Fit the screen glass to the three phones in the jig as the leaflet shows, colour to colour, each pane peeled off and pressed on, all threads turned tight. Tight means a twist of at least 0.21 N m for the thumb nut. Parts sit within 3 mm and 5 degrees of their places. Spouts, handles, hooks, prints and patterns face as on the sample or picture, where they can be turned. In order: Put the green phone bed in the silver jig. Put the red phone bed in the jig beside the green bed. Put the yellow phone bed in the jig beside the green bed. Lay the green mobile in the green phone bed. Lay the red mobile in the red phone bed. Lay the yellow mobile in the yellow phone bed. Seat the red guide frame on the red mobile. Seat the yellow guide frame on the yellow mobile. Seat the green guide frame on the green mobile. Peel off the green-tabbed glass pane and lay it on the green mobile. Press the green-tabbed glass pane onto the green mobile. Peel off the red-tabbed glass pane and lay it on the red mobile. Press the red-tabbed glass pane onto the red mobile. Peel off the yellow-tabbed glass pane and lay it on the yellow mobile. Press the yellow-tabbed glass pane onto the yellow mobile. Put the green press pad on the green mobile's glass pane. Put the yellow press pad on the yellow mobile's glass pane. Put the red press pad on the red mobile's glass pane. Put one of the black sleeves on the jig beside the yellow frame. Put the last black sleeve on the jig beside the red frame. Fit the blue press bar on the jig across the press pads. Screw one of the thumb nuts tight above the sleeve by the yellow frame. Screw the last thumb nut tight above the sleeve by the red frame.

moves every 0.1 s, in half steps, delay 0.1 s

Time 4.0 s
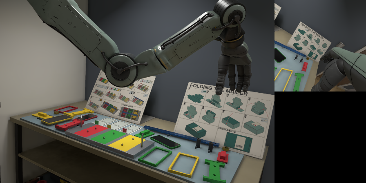C511 R583528457500600500566500575115t519487648i527625649m505626650r484626645e495517443

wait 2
Ri501500500m501500500r500488501
Ri502500500m502500500r500451492
Ri503500500m502500500r502430465
Rm502500500r503441438
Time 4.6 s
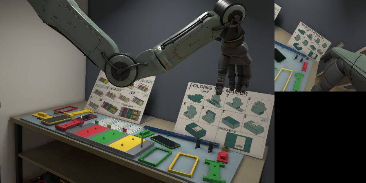C511 R583528457500600500566500575115t519487648i529625649m507626650r483575635e495517443

Rr503473445
hold
Rr500500491
hold
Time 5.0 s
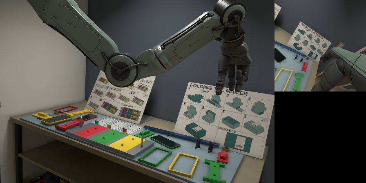C511 R583528457500600500566500575115t519487647i530625649m508626650r486548581e495517443

B495500495
B484500483
B472501469
R494494487 B467501464
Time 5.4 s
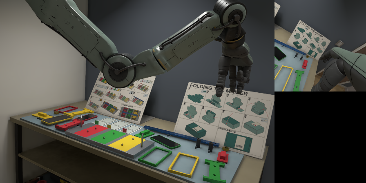C511 R580529445500600499570501572115t519487647i530625649m508626650r487548580e491517434

B473501471
B486500485
R506506517 B497500494
B501500495
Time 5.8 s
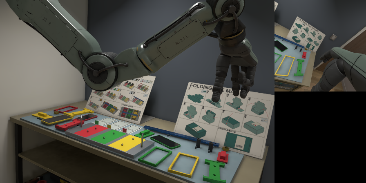C511 R573527426500600501574499567115t519487647i530625649m508626650r487548580e485517422

B501500489
B500500482
B500500476
R497498494 B500500471
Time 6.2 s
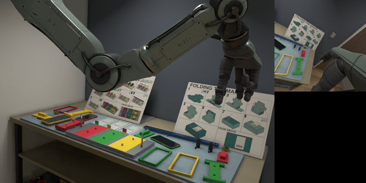C511 R573528420500600500577500564115t519487647i530625649m508626650r487548580e485517420

R502502504 B500500466
R504502505 B500500462
B500500457
B500500453
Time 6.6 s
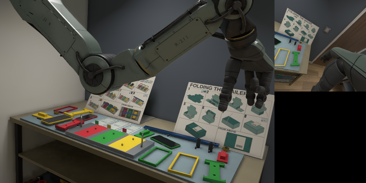C511 R571528398500600500584500554115t519487647i530625649m508626650r487548580e482517408

B500500449
B500500446
B500500443
B500500440
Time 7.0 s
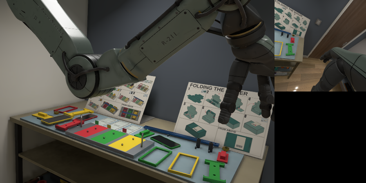C511 R564528372500600500591500541115t519487647i530625649m508626650r487548580e479517397

B500500437
R498500496 B500500435
B500500433
B500500432
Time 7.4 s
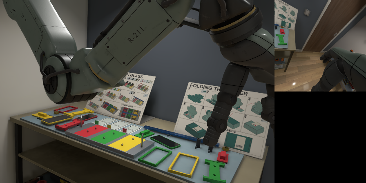C511 R546528336500600500598500520115t519487647i530625649m508626650r487548580e468517378

B500500432
B500500432
B500500432
B500500432
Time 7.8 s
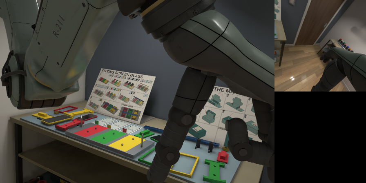C511 R523528306500600500600500499115t519487647i530625649m508626650r487548580e455517363

B500500433
B500500434
B500500436
B500500439
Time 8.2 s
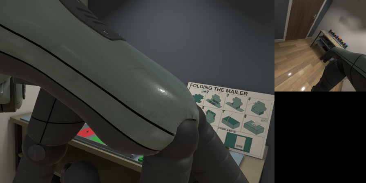C511 R495528283500600500598500478115t519487647i530625649m508626650r487548580e440517352

B500500442
B500500446
B500500449
B500500453
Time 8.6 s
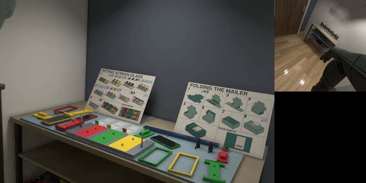C511 R471528269500600500593500464115t519487647i530625649m508626650r487548580e429517347

B500500457
R502500501 B500500461
B500500466
R502498501 B500500471
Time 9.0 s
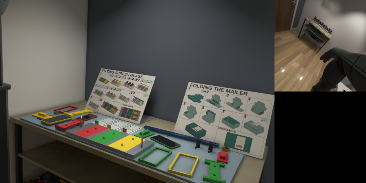C511 R447528260500600500587500451115t519487647i530625649m508626650r487548580e415517343

B500500476
B500500481
R502500501 B500500487
R503500502 B500500493
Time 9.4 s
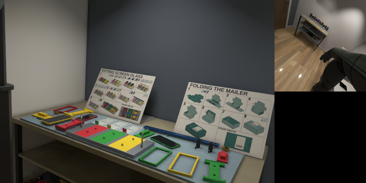C511 R437528257500600500584500446115t519487647i530625649m508626650r487548580e410517342

hold
hold
R516504521t500501500i500497501m500499500
R531510543500498500500t500504501i500493501m500496500
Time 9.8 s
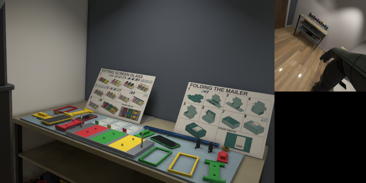C511 R437528258500600500584500445115t519487647i530625649m508626650r487548580e410517342

R543516562t500507501i500490501m500493500
R552520574500498500500t500509501i500490500m500490500
R558522579500496500500t500510500i500491499m500489500
R559522582t500510500i500490500m500489500
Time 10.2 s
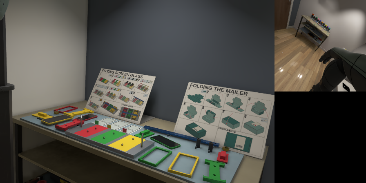C511 R447532272500600499585500447099t520496649i530612650m508617650r487548580e415526350

R561522583503496499500t500511500i500490500m500489500
R563522584503496499500t500511500i500489500m500489500
R563524584503496499500t500511500i500489500m500489500
R560524585t500511500i500489500m500490500
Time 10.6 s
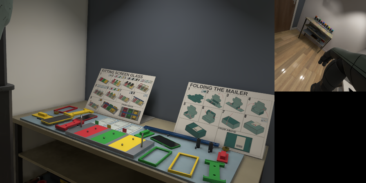C511 R461537291500600499586500449072t520509649i530599650m508602650r487548580e421536363

R560522585500496500500t500510500i500495500m500490500
R561522583500496500500t500509500i500495500m500495500
R561522583503496499500t500502500m500495500
R561522583503496499500t500503500
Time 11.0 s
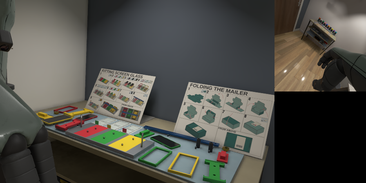C511 R475542309500600499587500451051t520521649i530590650m508592650r487548580e425543377

R561522583501496498500t500504499i500497499m500496499
R561522583501496498500t499500500i501500500m500499500
R560524585500496500500t499500500
R562524586500496500500t500499500
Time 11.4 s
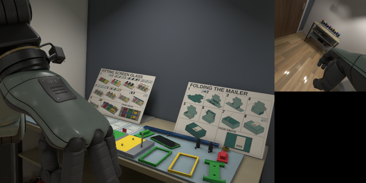C511 R488547328500600500588500453046t519523648i531588650m508589650r487548580e428548391

R562522586501496498500
R561522583501496498500
R559522582
R561522583501496498500
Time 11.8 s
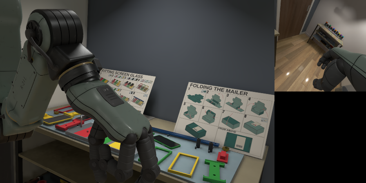C511 R504553349500600499590500456047t519523648i531589650m508589650r487548580e428551404

R562522586
R562522586501496498500
R561522583501496498500
R561524583501496498500
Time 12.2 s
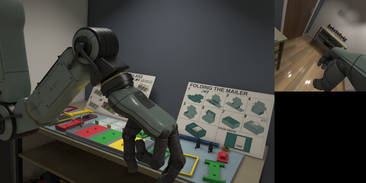C511 R518558368500600499591500458047t519523648i531589650m508589650r487548580e428552411

R561522583501496498500
R561522583501496498500
R561522583
R560522585500496500500
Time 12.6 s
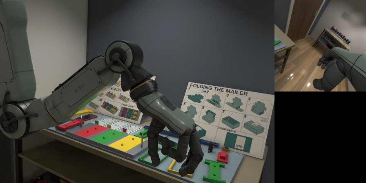C511 R531563387500600499592500461047t519523648i531589650m508589650r487548580e431551414

R561522583
R561522583501496498500
R561522583
R561522583503496499500
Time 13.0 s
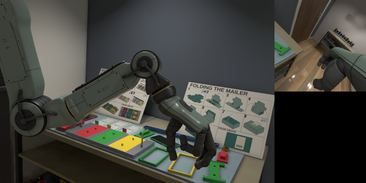C511 R543567404500600499593500463047t519523648i531589650m508589650r487548580e437550417

R561522583
R561520583501496498500
R561520583
R561522583501496498500
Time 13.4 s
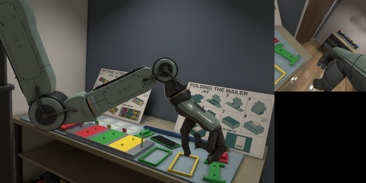C511 R558573425500600500594500466047t519523648i531589650m508589650r487548580e449547424

R561522583501496498500
R561522583501496498500
R562526581
R559532578501498498500
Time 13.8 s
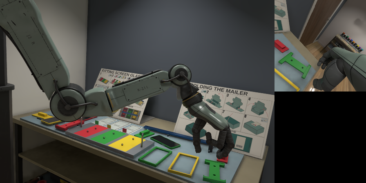C511 R572578444500600499595500468047t519523648i531589650m508589650r487548580e460541431

R554546570501496498500
R546558561
R528554536
R514542512
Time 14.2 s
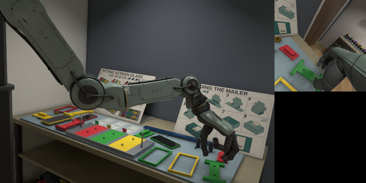C511 R582590457500600499595500470047t519523648i531589650m508589650r487548580e469534437

R504524500
R501508498
R499502497
hold
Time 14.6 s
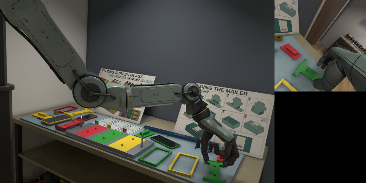C511 R582593458500600500595500470047t519523648i531589650m508589650r487548580e469534438

hold
hold
R501516503
R502530504
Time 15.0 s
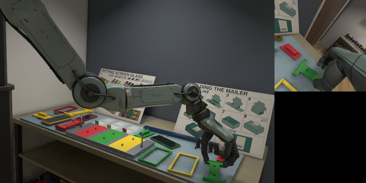C511 R582594458501600500595499470047t519523648i531589650m508589650r487548580e470534438

R502534504
R502528504
R501524503
R500518500
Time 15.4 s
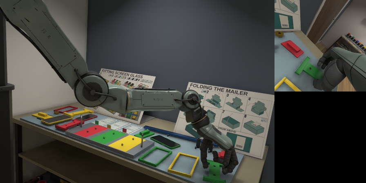C511 R583601458500600500595500470047t519523648i531589650m508589650r487548580e471533438

R500510500
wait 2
Rt500501500i500498500m500498500
Rt500505500i500494500m500495500
hold
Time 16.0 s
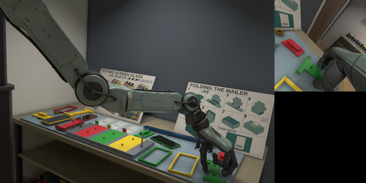C511 R583602459501600500595499470046t519523648i531588650m508588650r487548580e471532438

Ri499494500m500495500
R500502500t500504500i500494500m500495500
R501502498t500505500i500494500m500495500
Ri500494500m500495500
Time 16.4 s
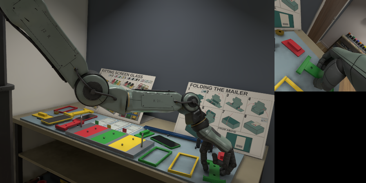C511 R583602459500600500595500470036t519526649i531581650m508581650r487548580e471532438

Rt500505500i500498500m500495500
Rt500502500i500497500m500499500
Rt500506499i499496499m500498499r500500499
Rt501510498i499494498m500497498r500500496
Rt501511498m500496498
Rt501511498i499494498m500495498r500500496
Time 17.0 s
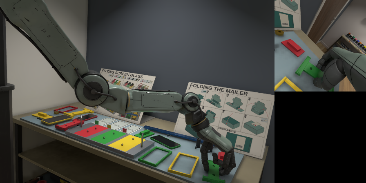C511 R583602459500600500595500470032t519527649i531578650m508578650r487548577e471532438

Rt501511498r500500497
Rr500500497
Rm500496499r500501497
hold
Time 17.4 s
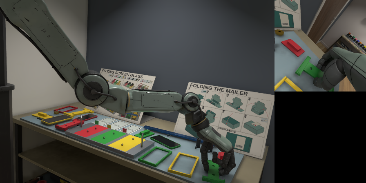C511 R583602459500600500595500470031t519527649i531577650m508578650r487548573e471532438

R500498500r500501497
R500480500
R497458501500498500500r500501497
R487434506500490500500
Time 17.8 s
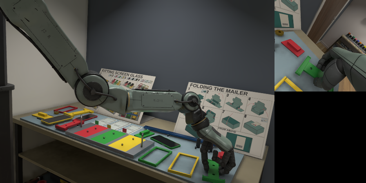C511 R583599459500600500595500470031t519527649i531577650m508578650r486549570e470533438

R476416514500480500500
R458424525500466500500r500502499
R442440534500454500500
R433462537500448500500
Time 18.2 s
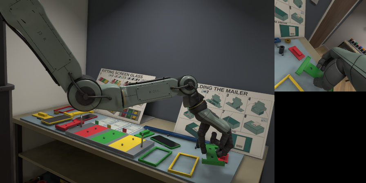C511 R576583463501600500599499489031t519527649i531577650m508578650r486551568e462539436

R431478541500444500500
R429490540501444503500
R429496540501444503500
R429500540501442503500
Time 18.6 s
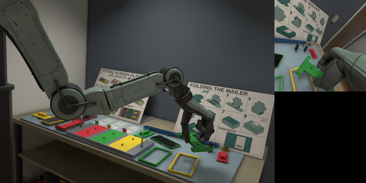C511 R562579470502600500597499525031t519527649i531577650m508578650r486552567e454543433

R429500540501442503500
R429500540502442501500
R429500540502444501500
R429502540501444503500
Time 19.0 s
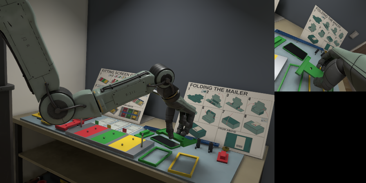C511 R544579480502600500573499568031t519527649i531577650m508578650r486552567e446547431

R431500541501442503500
R431500541501442503500
R429500540501442503500
R428502542501444503500
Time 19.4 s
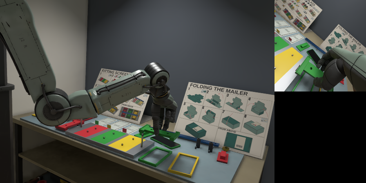C511 R531579488501600500543499590031t519527649i531577650m508578650r486552567e445547431

R428500542501444503500
R428500542501442503500
R429500540501442503500
R429500540501444503500
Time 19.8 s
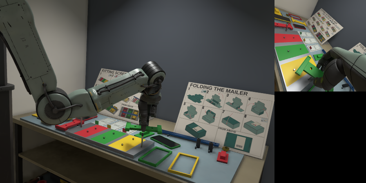C511 R515579497501600500500500600031t519527649i531577650m508578650r486552567e444547434

R431500541501444503500
R430502543499442502500
R428502542499442502500
R428508542501444503500
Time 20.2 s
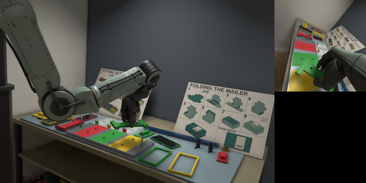C511 R497579507500600500453500588031t519527649i531577650m508578650r486552567e445546441

R431516541501444503500
R433536537499448502500
R441554535500454500500
R460556521502468501500
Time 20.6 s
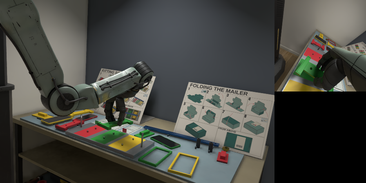C511 R484583515500600500424500566031t519527649i531577650m508578650r486552567e445544446

R483546509502486501500
R495528501
R498510499
R500502500500500500500
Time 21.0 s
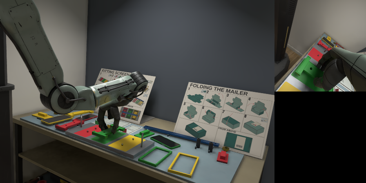C511 R478594518500600500416500553031t519527649i531577650m508578650r486552567e444544449

hold
hold
hold
hold
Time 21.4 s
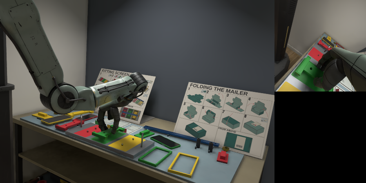C511 R478594518500600500415500553031t519527649i531577650m508578650r486552567e444544449

hold
R500502500501500498500
R501506503500502496500t500511498i500495499
R501512503
R500514500
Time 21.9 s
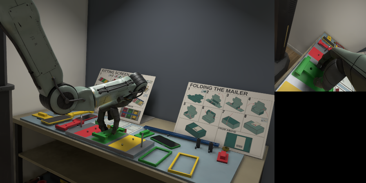C511 R478595519502600500416501554031t519527649i531578650m508578650r486552567e443544449

R501514498
R500512500t501508499i499496500
R500508500t500503500i500499500m500499500
Rt500499500i500500499m500501500
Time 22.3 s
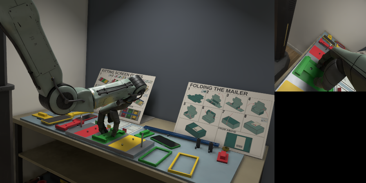C511 R478598519502600500416501554032t519527649i531577651m508578650r486552567e443544448

Ri500501500
Rt500499500i500501500m500501500
Ri500502500m500501500
Rt500497500i500504500m500503500
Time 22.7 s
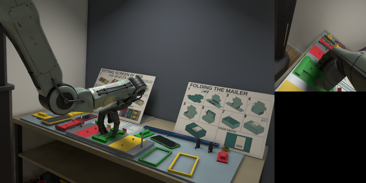C511 R479598518502600500416501554035t519525649i531579650m508580650r486552567e443544448

Rt500496500i500509500m500507500r500498503
Rt500497500i500511500r500497507
Rt501500500i499510500r500497508
Rt501502500i499507500r500499507
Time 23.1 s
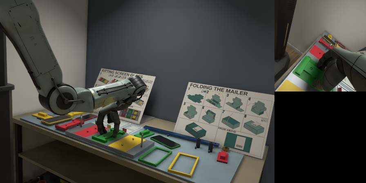C511 R479598518502600500416501554046t519522649i531588650m508586650r487549574e443544448

Rt501503500r500500505
Ri500501500
Rr500500502
Ri500499500
R499496502t500498500i500501500m500503500
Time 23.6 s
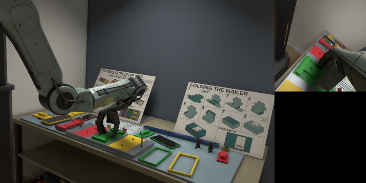C511 R478598518502600500416501554044t520525649i530591650m508586650r487549579e443544448

R499480502
R496458502i500499500
R485436510
R468426523
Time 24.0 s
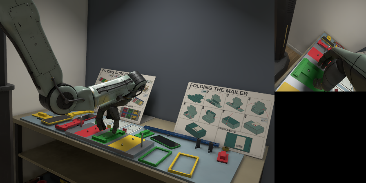C511 R478592519502600500416501554047t520523649i530590650m508589650r487549579e443544449

R447440541499498502500
R428460553
R421480558501498503500
R420492560501496503500
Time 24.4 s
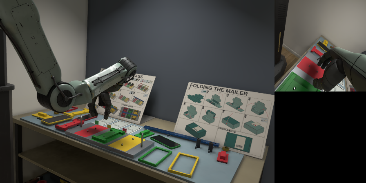C511 R463580531501600500415501553047t520523649i530590650m508589650r487549579e439544454

R420498560
R419502562501498503500
R417506561
R420510560502498501500
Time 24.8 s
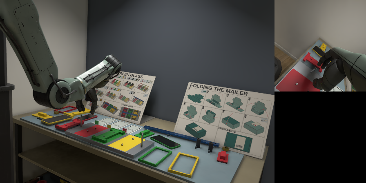C511 R444580544500600499414501551047t520523649i530590650m508589650r487549579e433543460

R424526556503496502500
R434540547
R460544530
R483538513502500501500
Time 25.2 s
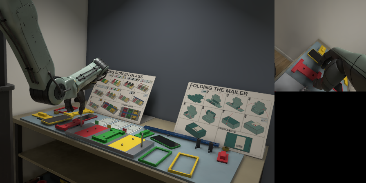C511 R430587554500600500413500550047t520523649i530590650m508589650r487549579e429542464

R496524502
R500510500
hold
hold
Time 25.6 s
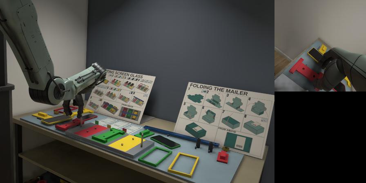C511 R430590555499600500413499550047t520523649i530590650m508589650r487549579e429542464

hold
R500518500
R500534500
R503536499
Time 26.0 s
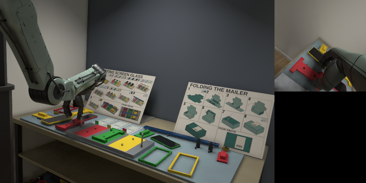C511 R430594555499600500413499550047t520523649i530590650m508589650r487549579e429542464

R503532499
R500526500
R498518499
R498510499
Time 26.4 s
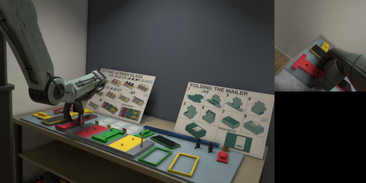C511 R430600555499600500413499550047t520523649i530590650m508589650r487549579e429542464

hold
hold
Rt500503500i500499501m500498500
Rt500506500i500496501m500494500
Rt500506500i500495500
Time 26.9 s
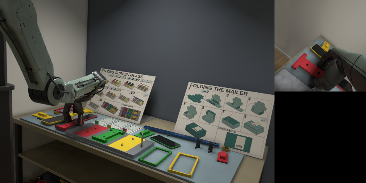C511 R430601555499600500413499550045t520525649i530589650m508588650r487549579e429542464

Rt500505500i500493500m500494500
Rt500505500i500493500m500499500
Rt500505500i500494500
Rt500502499i500498499m500497499
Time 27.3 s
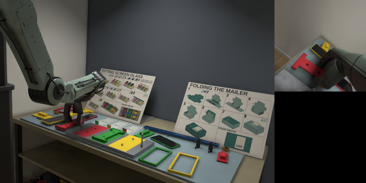C511 R430600555499600501413499550034t519530649i531582651m508585651r487549579e429542464

Rt501505498i500497498m500495498r500500499
Rt501509497i500495498m499493497r500500496
Rt501509498m499493498
R503500499r500500496
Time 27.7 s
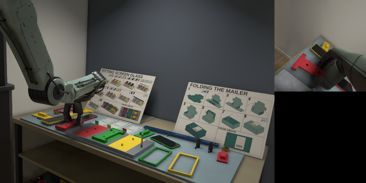C511 R430601555499600500413499550032t519532648i531582650m508584650r487549577e429542464

Rr500500497
Rr500500497
Rt501507499r500501497
hold
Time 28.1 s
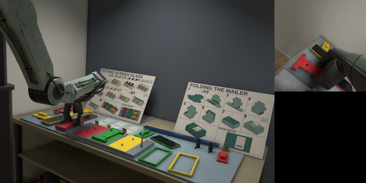C511 R430601555499600501413499549032t519532648i531582650m508584650r487549572e429542464

R503496499r500501497
R503480499
R504460498i499494499m500493498r500501497
R507436495
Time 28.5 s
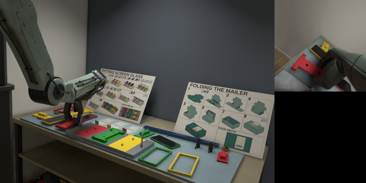C511 R430598555499600501413499550032t520531649i531582650m508582650r487550569e429542464

R515422490
R534422480499502502500
R554436471t501509498i499496499m500496499r500501499
R570460462500502500500
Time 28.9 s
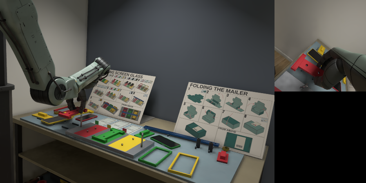C511 R437580550499600501414499551032t520531649i531581650m508582650r486551568e432542463

R579482458498502499500
R580508456497502501500
R577528459
R560552467500502500500
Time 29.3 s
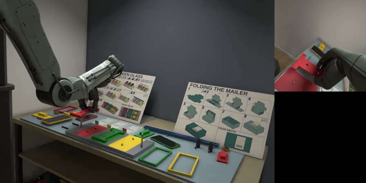C511 R453580542499600501414499552032t520531649i530581650m508582650r486552567e436542460

R541566477
R521560487
R507542495
R501522498
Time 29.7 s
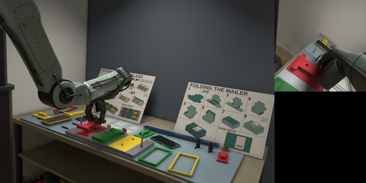C511 R461593538498600501415498552032t520531649i530581650m508582650r486552567e439543457

R500506500
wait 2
R500500500
hold
R500500500498502499500
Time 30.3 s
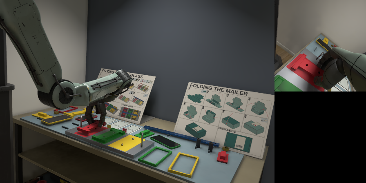C511 R461594538499600501415499552032t520531649i530581650m508582650r486552567e439543457

R500500500497504501500
R499502502496504502500
R499502502495504501500
R499504502495506501500
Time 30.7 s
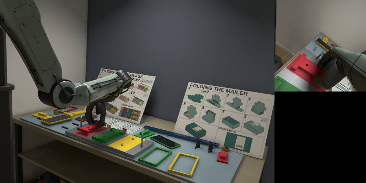C511 R461595538498600498416499555032t520531649i530581650m508582650r486552567e439542457

R499508502
R500514500
R500516500
R500512500t500507498i500496499m500497499
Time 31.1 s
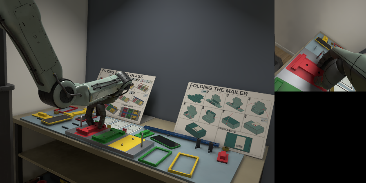C511 R461598538498600497417500557032t520531649i530581650m508582650r486552567e439542458

R500506500t500502500i500499500m500499500
Rt500499500i500501500m500501500
R501502498
Ri500501500m500502500
Rt500499500i500501500m500502500
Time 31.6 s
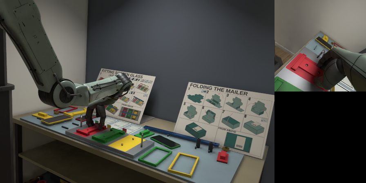C511 R461598538498600497418500557034t520529649i531583650m508583650r486552567e439542458

Rt500497500i500503500m500504501
Rt500495500i500504500m500505501
Rt500495500i500503500m500506501
Rm500506501
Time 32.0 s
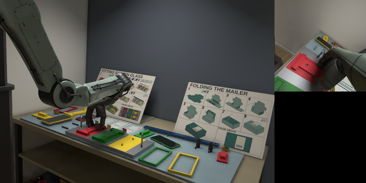C511 R461598538498600497418500557038t520527649i531585650m508584649r486552567e439542458

Rt500499500m500506501
Rt500501500
hold
hold
R497482501t500498500i500502500m500507501r500498505
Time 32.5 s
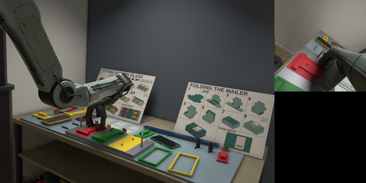C511 R461598538498600497418500557043t520525649i531587650m508588649r486552567e440542458

R496460502r500496508
R492436514i500502500m500500499r500497508
R485422526m500496499r500499507
R476430551500502500500r500500505
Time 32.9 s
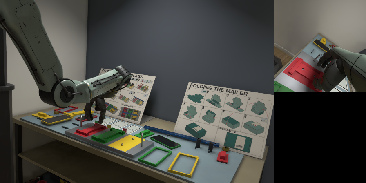C511 R460588540498600497418500557048t520524649i531589650m508592650r487548575e440542459

R464452571500504500500m500498500
R458476582500504500500
R454490584503504499500
R454496584503504499500
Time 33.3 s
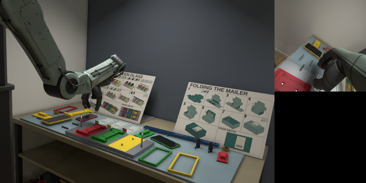C511 R450579558498600497419500559047t520523649i531589650m508590650r487548579e439535471

R456500581503504499500
R466500564
R478500543503502499500
R490500522
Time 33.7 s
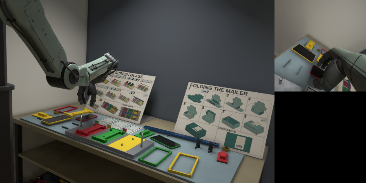C511 R443578573499600498420501561047t520523649i531589650m508590650r487548579e437529481

hold
hold
hold
hold
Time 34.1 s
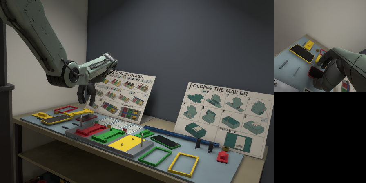C511 R442578573499600498421500561047t520523649i531589650m508590650r487548579e437529481

hold
R500498500e500508500
Re500516500
Re502520501
Re502522501
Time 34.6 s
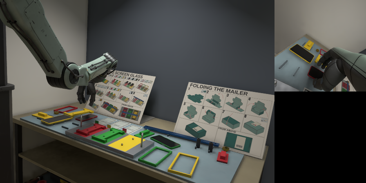C511 R442578573499600499421500561047t520523649i531589650m508590650r487548579e437532481

Re502524504
Re502528504
Re504530505
Re503532506
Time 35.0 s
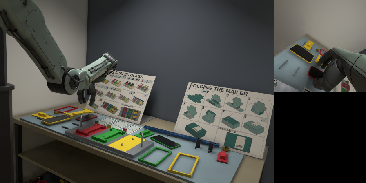C511 R442578573499600499421500561047t520523649i531589650m508590650r487548579e438537482

Re503534506
Re505534507
Re504532509
Re504532509
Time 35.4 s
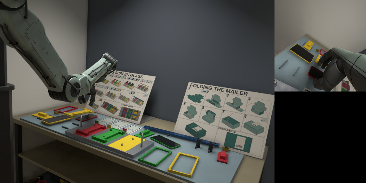C511 R442578573499600499421500561047t520523649i531589650m508590650r487548579e438546484

Re506530510
Re504528509
Re504526509
Re505524507
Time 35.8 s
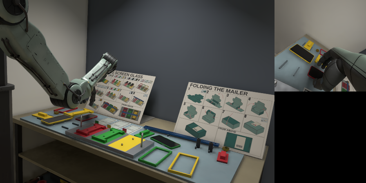C511 R442578573499600499421500561047t520523649i531589650m508590650r487548579e439552486

R500500500e503520506
Re504516505
Re502514504
R500502500
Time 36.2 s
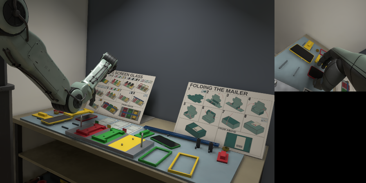C511 R442578573499600499421500561047t520523649i531589650m508590650r487548579e440556487

hold
hold
hold
R489502519500502500500
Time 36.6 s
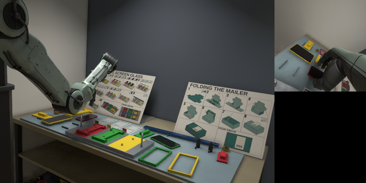C511 R442578573499600498421500561047t520523649i531589650m508590650r487548579e440556488

R478504543
R464504567502502501500
R454506584503504499500
R451510590503506499500
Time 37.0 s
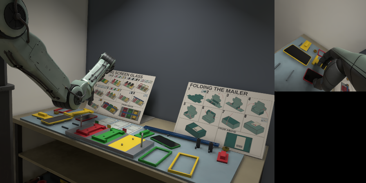C511 R436579585498600498422500562047t520523649i531589650m508589650r487548579e437549496

R452514588503506499500
R461522572
R469530558505502499500
R476536551505504499500
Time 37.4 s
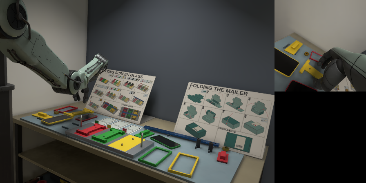C511 R428583601499600498423500564047t520523649i531589650m508589650r487548579e434539504

R483540534
R490540517
R497528505
R499510502
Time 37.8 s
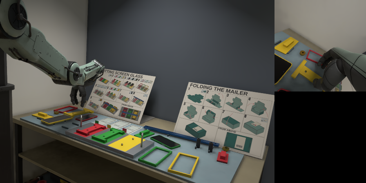C511 R423591608499600500424500565047t520523649i531589650m508589650r487548579e432532509

R500504500
hold
hold
hold
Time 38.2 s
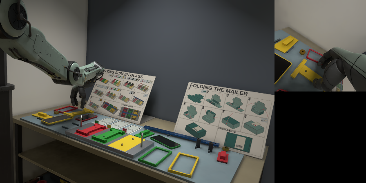C511 R423593609499600501424499565047t520523649i531589650m508589650r487548579e431532508

hold
R503498499
hold
R503498499
hold
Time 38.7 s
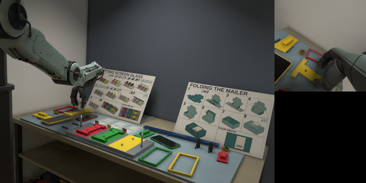C511 R424592609499600501424499565047t520523649i531589650m508589650r487548579e432532508

hold
hold
R501516498
R501534498
R501538498
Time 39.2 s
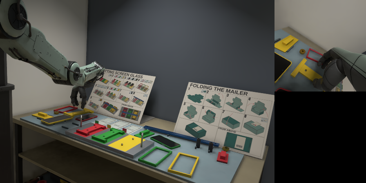C511 R424595608499600501424499565047t520523649i531589650m508589650r487548579e432532509

R500530500
R500524500
R500518500
R500510500
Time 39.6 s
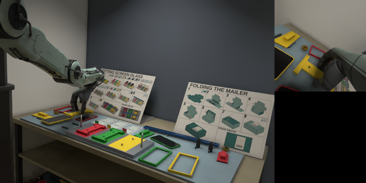C511 R424602608499600500424499565047t520523649i531589650m508589650r487548579e432530509

hold
hold
Rt499501500i500498500m500499500
Rt499504500i500495500m500496500
Ri500495500m500496500
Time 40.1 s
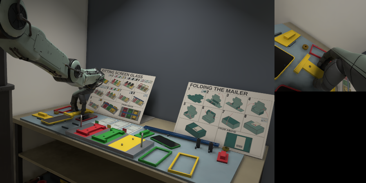C511 R424602608499600501424499565046t520523649i531588650m508589650r487548579e432530510

Rt499505500i500495500m500496500
Rt500505500i500495500m500496500
R497502501t500505500i500494500m500496500
Rt500506500i500500499m500496500
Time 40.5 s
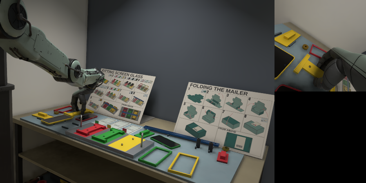C511 R424602608500600501424499566037t520527649i531582650m508583650r487548579e432530510

Rt500506500i500502500m500496501
Rt500504499m500496500
Rm500499500
Rt500507499i500498500m500499499
Rt501512498i499496499m500497499r500500497
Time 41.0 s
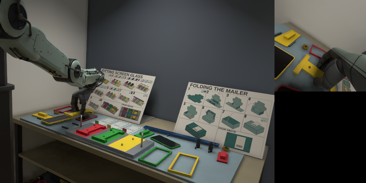C511 R424602608500600501424499565035t519527649i531583650m508580650r487548579e432530510

Rt501513498i499495499r500500496
Rm500495498
Rr500500497
Rr500500497
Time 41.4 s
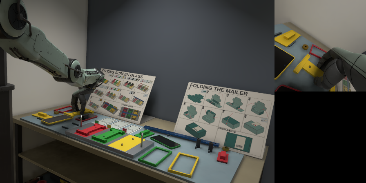C511 R424602608500600501424499565032t520530649i530581650m508580650r487548576e432530510

Rr500500497
R500498500r500501497
R501480498r500501497
R504458498
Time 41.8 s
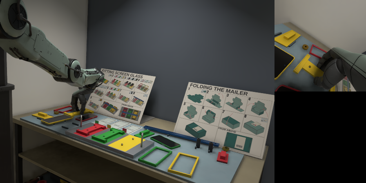C511 R424602608500600500424499565031t520530649i530581650m508580650r487549572e432531509

R509440489t500510498r500501497
R515430478
R523432467
R534444453497498501500m500494498r500502499
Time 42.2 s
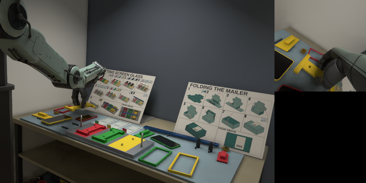C511 R427588605500600501424499566031t520530649i530581650m508580650r487550568e433539504

R544456440497496501500
R554468430
R559478421497496501500
R561488417497496501500
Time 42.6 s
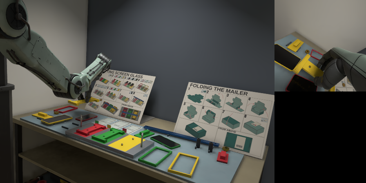C511 R435580594500600501423499564031t520530649i530581650m508580650r486552567e437546498

R562496416498496499500
R562500416497496501500
R562502416497496501500
R561502417497494501500
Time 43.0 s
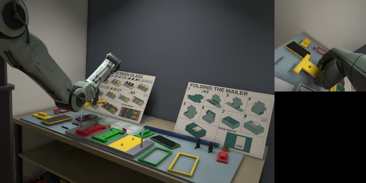C511 R449578575500600501422499562031t520530649i530581650m508580650r486552567e443555488

R558500423
R545500441
R530500460498498499500
R514502480
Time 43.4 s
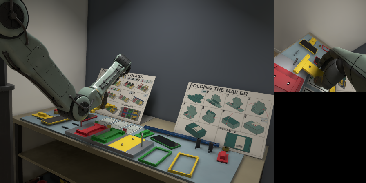C511 R461578559499600501420499561031t520530649i530581650m508580650r486552567e449560479

R505500496
hold
hold
hold
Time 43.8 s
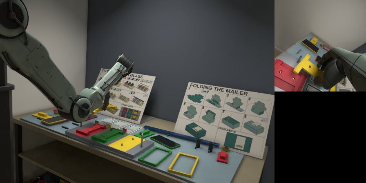C511 R463578556500600501420499560031t520530649i530581650m508580650r486552567e449561478

hold
R497500501
hold
R498500499
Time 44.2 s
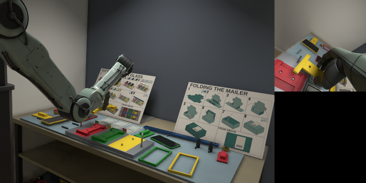C511 R463578556500600500420500560031t520530649i530581650m508580650r486552567e449560478

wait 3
R499500502
hold
R498500499e499496497
Re499490495
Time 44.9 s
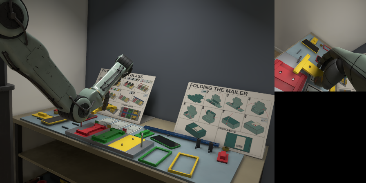C511 R462578557500600500420500560031t520530649i530581650m508580650r486552567e449560478

Re497486494
Re497482494
R500502500e496480491
Re494476490
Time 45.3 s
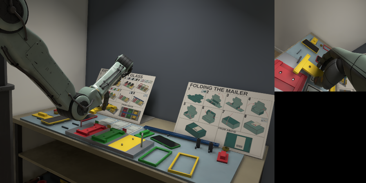C511 R462578557500600500420499560031t520530649i530581650m508580650r486552567e448556476

R501502498e494474490
Re494472490
Re494470490
Re494468490
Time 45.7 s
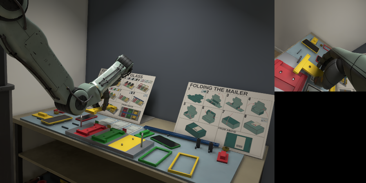C511 R463579556500600500420500560031t520530649i530581650m508580650r486552567e447552475

Re494468490
R500498500e496468491
Re495468493
Re495468493
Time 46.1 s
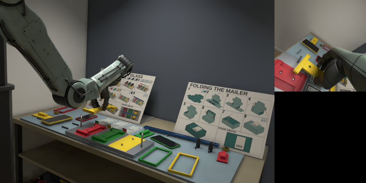C511 R463579556500600500420499560031t520530649i530581650m508580650r486552567e445543472

Re495468493
Re497466494
Re497464494
Re497470494
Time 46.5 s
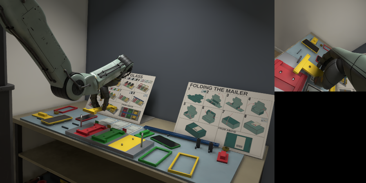C511 R463579556500600500420500560031t520530649i530581650m508580650r486552567e445535471

Re498476496
Re499480497
R500496500e499484497
Re499490497
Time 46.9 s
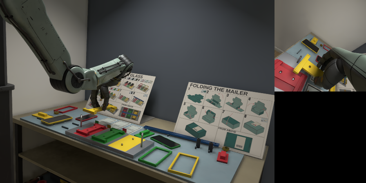C511 R463579556500600500420500560031t520530649i530581650m508580650r486552567e444530470

hold
hold
hold
R502498497
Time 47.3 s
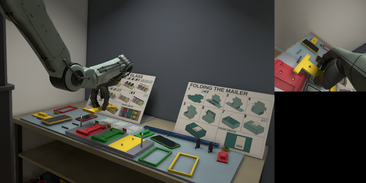C511 R463578556500600500420500560031t520530649i530581650m508580650r486552567e444530470

R514500480
R527500460500498500500
R545500438
R559502421500496500500
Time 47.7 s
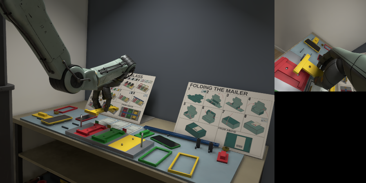C511 R467579550500600501419500559031t520530649i530581650m508580650r486552567e445531468

R564504412499496502500
R565504415499496502500
R563504414500496500500
R564504412498496499500
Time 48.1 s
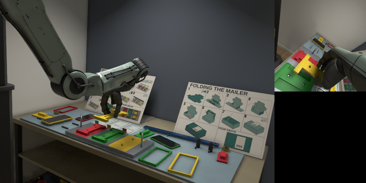C511 R483580529499600502418498557031t520530649i530581650m508580650r486552567e450534456

R566510413498496499500
R565518415498496499500
R560536419497496501500
R551550430
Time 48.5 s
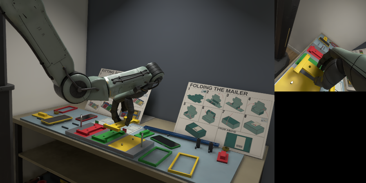C511 R495583513499600502416498555031t520530649i530581650m508580650r486552567e454535451

R532550456498498499500t499510498i501497499m499494498
R513542482
R503524495
R500508500
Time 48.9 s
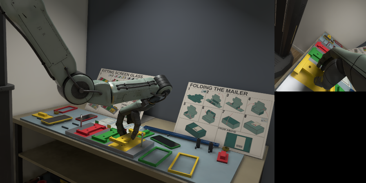C511 R501594504499600501416498553031t519530649i531581650m508580650r486552567e457534447

hold
R500500500
hold
hold
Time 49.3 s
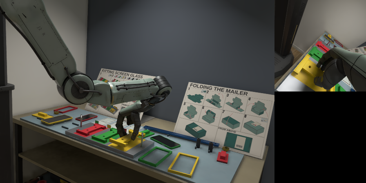C511 R501594504499600501416499554031t519530649i531581650m508580650r486552567e457534447

R500502500
R499506502
R499510502
R500514500
R500516500
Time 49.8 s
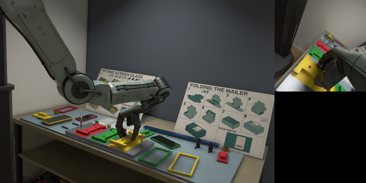C511 R501595504499600501416499554031t519530649i531581650m508580650r486552567e457534447

R500512500t501507499m500495499
R500506500t500502500i500499500m500498500
Rt500499500i500501500m500501500
R498500499
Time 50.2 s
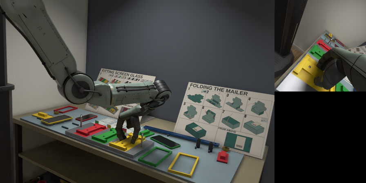C511 R501598505499600501416499554032t519529649i531581650m508580650r486552567e457534448

Rt500499500i500501500
Ri500502500m500501500
R501500498t500497500i500503500m500503500
Rt500495500i500504500m500505500
Rt500494500i500502500
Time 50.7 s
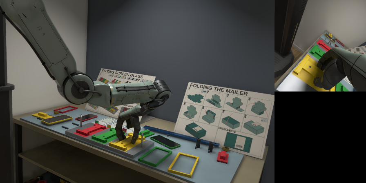C511 R501598504499600501416499554039t519526649i531585650m508584650r486552567e457534447

Ri500501500m500502500
Rt500499500
hold
Rt500501500
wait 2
R499482502
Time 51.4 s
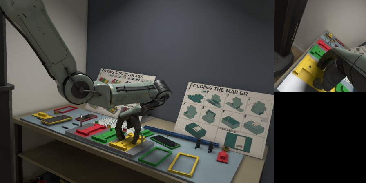C511 R501598504499600501416499554044t519523649i532585650m508587650r486552567e457534447

R499460502
R500436500t500501500i500501500r500498505
R498426499r500499506
R499446502t501502500i499501500r500499506
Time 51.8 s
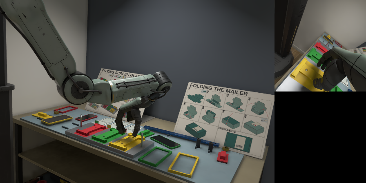C511 R501585504500600501416499554043t519524649i532586650m508587650r487550572e457534447

R501480503r500499506
R502496501r500498505
R501500498r500498505
hold
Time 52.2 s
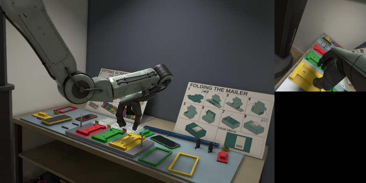C511 R501583505499600501416499554042t520525649i531587650m508587650r487549578e457534448

hold
R507488504500510500500
R515478506500520500500
R519484506500524500500
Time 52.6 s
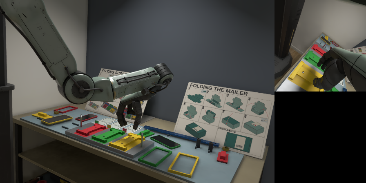C511 R503580505499600501420499560042t520525649i531587650m508587650r487548580e458534447

R519496506500524500500
R511500504500516500500
hold
hold
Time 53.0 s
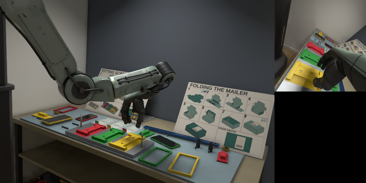C511 R505580506499600501428499569042t520525649i531587650m508587650r487548580e458534446

hold
R500500500t500496501i500506502m500495497
Rt499484502i496518503m499480484
Rt500472500i494526501m499469463
Rt500470498i493526498m500473454
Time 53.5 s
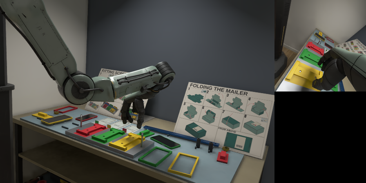C511 R505580506499600501427499569055t519510651i527604653m507565631r487548580e458534446

Rt501477497i493521496m501487462
Ri495512497
Rm500499492
Rm500501495
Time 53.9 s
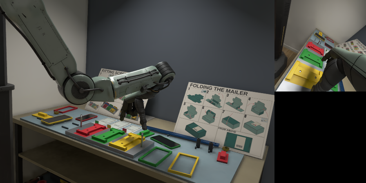C511 R505580506499600501427499569081t520488648i520625649m508552593r487548580e458534446

R502500501501502498500t500505501i500499500
R510500503501512498500t500509501i500495501
R519500506500524500500t499511501i499492502
R530502512500540500500t499511500i499491501
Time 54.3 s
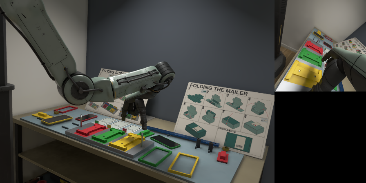C511 R507580507500600501432499573073t520495649i520621649m508553590r487548580e457535446

R539502516500552500500t500510500i500490501
R546502517500558500500t500510500i500490500
R546500517501560498500t500509498i500490500
R545500519501558498500t500510491i500490497
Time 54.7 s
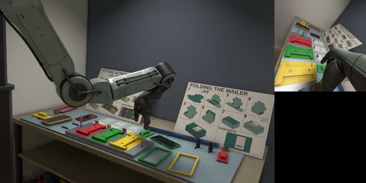C511 R516580510499600500466500594054t519507649i520608650m508553590r487548580e457535444

R545502519501558498500t501511484i500490491
R545502519501560498500t501504492i501491488
R545502519499560497500t501502494i501496492
R546500520499558497500t501501496i501497492
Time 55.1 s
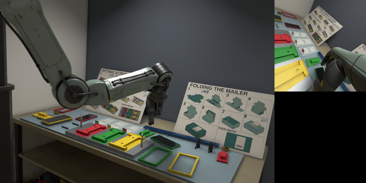C511 R527581515500600500516500599036t521518637i520594639m508553590r487548580e453537443

R546502520501558498500t499502496
R545508519501558498500t500501498
R545518519499558497500
R545536519499556497500
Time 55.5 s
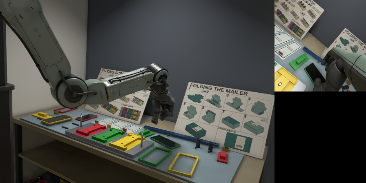C511 R538583519499600500557501582033t521520633i521592634m508553590r487548580e453537446

R538554517499550497500
R524558511499534497500
R509546505
R501526503501504498500
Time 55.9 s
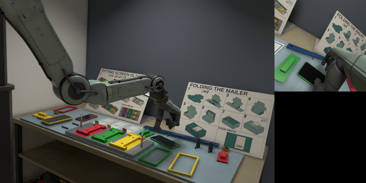C511 R543594522500600499576501565033t521520633i521592634m508553590r487548580e453536449

R499510502
hold
hold
R500518500t499498503i499501503
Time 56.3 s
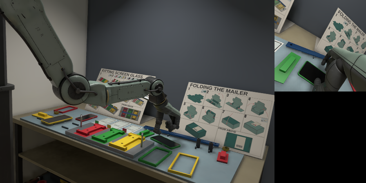C511 R543595522500600500577500564033t521520633i521592634m508553590r487548580e453536449

R501536498t499497505i499503506
R501536498t499498504
R501528498
R501522498t500499501
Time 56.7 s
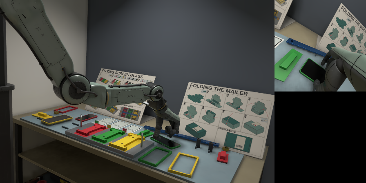C511 R544603522500600500577500564037t520518637i520595640m508553590r487548580e454535449

R498520499
hold
R498506499
Rt500504499i500496499
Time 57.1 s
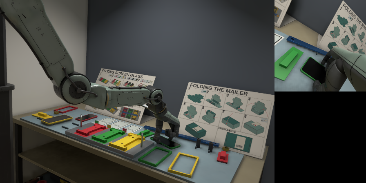C511 R544605522500600500577500564039t520517638i520596639m508553590r487548580e454535450

Rt500506499i500494499m500500498r500501498
R497504501m500500496r500501497
R497500501i501494500
R500498500r500500498
R500498500
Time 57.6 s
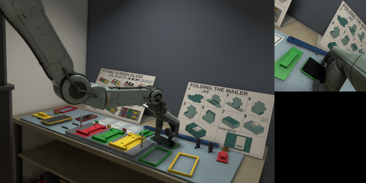C511 R544604522500600500577500564036t520518637i520594639m508553586r487549577e454535450

hold
Rm500500499r500500499
R498502499
hold
R498502499
Rt500504499i500497499m500500499
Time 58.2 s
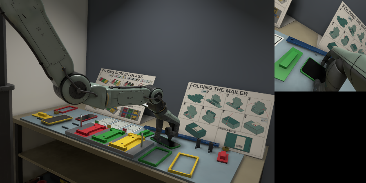C511 R544604522500600500577500564034t520520637i520593639m508553585r487549575e454535450

R498500499t501505499i501496499r500500499
Rt501506499i501495499m500500498
Ri501493499r500501498
R500498500t501507499
Ri501492498m501500498
Rt501509498i501491498r500500499
R500496500r500500498
Rt500510498i501490498m500500499
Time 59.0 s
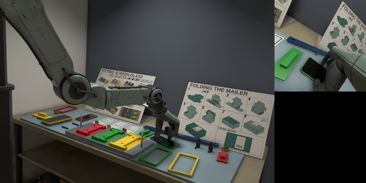C511 R543604522500600500577500564034t521520637i521593639m509553581r487550572e454535449

R500494500t500511497i501489497m500500499
R500492500
R500490500t500513497i501487497m500500498r500501499
hold
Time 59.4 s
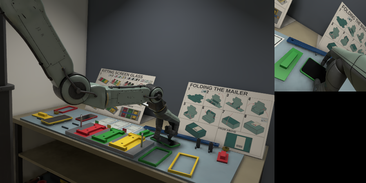C511 R543602522500600500577500564034t520520637i520593639m508553580r487550571e453535449

Rt500514497i502486496r500501498
R500498500
Rt501516497i503484496m500501498
R500494500
R498476499t501517496i502483495r500500499
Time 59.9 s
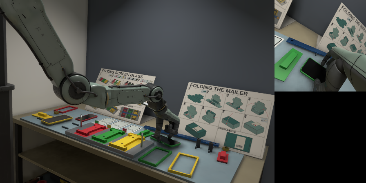C511 R543602522500600500577500564034t520520637i521592639m508554578r487551569e453535449

R497456498500496500500
R482448499500484500500
R467452497500474500500
R459472495500466500500t501518495i503482495m500500499r500501499
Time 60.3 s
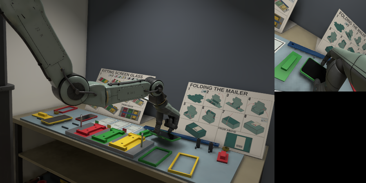C511 R542594522500600500573500568034t520520637i520593639m508554577r487551568e452536448

R455490498499464502500
R455500498501464503500
R455502498501462503500
R457500494501462503500
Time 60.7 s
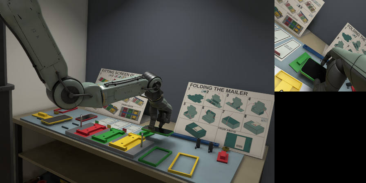C511 R531591521500600500550500587034t521520637i521592639m508554576r487552568e448539444

R456500496499462502500
R456500496499462502500
R455500498501464503500
R456500496501464503500
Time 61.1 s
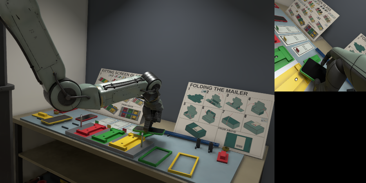C511 R523591520500600500526500597034t521520637i521593639m508554576r487552568e448540443

R456500496499464502500
R458498497499464502500
R457500499499462502500
R455500498499462502500
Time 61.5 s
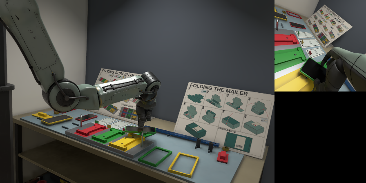C511 R512591520499600500495500600034t521520637i521593639m509554576r487552568e447540443

R455498498501464503500
R457498499501464503500
R458500497499464502500
R456500496496464502500
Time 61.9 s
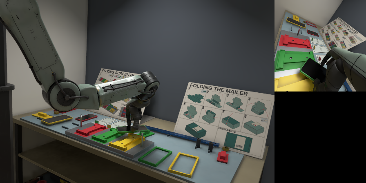C511 R502591519499600499466500594034t521520637i521593639m509554576r487552568e447540444

R455498498498464503500
R457498499499464502500
R455500498499464502500
R455498498499462502500
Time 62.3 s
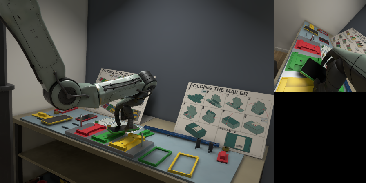C511 R492591518499600498442501581034t521520637i521593639m509554576r487552568e446539446

R456498496499462502500
R458500497499464502500
R460502498499468502500
R470510499499476502500
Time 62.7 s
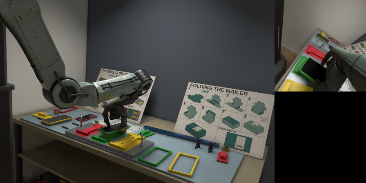C511 R483591518499600497423501564034t521520637i521593639m508554576r487552568e446539449

R482516499500484500500
R491512500
Rt499518495
R498500499499500502500
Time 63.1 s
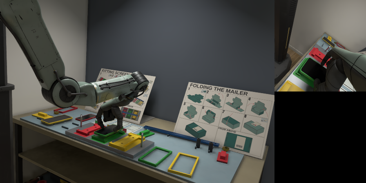C511 R479594518499600497415501553034t521520637i521593639m509554576r487552568e445539450

hold
hold
hold
hold
R500504500501502498500
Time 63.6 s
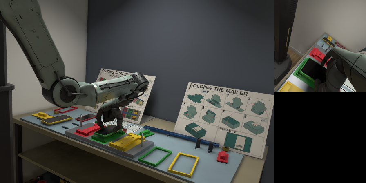C511 R478594518498600496415501553034t519520637i521593639m508554576r487552568e445539450

R500508500500506500500
R498510499t502518495
R500510500
R500510500
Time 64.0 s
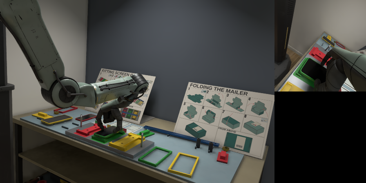C511 R478596518498600496417501555034t519520637i521593639m509554576r487552568e444539449

R500506500t501513497i501486497
Rt500505499i500495499
Rt500500501i500500501
R500502500t499499502i500501502
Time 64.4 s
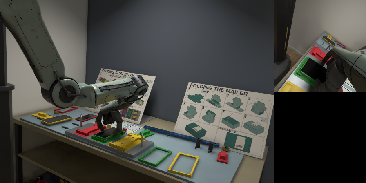C511 R479597518498600496417501555034t519520637i521593639m509554576r487552568e444539450

Ri500501503
Ri500502503
Rt500500501
Rt500500502
Rt500499502
Ri500499500
Rt500499501
R498498499
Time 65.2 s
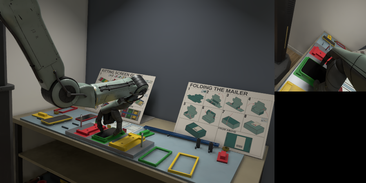C511 R479597518498600496417501555038t519518641i521595643m509554576r487552568e444539450

R498482499i500498500
R499462502t501501499i499498500m499499513r500496512
R492440514t501505498i499496499m499498511r500497510
R480426530t501499497i499502497m500499511r500498510
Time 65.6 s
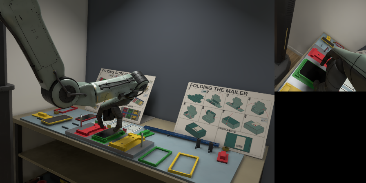C511 R478591518498600496417501555035t519518641i520594643m508552583r487549574e444539450

R469438554501500498500t502501492i501500492m500500504
R459458571t501500492i501500492
R452478581502498501500t502503492i502497492
R451490585t500504500i501495499m500500499r500500499
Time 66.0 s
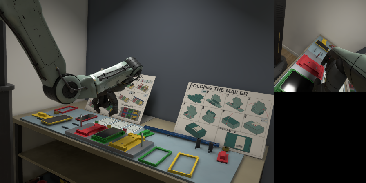C511 R469579534499600497416501555032t521521632i521592633m508552590r487548580e444536458

R453498582t501511499i502489498m500500496r500500496
R456500576503500499500t500500499i500500499m500501500r500500499
R465500561t500502499i500498498m500500499r500500499
R474500541t500495498i499506499m500500502r500500502
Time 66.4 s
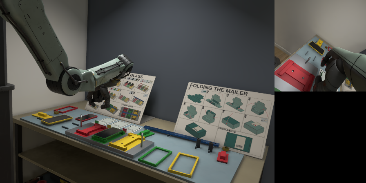C511 R460578549500600497416501554024t522526631i522586632m508553588r487548578e443533466

R488500521r500500502
hold
hold
hold
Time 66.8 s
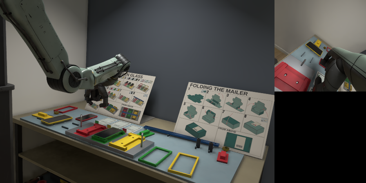C511 R458578553500600498416501554029t521523629i522590631m508552589r487548580e442531469

hold
hold
hold
R500498500
R501498498e502512501
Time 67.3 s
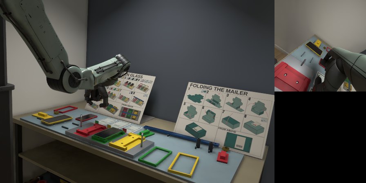C511 R458578553500600498416501554029t522523629i522590631m508552589r487548580e442531469

Re503524502
Re502530504
Re504530505
Re505532507
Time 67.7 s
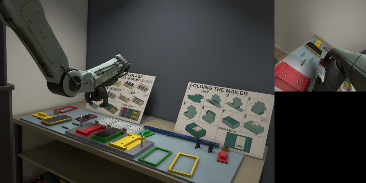C511 R458578553500600498416501554029t522523629i522590631m508552589r487548580e443537470

Re505532507
Re505530507
Re505528507
Re505524507
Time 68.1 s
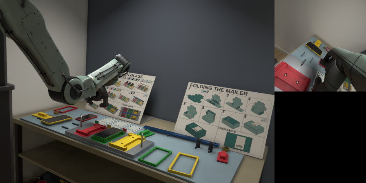C511 R458578553500600499416501554029t522523629i522590631m508552589r487548580e444544471

R500502500e503520506
Re502514504
hold
hold
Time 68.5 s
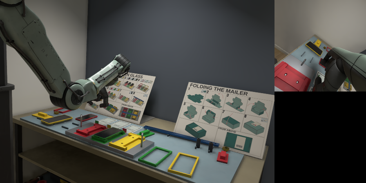C511 R458578553500600498416501554029t522523629i522590631m508552589r487548580e444548472

hold
hold
R489502515
R478502534
R468504556
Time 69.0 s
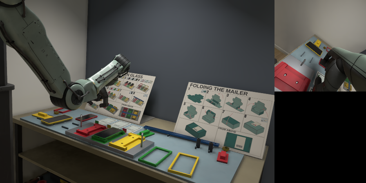C511 R457579555499600498416500554029t522523629i522590631m508552589r487548580e443546474

R459506571503500499500
R453506579503498499500
R454510580
R455518578503500499500
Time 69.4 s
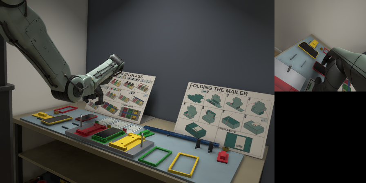C511 R449580568500600498416501554029t522523629i522590631m508552589r487548580e442541482

R458532573
R465550561
R472562544504500500500
R484556523
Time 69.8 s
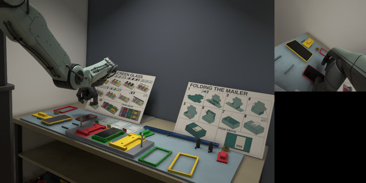C511 R440587584500600498416501553029t522523629i522590631m508552589r487548580e439532493

R495540509
R499522502503500499500
R500508500
hold
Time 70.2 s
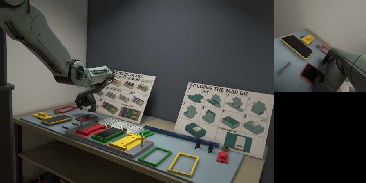C511 R438596588500600500415500553029t522523629i522590631m508552589r487548580e438529495

hold
hold
R501500498
R504500498
R504500498
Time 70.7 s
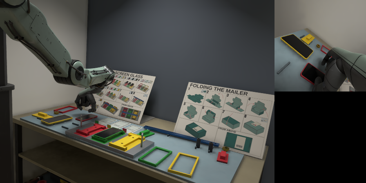C511 R438596588500600500415500553029t522523629i522590631m508552589r487548580e438529495

hold
hold
R501518498t499498503i499502503
R501536498t498496505i499503505
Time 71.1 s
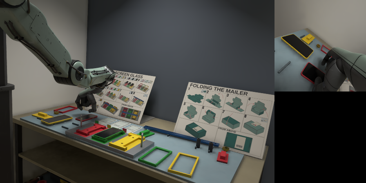C511 R439596588500600500415500553029t522523629i522590631m508552589r487548580e439529495

R501536498t498497505
R500528500
R500524500
R500520500
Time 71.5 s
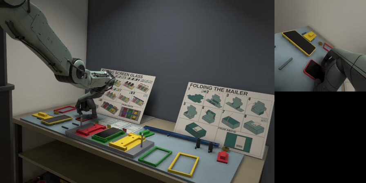C511 R439605587500600500415500553035t520519635i521593636m508552589r487548580e439527497

Rt501500500
R499506497
Rt501503499i500496500
Rt501505499i500494499m500500498r500500498
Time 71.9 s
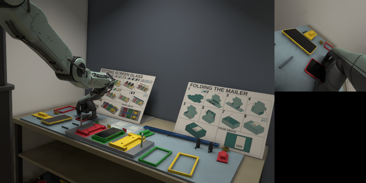C511 R439606587500600500415500553035t520519635i521594636m508552589r487548580e439526497

Rm500500497r500500497
R501502498i501495499m500500497r500500497
R501496498m500500498r500500498
hold
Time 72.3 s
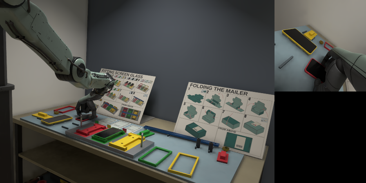C511 R439606587500600500415500553033t520520634i521593635m508552587r487548577e439527497

R500498500
Rm500500499r500501499
hold
hold
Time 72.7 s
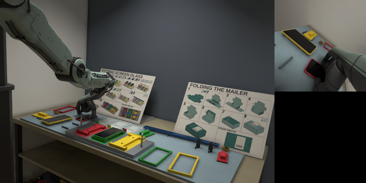C511 R439605587500600500415500553031t520522634i521591635m508552585r487549575e439527497

Rt500503499
hold
R498498499
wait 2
Rt500504499i500496499m500500499r500500499
R500498500i500495499
R500496500t501505499m500500498r500500499
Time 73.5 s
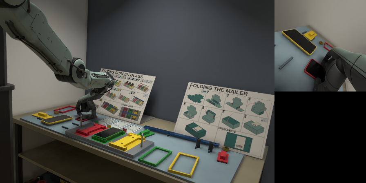C511 R439605587500600500415500553031t520522634i521591635m508553584r487549575e439527497

Rt501506498i501494498r500500499
R500496500t501507498i501493498m500500498r500500498
R500494500i501492498
R500492500t500508498
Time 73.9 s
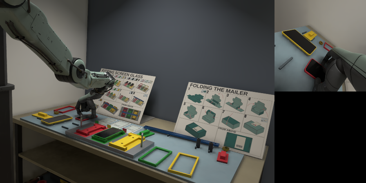C511 R439604587500600500415500553031t521522633i521591635m508553582r487549573e439527497

R500492500t500509498i501491498m500500499r500501499
Rt500510498i502490497m500500498r500501499
R501498498
Rt500511497i502489496m500501498r500500499
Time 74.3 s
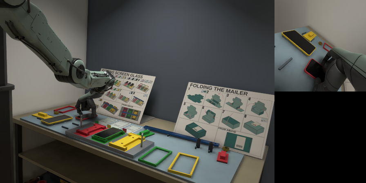C511 R439603587500600500415500553031t521522633i522591635m508553580r487550572e439528496

hold
Rt500513497i501487496r500500498
hold
R497498501t501514496i502486496m500500499r500501498
hold
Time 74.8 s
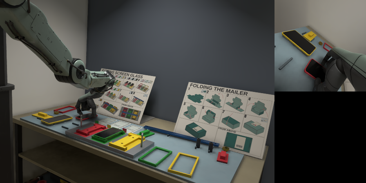C511 R439603587500600500415500553031t521522634i521591635m508554579r487550570e439528496

Rt501516496i502485496m500500498
hold
R500498500i502484495m500500498r500500499
hold
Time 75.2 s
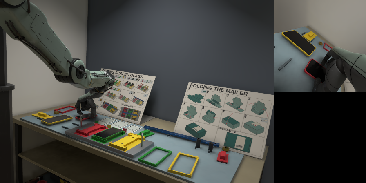C511 R438603587500600500415500553031t521522634i521591635m508554577r487551569e439528496

R500486500
R499466497
R503448490
R507440476
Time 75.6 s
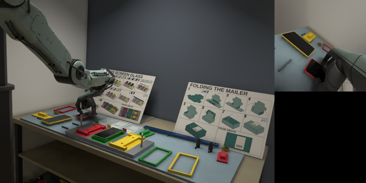C511 R438598587500600500415500553031t521522634i521591635m508554576r487551568e438531494

R509438468
R513446452500500500500
R518458436
R523472423
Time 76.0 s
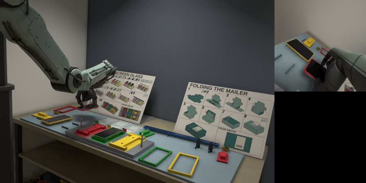C511 R441586578501600501415500553031t521522634i521591635m508554576r487551568e438540485

R527482409500500500500
R530492400
R532498396
R532500396498502499500
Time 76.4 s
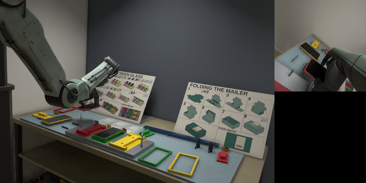C511 R446582561501600502416500554031t521522634i521591635m508554576r487551568e438549473

R532502396
R530508400
R525532420
R517556445
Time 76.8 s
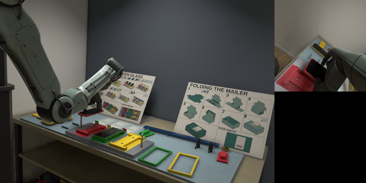C511 R454583536502600503416500555031t521522634i521591635m508554576r487551568e436558455

R508558474
R502546492
R500526500
R500508500
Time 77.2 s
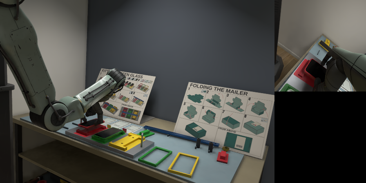C511 R456595531501600501416500554031t521522634i521591635m508554576r487551568e434560451

hold
hold
R500500500
R500504500
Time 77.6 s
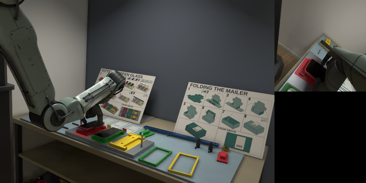C511 R456595531501600502416500554031t521522634i521591635m508554576r487551568e434560451

R500508500
R499510497
R499512497
R500510500
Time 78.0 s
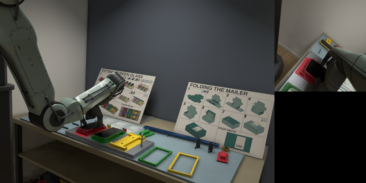C511 R456597531501600501416500555031t521522634i521591635m508554576r487551568e434560451

R499506502t500512497i502488496
Rt500504499i501496499
Rt500500501i500500501
Rt499499502i499501502
Ri499502503
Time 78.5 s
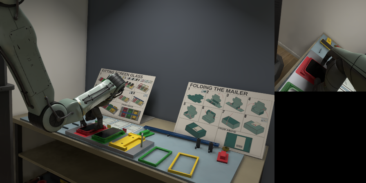C511 R456598531501600502416500554032t521521634i522591636m508554576r487551568e434561450

R500502500t498499503i499502503
R500502500500500500500
Rt500499502
Rt499500502i499500501
Rt500500501
Rt501501500
R500498500i500499500
R500484500
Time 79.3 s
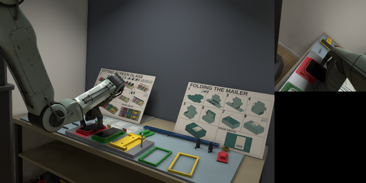C511 R456598531501600502416500554036t519518638i520594640m508554576r487551568e434561450

R500464500
R496440502i500500499m500499503r500499503
R491424508t500499499i500501499m500500507r500499506
R474432522m500500507r500497508
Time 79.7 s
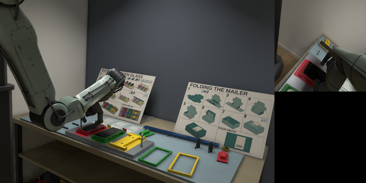C511 R455591531502600502416500554034t520519638i520593639m508553577r487551569e435560452

R458452534t500498500i500501500m500500507r500499507
R457476531500502500500t500499500i500501500m500500506r500499505
R468494523500502500500m500499505r500500503
R482500511m500500503
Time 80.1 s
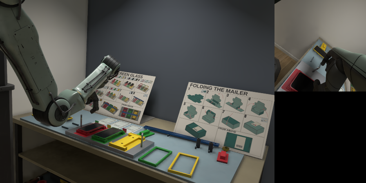C511 R447580538502600502417501555036t520518637i520594639m508553587r487549578e434558457

Rm500500502r500500501
R500500500
hold
hold
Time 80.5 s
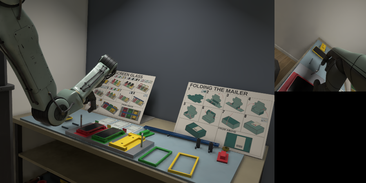C511 R446580538502600502417500555036t520518637i520595639m508553590r487548579e434558458

Rt500497503i500504504m500500505
Rt501488509i503514510m499502524
R500500500t500479511i505523511m498527549
Rt493476506i506520506m500564551
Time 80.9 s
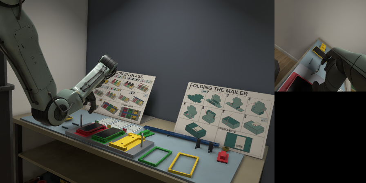C511 R446580538502600502417500555050t521510644i521606647m507552607r487549579e434558458

Rt499482501i507513500m501561532
Rt502491499i506507499m502540510
Rt503496499m501519500
Rt501498500m501510500
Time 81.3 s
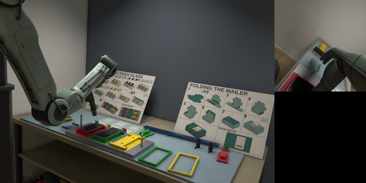C511 R446580539502600502417500555115t520488647i530626649m508620650r487549579e434558458

hold
Rm500502500
hold
R493500505t500508501i500495501m500497500
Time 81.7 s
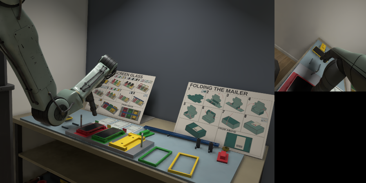C511 R446580539502600502417500555115t520487647i531625649m508626650r487549579e434558458

R477500517t500511501i500491501m500493500
R458502534499502502500t500513501i500489500m500490500
R436502548t500511500i500490500m500490500
R423502558500502500500t500505500i500491500m500490500
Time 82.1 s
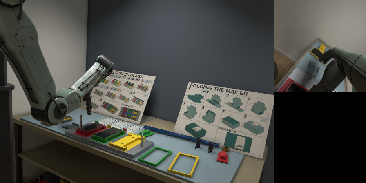C511 R437580545501600501417500556094t520501649i530613650m508616650r487549579e431557461

R419502562500504500500t500505500i500496500m500495500
R419504562i500496500m500495500
R419506562501502503500t500504500i500501500m500499500
R421516558501504503500t500510500i500497500m500496500r500500498
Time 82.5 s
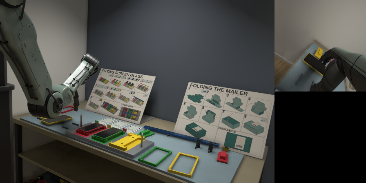C511 R418581559501600500418501557083t520506649i530607650m508609650r487549579e425554469

R427532555t499500500i500499500m500498500r500500501
R441542542m500498500r500500501
R467542522t500495500
R488532509t500498500
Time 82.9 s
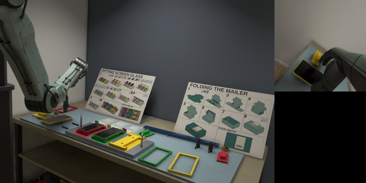C511 R406588568500600499419501558080t519507649i530606650m508607650r487548580e421553473

R499516502
hold
R500500500
hold
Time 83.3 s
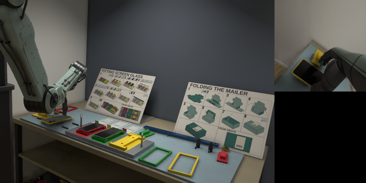C511 R406591569500600500419500559081t519506649i530606650m508607650r487549580e420553472

hold
hold
R503500499
R503502499
R501518498
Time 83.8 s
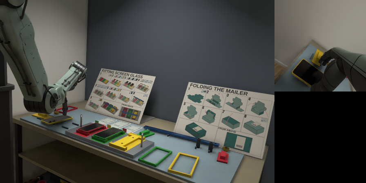C511 R406592569500600501419500559081t519506649i530606650m508607650r487549580e420553472

R501532498
R501534498
R500530500
R500524500
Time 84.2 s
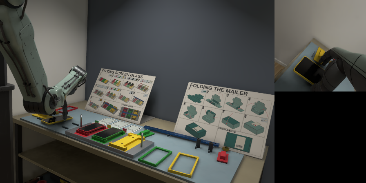C511 R406598569500600500419500559081t519506649i530606650m508607650r487549580e420554471

R500520500
R500512500
hold
hold
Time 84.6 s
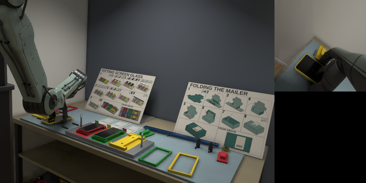C511 R406602569500600500419500559081t519506649i530606650m508607650r487549580e420554470

Rt500501500i500499500m500499500
Rt500504500i500496500m500495500
hold
Rt500504500i500496500m500495500
Rt500504500i500496500m500495500
Rt500504500i500496500m500495500
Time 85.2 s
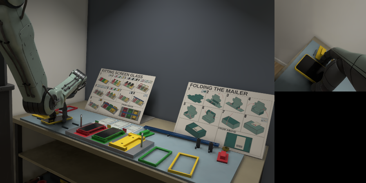C511 R406602569500600500419500559073t519510649i530602650m508601650r487549580e420554470

Rt500499500i501500500m500499500
Rt500507500i500498500m500498499r500500499
Rt501514500i500495500m500494499r500500496
Rt501520499i499492500m500492499
Rt501518499m500491499r500500496
Rt501518498i499490499m500490498r500500497
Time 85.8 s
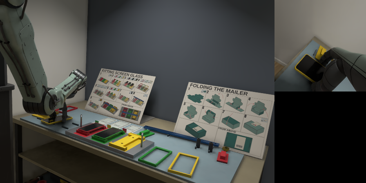C511 R406602569500600500419500559069t520512649i531600650m508600650r487549576e420554470

R498500499r500500497
Rr500500497
Ri500491499r500501497
R500498500
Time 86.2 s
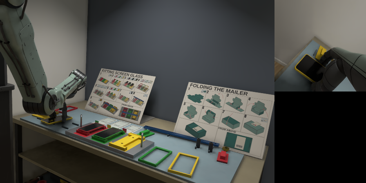C511 R406602569500600500419500559069t520512649i530600650m508600650r487549572e420554470

R500482500m500491499r500501497
R503458499
R507432495
R515412490i499492500r500501498
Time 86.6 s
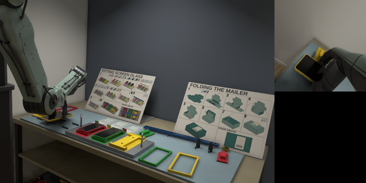C511 R407593568500600501419500559069t520512649i531600650m508600650r487550569e420554471

R533416478
R553432464497498501500
R568460454497496501500
R575484449
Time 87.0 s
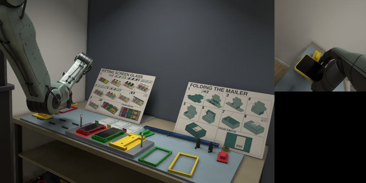C511 R415579562500600501418499558069t520512649i531600650m508600650r487551567e423553471

R564498456498496499500
R545500470
R522500485
hold
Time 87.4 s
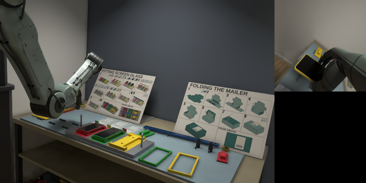C511 R428578554500600501417500556069t520512649i531600650m508600650r487551567e429555467

hold
R501500498
R501498498
R500498500 B505500500
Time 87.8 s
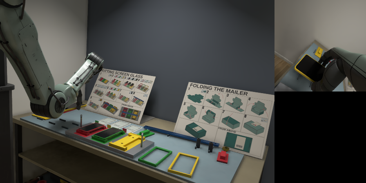C511 R428579554500600500417500556069t520512649i531600650m508600650r487551567e429555467

B515500500
B526500501
B535500502
R506498494501500503500 B544500503
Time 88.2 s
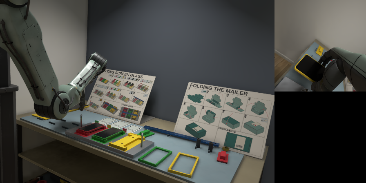C511 R434579550501600500417501556069t520512649i531600650m508600650r487551567e434555464

B550500503
B554500503
B556500503
B556500504
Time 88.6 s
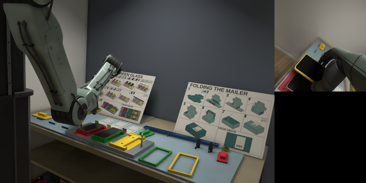C511 R452579538500600500417500555069t520512649i531600650m508600650r487551567e452555452

B553500504
B548500503
B541500502
R496498502 B532500502
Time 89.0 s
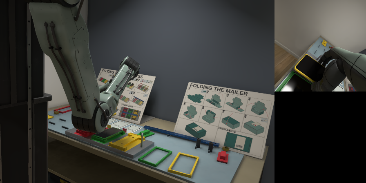C511 R472579524499600500416499554069t520512649i531600650m508600650r487551567e475555437

B522500501
B511500501
hold
hold
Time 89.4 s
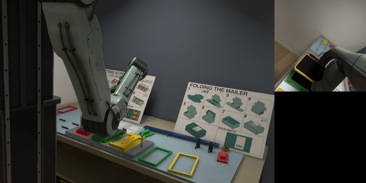C511 R477578521499600500416499554069t520512649i531600650m508600650r487551567e480555434

hold
hold
hold
hold
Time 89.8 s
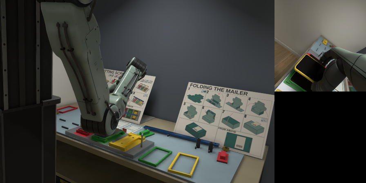C511 R477579522500600500416500554069t520512649i531600650m508600650r487551567e480555435

hold
R501498498
R515500490
R531502481
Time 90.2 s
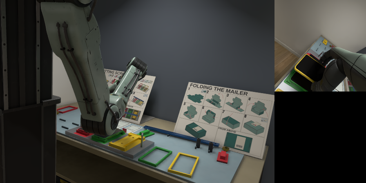C511 R478579521500600500416500554069t520512649i531600650m508600650r487551567e480555434

R551504467
R568506458500498500500
R574512455
R573522457
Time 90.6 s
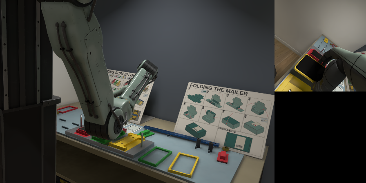C511 R492581513499600501415499553069t520512649i531600650m508600650r487551567e485556429

R560542463
R544556472
R525550484
R510536494
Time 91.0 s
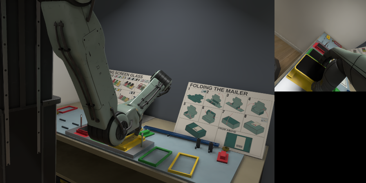C511 R502591506499600500415499553069t520512649i531600650m508600650r487551567e487558424

R500520500
R498506499
hold
hold
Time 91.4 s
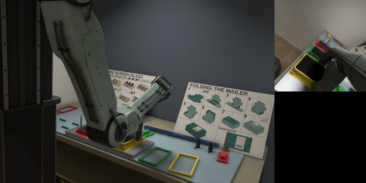C511 R502594506500600500415499553069t520512649i531600650m508600650r487551567e487558424

hold
R500504500500498500500
R500508500
R500510500
R500510500
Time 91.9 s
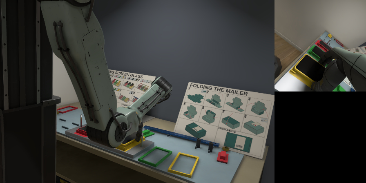C511 R502595506500600500415500553069t520512649i531600650m508600650r487551567e487558424

R500508500
R500506500t500514499i499493500m500493499r500501500
Rt500505500i500498500m500498500r500501500
Rt500499500i500501500m500501500r500499500
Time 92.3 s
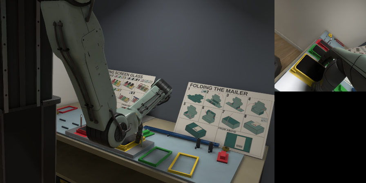C511 R502597506500600500415499553071t520511649i531601650m508601650r487551567e487558423

Rr500499500
Rt500499500i500501500m500501500
Ri500501500m500501500
Rt500497500i500503500m500503500
hold
Rr500500501
Rr500498506
Rt500501500r500499508
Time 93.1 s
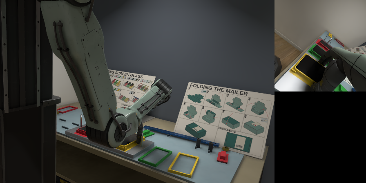C511 R502597506500600500415500553078t520507649i531604650m508604650r487550568e487558423

Rt500501500r500499507
Rr500499506
R500496500r500499504
R500478500r500500503
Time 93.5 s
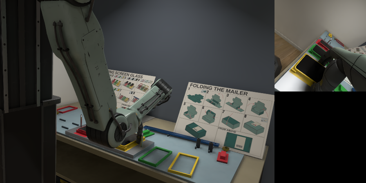C511 R502597506500600500415500553077t520508649i531604650m508604650r487549577e487558423

R498456503
R491434520
R483424541499498502500
R473438567499496502500
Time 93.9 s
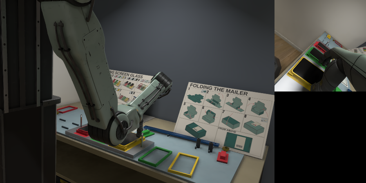C511 R501588508500600500415500553077t520508649i531604650m508604650r487549579e488557426

R467464587500496500500
R463482597500496500500
R461492597
R462498596502498501500
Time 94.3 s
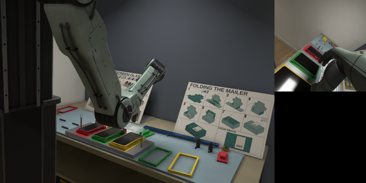C511 R493578529499600499413500550077t520508649i531604650m508604650r487549579e489546446

R465500590503496499500
R471500571
R479500548
R491500525
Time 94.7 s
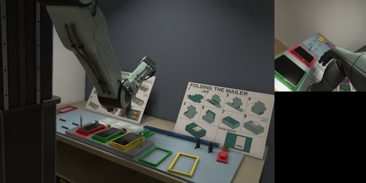C511 R486578546499600499412500548077t520508649i531604650m508604650r487549579e488536457

R499500506
hold
hold
hold
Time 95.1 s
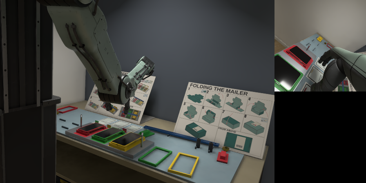C511 R485578548499600500412499548077t520508649i531604650m508604650r487549579e488535458

hold
B498500500
B492500500
B483500499
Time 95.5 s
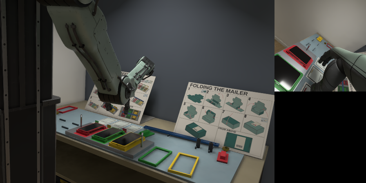C511 R485578548499600500412499548077t520508649i531604650m508604650r487549579e488536458

B473500498
B465500498
B458500498
B452500498
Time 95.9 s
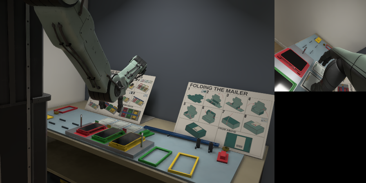C511 R475578555499600500412499548077t520508649i531604650m508604650r487549579e478536463

B447500497
B444500497
B441500497
B440500497
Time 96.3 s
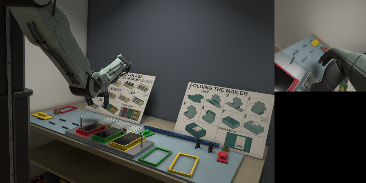C511 R455578568499600500413499549077t520508649i531604650m508604650r487549579e459536475

B441500497
B443500497
B446500497
B450500497
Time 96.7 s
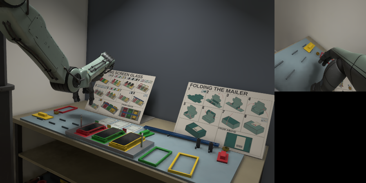C511 R432579583500600500413499550077t520508649i531604650m508604650r487549579e433536493

B456500498
B463500498
B471500499
B480500499
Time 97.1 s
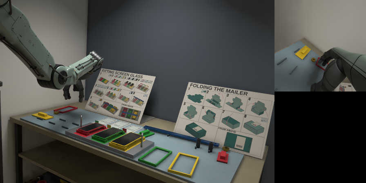C511 R418579592500600500414500550077t520508649i531604650m508604650r487549579e419536502

B489500500
hold
hold
B500500500
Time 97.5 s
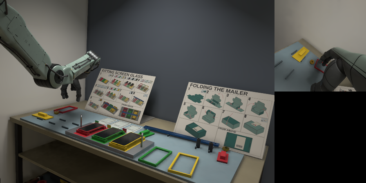C511 R417579594500600500414500550077t520508649i531604650m508604650r487549579e416536503

hold
R497498501e499506502
Re501512503
Re501518503
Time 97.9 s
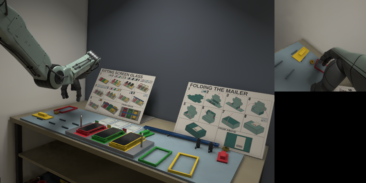C511 R416578594500600500414499550077t520508649i531604650m508604650r487549579e417536503

Re501520505
Re501524505
Re502526508
Re502528508
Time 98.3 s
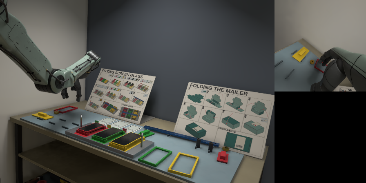C511 R417578594500600500414499551077t520508649i531604650m508604650r487549579e417542504

Re504528509
Re504528509
Re504528509
Re503526511
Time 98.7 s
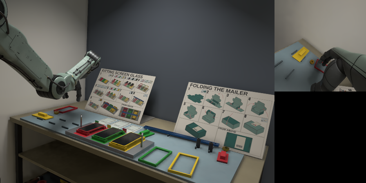C511 R417578594499600501414499550077t520508649i531604650m508604650r487549579e417547506

Re503526511
Re503526511
Re503524511
R500500500e504520509
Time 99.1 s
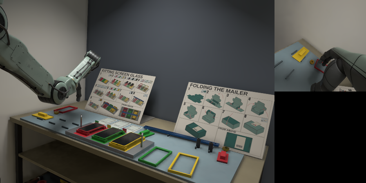C511 R417578594499600500414499550077t520508649i531604650m508604650r487549579e418555508

Re502514508
R500502500e501510505
Re501508503
hold
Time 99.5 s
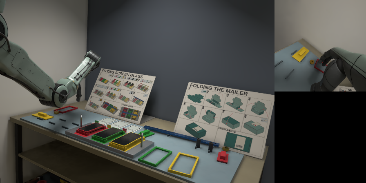C511 R417578594499600500414499550077t520508649i531604650m508604650r487549579e419557509

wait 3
R501500498
R503500499 B500500502
R504500498 B500500504
R505500499500502500500 B500500506
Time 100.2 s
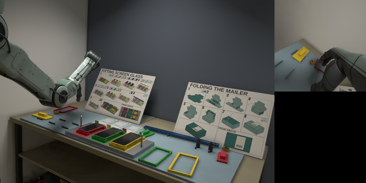C511 R417578594499600500414499550077t520508649i531604650m508604650r487549579e419557510

R508500498 B500500508
R509500496500502500500 B500500510
R514500496500502500500 B500500511
R519500495500504500500 B500500512
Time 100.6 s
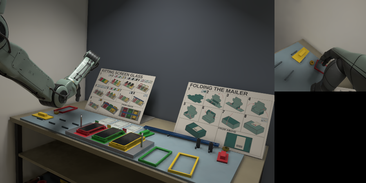C511 R415578594499600500413499549077t520508649i531604650m508604650r487549579e418558510

R523500492500504500500 B500500514
R526500492500504500500 B500500516
R527500493500506500500 B500500517
R530502492500506500500 B500500518
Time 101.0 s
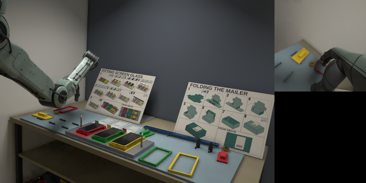C511 R414578594499600500412499548077t520508649i531604650m508604650r487549579e418558511

R534500489500506500500 B500500520
R536500489500508500500 B500500521
R538500490498508499500 B500500521
R543500490498508499500 B500500522
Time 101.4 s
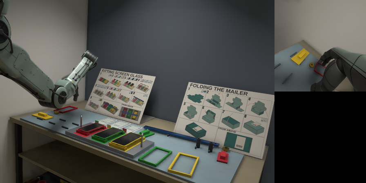C511 R412578595499600501412499548077t520508649i531604650m508604650r487549579e417559511

R544498488500508500500 B500500523
R546500487500508500500 B500500523
R546500487501510498500 B500500523
R547500486501510498500 B500500524
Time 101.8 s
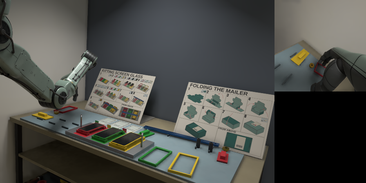C511 R411579595499600500412499547077t520508649i531604650m508604650r487549579e417560512

R546500487500508500500 B500500524
R548500488500508500500 B500500523
R549500487500510500500 B500500523
R548500484500510500500 B500500523
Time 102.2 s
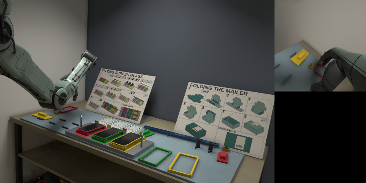C511 R411578595499600501412499547077t520508649i531604650m508604650r487549579e417561513

R547500486498508499500 B500500522
R545500489498508499500 B500500521
R545500489500510500500 B500500520
R544500488500508500500 B500500519
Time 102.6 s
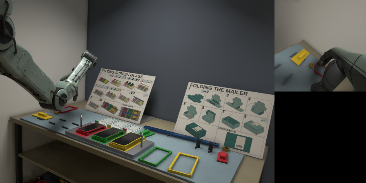C511 R411579595499600500412499547077t520508649i531604650m508604650r487549579e417562513

R542498487500508500500 B500500518
R538498490500508500500 B500500517
R536500489500508500500 B500500516
R535502490500506500500 B500500514
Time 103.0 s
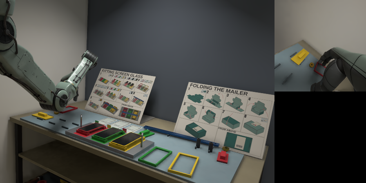C511 R412578595499600500412499548077t520508649i531604650m508604650r487549579e418563513

R533502491498506499500 B500500512
R530500492498506499500 B500500511
R526498492501504498500 B500500509
R522500494501504498500 B500500507
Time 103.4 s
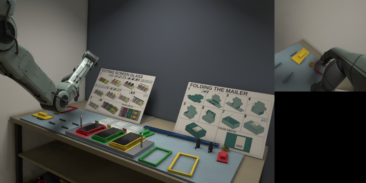C511 R414579595499600500413499549077t520508649i531604650m508604650r487549579e419564513

R519500495500504500500 B500500506
R515500495
R512500495500502500500 B500500502
R511500497
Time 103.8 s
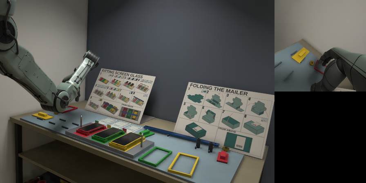C511 R415579594499600500413499549077t520508649i531604650m508604650r487549579e419564513

hold
R503498499500502500500
R503498499
R503500499
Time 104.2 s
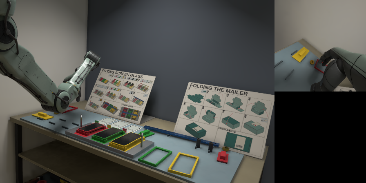C511 R416578594499600500414499550077t520508649i531604650m508604650r487549579e420564513

hold
hold
R491502516
R480502535500498500500
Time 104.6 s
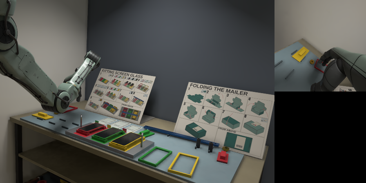C511 R416579594499600500414499551077t520508649i531604650m508604650r487549579e420564514

R467504557500496500500
R458506573500494500500
R455510578
R456516576503496499500
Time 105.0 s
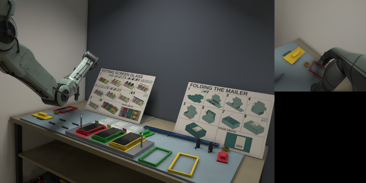C511 R409580608499600499412500548077t520508649i531604650m508604650r487549579e416554523

R462530566503494499500
R468544556
R481548537
R490542517
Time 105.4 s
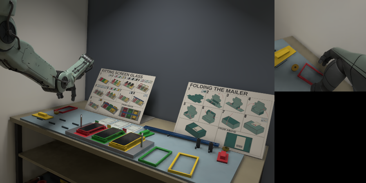C511 R401588621500600499411500545077t520508649i531604650m508604650r487549579e413543530

R497526505
hold
R500500500502498501500
hold
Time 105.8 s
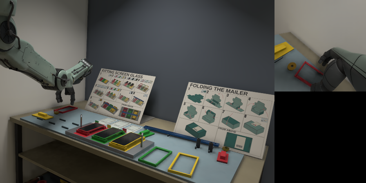C511 R400592623500600500411500545077t520508649i531604650m508604650r487549579e412544530

hold
R503516499
R503532499
R501536498
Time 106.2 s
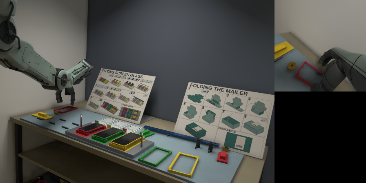C511 R400594623499600500410499544077t520508649i531604650m508604650r487549579e413544530

R501532498
R500526500
R500520500
hold
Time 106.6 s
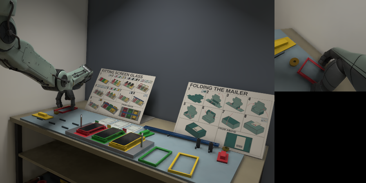C511 R401602623499600500410499544077t520508649i531604650m508604650r487549579e413544530

hold
hold
Rt500503500i500497500m500496500
Rt500505500i500495500m500495500
Rm500495500
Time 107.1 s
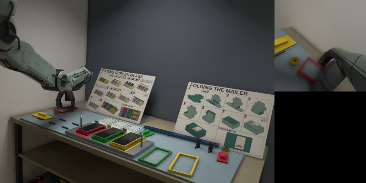C511 R401602623499600500410499544075t520509649i531603650m508603650r487549579e413544530

Rt500505500i500495500m500495500
R500502500i500495500m500495500
Rt499500500i500495500m500495500
Rt500503500i500499500m500499500
Rt500507500i500499500m500498500r500500498
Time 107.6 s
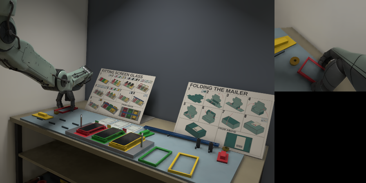C511 R401602623499600500410499544067t520510649i531597650m508597650r487549579e413544530

Rt500511499i500498499m500497499r500500496
hold
Rt500510500i499495500m500495499r500500497
Rr500500497
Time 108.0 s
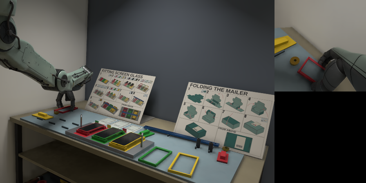C511 R401602623499600500410499544066t520513648i531598650m509598650r487549575e413544530

Rt501510500m499494499r500500497
Rr500500497
Rr500501497
R500490500
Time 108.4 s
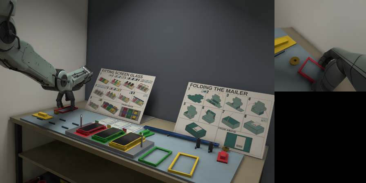C511 R401602623500600500410500544066t520512649i530597650m508597650r487549571e413544530

R500470500r500501497
R503452495502506501500
R508446486500514500500
R512448479500520500500t500510499r500502498
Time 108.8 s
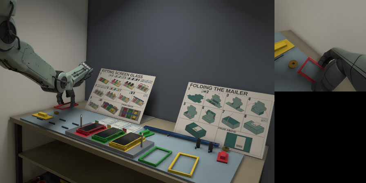C511 R401595622499600501412499547066t520512649i530597650m508597650r487550569e413546529

R514452476500524500500
R518470469498530499500
R523484465497536501500
R527492458499542502500
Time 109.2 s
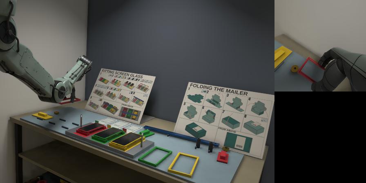C511 R405586616500600501424499565066t520512649i530597650m508597650r487552567e413556522

R530496451500550500500
R527502453498548499500
R519510467498534499500
R511512481498520499500
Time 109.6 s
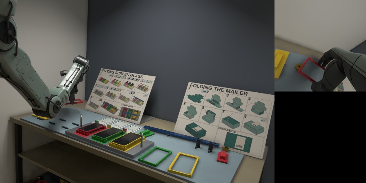C511 R411586606500600501451499587066t520512649i530597650m508597650r487552567e412570510

R504508493
hold
R500500500
hold
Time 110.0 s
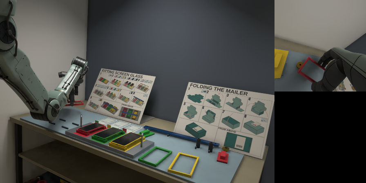C511 R412587604500600500456500590066t520512649i530597650m508597650r487552567e411572507

hold
R495500501 B500500499
B500500496
R495498501 B500500494
R493498500500498500500 B500500492
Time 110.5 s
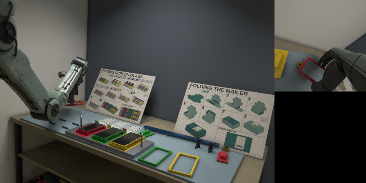C511 R412587605500600500456500590066t520512649i530597650m508597650r487552567e411572507

R487500502 B500500490
R485500503502496501500t499510500m501495500 B500500488
R481500505502496501500 B500500487
R475500507500496500500 B500500486
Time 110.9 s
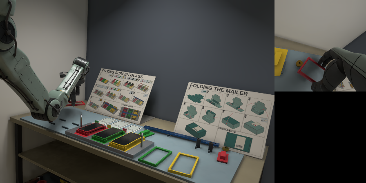C511 R415587604500600501457499590066t519512649i530597650m509597650r487552567e412572506

R471500506500494500500 B500500484
R467500506500494500500 B500500483
R466500508500494500500 B500500481
R463498509500494500500 B500500480
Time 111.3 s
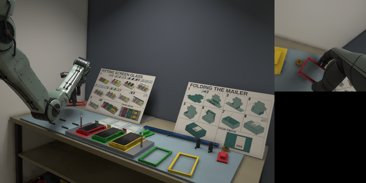C511 R416587604500600501458499591066t519513649i530597650m509597650r487552567e412572505

R460498509500494500500 B500500479
R457498510500492500500 B500500479
R455500511500490500500 B500500478
R452500512502492501500 B500500477
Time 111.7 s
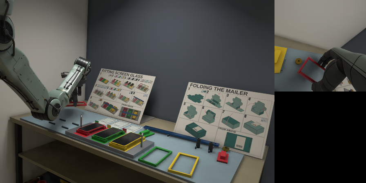C511 R417587603500600501458500591066t519513649i530597650m509597650r487552567e413571505

R452500512501492503500t501510500m499495499 B500500476
R452500512499492502500 B500500476
R449498512500490500500 B500500477
R446498513500490500500 B500500477
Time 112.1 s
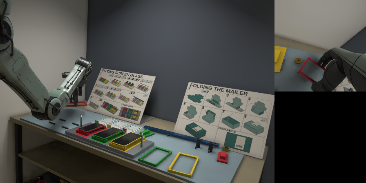C511 R418587603500600501459499591066t519512649i530597650m508597650r487552567e413570504

R446500513500490500500 B500500477
R449500512500492500500 B500500477
R451500513502492501500 B500500478
R451498513502490501500 B500500479
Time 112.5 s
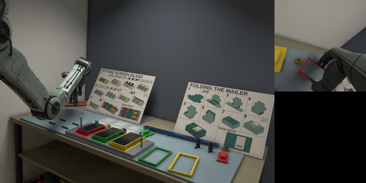C511 R418587603500600501459499591066t519512649i530597650m508597650r487552567e413569504

R452498512500490500500 B500500480
R453498510500492500500 B500500481
R456500509500492500500 B500500482
R457500510500492500500 B500500483
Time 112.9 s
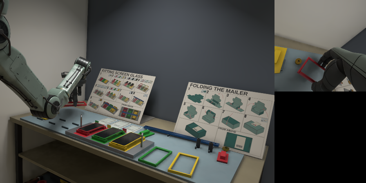C511 R417587603500600501458499591066t519512649i530597650m508597650r487552567e412568504

R462500510500494500500 B500500485
R463500509502494501500 B500500487
R466500508502494501500 B500500488
R469500505500494500500t502510499 B500500489
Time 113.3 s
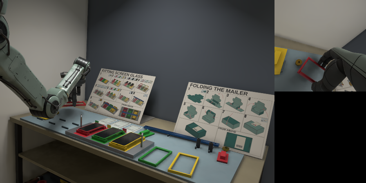C511 R415587604500600501458499591066t519512649i530597650m508597650r487552567e411568504

R474498506500496500500 B500500492
R478500506500496500500 B500500494
R481500505500496500500 B500500495
R485500503
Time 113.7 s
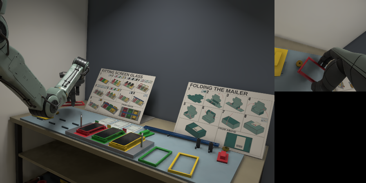C511 R414587604500600501457499590065t520513649i530597650m508597650r487552567e410567504

R489498503500498500500
R490498501
R492500502500498500500
R497500501t499510499
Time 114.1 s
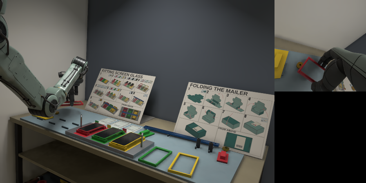C511 R411587605500600501455499590065t520513649i530597650m508597650r487552567e410567504

hold
hold
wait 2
R500500500
Re499496497
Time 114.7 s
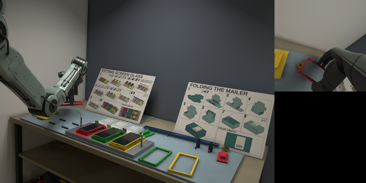C511 R411587605500600501455499589066t519513648i530597650m508597650r487552567e410567504

Re499490495
Re499488495
R498502499e498488492
Re498484492
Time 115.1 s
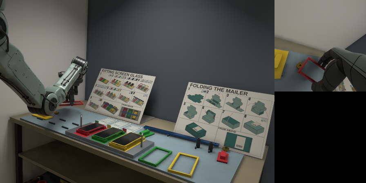C511 R411587605500600501455499589066t519513648i530597650m508597650r487552567e409565504

Re498480492
Re499478490
Re497476489
Re497474489
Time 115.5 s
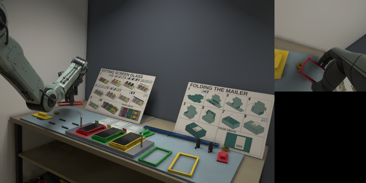C511 R411587605500600501455499589066t519513648i530597650m508597650r487552567e409559501

R501502498e497472489
Re497470489
R500500500e497468489
Re498468492
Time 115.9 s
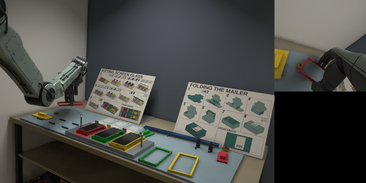C511 R411587605500600501455499589066t519513648i530597650m508597650r487552567e408552499

Re498468492
Re498468492
Re498466492
Re498464492
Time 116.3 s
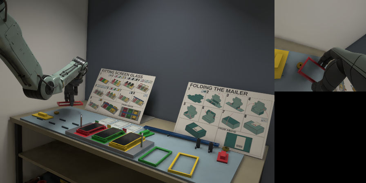C511 R411588605500600501455500589066t519513648i530597650m508597650r487552567e408547498

Re499462495
Re499462495
Re499462495
Re499462497
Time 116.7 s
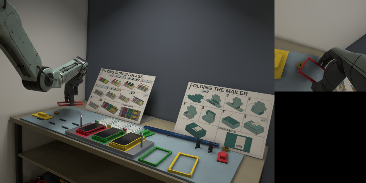C511 R411588605500600500455500589066t519513648i530597650m508597650r487552567e408536497

Re499464497
Re499470497
R500498500e499474497
Re500478500
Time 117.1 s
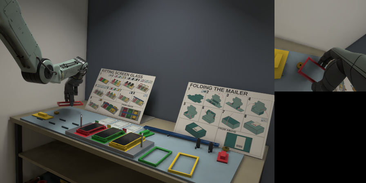C511 R411588605500600501455499589066t519513648i530597650m508597650r487552567e407530496

Re500480500
Re500484500
hold
Re500492500
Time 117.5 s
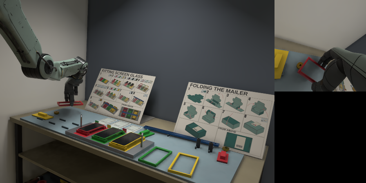C511 R411588605500600501455499589066t519513648i530597650m508597650r487552567e407526497

hold
hold
hold
hold
R504478493500506500500
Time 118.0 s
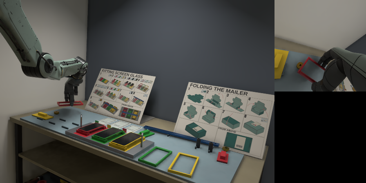C511 R411588605500600501455499589066t519513648i530597650m508597650r487552567e407525497

R508460486500514500500
R517464470500530500500
R527478453500544500500
R532490447500552500500
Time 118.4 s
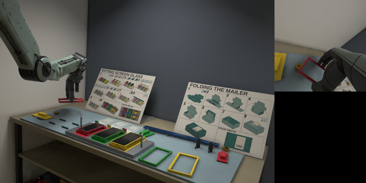C511 R414581600500600501471499596066t519513648i530597650m508597650r487552567e405532487

R533496445498556499500
R533500445498558499500
R533502445500558500500
R534502444500558500500
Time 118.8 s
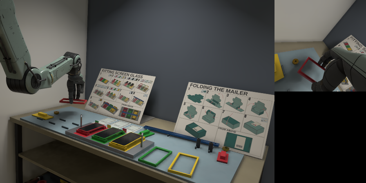C511 R421580589500600501508499600066t519513648i530597650m508597650r487552567e402538476

R534500444498558499500
R533500445498556499500
R533500445498556499500
R533502445498558499500
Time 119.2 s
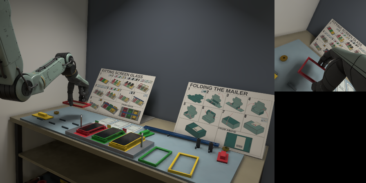C511 R429580577500600501550499587066t519513648i530597650m508597650r487552567e398542466

R535502446498558499500
R533502445498558499500
R533500445498558499500
R533500445498556499500
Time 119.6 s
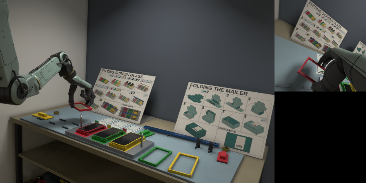C511 R437580563500600501585499552066t519513648i530597650m508597650r487552567e396544461

R536500445497556501500
R536502445496558500500
R535500446497558498500
R533500445498558499500
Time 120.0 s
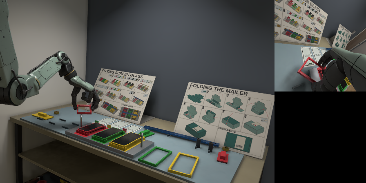C511 R444580553500600501599500516066t519513648i530597650m508597650r487552567e397544461

R533502445497558501500
R535502446497558501500
R535502446497556501500
R530520452498548499500
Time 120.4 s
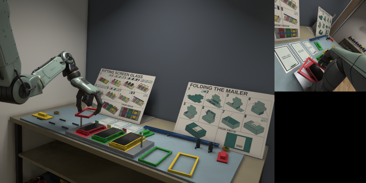C511 R452580539500600501594500467066t519513648i530597650m508597650r487552567e400543464

R524540463498538499500
R513548477497524501500
R504542493
R500526500
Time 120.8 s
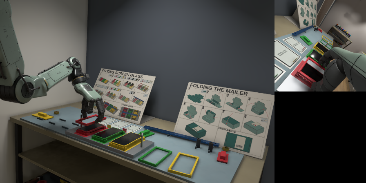C511 R457588532500600500584500446066t519513648i530597650m508597650r487552567e401543465

R500510500
hold
hold
R502504501
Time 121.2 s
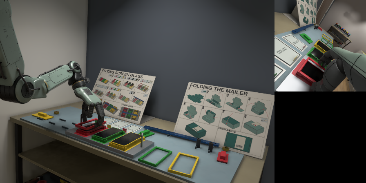C511 R457591532500600499584500445066t519513648i530597650m508597650r487552567e401543465

R503510502500498500500t501510500
R502512501
R500512500
R500510500
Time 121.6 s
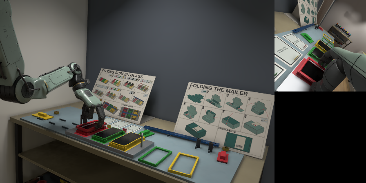C511 R457594532500600499584500446066t520512649i530597650m508597650r487552567e401543464

R500508500t501508500i500496500m500496499
Rt500503500i500499500m500499500
Rt500499500i500501500m500501500
hold
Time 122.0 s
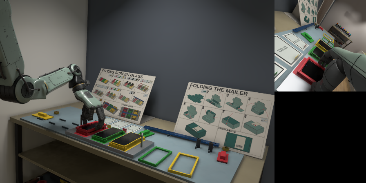C511 R457594532500600499584500446067t520512649i530598650m508598650r487552567e401543464

Rt500499500i500501500m500501500
Rt500499500i500501500m500501500
Rt500497500i500503500m500503500
hold
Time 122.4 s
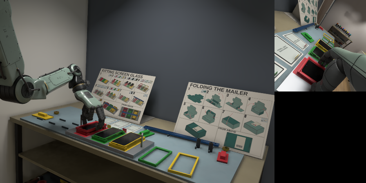C511 R457595532500600499584500446070t519510649i530599650m508599650r487552567e401543464

Rt500499500m500503500r500499502
Rt500501500i500501500r500497507
Rr500497509
Rr500498508
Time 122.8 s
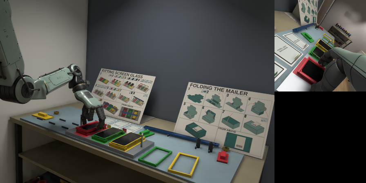C511 R457595532500600499584500446074t519509649i530601650m508602650r487550572e401543464

Rt500501500r500500505
R500498500r500500503
R500492500r500500502
R500484500
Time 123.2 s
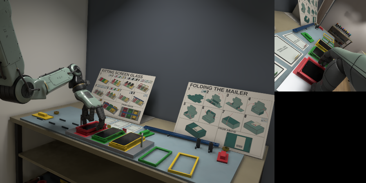C511 R457594532500600500584500446073t519510649i530602650m508602650r487549579e401543464

R500482500r500500501
R500484500
R500490500
hold
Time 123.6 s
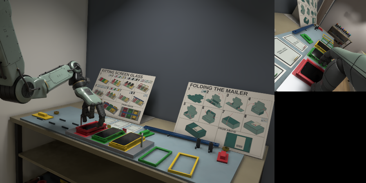C511 R457591533500600500584500446073t519510649i530602650m508602650r487549580e401543465

hold
Rt500501500i500499500m500498500
Rt500505500i500496500m500495500
Rt500508500i500492500m500491500
Rt500511500i500490500m500490500
Rt500510500i500495500m500495500
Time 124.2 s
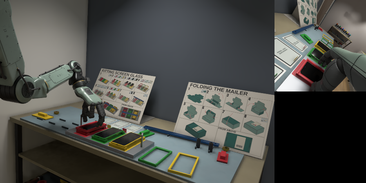C511 R457591533500600499584500446061t520515649i530596650m508596650r487549580e401543465

Rt500503500i500495500m500495500
Rt500502500
Rm500498499
Rt500510498i500494499m500495498r500500497
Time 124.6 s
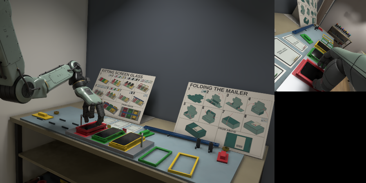C511 R457591533500600499584500446049t520522649i530590650m508589650r487549580e401543465

Rt500502500i500499500m500499500r499500500
Rm500501501r500500501
R497506501
R496510500t500498500
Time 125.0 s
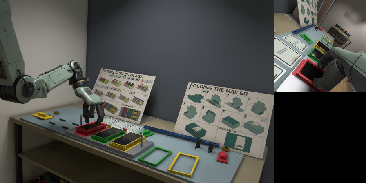C511 R457591533500600499584500446044t520525649i530588650m508588650r486548580e401543465

R497510498
R499508497
R499512497
R499518497
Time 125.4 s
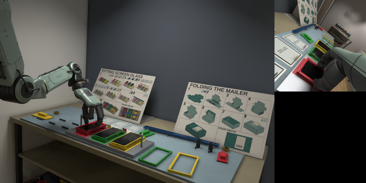C511 R457592532501600500584499446046t519523649i530588650m508589650r487549580e401543464

R499526497i500501500
R498532499
R498532499i501502500
R499530497t501499501i501504501m501504501
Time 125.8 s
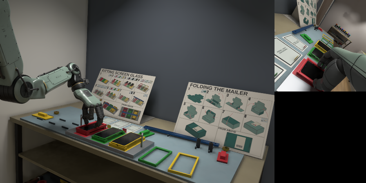C511 R457593533503600500584498446045t519523648i530588649m508588649r487549580e401543464

R499518497i501505501
R499506497t501498501m501505501
R501494498t500497500i501505501m500505501
R501484498t500496500
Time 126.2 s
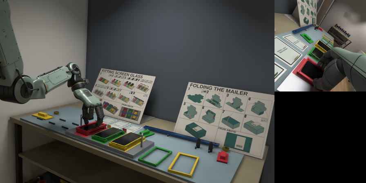C511 R457593533501600500584499446046t520524649i531589649m509589650r487549580e401543464

R499484497t500498499i500501500m500502500
R499492497t500500499i499498500m500499500
Rt500501500m500498500
hold
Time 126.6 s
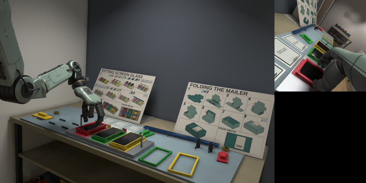C511 R457590532500600500584500446052t520521648i531592650m509592650r487549580e401543464

Ri500499500
hold
R500496500t500498500i500501500m500502500
R504478498t500495500i500505500m500505500
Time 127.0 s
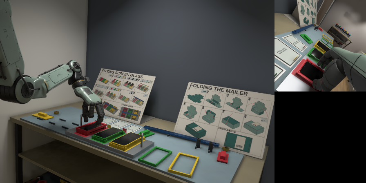C511 R457590532500600499584500446051t520521649i531591650m508591650r487549580e401543464

R514460492t500491500i500509500m500508500
R541454477500498500500t500489500i500511500m500510500
R569456464500496500500t500489500i500511500m500511500
R586474455500496500500t500489500i500511500m500511500
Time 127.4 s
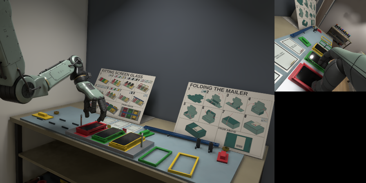C511 R463582529500600500585500447071t520511649i531601650m509601650r487549580e404543463

R592490449500496500500t500491500i500509500m500509500
R594498448500496500500i500505500
R593500450499496497500
R593502450499496497500
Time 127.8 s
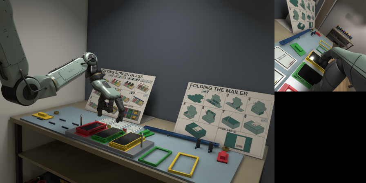C511 R481579519499600500586501449091t519501649i531611650m509611650r487549580e408543461

R593502450501496498500
R593500450499496497500
R593500450499496497500
R593502450501496498500
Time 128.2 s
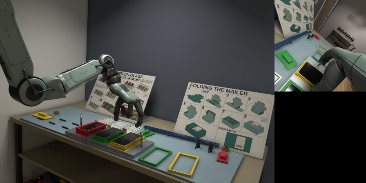C511 R502579508499600500588500452092t519500649i531612650m509612650r487549580e415542459

R594502448499496497500
R594500448499496497500
R595500451501496498500
R595502451501494498500
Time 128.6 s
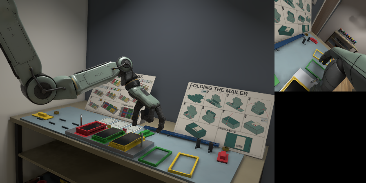C511 R525579495499600500590500455092t519500649i531612650m509612650r487549580e428538458

R595502451
R593506450499496497500
R592516451499496497500
R585534456499496497500
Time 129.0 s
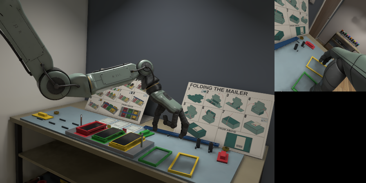C511 R546580483499600500591500459092t519501649i531612650m509612650r487549580e441532456

R573548461
R544552475501498498500
R518546492
R504528500
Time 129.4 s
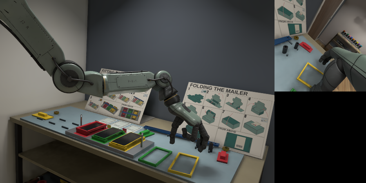C511 R560590476499600499592501461092t519501649i531612650m509612650r487549580e450527455

hold
hold
hold
hold
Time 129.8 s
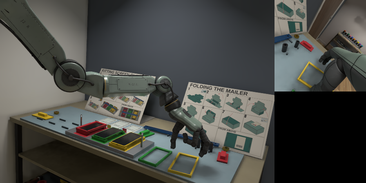C511 R560592476500600500592500461092t519501649i531612650m509612650r487549580e450527455

hold
hold
R500502500
hold
R500500500
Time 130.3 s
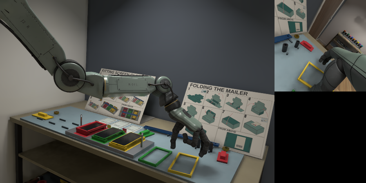C511 R560593476500600500592500461092t519501649i531612650m509612650r487549580e450527455

hold
R500508500
R500524500
R501534498
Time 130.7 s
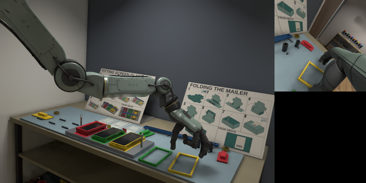C511 R560595476500600500592500461092t519501649i531612650m509612650r487549580e450526455

R501534498501500498500
R500528500
R500522500
R500512500
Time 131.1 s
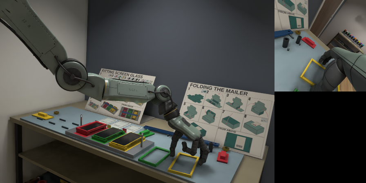C511 R560601476501600500592499461092t519501649i531612650m509612650r487549580e451526455

R500504500
hold
Rt500501500m500499500
Rt500504500i500496500m500496500
hold
Rt500504500m500495500
Rt500504500i500497500m500495500
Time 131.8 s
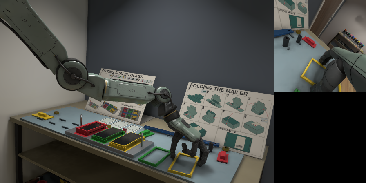C511 R560602476501600500592499461086t520504649i531608650m509609650r487549580e451525456

Rt500504500i500496500m500495500
Rt500504500m500495500
Rt500499500i500501500m500500499
Rt500504500i500499500m500498499r500500499
Rt500508500i500497500m500497499r500500496
Rt500510500m500496500
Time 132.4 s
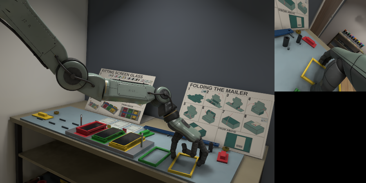C511 R560602476501600500592499461082t520506649i531607650m509606649r487549579e451525456

Rt500510500i500496500m500495500r500500496
Ri499495500r500500497
Rr500500497
Rr500500497
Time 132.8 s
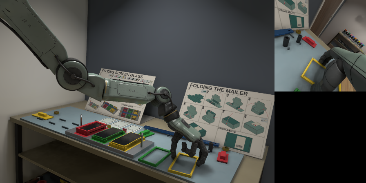C511 R560602476501600500592499461080t519507649i531606650m509606650r487549574e451525456

R500498500r500501497
R500480500
R497456501r500501497
R486434508
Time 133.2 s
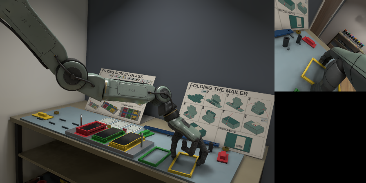C511 R560601476501600500592499461080t519507649i530606650m509606650r487550571e451526455

R471420518500502500500r500501497
R453426531499504502500
R435440541499506502500
R421460549499506502500
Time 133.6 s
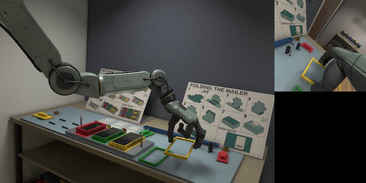C511 R552583481501600500591499459080t519507649i530606650m509606650r487551568e442532456

R415476553499506502500
R413488556499506502500
R413496556499508502500
R410500557501508503500
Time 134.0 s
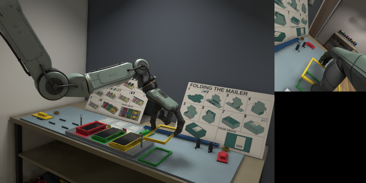C511 R536578492502600500589498455080t519507649i530606650m509606650r487551568e433536458

R410502557501508503500
R411502555499506502500
R414506554499506502500
R431530544499506502500
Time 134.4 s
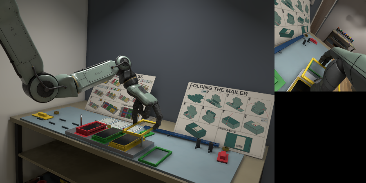C511 R514578505502600500586498449080t519507649i530606650m509606650r487551568e421540462

R454556529501504503500
R478560515
R493546505
R500526500
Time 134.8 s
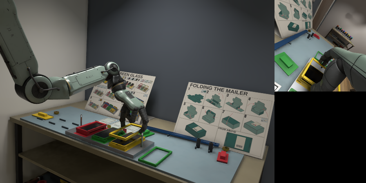C511 R505589511501600500585499447080t519507649i530606650m509606650r487551568e417541462

R500510500
R500502500
hold
hold
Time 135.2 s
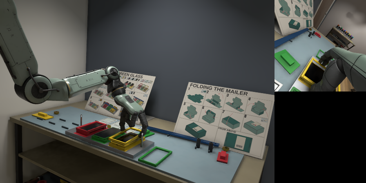C511 R505591511501600500585500447080t519507649i530606650m509606650r487551568e417541461

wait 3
R498498499
hold
hold
R500504500497500501500
R502510501494500503500
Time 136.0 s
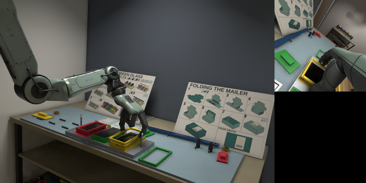C511 R505591511500600500585500447080t519507649i530606650m509606650r487551568e417541462

R502512501
R502510501
R499510497
R499508497t501507500i500497500m499496500r500501500
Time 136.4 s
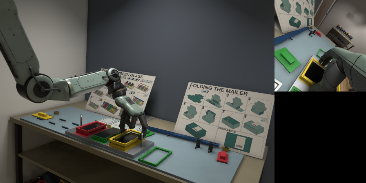C511 R505594511499600497585499447080t519507649i530606650m509606650r487551568e418540463

Rt500502500i500499500m500499500
Rt499500500i500501500m500501500r500499500
Rt500499500r500499500
Ri500501500m500501500
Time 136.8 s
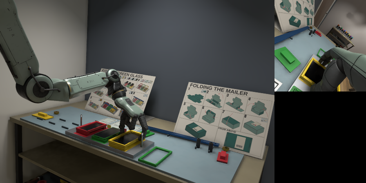C511 R505595511499600497585499447082t519506649i530607650m508607650r487551568e418540462

Rt500499500i500501500m500501500
R500500500t500498500i500502500m500503500
Ri500502500m500502500
Ri500501500r500500501
Rr500499506
Rr500498509
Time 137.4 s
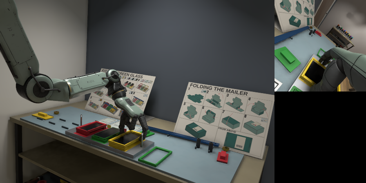C511 R505595511499600497585499447086t519503649i530609650m508609650r487550568e418540463

Rr500498508
Rr500499506
hold
hold
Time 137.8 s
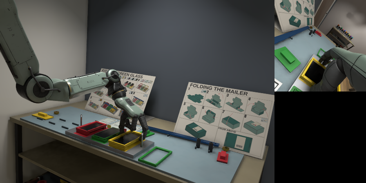C511 R505595511499600497585499447087t519503649i530609650m508609650r487548578e418540463

R500492500r500500501
R500484500
R500482500
R500484500
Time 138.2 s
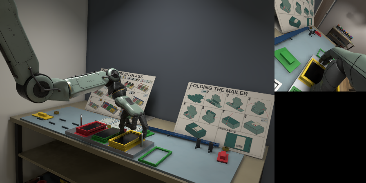C511 R505592511499600497585499447087t519503649i530609650m508609650r487548579e418540463

R500490500
hold
hold
Rt500503500i500498500m500498500
Rt500506500i500495500m500495500
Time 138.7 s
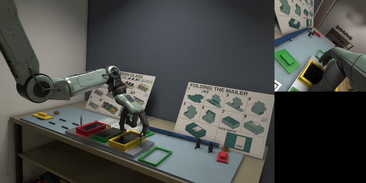C511 R505591511499600497585499447087t519503649i530609650m508609650r487548579e418540463

Rt500509500i500492500m500491500
Rt500510500i500490500m500490500
Rt500505500i500495500m500495500
Rt500504500i500495500m500495500
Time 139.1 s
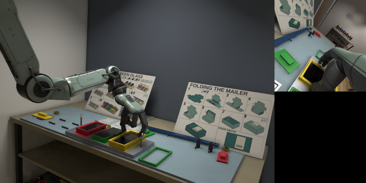C511 R505591511499600497585499447066t520514649i530598650m508599650r487548579e418540463

Ri500499500m500498500
Rt500510499i500495499m500495499r500501498
Rt500501500i500499500m500499500r500501500
Rt500506500i500496500m500497500
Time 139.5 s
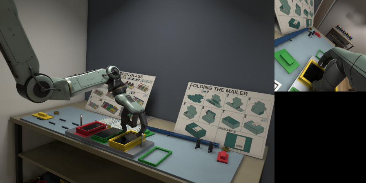C511 R505591511499600497585499447056t520519648i530595649m508595649r487549578e418540463

Rt500497501i500501501m500501501r500500501
R498504499503502499500m500501500
R498506499505502499500
R499510497t500498500
R500514500
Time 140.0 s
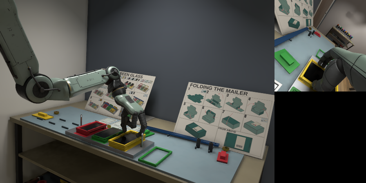C511 R505592511500600499584500446059t519518649i530595650m508595650r487549579e418540462

R500518500500500500500
R500520500
R498526499i501501500
R498532499
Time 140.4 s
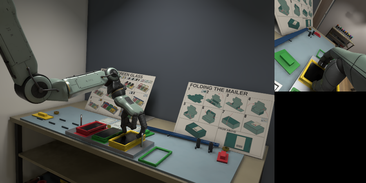C511 R505593511502600500584499446060t519516649i530595650m508595649r487549579e418540462

R498532499i501502500m500501501
R498530499t501499499i501504500m500503501
R498518499i501505500m500504501
R498506499t501498500i502506501m500504502
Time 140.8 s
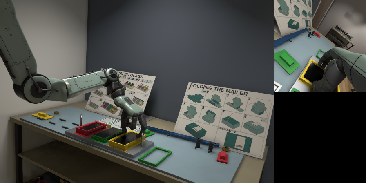C511 R505593511502600500584498446060t519516648i530595649m508595649r487549579e417540462

R498494499m500504502
R499484497i501504501
R501484498i499499500
R500492500t500501500i499498499m500499499
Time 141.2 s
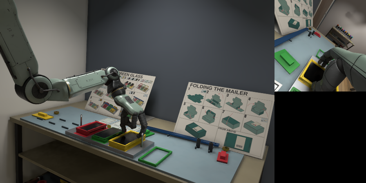C511 R505591511500600499584499446067t520514648i532600650m508599651r487549579e417541462

hold
Ri500499500
hold
hold
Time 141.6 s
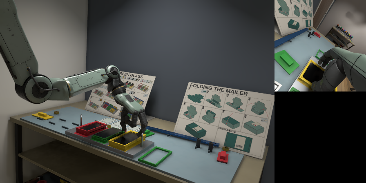C511 R505590511500600500584500446065t520514648i531598650m508598650r487549579e418540462

R498476499t500498500i500501500m500502500
R503454495t500495500i500505500m500505500
R523450476
R544456451500500500500
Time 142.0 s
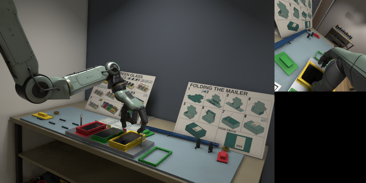C511 R505585510500600500585500447068t520513648i531600650m508600650r487549579e418540462

R561474433500498500500
R570492422
R572500419
R567506423499498497500
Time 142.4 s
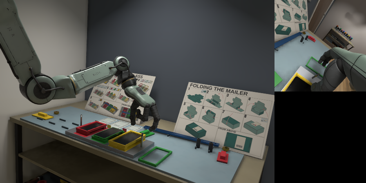C511 R520579494500600500585500447074t520510648i531603650m508603650r487549579e425539457

R554532438
R537556459
R518560480
R503550495
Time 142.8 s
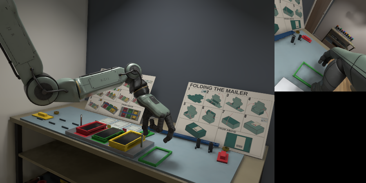C511 R531587482500600500585500448074t520510648i531603650m508603650r487549579e427539454

R497530501
hold
hold
hold
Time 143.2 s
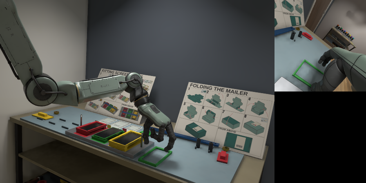C511 R531592482501600500585499448074t520510648i531603650m508603650r487549579e427540453

R500514500
R501528498
R501532498
R501528498
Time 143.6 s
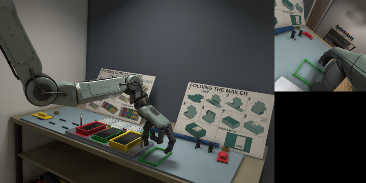C511 R531596482501600500585499448074t520510648i531603650m508603650r487549579e427540453

R500524500
R500516500
R504508498
R507502495
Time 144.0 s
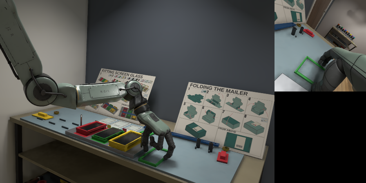C511 R531601482501600500585499448074t520510648i531603650m508603650r487549579e427539453

R508500493
R507498495t500499500i500501500m500501500
R504496498t500495500i500504500m500504500
R499494502t500494500i500505500m500505500
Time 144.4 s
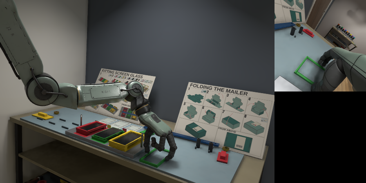C511 R533601481501600500585499448076t520509648i531603650m508604650r487549579e428539453

R496494502t500496500
hold
hold
hold
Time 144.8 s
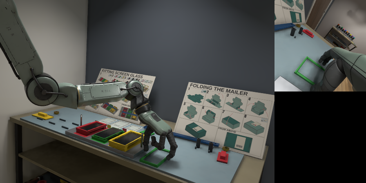C511 R532600481501600500585499448085t520504648i531608650m508608650r487549579e428539453

R500506500
R498510499500498500500
R498510499
R498510499
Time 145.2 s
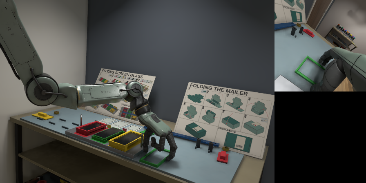C511 R532601481501600499586499449085t520504648i531608650m508608650r487549579e427539453

R500506500
hold
hold
Rt500505500i500497500m500496500
Rt500506500i500495500m500495500
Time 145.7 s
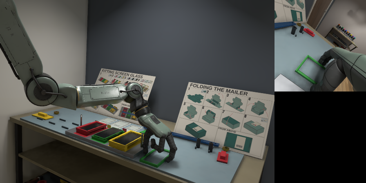C511 R532602481501600500586499449085t520504648i531608650m508608650r487549579e427539453

Rt500506500m500495500
Rt500506500i500495500m500495500
Rt500505500i500495500m500495500
Rt500501500i499500500m500499500
Rt500505500i499499500m500499500
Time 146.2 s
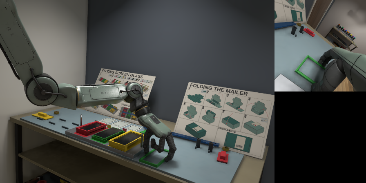C511 R532602481501600500586499449075t520509648i530602650m508602650r487549579e427539453

Rt500509500i499497500m500497500r500500496
Rt500510500i500496500
Rt500510500i500495500m500495499
Rr500500497
Rr500500497
Rr500500497
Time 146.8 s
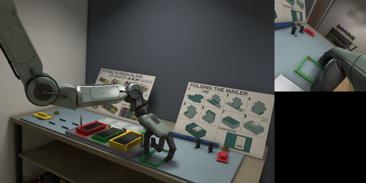C511 R532602481501600500586499449073t519510649i531602650m508602650r487549574e427539453

R500490500r500501497
R500470500
R500442500r500501497
R500418500
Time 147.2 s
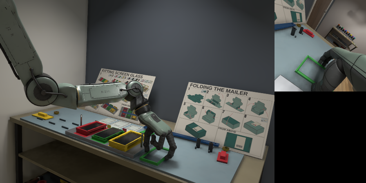C511 R532598481501600500586499449073t519510649i531602650m508602650r487550571e427539453

R485414510r500501497
R463432525
R439458541499502502500
R424484553
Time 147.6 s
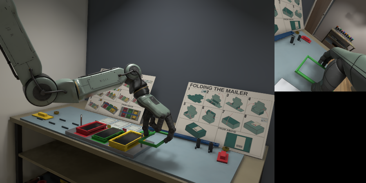C511 R527581485501600500586499449073t519510649i531602650m508602650r487551568e424540454

R417498561
R415502560
R415500560
R413502559
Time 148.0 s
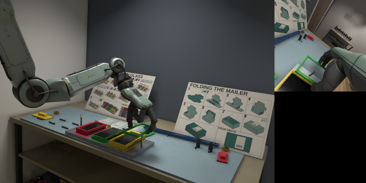C511 R508580498501600499585498448073t519510649i531602650m508602650r487551567e415543456

R412504561502502501500
R413508559
R419518557
R425534554
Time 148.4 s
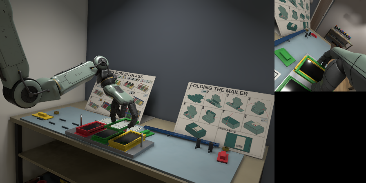C511 R490581511502600500585498447073t519510649i531602650m508602650r487551567e408544457

R442544541
R469544522
R489534507
R497516501
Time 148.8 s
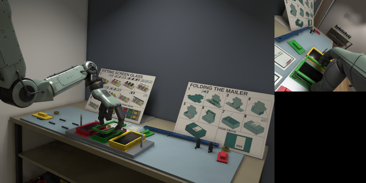C511 R479590518501600500585499447073t519510649i531602650m508602650r487551567e406544458

R498504499
hold
hold
hold
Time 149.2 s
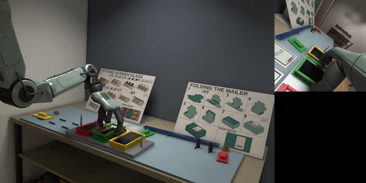C511 R479591518501600500585499447073t519510649i531602650m508602650r487551567e405544458

hold
R502504501500502500500
R501510503
R499512502
R500512500
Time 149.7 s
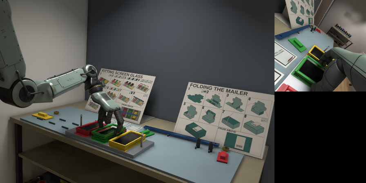C511 R479592518501600500584499446073t519510649i531602650m508602650r487551567e406544458

R500510500
R500508500t501508500i500497500m499497500r500501500
Rt500503500i500499500m500499500r500501500
Rt500499500i500501500m500501500r500499500
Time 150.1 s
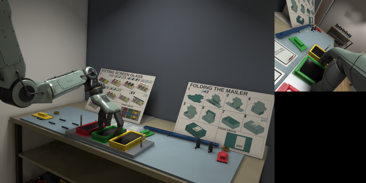C511 R479594518501600500584499446073t519510649i531602650m508602650r487551567e406544458

Rr500499500
Rt500499500i500501500m500501500
Rt500499500i500501500m500501500
Rt500498500i500503500m500502500
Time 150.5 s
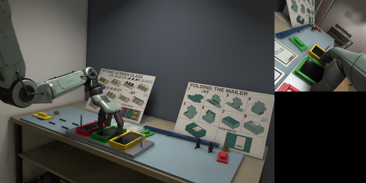C511 R479595518501600500584499446078t519507648i531605650m508604650r487551567e406544458

Rt500498500i500502500m500502500
Rr500500501
Rr500498506
Rr500498509
Rr500498508
Rr500500506
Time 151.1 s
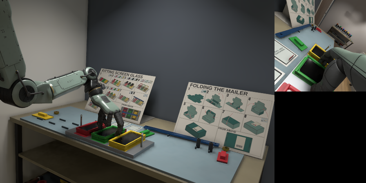C511 R479595518501600500584499446080t519506648i531605650m508605650r487549573e406544458

R500498500
R500492500r500500502
R500484500
R500482500t500501500r500500501
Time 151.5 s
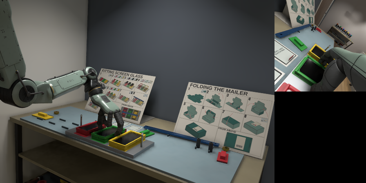C511 R479594518501600500584499446080t519506648i531605650m508605650r487548579e406544458

R500484500
R501490498
hold
hold
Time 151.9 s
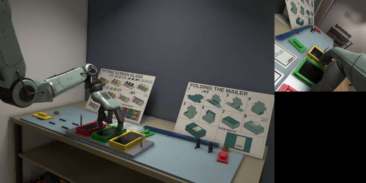C511 R479591518501600500584499446079t519507648i531605650m508605650r487549580e406544458

Rt500502500i500498500m500498500
Rt500506500i500495500m500495500
Rt500509500i500492500m500492500
Rt500511500i500490500m500490500
Rt500503500i500499500m500499500
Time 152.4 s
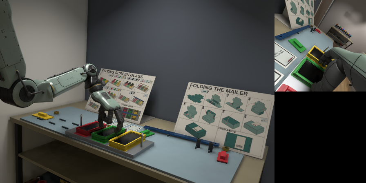C511 R479591518501600500584499446069t519512649i531600650m508600650r487549580e406544458

Rt501510499i500495499m500496499r500500498
Rt501500500i500498500m500498500r499500500
Rt500499500i500499500m500499500r500500501
Rt500508500i500495500m500496500r500500499
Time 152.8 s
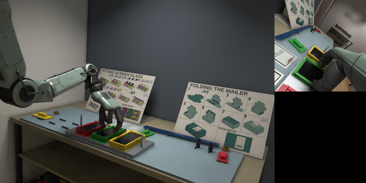C511 R479591518501600500584499446055t520520648i531594650m508594649r486549579e406544458

Rt500501500i500499500m500499500r501500500
Rt500503500i500498500m500498500
Rt500496500i500501500r500500501
hold
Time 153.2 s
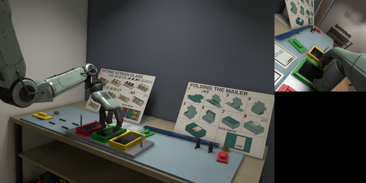C511 R479591518501600500584499446051t520522648i531592650m508593649r487548579e406544458

R499504502t500498500
R499510502499500502500
R500510500
R501508498
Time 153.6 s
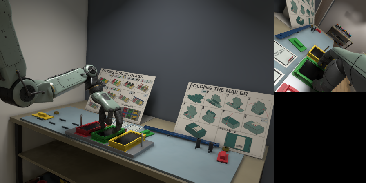C511 R479592519500600500584500446053t520520648i531592650m508592649r487549580e406544459

R499512497
R499520497m500501501
R499526497
R498532499i500501501
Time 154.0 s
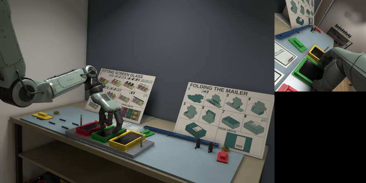C511 R479593518502600500584499446053t519519648i531592649m508591649r487549580e406544458

R498532499500500504500
R499530497t501499501i500503502m500505502
R499520497
R499506497t501498501i501504501m501506501
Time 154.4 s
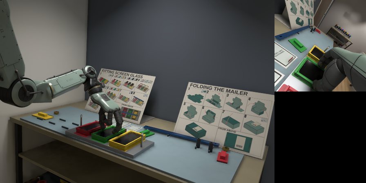C511 R479593519503600500584498446053t519520649i530592650m508591650r487549580e406544458

R499496497m501506501
R502488497i501504500
R501486498i500501500m500503500
R498490499t500500499i500499499m500499499
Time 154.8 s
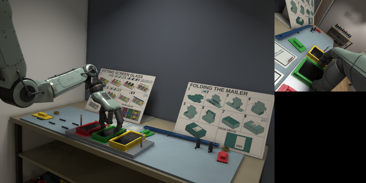C511 R480591518500600500584499446059t520518649i531596651m509597651r487549580e406544458

Rm499497499
hold
hold
hold
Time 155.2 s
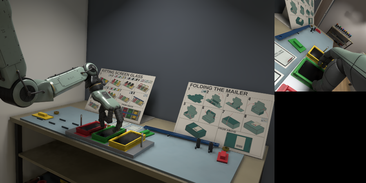C511 R479590518500600500584500446057t520518648i531594650m508594650r487549580e406544459

R496488507500492500500t500501500i500499500m500498500
R491478520500482500500t500505500i500495500m500495500
R484484537500468500500t500508500i500492500m500492500
R477496549500454500500t500510500i500490500m500490500
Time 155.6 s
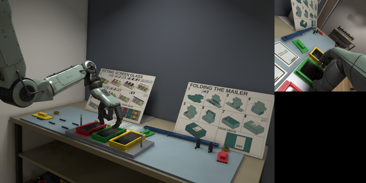C511 R477587523500600500591500459048t520522648i531590650m508590650r487549580e405544458

R474502554500448500500t500510500i499489500m500489500
R475500555500448500500t500509500i499489500m500489500
R474500557502446501500t500509500i500489500m500489500
R474500557502446501500t500509500i500496500m500495500
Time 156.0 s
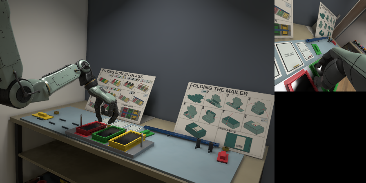C511 R472587535500600499600500498023t520534649i531576650m508576650r487549580e402545457

R474500557503446499500t500503500i500496500m500496500
R474500557503446499500t500503500
R473500556502446501500t500501500i500499500
R474498557502446501500t500509498i499496499m500495498r500500498
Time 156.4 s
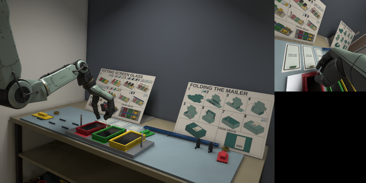C511 R467587546500600499594500534015t520538649i531573650m508572650r487549580e402545456

R474498557502446501500t500502500i500499500m501500500r500499500
R474500557502446501500t500504499i500498500m500498499r500500499
R477502556502448501500t500497501i501501501m500502501r500500501
R477504552502452501500
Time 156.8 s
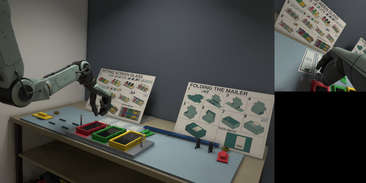C511 R461587559500600499572501569008t520543648i530571650m508570649r487548579e403544459

R484514537502464501500i500501500
R490520522502478501500m500501500
R495516509502490501500
hold
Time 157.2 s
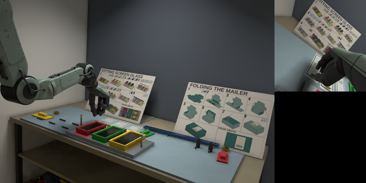C511 R458591566500600499554501584012t520540649i531572650m508572650r487548580e406543463

R500500500
hold
R500504500
R503518499
R503534499500498500500
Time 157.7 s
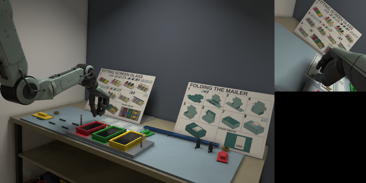C511 R458591566500600500554500584012t520540649i531572650m508572650r487548580e406543462

R501534498
R501528498
R500524500
R500520500
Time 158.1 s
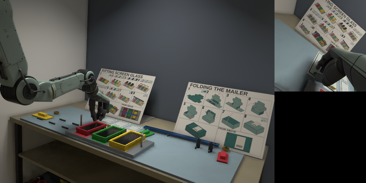C511 R458598566500600500553500585012t520540649i531572650m508572650r487548580e406543462

R500512500
hold
hold
Rt500502500i500499500m500499500
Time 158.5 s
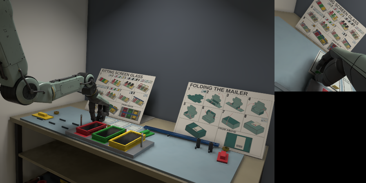C511 R458601566500600500553500585012t520540649i531572650m508572650r487548580e406543462

Rt500505500i500495500m500495500
hold
Rt500504500i500495500m500495500
Rt500504500i500495500m500495500
Rt499504500i500495500m500495500
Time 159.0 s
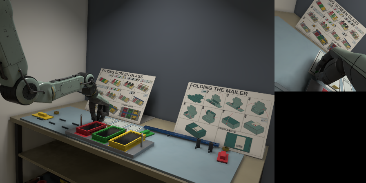C511 R458601566500600500553500585001t520546649i531566650m508566650r487548580e406543462

Rt499504500
Rt500505498i499497499m500498498r500500499
Rt501512495i498495497m499495496r500500497
Rt502517493i498492496m499492495r500500496
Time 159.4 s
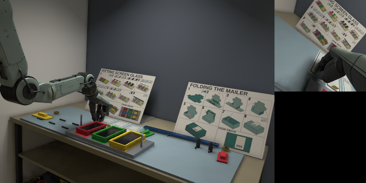C511 R458601566500600500553500585000t520548648i530564650m508564649r487548578e406543462

hold
Rr500500497
R500496500499500502500r500500497
R502494501496500502500r500500497
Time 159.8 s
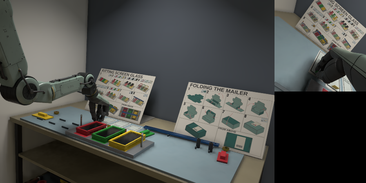C511 R458601566500600499553501585000t520549648i531563650m508564649r487548574e406543462

R502490504493500505500r500501497
R502484504493500505500r500501497
R500472500504500498500
R498460496515500490500r500501497
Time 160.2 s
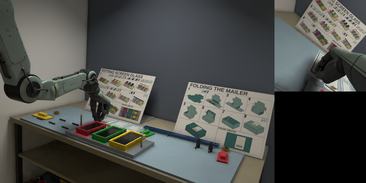C511 R458597567498600498553503585000t520549648i531563650m508564649r487549570e407542464

R498454492511500493500
R501452482
R511460453501500498500r499502499
R519470423
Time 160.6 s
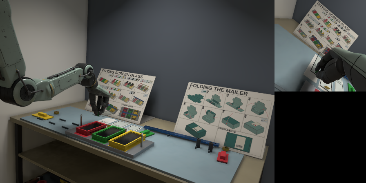C511 R459587561503600503553496584000t520549648i531563650m508564649r486551568e404544457

R521484403502500501500
R521494395
R522500393500500500500
R523502396
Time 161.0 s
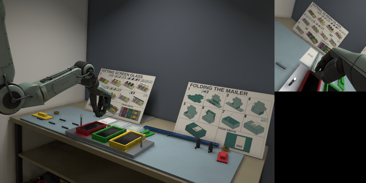C511 R463584542502600505553495584000t520549648i531563650m508564649r486552568e400547446

R522504397500500500500
R523502396
R523502396499500497500
R521504403
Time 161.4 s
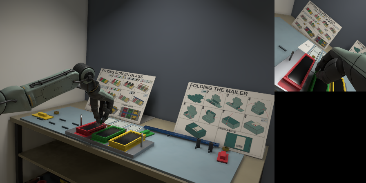C511 R468584519503600506553494584000t520549648i531563650m508564649r486552568e392548435

R515514430
R509520459
R506516481
hold
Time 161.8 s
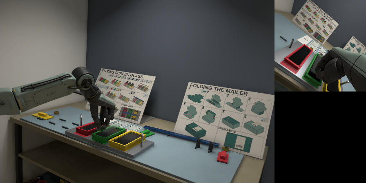C511 R471587506504600506553493584000t520549648i531563650m508564649r486552568e385548430

R499502497
hold
hold
hold
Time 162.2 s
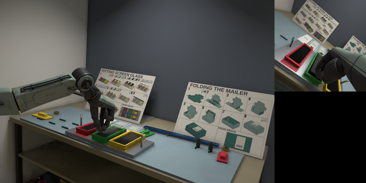C511 R471588505504600505553494584000t520549648i531563650m508564649r486552568e385548430

hold
hold
R500504500499500502500
R500506500496500502500
R500506500494500503500
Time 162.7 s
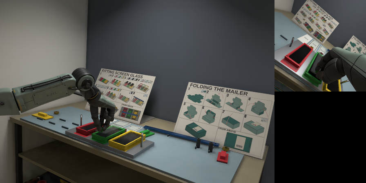C511 R471588505503600504553495584000t520549648i531563650m508564649r486552568e386548431

R500506500
R499512502
R501514503
R500512500
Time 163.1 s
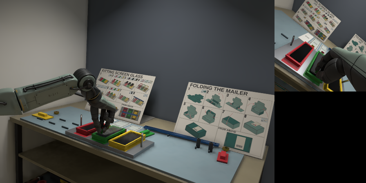C511 R471590505502600502553497585000t520549648i531563650m508564649r486552568e386548431

R500508500504500498500
R500506500506500497500
R499506497t502512496i498494498m500495498
R499504497503500499500t501504499i499498499m500498499
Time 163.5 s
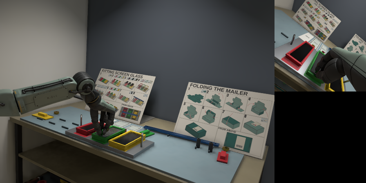C511 R471592505503600505553494585000t520549648i531563650m508564649r486552568e385548430

Rt500499500i501500500m499500500
Ri501500500m500501500
Rt500499500i500501500
Rt500499500m500501500
Rt500496500i499503499m500503499
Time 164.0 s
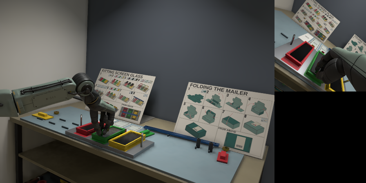C511 R471592505503600506553494584000t520548648i531565650m508566650r486552568e384548430

Rt500493500i500506499m500506499r500498503
Rt500491501i500506500m500505500r501497507
Rt500490501r501497508
Rt499491502m500501501r500499507
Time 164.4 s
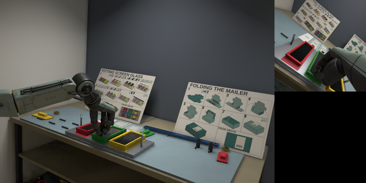C511 R471593505503600505553494584012t520540648i531571649m508571649r487549574e384548430

Rt500499501r500500505
Rt500503500
Rr500500502
hold
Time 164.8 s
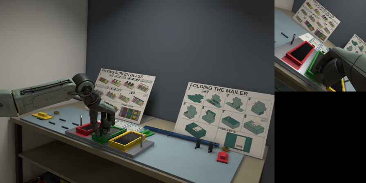C511 R471593505503600505553494584013t519539649i531572650m508572650r486549579e384548430

R500498500t500502500
R501484503t500502500
R503468506
R517462526497500501500
R531470547494500503500t500499500
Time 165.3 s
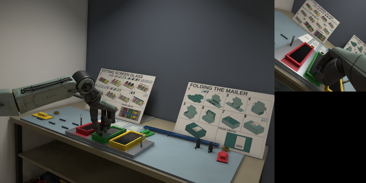C511 R472588506503600505553494584011t520541649i531572650m508571650r486549579e388548432

R536498558493500505500
R534528554494500506500
R521536532
R507532511500500500500
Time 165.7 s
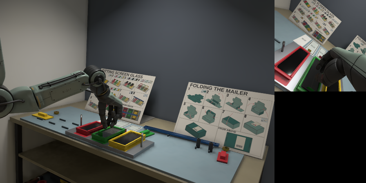C511 R478589517500600500553500585012t519540649i531572650m508571650r486549579e398548439

R500528500
R498524499
R498524499
R498532499t500501500
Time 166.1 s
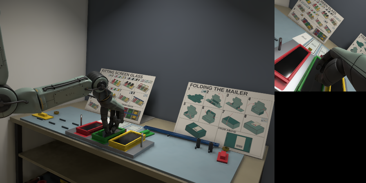C511 R480594518500600500553500585012t519540649i531572650m508571650r486549579e399547440

R498534499
R498532499
R500524500
R500514500
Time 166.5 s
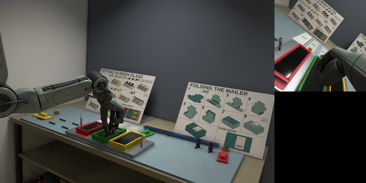C511 R479594518500600500553500585012t519540648i531572650m508571650r486549579e400547440

R499504497
R499496497
R498494499
hold
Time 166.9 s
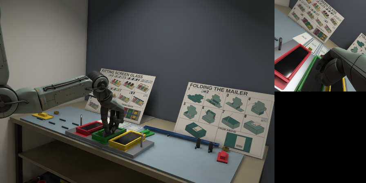C511 R480593518499600500553501585012t520541649i531572650m508571650r486549579e399548440

hold
hold
R508484509
R517470523
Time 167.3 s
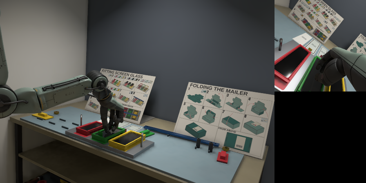C511 R479593518500600500553500585011t520541649i531572650m508571650r486549579e400548440

R532476553
R548492578
R557498590
R554502586
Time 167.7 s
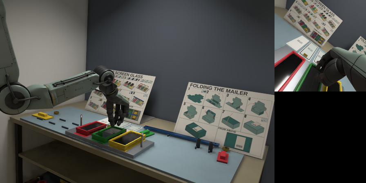C511 R488588532500600500553500585011t520541649i531572650m508571650r486549579e412544452

R542508563
R525514537
R509512517
hold
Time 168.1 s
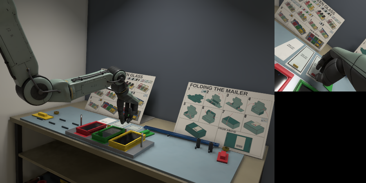C511 R496590544499600500553501585011t520541649i531572650m508571650r486549579e420541459

hold
R501518498
R503536499
R500536500
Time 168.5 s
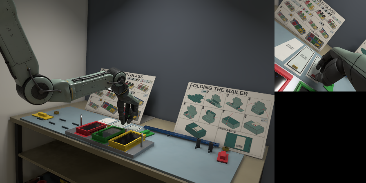C511 R496594544500600500553500585011t520541649i531572650m508571650r486549579e420541459

R500528500
R498524499
R500520500
R500512500
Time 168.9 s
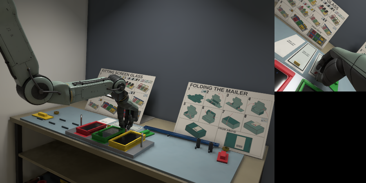C511 R496599544500600500553500585011t520541649i531572650m508571650r486549579e420541459

hold
hold
Rt500501500m500498500
Rt500505500i500496500m500495500
hold
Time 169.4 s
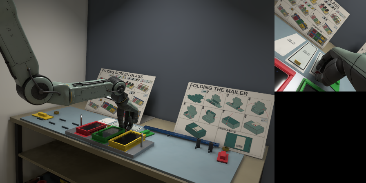C511 R496601544500600500553500585011t520541649i531572650m508571650r486549579e420541459

Rt500505500i500496500m500495500
Rt500504500i500496500m500495500
Rt500504500i500496500
Rt500499500i500496500m500497500
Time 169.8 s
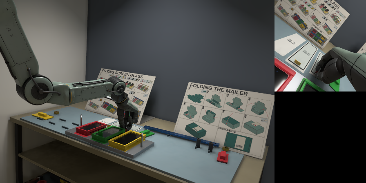C511 R496601544500600500553500585001t520546649i531567650m508565650r486549579e420541459

Rt500503499i500499500m500498499
Rt501510496i499497498m500495497r500500498
Rt502517494i498495498m499492496r500500496
Rt502519493i498494497m499492495
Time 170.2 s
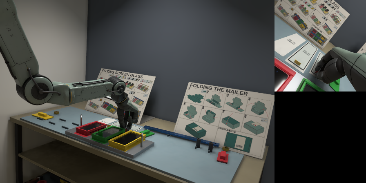C511 R496601544500600500553500585000t520548648i530564649m508563650r486549578e420541459

R500498500t502517494r500500497
R502496501497502501500r500500497
R502494501496502502500r500500497
R501492503493500505500t501516494r500501497
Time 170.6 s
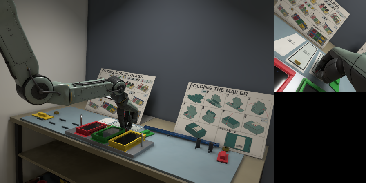C511 R496600544500600499554501584000t520549648i530564649m508563649r486549574e420540460

R502486504493500505500r500501497
R501474503504500498500
R498462496515500490500r500501497
R492452493511500493500
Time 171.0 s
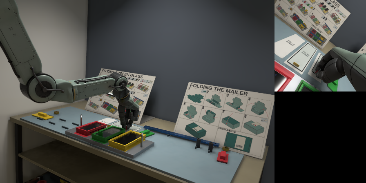C511 R496597545498600498554503584000t520549648i530565649m508563649r486550571e421540461

R483450490504500498500
R456458477503500499500r500501498
R427468463
R408484455
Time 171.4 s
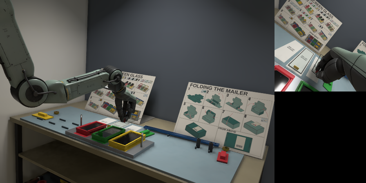C511 R489586541503600504554495584000t520549648i530565649m508563649r486551568e411544452

R402494449500500500500
R402500449503500499500
R403504452
R403504452
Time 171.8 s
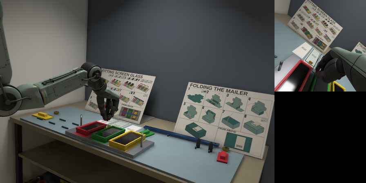C511 R468584530504600506554493584000t520549648i530565649m508563649r486552567e394548437

R409504453500502500500
R433514464
R459520479
R482516492
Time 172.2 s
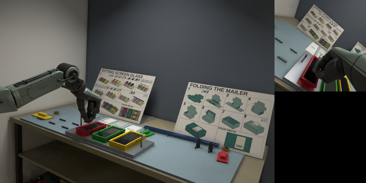C511 R451586521505600506555492583000t520549648i530565649m508563649r486552567e383547424

hold
R500504500
hold
hold
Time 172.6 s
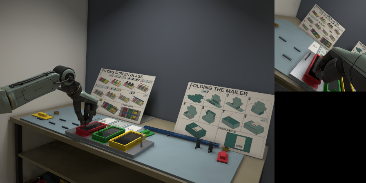C511 R450588521504600506555493584000t520549648i530565649m508563649r486552567e382547423

hold
R500502500499496502500
R500504500498494503500
R498504499495492504500
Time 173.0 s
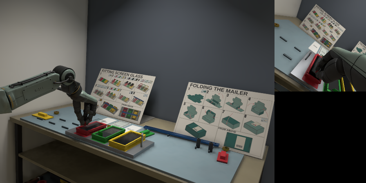C511 R450588521503600505553494585000t520549648i530565649m508563649r486552567e383547424

R497504501494492506500
R498504499495494504500
R500506500495494504500
R500512500
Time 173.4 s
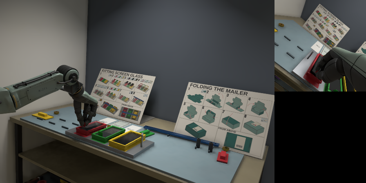C511 R449589521499600502549499587000t520549648i530565649m508563649r486552567e385548427

R502514501
R502512501501500498500
R500508500505500496500
R498506499505500496500
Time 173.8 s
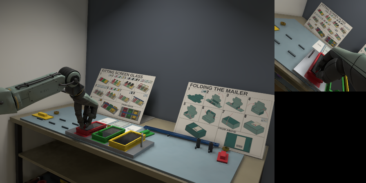C511 R449591521499600501548500588000t520549648i530565649m508563649r486552567e385548427

R498506499505500496500t500512496i500495498m500494497
R498504499t500504499i500498499m500498499
Rt500499500i499500500m499500500
Ri499500500m499500500
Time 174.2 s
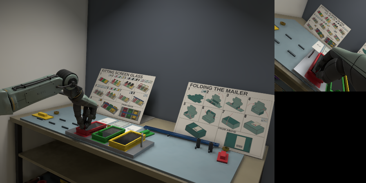C511 R449592521502600504547495588000t520549648i530565649m508564650r486552567e383547425

Rt500499500i500501500m500501500
Rt500499500
Rt500496500i500503500m500503500
Rt500493500i500506500m500507499r500499504
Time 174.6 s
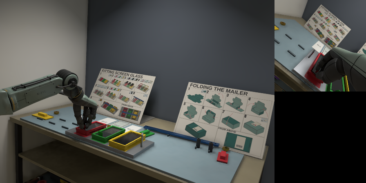C511 R449592521502600504547495588000t520548648i530567649m508565650r486552567e383547425

Rt500491501m500506500r500499506
Rt500491501r500499507
Rt500497501i501500501r500499507
Rt500501500r500499506
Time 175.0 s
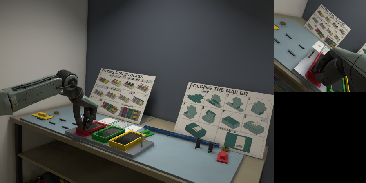C511 R449593521502600504547496588013t520540648i530572649m508571650r486550573e383547424

Rt500502500r500498504
Rr500499502
hold
R500498500r500500501
R500484500
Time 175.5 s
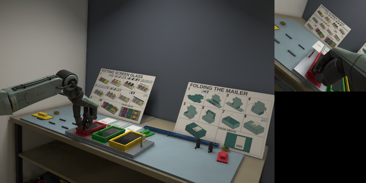C511 R449593521502600504547496588012t520540649i531572650m508572650r486548579e383547424

R502470504
R517464523497500501500
R530468545496500502500
R535498552494500503500
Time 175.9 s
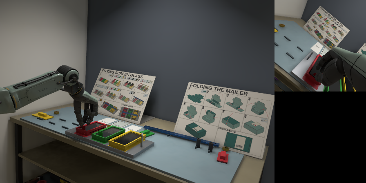C511 R452586524501600503548496588012t520540649i531572650m508572650r486548580e388548431

R532528548
R520536530497500501500
R506532510
R500526500
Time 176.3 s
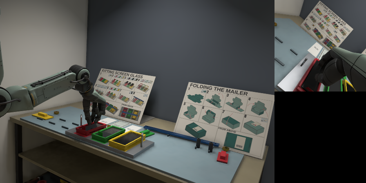C511 R457591533499600500548501588012t520540649i531572650m508572650r486548580e394548438

R499524497
R500524500
R498532499i500501500
R499534497
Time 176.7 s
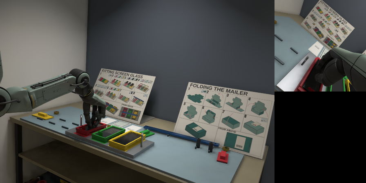C511 R457594533500600501548499588012t519540649i531571650m508572650r486548580e394548438

R499532497
R499524497i500501500
R499514497
R499504497t500501500
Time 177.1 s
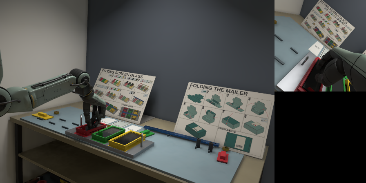C511 R457594533500600500548500588012t519540648i531571650m508572650r486548580e394548438

R498496499
R500494500
hold
hold
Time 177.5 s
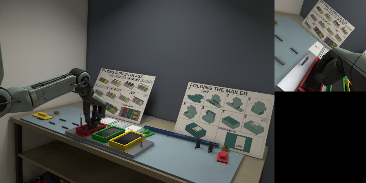C511 R457593533500600500548500588012t519541648i531572650m508572650r486548580e394548437

hold
R506484506
R515472518500502500500
R536478541500504500500
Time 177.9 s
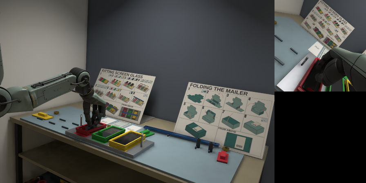C511 R458590534500600500548500588012t519541648i531572650m508572650r486548580e395548440

R557492562500506500500
R565498572500506500500
R562502570500506500500
R546508552501506498500
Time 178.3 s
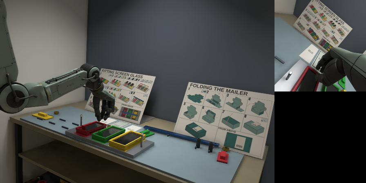C511 R470589547500600500551500586012t519541648i531572650m508572650r486548580e407545454

R527514529
R510510510
hold
hold
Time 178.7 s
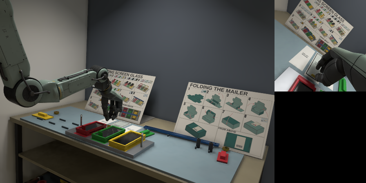C511 R476591553500600500553500585012t519541648i531572650m508572650r486548580e410543458

R500502500
R500504500
R500518500
R501534498
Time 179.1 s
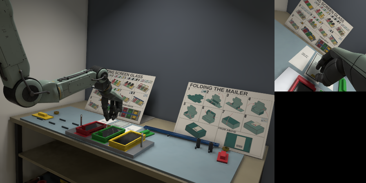C511 R476591553500600500553500585012t519541648i531572650m508572650r486548580e410543458

R501536498
R501530498
R500524500
R500518500
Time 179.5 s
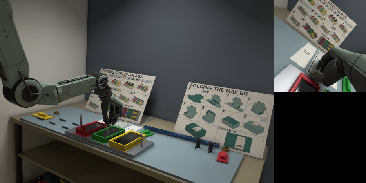C511 R476599553500600500553500585012t519541648i531572650m508572650r486548580e410543458

R498510499
Rt500498501
R498502499
Rt500499501i500498500m500499500
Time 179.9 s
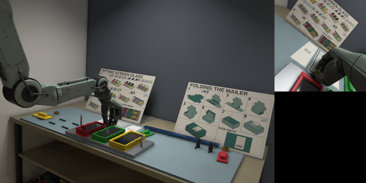C511 R476601553500600500553500585010t519543648i531572650m508572650r486548580e410543457

Rt500503500i500495500m500495500
Rt500504500i500495500
Rt500504500i500495500m500495500
Rt500504500i500495500m500495500
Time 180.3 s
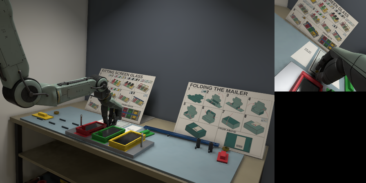C511 R476601553500600500553500585002t519546648i531567650m508567650r486548580e410544457

Rt500504500i500495500m500495500
Rt500502499i499498499m500499499
Rt501509496i499496497m500497497r500500497
Rt502515494i498493497m499494496r500500496
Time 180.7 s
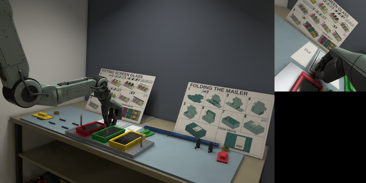C511 R476601553500600500553500585000t519548649i531565650m508565650r486548580e410543457

Rt502516494i498493497m499493496
Rr500500497
R500500500499500502500i499493497r500500497
R502498501r500500497
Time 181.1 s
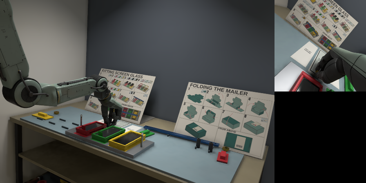C511 R476601553500600500553500585000t519549648i530564649m508564649r486548575e410544457

R503494502496500502500r500501497
R501490503493500505500r500501497
R501484503493500505500
R500472500504500498500r500501497
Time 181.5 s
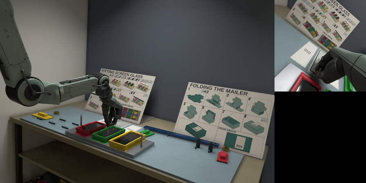C511 R476599553497600497553504585000t519549648i531564649m508564649r486549571e411543459

R499460497515500490500
R498456492511500493500
R501456487r500501498
R509460464
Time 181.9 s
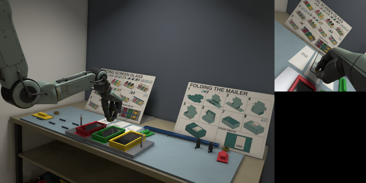C511 R476589552502600503553496585000t519549648i531564649m508564649r486551568e409544456

R518468436500500500500
R523480416503500499500
R523492407
R522500404
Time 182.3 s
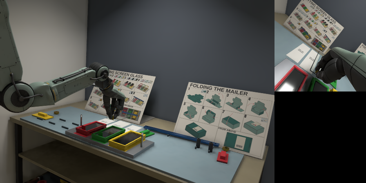C511 R481584535503600505553495584000t519549648i531564649m508564649r486551567e405546447

R523502407
R525502408500502500500
R524502405501502498500
R524500405
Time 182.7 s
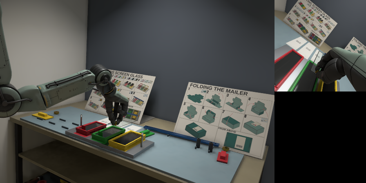C511 R485584517503600506554494584000t519549648i531564649m508564649r486551567e401547441

R523500407
R522502409500500500500
R523504416
R517512443498500499500
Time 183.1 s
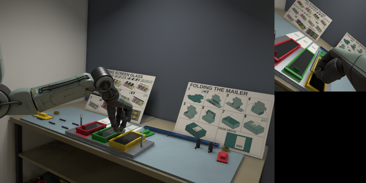C511 R491585494504600507554492584000t519549648i531564649m508564649r486551567e397548436

R509518468498500499500
R503514486
R500506496
hold
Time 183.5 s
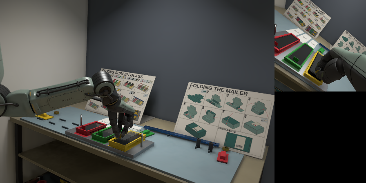C511 R492587490504600507554492584000t519549648i531564649m508564649r486551567e396548435

hold
hold
R501502498497500501500
R502504497496500502500
R502506497496500502500
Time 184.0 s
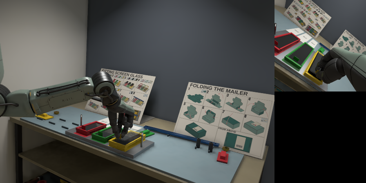C511 R492588489504600506554493584000t519549648i531564649m508564649r486551567e396548435

R502506497496502502500
R503510499
R502514501
R501514503501500498500
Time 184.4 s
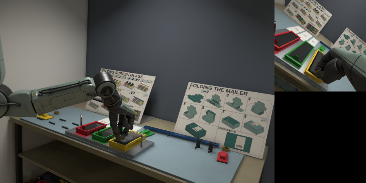C511 R493590489502600503555496584000t519549648i531564649m508564649r486551567e398548436

R499510502504500498500
R498506499506500497500
R499506497t501511496i498494498m500495498
R499504497503500499500t500504499i499498500m500498500
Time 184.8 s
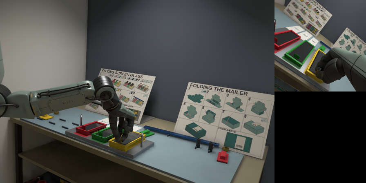C511 R493592489504600506555493584000t519549648i531564649m508564649r486551567e396548435

Rt500499500i500501500m500501500
hold
Rt500499500i500501499m500501499
R500502500t500498500
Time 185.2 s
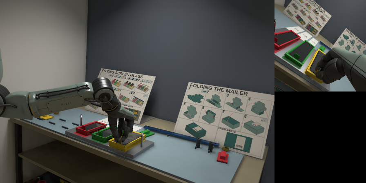C511 R493592489504600507554492584000t520548648i531566650m508566649r486551567e396548435

Rt500496500i500503500m500503500
Rt500494500i500504500m500504500
Rt500494500
Rt500495501m500501500r500500501
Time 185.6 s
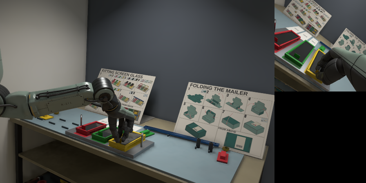C511 R492592489504600507554492583006t520545647i531569649m508570649r486551567e396548435

Rm500501501r500498506
Ri500501501
Rt500499501r500499506
Ri500501500r500499507
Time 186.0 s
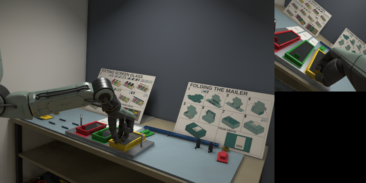C511 R492592489504600507554492583011t519541648i531571650m508571650r486549573e396548435

hold
R500496500
R500482500r500500502
R503466506
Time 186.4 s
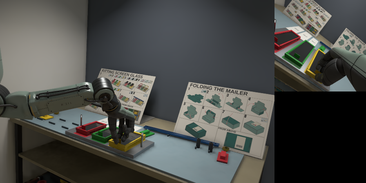C511 R492592489504600507554492583012t519541649i531572650m508571650r486548579e396548435

R517462531496500502500
R533470556493500505500
R540498567491498504500
R536528562493498505500
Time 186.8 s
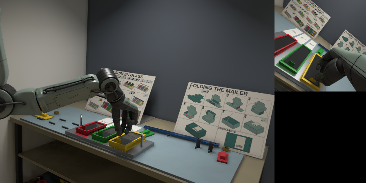C511 R496585495502600504555495584012t519541649i531572650m508571650r486548580e403547438

R522540538495500504500
R508536514
R499530502
R498526499
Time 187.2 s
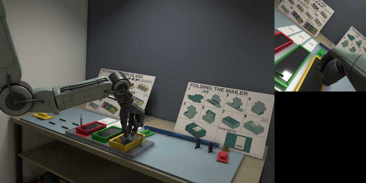C511 R502593504499600500554501584012t519541649i531572650m508571650r486548580e411546443

R498524499
R498532499
R498534499
R498532499
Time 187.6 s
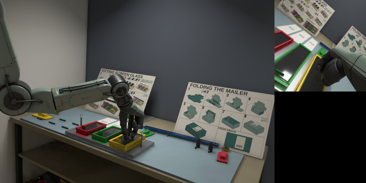C511 R502594504500600500554500584012t520541649i531572650m508571650r486548580e411545443

R498524499
R498514499m500501500
R498504499
R498496499t500499500
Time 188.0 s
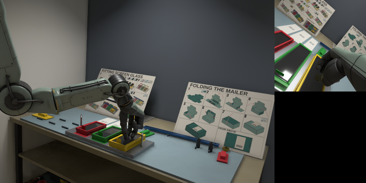C511 R502594504499600499554501584012t520541649i531572650m508572650r486548580e411546443

R498496499
R498496499
hold
hold
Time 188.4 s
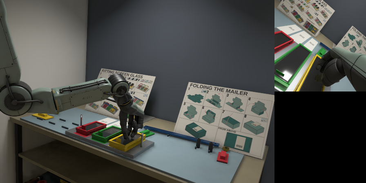C511 R501593504500600500554500584013t520540649i531572650m508572650r486548580e411546442

R505482507500502500500t500498500i500502500m500502500
R511466520t500495500i500506500m500506500
R528472548500506500500t500492500i500509500m500509500
R543486578500510500500t500490500i500511500m500510500
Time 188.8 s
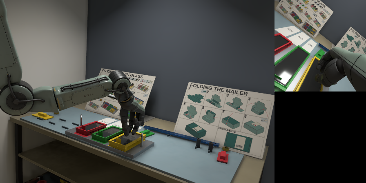C511 R503588508500600500556500583020t519537649i531575650m508576650r486548580e415544445

R550496591500512500500t500489500i500511500m500510500
R552500594501512498500t500489500i500511500m500511500
R551500592501512498500t500488500i500511500m500511500
R546500584501512498500t500488500i500511500m500511500
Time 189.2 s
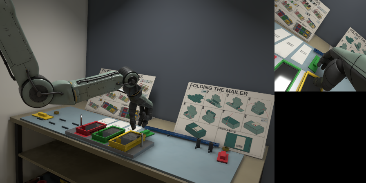C511 R513588525499600500562500579043t519525649i531588650m508588650r486548580e425540454

R533510563501508498500t500491500i500508500m500508500
R520518537501504498500m500505500
R509514517
hold
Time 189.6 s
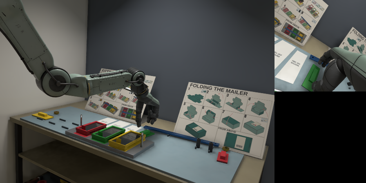C511 R521590539499600500567501575067t519513649i531599650m508599650r486548580e434533464

hold
hold
R501520498
R503536499
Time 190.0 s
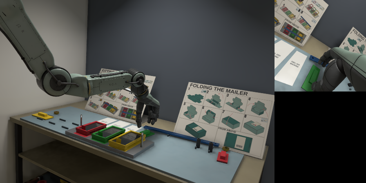C511 R521590540500600500567500575067t519513649i531599650m508600650r486548580e434533464

R503536499
R501528498
R498524499
R500520500
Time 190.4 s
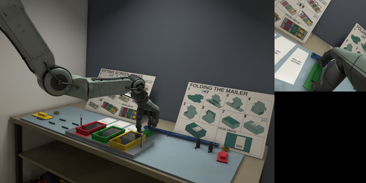C511 R521598539500600500567500575067t519513649i531599650m508600650r486548580e435533464

R500510500
hold
hold
Rt500503500i500498500m500498500
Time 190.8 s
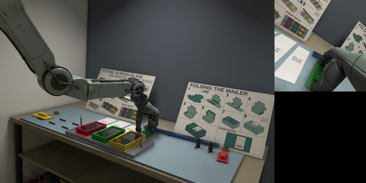C511 R521600539500600500567500575067t519513649i531599650m508600650r486548580e435533464

Rt500507500i500495500m500495500
R500500500t500506500i500495500m500495500
Rt500505500i500495500m500495500
Rt500504500i500495500m500495500
Ri500495500m500495500
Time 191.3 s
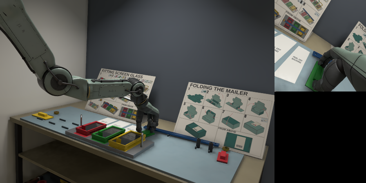C511 R521600539500600500567500575055t519519649i531593650m508594650r486548580e435533464

Rt500498500i500501500m500499500
Rt501505499i499499500m500498499r500500499
Rt501512499i499496500m500496499r500500496
Rt501517497i499493499m500493498
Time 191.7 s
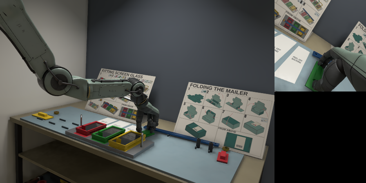C511 R521600539500600500567500575053t520520649i531592650m508592650r486548579e435533465

Rt501515498r500500496
Rt501515498i500491499m500491498r500500497
Rr500500497
Rr500501497
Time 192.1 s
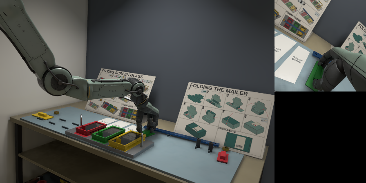C511 R521600539500600500567500575050t520522649i531591650m508592650r486548575e435533464

Rr500501497
R500496500
R498478499t501516497r500501497
R495458497
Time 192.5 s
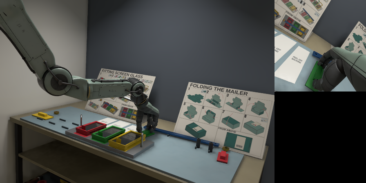C511 R521600539500600500567500575051t520521649i531591650m508591650r486549571e434533464

R475444488500498500500
R456438477500496500500r500501498
R434454467500492500500
R415474459499490502500
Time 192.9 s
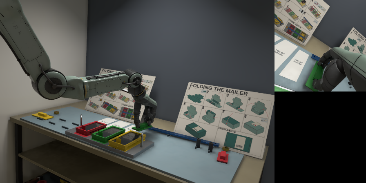C511 R515587536501600501565499576051t520521649i531591650m508591650r486551568e426538459

R405490453499488502500
R403498452499488502500
R403504452499488502500
R405504453499488502500
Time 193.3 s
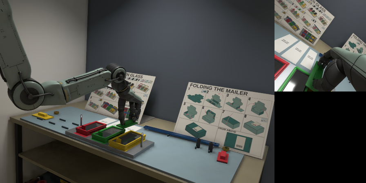C511 R497585527501600501559499580051t520521648i531591650m508591650r486551567e413544450

R427510463499490502500
R453520478
R476518489
R491510495499498502500
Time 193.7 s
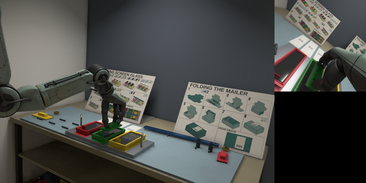C511 R481587519501600501554499584051t520521648i531591650m508591650r486551567e400547441

R498504499501498503500
hold
hold
R500502500
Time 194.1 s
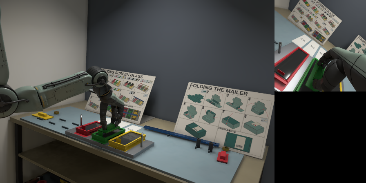C511 R479588518500600501553499585051t520521648i531591650m508591650r486551567e399548440

R500508500
R500512500
R498512499
R498516499
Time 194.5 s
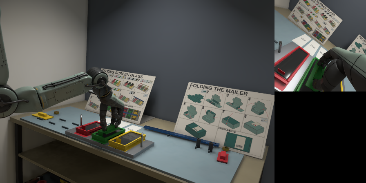C511 R479590518500600501553500585051t520521648i531591650m508591650r486551567e399548440

R498520499
R500520500
R500526500
R500528500
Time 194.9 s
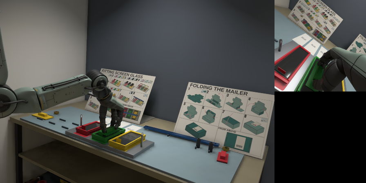C511 R479592518500600501553499585051t520520648i531590650m508590649r486551567e399547440

hold
R498520499
R498514499
R498506499
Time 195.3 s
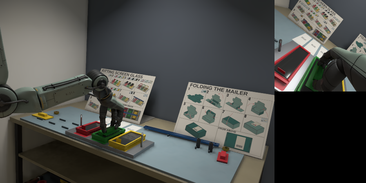C511 R479592519500600501553500585051t520520648i531590650m508590649r486551567e399548440

R498502499t501513499i499495499m500495499
R498500499t500504500i500498500m500498500
Rt500499500i500501500m500500499
Rm500500499
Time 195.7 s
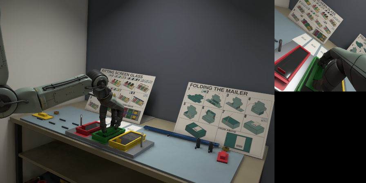C511 R479592518500600501553500585052t520520648i531591650m508590650r486551567e399548440

Rt500499500i500501500m500501500
Rt500499500i500501500
Rt500497500i500503500m500503500
Rt500494500i500506500m500506500r500499504
Rt500493500m500506500r500498507
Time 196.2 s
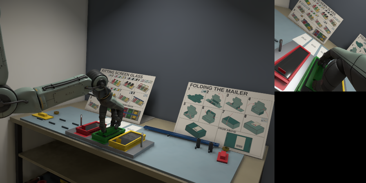C511 R479592518500600501553500585058t519517648i531594650m508593649r486551567e399548440

Rt500494500r500497508
Rt500498500r500499507
Rt500501500i499501500r500500505
Rt500503500
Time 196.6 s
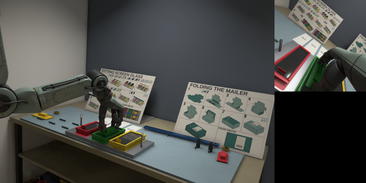C511 R479592518500600501553500585068t519511648i531598650m508598649r486549578e399548440

Rr500500502
hold
hold
R500482500i500501500m500502500
R497462501500498500500t500500501
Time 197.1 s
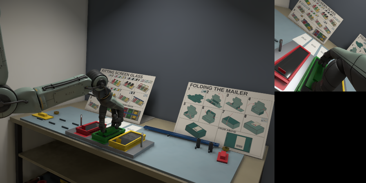C511 R479590518500600501553499585066t519513648i530599650m508599649r486549579e399548440

R481446512500490500500t500499500
R460440526500480500500
R439458539500468500500
R426480550500460500500
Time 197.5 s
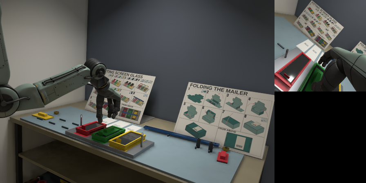C511 R473580522500600501544499590068t519512648i530599650m508600649r486549580e400547441

R419494553499458502500
R419500553499458502500
R419502553500458500500
R417502552502458501500
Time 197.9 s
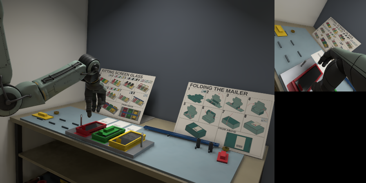C511 R453578535501600500509500600068t519512648i530599650m508600649r486549580e400547444

R418500550501458503500
R425500547501460503500
R441500538501470503500
R463500525501480503500
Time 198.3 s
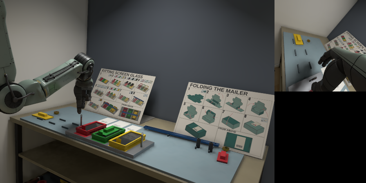C511 R438578544500600500483500599068t519512648i530599650m508600649r486549580e401547448

R481500512502490501500
hold
hold
hold
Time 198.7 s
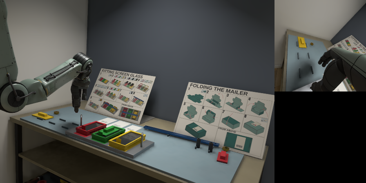C511 R435578547500600501476500597068t519512648i530599650m508600649r486549580e401546450

B496500500
B486500500
B474500500
B470500500
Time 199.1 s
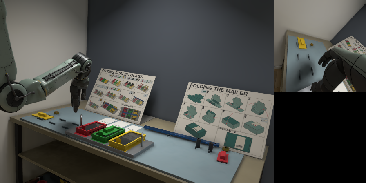C511 R432578548499600501477499597068t519512648i530599650m508600649r486549580e399546451

B476500500
B488500500
hold
hold
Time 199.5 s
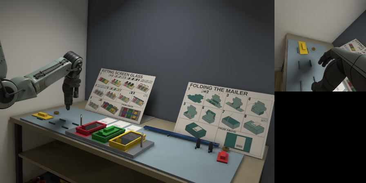C511 R423578554500600500477500597068t519512648i530599650m508600649r486549580e391546456

hold
hold
hold
hold
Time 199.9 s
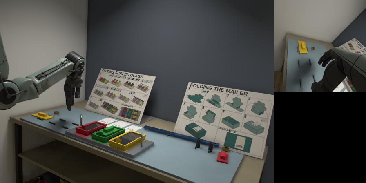C511 R424578554500600501477499597068t519512648i530599650m508600649r486549580e391546456

hold
hold
hold
R479500513500490500500
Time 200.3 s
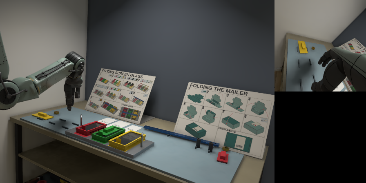C511 R425578553500600501477499597068t519512648i530599650m508600649r486549580e391546456

R457502526500480500500
R438504540500468500500
R420504551500458500500
R410504557500456500500
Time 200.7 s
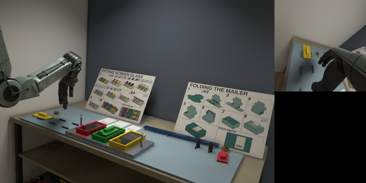C511 R414579560500600501459500591068t519512648i530599650m508600649r486549580e391546460

R409504559500454500500
R409506559500454500500
R410510557501454503500
R414522554501456503500
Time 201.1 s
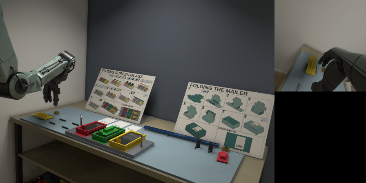C511 R391581574500600500427501568068t519512648i530599650m508600649r486549580e392540477

R424534549502462501500
R450540531502474501500
R476540514502488501500
R491524504
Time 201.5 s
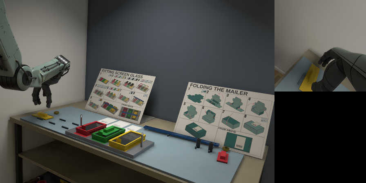C511 R380588582500600500414501552068t519512648i530599650m508600649r486549580e390537486

R500506500502500501500
hold
hold
hold
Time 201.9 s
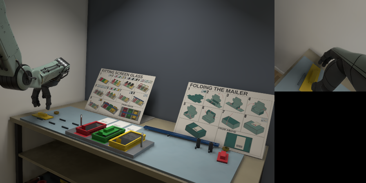C511 R379590582500600500414500551068t519512648i530599650m508600649r486549580e390536487

hold
R500518500
R500536500
R500536500
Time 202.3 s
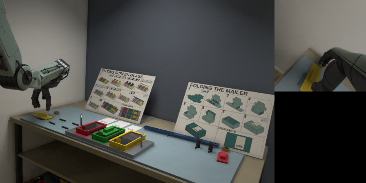C511 R379593582500600500414500551068t519512648i530599650m508600649r486549580e390536487

R500528500
R500524500
R500518500
R500510500
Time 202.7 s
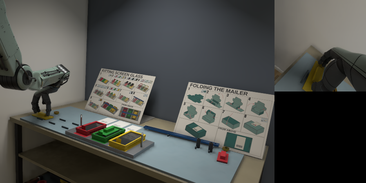C511 R379600582500600500414500551068t519512648i530599650m508600649r486549580e390536487

hold
hold
Rt500503500i500498500m500499500
Rt500506500i500495500m500495500
hold
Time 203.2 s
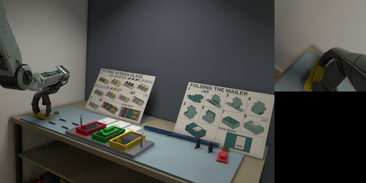C511 R379600582500600500414500551066t519514648i530598650m508600649r486549580e390536487

Rt500505500i500495500m500495500
Rt500504500i500495500m500495500
Rt500504500i500495500
Rt500499500i500499500m500496500
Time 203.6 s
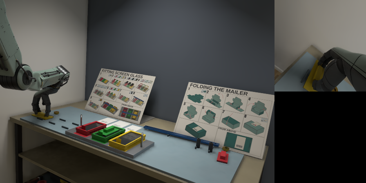C511 R379600582500600500414500551054t519519649i530591650m508592650r486549580e390536487

Ri500501500m500496500
Rt500504500i500498500m500499500
Rt501511499i500495499m500498499r500500497
Rt501517498i500492499m500496499r500500496
Rm500494499
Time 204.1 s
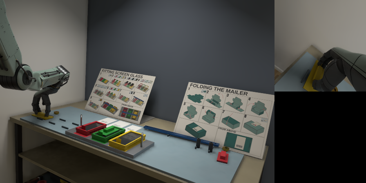C511 R379600582500600500414500551052t520520649i531591650m508591649r486549578e390536487

Rt501516498i499491499m500492499r500500497
Rr500500497
Rr500500497
Rr500501497
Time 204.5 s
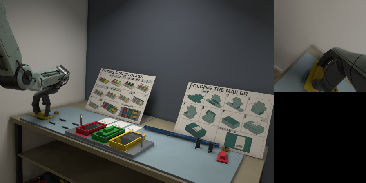C511 R379600582500600500414500551051t519520649i531590650m508591650r486549573e390536487

Rr500501497
R501496498
R501478498r500501497
R503454499
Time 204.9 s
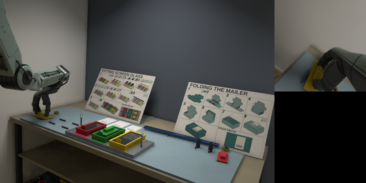C511 R379599582500600500414500551051t519520649i531590650m508591650r486550570e390536487

R511428493500508500500
R525412484500518500500r500501499
R546420468499530502500
R566440457499544502500
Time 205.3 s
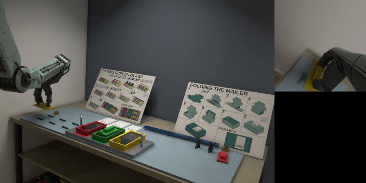C511 R383583580500600501420499559051t519520649i531590650m508591650r486551568e390538483

R580466449497552501500
R586486446498556499500
R586496446498558499500
R581500447498556499500
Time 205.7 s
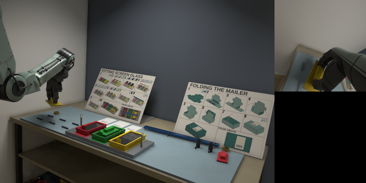C511 R403576567500600501454499589051t519520649i531590650m508590650r486551568e391544466

R565502459498544499500
R545502473501530498500
R524502486501516498500
R507502495498504499500
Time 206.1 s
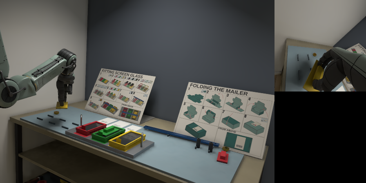C511 R414576560500600501476499597051t519520649i531590650m508590650r486551568e389546459

hold
hold
hold
hold
B503500500
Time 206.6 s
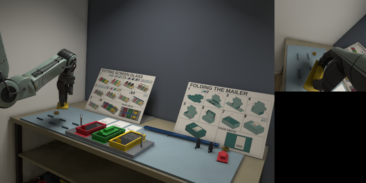C511 R414576560500600500477500597051t519520649i531590650m508590650r486551568e389546459

B510500500
B521500500
B532500500
B541500500
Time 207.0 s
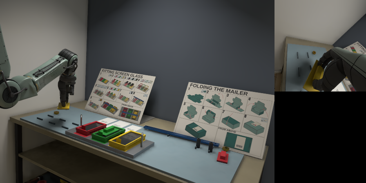C511 R417577558501600500477500597051t519520649i531590650m508590650r486551568e393546456

B548500500
B553500500
B555500500
B556500500
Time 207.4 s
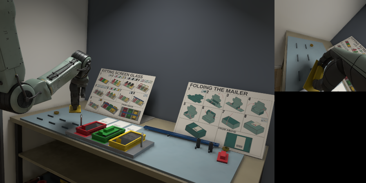C511 R435576547500600500477500597051t519520649i531590650m508590650r486551568e411546445

B554500500
B551500500
B545500500
B537500500
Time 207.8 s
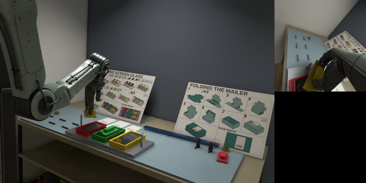C511 R456576534500600500477500597051t519520649i531590650m508590650r486551568e431546432

B527500500
B516500500
hold
hold
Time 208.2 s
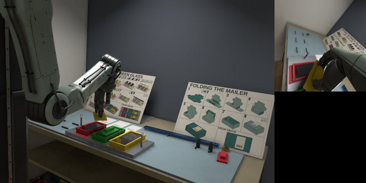C511 R467576527500600500477499597051t519520649i531590650m508590650r486551568e442546426

hold
hold
hold
hold
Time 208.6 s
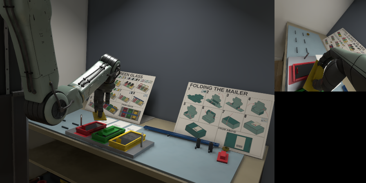C511 R466577527500600500477500597051t519520649i531590650m508590650r486551568e442546426

hold
hold
hold
R500498500
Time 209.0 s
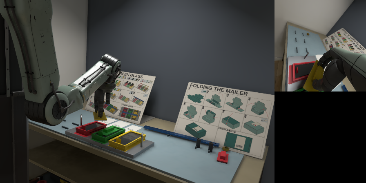C511 R466576527500600500477500597051t519520649i531590650m508590650r486551568e442546426

Re502512504
Re503522506
Re504528509
R500496500e506530513
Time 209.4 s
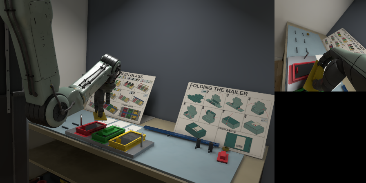C511 R466576527500600500477500597051t519520649i531590650m508590650r486551568e443550427

Re506532513
Re508534514
R500500500e507534516
Re509532517
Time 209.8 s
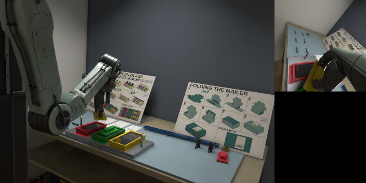C511 R466576527500600500477500597051t519520649i531590650m508590650r486551568e444556429

Re507530516
R500500500e506526513
Re506518510
Re505512507
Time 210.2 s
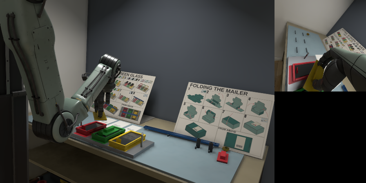C511 R466576527500600500477500597051t519520649i531590650m508590650r486551568e445562432

R500502500
hold
hold
hold
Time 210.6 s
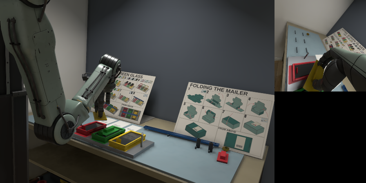C511 R466576527500600500477500597051t519520649i531590650m508590650r486551568e446564433

R519502488500512500500
R538504473500526500500
R561508459500540500500
R580510449500552500500
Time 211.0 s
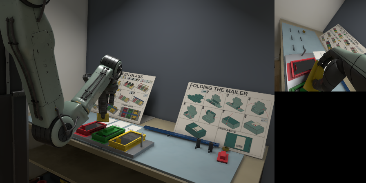C511 R474577522500600500495500600051t519520649i531590650m508590650r486551568e445565428

R586512446500556500500
R587514444499558497500
R586522446499558497500
R579530451498552499500t502516498m500492498
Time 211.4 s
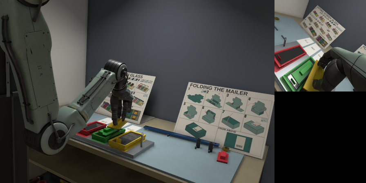C511 R491580511500600501533500594051t519520649i531590650m508590650r486551568e443566422

R552536465498534499500
R525534484499518497500
R510524494
hold
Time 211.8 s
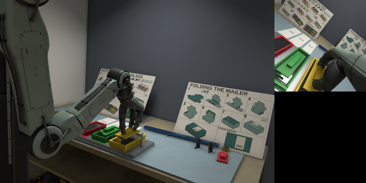C511 R501588505500600500554500584051t520520649i531590650m509590650r486551568e440567417

hold
hold
R501504498
R502508497
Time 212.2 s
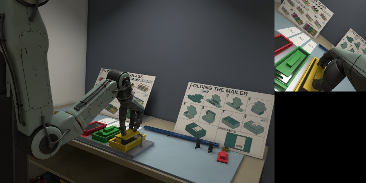C511 R502588505500600500553500585051t520520649i531590650m509590650r486551568e440567416

R502512497
R501514498
R498516499
R498518499
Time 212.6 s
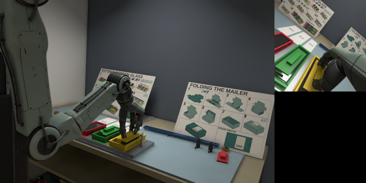C511 R502591504500600500553500585051t520520649i531590650m509590650r486551568e439567415

R500520500
R500526500
R500528500
R500526500
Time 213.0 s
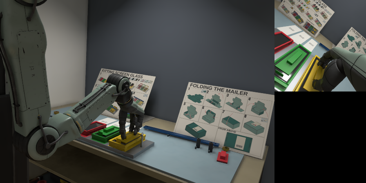C511 R502592504501600500553499585051t520520649i531590650m509590650r486551568e439567415

R498520499
R498514499
R498506499
R498502499t500513498i499494499m500496499
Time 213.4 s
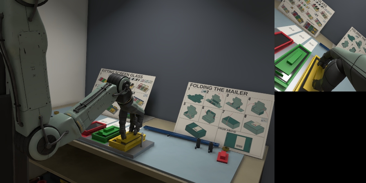C511 R502592505500600500553500585051t520520649i531589650m508590649r486551568e439567415

R498500499t500504500i500498500m500498500
Rt500499500i500501500m500500499
Rm500500499
Rt500499500m500501500
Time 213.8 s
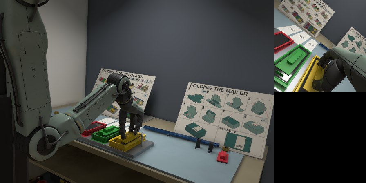C511 R502592504500600500553500585054t520518649i531591650m509591649r486551568e439567415

Ri500501500
Rt500497500i500503500m500503500
Rt500494500i500508500m500507500r500499503
Ri500507500r500498507
Rt500498500i500504500r500497508
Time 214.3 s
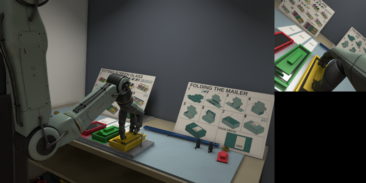C511 R502592504500600500553500585066t520513649i531598650m509597649r486550571e439567415

Rt500501500r500499507
Rr500499505
Rr500500503
hold
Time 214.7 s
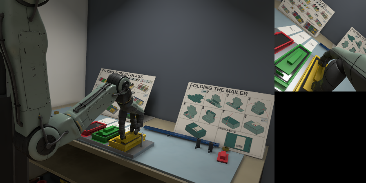C511 R502592504500600500553500585066t520514649i531598650m509598649r486548579e439567415

Rr500500501
R500498500
R501480498
R507460500500502500500t500502500i500498500m500499500
R534450497500512500500t500505500i500495500m500495500
R565452491500526500500t500508500i500492500m500492500
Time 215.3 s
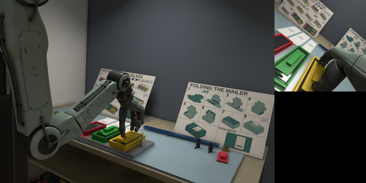C511 R503586504501600500555500584064t520514649i531597650m509598649r486548580e442567418

R588472488500536500500t500510500i500490500m500490500
R597492487498540499500t500511500i500489500m500489500
R603498485498540499500t500510500i500495500m500494500
R603500485500542500500t500503500i500495500m500496500
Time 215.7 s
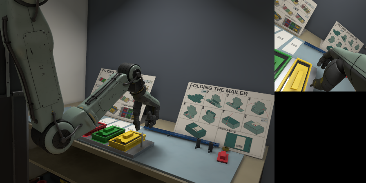C511 R523581501500600500575500566040t520526649i531585650m509585650r486548580e451565426

R603500485501542498500t500503500i500497500m500497500
R602500487499542497500t500502499m500498500
R602500487499542497500t500511498i499495499m499495499r500501497
R603500485499542497500t500501500i500499500m499500500r500501500
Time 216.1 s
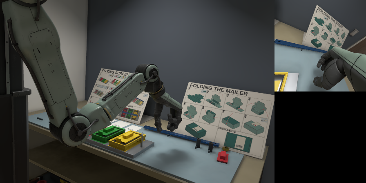C511 R545581498499600500592501538032t520531648i531582650m509582649r486548580e463560433

R603500485499542497500t500506499i500496499m500497499r500500499
R602500487499542497500t500496501i500502501m500501501r500499502
R603500485501542498500
R600502486501542498500r500500501
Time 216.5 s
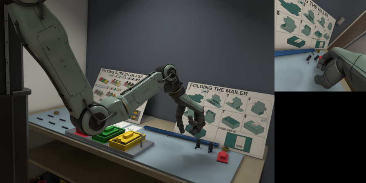C511 R565581495500600500599501511025t520535648i531579649m508580649r486549579e473554439

R596502486499540497500i500501500
R590504487499536497500
R578510489499532497500
R565520491499526497500
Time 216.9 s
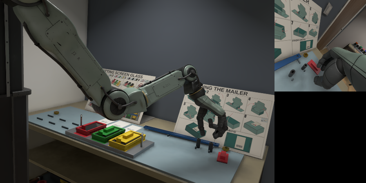C511 R587581492499600500598501481030t520532649i530581650m508581650r486548580e488543446

R557526493501522498500
R544530495501518498500
R525536496499512497500
R510532499
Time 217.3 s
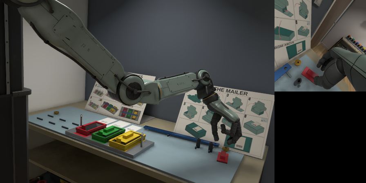C511 R600587490499600500593501462030t520532649i530581650m508581650r486548580e499530451

R502516501
R500502500500500500500
hold
hold
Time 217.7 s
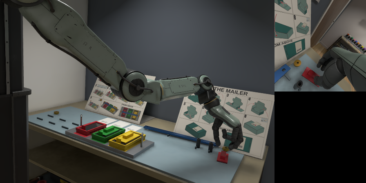C511 R601590490500600500592500461030t520532649i530581650m508581650r486548580e499530451

R502518501
R502534501
R501536498500502500500
R501530498
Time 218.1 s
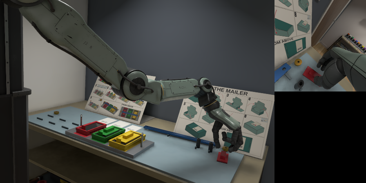C511 R601594490500600500592500461030t520532649i530581650m508581650r486548580e500529451

R498524499
R498520499
R500512500
hold
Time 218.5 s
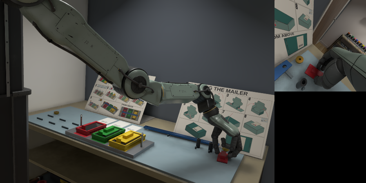C511 R601600490500600500592500460030t520532649i530581650m508581650r486548580e501528452

hold
Rt500502500i500497500m500498500
Rt500505500i500494500m500495500
Rt500505500i500494500m500495500
Rt500505500i500494500m500495500
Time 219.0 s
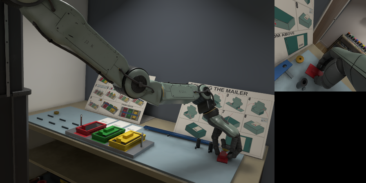C511 R602600490500600500592500460026t520534649i530579650m508579650r486548580e501527452

Rt500504500i500494500m500495500
Rt500504500i500494500m500495500
Rt500501499i500498499m500499499
Rt500507498i500496498m500498498r500500499
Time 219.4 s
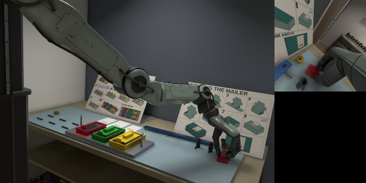C511 R602600490500600500592500460017t520537649i531573651m508573651r486548580e501527452

Rt501513496i499494497m500495497r500500496
Rt501517495i499492497m500493497
Rr500500496
Rt502515496r500500497
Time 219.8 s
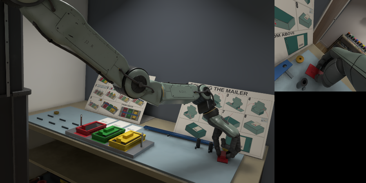C511 R601600490500600500592500460015t519538648i531572650m508573649r486549577e501527452

Rr500500497
Rr500501497
hold
R500496500r500501497
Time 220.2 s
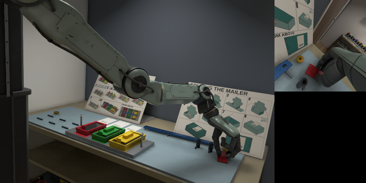C511 R601600490500600500592500460015t520538648i531572650m508573649r486549573e501527452

R497478501
R495460501500498500500r500501497
R486452504500490500500
R473450507500484500500
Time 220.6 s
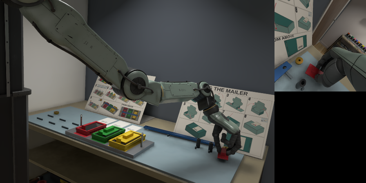C511 R601596490500600500592500461015t520539648i531572650m508573649r486550569e500529451

R466450508500480500500r500501499
R454460513500472500500
R438474520500464500500
R425484522499456502500
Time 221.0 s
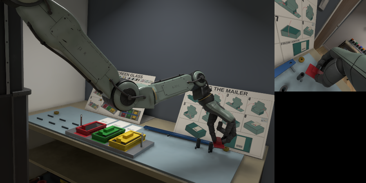C511 R592585493501600500598499480015t520539648i531572650m508573649r486551568e489542446

R414492525499450502500
R409498526501446503500
R406502527501444503500
R405502529500442500500
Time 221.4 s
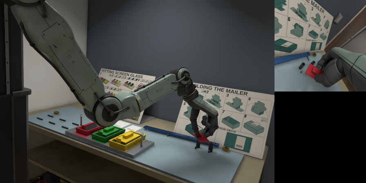C511 R573583498501600500598500518015t520539648i531572650m508573649r486551568e476553439

R405502529499444502500
R405502529501444503500t503515496
R405502529501444503500
R404502528501442503500
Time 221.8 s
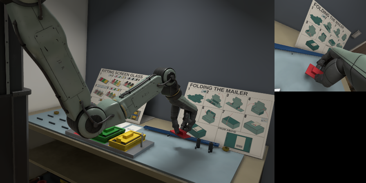C511 R552583505501600500582499558015t520539649i531572650m508573649r486551568e466559434

R404502528501442503500
R405502529501444503500
R405500529501444503500
R405502529501444503500
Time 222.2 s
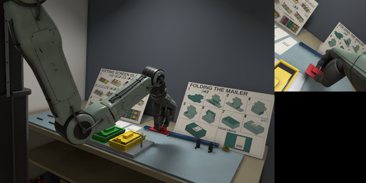C511 R530583511501600500550499587015t520539649i531572650m508573649r486551568e459562431

R405502529499444502500
R405502529499442502500
R405502529501442503500
R405500529500444504500
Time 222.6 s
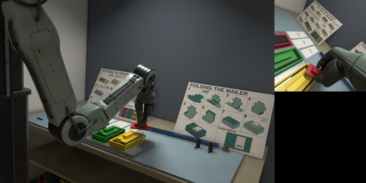C511 R510583517502600500508500600015t520539649i531572650m508573649r486551568e456562431

R405500529500444504500
R404500531501444503500
R404502531499444502500
R405502529499444502500
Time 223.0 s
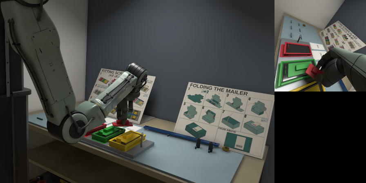C511 R489583523501600500466500594015t520539649i531572650m508573649r486551568e454561436

R405500529501444503500
R405502529501444503500
R405506529499444502500
R416512526499450502500
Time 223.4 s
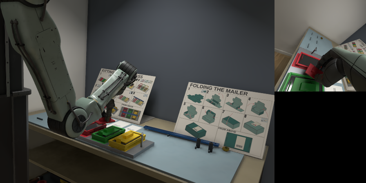C511 R468583529501600500430501571015t520539649i531572650m508573649r486551568e452559443

R444522517499468502500
R472526509501484503500
R489516503501492503500
R497506501
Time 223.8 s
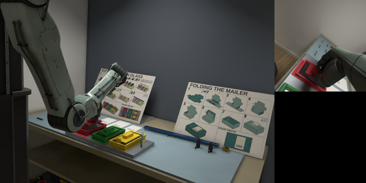C511 R457587532501600500416501555015t520539649i531572650m508573649r486551568e451558446

hold
hold
R500504500500502500500
R500508500500504500500
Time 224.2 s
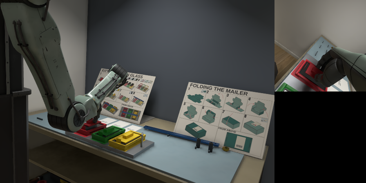C511 R457588533500600500416500554015t520539649i531572650m508573649r486551568e451558446

R500510500
R499512502
R499516502
R500520500
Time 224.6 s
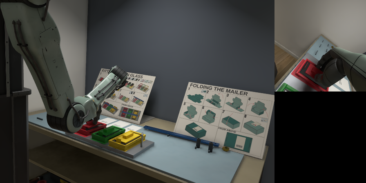C511 R457591533500600500417500555015t520539649i531572650m508573649r486551568e451559446

R501520498
R501526498
Rt501515496
hold
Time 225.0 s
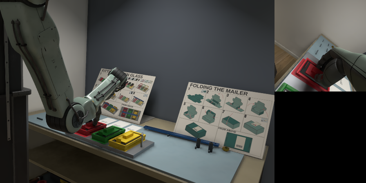C511 R457592533500600501417500555015t520539649i531572650m508573649r486551568e450559445

R500520500
R500514500
R501506498
R501502498t500511497i499494499m500495499
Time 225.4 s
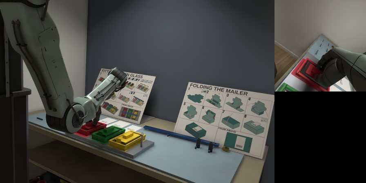C511 R457592533500600501417500555015t520539649i531572650m508573649r486551568e450559445

R500500500t500504499i500498499m500498499
Rt500499500i500500499m500500499
Ri500501500m500501500
Rt500499500i500501500m500501500
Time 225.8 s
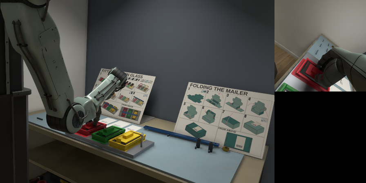C511 R457592533500600500417500555017t520537649i532573649m509574649r486551568e450559445

Rt500499500i500501500m500501500
Rt500497500i500503500m500503500
Rt500496500i500505500m500504500
Rm500503500
Rt500499500r500500501
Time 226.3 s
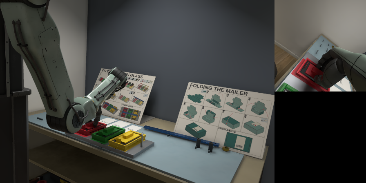C511 R457592533500600500417500555024t520534649i531576650m509577649r486551568e450559445

Rr500498505
Ri499500500r500499506
Rr500499506
Rr500499506
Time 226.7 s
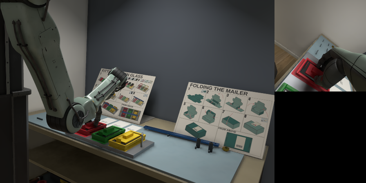C511 R457592533500600500417500555027t520533649i531579650m509579649r486550573e450559445

Rr500499505
R501496498i500501500m500501500r500499504
R503478499
R510460499500504500500
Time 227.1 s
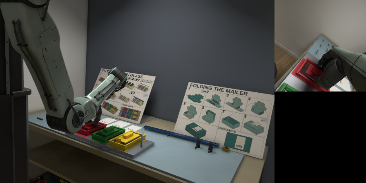C511 R457591533500600500417500555027t520533649i531579650m509579649r486549579e451559446

R544460491500518500500
R582474482500534500500
R601490477499540502500
R608498476500542500500
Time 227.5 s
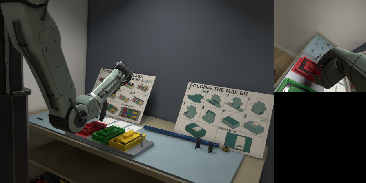C511 R469584530500600500428500569028t520533649i531580650m509580649r487549579e455559443

R609500479498544499500
R607500478498544499500
R607500478501544498500
R607500478501544498500
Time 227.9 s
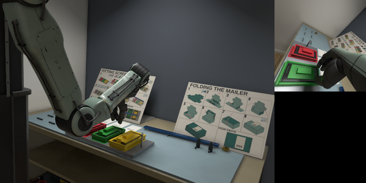C511 R493584525499600500455500589028t520533649i531580650m509580649r487549579e461559439

R607500478499544497500
R607500478499544497500
R607500478499544497500
R609500479499542497500
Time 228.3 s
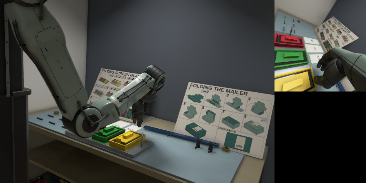C511 R514584521499600500483500598028t520533649i531580650m509580649r487549579e466558438

R607500478501542498500
R607500478501544498500
R607500478499544497500
R609500479499544497500
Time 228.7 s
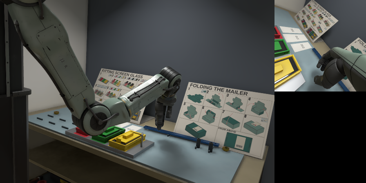C511 R541584515499600500520500598028t520533649i531580650m509580649r487549579e476554437

R609500479499544497500
R609500479499544497500
R607500478499544497500
R607498478499544497500
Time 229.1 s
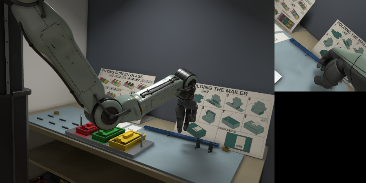C511 R565584510499600500551501586028t520533649i531580650m509580649r487549579e485548439

R606500480499544497500
R600502481499540497500
R574510487499530497500
R543518493500518496500
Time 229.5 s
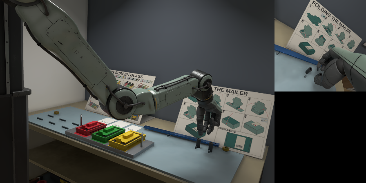C511 R588584505499600500575501566028t520533649i531580650m509580649r487549579e495539441

R518514497500508496500
R504504500
hold
R497500501500500500500
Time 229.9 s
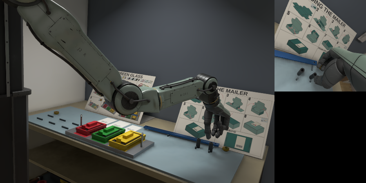C511 R592587505500600500579500561028t520533649i531580650m509580649r487549579e496538442

hold
R500504500
R500518500
R502532501
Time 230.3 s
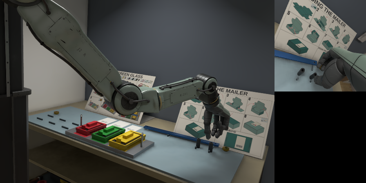C511 R592587505500600500579500561028t520533649i531580650m509580649r487549579e496539441

R502536501
R500530500
R498524499
R498518499
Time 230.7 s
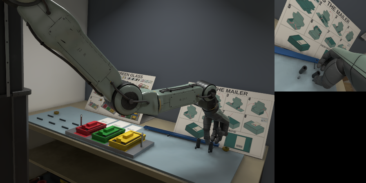C511 R592594505500600500579500561028t520533649i531580650m509580649r487549579e496539441

R500510500
hold
hold
Rt500502500m500499500
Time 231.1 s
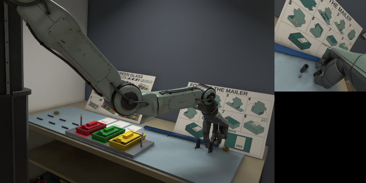C511 R592597505500600500579500561027t520533649i531580650m509579649r487549579e496539441

Rt500505500i500496500m500496500
Rt500505500
Rt499505500i500496500m500496500
Rt499504500i500496500m500496500
Rt500504500i500496500m500496500
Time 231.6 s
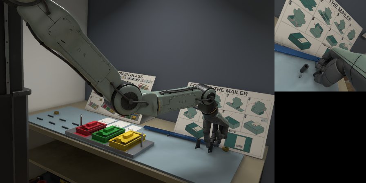C511 R592597505500600500579500561017t519539649i531576650m509575650r487549579e496539441

Rt500505500i500496500m500495500
Rt500505500i500496500m500495500
Rt500499500i500496500m499500500
Rt500499499i500496500
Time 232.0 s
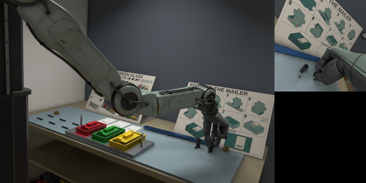C511 R592597505500600500579500561010t520542649i531571650m509571650r487549579e496539441

Rt500503499i500501500m500498499
Rt501509498i500500499m500496499r500500499
Rt501510498i499499499m500496499r500500496
Ri499497499m500496499
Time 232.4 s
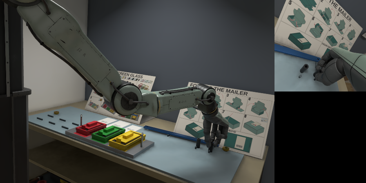C511 R592597505500600500579500561009t520542649i531570650m508571650r487549579e496539441

Ri499496499m500495498r500500496
Rr500500497
Rr500500497
R500498500t500508498r500501497
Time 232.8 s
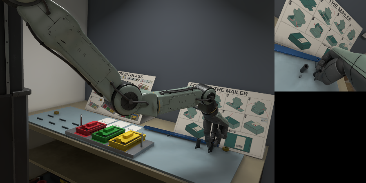C511 R592597505500600500579500561008t520544649i530570650m508571650r487549574e496539441

R498480499r500501497
R497456498m499495498r500501497
R483432497500494500500t500509497r500501497
R464418495500488500500i499496499m500494498
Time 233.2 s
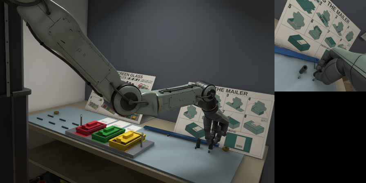C511 R592592505500600500579500561008t520544649i531570650m508571650r486550570e495539441

R440426491499480502500t501510497i499495499r500501498
R418444490499474502500m500494497r500501499
R406464488499470502500
R399478488499466502500
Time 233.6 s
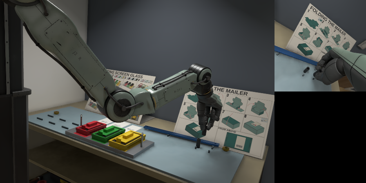C511 R577575503501600500568499574007t520544649i530570650m508570650r486551568e487547437

R395490486499464502500
R395498486500464504500
R395502486500464504500
R394502488498466503500
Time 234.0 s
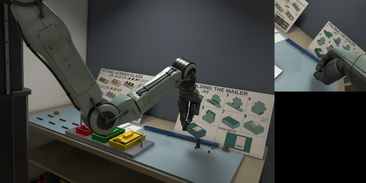C511 R554573500501600501546499589007t520544649i530570650m508570650r486551568e476555432

R394502488498466503500
R397502487501464503500
R397502487501464503500
R401502487498468503500
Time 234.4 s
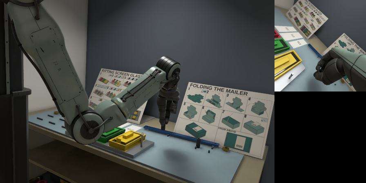C511 R534573497501600501525499597007t520544649i530570650m508570650r486551568e467560428

R424502491498476503500
R450500495499482502500
R474500497
R489502499501496503500
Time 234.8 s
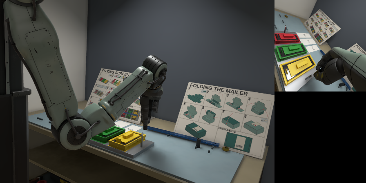C511 R516573495501600500505500600007t520544649i530570650m508570650r486551568e460563425

hold
R500500500499500502500
hold
R500500500
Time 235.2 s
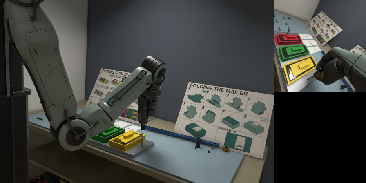C511 R516573495500600500504500600007t520544649i530570650m508570650r486551568e460563425

hold
R501506498503500502500
R502512497504500505500
R501512494506500506500
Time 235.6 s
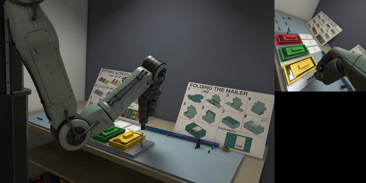C511 R516574495499600501504499600007t520544649i530570650m508570650r486551568e459563424

R502512497505500503500
R501516498t500510497
R501520498
R500524500
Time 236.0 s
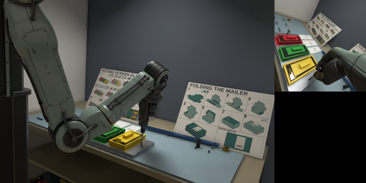C511 R516577494497600504504496600007t520544649i530570650m508570650r486551568e458564422

R500530500
R500536500
R500540500
R500540500
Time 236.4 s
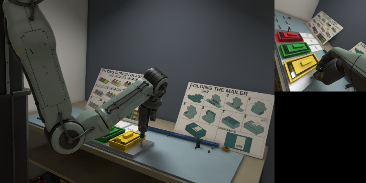C511 R516585494496600504504496600007t520544649i530570650m508570649r486551568e455565421

R500538500
R500530500
R500520500t500507498i500496499m500496499
R500510500t500502499i500499499m500498499
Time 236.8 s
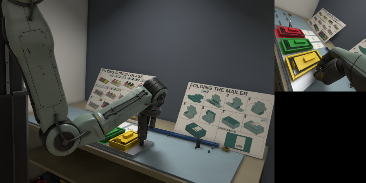C511 R516592494497600504504496600007t520544649i530570650m508570649r486551568e453565420

Rt500499500i500501500m500501500
hold
Ri500501500m500501500
Rt500499500i500501500m500501500
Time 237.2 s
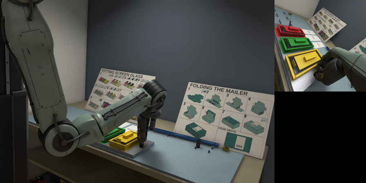C511 R516593494497600504504496600010t520542649i531571650m508572650r486551568e453565419

Rt500497500i499503500m500503500
Rt500492500i499508500m500508500r500499503
Ri500506500r500498507
Rm500503500r500497508
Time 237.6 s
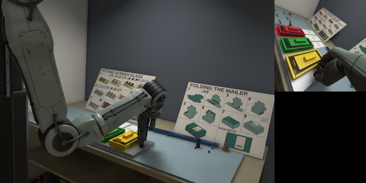C511 R516593494497600504504496600021t519537649i530576650m508577650r487551569e453565419

Rt500499500i501500500m500499500r500499507
Rr500500505
Rr500500503
Rr500500502
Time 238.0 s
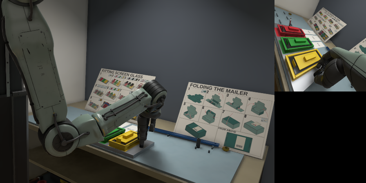C511 R516593494497600504504496600024t519534649i531578650m508578650r487549578e453565419

hold
hold
R500480500t500498500i500502500m500502500
R504460500502502501500
R530456508500512500500
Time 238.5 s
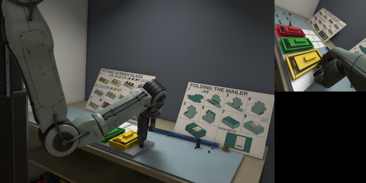C511 R516590494497600504504496600026t519534649i531579650m508579650r487549579e454565420

R557466517498522499500
R577482526498530499500
R592494529498536499500
R596498529498538499500
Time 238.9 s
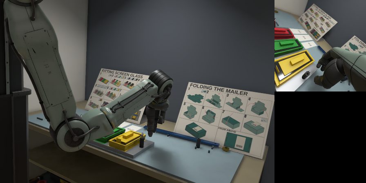C511 R528584498498600504519497598028t519533649i531580650m508579650r487549579e461563424

R596500529498538499500
R596500529498538496500
R596500529498538496500
R598500530498538496500
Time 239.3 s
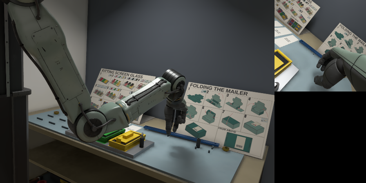C511 R552584505498600502550499587028t519533649i531580650m508580650r487549579e475555433

R598500530498538496500
R594500528499538497500
R588502527499536497500
R564512521499526497500
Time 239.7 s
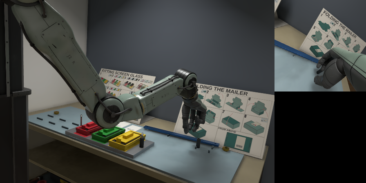C511 R573584512499600501572500569028t519533649i531580650m508580650r487549579e487545442

R537520512499514497500
R516516504499506497500
hold
hold
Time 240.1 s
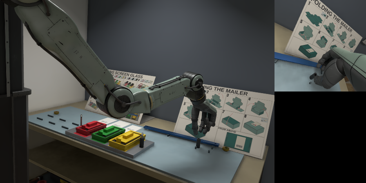C511 R581587514499600500579501562028t519533649i531580650m508580650r487549579e489542445

R498500499
R500504500
R501518498
R501534498
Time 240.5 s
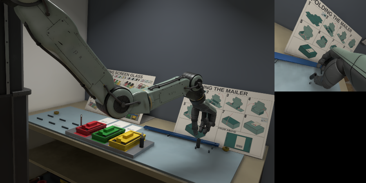C511 R580587514500600500579500562028t519533649i531580650m508580650r487549579e489543444

R501536498
R501528498
R500522500501502498500
R498520499
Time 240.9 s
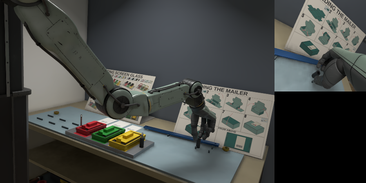C511 R581595514500600500579500561028t519533649i531580650m508580650r487549579e488543444

R498510499
R500502500
hold
R500500500t500505500i500496500m500497500
Rt500506500i500495500m500495500
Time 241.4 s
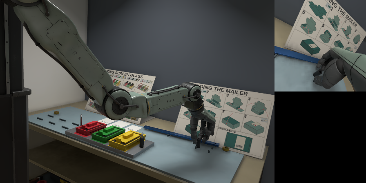C511 R581597514500600500579500561028t519533649i531580650m508579650r487549579e488544444

Rt500506500i500494500
Rt500505500i500494500m500495500
Rt500505500i500494500m500495500
Rt500505500i500494500m500495500
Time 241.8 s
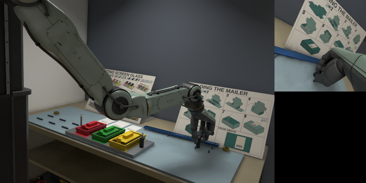C511 R581597514500600500579500561014t520540649i531572650m508573650r487549579e488544444

Rt500505500i500494500m500495500
Rt500502499i499498499m500499499
Rt500506498i499498499m500498499r500500499
Rt501510496i499497498m500497498r500500496
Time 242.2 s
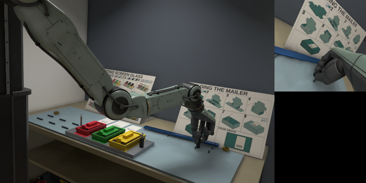C511 R581597514500600500579500561009t519541649i531569650m508571650r487549579e488544444

Rt501511496i499495498m500496498
Rt501510497r500500496
Ri499494498m500495498r500500497
Rr500500497
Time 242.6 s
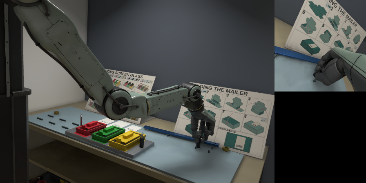C511 R581597514500600500579500561007t520543648i531569650m508571649r487549575e488544444

Rr500501497
hold
Rm499495498r500501497
R500488500
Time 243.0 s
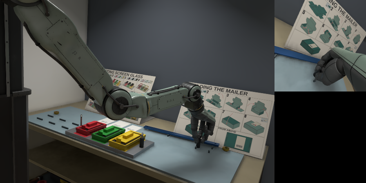C511 R581597514500600500579500561007t520543648i531568650m509570649r487550572e488544444

R500466500r500501497
R489440503500496500500
R469420505500490500500
R446420510499484502500
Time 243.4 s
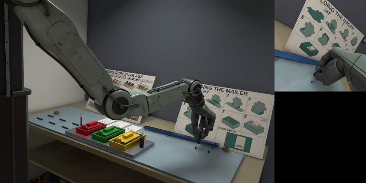C511 R579587514500600501578499563007t520543648i531568650m508570649r486551568e487544444

R422434515499478502500
R406456520499474502500
R398474522499470502500
R393488522499468502500
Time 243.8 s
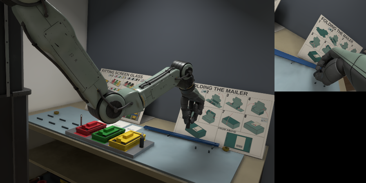C511 R564575517501600501568499573007t520543648i531568650m508570649r486551568e482548443

R391498521499468502500
R391502521499468502500
R390502523501468503500
R392500524501468503500
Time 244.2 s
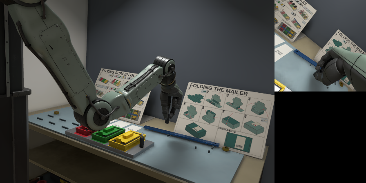C511 R541573522501600500549499587007t520543648i531568650m508570649r486551568e472554442

R393500522499468502500
R390502523499468502500
R390502523501468503500
R393502522501468503500
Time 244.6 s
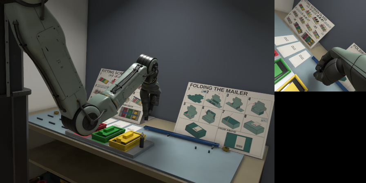C511 R514573527501600501524499597007t520543648i531568650m508570649r486551568e461558440

R391502521499468502500
R390500523499470502500
R390500523499470502500
R393500522501468503500
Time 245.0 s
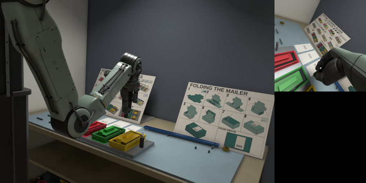C511 R490573532501600500501500600007t520543648i531568650m508570649r486551568e453560440

R393502522501468503500
R393502522499468502500
R393500522499468502500
R396500521501470503500
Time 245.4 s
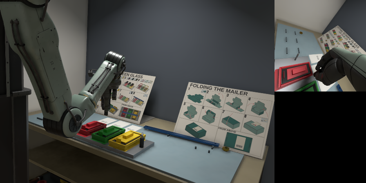C511 R467573537501600500477500597007t520543648i531568650m508570649r486551568e448561442

R397500519501470503500
R409500517501474503500
R435500513501482503500
R463500509500488500500
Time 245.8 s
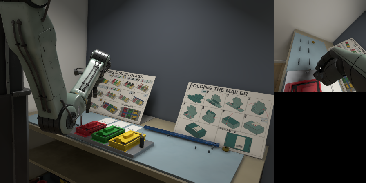C511 R448573541500600500459500591007t520543648i531568650m508570649r486551568e444560444

R484500504
hold
R500498500501500503500
Rt500509497r500501499
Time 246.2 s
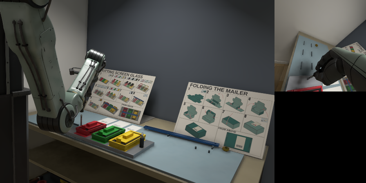C511 R442574542500600500454500589007t520543648i531568650m508570649r486551568e443560446

R500500500
hold
hold
R500510496504500500500
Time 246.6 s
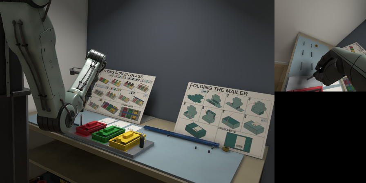C511 R442573542499600500454499589007t519543648i531568650m508570649r486552567e443560445

R500520491509500500500
R500522493
R499522497
R500526500
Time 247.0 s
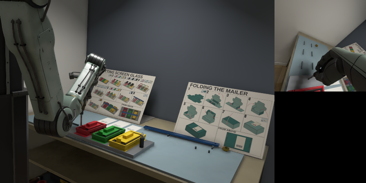C511 R442577541499600504454496589007t519543648i531568650m508570649r486552567e442562441

R500532500
R500536500
R499538497
R499538497
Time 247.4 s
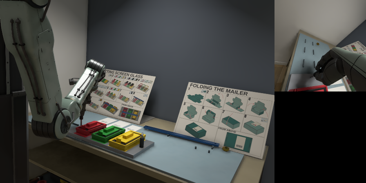C511 R442584541499600504454496589007t519543648i531568650m508570649r486552567e441563438

R500538500
R500530500
R500520500t500507499i499496499m500496499
R500510500t500502500i500499500m500499500
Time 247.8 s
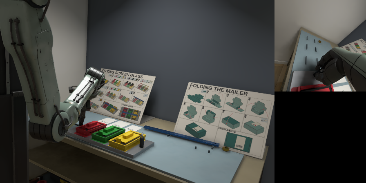C511 R442592541499600504454496589007t519543648i531568650m508570649r486552567e440564435

Rt500500499i500501500m500501500
Rt500500499
Rt500499500i500501500m500501500
Rt500499500i500501500m500501500
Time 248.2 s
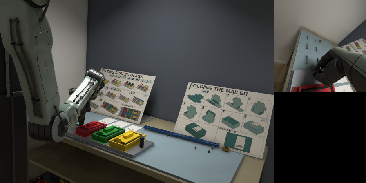C511 R442593541499600504454496589010t519542648i531570650m508572650r486552567e440564435

Rt500497500i500503500m500503500
Rt500494500i500509500m500507500r500499504
Ri499507500r500497507
Rm500503500r500497508
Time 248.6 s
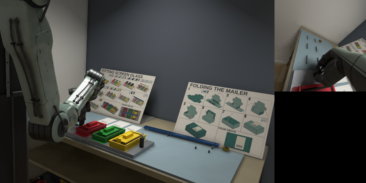C511 R442593541499600504454496589022t519537648i531577650m508578650r487550571e440564435

Rr500498507
Rt501499500r500500505
Rr500500504
Rt500499500
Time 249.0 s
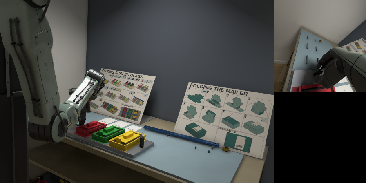C511 R442593541499600504454496589024t519535648i531578650m508578650r487549578e440564435

hold
hold
R500478500t500496500i500504500m500503500
R503454499t500495500m500504500
R518436501500504500500
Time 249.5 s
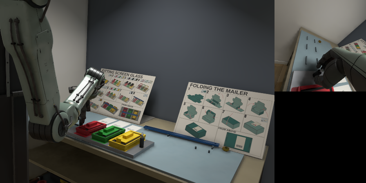C511 R442590541499600504454496589028t519533648i531580650m508580650r487548580e440564435

R539432499500510500500
R571456501500516500500i500501500
R594486501497522501500
R606498500497524501500
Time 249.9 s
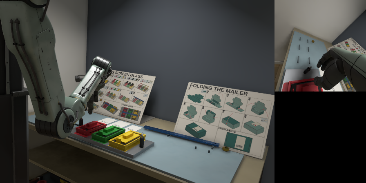C511 R454579541500600505463496593033t519530648i531582650m508582650r487548580e444562440

R608500500500524500500
R607500499501524498500
R605500498499524497500
R604500499498526499500
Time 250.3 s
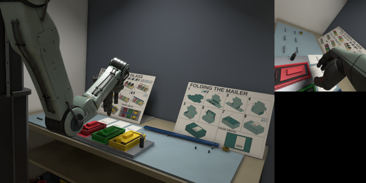C511 R478579541500600504481496598033t519530648i531582650m508582650r487548580e451560442

R606500500500526500500
R606500500501524498500
R606500500499524497500
R604500499499524497500
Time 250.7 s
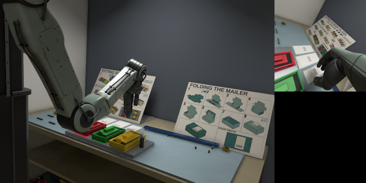C511 R502579541500600503500497600033t519530648i531582650m508582650r487548580e459557444

R604500499501524498500
R606500500500526500500
R606498500500526500500
R604498499499524497500
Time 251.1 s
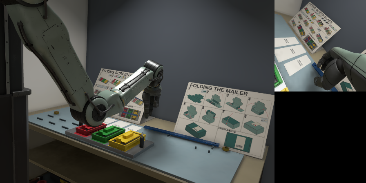C511 R528579541500600503521497598033t519530648i531582650m508582650r487548580e472551449

R604500499499524497500
R604506499501524498500
R603516501501524498500
R594534501501522498500
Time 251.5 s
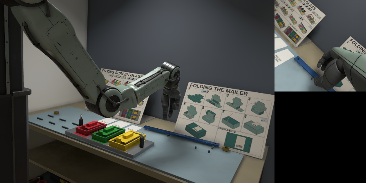C511 R549580540500600502537498593033t519530648i531582650m508582650r487548580e480545452

R581548500501520498500
R550548501
R521540500500504496500
R504526500
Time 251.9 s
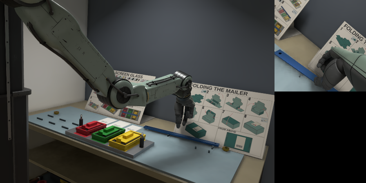C511 R564589540500600502547498588033t519530648i531582650m508582650r487548580e488538454

R497510501501502498500
R497502501
hold
hold
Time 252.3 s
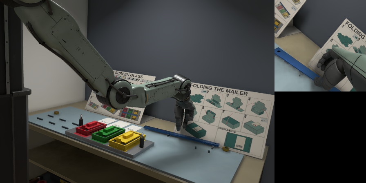C511 R564592540501600502548497588033t519530648i531582650m508582650r487548580e488538454

R499500502
R497502501
R498512496504500498500
R495524493510500494500
R495530493513500494500
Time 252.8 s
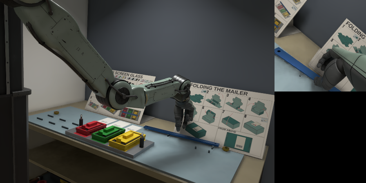C511 R564594540503600504548495588033t519530648i531582650m508582650r487548580e486541452

R495530493510500494500
R498526496
R498520499
R498508499
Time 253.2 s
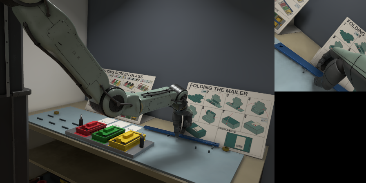C511 R563600539506599510548488587033t519530648i531582650m508582650r487548580e484544450

R498502496497500501500
R499498495496500502500
R497498494495500504500
R499498495494500503500
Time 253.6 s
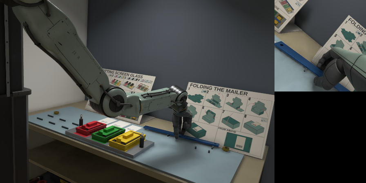C511 R562600538504600508548491587033t519530648i531583650m508582650r487548580e484543450

R498498496495500501500
R496498495496500502500
R496498495496500502500
R499498495495500501500
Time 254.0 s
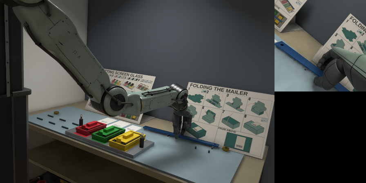C511 R562600537503600505548495588034t519530648i531583650m508583650r487548580e484543450

R498498496494498503500
R498498496495500504500
R498498496496500502500i500499500
R502500501500500500500
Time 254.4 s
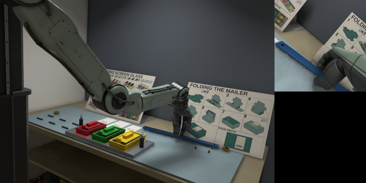C511 R561600536501600501548499588034t519530648i531583650m508583650r487548580e485542451

R505500507504500498500
hold
hold
hold
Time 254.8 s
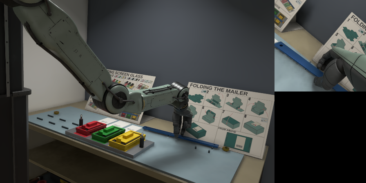C511 R562600537501600502548498588033t519530648i531582650m508582650r487548580e485541452

hold
R502502501500502500500
R501504503
R501508503500502500500
R500510500
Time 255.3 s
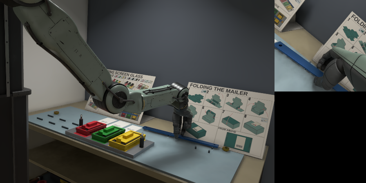C511 R562601537501600502549498587033t519530648i531582650m508582650r487548580e485541452

hold
hold
Rt500501500i500498500m500498500
R500500500t500504500i500495500m500495500
Ri500495500
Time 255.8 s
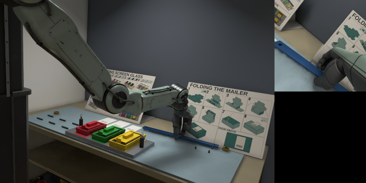C511 R562602537501600502549498587031t519530648i531581650m508581650r487548580e485541452

Rt500504500i500494500m500495500
Rt500503500i500494500m500495500
Rt500499500i500499500m500495500
Rt500502499i500498499m500499499
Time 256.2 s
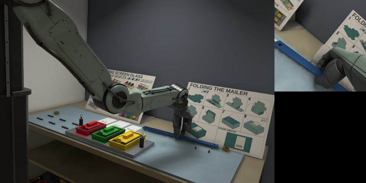C511 R562602537501600502549498587023t519533649i531575651m508576650r487548580e485541452

Rt501508498i499497498m500499498r500500498
Rt501513497i499495498m500497498r500500496
hold
Ri499494499r500500496
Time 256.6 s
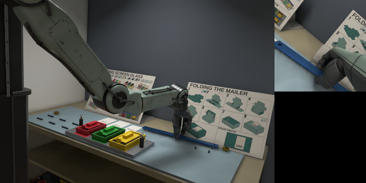C511 R562602537501600502549498587022t519535648i530575650m508576649r487548576e485541452

Rt501510498r500500497
Rr500500497
Rr500501497
hold
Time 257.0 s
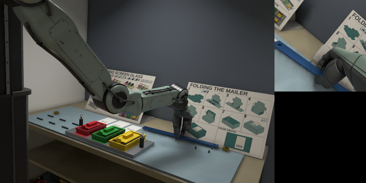C511 R562602537501600502549498587022t519535648i530575650m508576650r487549572e485541452

R500496500r500501497
R500480500
R497458498m500495498r500501497
R481434496
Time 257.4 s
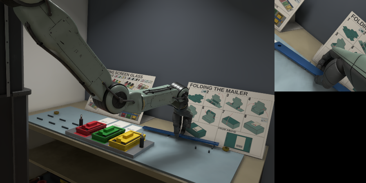C511 R562599537501600502549498587022t519535648i530575650m508576650r487550570e485541452

R463420493
R441432487500502500500r500501499
R425450482
R411470479
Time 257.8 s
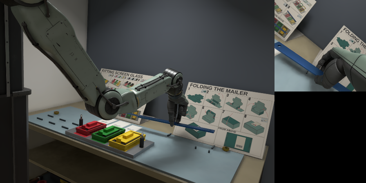C511 R552584535502600503550497587022t519534648i530575650m508575649r486551568e480546449

R404482478499502502500
R402494478497502501500
R402498478
R400500477
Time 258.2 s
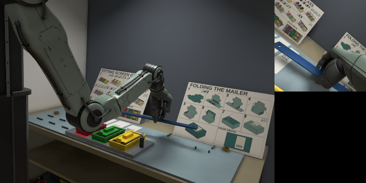C511 R532581531503600502551497586022t519534648i530575650m508575649r486551567e467555443

R400500477499502502500
R400500477
R400500477499502502500
R400502477
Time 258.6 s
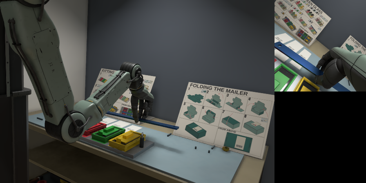C511 R507581525503600502552497585022t519534648i530575650m508575649r486551567e450563432

R402502478497502501500
R403500479
R408500480
R427502483500500500500
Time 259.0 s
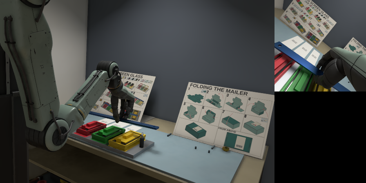C511 R488581521503600501553497584022t519534648i530575650m508575649r486551567e442566426

R451502488
R475500495499500502500
R491500500
hold
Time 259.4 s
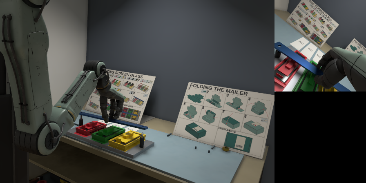C511 R479581519503600501554497584022t519534648i530575650m508575649r486551567e438567420

hold
hold
hold
R500500500500502500500
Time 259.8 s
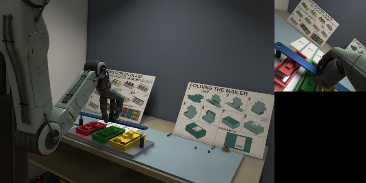C511 R479581519503600501554497584022t519534648i530575650m508575649r486551567e438567420

hold
hold
hold
R500502500
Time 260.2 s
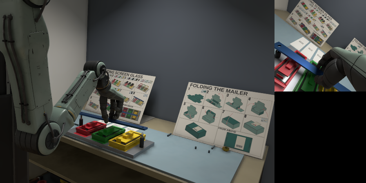C511 R479581519503600501554497584022t519534648i530575650m508575649r486551567e438567420

R500504500
R500506500
R498506499
hold
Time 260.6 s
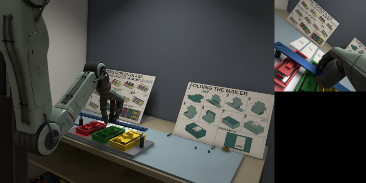C511 R479583519503600501554498584022t519534648i530575650m508575649r486551567e438567420

hold
R500498500
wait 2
R501498498
R501498498500498500500
R499500497
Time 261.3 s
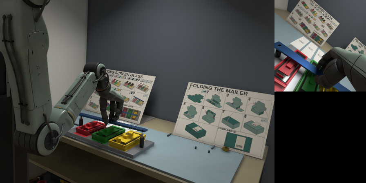C511 R479583519503600501554497584022t519534648i530575650m508575649r486551567e438567420

R498502499i500494498m499496499
hold
hold
hold
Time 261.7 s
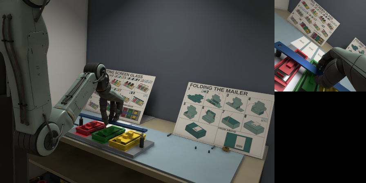C511 R479583519503600501554498584022t519534648i531575650m508575650r486551567e437567419

R500502500
R500506500
R498506499
R498506499
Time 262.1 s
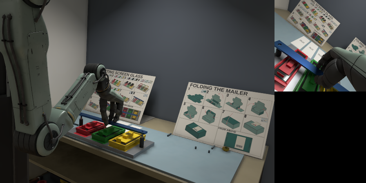C511 R479584519503600501554498584022t519534648i531575650m507575650r486551567e437567419

R500508500
R500508500
hold
hold
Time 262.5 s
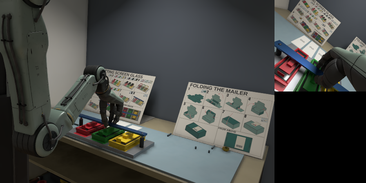C511 R479586519503600501554498584022t519534648i531575650m507575650r486551567e437567418

hold
R501504498
R501510498499500497500t501508498i499496499m500497499
R501508498t500503500i500499500m500499500
Rt500499500i500501500m500501500
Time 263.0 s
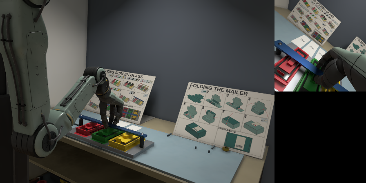C511 R479588519504600501554497584022t519534648i531575650m507576650r486551567e437567417

hold
Rt500499500
Rt500499500i500501500m500501500
Rt500497500i500503500m500503500
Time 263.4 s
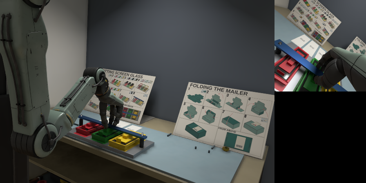C511 R479588518504600501554497584025t519533649i531577650m508577650r486551567e437567417

Rt500493500i500508500m500507500r500499503
Ri500506500r500497507
Rt500497500r500498509
Rt500501500
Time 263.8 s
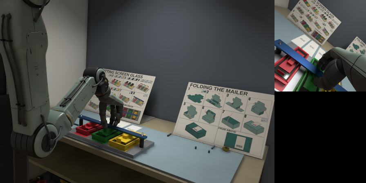C511 R479588518504600501554497584038t519527649i531583650m508584650r487549574e437567417

Rm501500500r500500505
hold
Rt500501500r500500502
Rr500500501
hold
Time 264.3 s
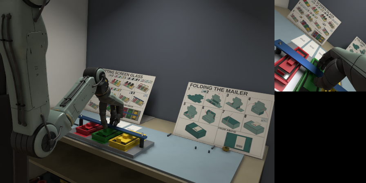C511 R479588518504600501554497584036t519528649i531583650m508584650r487549579e437567417

R500502500501500503500
R501504498504500505500t500502500i499497500m500497500
R501502498502500504500t500505500i499494500m500494500
Rt500501500i500494500
Rt500499500i500498500m500494500
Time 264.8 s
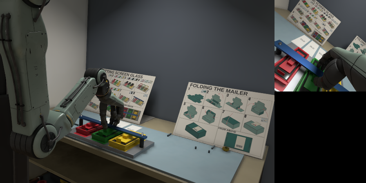C511 R479588518501600502554497584033t519529649i531582651m509581650r487549579e437567417

Ri500499499m500494500
Rm500494500
Rt500504499i500496499m500498499
Rt501509498i499494499m499497498r500500498
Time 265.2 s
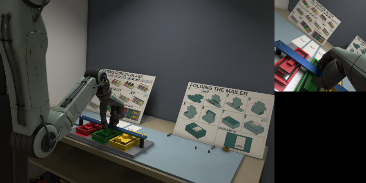C511 R479588518502600502554497584031t519528649i531580650m509575651r487549579e437567417

Rt501511498i499493499m499496497r500500496
Rt501509498
Rt501508499i500496499m500494498r500500497
Ri500495499r500500497
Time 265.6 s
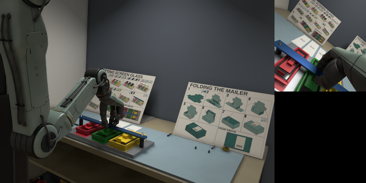C511 R479588518501600502554498584022t520534648i530576650m508576650r487549576e437567417

Rt500508499m500493498r500500497
R498500499r500501497
R498492499r500501497
R498484499
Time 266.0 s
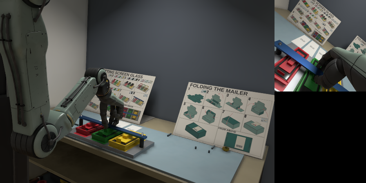C511 R479588518501600502554498584022t520535648i531575650m509575650r487549572e437567417

R500476500i499494498r500501497
R500472500
R498474499
R498478499t501509498i499496499r500501499
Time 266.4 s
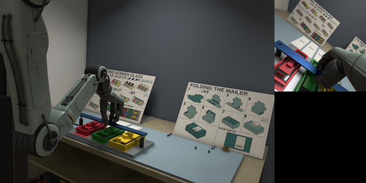C511 R479583518501600502554497584022t519534649i531574649m508575650r486551569e438567419

R500488500
R502494501
hold
hold
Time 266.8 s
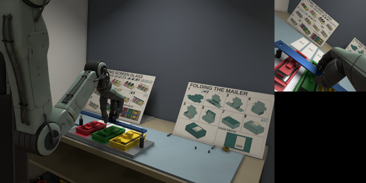C511 R479581518501600502554498584022t520534649i530575650m508574650r486551568e438567420

R500500500500498500500
R502502501
R502502501500498500500
R501502503
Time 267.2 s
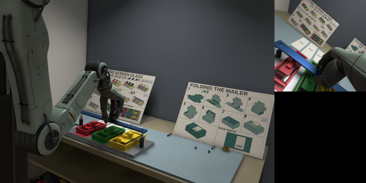C511 R479582519501600502553498585022t520534649i530575650m508574650r486551568e438567420

hold
hold
hold
R499498497500498500500
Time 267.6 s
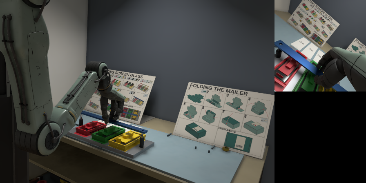C511 R480582519501600502552498585022t520534649i530575650m508574650r486551568e438567420

R498500496
R498502496
R498504499
R500506500t500509497m499496498
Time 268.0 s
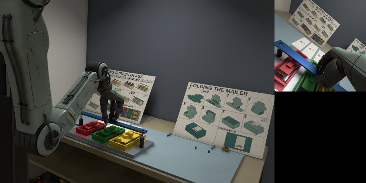C511 R479582518501600502552498586022t520534649i530575650m508574650r486551568e438567419

R500506500
R500504500
hold
hold
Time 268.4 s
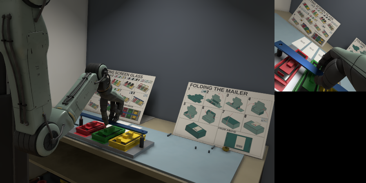C511 R479584519501600502552498586022t520534648i530575650m508575650r486551568e438567419

hold
hold
R502498501
R502502501
R500504500
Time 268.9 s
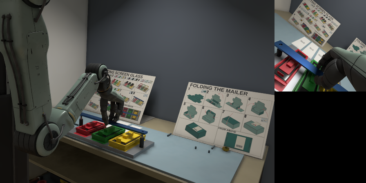C511 R479584519501600502552498586022t520534648i530575650m508575650r486551568e438567419

hold
hold
hold
R500506500
R500512500
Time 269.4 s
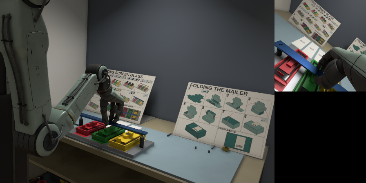C511 R479584519501600502552498586022t520534648i530575650m508575650r486551568e438567419

R498514499498500499500
R498512499t499507499i500497499m500497499
R500506500t500502500i500499500m500499500
R500502500t500499500i500501500m500501500
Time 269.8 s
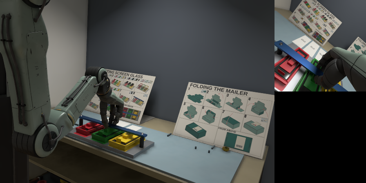C511 R479588519502600501552498586022t520534648i530575650m508575650r486551568e437567418

R500500500501500498500
Rt500499500i500501500m500501500
Ri500501500m500501500
Rt500497500i500503500m500503500
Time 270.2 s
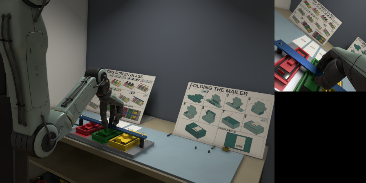C511 R479588519502600502552497586025t520532648i530576650m508576650r486551568e437567417

Rt500496500i500506500m500507500r500499503
Rt500496500i500506500r500498507
Rt500498500r500497508
Rt500501500r500498507
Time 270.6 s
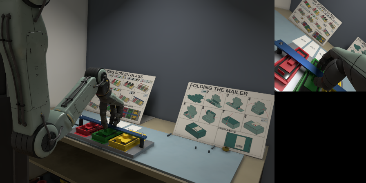C511 R479588519502600502552497586035t519528648i530582650m508583650r487550573e437567417

Rt500501500r500499505
Rr500500503
hold
hold
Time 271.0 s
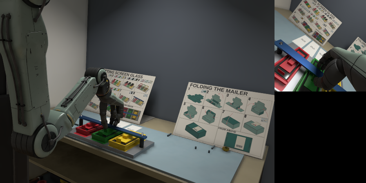C511 R479588519502600502552497586035t519529648i530583650m508583650r487548579e437567417

R483498509
R467498522
R458498529
R456500528
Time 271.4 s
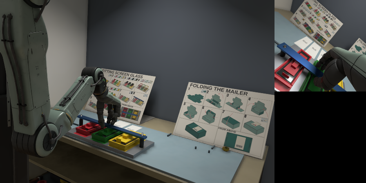C511 R475588522503600502552497586035t519529648i530583650m508583650r487548579e437567418

R470500520
R487500511
R497500505
R500500504
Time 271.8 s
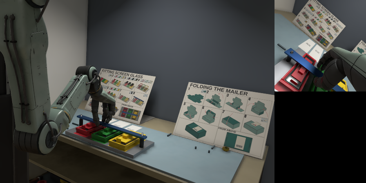C511 R469588526503600501552497586035t519529648i530583650m508583650r487548579e436567421

hold
R499498502
hold
hold
R504486498t500498500i500502500m500502499
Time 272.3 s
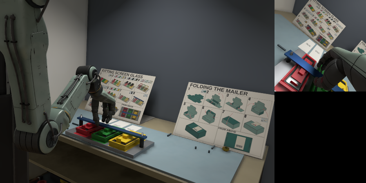C511 R469587526502600502552497586036t519529648i530583650m508583650r487548579e436567421

R508472493499500502500t500495500i500506500m500506499
R530476480499502502500t500491500i500509500m500509500
R549492466498502503500t500489500i500510500m500511500
R546502468498502503500t500489500i500511500m500511500
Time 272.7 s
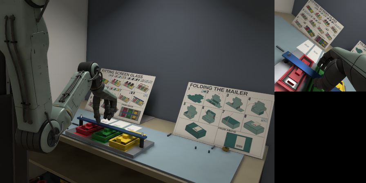C511 R474583523501600501552498585049t519522648i530591650m508591650r487548579e438567422

R531506478
R515504490
hold
R500500500
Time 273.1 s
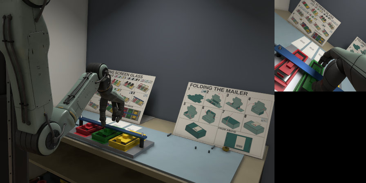C511 R479584519500600501553499585067t519513648i530600650m508600649r487548579e438567420

hold
hold
R500512500499502502500
R500524500
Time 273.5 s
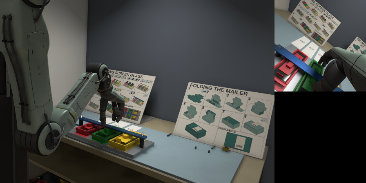C511 R479584519500600500553500585067t519513648i530600650m508600649r487548579e438567420

R500526500
R500522500
R501520498
R501516498
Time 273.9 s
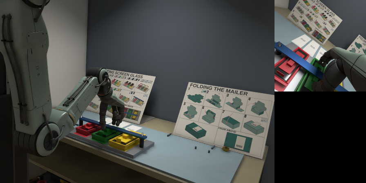C511 R479590519499600500554500584068t519513648i530600650m508600649r487548579e437567418

R500510500
hold
hold
Rt500503500i500498500m500499500
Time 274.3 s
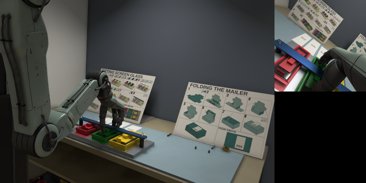C511 R480592519500600500554500584067t519514648i530599650m508600649r487548579e437567418

Rt500506500i500495500m500495500
Rt500506500
Rt500505500i500495500m500495500
Rt500504500i500495500m500495500
Ri500495500
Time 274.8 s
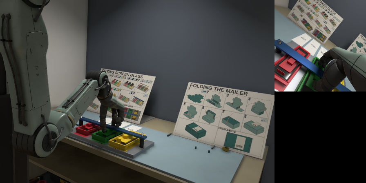C511 R480592519500600500554500584055t519519648i530594650m508594649r487548579e437567418

Rt500498500i501500500m500496500
Rt500503500i500499500m500499500
Rt501510499i500497499m500498499r500500498
Rt501517498i499493499m500495499r500500496
hold
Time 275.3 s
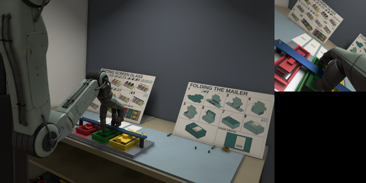C511 R480592519500600500554500584052t520521649i531592650m508592650r487548577e437567418

Rt501515498i499491499m500492499r500500496
Rm500492498r500500497
Rr500500497
Rr500501497
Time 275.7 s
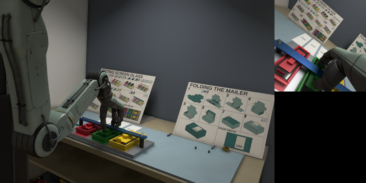C511 R480592519500600500554500584051t520521649i531591650m508591650r487548573e437567418

hold
R499500497r500501497
R498500496500498500500t501511498i499494499m500495499
Rt500504500i500498500m500498500r500499500
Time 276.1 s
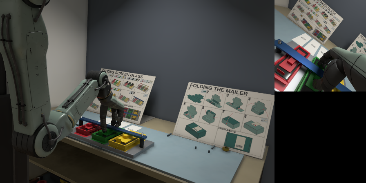C511 R479592519500600500553500585051t520521649i531591650m508591650r487550569e437567417

Rt500499500i500501500m500501500r500499502
Rr500500502
Ri500501500m500501500
Rt500499500i500501500m500501500
Rt500497500i500503500m500503500
Rt500493500i500506500m500506500r500499502
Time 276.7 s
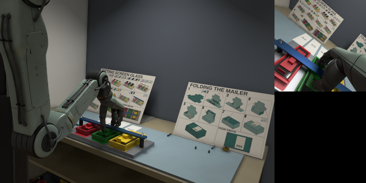C511 R479592519500600500553500585056t519518649i531594650m508594650r487549571e437567417

Rt500494500i500505500m500505500r500499505
Rt500497500r500499506
Rr500500505
Rr500500503
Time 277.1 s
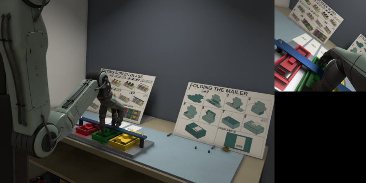C511 R479592519500600500553500585066t519513649i531599650m508599650r487548577e437567417

Rr500500502
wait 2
R501476498
R505452499500502500500t500502500i500498500m500498500
R532442504500510500500t500505500i500495500m500495500
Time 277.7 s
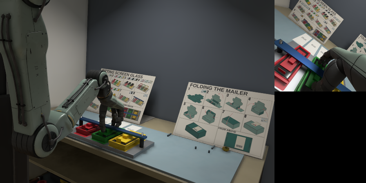C511 R479590518500600500553500585066t519513649i531599650m508599650r487548579e437567418

R562444508500518500500t500509500i500491500m500492500
R588464511500526500500t500511500i500490500m500490500
R603488513498532499500t500502500i500499500m500499500
R608498513498534499500t501509499i499496500m500495499r500501498
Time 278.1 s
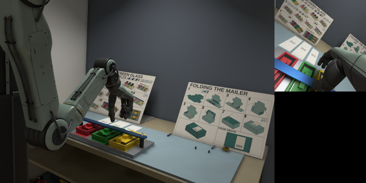C511 R495579520499600500566500575047t519523649i531589650m508589650r487548579e445565430

R609500511500534500500t500500499i500498500m500498500r500500501
R609500511501532498500t500503500i500495500m500495500r500500501
R604500511499530497500t500505500m500498500r500500501
R582500510499526497500t501516497i499493498m500494498r500500497
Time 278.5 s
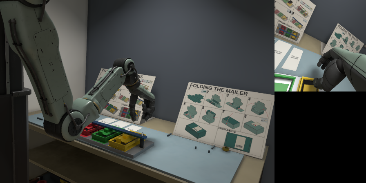C511 R519578523499600500583501556041t520526648i531586650m508586650r487548580e456560440

R555500508501518498500t500499500i500499500m500499500r500500501
R526500503t499495501i500501501m500501501r500500501
R507500500t499492502
Ri500501500
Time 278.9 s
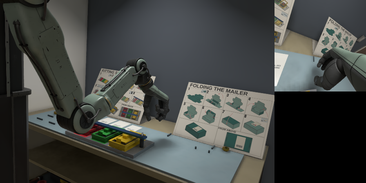C511 R529578524499600500588501547037t519528648i530584650m508585650r487548580e459558443

hold
hold
hold
B503500500
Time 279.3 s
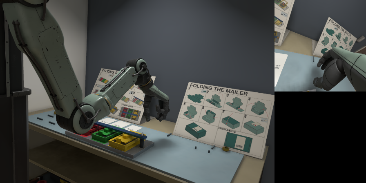C511 R529578524499600500588500547039t519527649i530585650m508585650r487548580e459558443

R498500499500502500500 B513500500
B526500500
R506502497500500500500 B538500500
B546500500
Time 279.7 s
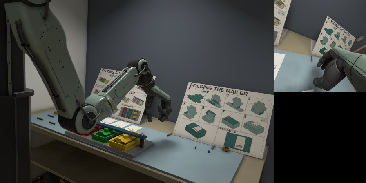C511 R535578521500600500589500546039t519527649i530585650m508585650r487548580e468558438

R504500498 B550500500
B549500501
B544500501
B534500500
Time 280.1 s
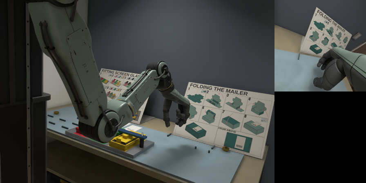C511 R554579509500600500588500547039t519527649i530585650m508585650r487548580e486558426

B522500500
B509500500
hold
hold
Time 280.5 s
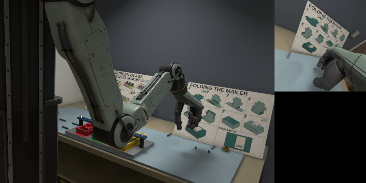C511 R562579504499600500588500547039t519527649i530585650m508585650r487548580e491558423

hold
hold
hold
hold
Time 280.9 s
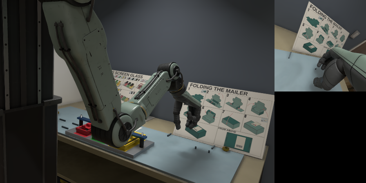C511 R561579505500600500588500547039t519527649i530585650m508585650r487548580e491558423

hold
R520500502500506500500
R546502503500514500500
R574504508500522500500
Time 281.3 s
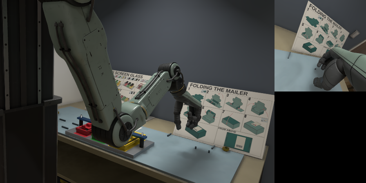C511 R562579505500600500589500545039t519527649i530585650m508585650r487548580e491557424

R593506511500528500500
R600504514501530498500
R601504512501532498500
R595506511501530498500
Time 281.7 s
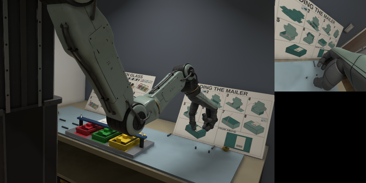C511 R584580508499600500597501524039t519527649i530585650m508585650r487548580e505547435

R592510509499528497500
R578518508499524497500
R561526507501518498500
R552530506501516498500
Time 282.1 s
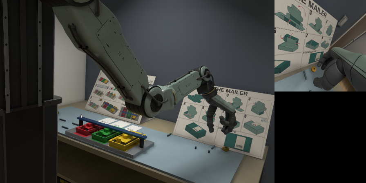C511 R603583509499600499600501504039t519527649i530585650m508585650r487548580e516535442

R541534505501512498500
R524538502501508498500
R509532500
R502514501
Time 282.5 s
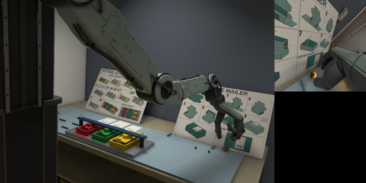C511 R610590510499600499600501497039t519527649i530585650m508585650r487548580e520529445

hold
R500500500501500498500
R500500500
R500510500
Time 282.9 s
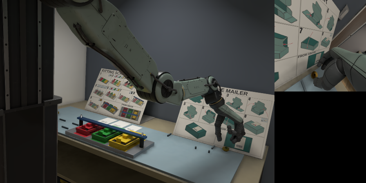C511 R611592510500600500600500496039t519527649i530585650m508585650r487548580e520529445

R501526498
R501534498
R501534498
R501528498
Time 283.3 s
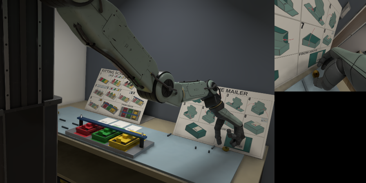C511 R611598510500600500600500496039t519527649i530585650m508585650r487548580e521527446

R501522498
R500514500
hold
hold
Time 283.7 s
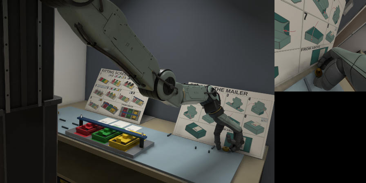C511 R611602510500600500600500496039t519527649i530585650m508585650r487548580e522526447

Rt500503500i500499500m500498500
Rt500506500i500496500m500495500
Rm500495500
Rt500506500i500496500m500495500
Rt500506500i500496500m500495500
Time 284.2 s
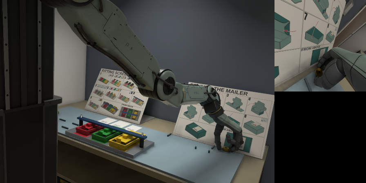C511 R611602510500600500600500496031t519531649i530581650m508581650r487548580e522526447

Rt500506500i500496500m500495500
Rt500507499i500496500m500495500
Rt500508499i500495500m500494500
Rt501503499i501500500m500499499
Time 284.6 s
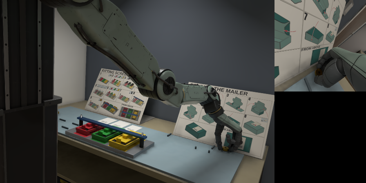C511 R611602510500600500600500496022t519534650i531576650m508575651r487548580e522526447

Rt501509498i500498499m500497498r500500499
Rt501515496i499496498m500495497r500500496
Rt502518495i498493498m500493497
Rm500493497r500500496
Ri499493498m500492497r500500497
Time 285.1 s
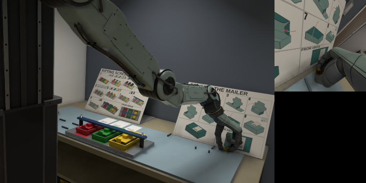C511 R611602510500600500600500496020t519537649i531577650m508575650r487548576e522526447

Rr500500497
Rr500501497
hold
R500496500r500501497
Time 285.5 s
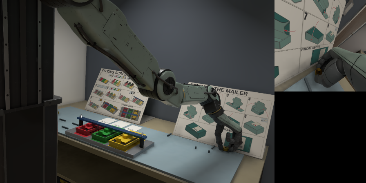C511 R611602510500600500600500496020t519537649i531576650m508575650r487549572e522526447

R500478500
R500456500r500501497
R498440492500494500500
R496432484500488500500
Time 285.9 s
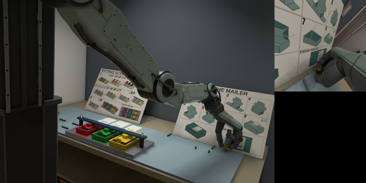C511 R611596510500600500600500497020t520537649i531576650m508575650r487550569e520530444

R493434480500486500500r500501499
R490446469500476500500
R485460457499468502500
R482466451499464502500
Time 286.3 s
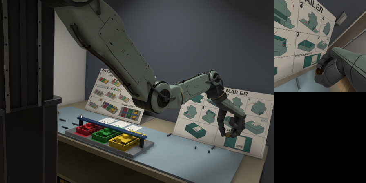C511 R609583504501600500599499512020t520537649i531576650m508575650r487551568e517539436

R481478441500454500500
R478490430500446500500
R475498423499444502500
R477500427499444502500
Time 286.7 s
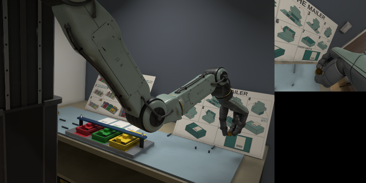C511 R605578493501600500591499542020t520537649i531576650m508575650r487551568e514547425

R482502443499456502500
R488502461501470503500
R495500481501484503500
R499500495
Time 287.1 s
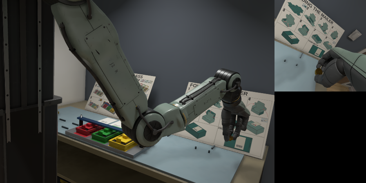C511 R600578479501600500571499570020t520537649i531576650m508575650r487551568e512552415

hold
Rt500515496
hold
B495500500
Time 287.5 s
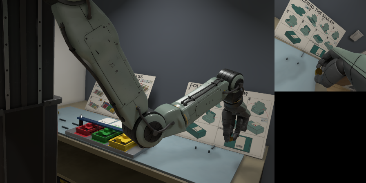C511 R600578479500600500570500571020t519537649i531576650m508575650r487551568e513552415

B487500500
B478500500
B470500500
B462500500
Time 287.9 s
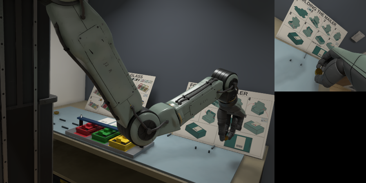C511 R593579484500600500571500571020t519537649i531576650m508575650r487551568e505552419

B455500500
B449500500
B445500500
B442500500
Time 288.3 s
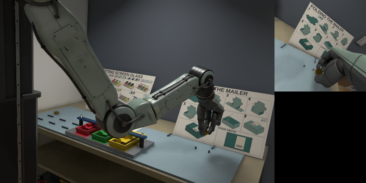C511 R577579494500600500571500571020t519537649i531576650m508575650r487551568e492552428

B440500501
B440500501
B442500500
B445500500
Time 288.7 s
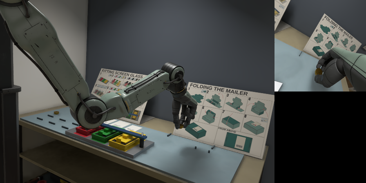C511 R551578510500600500570500571020t519537649i531576650m508575650r487551568e464552445

B448500500
B453500500
B460500500
B468500500
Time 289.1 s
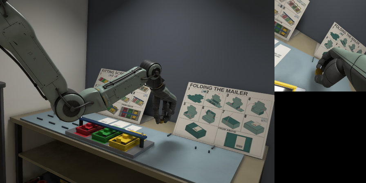C511 R533578521500600500570500571020t519537649i531576650m508575650r487551568e446552456

B476500500
B484500500
hold
hold
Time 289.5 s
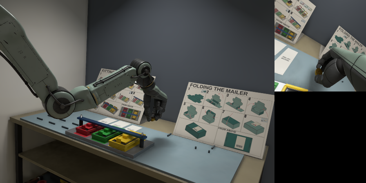C511 R527578525500600500570500571020t519537649i531576650m508575650r487551568e440552460

hold
hold
hold
hold
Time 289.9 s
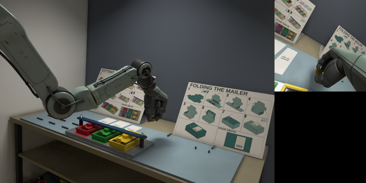C511 R527578525500600500570500571020t519537649i531576650m508575650r487551568e440552460

R500500500
R501502498e497494498
Re495484497
Re493476496
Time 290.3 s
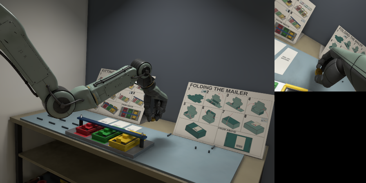C511 R528578525500600500570500571020t519537649i531576650m508575650r487551568e439550460

Re491474495
Re491474495
R500498500e493478496
Re497484498
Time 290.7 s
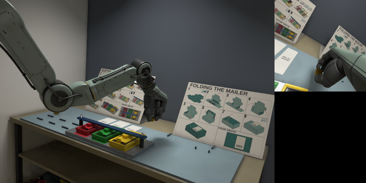C511 R527579525500600500570500571020t519537649i531576650m508575650r487551568e438546459

hold
hold
R495500485500488500500
R488500468500476500500
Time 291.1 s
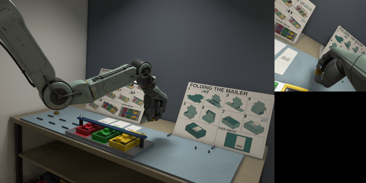C511 R527579524500600500568500574020t519537649i531576650m508575650r487551568e437544458

R480502450500462500500
R475504435500450500500
R473504430500446500500
R474504428500444500500t502515496i499492498
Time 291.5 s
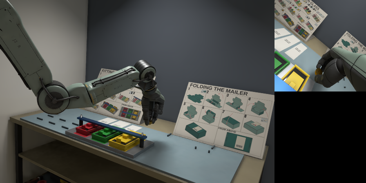C511 R522579511501600500539499592020t519537649i531576650m508575650r487551568e437546451

R473506430499444502500
R475504435501448503500
R481502448499460502500
R488502465499472502500
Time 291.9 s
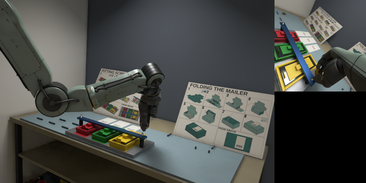C511 R517580497501600501502499600020t520537649i531576650m508575650r487551568e440545445

R492502482498484503500
hold
hold
hold
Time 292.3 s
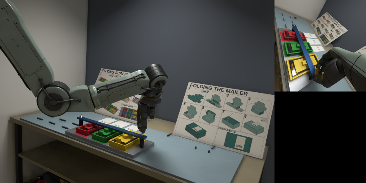C511 R516581495500600500495500600020t520537649i531576650m508575650r487551568e441544445

R501502498
R502506497
R502510497
R498512499
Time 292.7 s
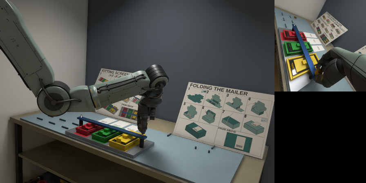C511 R516582494500600500495500600020t520537649i531576650m508575650r487551568e442544445

R498508499
hold
hold
R500500500
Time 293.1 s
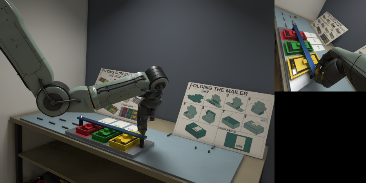C511 R516583494500600500495500600019t520537649i531576650m508575649r487551568e441544445

R500496500
R500492500
R500488500
hold
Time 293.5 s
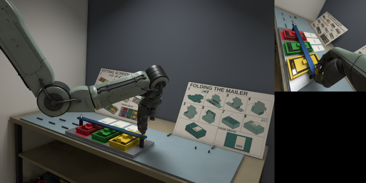C511 R516581494500600500495500600020t520537649i531576650m508575650r487551568e442544445

hold
hold
R499502502501500503500
R500504504
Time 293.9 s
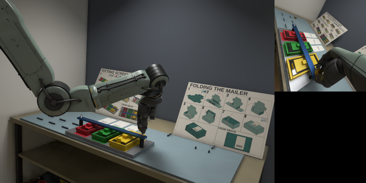C511 R516581494499600500495500600020t520537649i531576650m508575650r487551568e442544445

R501510503
R499512502
R498508499
hold
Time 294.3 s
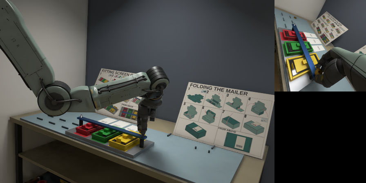C511 R516583495499600500495500600020t520537649i531576650m508575650r487551568e442544445

hold
hold
R498504499t502523493i498489496m499490496
R497506501t503527490i497487495m499488495
R497506501499500497500t503528490i497486495m499487495
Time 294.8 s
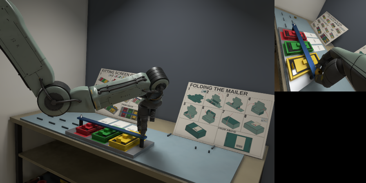C511 R516584495499600500496500600019t519537649i531575649m508575649r487551568e442544445

R498506499499504497500m500487495
R500504500500524500500
R497500501500546500500
R497500501500564500500
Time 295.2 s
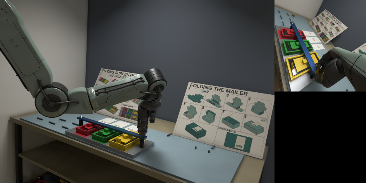C511 R516585495499600500508500600018t519537649i531575649m508575650r487551568e436547444

R497500501500572500500
R497500501501574498500
R497500501501572498500
R497500501500570500500
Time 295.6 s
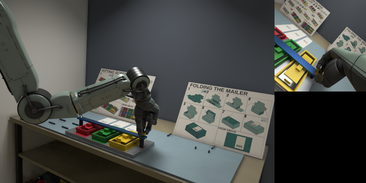C511 R516585495500600501558500581018t519538649i531575649m508575650r487551568e422553443

R497500501498570499500
R497500501498568499500
R497500501500566500500
R497500501500566500500
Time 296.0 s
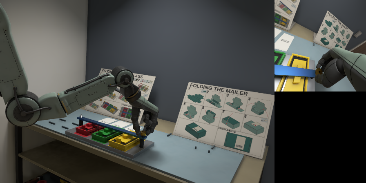C511 R516585495500600500591500541018t519538648i531575649m508575650r487551568e416555444

R497500501500566500500
R497500501498566499500
R497500501497566501500t503519494i498490497m500490496
R497500501499562502500t501506499i499497499m500497499
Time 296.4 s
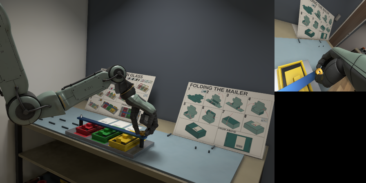C511 R516585495500600500600500492018t519538648i531576649m508575650r487551568e416554449

R501500503500550500500t499500500i500501500m500501500
R513500505500518500500t499499500
R527500509499488502500i500501500m500501500
R528500511500476500500t502501499
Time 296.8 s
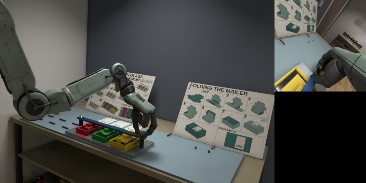C511 R516585495500600500594500467023t517534649i531576649m508576650r487551568e419552453

R523500513500472500500t503503499i500504500m500503500
R521500512501472498500t503502498i500507500m500507500r500499504
R520500509501472498500t502502499i500508501m500507500r500499506
R517498507501472498500t501502499i500505501m500505500r500499506
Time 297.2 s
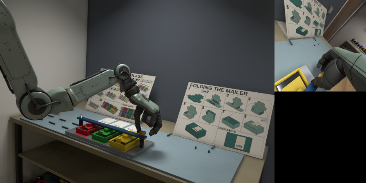C511 R521585499500600500599500488037t520526649i531582649m508581650r487551570e422552452

R517496507501472498500t500504499i500501501r500499506
R518498505501472498500i500499500r500499505
R520498502500472500500t498505499r500499505
R517498498500472500500t496505499
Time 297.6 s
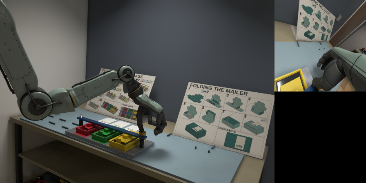C511 R524585500500600500600500507040t523525649i531585650m508584650r487549577e423551452

R515498495501472498500
R511500493501472498500t494503499
R509500489500472500500t494500500
R504500489500472500500t494498500
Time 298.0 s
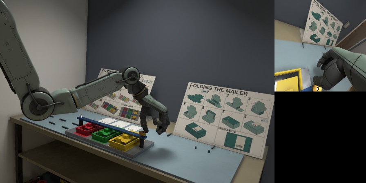C511 R527585500500600500596500527033t522532648i531584650m508584650r487549580e425551450

R500502488500472500500t494496501
R494502487500472500500t495494501
R489502487500472500500t497493501
R487502490500472500500t499491502
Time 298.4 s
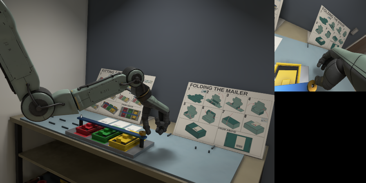C511 R527585498500600500589500546031t517534647i531584650m508584650r487549580e426551448

R483502493502472501500t501490502
R482502495502472501500t502490502
R481502496500472500500t504491501
R480500498500472500500t505493501
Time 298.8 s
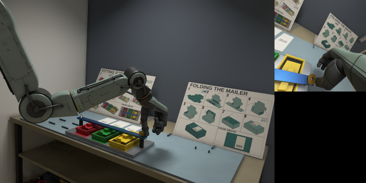C511 R525585497500600500577500564037t514528648i531584650m508584650r487549580e427551445

R479500500500474500500t506495501
R480500502500474500500t506498501
R481498505502474501500t506502500
R483498506501474503500t504504500
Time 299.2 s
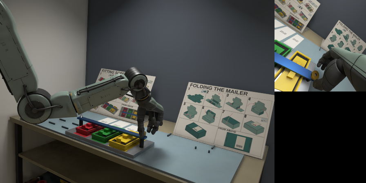C511 R520585497501600500559500580044t520521650i531584650m508584650r487549580e427551444

R483500506499474502500t502505499
R483500509500474500500t501505499
R484500512500472500500t501506499
R486500513500472500500t500506499
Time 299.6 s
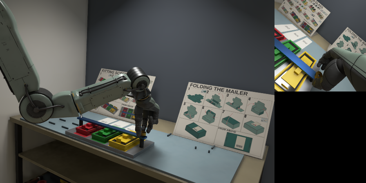C511 R516585498500600500542500591041t522524649i531584650m508584650r487549580e429550444

R488500514502474501500t499505499
R489500515502474501500t498505499
R492500514500474500500
R494500515499474502500
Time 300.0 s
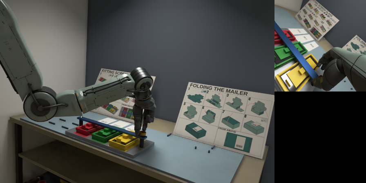C511 R513585501500600500524500597039t522526649i531584650m508584650r487549580e431549445

R497498517500474500500t498505500
R497498517500472500500t497505500
R498500515500472500500
R501500514500474500500t496503499
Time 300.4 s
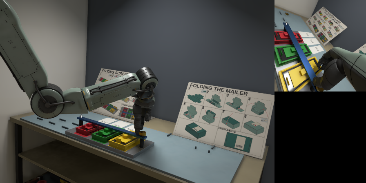C511 R511585505500600500501500600036t522529649i531584650m508584650r487549580e437546448

R506500513500476500500t496501499
R512500511500484500500t495500500
R518500508t497497500
R520500502t499497501
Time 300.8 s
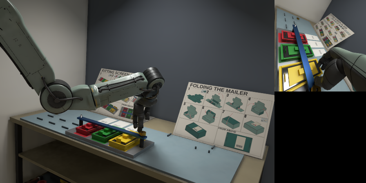C511 R513585507500600500487500599033t518532648i531584650m508584650r487549580e442543450

R521500496t500496501
R518500489t500495501
R515500486t501494501
R513502482t501493501
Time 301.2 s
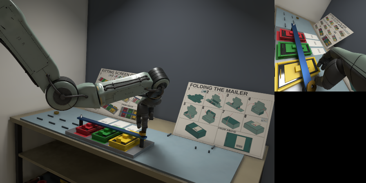C511 R517585507500600500486500599033t518532648i531584650m508584650r487549580e446541451

R507502479t501491501
R502502476t502490501
R500502475t503489501
R495502476t504489501
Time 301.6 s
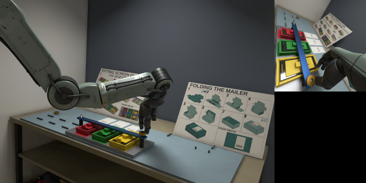C511 R519585504501600500486500599034t516531648i531584650m508584650r487549580e447540450

R489502480t506492501
R487502483
R485500487t506500500
R483500490t505502500
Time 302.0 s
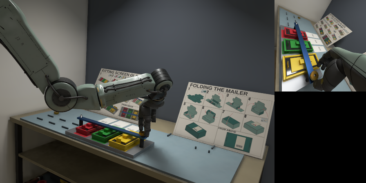C511 R518585500500600500486500599045t518520649i531584650m508584650r487549580e446542448

R483502493t503504500
Rt502505500
R498500499t500506500
Rt500506500
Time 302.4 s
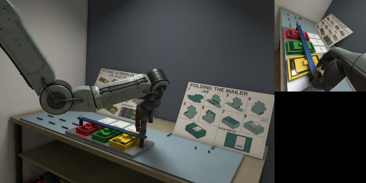C511 R515585498500600500486500599043t522522649i531584650m508584650r487549580e443543447

Rt499506499
R499498502t499507499
R494498503t498507499
R488500505t498508499
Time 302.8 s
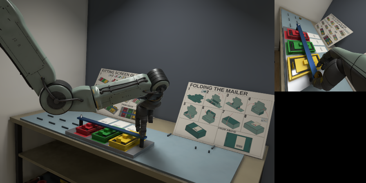C511 R515585497500600500487500599041t521524649i531584650m508584650r487549580e443543447

R484500507
R483500509t500509499
R487498511t500510498
R490498513
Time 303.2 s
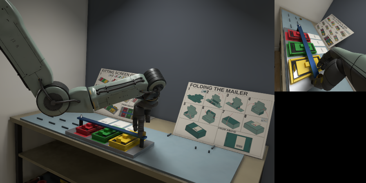C511 R512585498500600500487500599040t520525649i531584650m508584650r487549580e440545446

R493500517t500509498
R495500518
R497498517t498507499
R500500516t497504499
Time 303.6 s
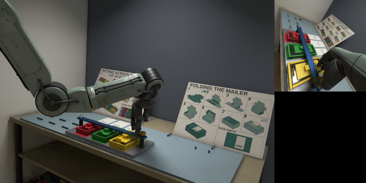C511 R510585502500600500487500599033t522532648i531584650m508584650r487549580e439545448

R502500517t496502500
R504500516t496499500
R505500515t498497501
R508500514t498496501
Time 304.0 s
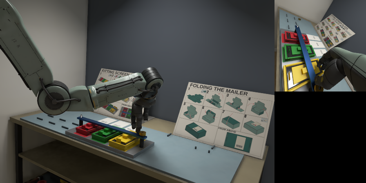C511 R511585505500600500487500599031t519534648i531584650m508584650r487549580e440545449

R512498511t498496501
R514500508t498496501
R516502504t499495500
R518500501
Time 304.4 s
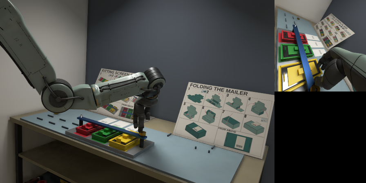C511 R514585508500600500487500599034t519531649i531584650m508584650r487549580e443543451

R518500497t499495500
R517500494t499494501
R516500488t499493501
R513500485t499492501
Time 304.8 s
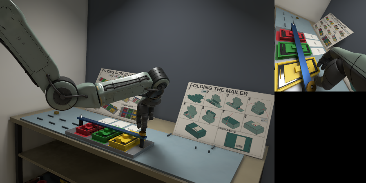C511 R517585507500600500487500599034t519532648i531584650m508584650r487549580e446541451

R510502483t499491501
R505502480t500490501
R500502479t501489501
R498502480
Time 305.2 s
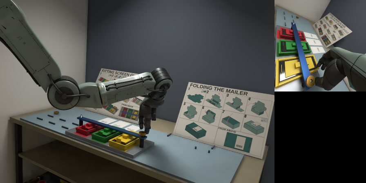C511 R519585504501600500486500599037t516529648i531584650m508584650r487549580e447540450

R495502481t504491502
R494502483t506494502
R493502484t507497501
R490502485t506501500
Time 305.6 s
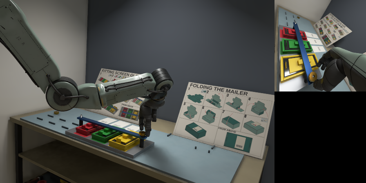C511 R519585500501600500486500599045t518520650i531584650m508584650r487549580e446541448

R487500486t505503500
R487500490t504506500
R485500494t502506499
R484500496t501506499
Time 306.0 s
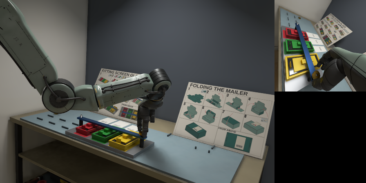C511 R516585498500600500486500599043t521522650i531584650m508584650r487549580e444543447

R485500498t501507499
R485500503t500507499
R485500505t500507499
R486500508t500508499
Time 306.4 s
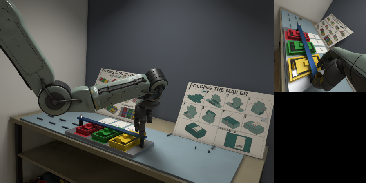C511 R514585498500600500487500599041t521524649i531584650m508584650r487549580e442544446

R487500511
R490500513t500508499
R494498515
R495498518t499507499
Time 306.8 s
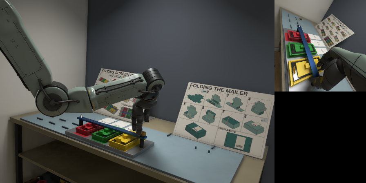C511 R511585500500600500487500599039t522527649i531584650m508584650r487549580e440545447

R497500517t498507499
R500500516t497505499
R502500517t496503499
R504500516t495501499
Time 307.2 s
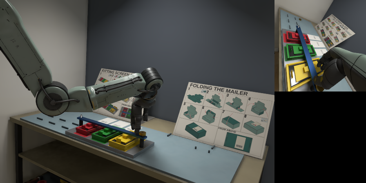C511 R510585503500600500487500599032t522533648i531584650m508584650r487549580e439545448

R505500515t497498500
R508498514t497497500
R512498511t498496501
R515500511t498496501
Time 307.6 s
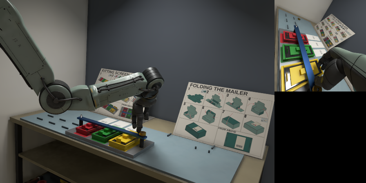C511 R512585507500600500487500599034t518532648i531584650m508584650r487549580e441544450

R515502506t499496501
R518500501t500496501
R518500497
R516500493t499495500
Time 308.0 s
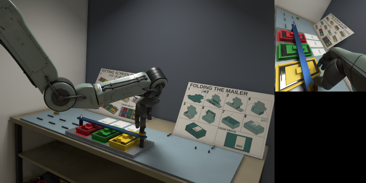C511 R515585508500600500487500599034t519531649i531584650m508584650r487549580e445542451

R516500488t499494500
R513500485t499493501
R510500483t499491501
R506502481t500490501
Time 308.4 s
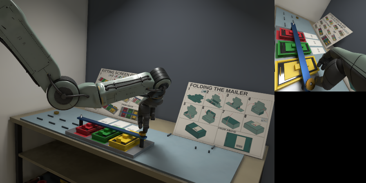C511 R518585506500600500486500599033t518532648i531584650m508584650r487549580e446541451

R502502480t501489501
R498502480t502489502
R496502479t503491502
R495502481t505493501
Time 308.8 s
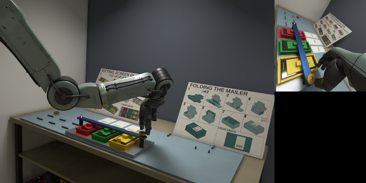C511 R519585502501600500486500599042t515523649i531584650m508584650r487549580e447541449

R491502483t506497501
R489502487t506500500
R488500489t505503500
R489498491t503505499
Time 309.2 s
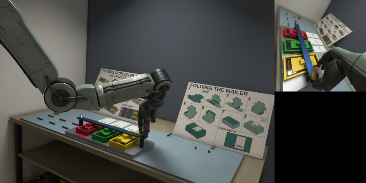C511 R518585499501600500486500599045t520520650i531584650m508584650r487549580e445542447

R488500493t502506499
R487500495t502507499
R489500499t502507500
Rt501507500
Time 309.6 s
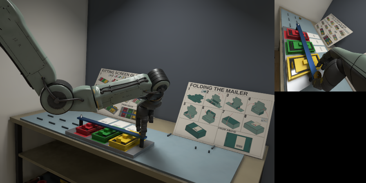C511 R515585498500600500486500599042t521524649i531584650m508584650r487549580e443543447

Rt500507500
Rt500507499
Rt499507499
R494500503t499508499
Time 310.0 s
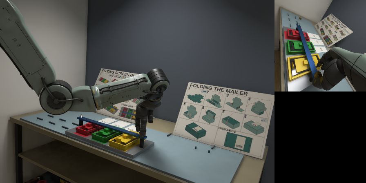C511 R515585497500600500487500599040t522525649i531584650m508584650r487549580e443543447

R488500505t498508498
R484500507
R485500510t500509498
R488500514t501509498
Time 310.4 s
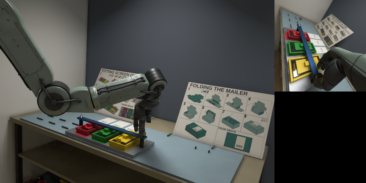C511 R513585498500600500487500599040t519525649i531584650m508584650r487549580e441544446

R489500515
R493500517t500509499
R497498517t498508499
R497498517
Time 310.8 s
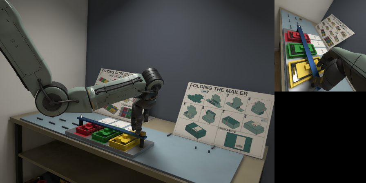C511 R510585501500600500487500599035t522530648i531584650m508584650r487549580e439545447

R500500516t497504499
R503500515t496501500
R503500515t496498500
R507500516t496497500
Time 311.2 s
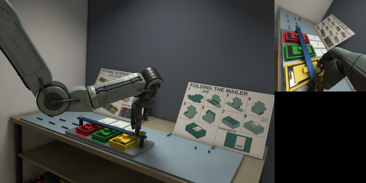C511 R510585504500600500487500599032t521533648i531584650m508584650r487549580e439545448

R510500515t496497500
R514500512
R515500511t497497501
R515500506t499496501
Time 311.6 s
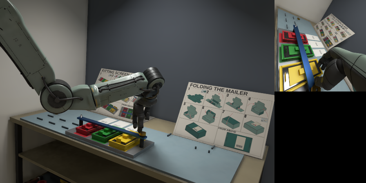C511 R512585507500600500487500599034t518531648i531584650m508584650r487549580e441544450

R518498501t500496501
R518500497
R516500493t499496500
R516500488t499495500
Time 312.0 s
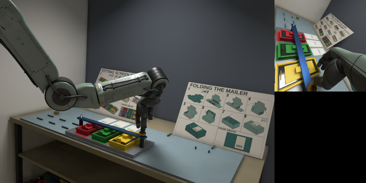C511 R516585507500600500487500599034t519531648i531584650m508584650r487549580e445541451

R513502485t499494501
R510502483t499492501
R505500482t500491501
R502502480t501490501
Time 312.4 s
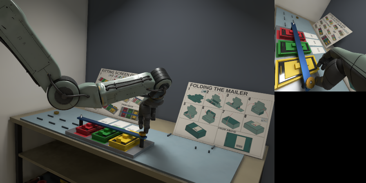C511 R519585505500600500486500599033t517532648i531584650m508584650r487549580e447540450

R500502479t503489502
R496502479
R492502482t505492501
R491502483t506496501
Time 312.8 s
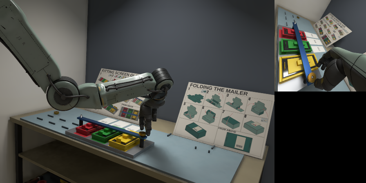C511 R519585501501600500486500599043t516522649i531584650m508584650r487549580e446541448

R490502485t507499500
R488500489t506502500
R487500490t504505499
R486500492t502506499
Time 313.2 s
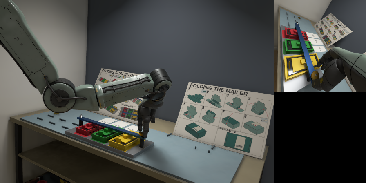C511 R517585498500600500486500599044t522521649i531584650m508584650r487549580e444542447

R486500497t501506499
R485500498t500506500
R485500503t500507500
R485500505t499507500
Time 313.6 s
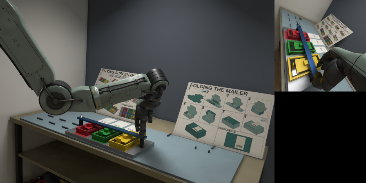C511 R514585498500600500487500599041t522524649i531584650m508584650r487549580e442544446

R486500508t498506499
R490500510t498506499
R491500511t498507499
R494500515
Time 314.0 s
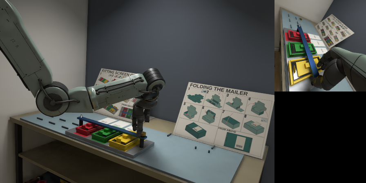C511 R511585499500600500487500599039t521526649i531584650m508584650r487549580e439545447

R496500516t498507499
R497498517t497506498
R500498516t497505498
R503500515
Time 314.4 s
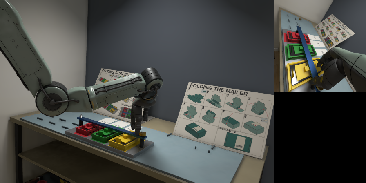C511 R510585502500600500487500599035t521530648i531584650m508584650r487549580e439545448

R504500516t496501500
R507500516t496499500
R512500516
R515500513t496499500
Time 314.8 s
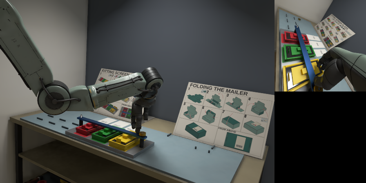C511 R511585506500600500487500599034t521531648i531584650m508584650r487549580e440545449

R516500512t496498500
R517498507
R518498501t498497501
R516500496t501498501
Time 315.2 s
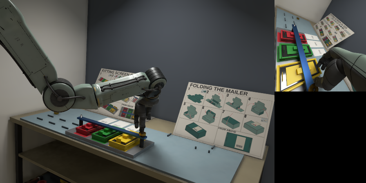C511 R515585508500600500487500599036t517530648i531584650m508584650r487549580e444542451

R516500493t502498501
R515500490t502496501
R512500486t501494501
R509500484t500492501
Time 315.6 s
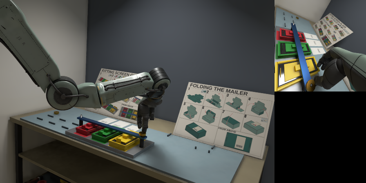C511 R518585507500600500486500599032t520533648i531584650m508584650r487549580e446541451

R506500481t500491501
R503500479t501490501
R499502478t502488501
R496502479t503488501
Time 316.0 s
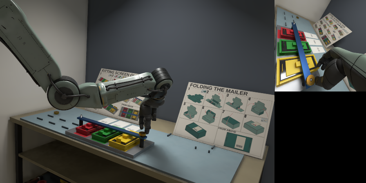C511 R519585503501600500486500599035t516530648i531584650m508584650r487549580e447540449

R494504483t505489501
R491504483t506493501
R490502485t506497501
R488502489t506501501
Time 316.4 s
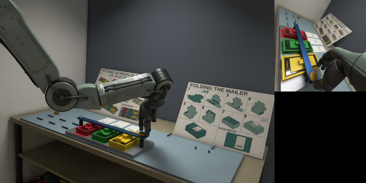C511 R518585500500600500486500599046t519519649i531584650m508584650r487549580e446541448

R487500490t504504500
R486500492t502505500
R487500495t500506500
R492500498t500506500
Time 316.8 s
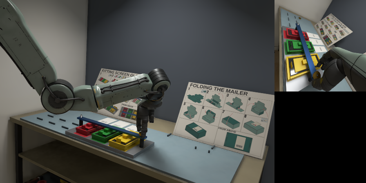C511 R516585498500600500486500599043t522522650i531584650m508584650r487549580e443543447

Rt499506499
Rt499507499
hold
R498500503t499508499
R488498505
R479498509t499509498
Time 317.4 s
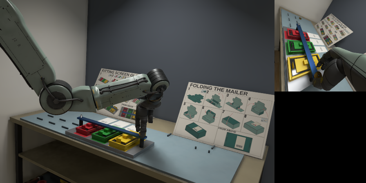C511 R514585497500600500487500599041t520524649i531584650m508584650r487549580e442544446

R478500515t499509498
R484500521t499509498
R491500525
R496500528
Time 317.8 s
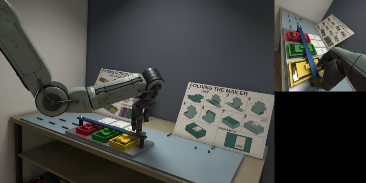C511 R510585501500600500487500599037t521529648i531584650m508584650r487549580e439545447

R504500530t497506499
R510500527
R518500522t496501500
R523500516t499496501
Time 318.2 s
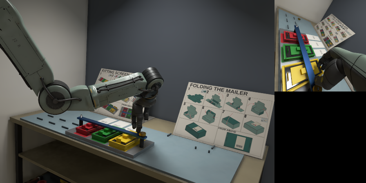C511 R511585506500600500487500599031t519534647i531584650m508584650r487549580e440544449

R528500504t501494501
R527498493
R521498484
R516498477t500494501
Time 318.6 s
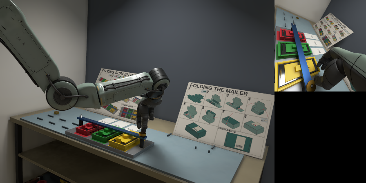C511 R518585506500600500486500599031t521534647i531584650m508584650r487549580e446541451

R510500471t499491502
R502500469t499487502
R496500468t500484503
R488502468t502480503
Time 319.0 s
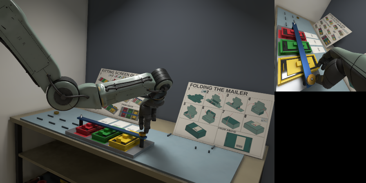C511 R519585503501600501486499599026t517539646i531584650m508584650r487549580e446541449

R477504471t504477504
R474508476t507476504
R482512487t509482502
R495506497t504498500
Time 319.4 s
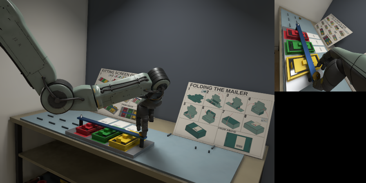C511 R515585498500600500486500599049t521516650i531584650m508585650r487549580e443543447

Rt499509499
Rt498512499
Rt498509499
Rt499502500i500499500m500499500
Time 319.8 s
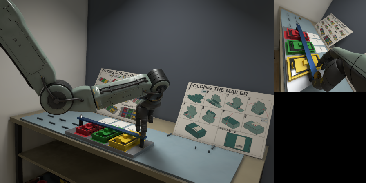C511 R515585498500600500487500599042t520523649i531584650m508585650r487549580e443543446

R501500494i500495500m500496500
R504502484i500494500m500495500
R504502481500502500500i500494500m500495500
R501502489500504500500i500494500m500495500
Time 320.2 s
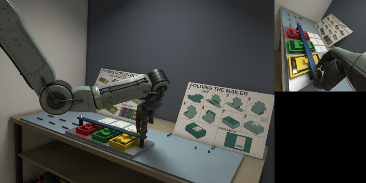C511 R516585496500600500487500599036t519524649i531579650m508580650r487549580e443543446

R499500497500506500500i500494500m500495500
R500500500500508500500i500494500m500494500
R500500500500508500500t500508499i499497499m500497499r500500499
R499500497499506502500t501520496i498493497m500493496r500500497
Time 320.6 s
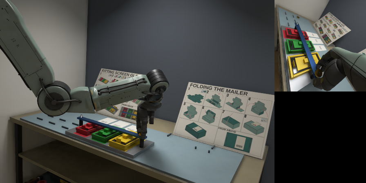C511 R516585495500600500492500600031t519525649i531574651m508576651r487549580e442544445

R499500497499512502500t503531492i498488495m500488494r500500496
R501500498500520500500t503532489i498484494m499485493
R499498497501526498500t503529489m499485493r500500497
R499498497501528498500t504531488i496481493m499482492r500500497
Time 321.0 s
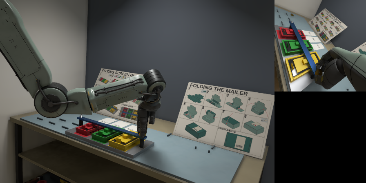C511 R516586495499600500503500600018t519536647i531572649m507575649r487549576e439546445

R501498498500520500500m500481492r500500497
Rt507530489r500501497
Rr500501497
hold
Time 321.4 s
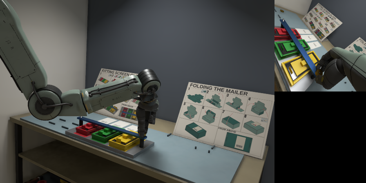C511 R516586495500600500515500599018t517536647i531571650m508575650r487550571e435548444

Rt508531488r500501497
R501500498500518500500
R501500498500544500500
R501500498498544499500t509531488r500501498
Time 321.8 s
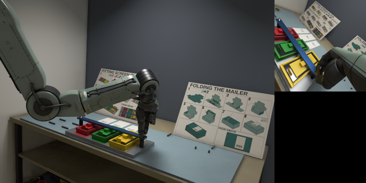C511 R516586495499600501530500595018t517536647i531571650m508575650r487551568e431550443

hold
hold
R502500497500506500500
R500500496500528500500
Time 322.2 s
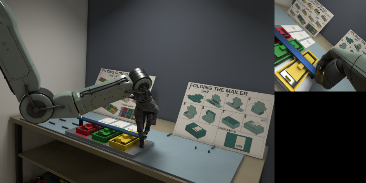C511 R516586495500600500539500592018t517536647i531571650m508575650r487552567e429551443

R499500497500548500500
R499500497500536500500t510531488i496481493
hold
Rt513531488m498479490
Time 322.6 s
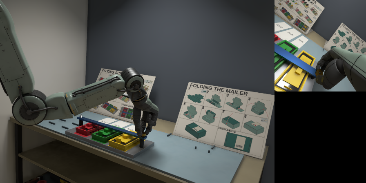C511 R515586495500600501559500581018t515536647i531571650m508575650r487552567e423553443

hold
R500500496498506499500
R500500496498530499500t513531488i496481492m501481491
R500500496500550500500
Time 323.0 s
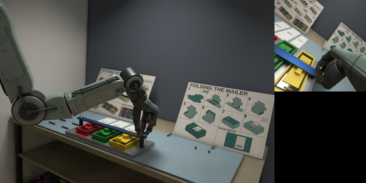C511 R516586495500600500566500575017t516536647i531571650m507574650r487552567e421553443

R500500496500536500500
hold
Rt515531488m498480491
hold
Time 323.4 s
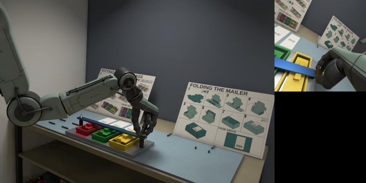C511 R516586495500600501577499564018t516536647i531571650m509575650r487552567e419554443

R499500495497508501500
R499500495499530502500
R500500496500550500500
R499500495498538499500t516531488i496480492
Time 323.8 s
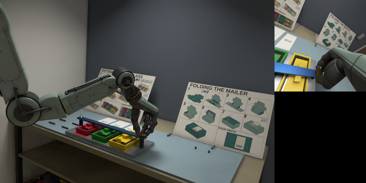C511 R516586496500600501587500549018t516536647i531571650m507575650r487552567e416555444

R499500495498516499500
hold
hold
R498500496499530502500
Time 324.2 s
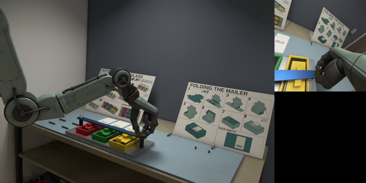C511 R516586495501600501590499544017t517536648i533571650m507575650r487552567e416555444

R498500496499558502500t516532487i494480491
R498500496497564501500
R498502492497542501500t501526490i495479491m499474488
R493500489500516500500t491514495i498484494m500479491
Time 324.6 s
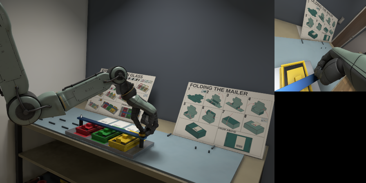C511 R517585496500600501600499509000t533555642i529566648m507573650r487552567e415555446

hold
R488502489497502501500t491516493i496484494m500480491
Rt491517492i495482493m497478490
Rt492516493i496483494m497480491
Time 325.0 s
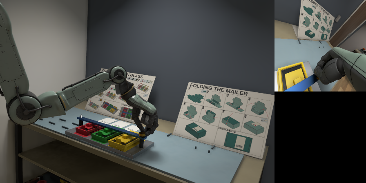C511 R517585496501600501600498506000t534554643i530566649m509572651r487552567e415554447

Rt491508497i499489496m500485493r500499503
Rt491489504i500506500m501499497r500497507
Rt489475506i502517500m501511499r500499509
Rt488472506i501516500m500513499r500500508
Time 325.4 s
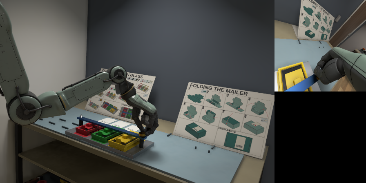C511 R517585496501600501600498506001t533553643i531572650m507575650r487549573e415554447

Rt486467506i500512500m501513500r500499506
Rt484475502i499505500m501505500
Rt494493500r500499502
R501502503499500502500t500504500m500498500
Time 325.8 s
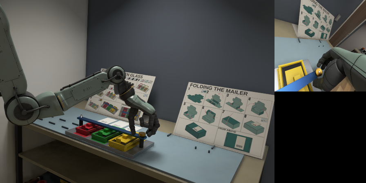C511 R515586494501600501600499505046t516520649i531584650m509586650r487548579e414555447

Rt503507500
hold
Rt501502500
hold
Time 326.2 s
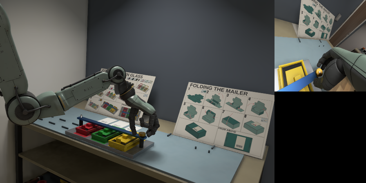C511 R515586495500600500600500505039t519527649i531584650m508585650r487548580e415555447

hold
hold
hold
R499498497500496500500t500502500i500499500m500499500
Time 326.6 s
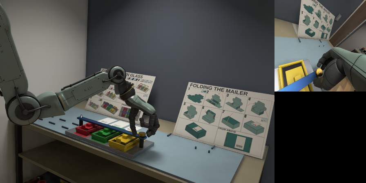C511 R515586495500600500600500505038t519527649i531584650m508585650r487548580e415555447

R500498496500494500500
R500500496500494500500
R501500498500494500500
R500500500500494500500
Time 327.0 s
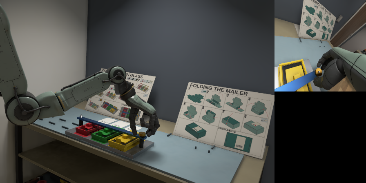C511 R515586494500600500599500510036t519529649i531583650m508584650r487548580e415555446

R500500500500490500500
R500500500500476500500
R500500500500462500500
R501500498500456500500
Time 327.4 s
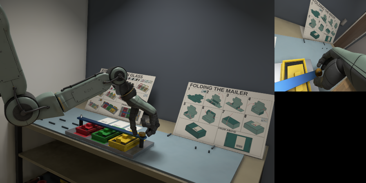C511 R515585495500600500597500524036t519529649i531583650m508584650r487548580e415555445

R501500498500456500500
R501500498502474501500
R500500500502492501500
hold
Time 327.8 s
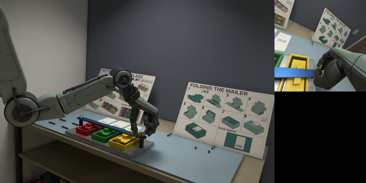C511 R516586494500600500588500547036t519529649i531583650m508584650r487548580e416555443

Rt500503500i500498500m500498500
Rt500506500i500495500m500495500
Rt500506500
Rt500506500i500495500m500495500
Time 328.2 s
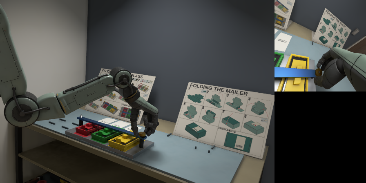C511 R516586494500600500588500547027t519534649i531579650m508580650r487548580e416555443

Rt500505500i500495500m500495500
Rt500501499i500495500m500495500
Rt500503499i500499500m500499500
Rt502516495i499493497m499494497r500500498
Rt503530490i498487495m499489494r500500496
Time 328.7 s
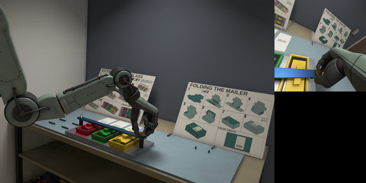C511 R516586494500600500588500547023t519535649i531577650m508576650r487548580e416555443

Rt505538485i497482494m499484493
Rr500500496
R500498500500502500500r500500497
R500498500500506500500t505535486i497482494r500500497
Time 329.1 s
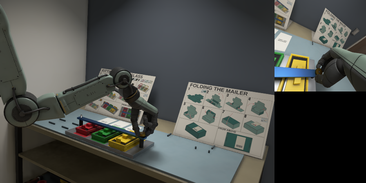C511 R515586494500600500588500547019t519538648i531576650m508575649r487548574e416555443

R500500500500508500500r500501497
R500500500500508500500
R500500500500508500500r500501497
R500500500500506500500
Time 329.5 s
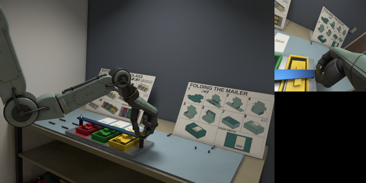C511 R515586494500600501591500542019t517538648i532576650m508576649r487549571e415555444

R500500500500506500500t507535486m499484493r500501497
R500500500498508499500
R501500498498508499500
R501500498500506500500t509535486r500501499
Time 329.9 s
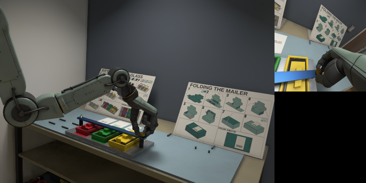C511 R515586494500600500593500537018t517538648i532575650m507576649r487550568e415555444

hold
hold
R500500500500530500500
R500500500500558500500
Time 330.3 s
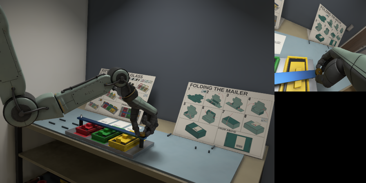C511 R515586494500600500594500533018t517538648i532575650m507576649r487551567e415555444

R500498500500562500500
R500498500500540500500t514535486i496484494m500483492
hold
hold
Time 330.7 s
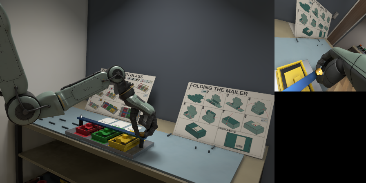C511 R515586494501600501600500498017t513539648i532574650m508575649r487551567e415555447

R503498499499498502500t513528490i496486495m500487494
R502496501499496502500t505511497i498495498m500495498
R500496500500496500500t499500500i500501500m499500500
R500494500500496500500m500501500
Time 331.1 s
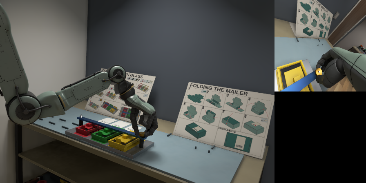C511 R515586494500600500600500501019t513537648i532576650m507576649r487551567e415555447

R500494500500496500500t500500499m500501500
Rt501500500i500501500m500501500
Rt501499500i500502500m500502500
Rt503493500i500506500m500507500r500499503
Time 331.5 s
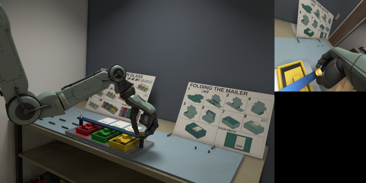C511 R515585494500600500600500503022t512536648i533577650m507578650r487551567e415554447

Rt505490500i499509500m500511500r500499506
Rt505492500i499506500m501507500r500499506
Rt503497500i499503500m501502500r500499507
Rt502502500i499498500r500498507
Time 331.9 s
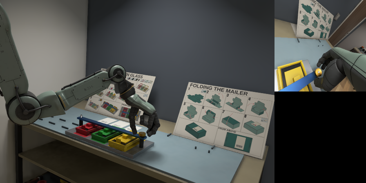C511 R515585494500600500600500503040t518527648i532585650m508587650r487550574e415554447

R500504500t501505500i499495500m500496500
R500506500m500495500
R500504500498502499500i500495500m500495500
R500500500498506499500t501503501i500495500m500495500
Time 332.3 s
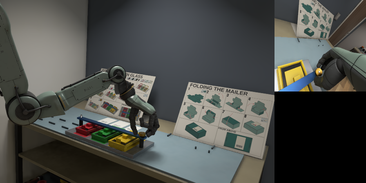C511 R515586494500600500600500502030t519531648i531580650m508582650r487548580e415555447

R500500500500506500500i500495500m500495500
R500500500500506500500t500503500i500495500m500495500
R500500500500508500500t500505500i500500499m500495500
R498500499500508500500t500505500i500501500m500500499
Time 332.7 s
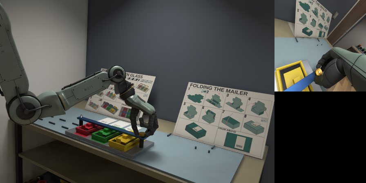C511 R516586495500600500600500497023t519534649i531576650m508577650r487548580e415554448

R498500499500514500500t500504499i499496499m500498499
R498500499500522500500t502516495i498488498m499491497r500501498
R500500500500526500500t503528489i497482494m499485494r500500496
R500500500500526500500t504525491i497484495m499487495
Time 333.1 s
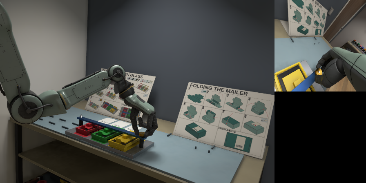C511 R515586495500600500599500485020t518537648i531576650m508576650r487549578e416554449

R498500499500518500500t505528489i497483494m500487494r500500497
Rt508531488i497482494m499485494r500500497
Rt509533487i497481493m499484493r500500497
Rt509532487r500500497
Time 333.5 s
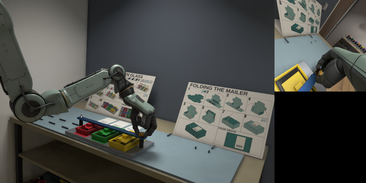C511 R515586495501600500597499475018t516538648i532574650m507575649r487548573e417553451

R499500497499502502500r500501497
R499500497499522502500r500501497
R499500497500544500500
R499500497500536500500t510532487r500501497
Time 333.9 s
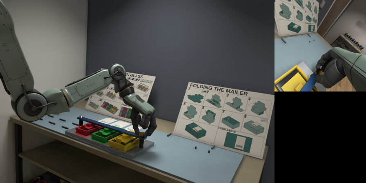C511 R515586495500600500593500464017t515538648i533574650m507575649r487549570e418553452

R499500497499516502500
Rt514532487i495482493r500501498
hold
Rt515532487r500501500
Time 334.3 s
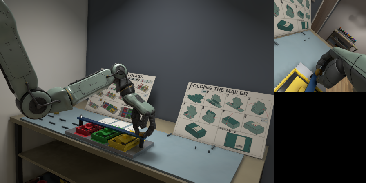C511 R516586495500600500589500454017t513538647i532574650m507575649r487551568e420552455

R498500499500510500500
R498498499500522500500t516533487i496481493
R498498499500518500500
hold
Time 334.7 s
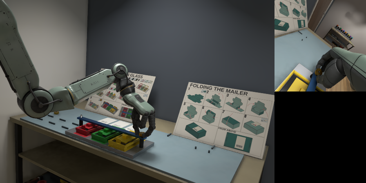C511 R515586494501600500584499445017t514538648i531574650m507574649r487551568e421551456

hold
R500500500499500502500t511520494i498488496m500491496
R501500503499496502500t502503499i500498499m500499499
R501500503500494500500t499500500i499500500m500501500
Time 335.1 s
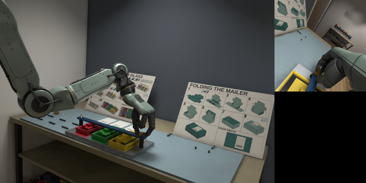C511 R515586494500600499585500447018t514538648i532575650m507574649r487551568e422551456

R500500500502494501500t500499500i499500500m500501500
R500500500502494501500i499500500m500501500
R499500502500492500500t501499500i500501500m500501500
R500500500500478500500t501496500i500504500m500504500
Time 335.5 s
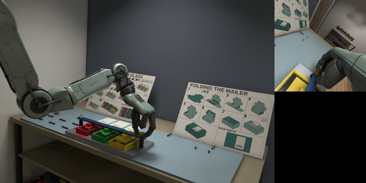C511 R515586495500600500587500451022t513536648i531577650m507577649r487551568e421551455

R500500500500460500500t503491500i500508499m501509500r500498505
R498500499500444500500t504493500m501509500r500499506
R499500497500434500500t504496501i500504500m501504501r500499506
R500500496501432498500r500499506
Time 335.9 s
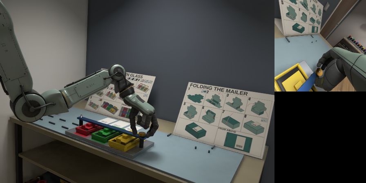C511 R515586495500600499599500490038t517528648i531585650m508586650r487550573e416554449

R501500498503434499500r500499506
R501500498502436501500t501500500m500499500r500499504
R503498499500436500500
R501500498500436500500t501500500r500500501
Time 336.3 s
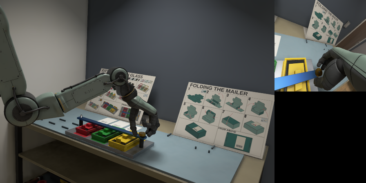C511 R516586494500600499592500539038t519528649i531585650m508584650r487548579e415555444

R501500498502434501500
R501500498502434501500
R501500498502434501500
R502500501500442500500
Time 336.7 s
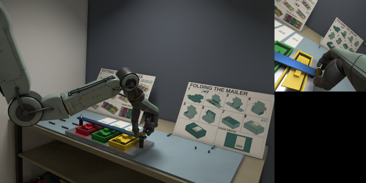C511 R516586494500600500561500579038t519528649i531585650m508584650r487549580e422553443

R502500501500450500500
R497500501502458501500
R496500500502468501500
R498502499500482500500
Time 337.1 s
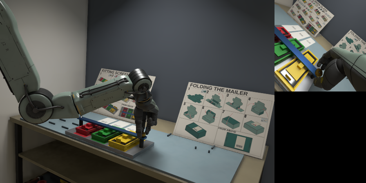C511 R516586494500600500535499594038t519528649i531585650m508584650r487549580e428551443

R500500500
hold
R498500499499500502500t500501500i499498500m500498500
Rt500505500i499494500m500494500
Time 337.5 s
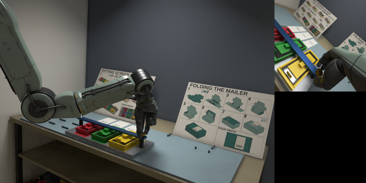C511 R515586494500600500530500595037t519528649i531585650m508584650r487549580e430550443

R500500500i500494500
Rt500505500i500494500m500494500
Rt500504500i500494500m500494500
Rt500504500i500494500m500499500
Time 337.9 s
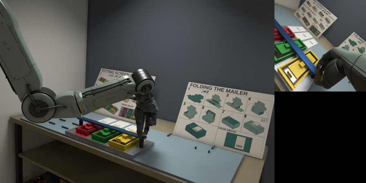C511 R515586494500600500530500595024t519534649i531577650m508578651r487549580e431550443

Rt500500499i500499500m500498499
Rt501512497i499494498m500493497r500500499
Rt502523493i498489496m499487495r500500496
Rt502525492i498487495m499486494
Rt502525491i498486495m499486494r500500496
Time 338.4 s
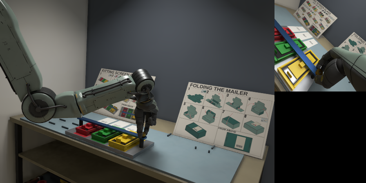C511 R515586494500600500530500595021t520536648i531576650m508576650r487549577e431550443

Rt503528490i498484495m500485494r500500497
Rt503532488i498482494m500483493r500500497
Rt504534487i497480493m500482492r500500497
Rm499482492r500501497
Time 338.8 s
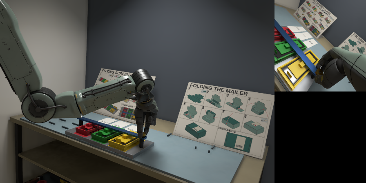C511 R515586494500600500530500595020t520536648i531576650m508575650r487549573e430550443

R498500499500502500500r500501497
R498500499500524500500r500501497
R499500502500546500500
R500498500498536499500r500501498
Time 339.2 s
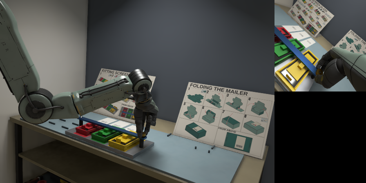C511 R515586495500600501547500588019t518536648i530573650m508576650r487550569e426552443

Rt506532487i498486494m499482492
R504500498500502500500r500502499
Rt504533486i498486494m499480491
R502498497500502500500i497486495
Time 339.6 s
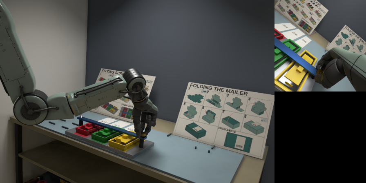C511 R515586495500600500552500586017t520538648i531572649m508576650r487552567e424552443

R503498499498518499500t503533487
R503498499498534499500
R504498498500526500500
hold
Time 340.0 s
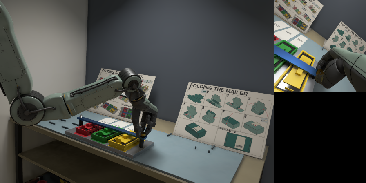C511 R515586495500600500564500577017t517538648i530571649m509577650r487552567e422553443

R505498496500504500500
Rt508533486i498488495
hold
hold
R505498496498516499500
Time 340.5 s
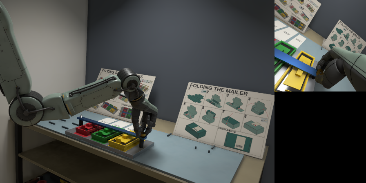C511 R515586495500600500566500575017t517538648i530571649m509577650r487552567e421553443

R505498496498532499500
R505498496500526500500
Rt510533487i498489496m498477490
hold
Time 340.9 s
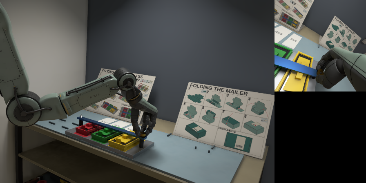C511 R515586495500600500576500565017t515538647i530570648m509578651r487552567e418554443

hold
R507496492498500499500t506519494i499494498m498486495
R508494491498498499500t500502500i500499500m500498500
R508492491500496500500t499500500i499500500m499500500
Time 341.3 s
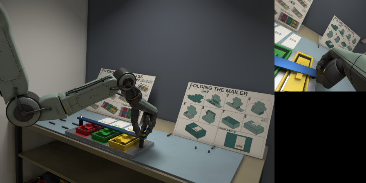C511 R515586495500600500575500566018t516538648i531570649m509579651r487552567e418554443

R507492492500496500500t499500500i499500500m500500499
R506494494500498500500t499500499i499500499m500500499
Rt500500499m500501499
Rt500496499i499502498m500504499
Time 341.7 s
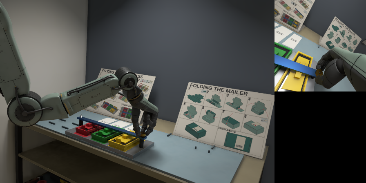C511 R515585495500600500574500568022t516535648i531574650m509580651r487552567e419554443

Rt502492500i499508499m499507499r500498505
Rt503491501i499511500r500496508
Rt503495501i500511501m499502500r500497508
R499498502t502498501i500505501r500499506
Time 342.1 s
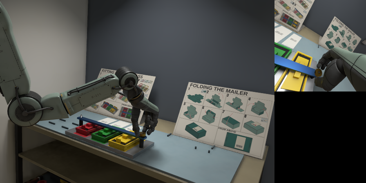C511 R516585494500600500574500567039t518527648i530584649m509587650r487549574e420554443

R492484507500496500500t501498501i501502501m500501500r500500504
R482472515500492500500t501501500m500499500r500500503
R458478538500482500500i500498500r500500502
R431492560500472500500
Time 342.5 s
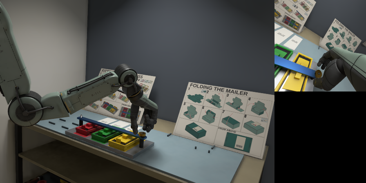C511 R514582496500600500572500570042t519526649i531587650m508587650r487548579e420554443

R417500568500470500500
R415502571500468500500
R417500572500466500500
R416500570501468503500
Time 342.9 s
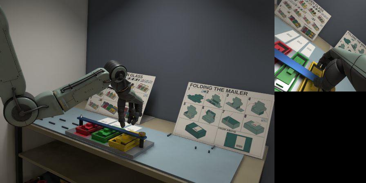C511 R495581512501600500552500586039t519527648i530585650m508585650r487549580e413555445

R416500570501468503500
R417500572502466501500
R417500572502466501500
R415502571501468503500
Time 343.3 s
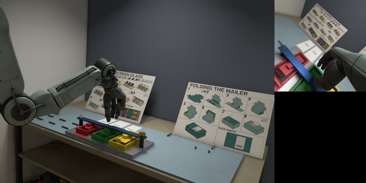C511 R476581528501600500528500596039t520527648i530585650m508585650r487549580e410555448

R417500572502468501500
R418500571502468501500
R418500571501468503500
R415500571501466503500
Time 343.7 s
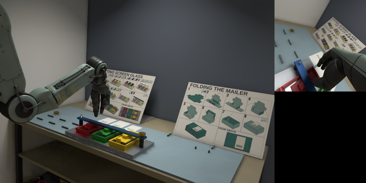C511 R460581542501600500507500600039t520527648i530585650m508585650r487549580e409555452

R417498572502466501500
R417500572502468501500
R417500572502468501500
R418500571502468501500
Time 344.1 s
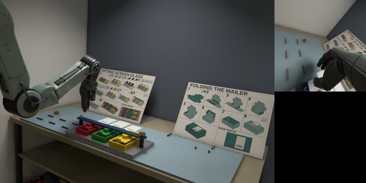C511 R439581560501600499479501598039t520527648i530585650m508585650r487549580e409552463

R418500571502468501500
R417498572502468501500
R417498572501468503500
R417500572501466503500
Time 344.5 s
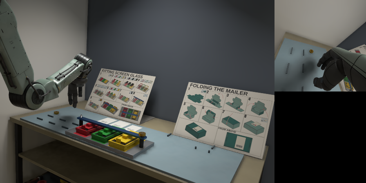C511 R423581574501600500458501591039t520527648i530585650m508585650r487549580e408549473

R417502572502466501500
R418508571502468501500
R423522567502472501500
R434536559502474501500
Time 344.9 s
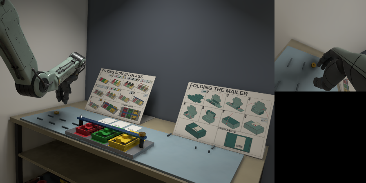C511 R402583591500600499434501575039t520527648i530585650m508585650r487549580e405539492

R457544540502482501500
R480544519
R495528504502498501500
R500508500
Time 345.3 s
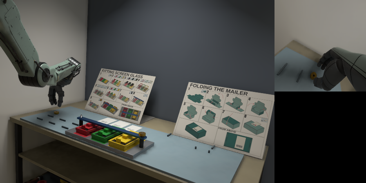C511 R394591599500600499426501568039t520527648i530585650m508585650r487549580e404534498

hold
hold
hold
hold
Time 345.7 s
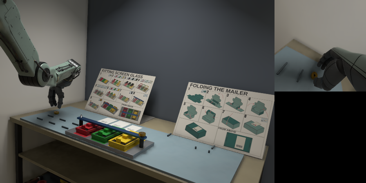C511 R394592599500600500426500567039t520527648i530585650m508585650r487549580e404534498

R500518500
R500534500
R500536500
R500530500
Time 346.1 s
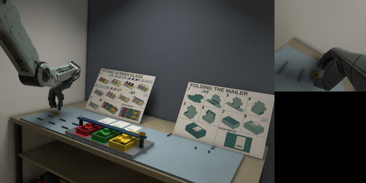C511 R394597599500600499426500567039t520527648i530585650m508585650r487549580e404534498

R500526500503500499500
R500520500
hold
hold
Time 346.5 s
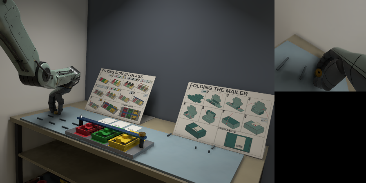C511 R394602599500600500426500567039t520527648i530585650m508585650r487549580e404534498

Ri500499500m500498500
Rt500504500i500496500m500495500
R500500500i500496500m500495500
Rt500504500i500496500m500495500
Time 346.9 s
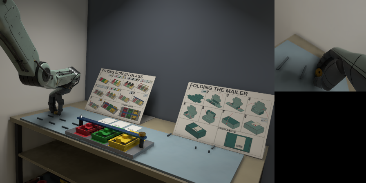C511 R394602599500600500426500567033t520530648i530582650m508581650r487549580e404534498

Rt500504500i500496500m500495500
Ri500496500m500495500
Rt500504500i500496500m500495500
Rt500504500i500496500m500495500
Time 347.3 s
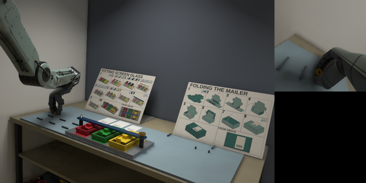C511 R394602599500600500426500567025t520533649i530577650m508576650r487549580e404534498

Rt500505500i500495500m500499500
Rt499500500i500498500
Rt500506498i500498499m500497498r500500499
Rt501512497i499496498m500493497r500500496
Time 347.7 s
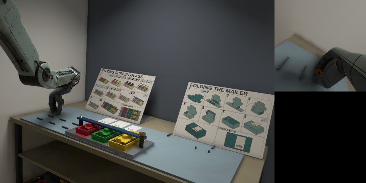C511 R394602599500600500426500567023t519533649i531576650m508575650r487549580e404534498

hold
Rr500500496
Rr500500497
Ri500495499r500500497
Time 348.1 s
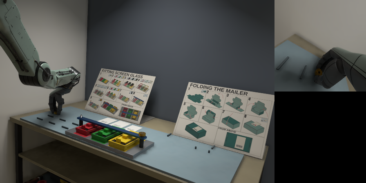C511 R394602599500600500426500567021t520534649i530575649m509574649r487549575e404534498

Rt501512497r500500497
R500496500i499495499m499494498r500501497
R500480500t501513497r500501497
R501458498r500501497
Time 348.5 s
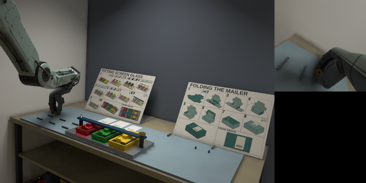C511 R394601599500600500426500567021t520535649i531576650m508574650r487549571e404534498

R508432491499502502500i499494498
R515416481499506502500t501513497i499493498m500493498r500501498
R530420464500510500500t501515496m500492497r500502499
R545436445498514499500
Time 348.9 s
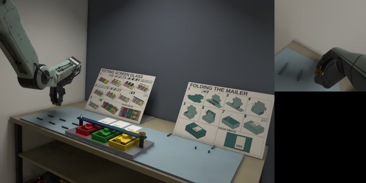C511 R396586596500600501428499569020t520535649i530576650m508573650r487550568e404536495

R558460432497516501500i499493498
R563482426497518501500
R564496424497520501500
R560500426498520499500
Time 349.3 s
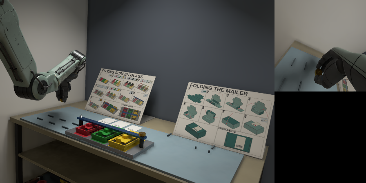C511 R409578581500600501438499578020t520535649i530576650m508573650r487552568e407544483

R547502442498514499500
R533502462498510499500
R518502480
hold
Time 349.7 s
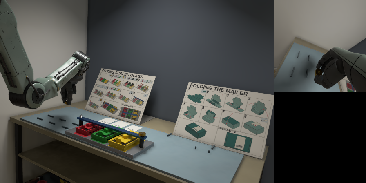C511 R418578570500600501446499584020t520535649i530576650m508573650r487552568e408549472

hold
hold
hold
R500500500e499492497
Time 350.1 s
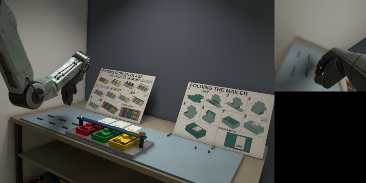C511 R418578570500600500446500584020t520535649i530576650m508573650r487552568e408549472

Re499484495
R500502500e497478494
Re498476492
Re498474492
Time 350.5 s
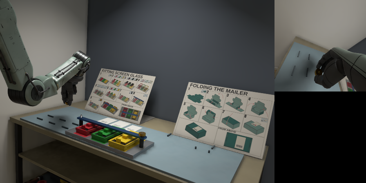C511 R418579570500600500446500584020t520535649i530576650m508573650r487552568e407545471

Re498474492
R500498500e499478495
Re499488497
hold
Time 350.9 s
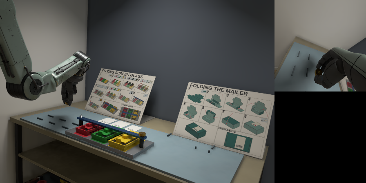C511 R418579570500600500446500584020t520535649i530576650m508573650r487552568e407540470

hold
hold
hold
R511500485500504500500
R524500470500508500500
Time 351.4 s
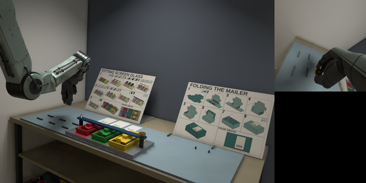C511 R419579569501600500447500585020t520535649i530576650m508573650r487552568e407541468

R538502453500512500500
R551504439499516502500
R558506432499518502500
R559506430500518500500
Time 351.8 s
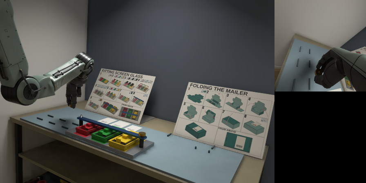C511 R428579558500600500455500589020t520535649i530576650m508573650r487552568e407543462

R556504431500516500500
R552504437498516499500
R540504454498512499500
R527502469498508499500
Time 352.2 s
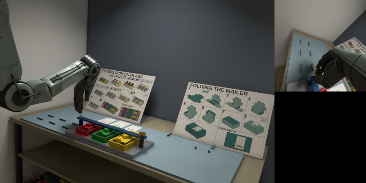C511 R441580543499600501468499595020t520535649i530576650m508573650r487552568e405546450

R513500485
R503500495
R500500500
hold
hold
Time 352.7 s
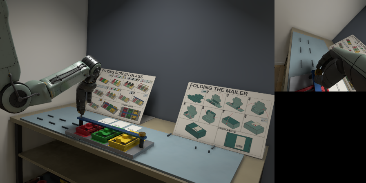C511 R443581541500600500469500595020t520535649i530576650m508573650r487552568e405546449

hold
R498502503
R497506505
R498510503
R499512502
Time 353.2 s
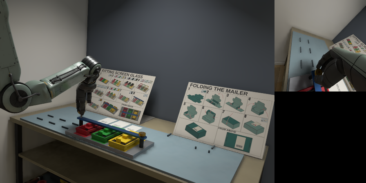C511 R442582541500600500469500595020t520535649i530576650m508573650r487552568e405546449

R500508500
hold
hold
R500504500t502518495i499491497m499492497
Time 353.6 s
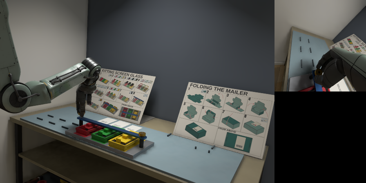C511 R442583542500600500469500595020t520535649i530576650m508573650r487552568e404546449

R500506500t503526492i498487496m499488495
R500506500t503527491
R500506500500504500500t503527490i498486495m500487494
R500504500500524500500i498485495
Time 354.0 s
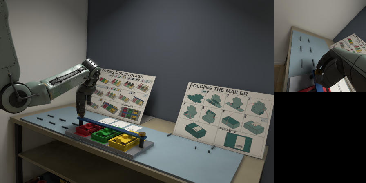C511 R442585542500600500471500596019t520536648i530576650m508573650r487552568e404546449

R500500500500546500500
R499500497500558500500
R498500499501560498500
R498500499501560498500
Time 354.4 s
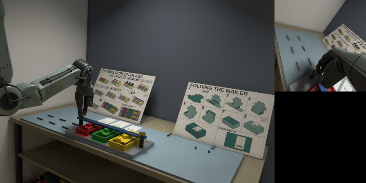C511 R442585542499600500505500600019t520536648i531575650m508573650r487552568e399547444

R498500499500562500500
R498500499500560500500
R498500499500558500500
R498500499498558499500
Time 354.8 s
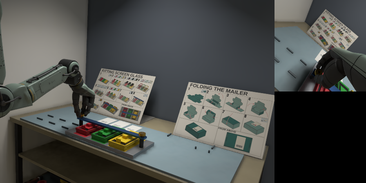C511 R442585541500600501549500587019t520536648i531575650m508573650r487552568e394548438

R498500499498558499500
R498500499500560500500
R498500499500560500500
R497500501498564499500
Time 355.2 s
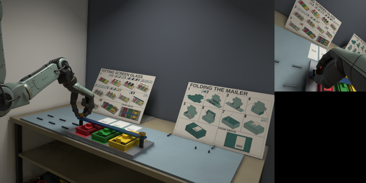C511 R442585541500600501586499552019t520536648i531575650m508573650r487552568e394548441

R497500501497570501500
R498500499497572501500t501520494i498489497m499490496
R499500502497566501500t500507498i499496499m500496499
R501500503500552500500t500499500i500501500m500501500
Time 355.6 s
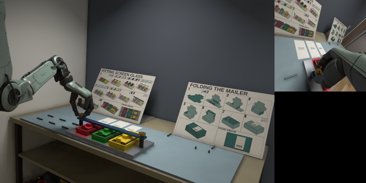C511 R442585541500600500600500507019t520536648i530576650m508573650r487552568e395547450

R512500507500520500500
R523500516497488501500t501500500m500501500
R523500520499474502500i500502500m500501500
R519502520500472500500t502504499i500504500m500503500
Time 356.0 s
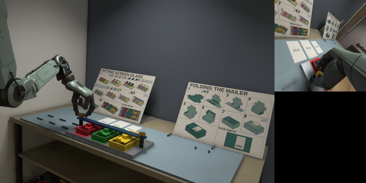C511 R445585544500600500600500501030t519526649i531577650m508574650r487552568e397545457

R516502516500472500500t501503499i500507500m500509500r500499503
R515502513500472500500t500502498i500507500m500510500r500499506
R515500511500472500500i500504500m500507500r500499506
R516500509500472500500t498503499r500499506
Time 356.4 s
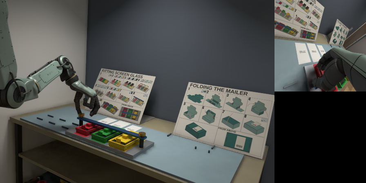C511 R447585547500600500598500519040t522525649i531584650m508583650r487551572e397545456

R517500507500470500500t497504499r500498505
R516500504502470501500t496505499r500498505
R515500502502472501500
R515500497501472498500t494504500
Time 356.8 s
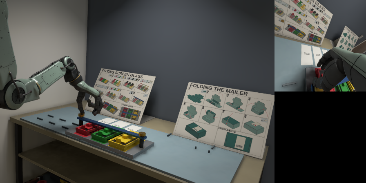C511 R451585550500600500591500541037t523528648i531584650m508585650r487548579e398546453

R513502494501470498500t493501500
R510502490500470500500t494499501
R505502487500470500500t495497501
R499502486500470500500t496495501
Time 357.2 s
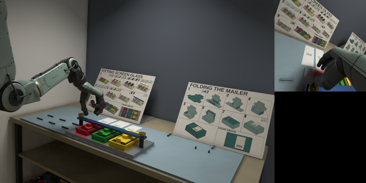C511 R453585548500600500581500559033t518532648i531584650m508585650r487548580e398547449

R495500485500472500500t498494501
R491500488500472500500t500494501
R485502489500472500500t501493501
R484502491502472501500t502492501
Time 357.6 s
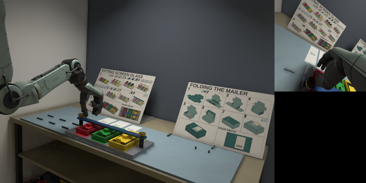C511 R452585546500600500568500573035t515531648i531584650m508585650r487548580e398547446

R484500491502472501500t503492501
R482500492500472500500t505493501
R480500495500474500500t506496501
R480500498500474500500
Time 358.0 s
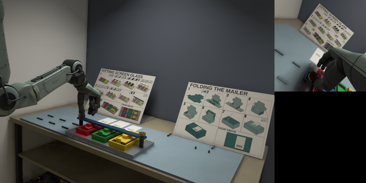C511 R448585544500600500549500587043t516522649i531584650m508585650r487548580e397548442

R479500500500474500500t506500500
R481500501500474500500t504503499
R480500502501474503500t503504499
R481500505501474503500t501504499
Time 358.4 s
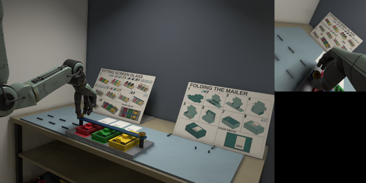C511 R443585544500600500530500595043t521522649i531584650m508585650r487548580e397548441

R482500508500472500500t501505500
R482500511500472500500t500505500
R486500513500474500500t499504500
R488500514500474500500t498504500
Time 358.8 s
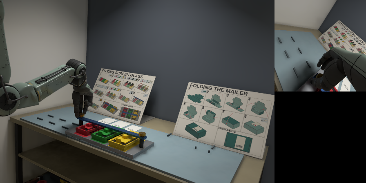C511 R439585546500600500509500600041t522525649i531584650m508585650r487548580e398547444

R489498515500474500500
R492500514500474500500t498506499
R494500515500474500500
R496500516499474502500t497507499
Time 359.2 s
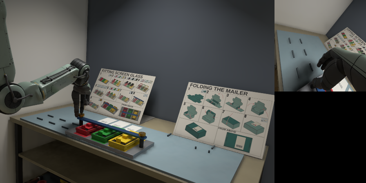C511 R436585549501600500488500599040t522526649i531584650m508585650r487548580e401547448

R497498517501472503500t496505499
R501500514502472501500t495504499
R505500515500474500500
R507500511500474500500t494500499
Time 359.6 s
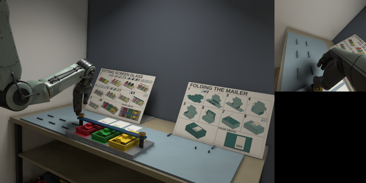C511 R436585552500600500470500596034t522531648i531584650m508585650r487548580e404546452

R512500507500472500500t495498500
R513502501500472500500t496496500
R511500497500474500500t498495501
R509500492500474500500t499494501
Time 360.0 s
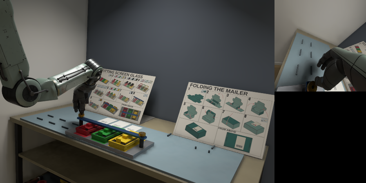C511 R438585553500600501449499586033t517532647i531584650m508585650r487548580e410543460

R510500487499472502500t500493501
R511502485497474501500t502492501
R508502482498474499500t503491502
R505502480500474500500t504491502
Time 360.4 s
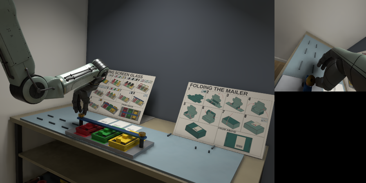C511 R440585551500600500434500575036t516530648i531584650m508585650r487548580e413541463

R505502480499480502500
R504500481499486502500t505495501
R502500480t506498500
R499500478498498499500
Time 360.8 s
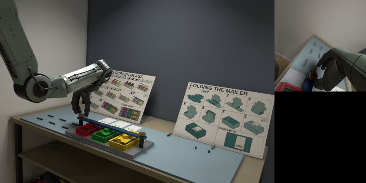C511 R441585547499600501424499565044t518521649i531584650m508585650r487548580e416541464

R495500481t505502500
R493500484t502503500
Rt501504500
Rt500505499
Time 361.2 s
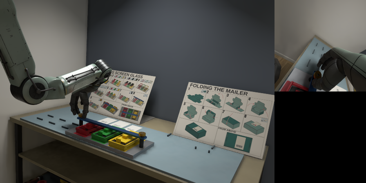C511 R440585543500600500424500564043t522522649i531584650m508585650r487548580e414542461

Rt500505499
Rt499505499
R498498499t499506499
R493498496t498506499
R490500494t498507499
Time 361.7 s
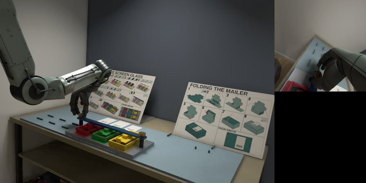C511 R440585543500600500424500565041t521524649i531584650m508585650r487548580e414542461

R485500494
R483500497t499507499
R484500500t500507499
R483500502t500508499
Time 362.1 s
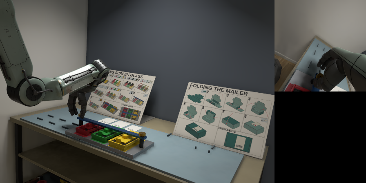C511 R437585542500600500424500565041t519524649i531584650m508585650r487548580e412543459

R483500506
R483500509t499509499
R484498512
R488498514t497508499
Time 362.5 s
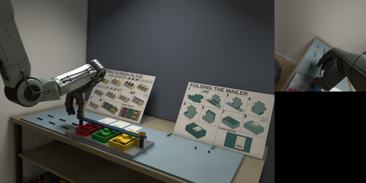C511 R434585542500600500424500565038t522527649i531584650m508585650r487548580e411543459

R489500515
R491500516t496504499
R495500518t495501499
R498500520t495499500
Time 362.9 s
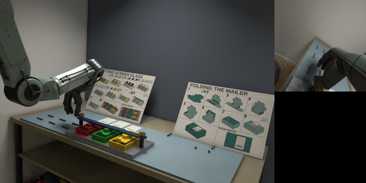C511 R431585545500600500424500565032t521534648i531584650m508585650r487548580e410543460

R502500520t496497500
R503500518t497495501
R507500516t498494501
R511500513t499494501
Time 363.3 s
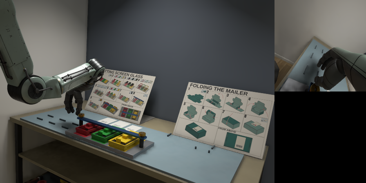C511 R432585549500600500424500565034t518532648i531584650m508585650r487548580e412541463

R516500509t499494501
R518500505t499493500
R520502502t499492501
R520502498
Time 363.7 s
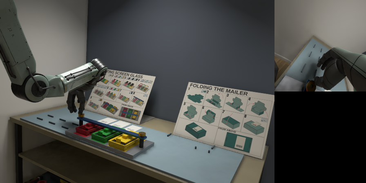C511 R435585551500600500424500565034t518531648i531584650m508585650r487548580e413540465

R518500492t500491501
R518502489t501491501
R514502487t503491501
R511502485t504492501
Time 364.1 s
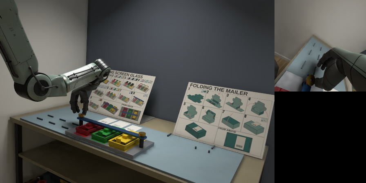C511 R439585550500600500423500564040t516526648i531584650m508585650r487548580e416540466

R509500484
R506500485t505496501
R504500484t505499500
R503500483t505501500
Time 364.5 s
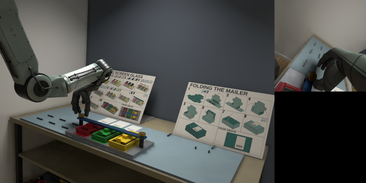C511 R441585548500600500424500564045t518520649i531584650m508585650r487548580e416540465

R500500484t504504500
R497500485t502505500
R496500486t501505500
R494500487t501505499
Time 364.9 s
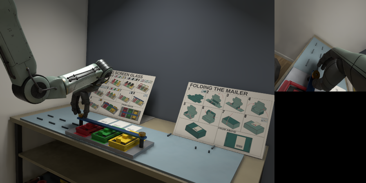C511 R441585544500600500424500564043t521522649i531584650m508585650r487548580e415541462

R488500489t501506499
R487500490
R487500495t500506499
R486500497
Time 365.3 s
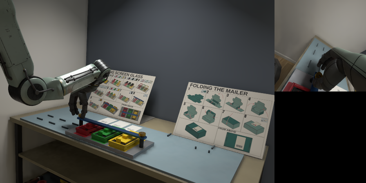C511 R439585542500600500424500565041t521524649i531584650m508585650r487548580e413542460

R484500500
R483500502t499507499
R484500504
R486500508
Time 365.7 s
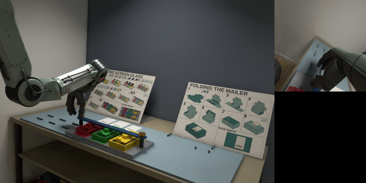C511 R435585542500600500424500565040t521525649i531584650m508585650r487548580e411543459

R487498511t498507499
R488498514
R489500515t496506500
R493500517t496504500
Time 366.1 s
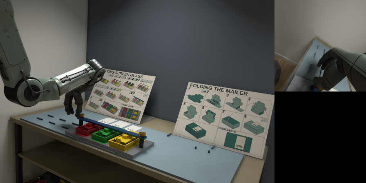C511 R432585544500600500424500565035t522530648i531584650m508585650r487548580e410543459

R495498518t495502500
R498498520t495500500
R502500520t495498500
R506500517t497496500
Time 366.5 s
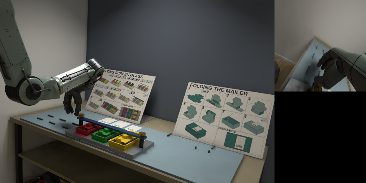C511 R431585548500600500424500565033t518532648i531584650m508585650r487548580e411542462

R507500516t498495500
R511500513t499494500
R515500511t499494500
R519500506t499494500
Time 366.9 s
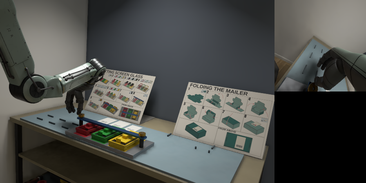C511 R433585550500600500424500565034t518531648i531584650m508585650r487548580e412541464

R520502502t499493501
R519502499t500492501
R519500495t500491501
R518500489t501491501
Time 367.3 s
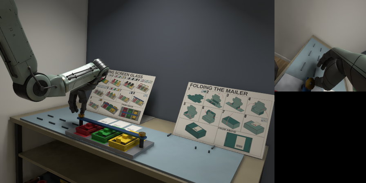C511 R437585551500600500424500564035t517530648i531584650m508585650r487548580e415540466

R514502487t502491501
R511502485t503492502
R509502484
R507500483t505496501
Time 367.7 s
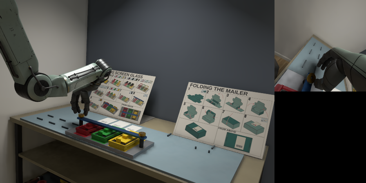C511 R440585549500600500423500564043t516522649i531584650m508585650r487548580e416540465

R505500482t506499500
R503500483t506501500
R499500486t504503500
R498500487t502504500
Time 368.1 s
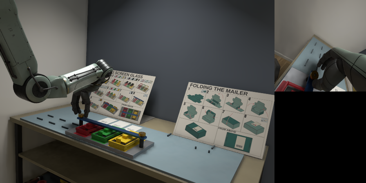C511 R441585546500600500424500564045t521521649i531584650m508585650r487548580e415541463

R496500486t501505500
R495500485t501506499
R494500490t501506499
Rt500506499
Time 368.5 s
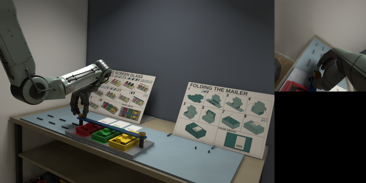C511 R440585543500600500424500565041t521524649i531584650m508585650r487548580e414542461

hold
Rt500505499
Rt499505499
R494500499t499506499
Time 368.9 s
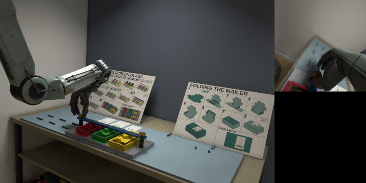C511 R440585543500600500424500565040t521525649i531584650m508585650r487548580e414542461

R489500496
R485498494
R482500495t501507500
R482500499
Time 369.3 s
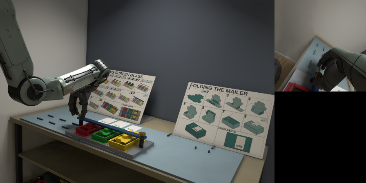C511 R438585542500600500424500565041t519524649i531584650m508585650r487548580e412543459

R482500503t501508499
R483500506
R485500510t499509498
R487500511t498508499
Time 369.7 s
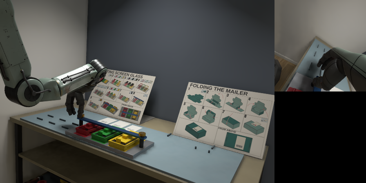C511 R435585542500600500424500565039t522526649i531584650m508585650r487548580e411543459

R489498512t497507499
R489498515t496505499
R491500516t495502499
R495500518t495500499
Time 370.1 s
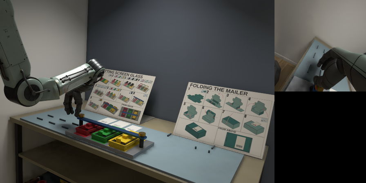C511 R432585545500600500424500565033t521533648i531584650m508585650r487548580e410543460

R498500520t495498500
R501500519t495497500
R505498519t496496501
R509500517t498495501
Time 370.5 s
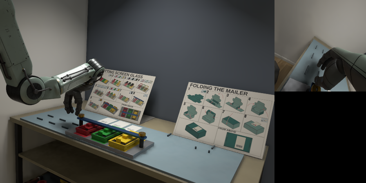C511 R432585549500600500424500565034t517531648i531584650m508585650r487548580e411542463

R511500513t499495501
R514500508t500494501
R518500505t500494501
R520502502t500493501
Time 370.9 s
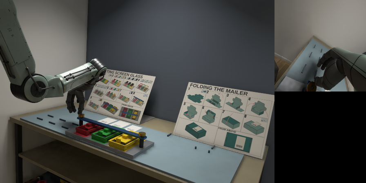C511 R434585551500600500424500564034t518531648i531584650m508585650r487548580e413540465

R520502498t500491501
R518502492t500490501
R515502490t501490501
R514502487t503490501
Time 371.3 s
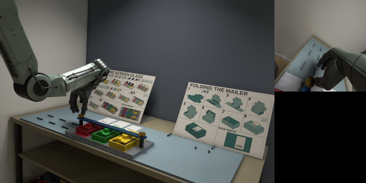C511 R438585551500600500423500564037t516528648i531584650m508585650r487548580e415540466

R512500486
R509500484t505494501
R507500483
R505502482t505499500
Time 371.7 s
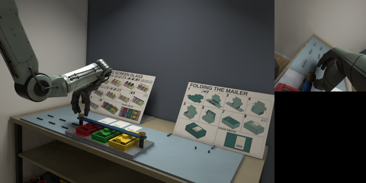C511 R441585548500600500424500564044t517521649i531584650m508585650r487548580e416540465

R503500483t505501500
R499500486t504503500
R496500486t502504500
R496500486t501505500
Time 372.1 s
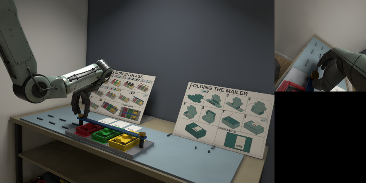C511 R441585545500600500424500564044t521521649i531584650m508585650r487548580e415541463

R495500485t501506499
R489500487t501506499
R487500490t500506499
R485500494t500505499
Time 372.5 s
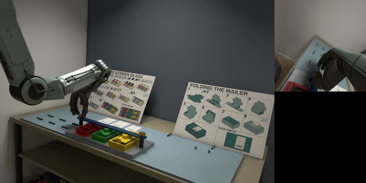C511 R439585543500600500424500565041t521524649i531584650m508585650r487548580e414542461

R486500497t499506499
R484500500
R485500503
R485498505t499507500
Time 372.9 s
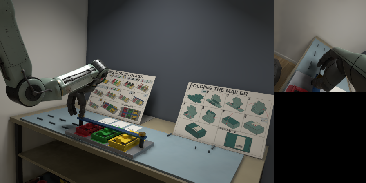C511 R436585542500600500424500565041t521524649i531584650m508585650r487548580e412543459

R485498510
R486500513t498508499
R488500514
R489500515t496506499
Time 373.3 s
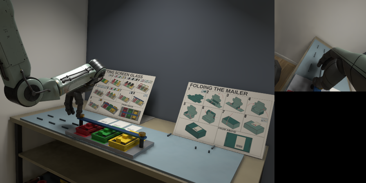C511 R433585543500600500424500565036t522529649i531584650m508585650r487548580e410543459

R491498516
R496498516t495502499
R499500518t495499500
R502500520t495498500
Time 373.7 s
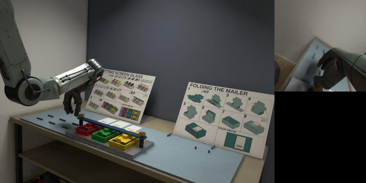C511 R431585546500600500424500565033t520533648i531584650m508585650r487548580e411542461

R505500519t496496500
R509500517t498495500
R511500513t499495500
R515500511t500494501
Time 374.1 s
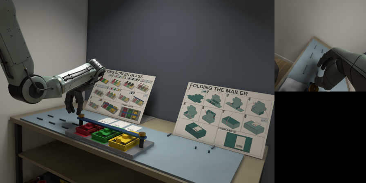C511 R433585550500600500424500565034t518531648i531584650m508585650r487548580e412541464

R518500505t500494501
R518500501t500493501
R520500498t499491501
R519500495t500490501
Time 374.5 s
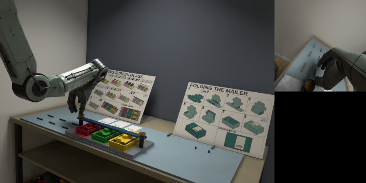C511 R436585551500600500424500564034t518531648i531584650m508585650r487548580e414540466

R517500491t501490501
R514502487t502491501
R511502485t503492501
R509500484
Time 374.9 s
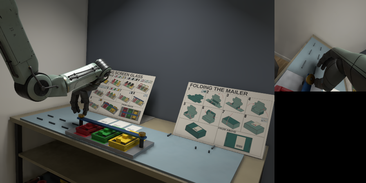C511 R439585550500600500423500564041t516525648i531584650m508585650r487548580e416540466

R507500483t505496501
R505502482
R503502483t505500501
R500500484t505502501
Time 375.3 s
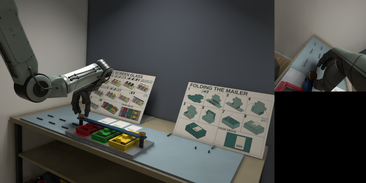C511 R441585547500600500424500564045t520520649i531584650m508585650r487548580e416540464

R497500485t503504500
R495500485t502505500
R494500487
Rt501506499
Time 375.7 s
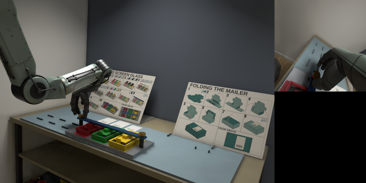C511 R440585544500600500424500564043t521522650i531584650m508585650r487548580e415541462

Rt500506499
Rt499506499
hold
R498498499t498506499
R489498496t498507499
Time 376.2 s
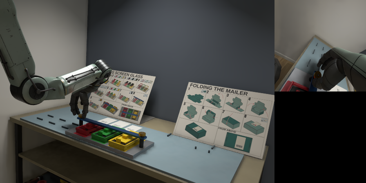C511 R440585543500600500424500565041t522524649i531584650m508585650r487548580e414542461

R481498494t498507499
R475500495
R474500501t500508499
R473500510t500509499
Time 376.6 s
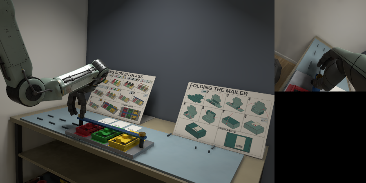C511 R437585542500600500424500565042t519524649i531584650m508585650r487548580e412543459

R476500518
R482500524t498509498
R489498528t496507498
R499498530t495503499
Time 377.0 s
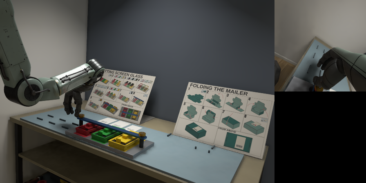C511 R432585545500600500424500565034t522531648i531584650m508585650r487548580e410543460

R509500528t497499500
R516500521t500495501
R523500513t501495501
R526500503t501495501
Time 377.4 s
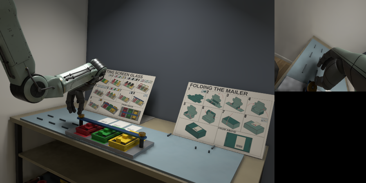C511 R434585551500600500424500564033t519532648i531584650m508585650r487548580e413541464

R528500495t501494501
R526500487t500491501
R521500480t501489502
R515500474t502487502
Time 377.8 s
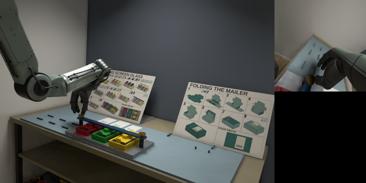C511 R439585550500600500423500564029t517536647i531584650m508585650r487548580e416540465

R509502468t503485503
R501504466t506483503
R494504471t507489502
R493502484t505497500
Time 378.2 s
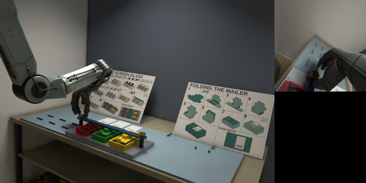C511 R440585544500600500424500564046t521520650i531584650m508585650r487548580e414541462

Rt500506499
Rt498508499
Rt498507499
R501498498t498502499i500499500m500498500
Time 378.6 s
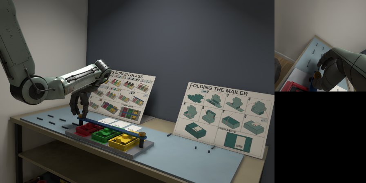C511 R440585543500600500424500565042t521523649i531584650m508585650r487548580e414542461

R508500493i500496500m500495500
R515502490
R511502493500504500500i500496500m500495500
R504502498500506500500i500496500m500495500
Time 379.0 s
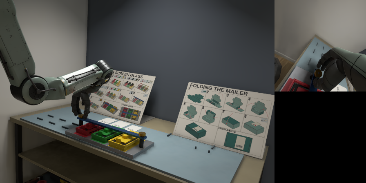C511 R442586542500600500424500565036t519524648i531580650m508579650r487548580e414542460

R501500498500506500500i500496500m500495500
R500500500500506500500i500496500m500495500
R500500500500508500500i500496500m500499500
R500500500500508500500i500495500
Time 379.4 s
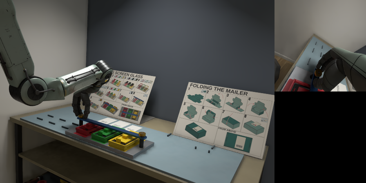C511 R442586542500600500427500569032t519524648i531576650m508575650r487548580e414542460

R501500498500514500500t500501500i500500499m500499499
R501500498500524500500t501510499i499497499m500494498r500500499
R501500498500528500500t502522496i498491497m499489496r500500497
R501500498500526500500t503533491i498485495m499483493r500500496
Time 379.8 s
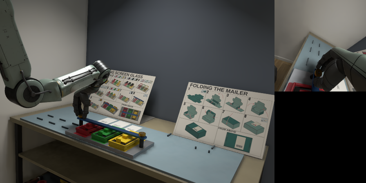C511 R442586542499600500440500580022t520533647i530573649m508574650r487548578e411544456

Rt503529490i498484494m499482492
R503500499501504498500t503530489i497482494m499480491r500500497
Rr500500497
Rr500500497
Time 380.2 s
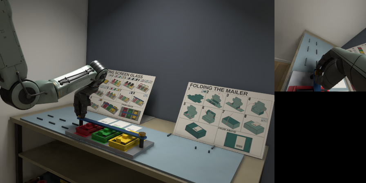C511 R442586542500600500445500584019t520535647i531572649m508573650r487548575e409544454

R503500499500506500500r500501497
R503500499500534500500t504530489r500501497
R504500498500562500500
R502500497500554500500r500501497
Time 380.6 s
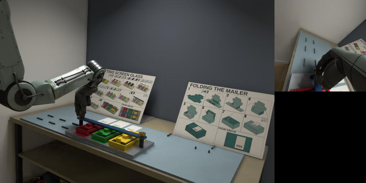C511 R442586542499600500461500592018t518535647i531572650m508573650r487549571e407545452

hold
hold
R501502498501518498500t509529489m498479490r499502499
R499502497501532498500
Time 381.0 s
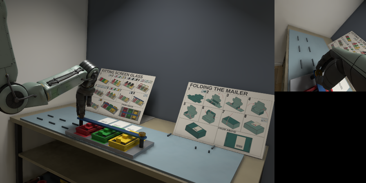C511 R442586542499600500478500598018t516535647i531571650m508573650r487550568e403547447

R499500497500522500500
hold
R501502498498502499500t511529489i497483493m501481491
hold
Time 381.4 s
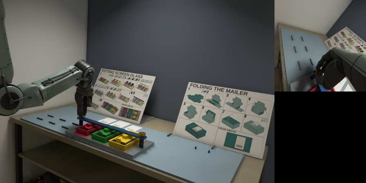C511 R442586542500600500491500600017t516536647i531571650m506572650r486552568e400547444

hold
R501502498500518500500
R499502497500530500500
R499502497500522500500
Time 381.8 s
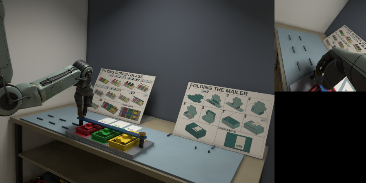C511 R442586542500600500502500600017t516536647i531571649m506573650r486552568e398548442

hold
Rt512529489
hold
R499502497500504500500
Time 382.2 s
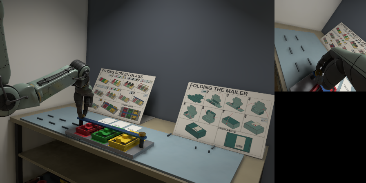C511 R442586542500600501505499600017t516536647i531571649m506573650r486552568e398548442

R498502499500518500500
R498502499498530499500
R499502497500522500500
R501502498500510500500t513530489i496482493m500480491
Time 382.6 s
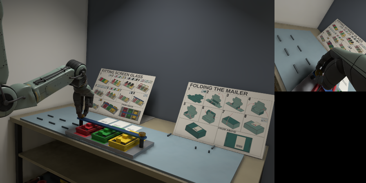C511 R442586542500600501519499598017t517536647i531571649m506573650r486552568e396548440

hold
hold
R501502498500518500500
R501502498500530500500
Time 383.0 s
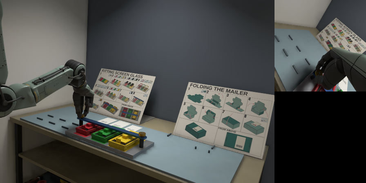C511 R442586542500600501525500597017t517535647i530571650m506572650r486552568e396548439

R501502498500522500500
hold
R501502498
hold
R501502498500506500500t514531488m501480490
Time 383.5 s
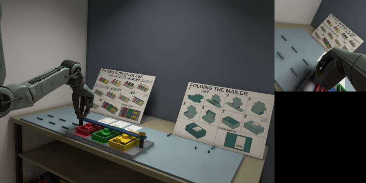C511 R442586542500600501533499594017t517535647i530571649m506573650r486552568e395548439

R501502498500520500500
R501502498500530500500
R499502497500522500500
hold
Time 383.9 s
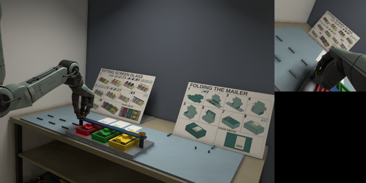C511 R442586542500600501545499589018t517535647i531571650m508573651r486552568e394548438

hold
R499502497497520501500
R501502498497534501500
R499502497500524500500
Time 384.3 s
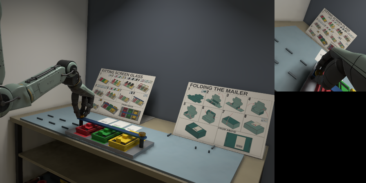C511 R442585542500600500550500586018t517535647i531571650m508574651r486552568e394548438

R499502497t516531488
R499502497500506500500
hold
hold
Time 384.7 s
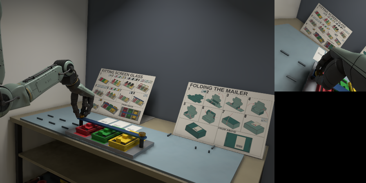C511 R442585542500600501559499581018t517535647i531570649m508574651r486552568e394548438

R501502498500518500500
R501502498500532500500t518531488m498478489
R501502494497524501500t505525490i497484493m498477488
R501502489497510501500t490514495i498485495m499477491
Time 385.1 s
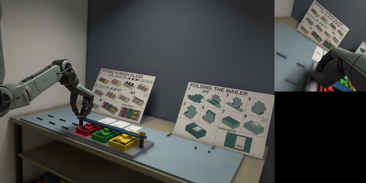C511 R442586544500600501569499573000t534555641i529566648m506571650r486552568e394548439

hold
Rt490512496
Rt494513496i497484494m503480491
Rt493504499i498492496m504487493r501499502
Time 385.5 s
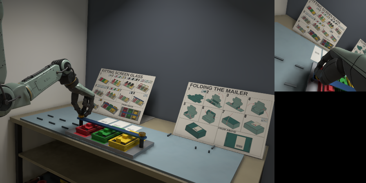C511 R442585544501600501570499571000t534554642i530565649m503568650r486552568e394548440

Rt491486505i500508500m504504498r501497508
Rt486474506i501514501m501513500r500498507
Rt484471506i501512500m500515499r500497508
Rt482466506i500512500m500513500r500499506
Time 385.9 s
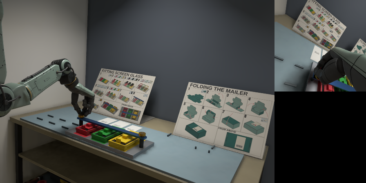C511 R442585543500600501571499571007t533550644i531575650m508577650r486549575e394548439

Rt483473503m501506500
Rt495493500m500501500
R499500502500500500500t501505500m500499500
Rt504509500
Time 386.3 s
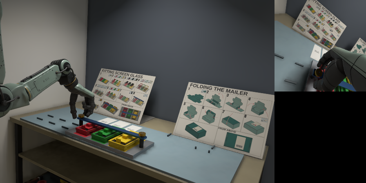C511 R442586542500600500571500571046t516520649i530584650m508585650r487548580e394548439

hold
hold
hold
R503500499500496500500t501501500m500499500
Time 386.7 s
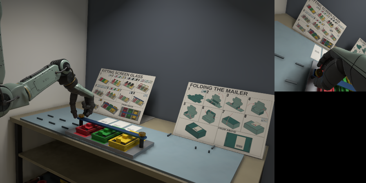C511 R442586542500600500571500571038t519527649i530584650m508585650r487548580e394548439

R504498498500494500500t501503499r500500499
R502498497500494500500t501507499i500498500m500497499r500500497
R501500498500494500500t500501500i500501500m501500500r500500499
R500500500500494500500t500498500i500499500m500501500r500500501
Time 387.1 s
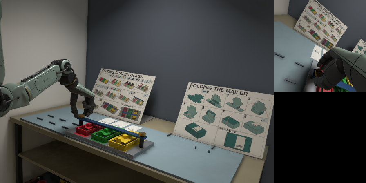C511 R442586541500600500568500573034t520531648i530584650m508583650r487548579e394548438

R500500500500490500500
R500500500500476500500t500498500i500499500
R500500500500462500500
R500500500500456500500m500499500
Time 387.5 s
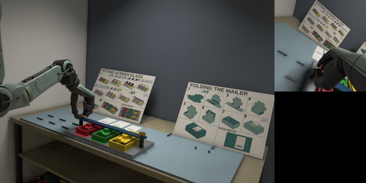C511 R442586541500600500560500580036t520529648i530583650m508584650r487548580e394548438

R502500501502456501500
R502498501502472501500
hold
hold
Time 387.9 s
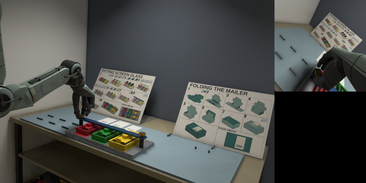C511 R442586542500600501534499594036t520529648i530583650m508583650r487548580e395548439

Rt500501500m500499500
Rt500504500i500496500m500496500
Rm500496500
Rt500504500i500496500m500496500
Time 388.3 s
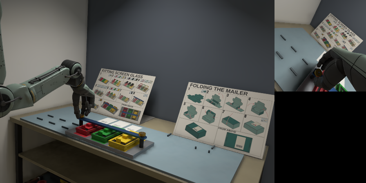C511 R442585542500600501534499594033t520530648i530582650m508582650r487548580e395548439

Rt500503500i500496500m500496500
Rt500503500i500496500m500496500
Rt500503500i500496500m500496500
Rt500498500i500501500m500496500
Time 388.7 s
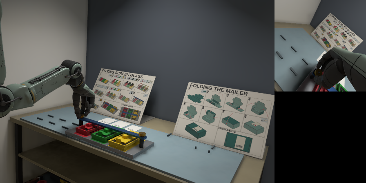C511 R442586542500600501534499594024t520534648i530577650m508577650r487548580e395548439

Rt500501500i500499500m501500500
Rt501514496i499493498m500495497r500500498
Rt502525492i499488496m499490495r500500496
Rt502521494i499490497
Rt502523493i498488497m499489496r500500496
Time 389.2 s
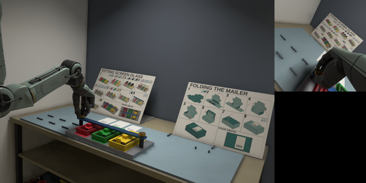C511 R442586541500600501534499594019t520536648i531575649m508574649r487548577e395548438

R500500500500504500500m500490496r500500497
R500500500500506500500t502523492i498488496m500489496r500500497
R500500500498506499500t503525492i498487496r500501497
R500500500500506500500r500501497
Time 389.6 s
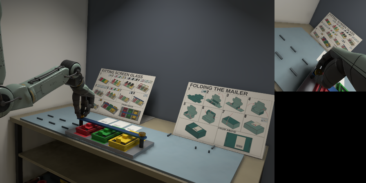C511 R442586541500600501536499593019t519536648i531575650m508574649r487549573e395548438

R500500500500508500500r500501497
R500500500500508500500t504527491m500488495r500501497
R500500500500508500500t505530489i497485495m500486494
R500500500500506500500t506533487i497483494m499484493r500501498
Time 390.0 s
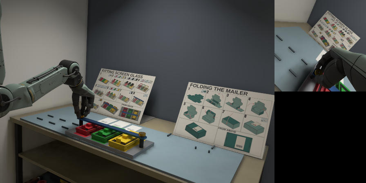C511 R442586541500600501541499591019t518537648i531575650m508574649r487550569e394548438

R500500500500506500500r500502499
R500500500500508500500
Rt508533487
R503500499
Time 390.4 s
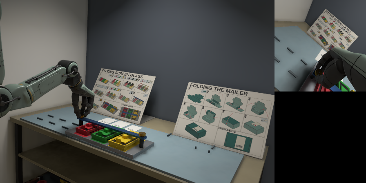C511 R442586541500600501546499589018t517537648i531574650m507574649r487552568e394548438

hold
hold
R502500501500526500500
R502500501500552500500
R500500500500556500500
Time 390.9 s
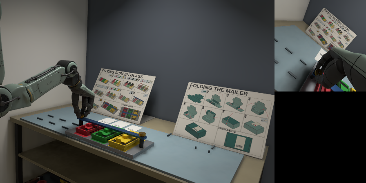C511 R442586542500600501557499582018t515537648i532574650m507574649r487552568e394548438

R501500498498536499500t512533487
R501500498498514499500
Rt516533487m500483492
hold
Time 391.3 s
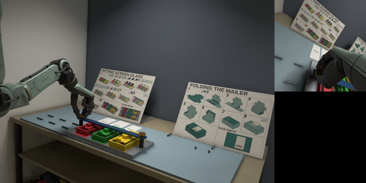C511 R442586541501600500573499568017t513538647i531573650m507574650r487552568e394548439

R500500500500504500500
R498500503499516502500t516533486i496483493
R495502504499528502500
R495502504500524500500
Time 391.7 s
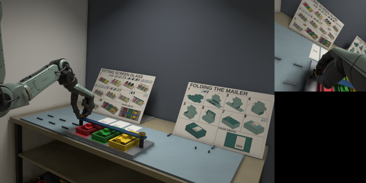C511 R442586541500600500578500563017t513537647i531573649m509574650r487552568e394548440

Rt519534487m498483492
R496500502
Rt521534486
R497500505500504500500
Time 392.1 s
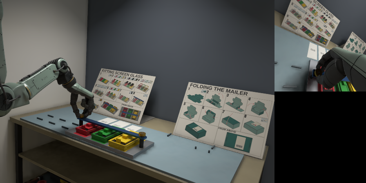C511 R442586541500600500582500557016t512538647i531574649m508573649r487552568e394548441

R497500505500516500500
R497500505500530500500t522534486i496482493m499486494
R496500507500524500500
hold
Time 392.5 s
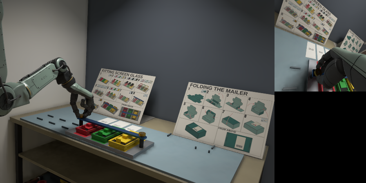C511 R442586541501600500588500548015t512538647i531575649m507571648r487552568e394548442

Rt524534485i496480492m500488494
hold
R497500505t516528490i497484494m500490495
R498498503502502501500t508511498i499494498m500496499
R499498502502498501500t500499500i499500500m500500501
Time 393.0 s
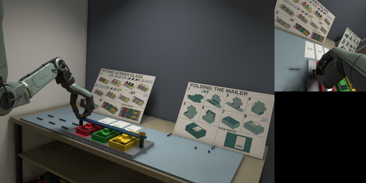C511 R442586541500600500589500546016t511538647i532575649m506571649r487552568e394548443

R499496502500496500500i499501500m500501500
R497496501500496500500t502499500
R497498501500498500500t502499500i500501500m500501499
Rt502498500i500502500m500502499
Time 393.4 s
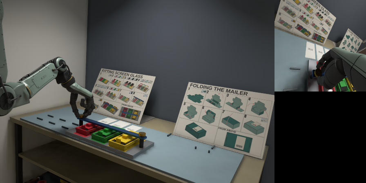C511 R442585541500600500588500548020t510536647i531577650m506573649r487552568e394548442

Rt504493501i500506500m500507500r500499503
Rt507489501i500510499m501512500r500498506
Rt506493501i500507500m502511501r500499506
Ri500502500m502505501r500499506
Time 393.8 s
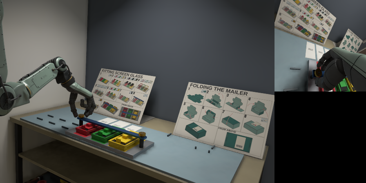C511 R442585542500600500588499548037t516527648i531585649m507583649r487550572e394548442

R501498498t502499501i500500501m501502501r500499506
R501486498t501496500i500504500m500504500r500498505
R500472500t501493500i500508500m500507500
R492454498t501490500i500510500m500510500
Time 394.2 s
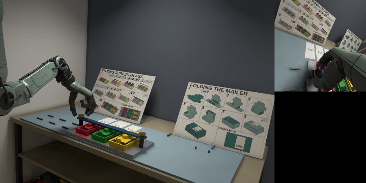C511 R442582541500600501588499548048t519523648i531590650m508590650r487549579e394548443

R481440489t500489500i500511500m500511500
R467442481t500492500
R455456474
R458470476
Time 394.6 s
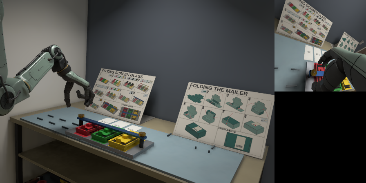C511 R435570538501600501588499548069t519512649i531601650m508601650r487548579e394548442

R470482483
R486492492
hold
hold
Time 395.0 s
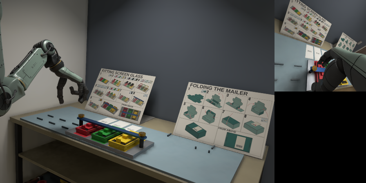C511 R431568535501600501588499548070t519512649i531601650m508601650r487548579e393548440

R500500500
hold
hold
hold
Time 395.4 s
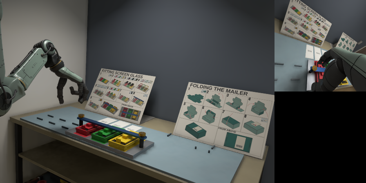C511 R431568535500600500588499548070t519512649i531601650m508601650r487548579e393548440

hold
hold
hold
hold
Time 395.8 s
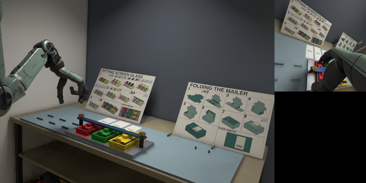C511 R431568535500600500588500548070t519512649i531601650m508601650r487548579e393548440

hold
hold
hold
hold
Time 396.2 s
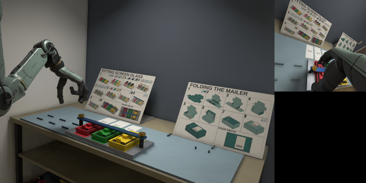C511 R431568535500600500588500548070t519512649i531601650m508601650r487548579e393548440

done
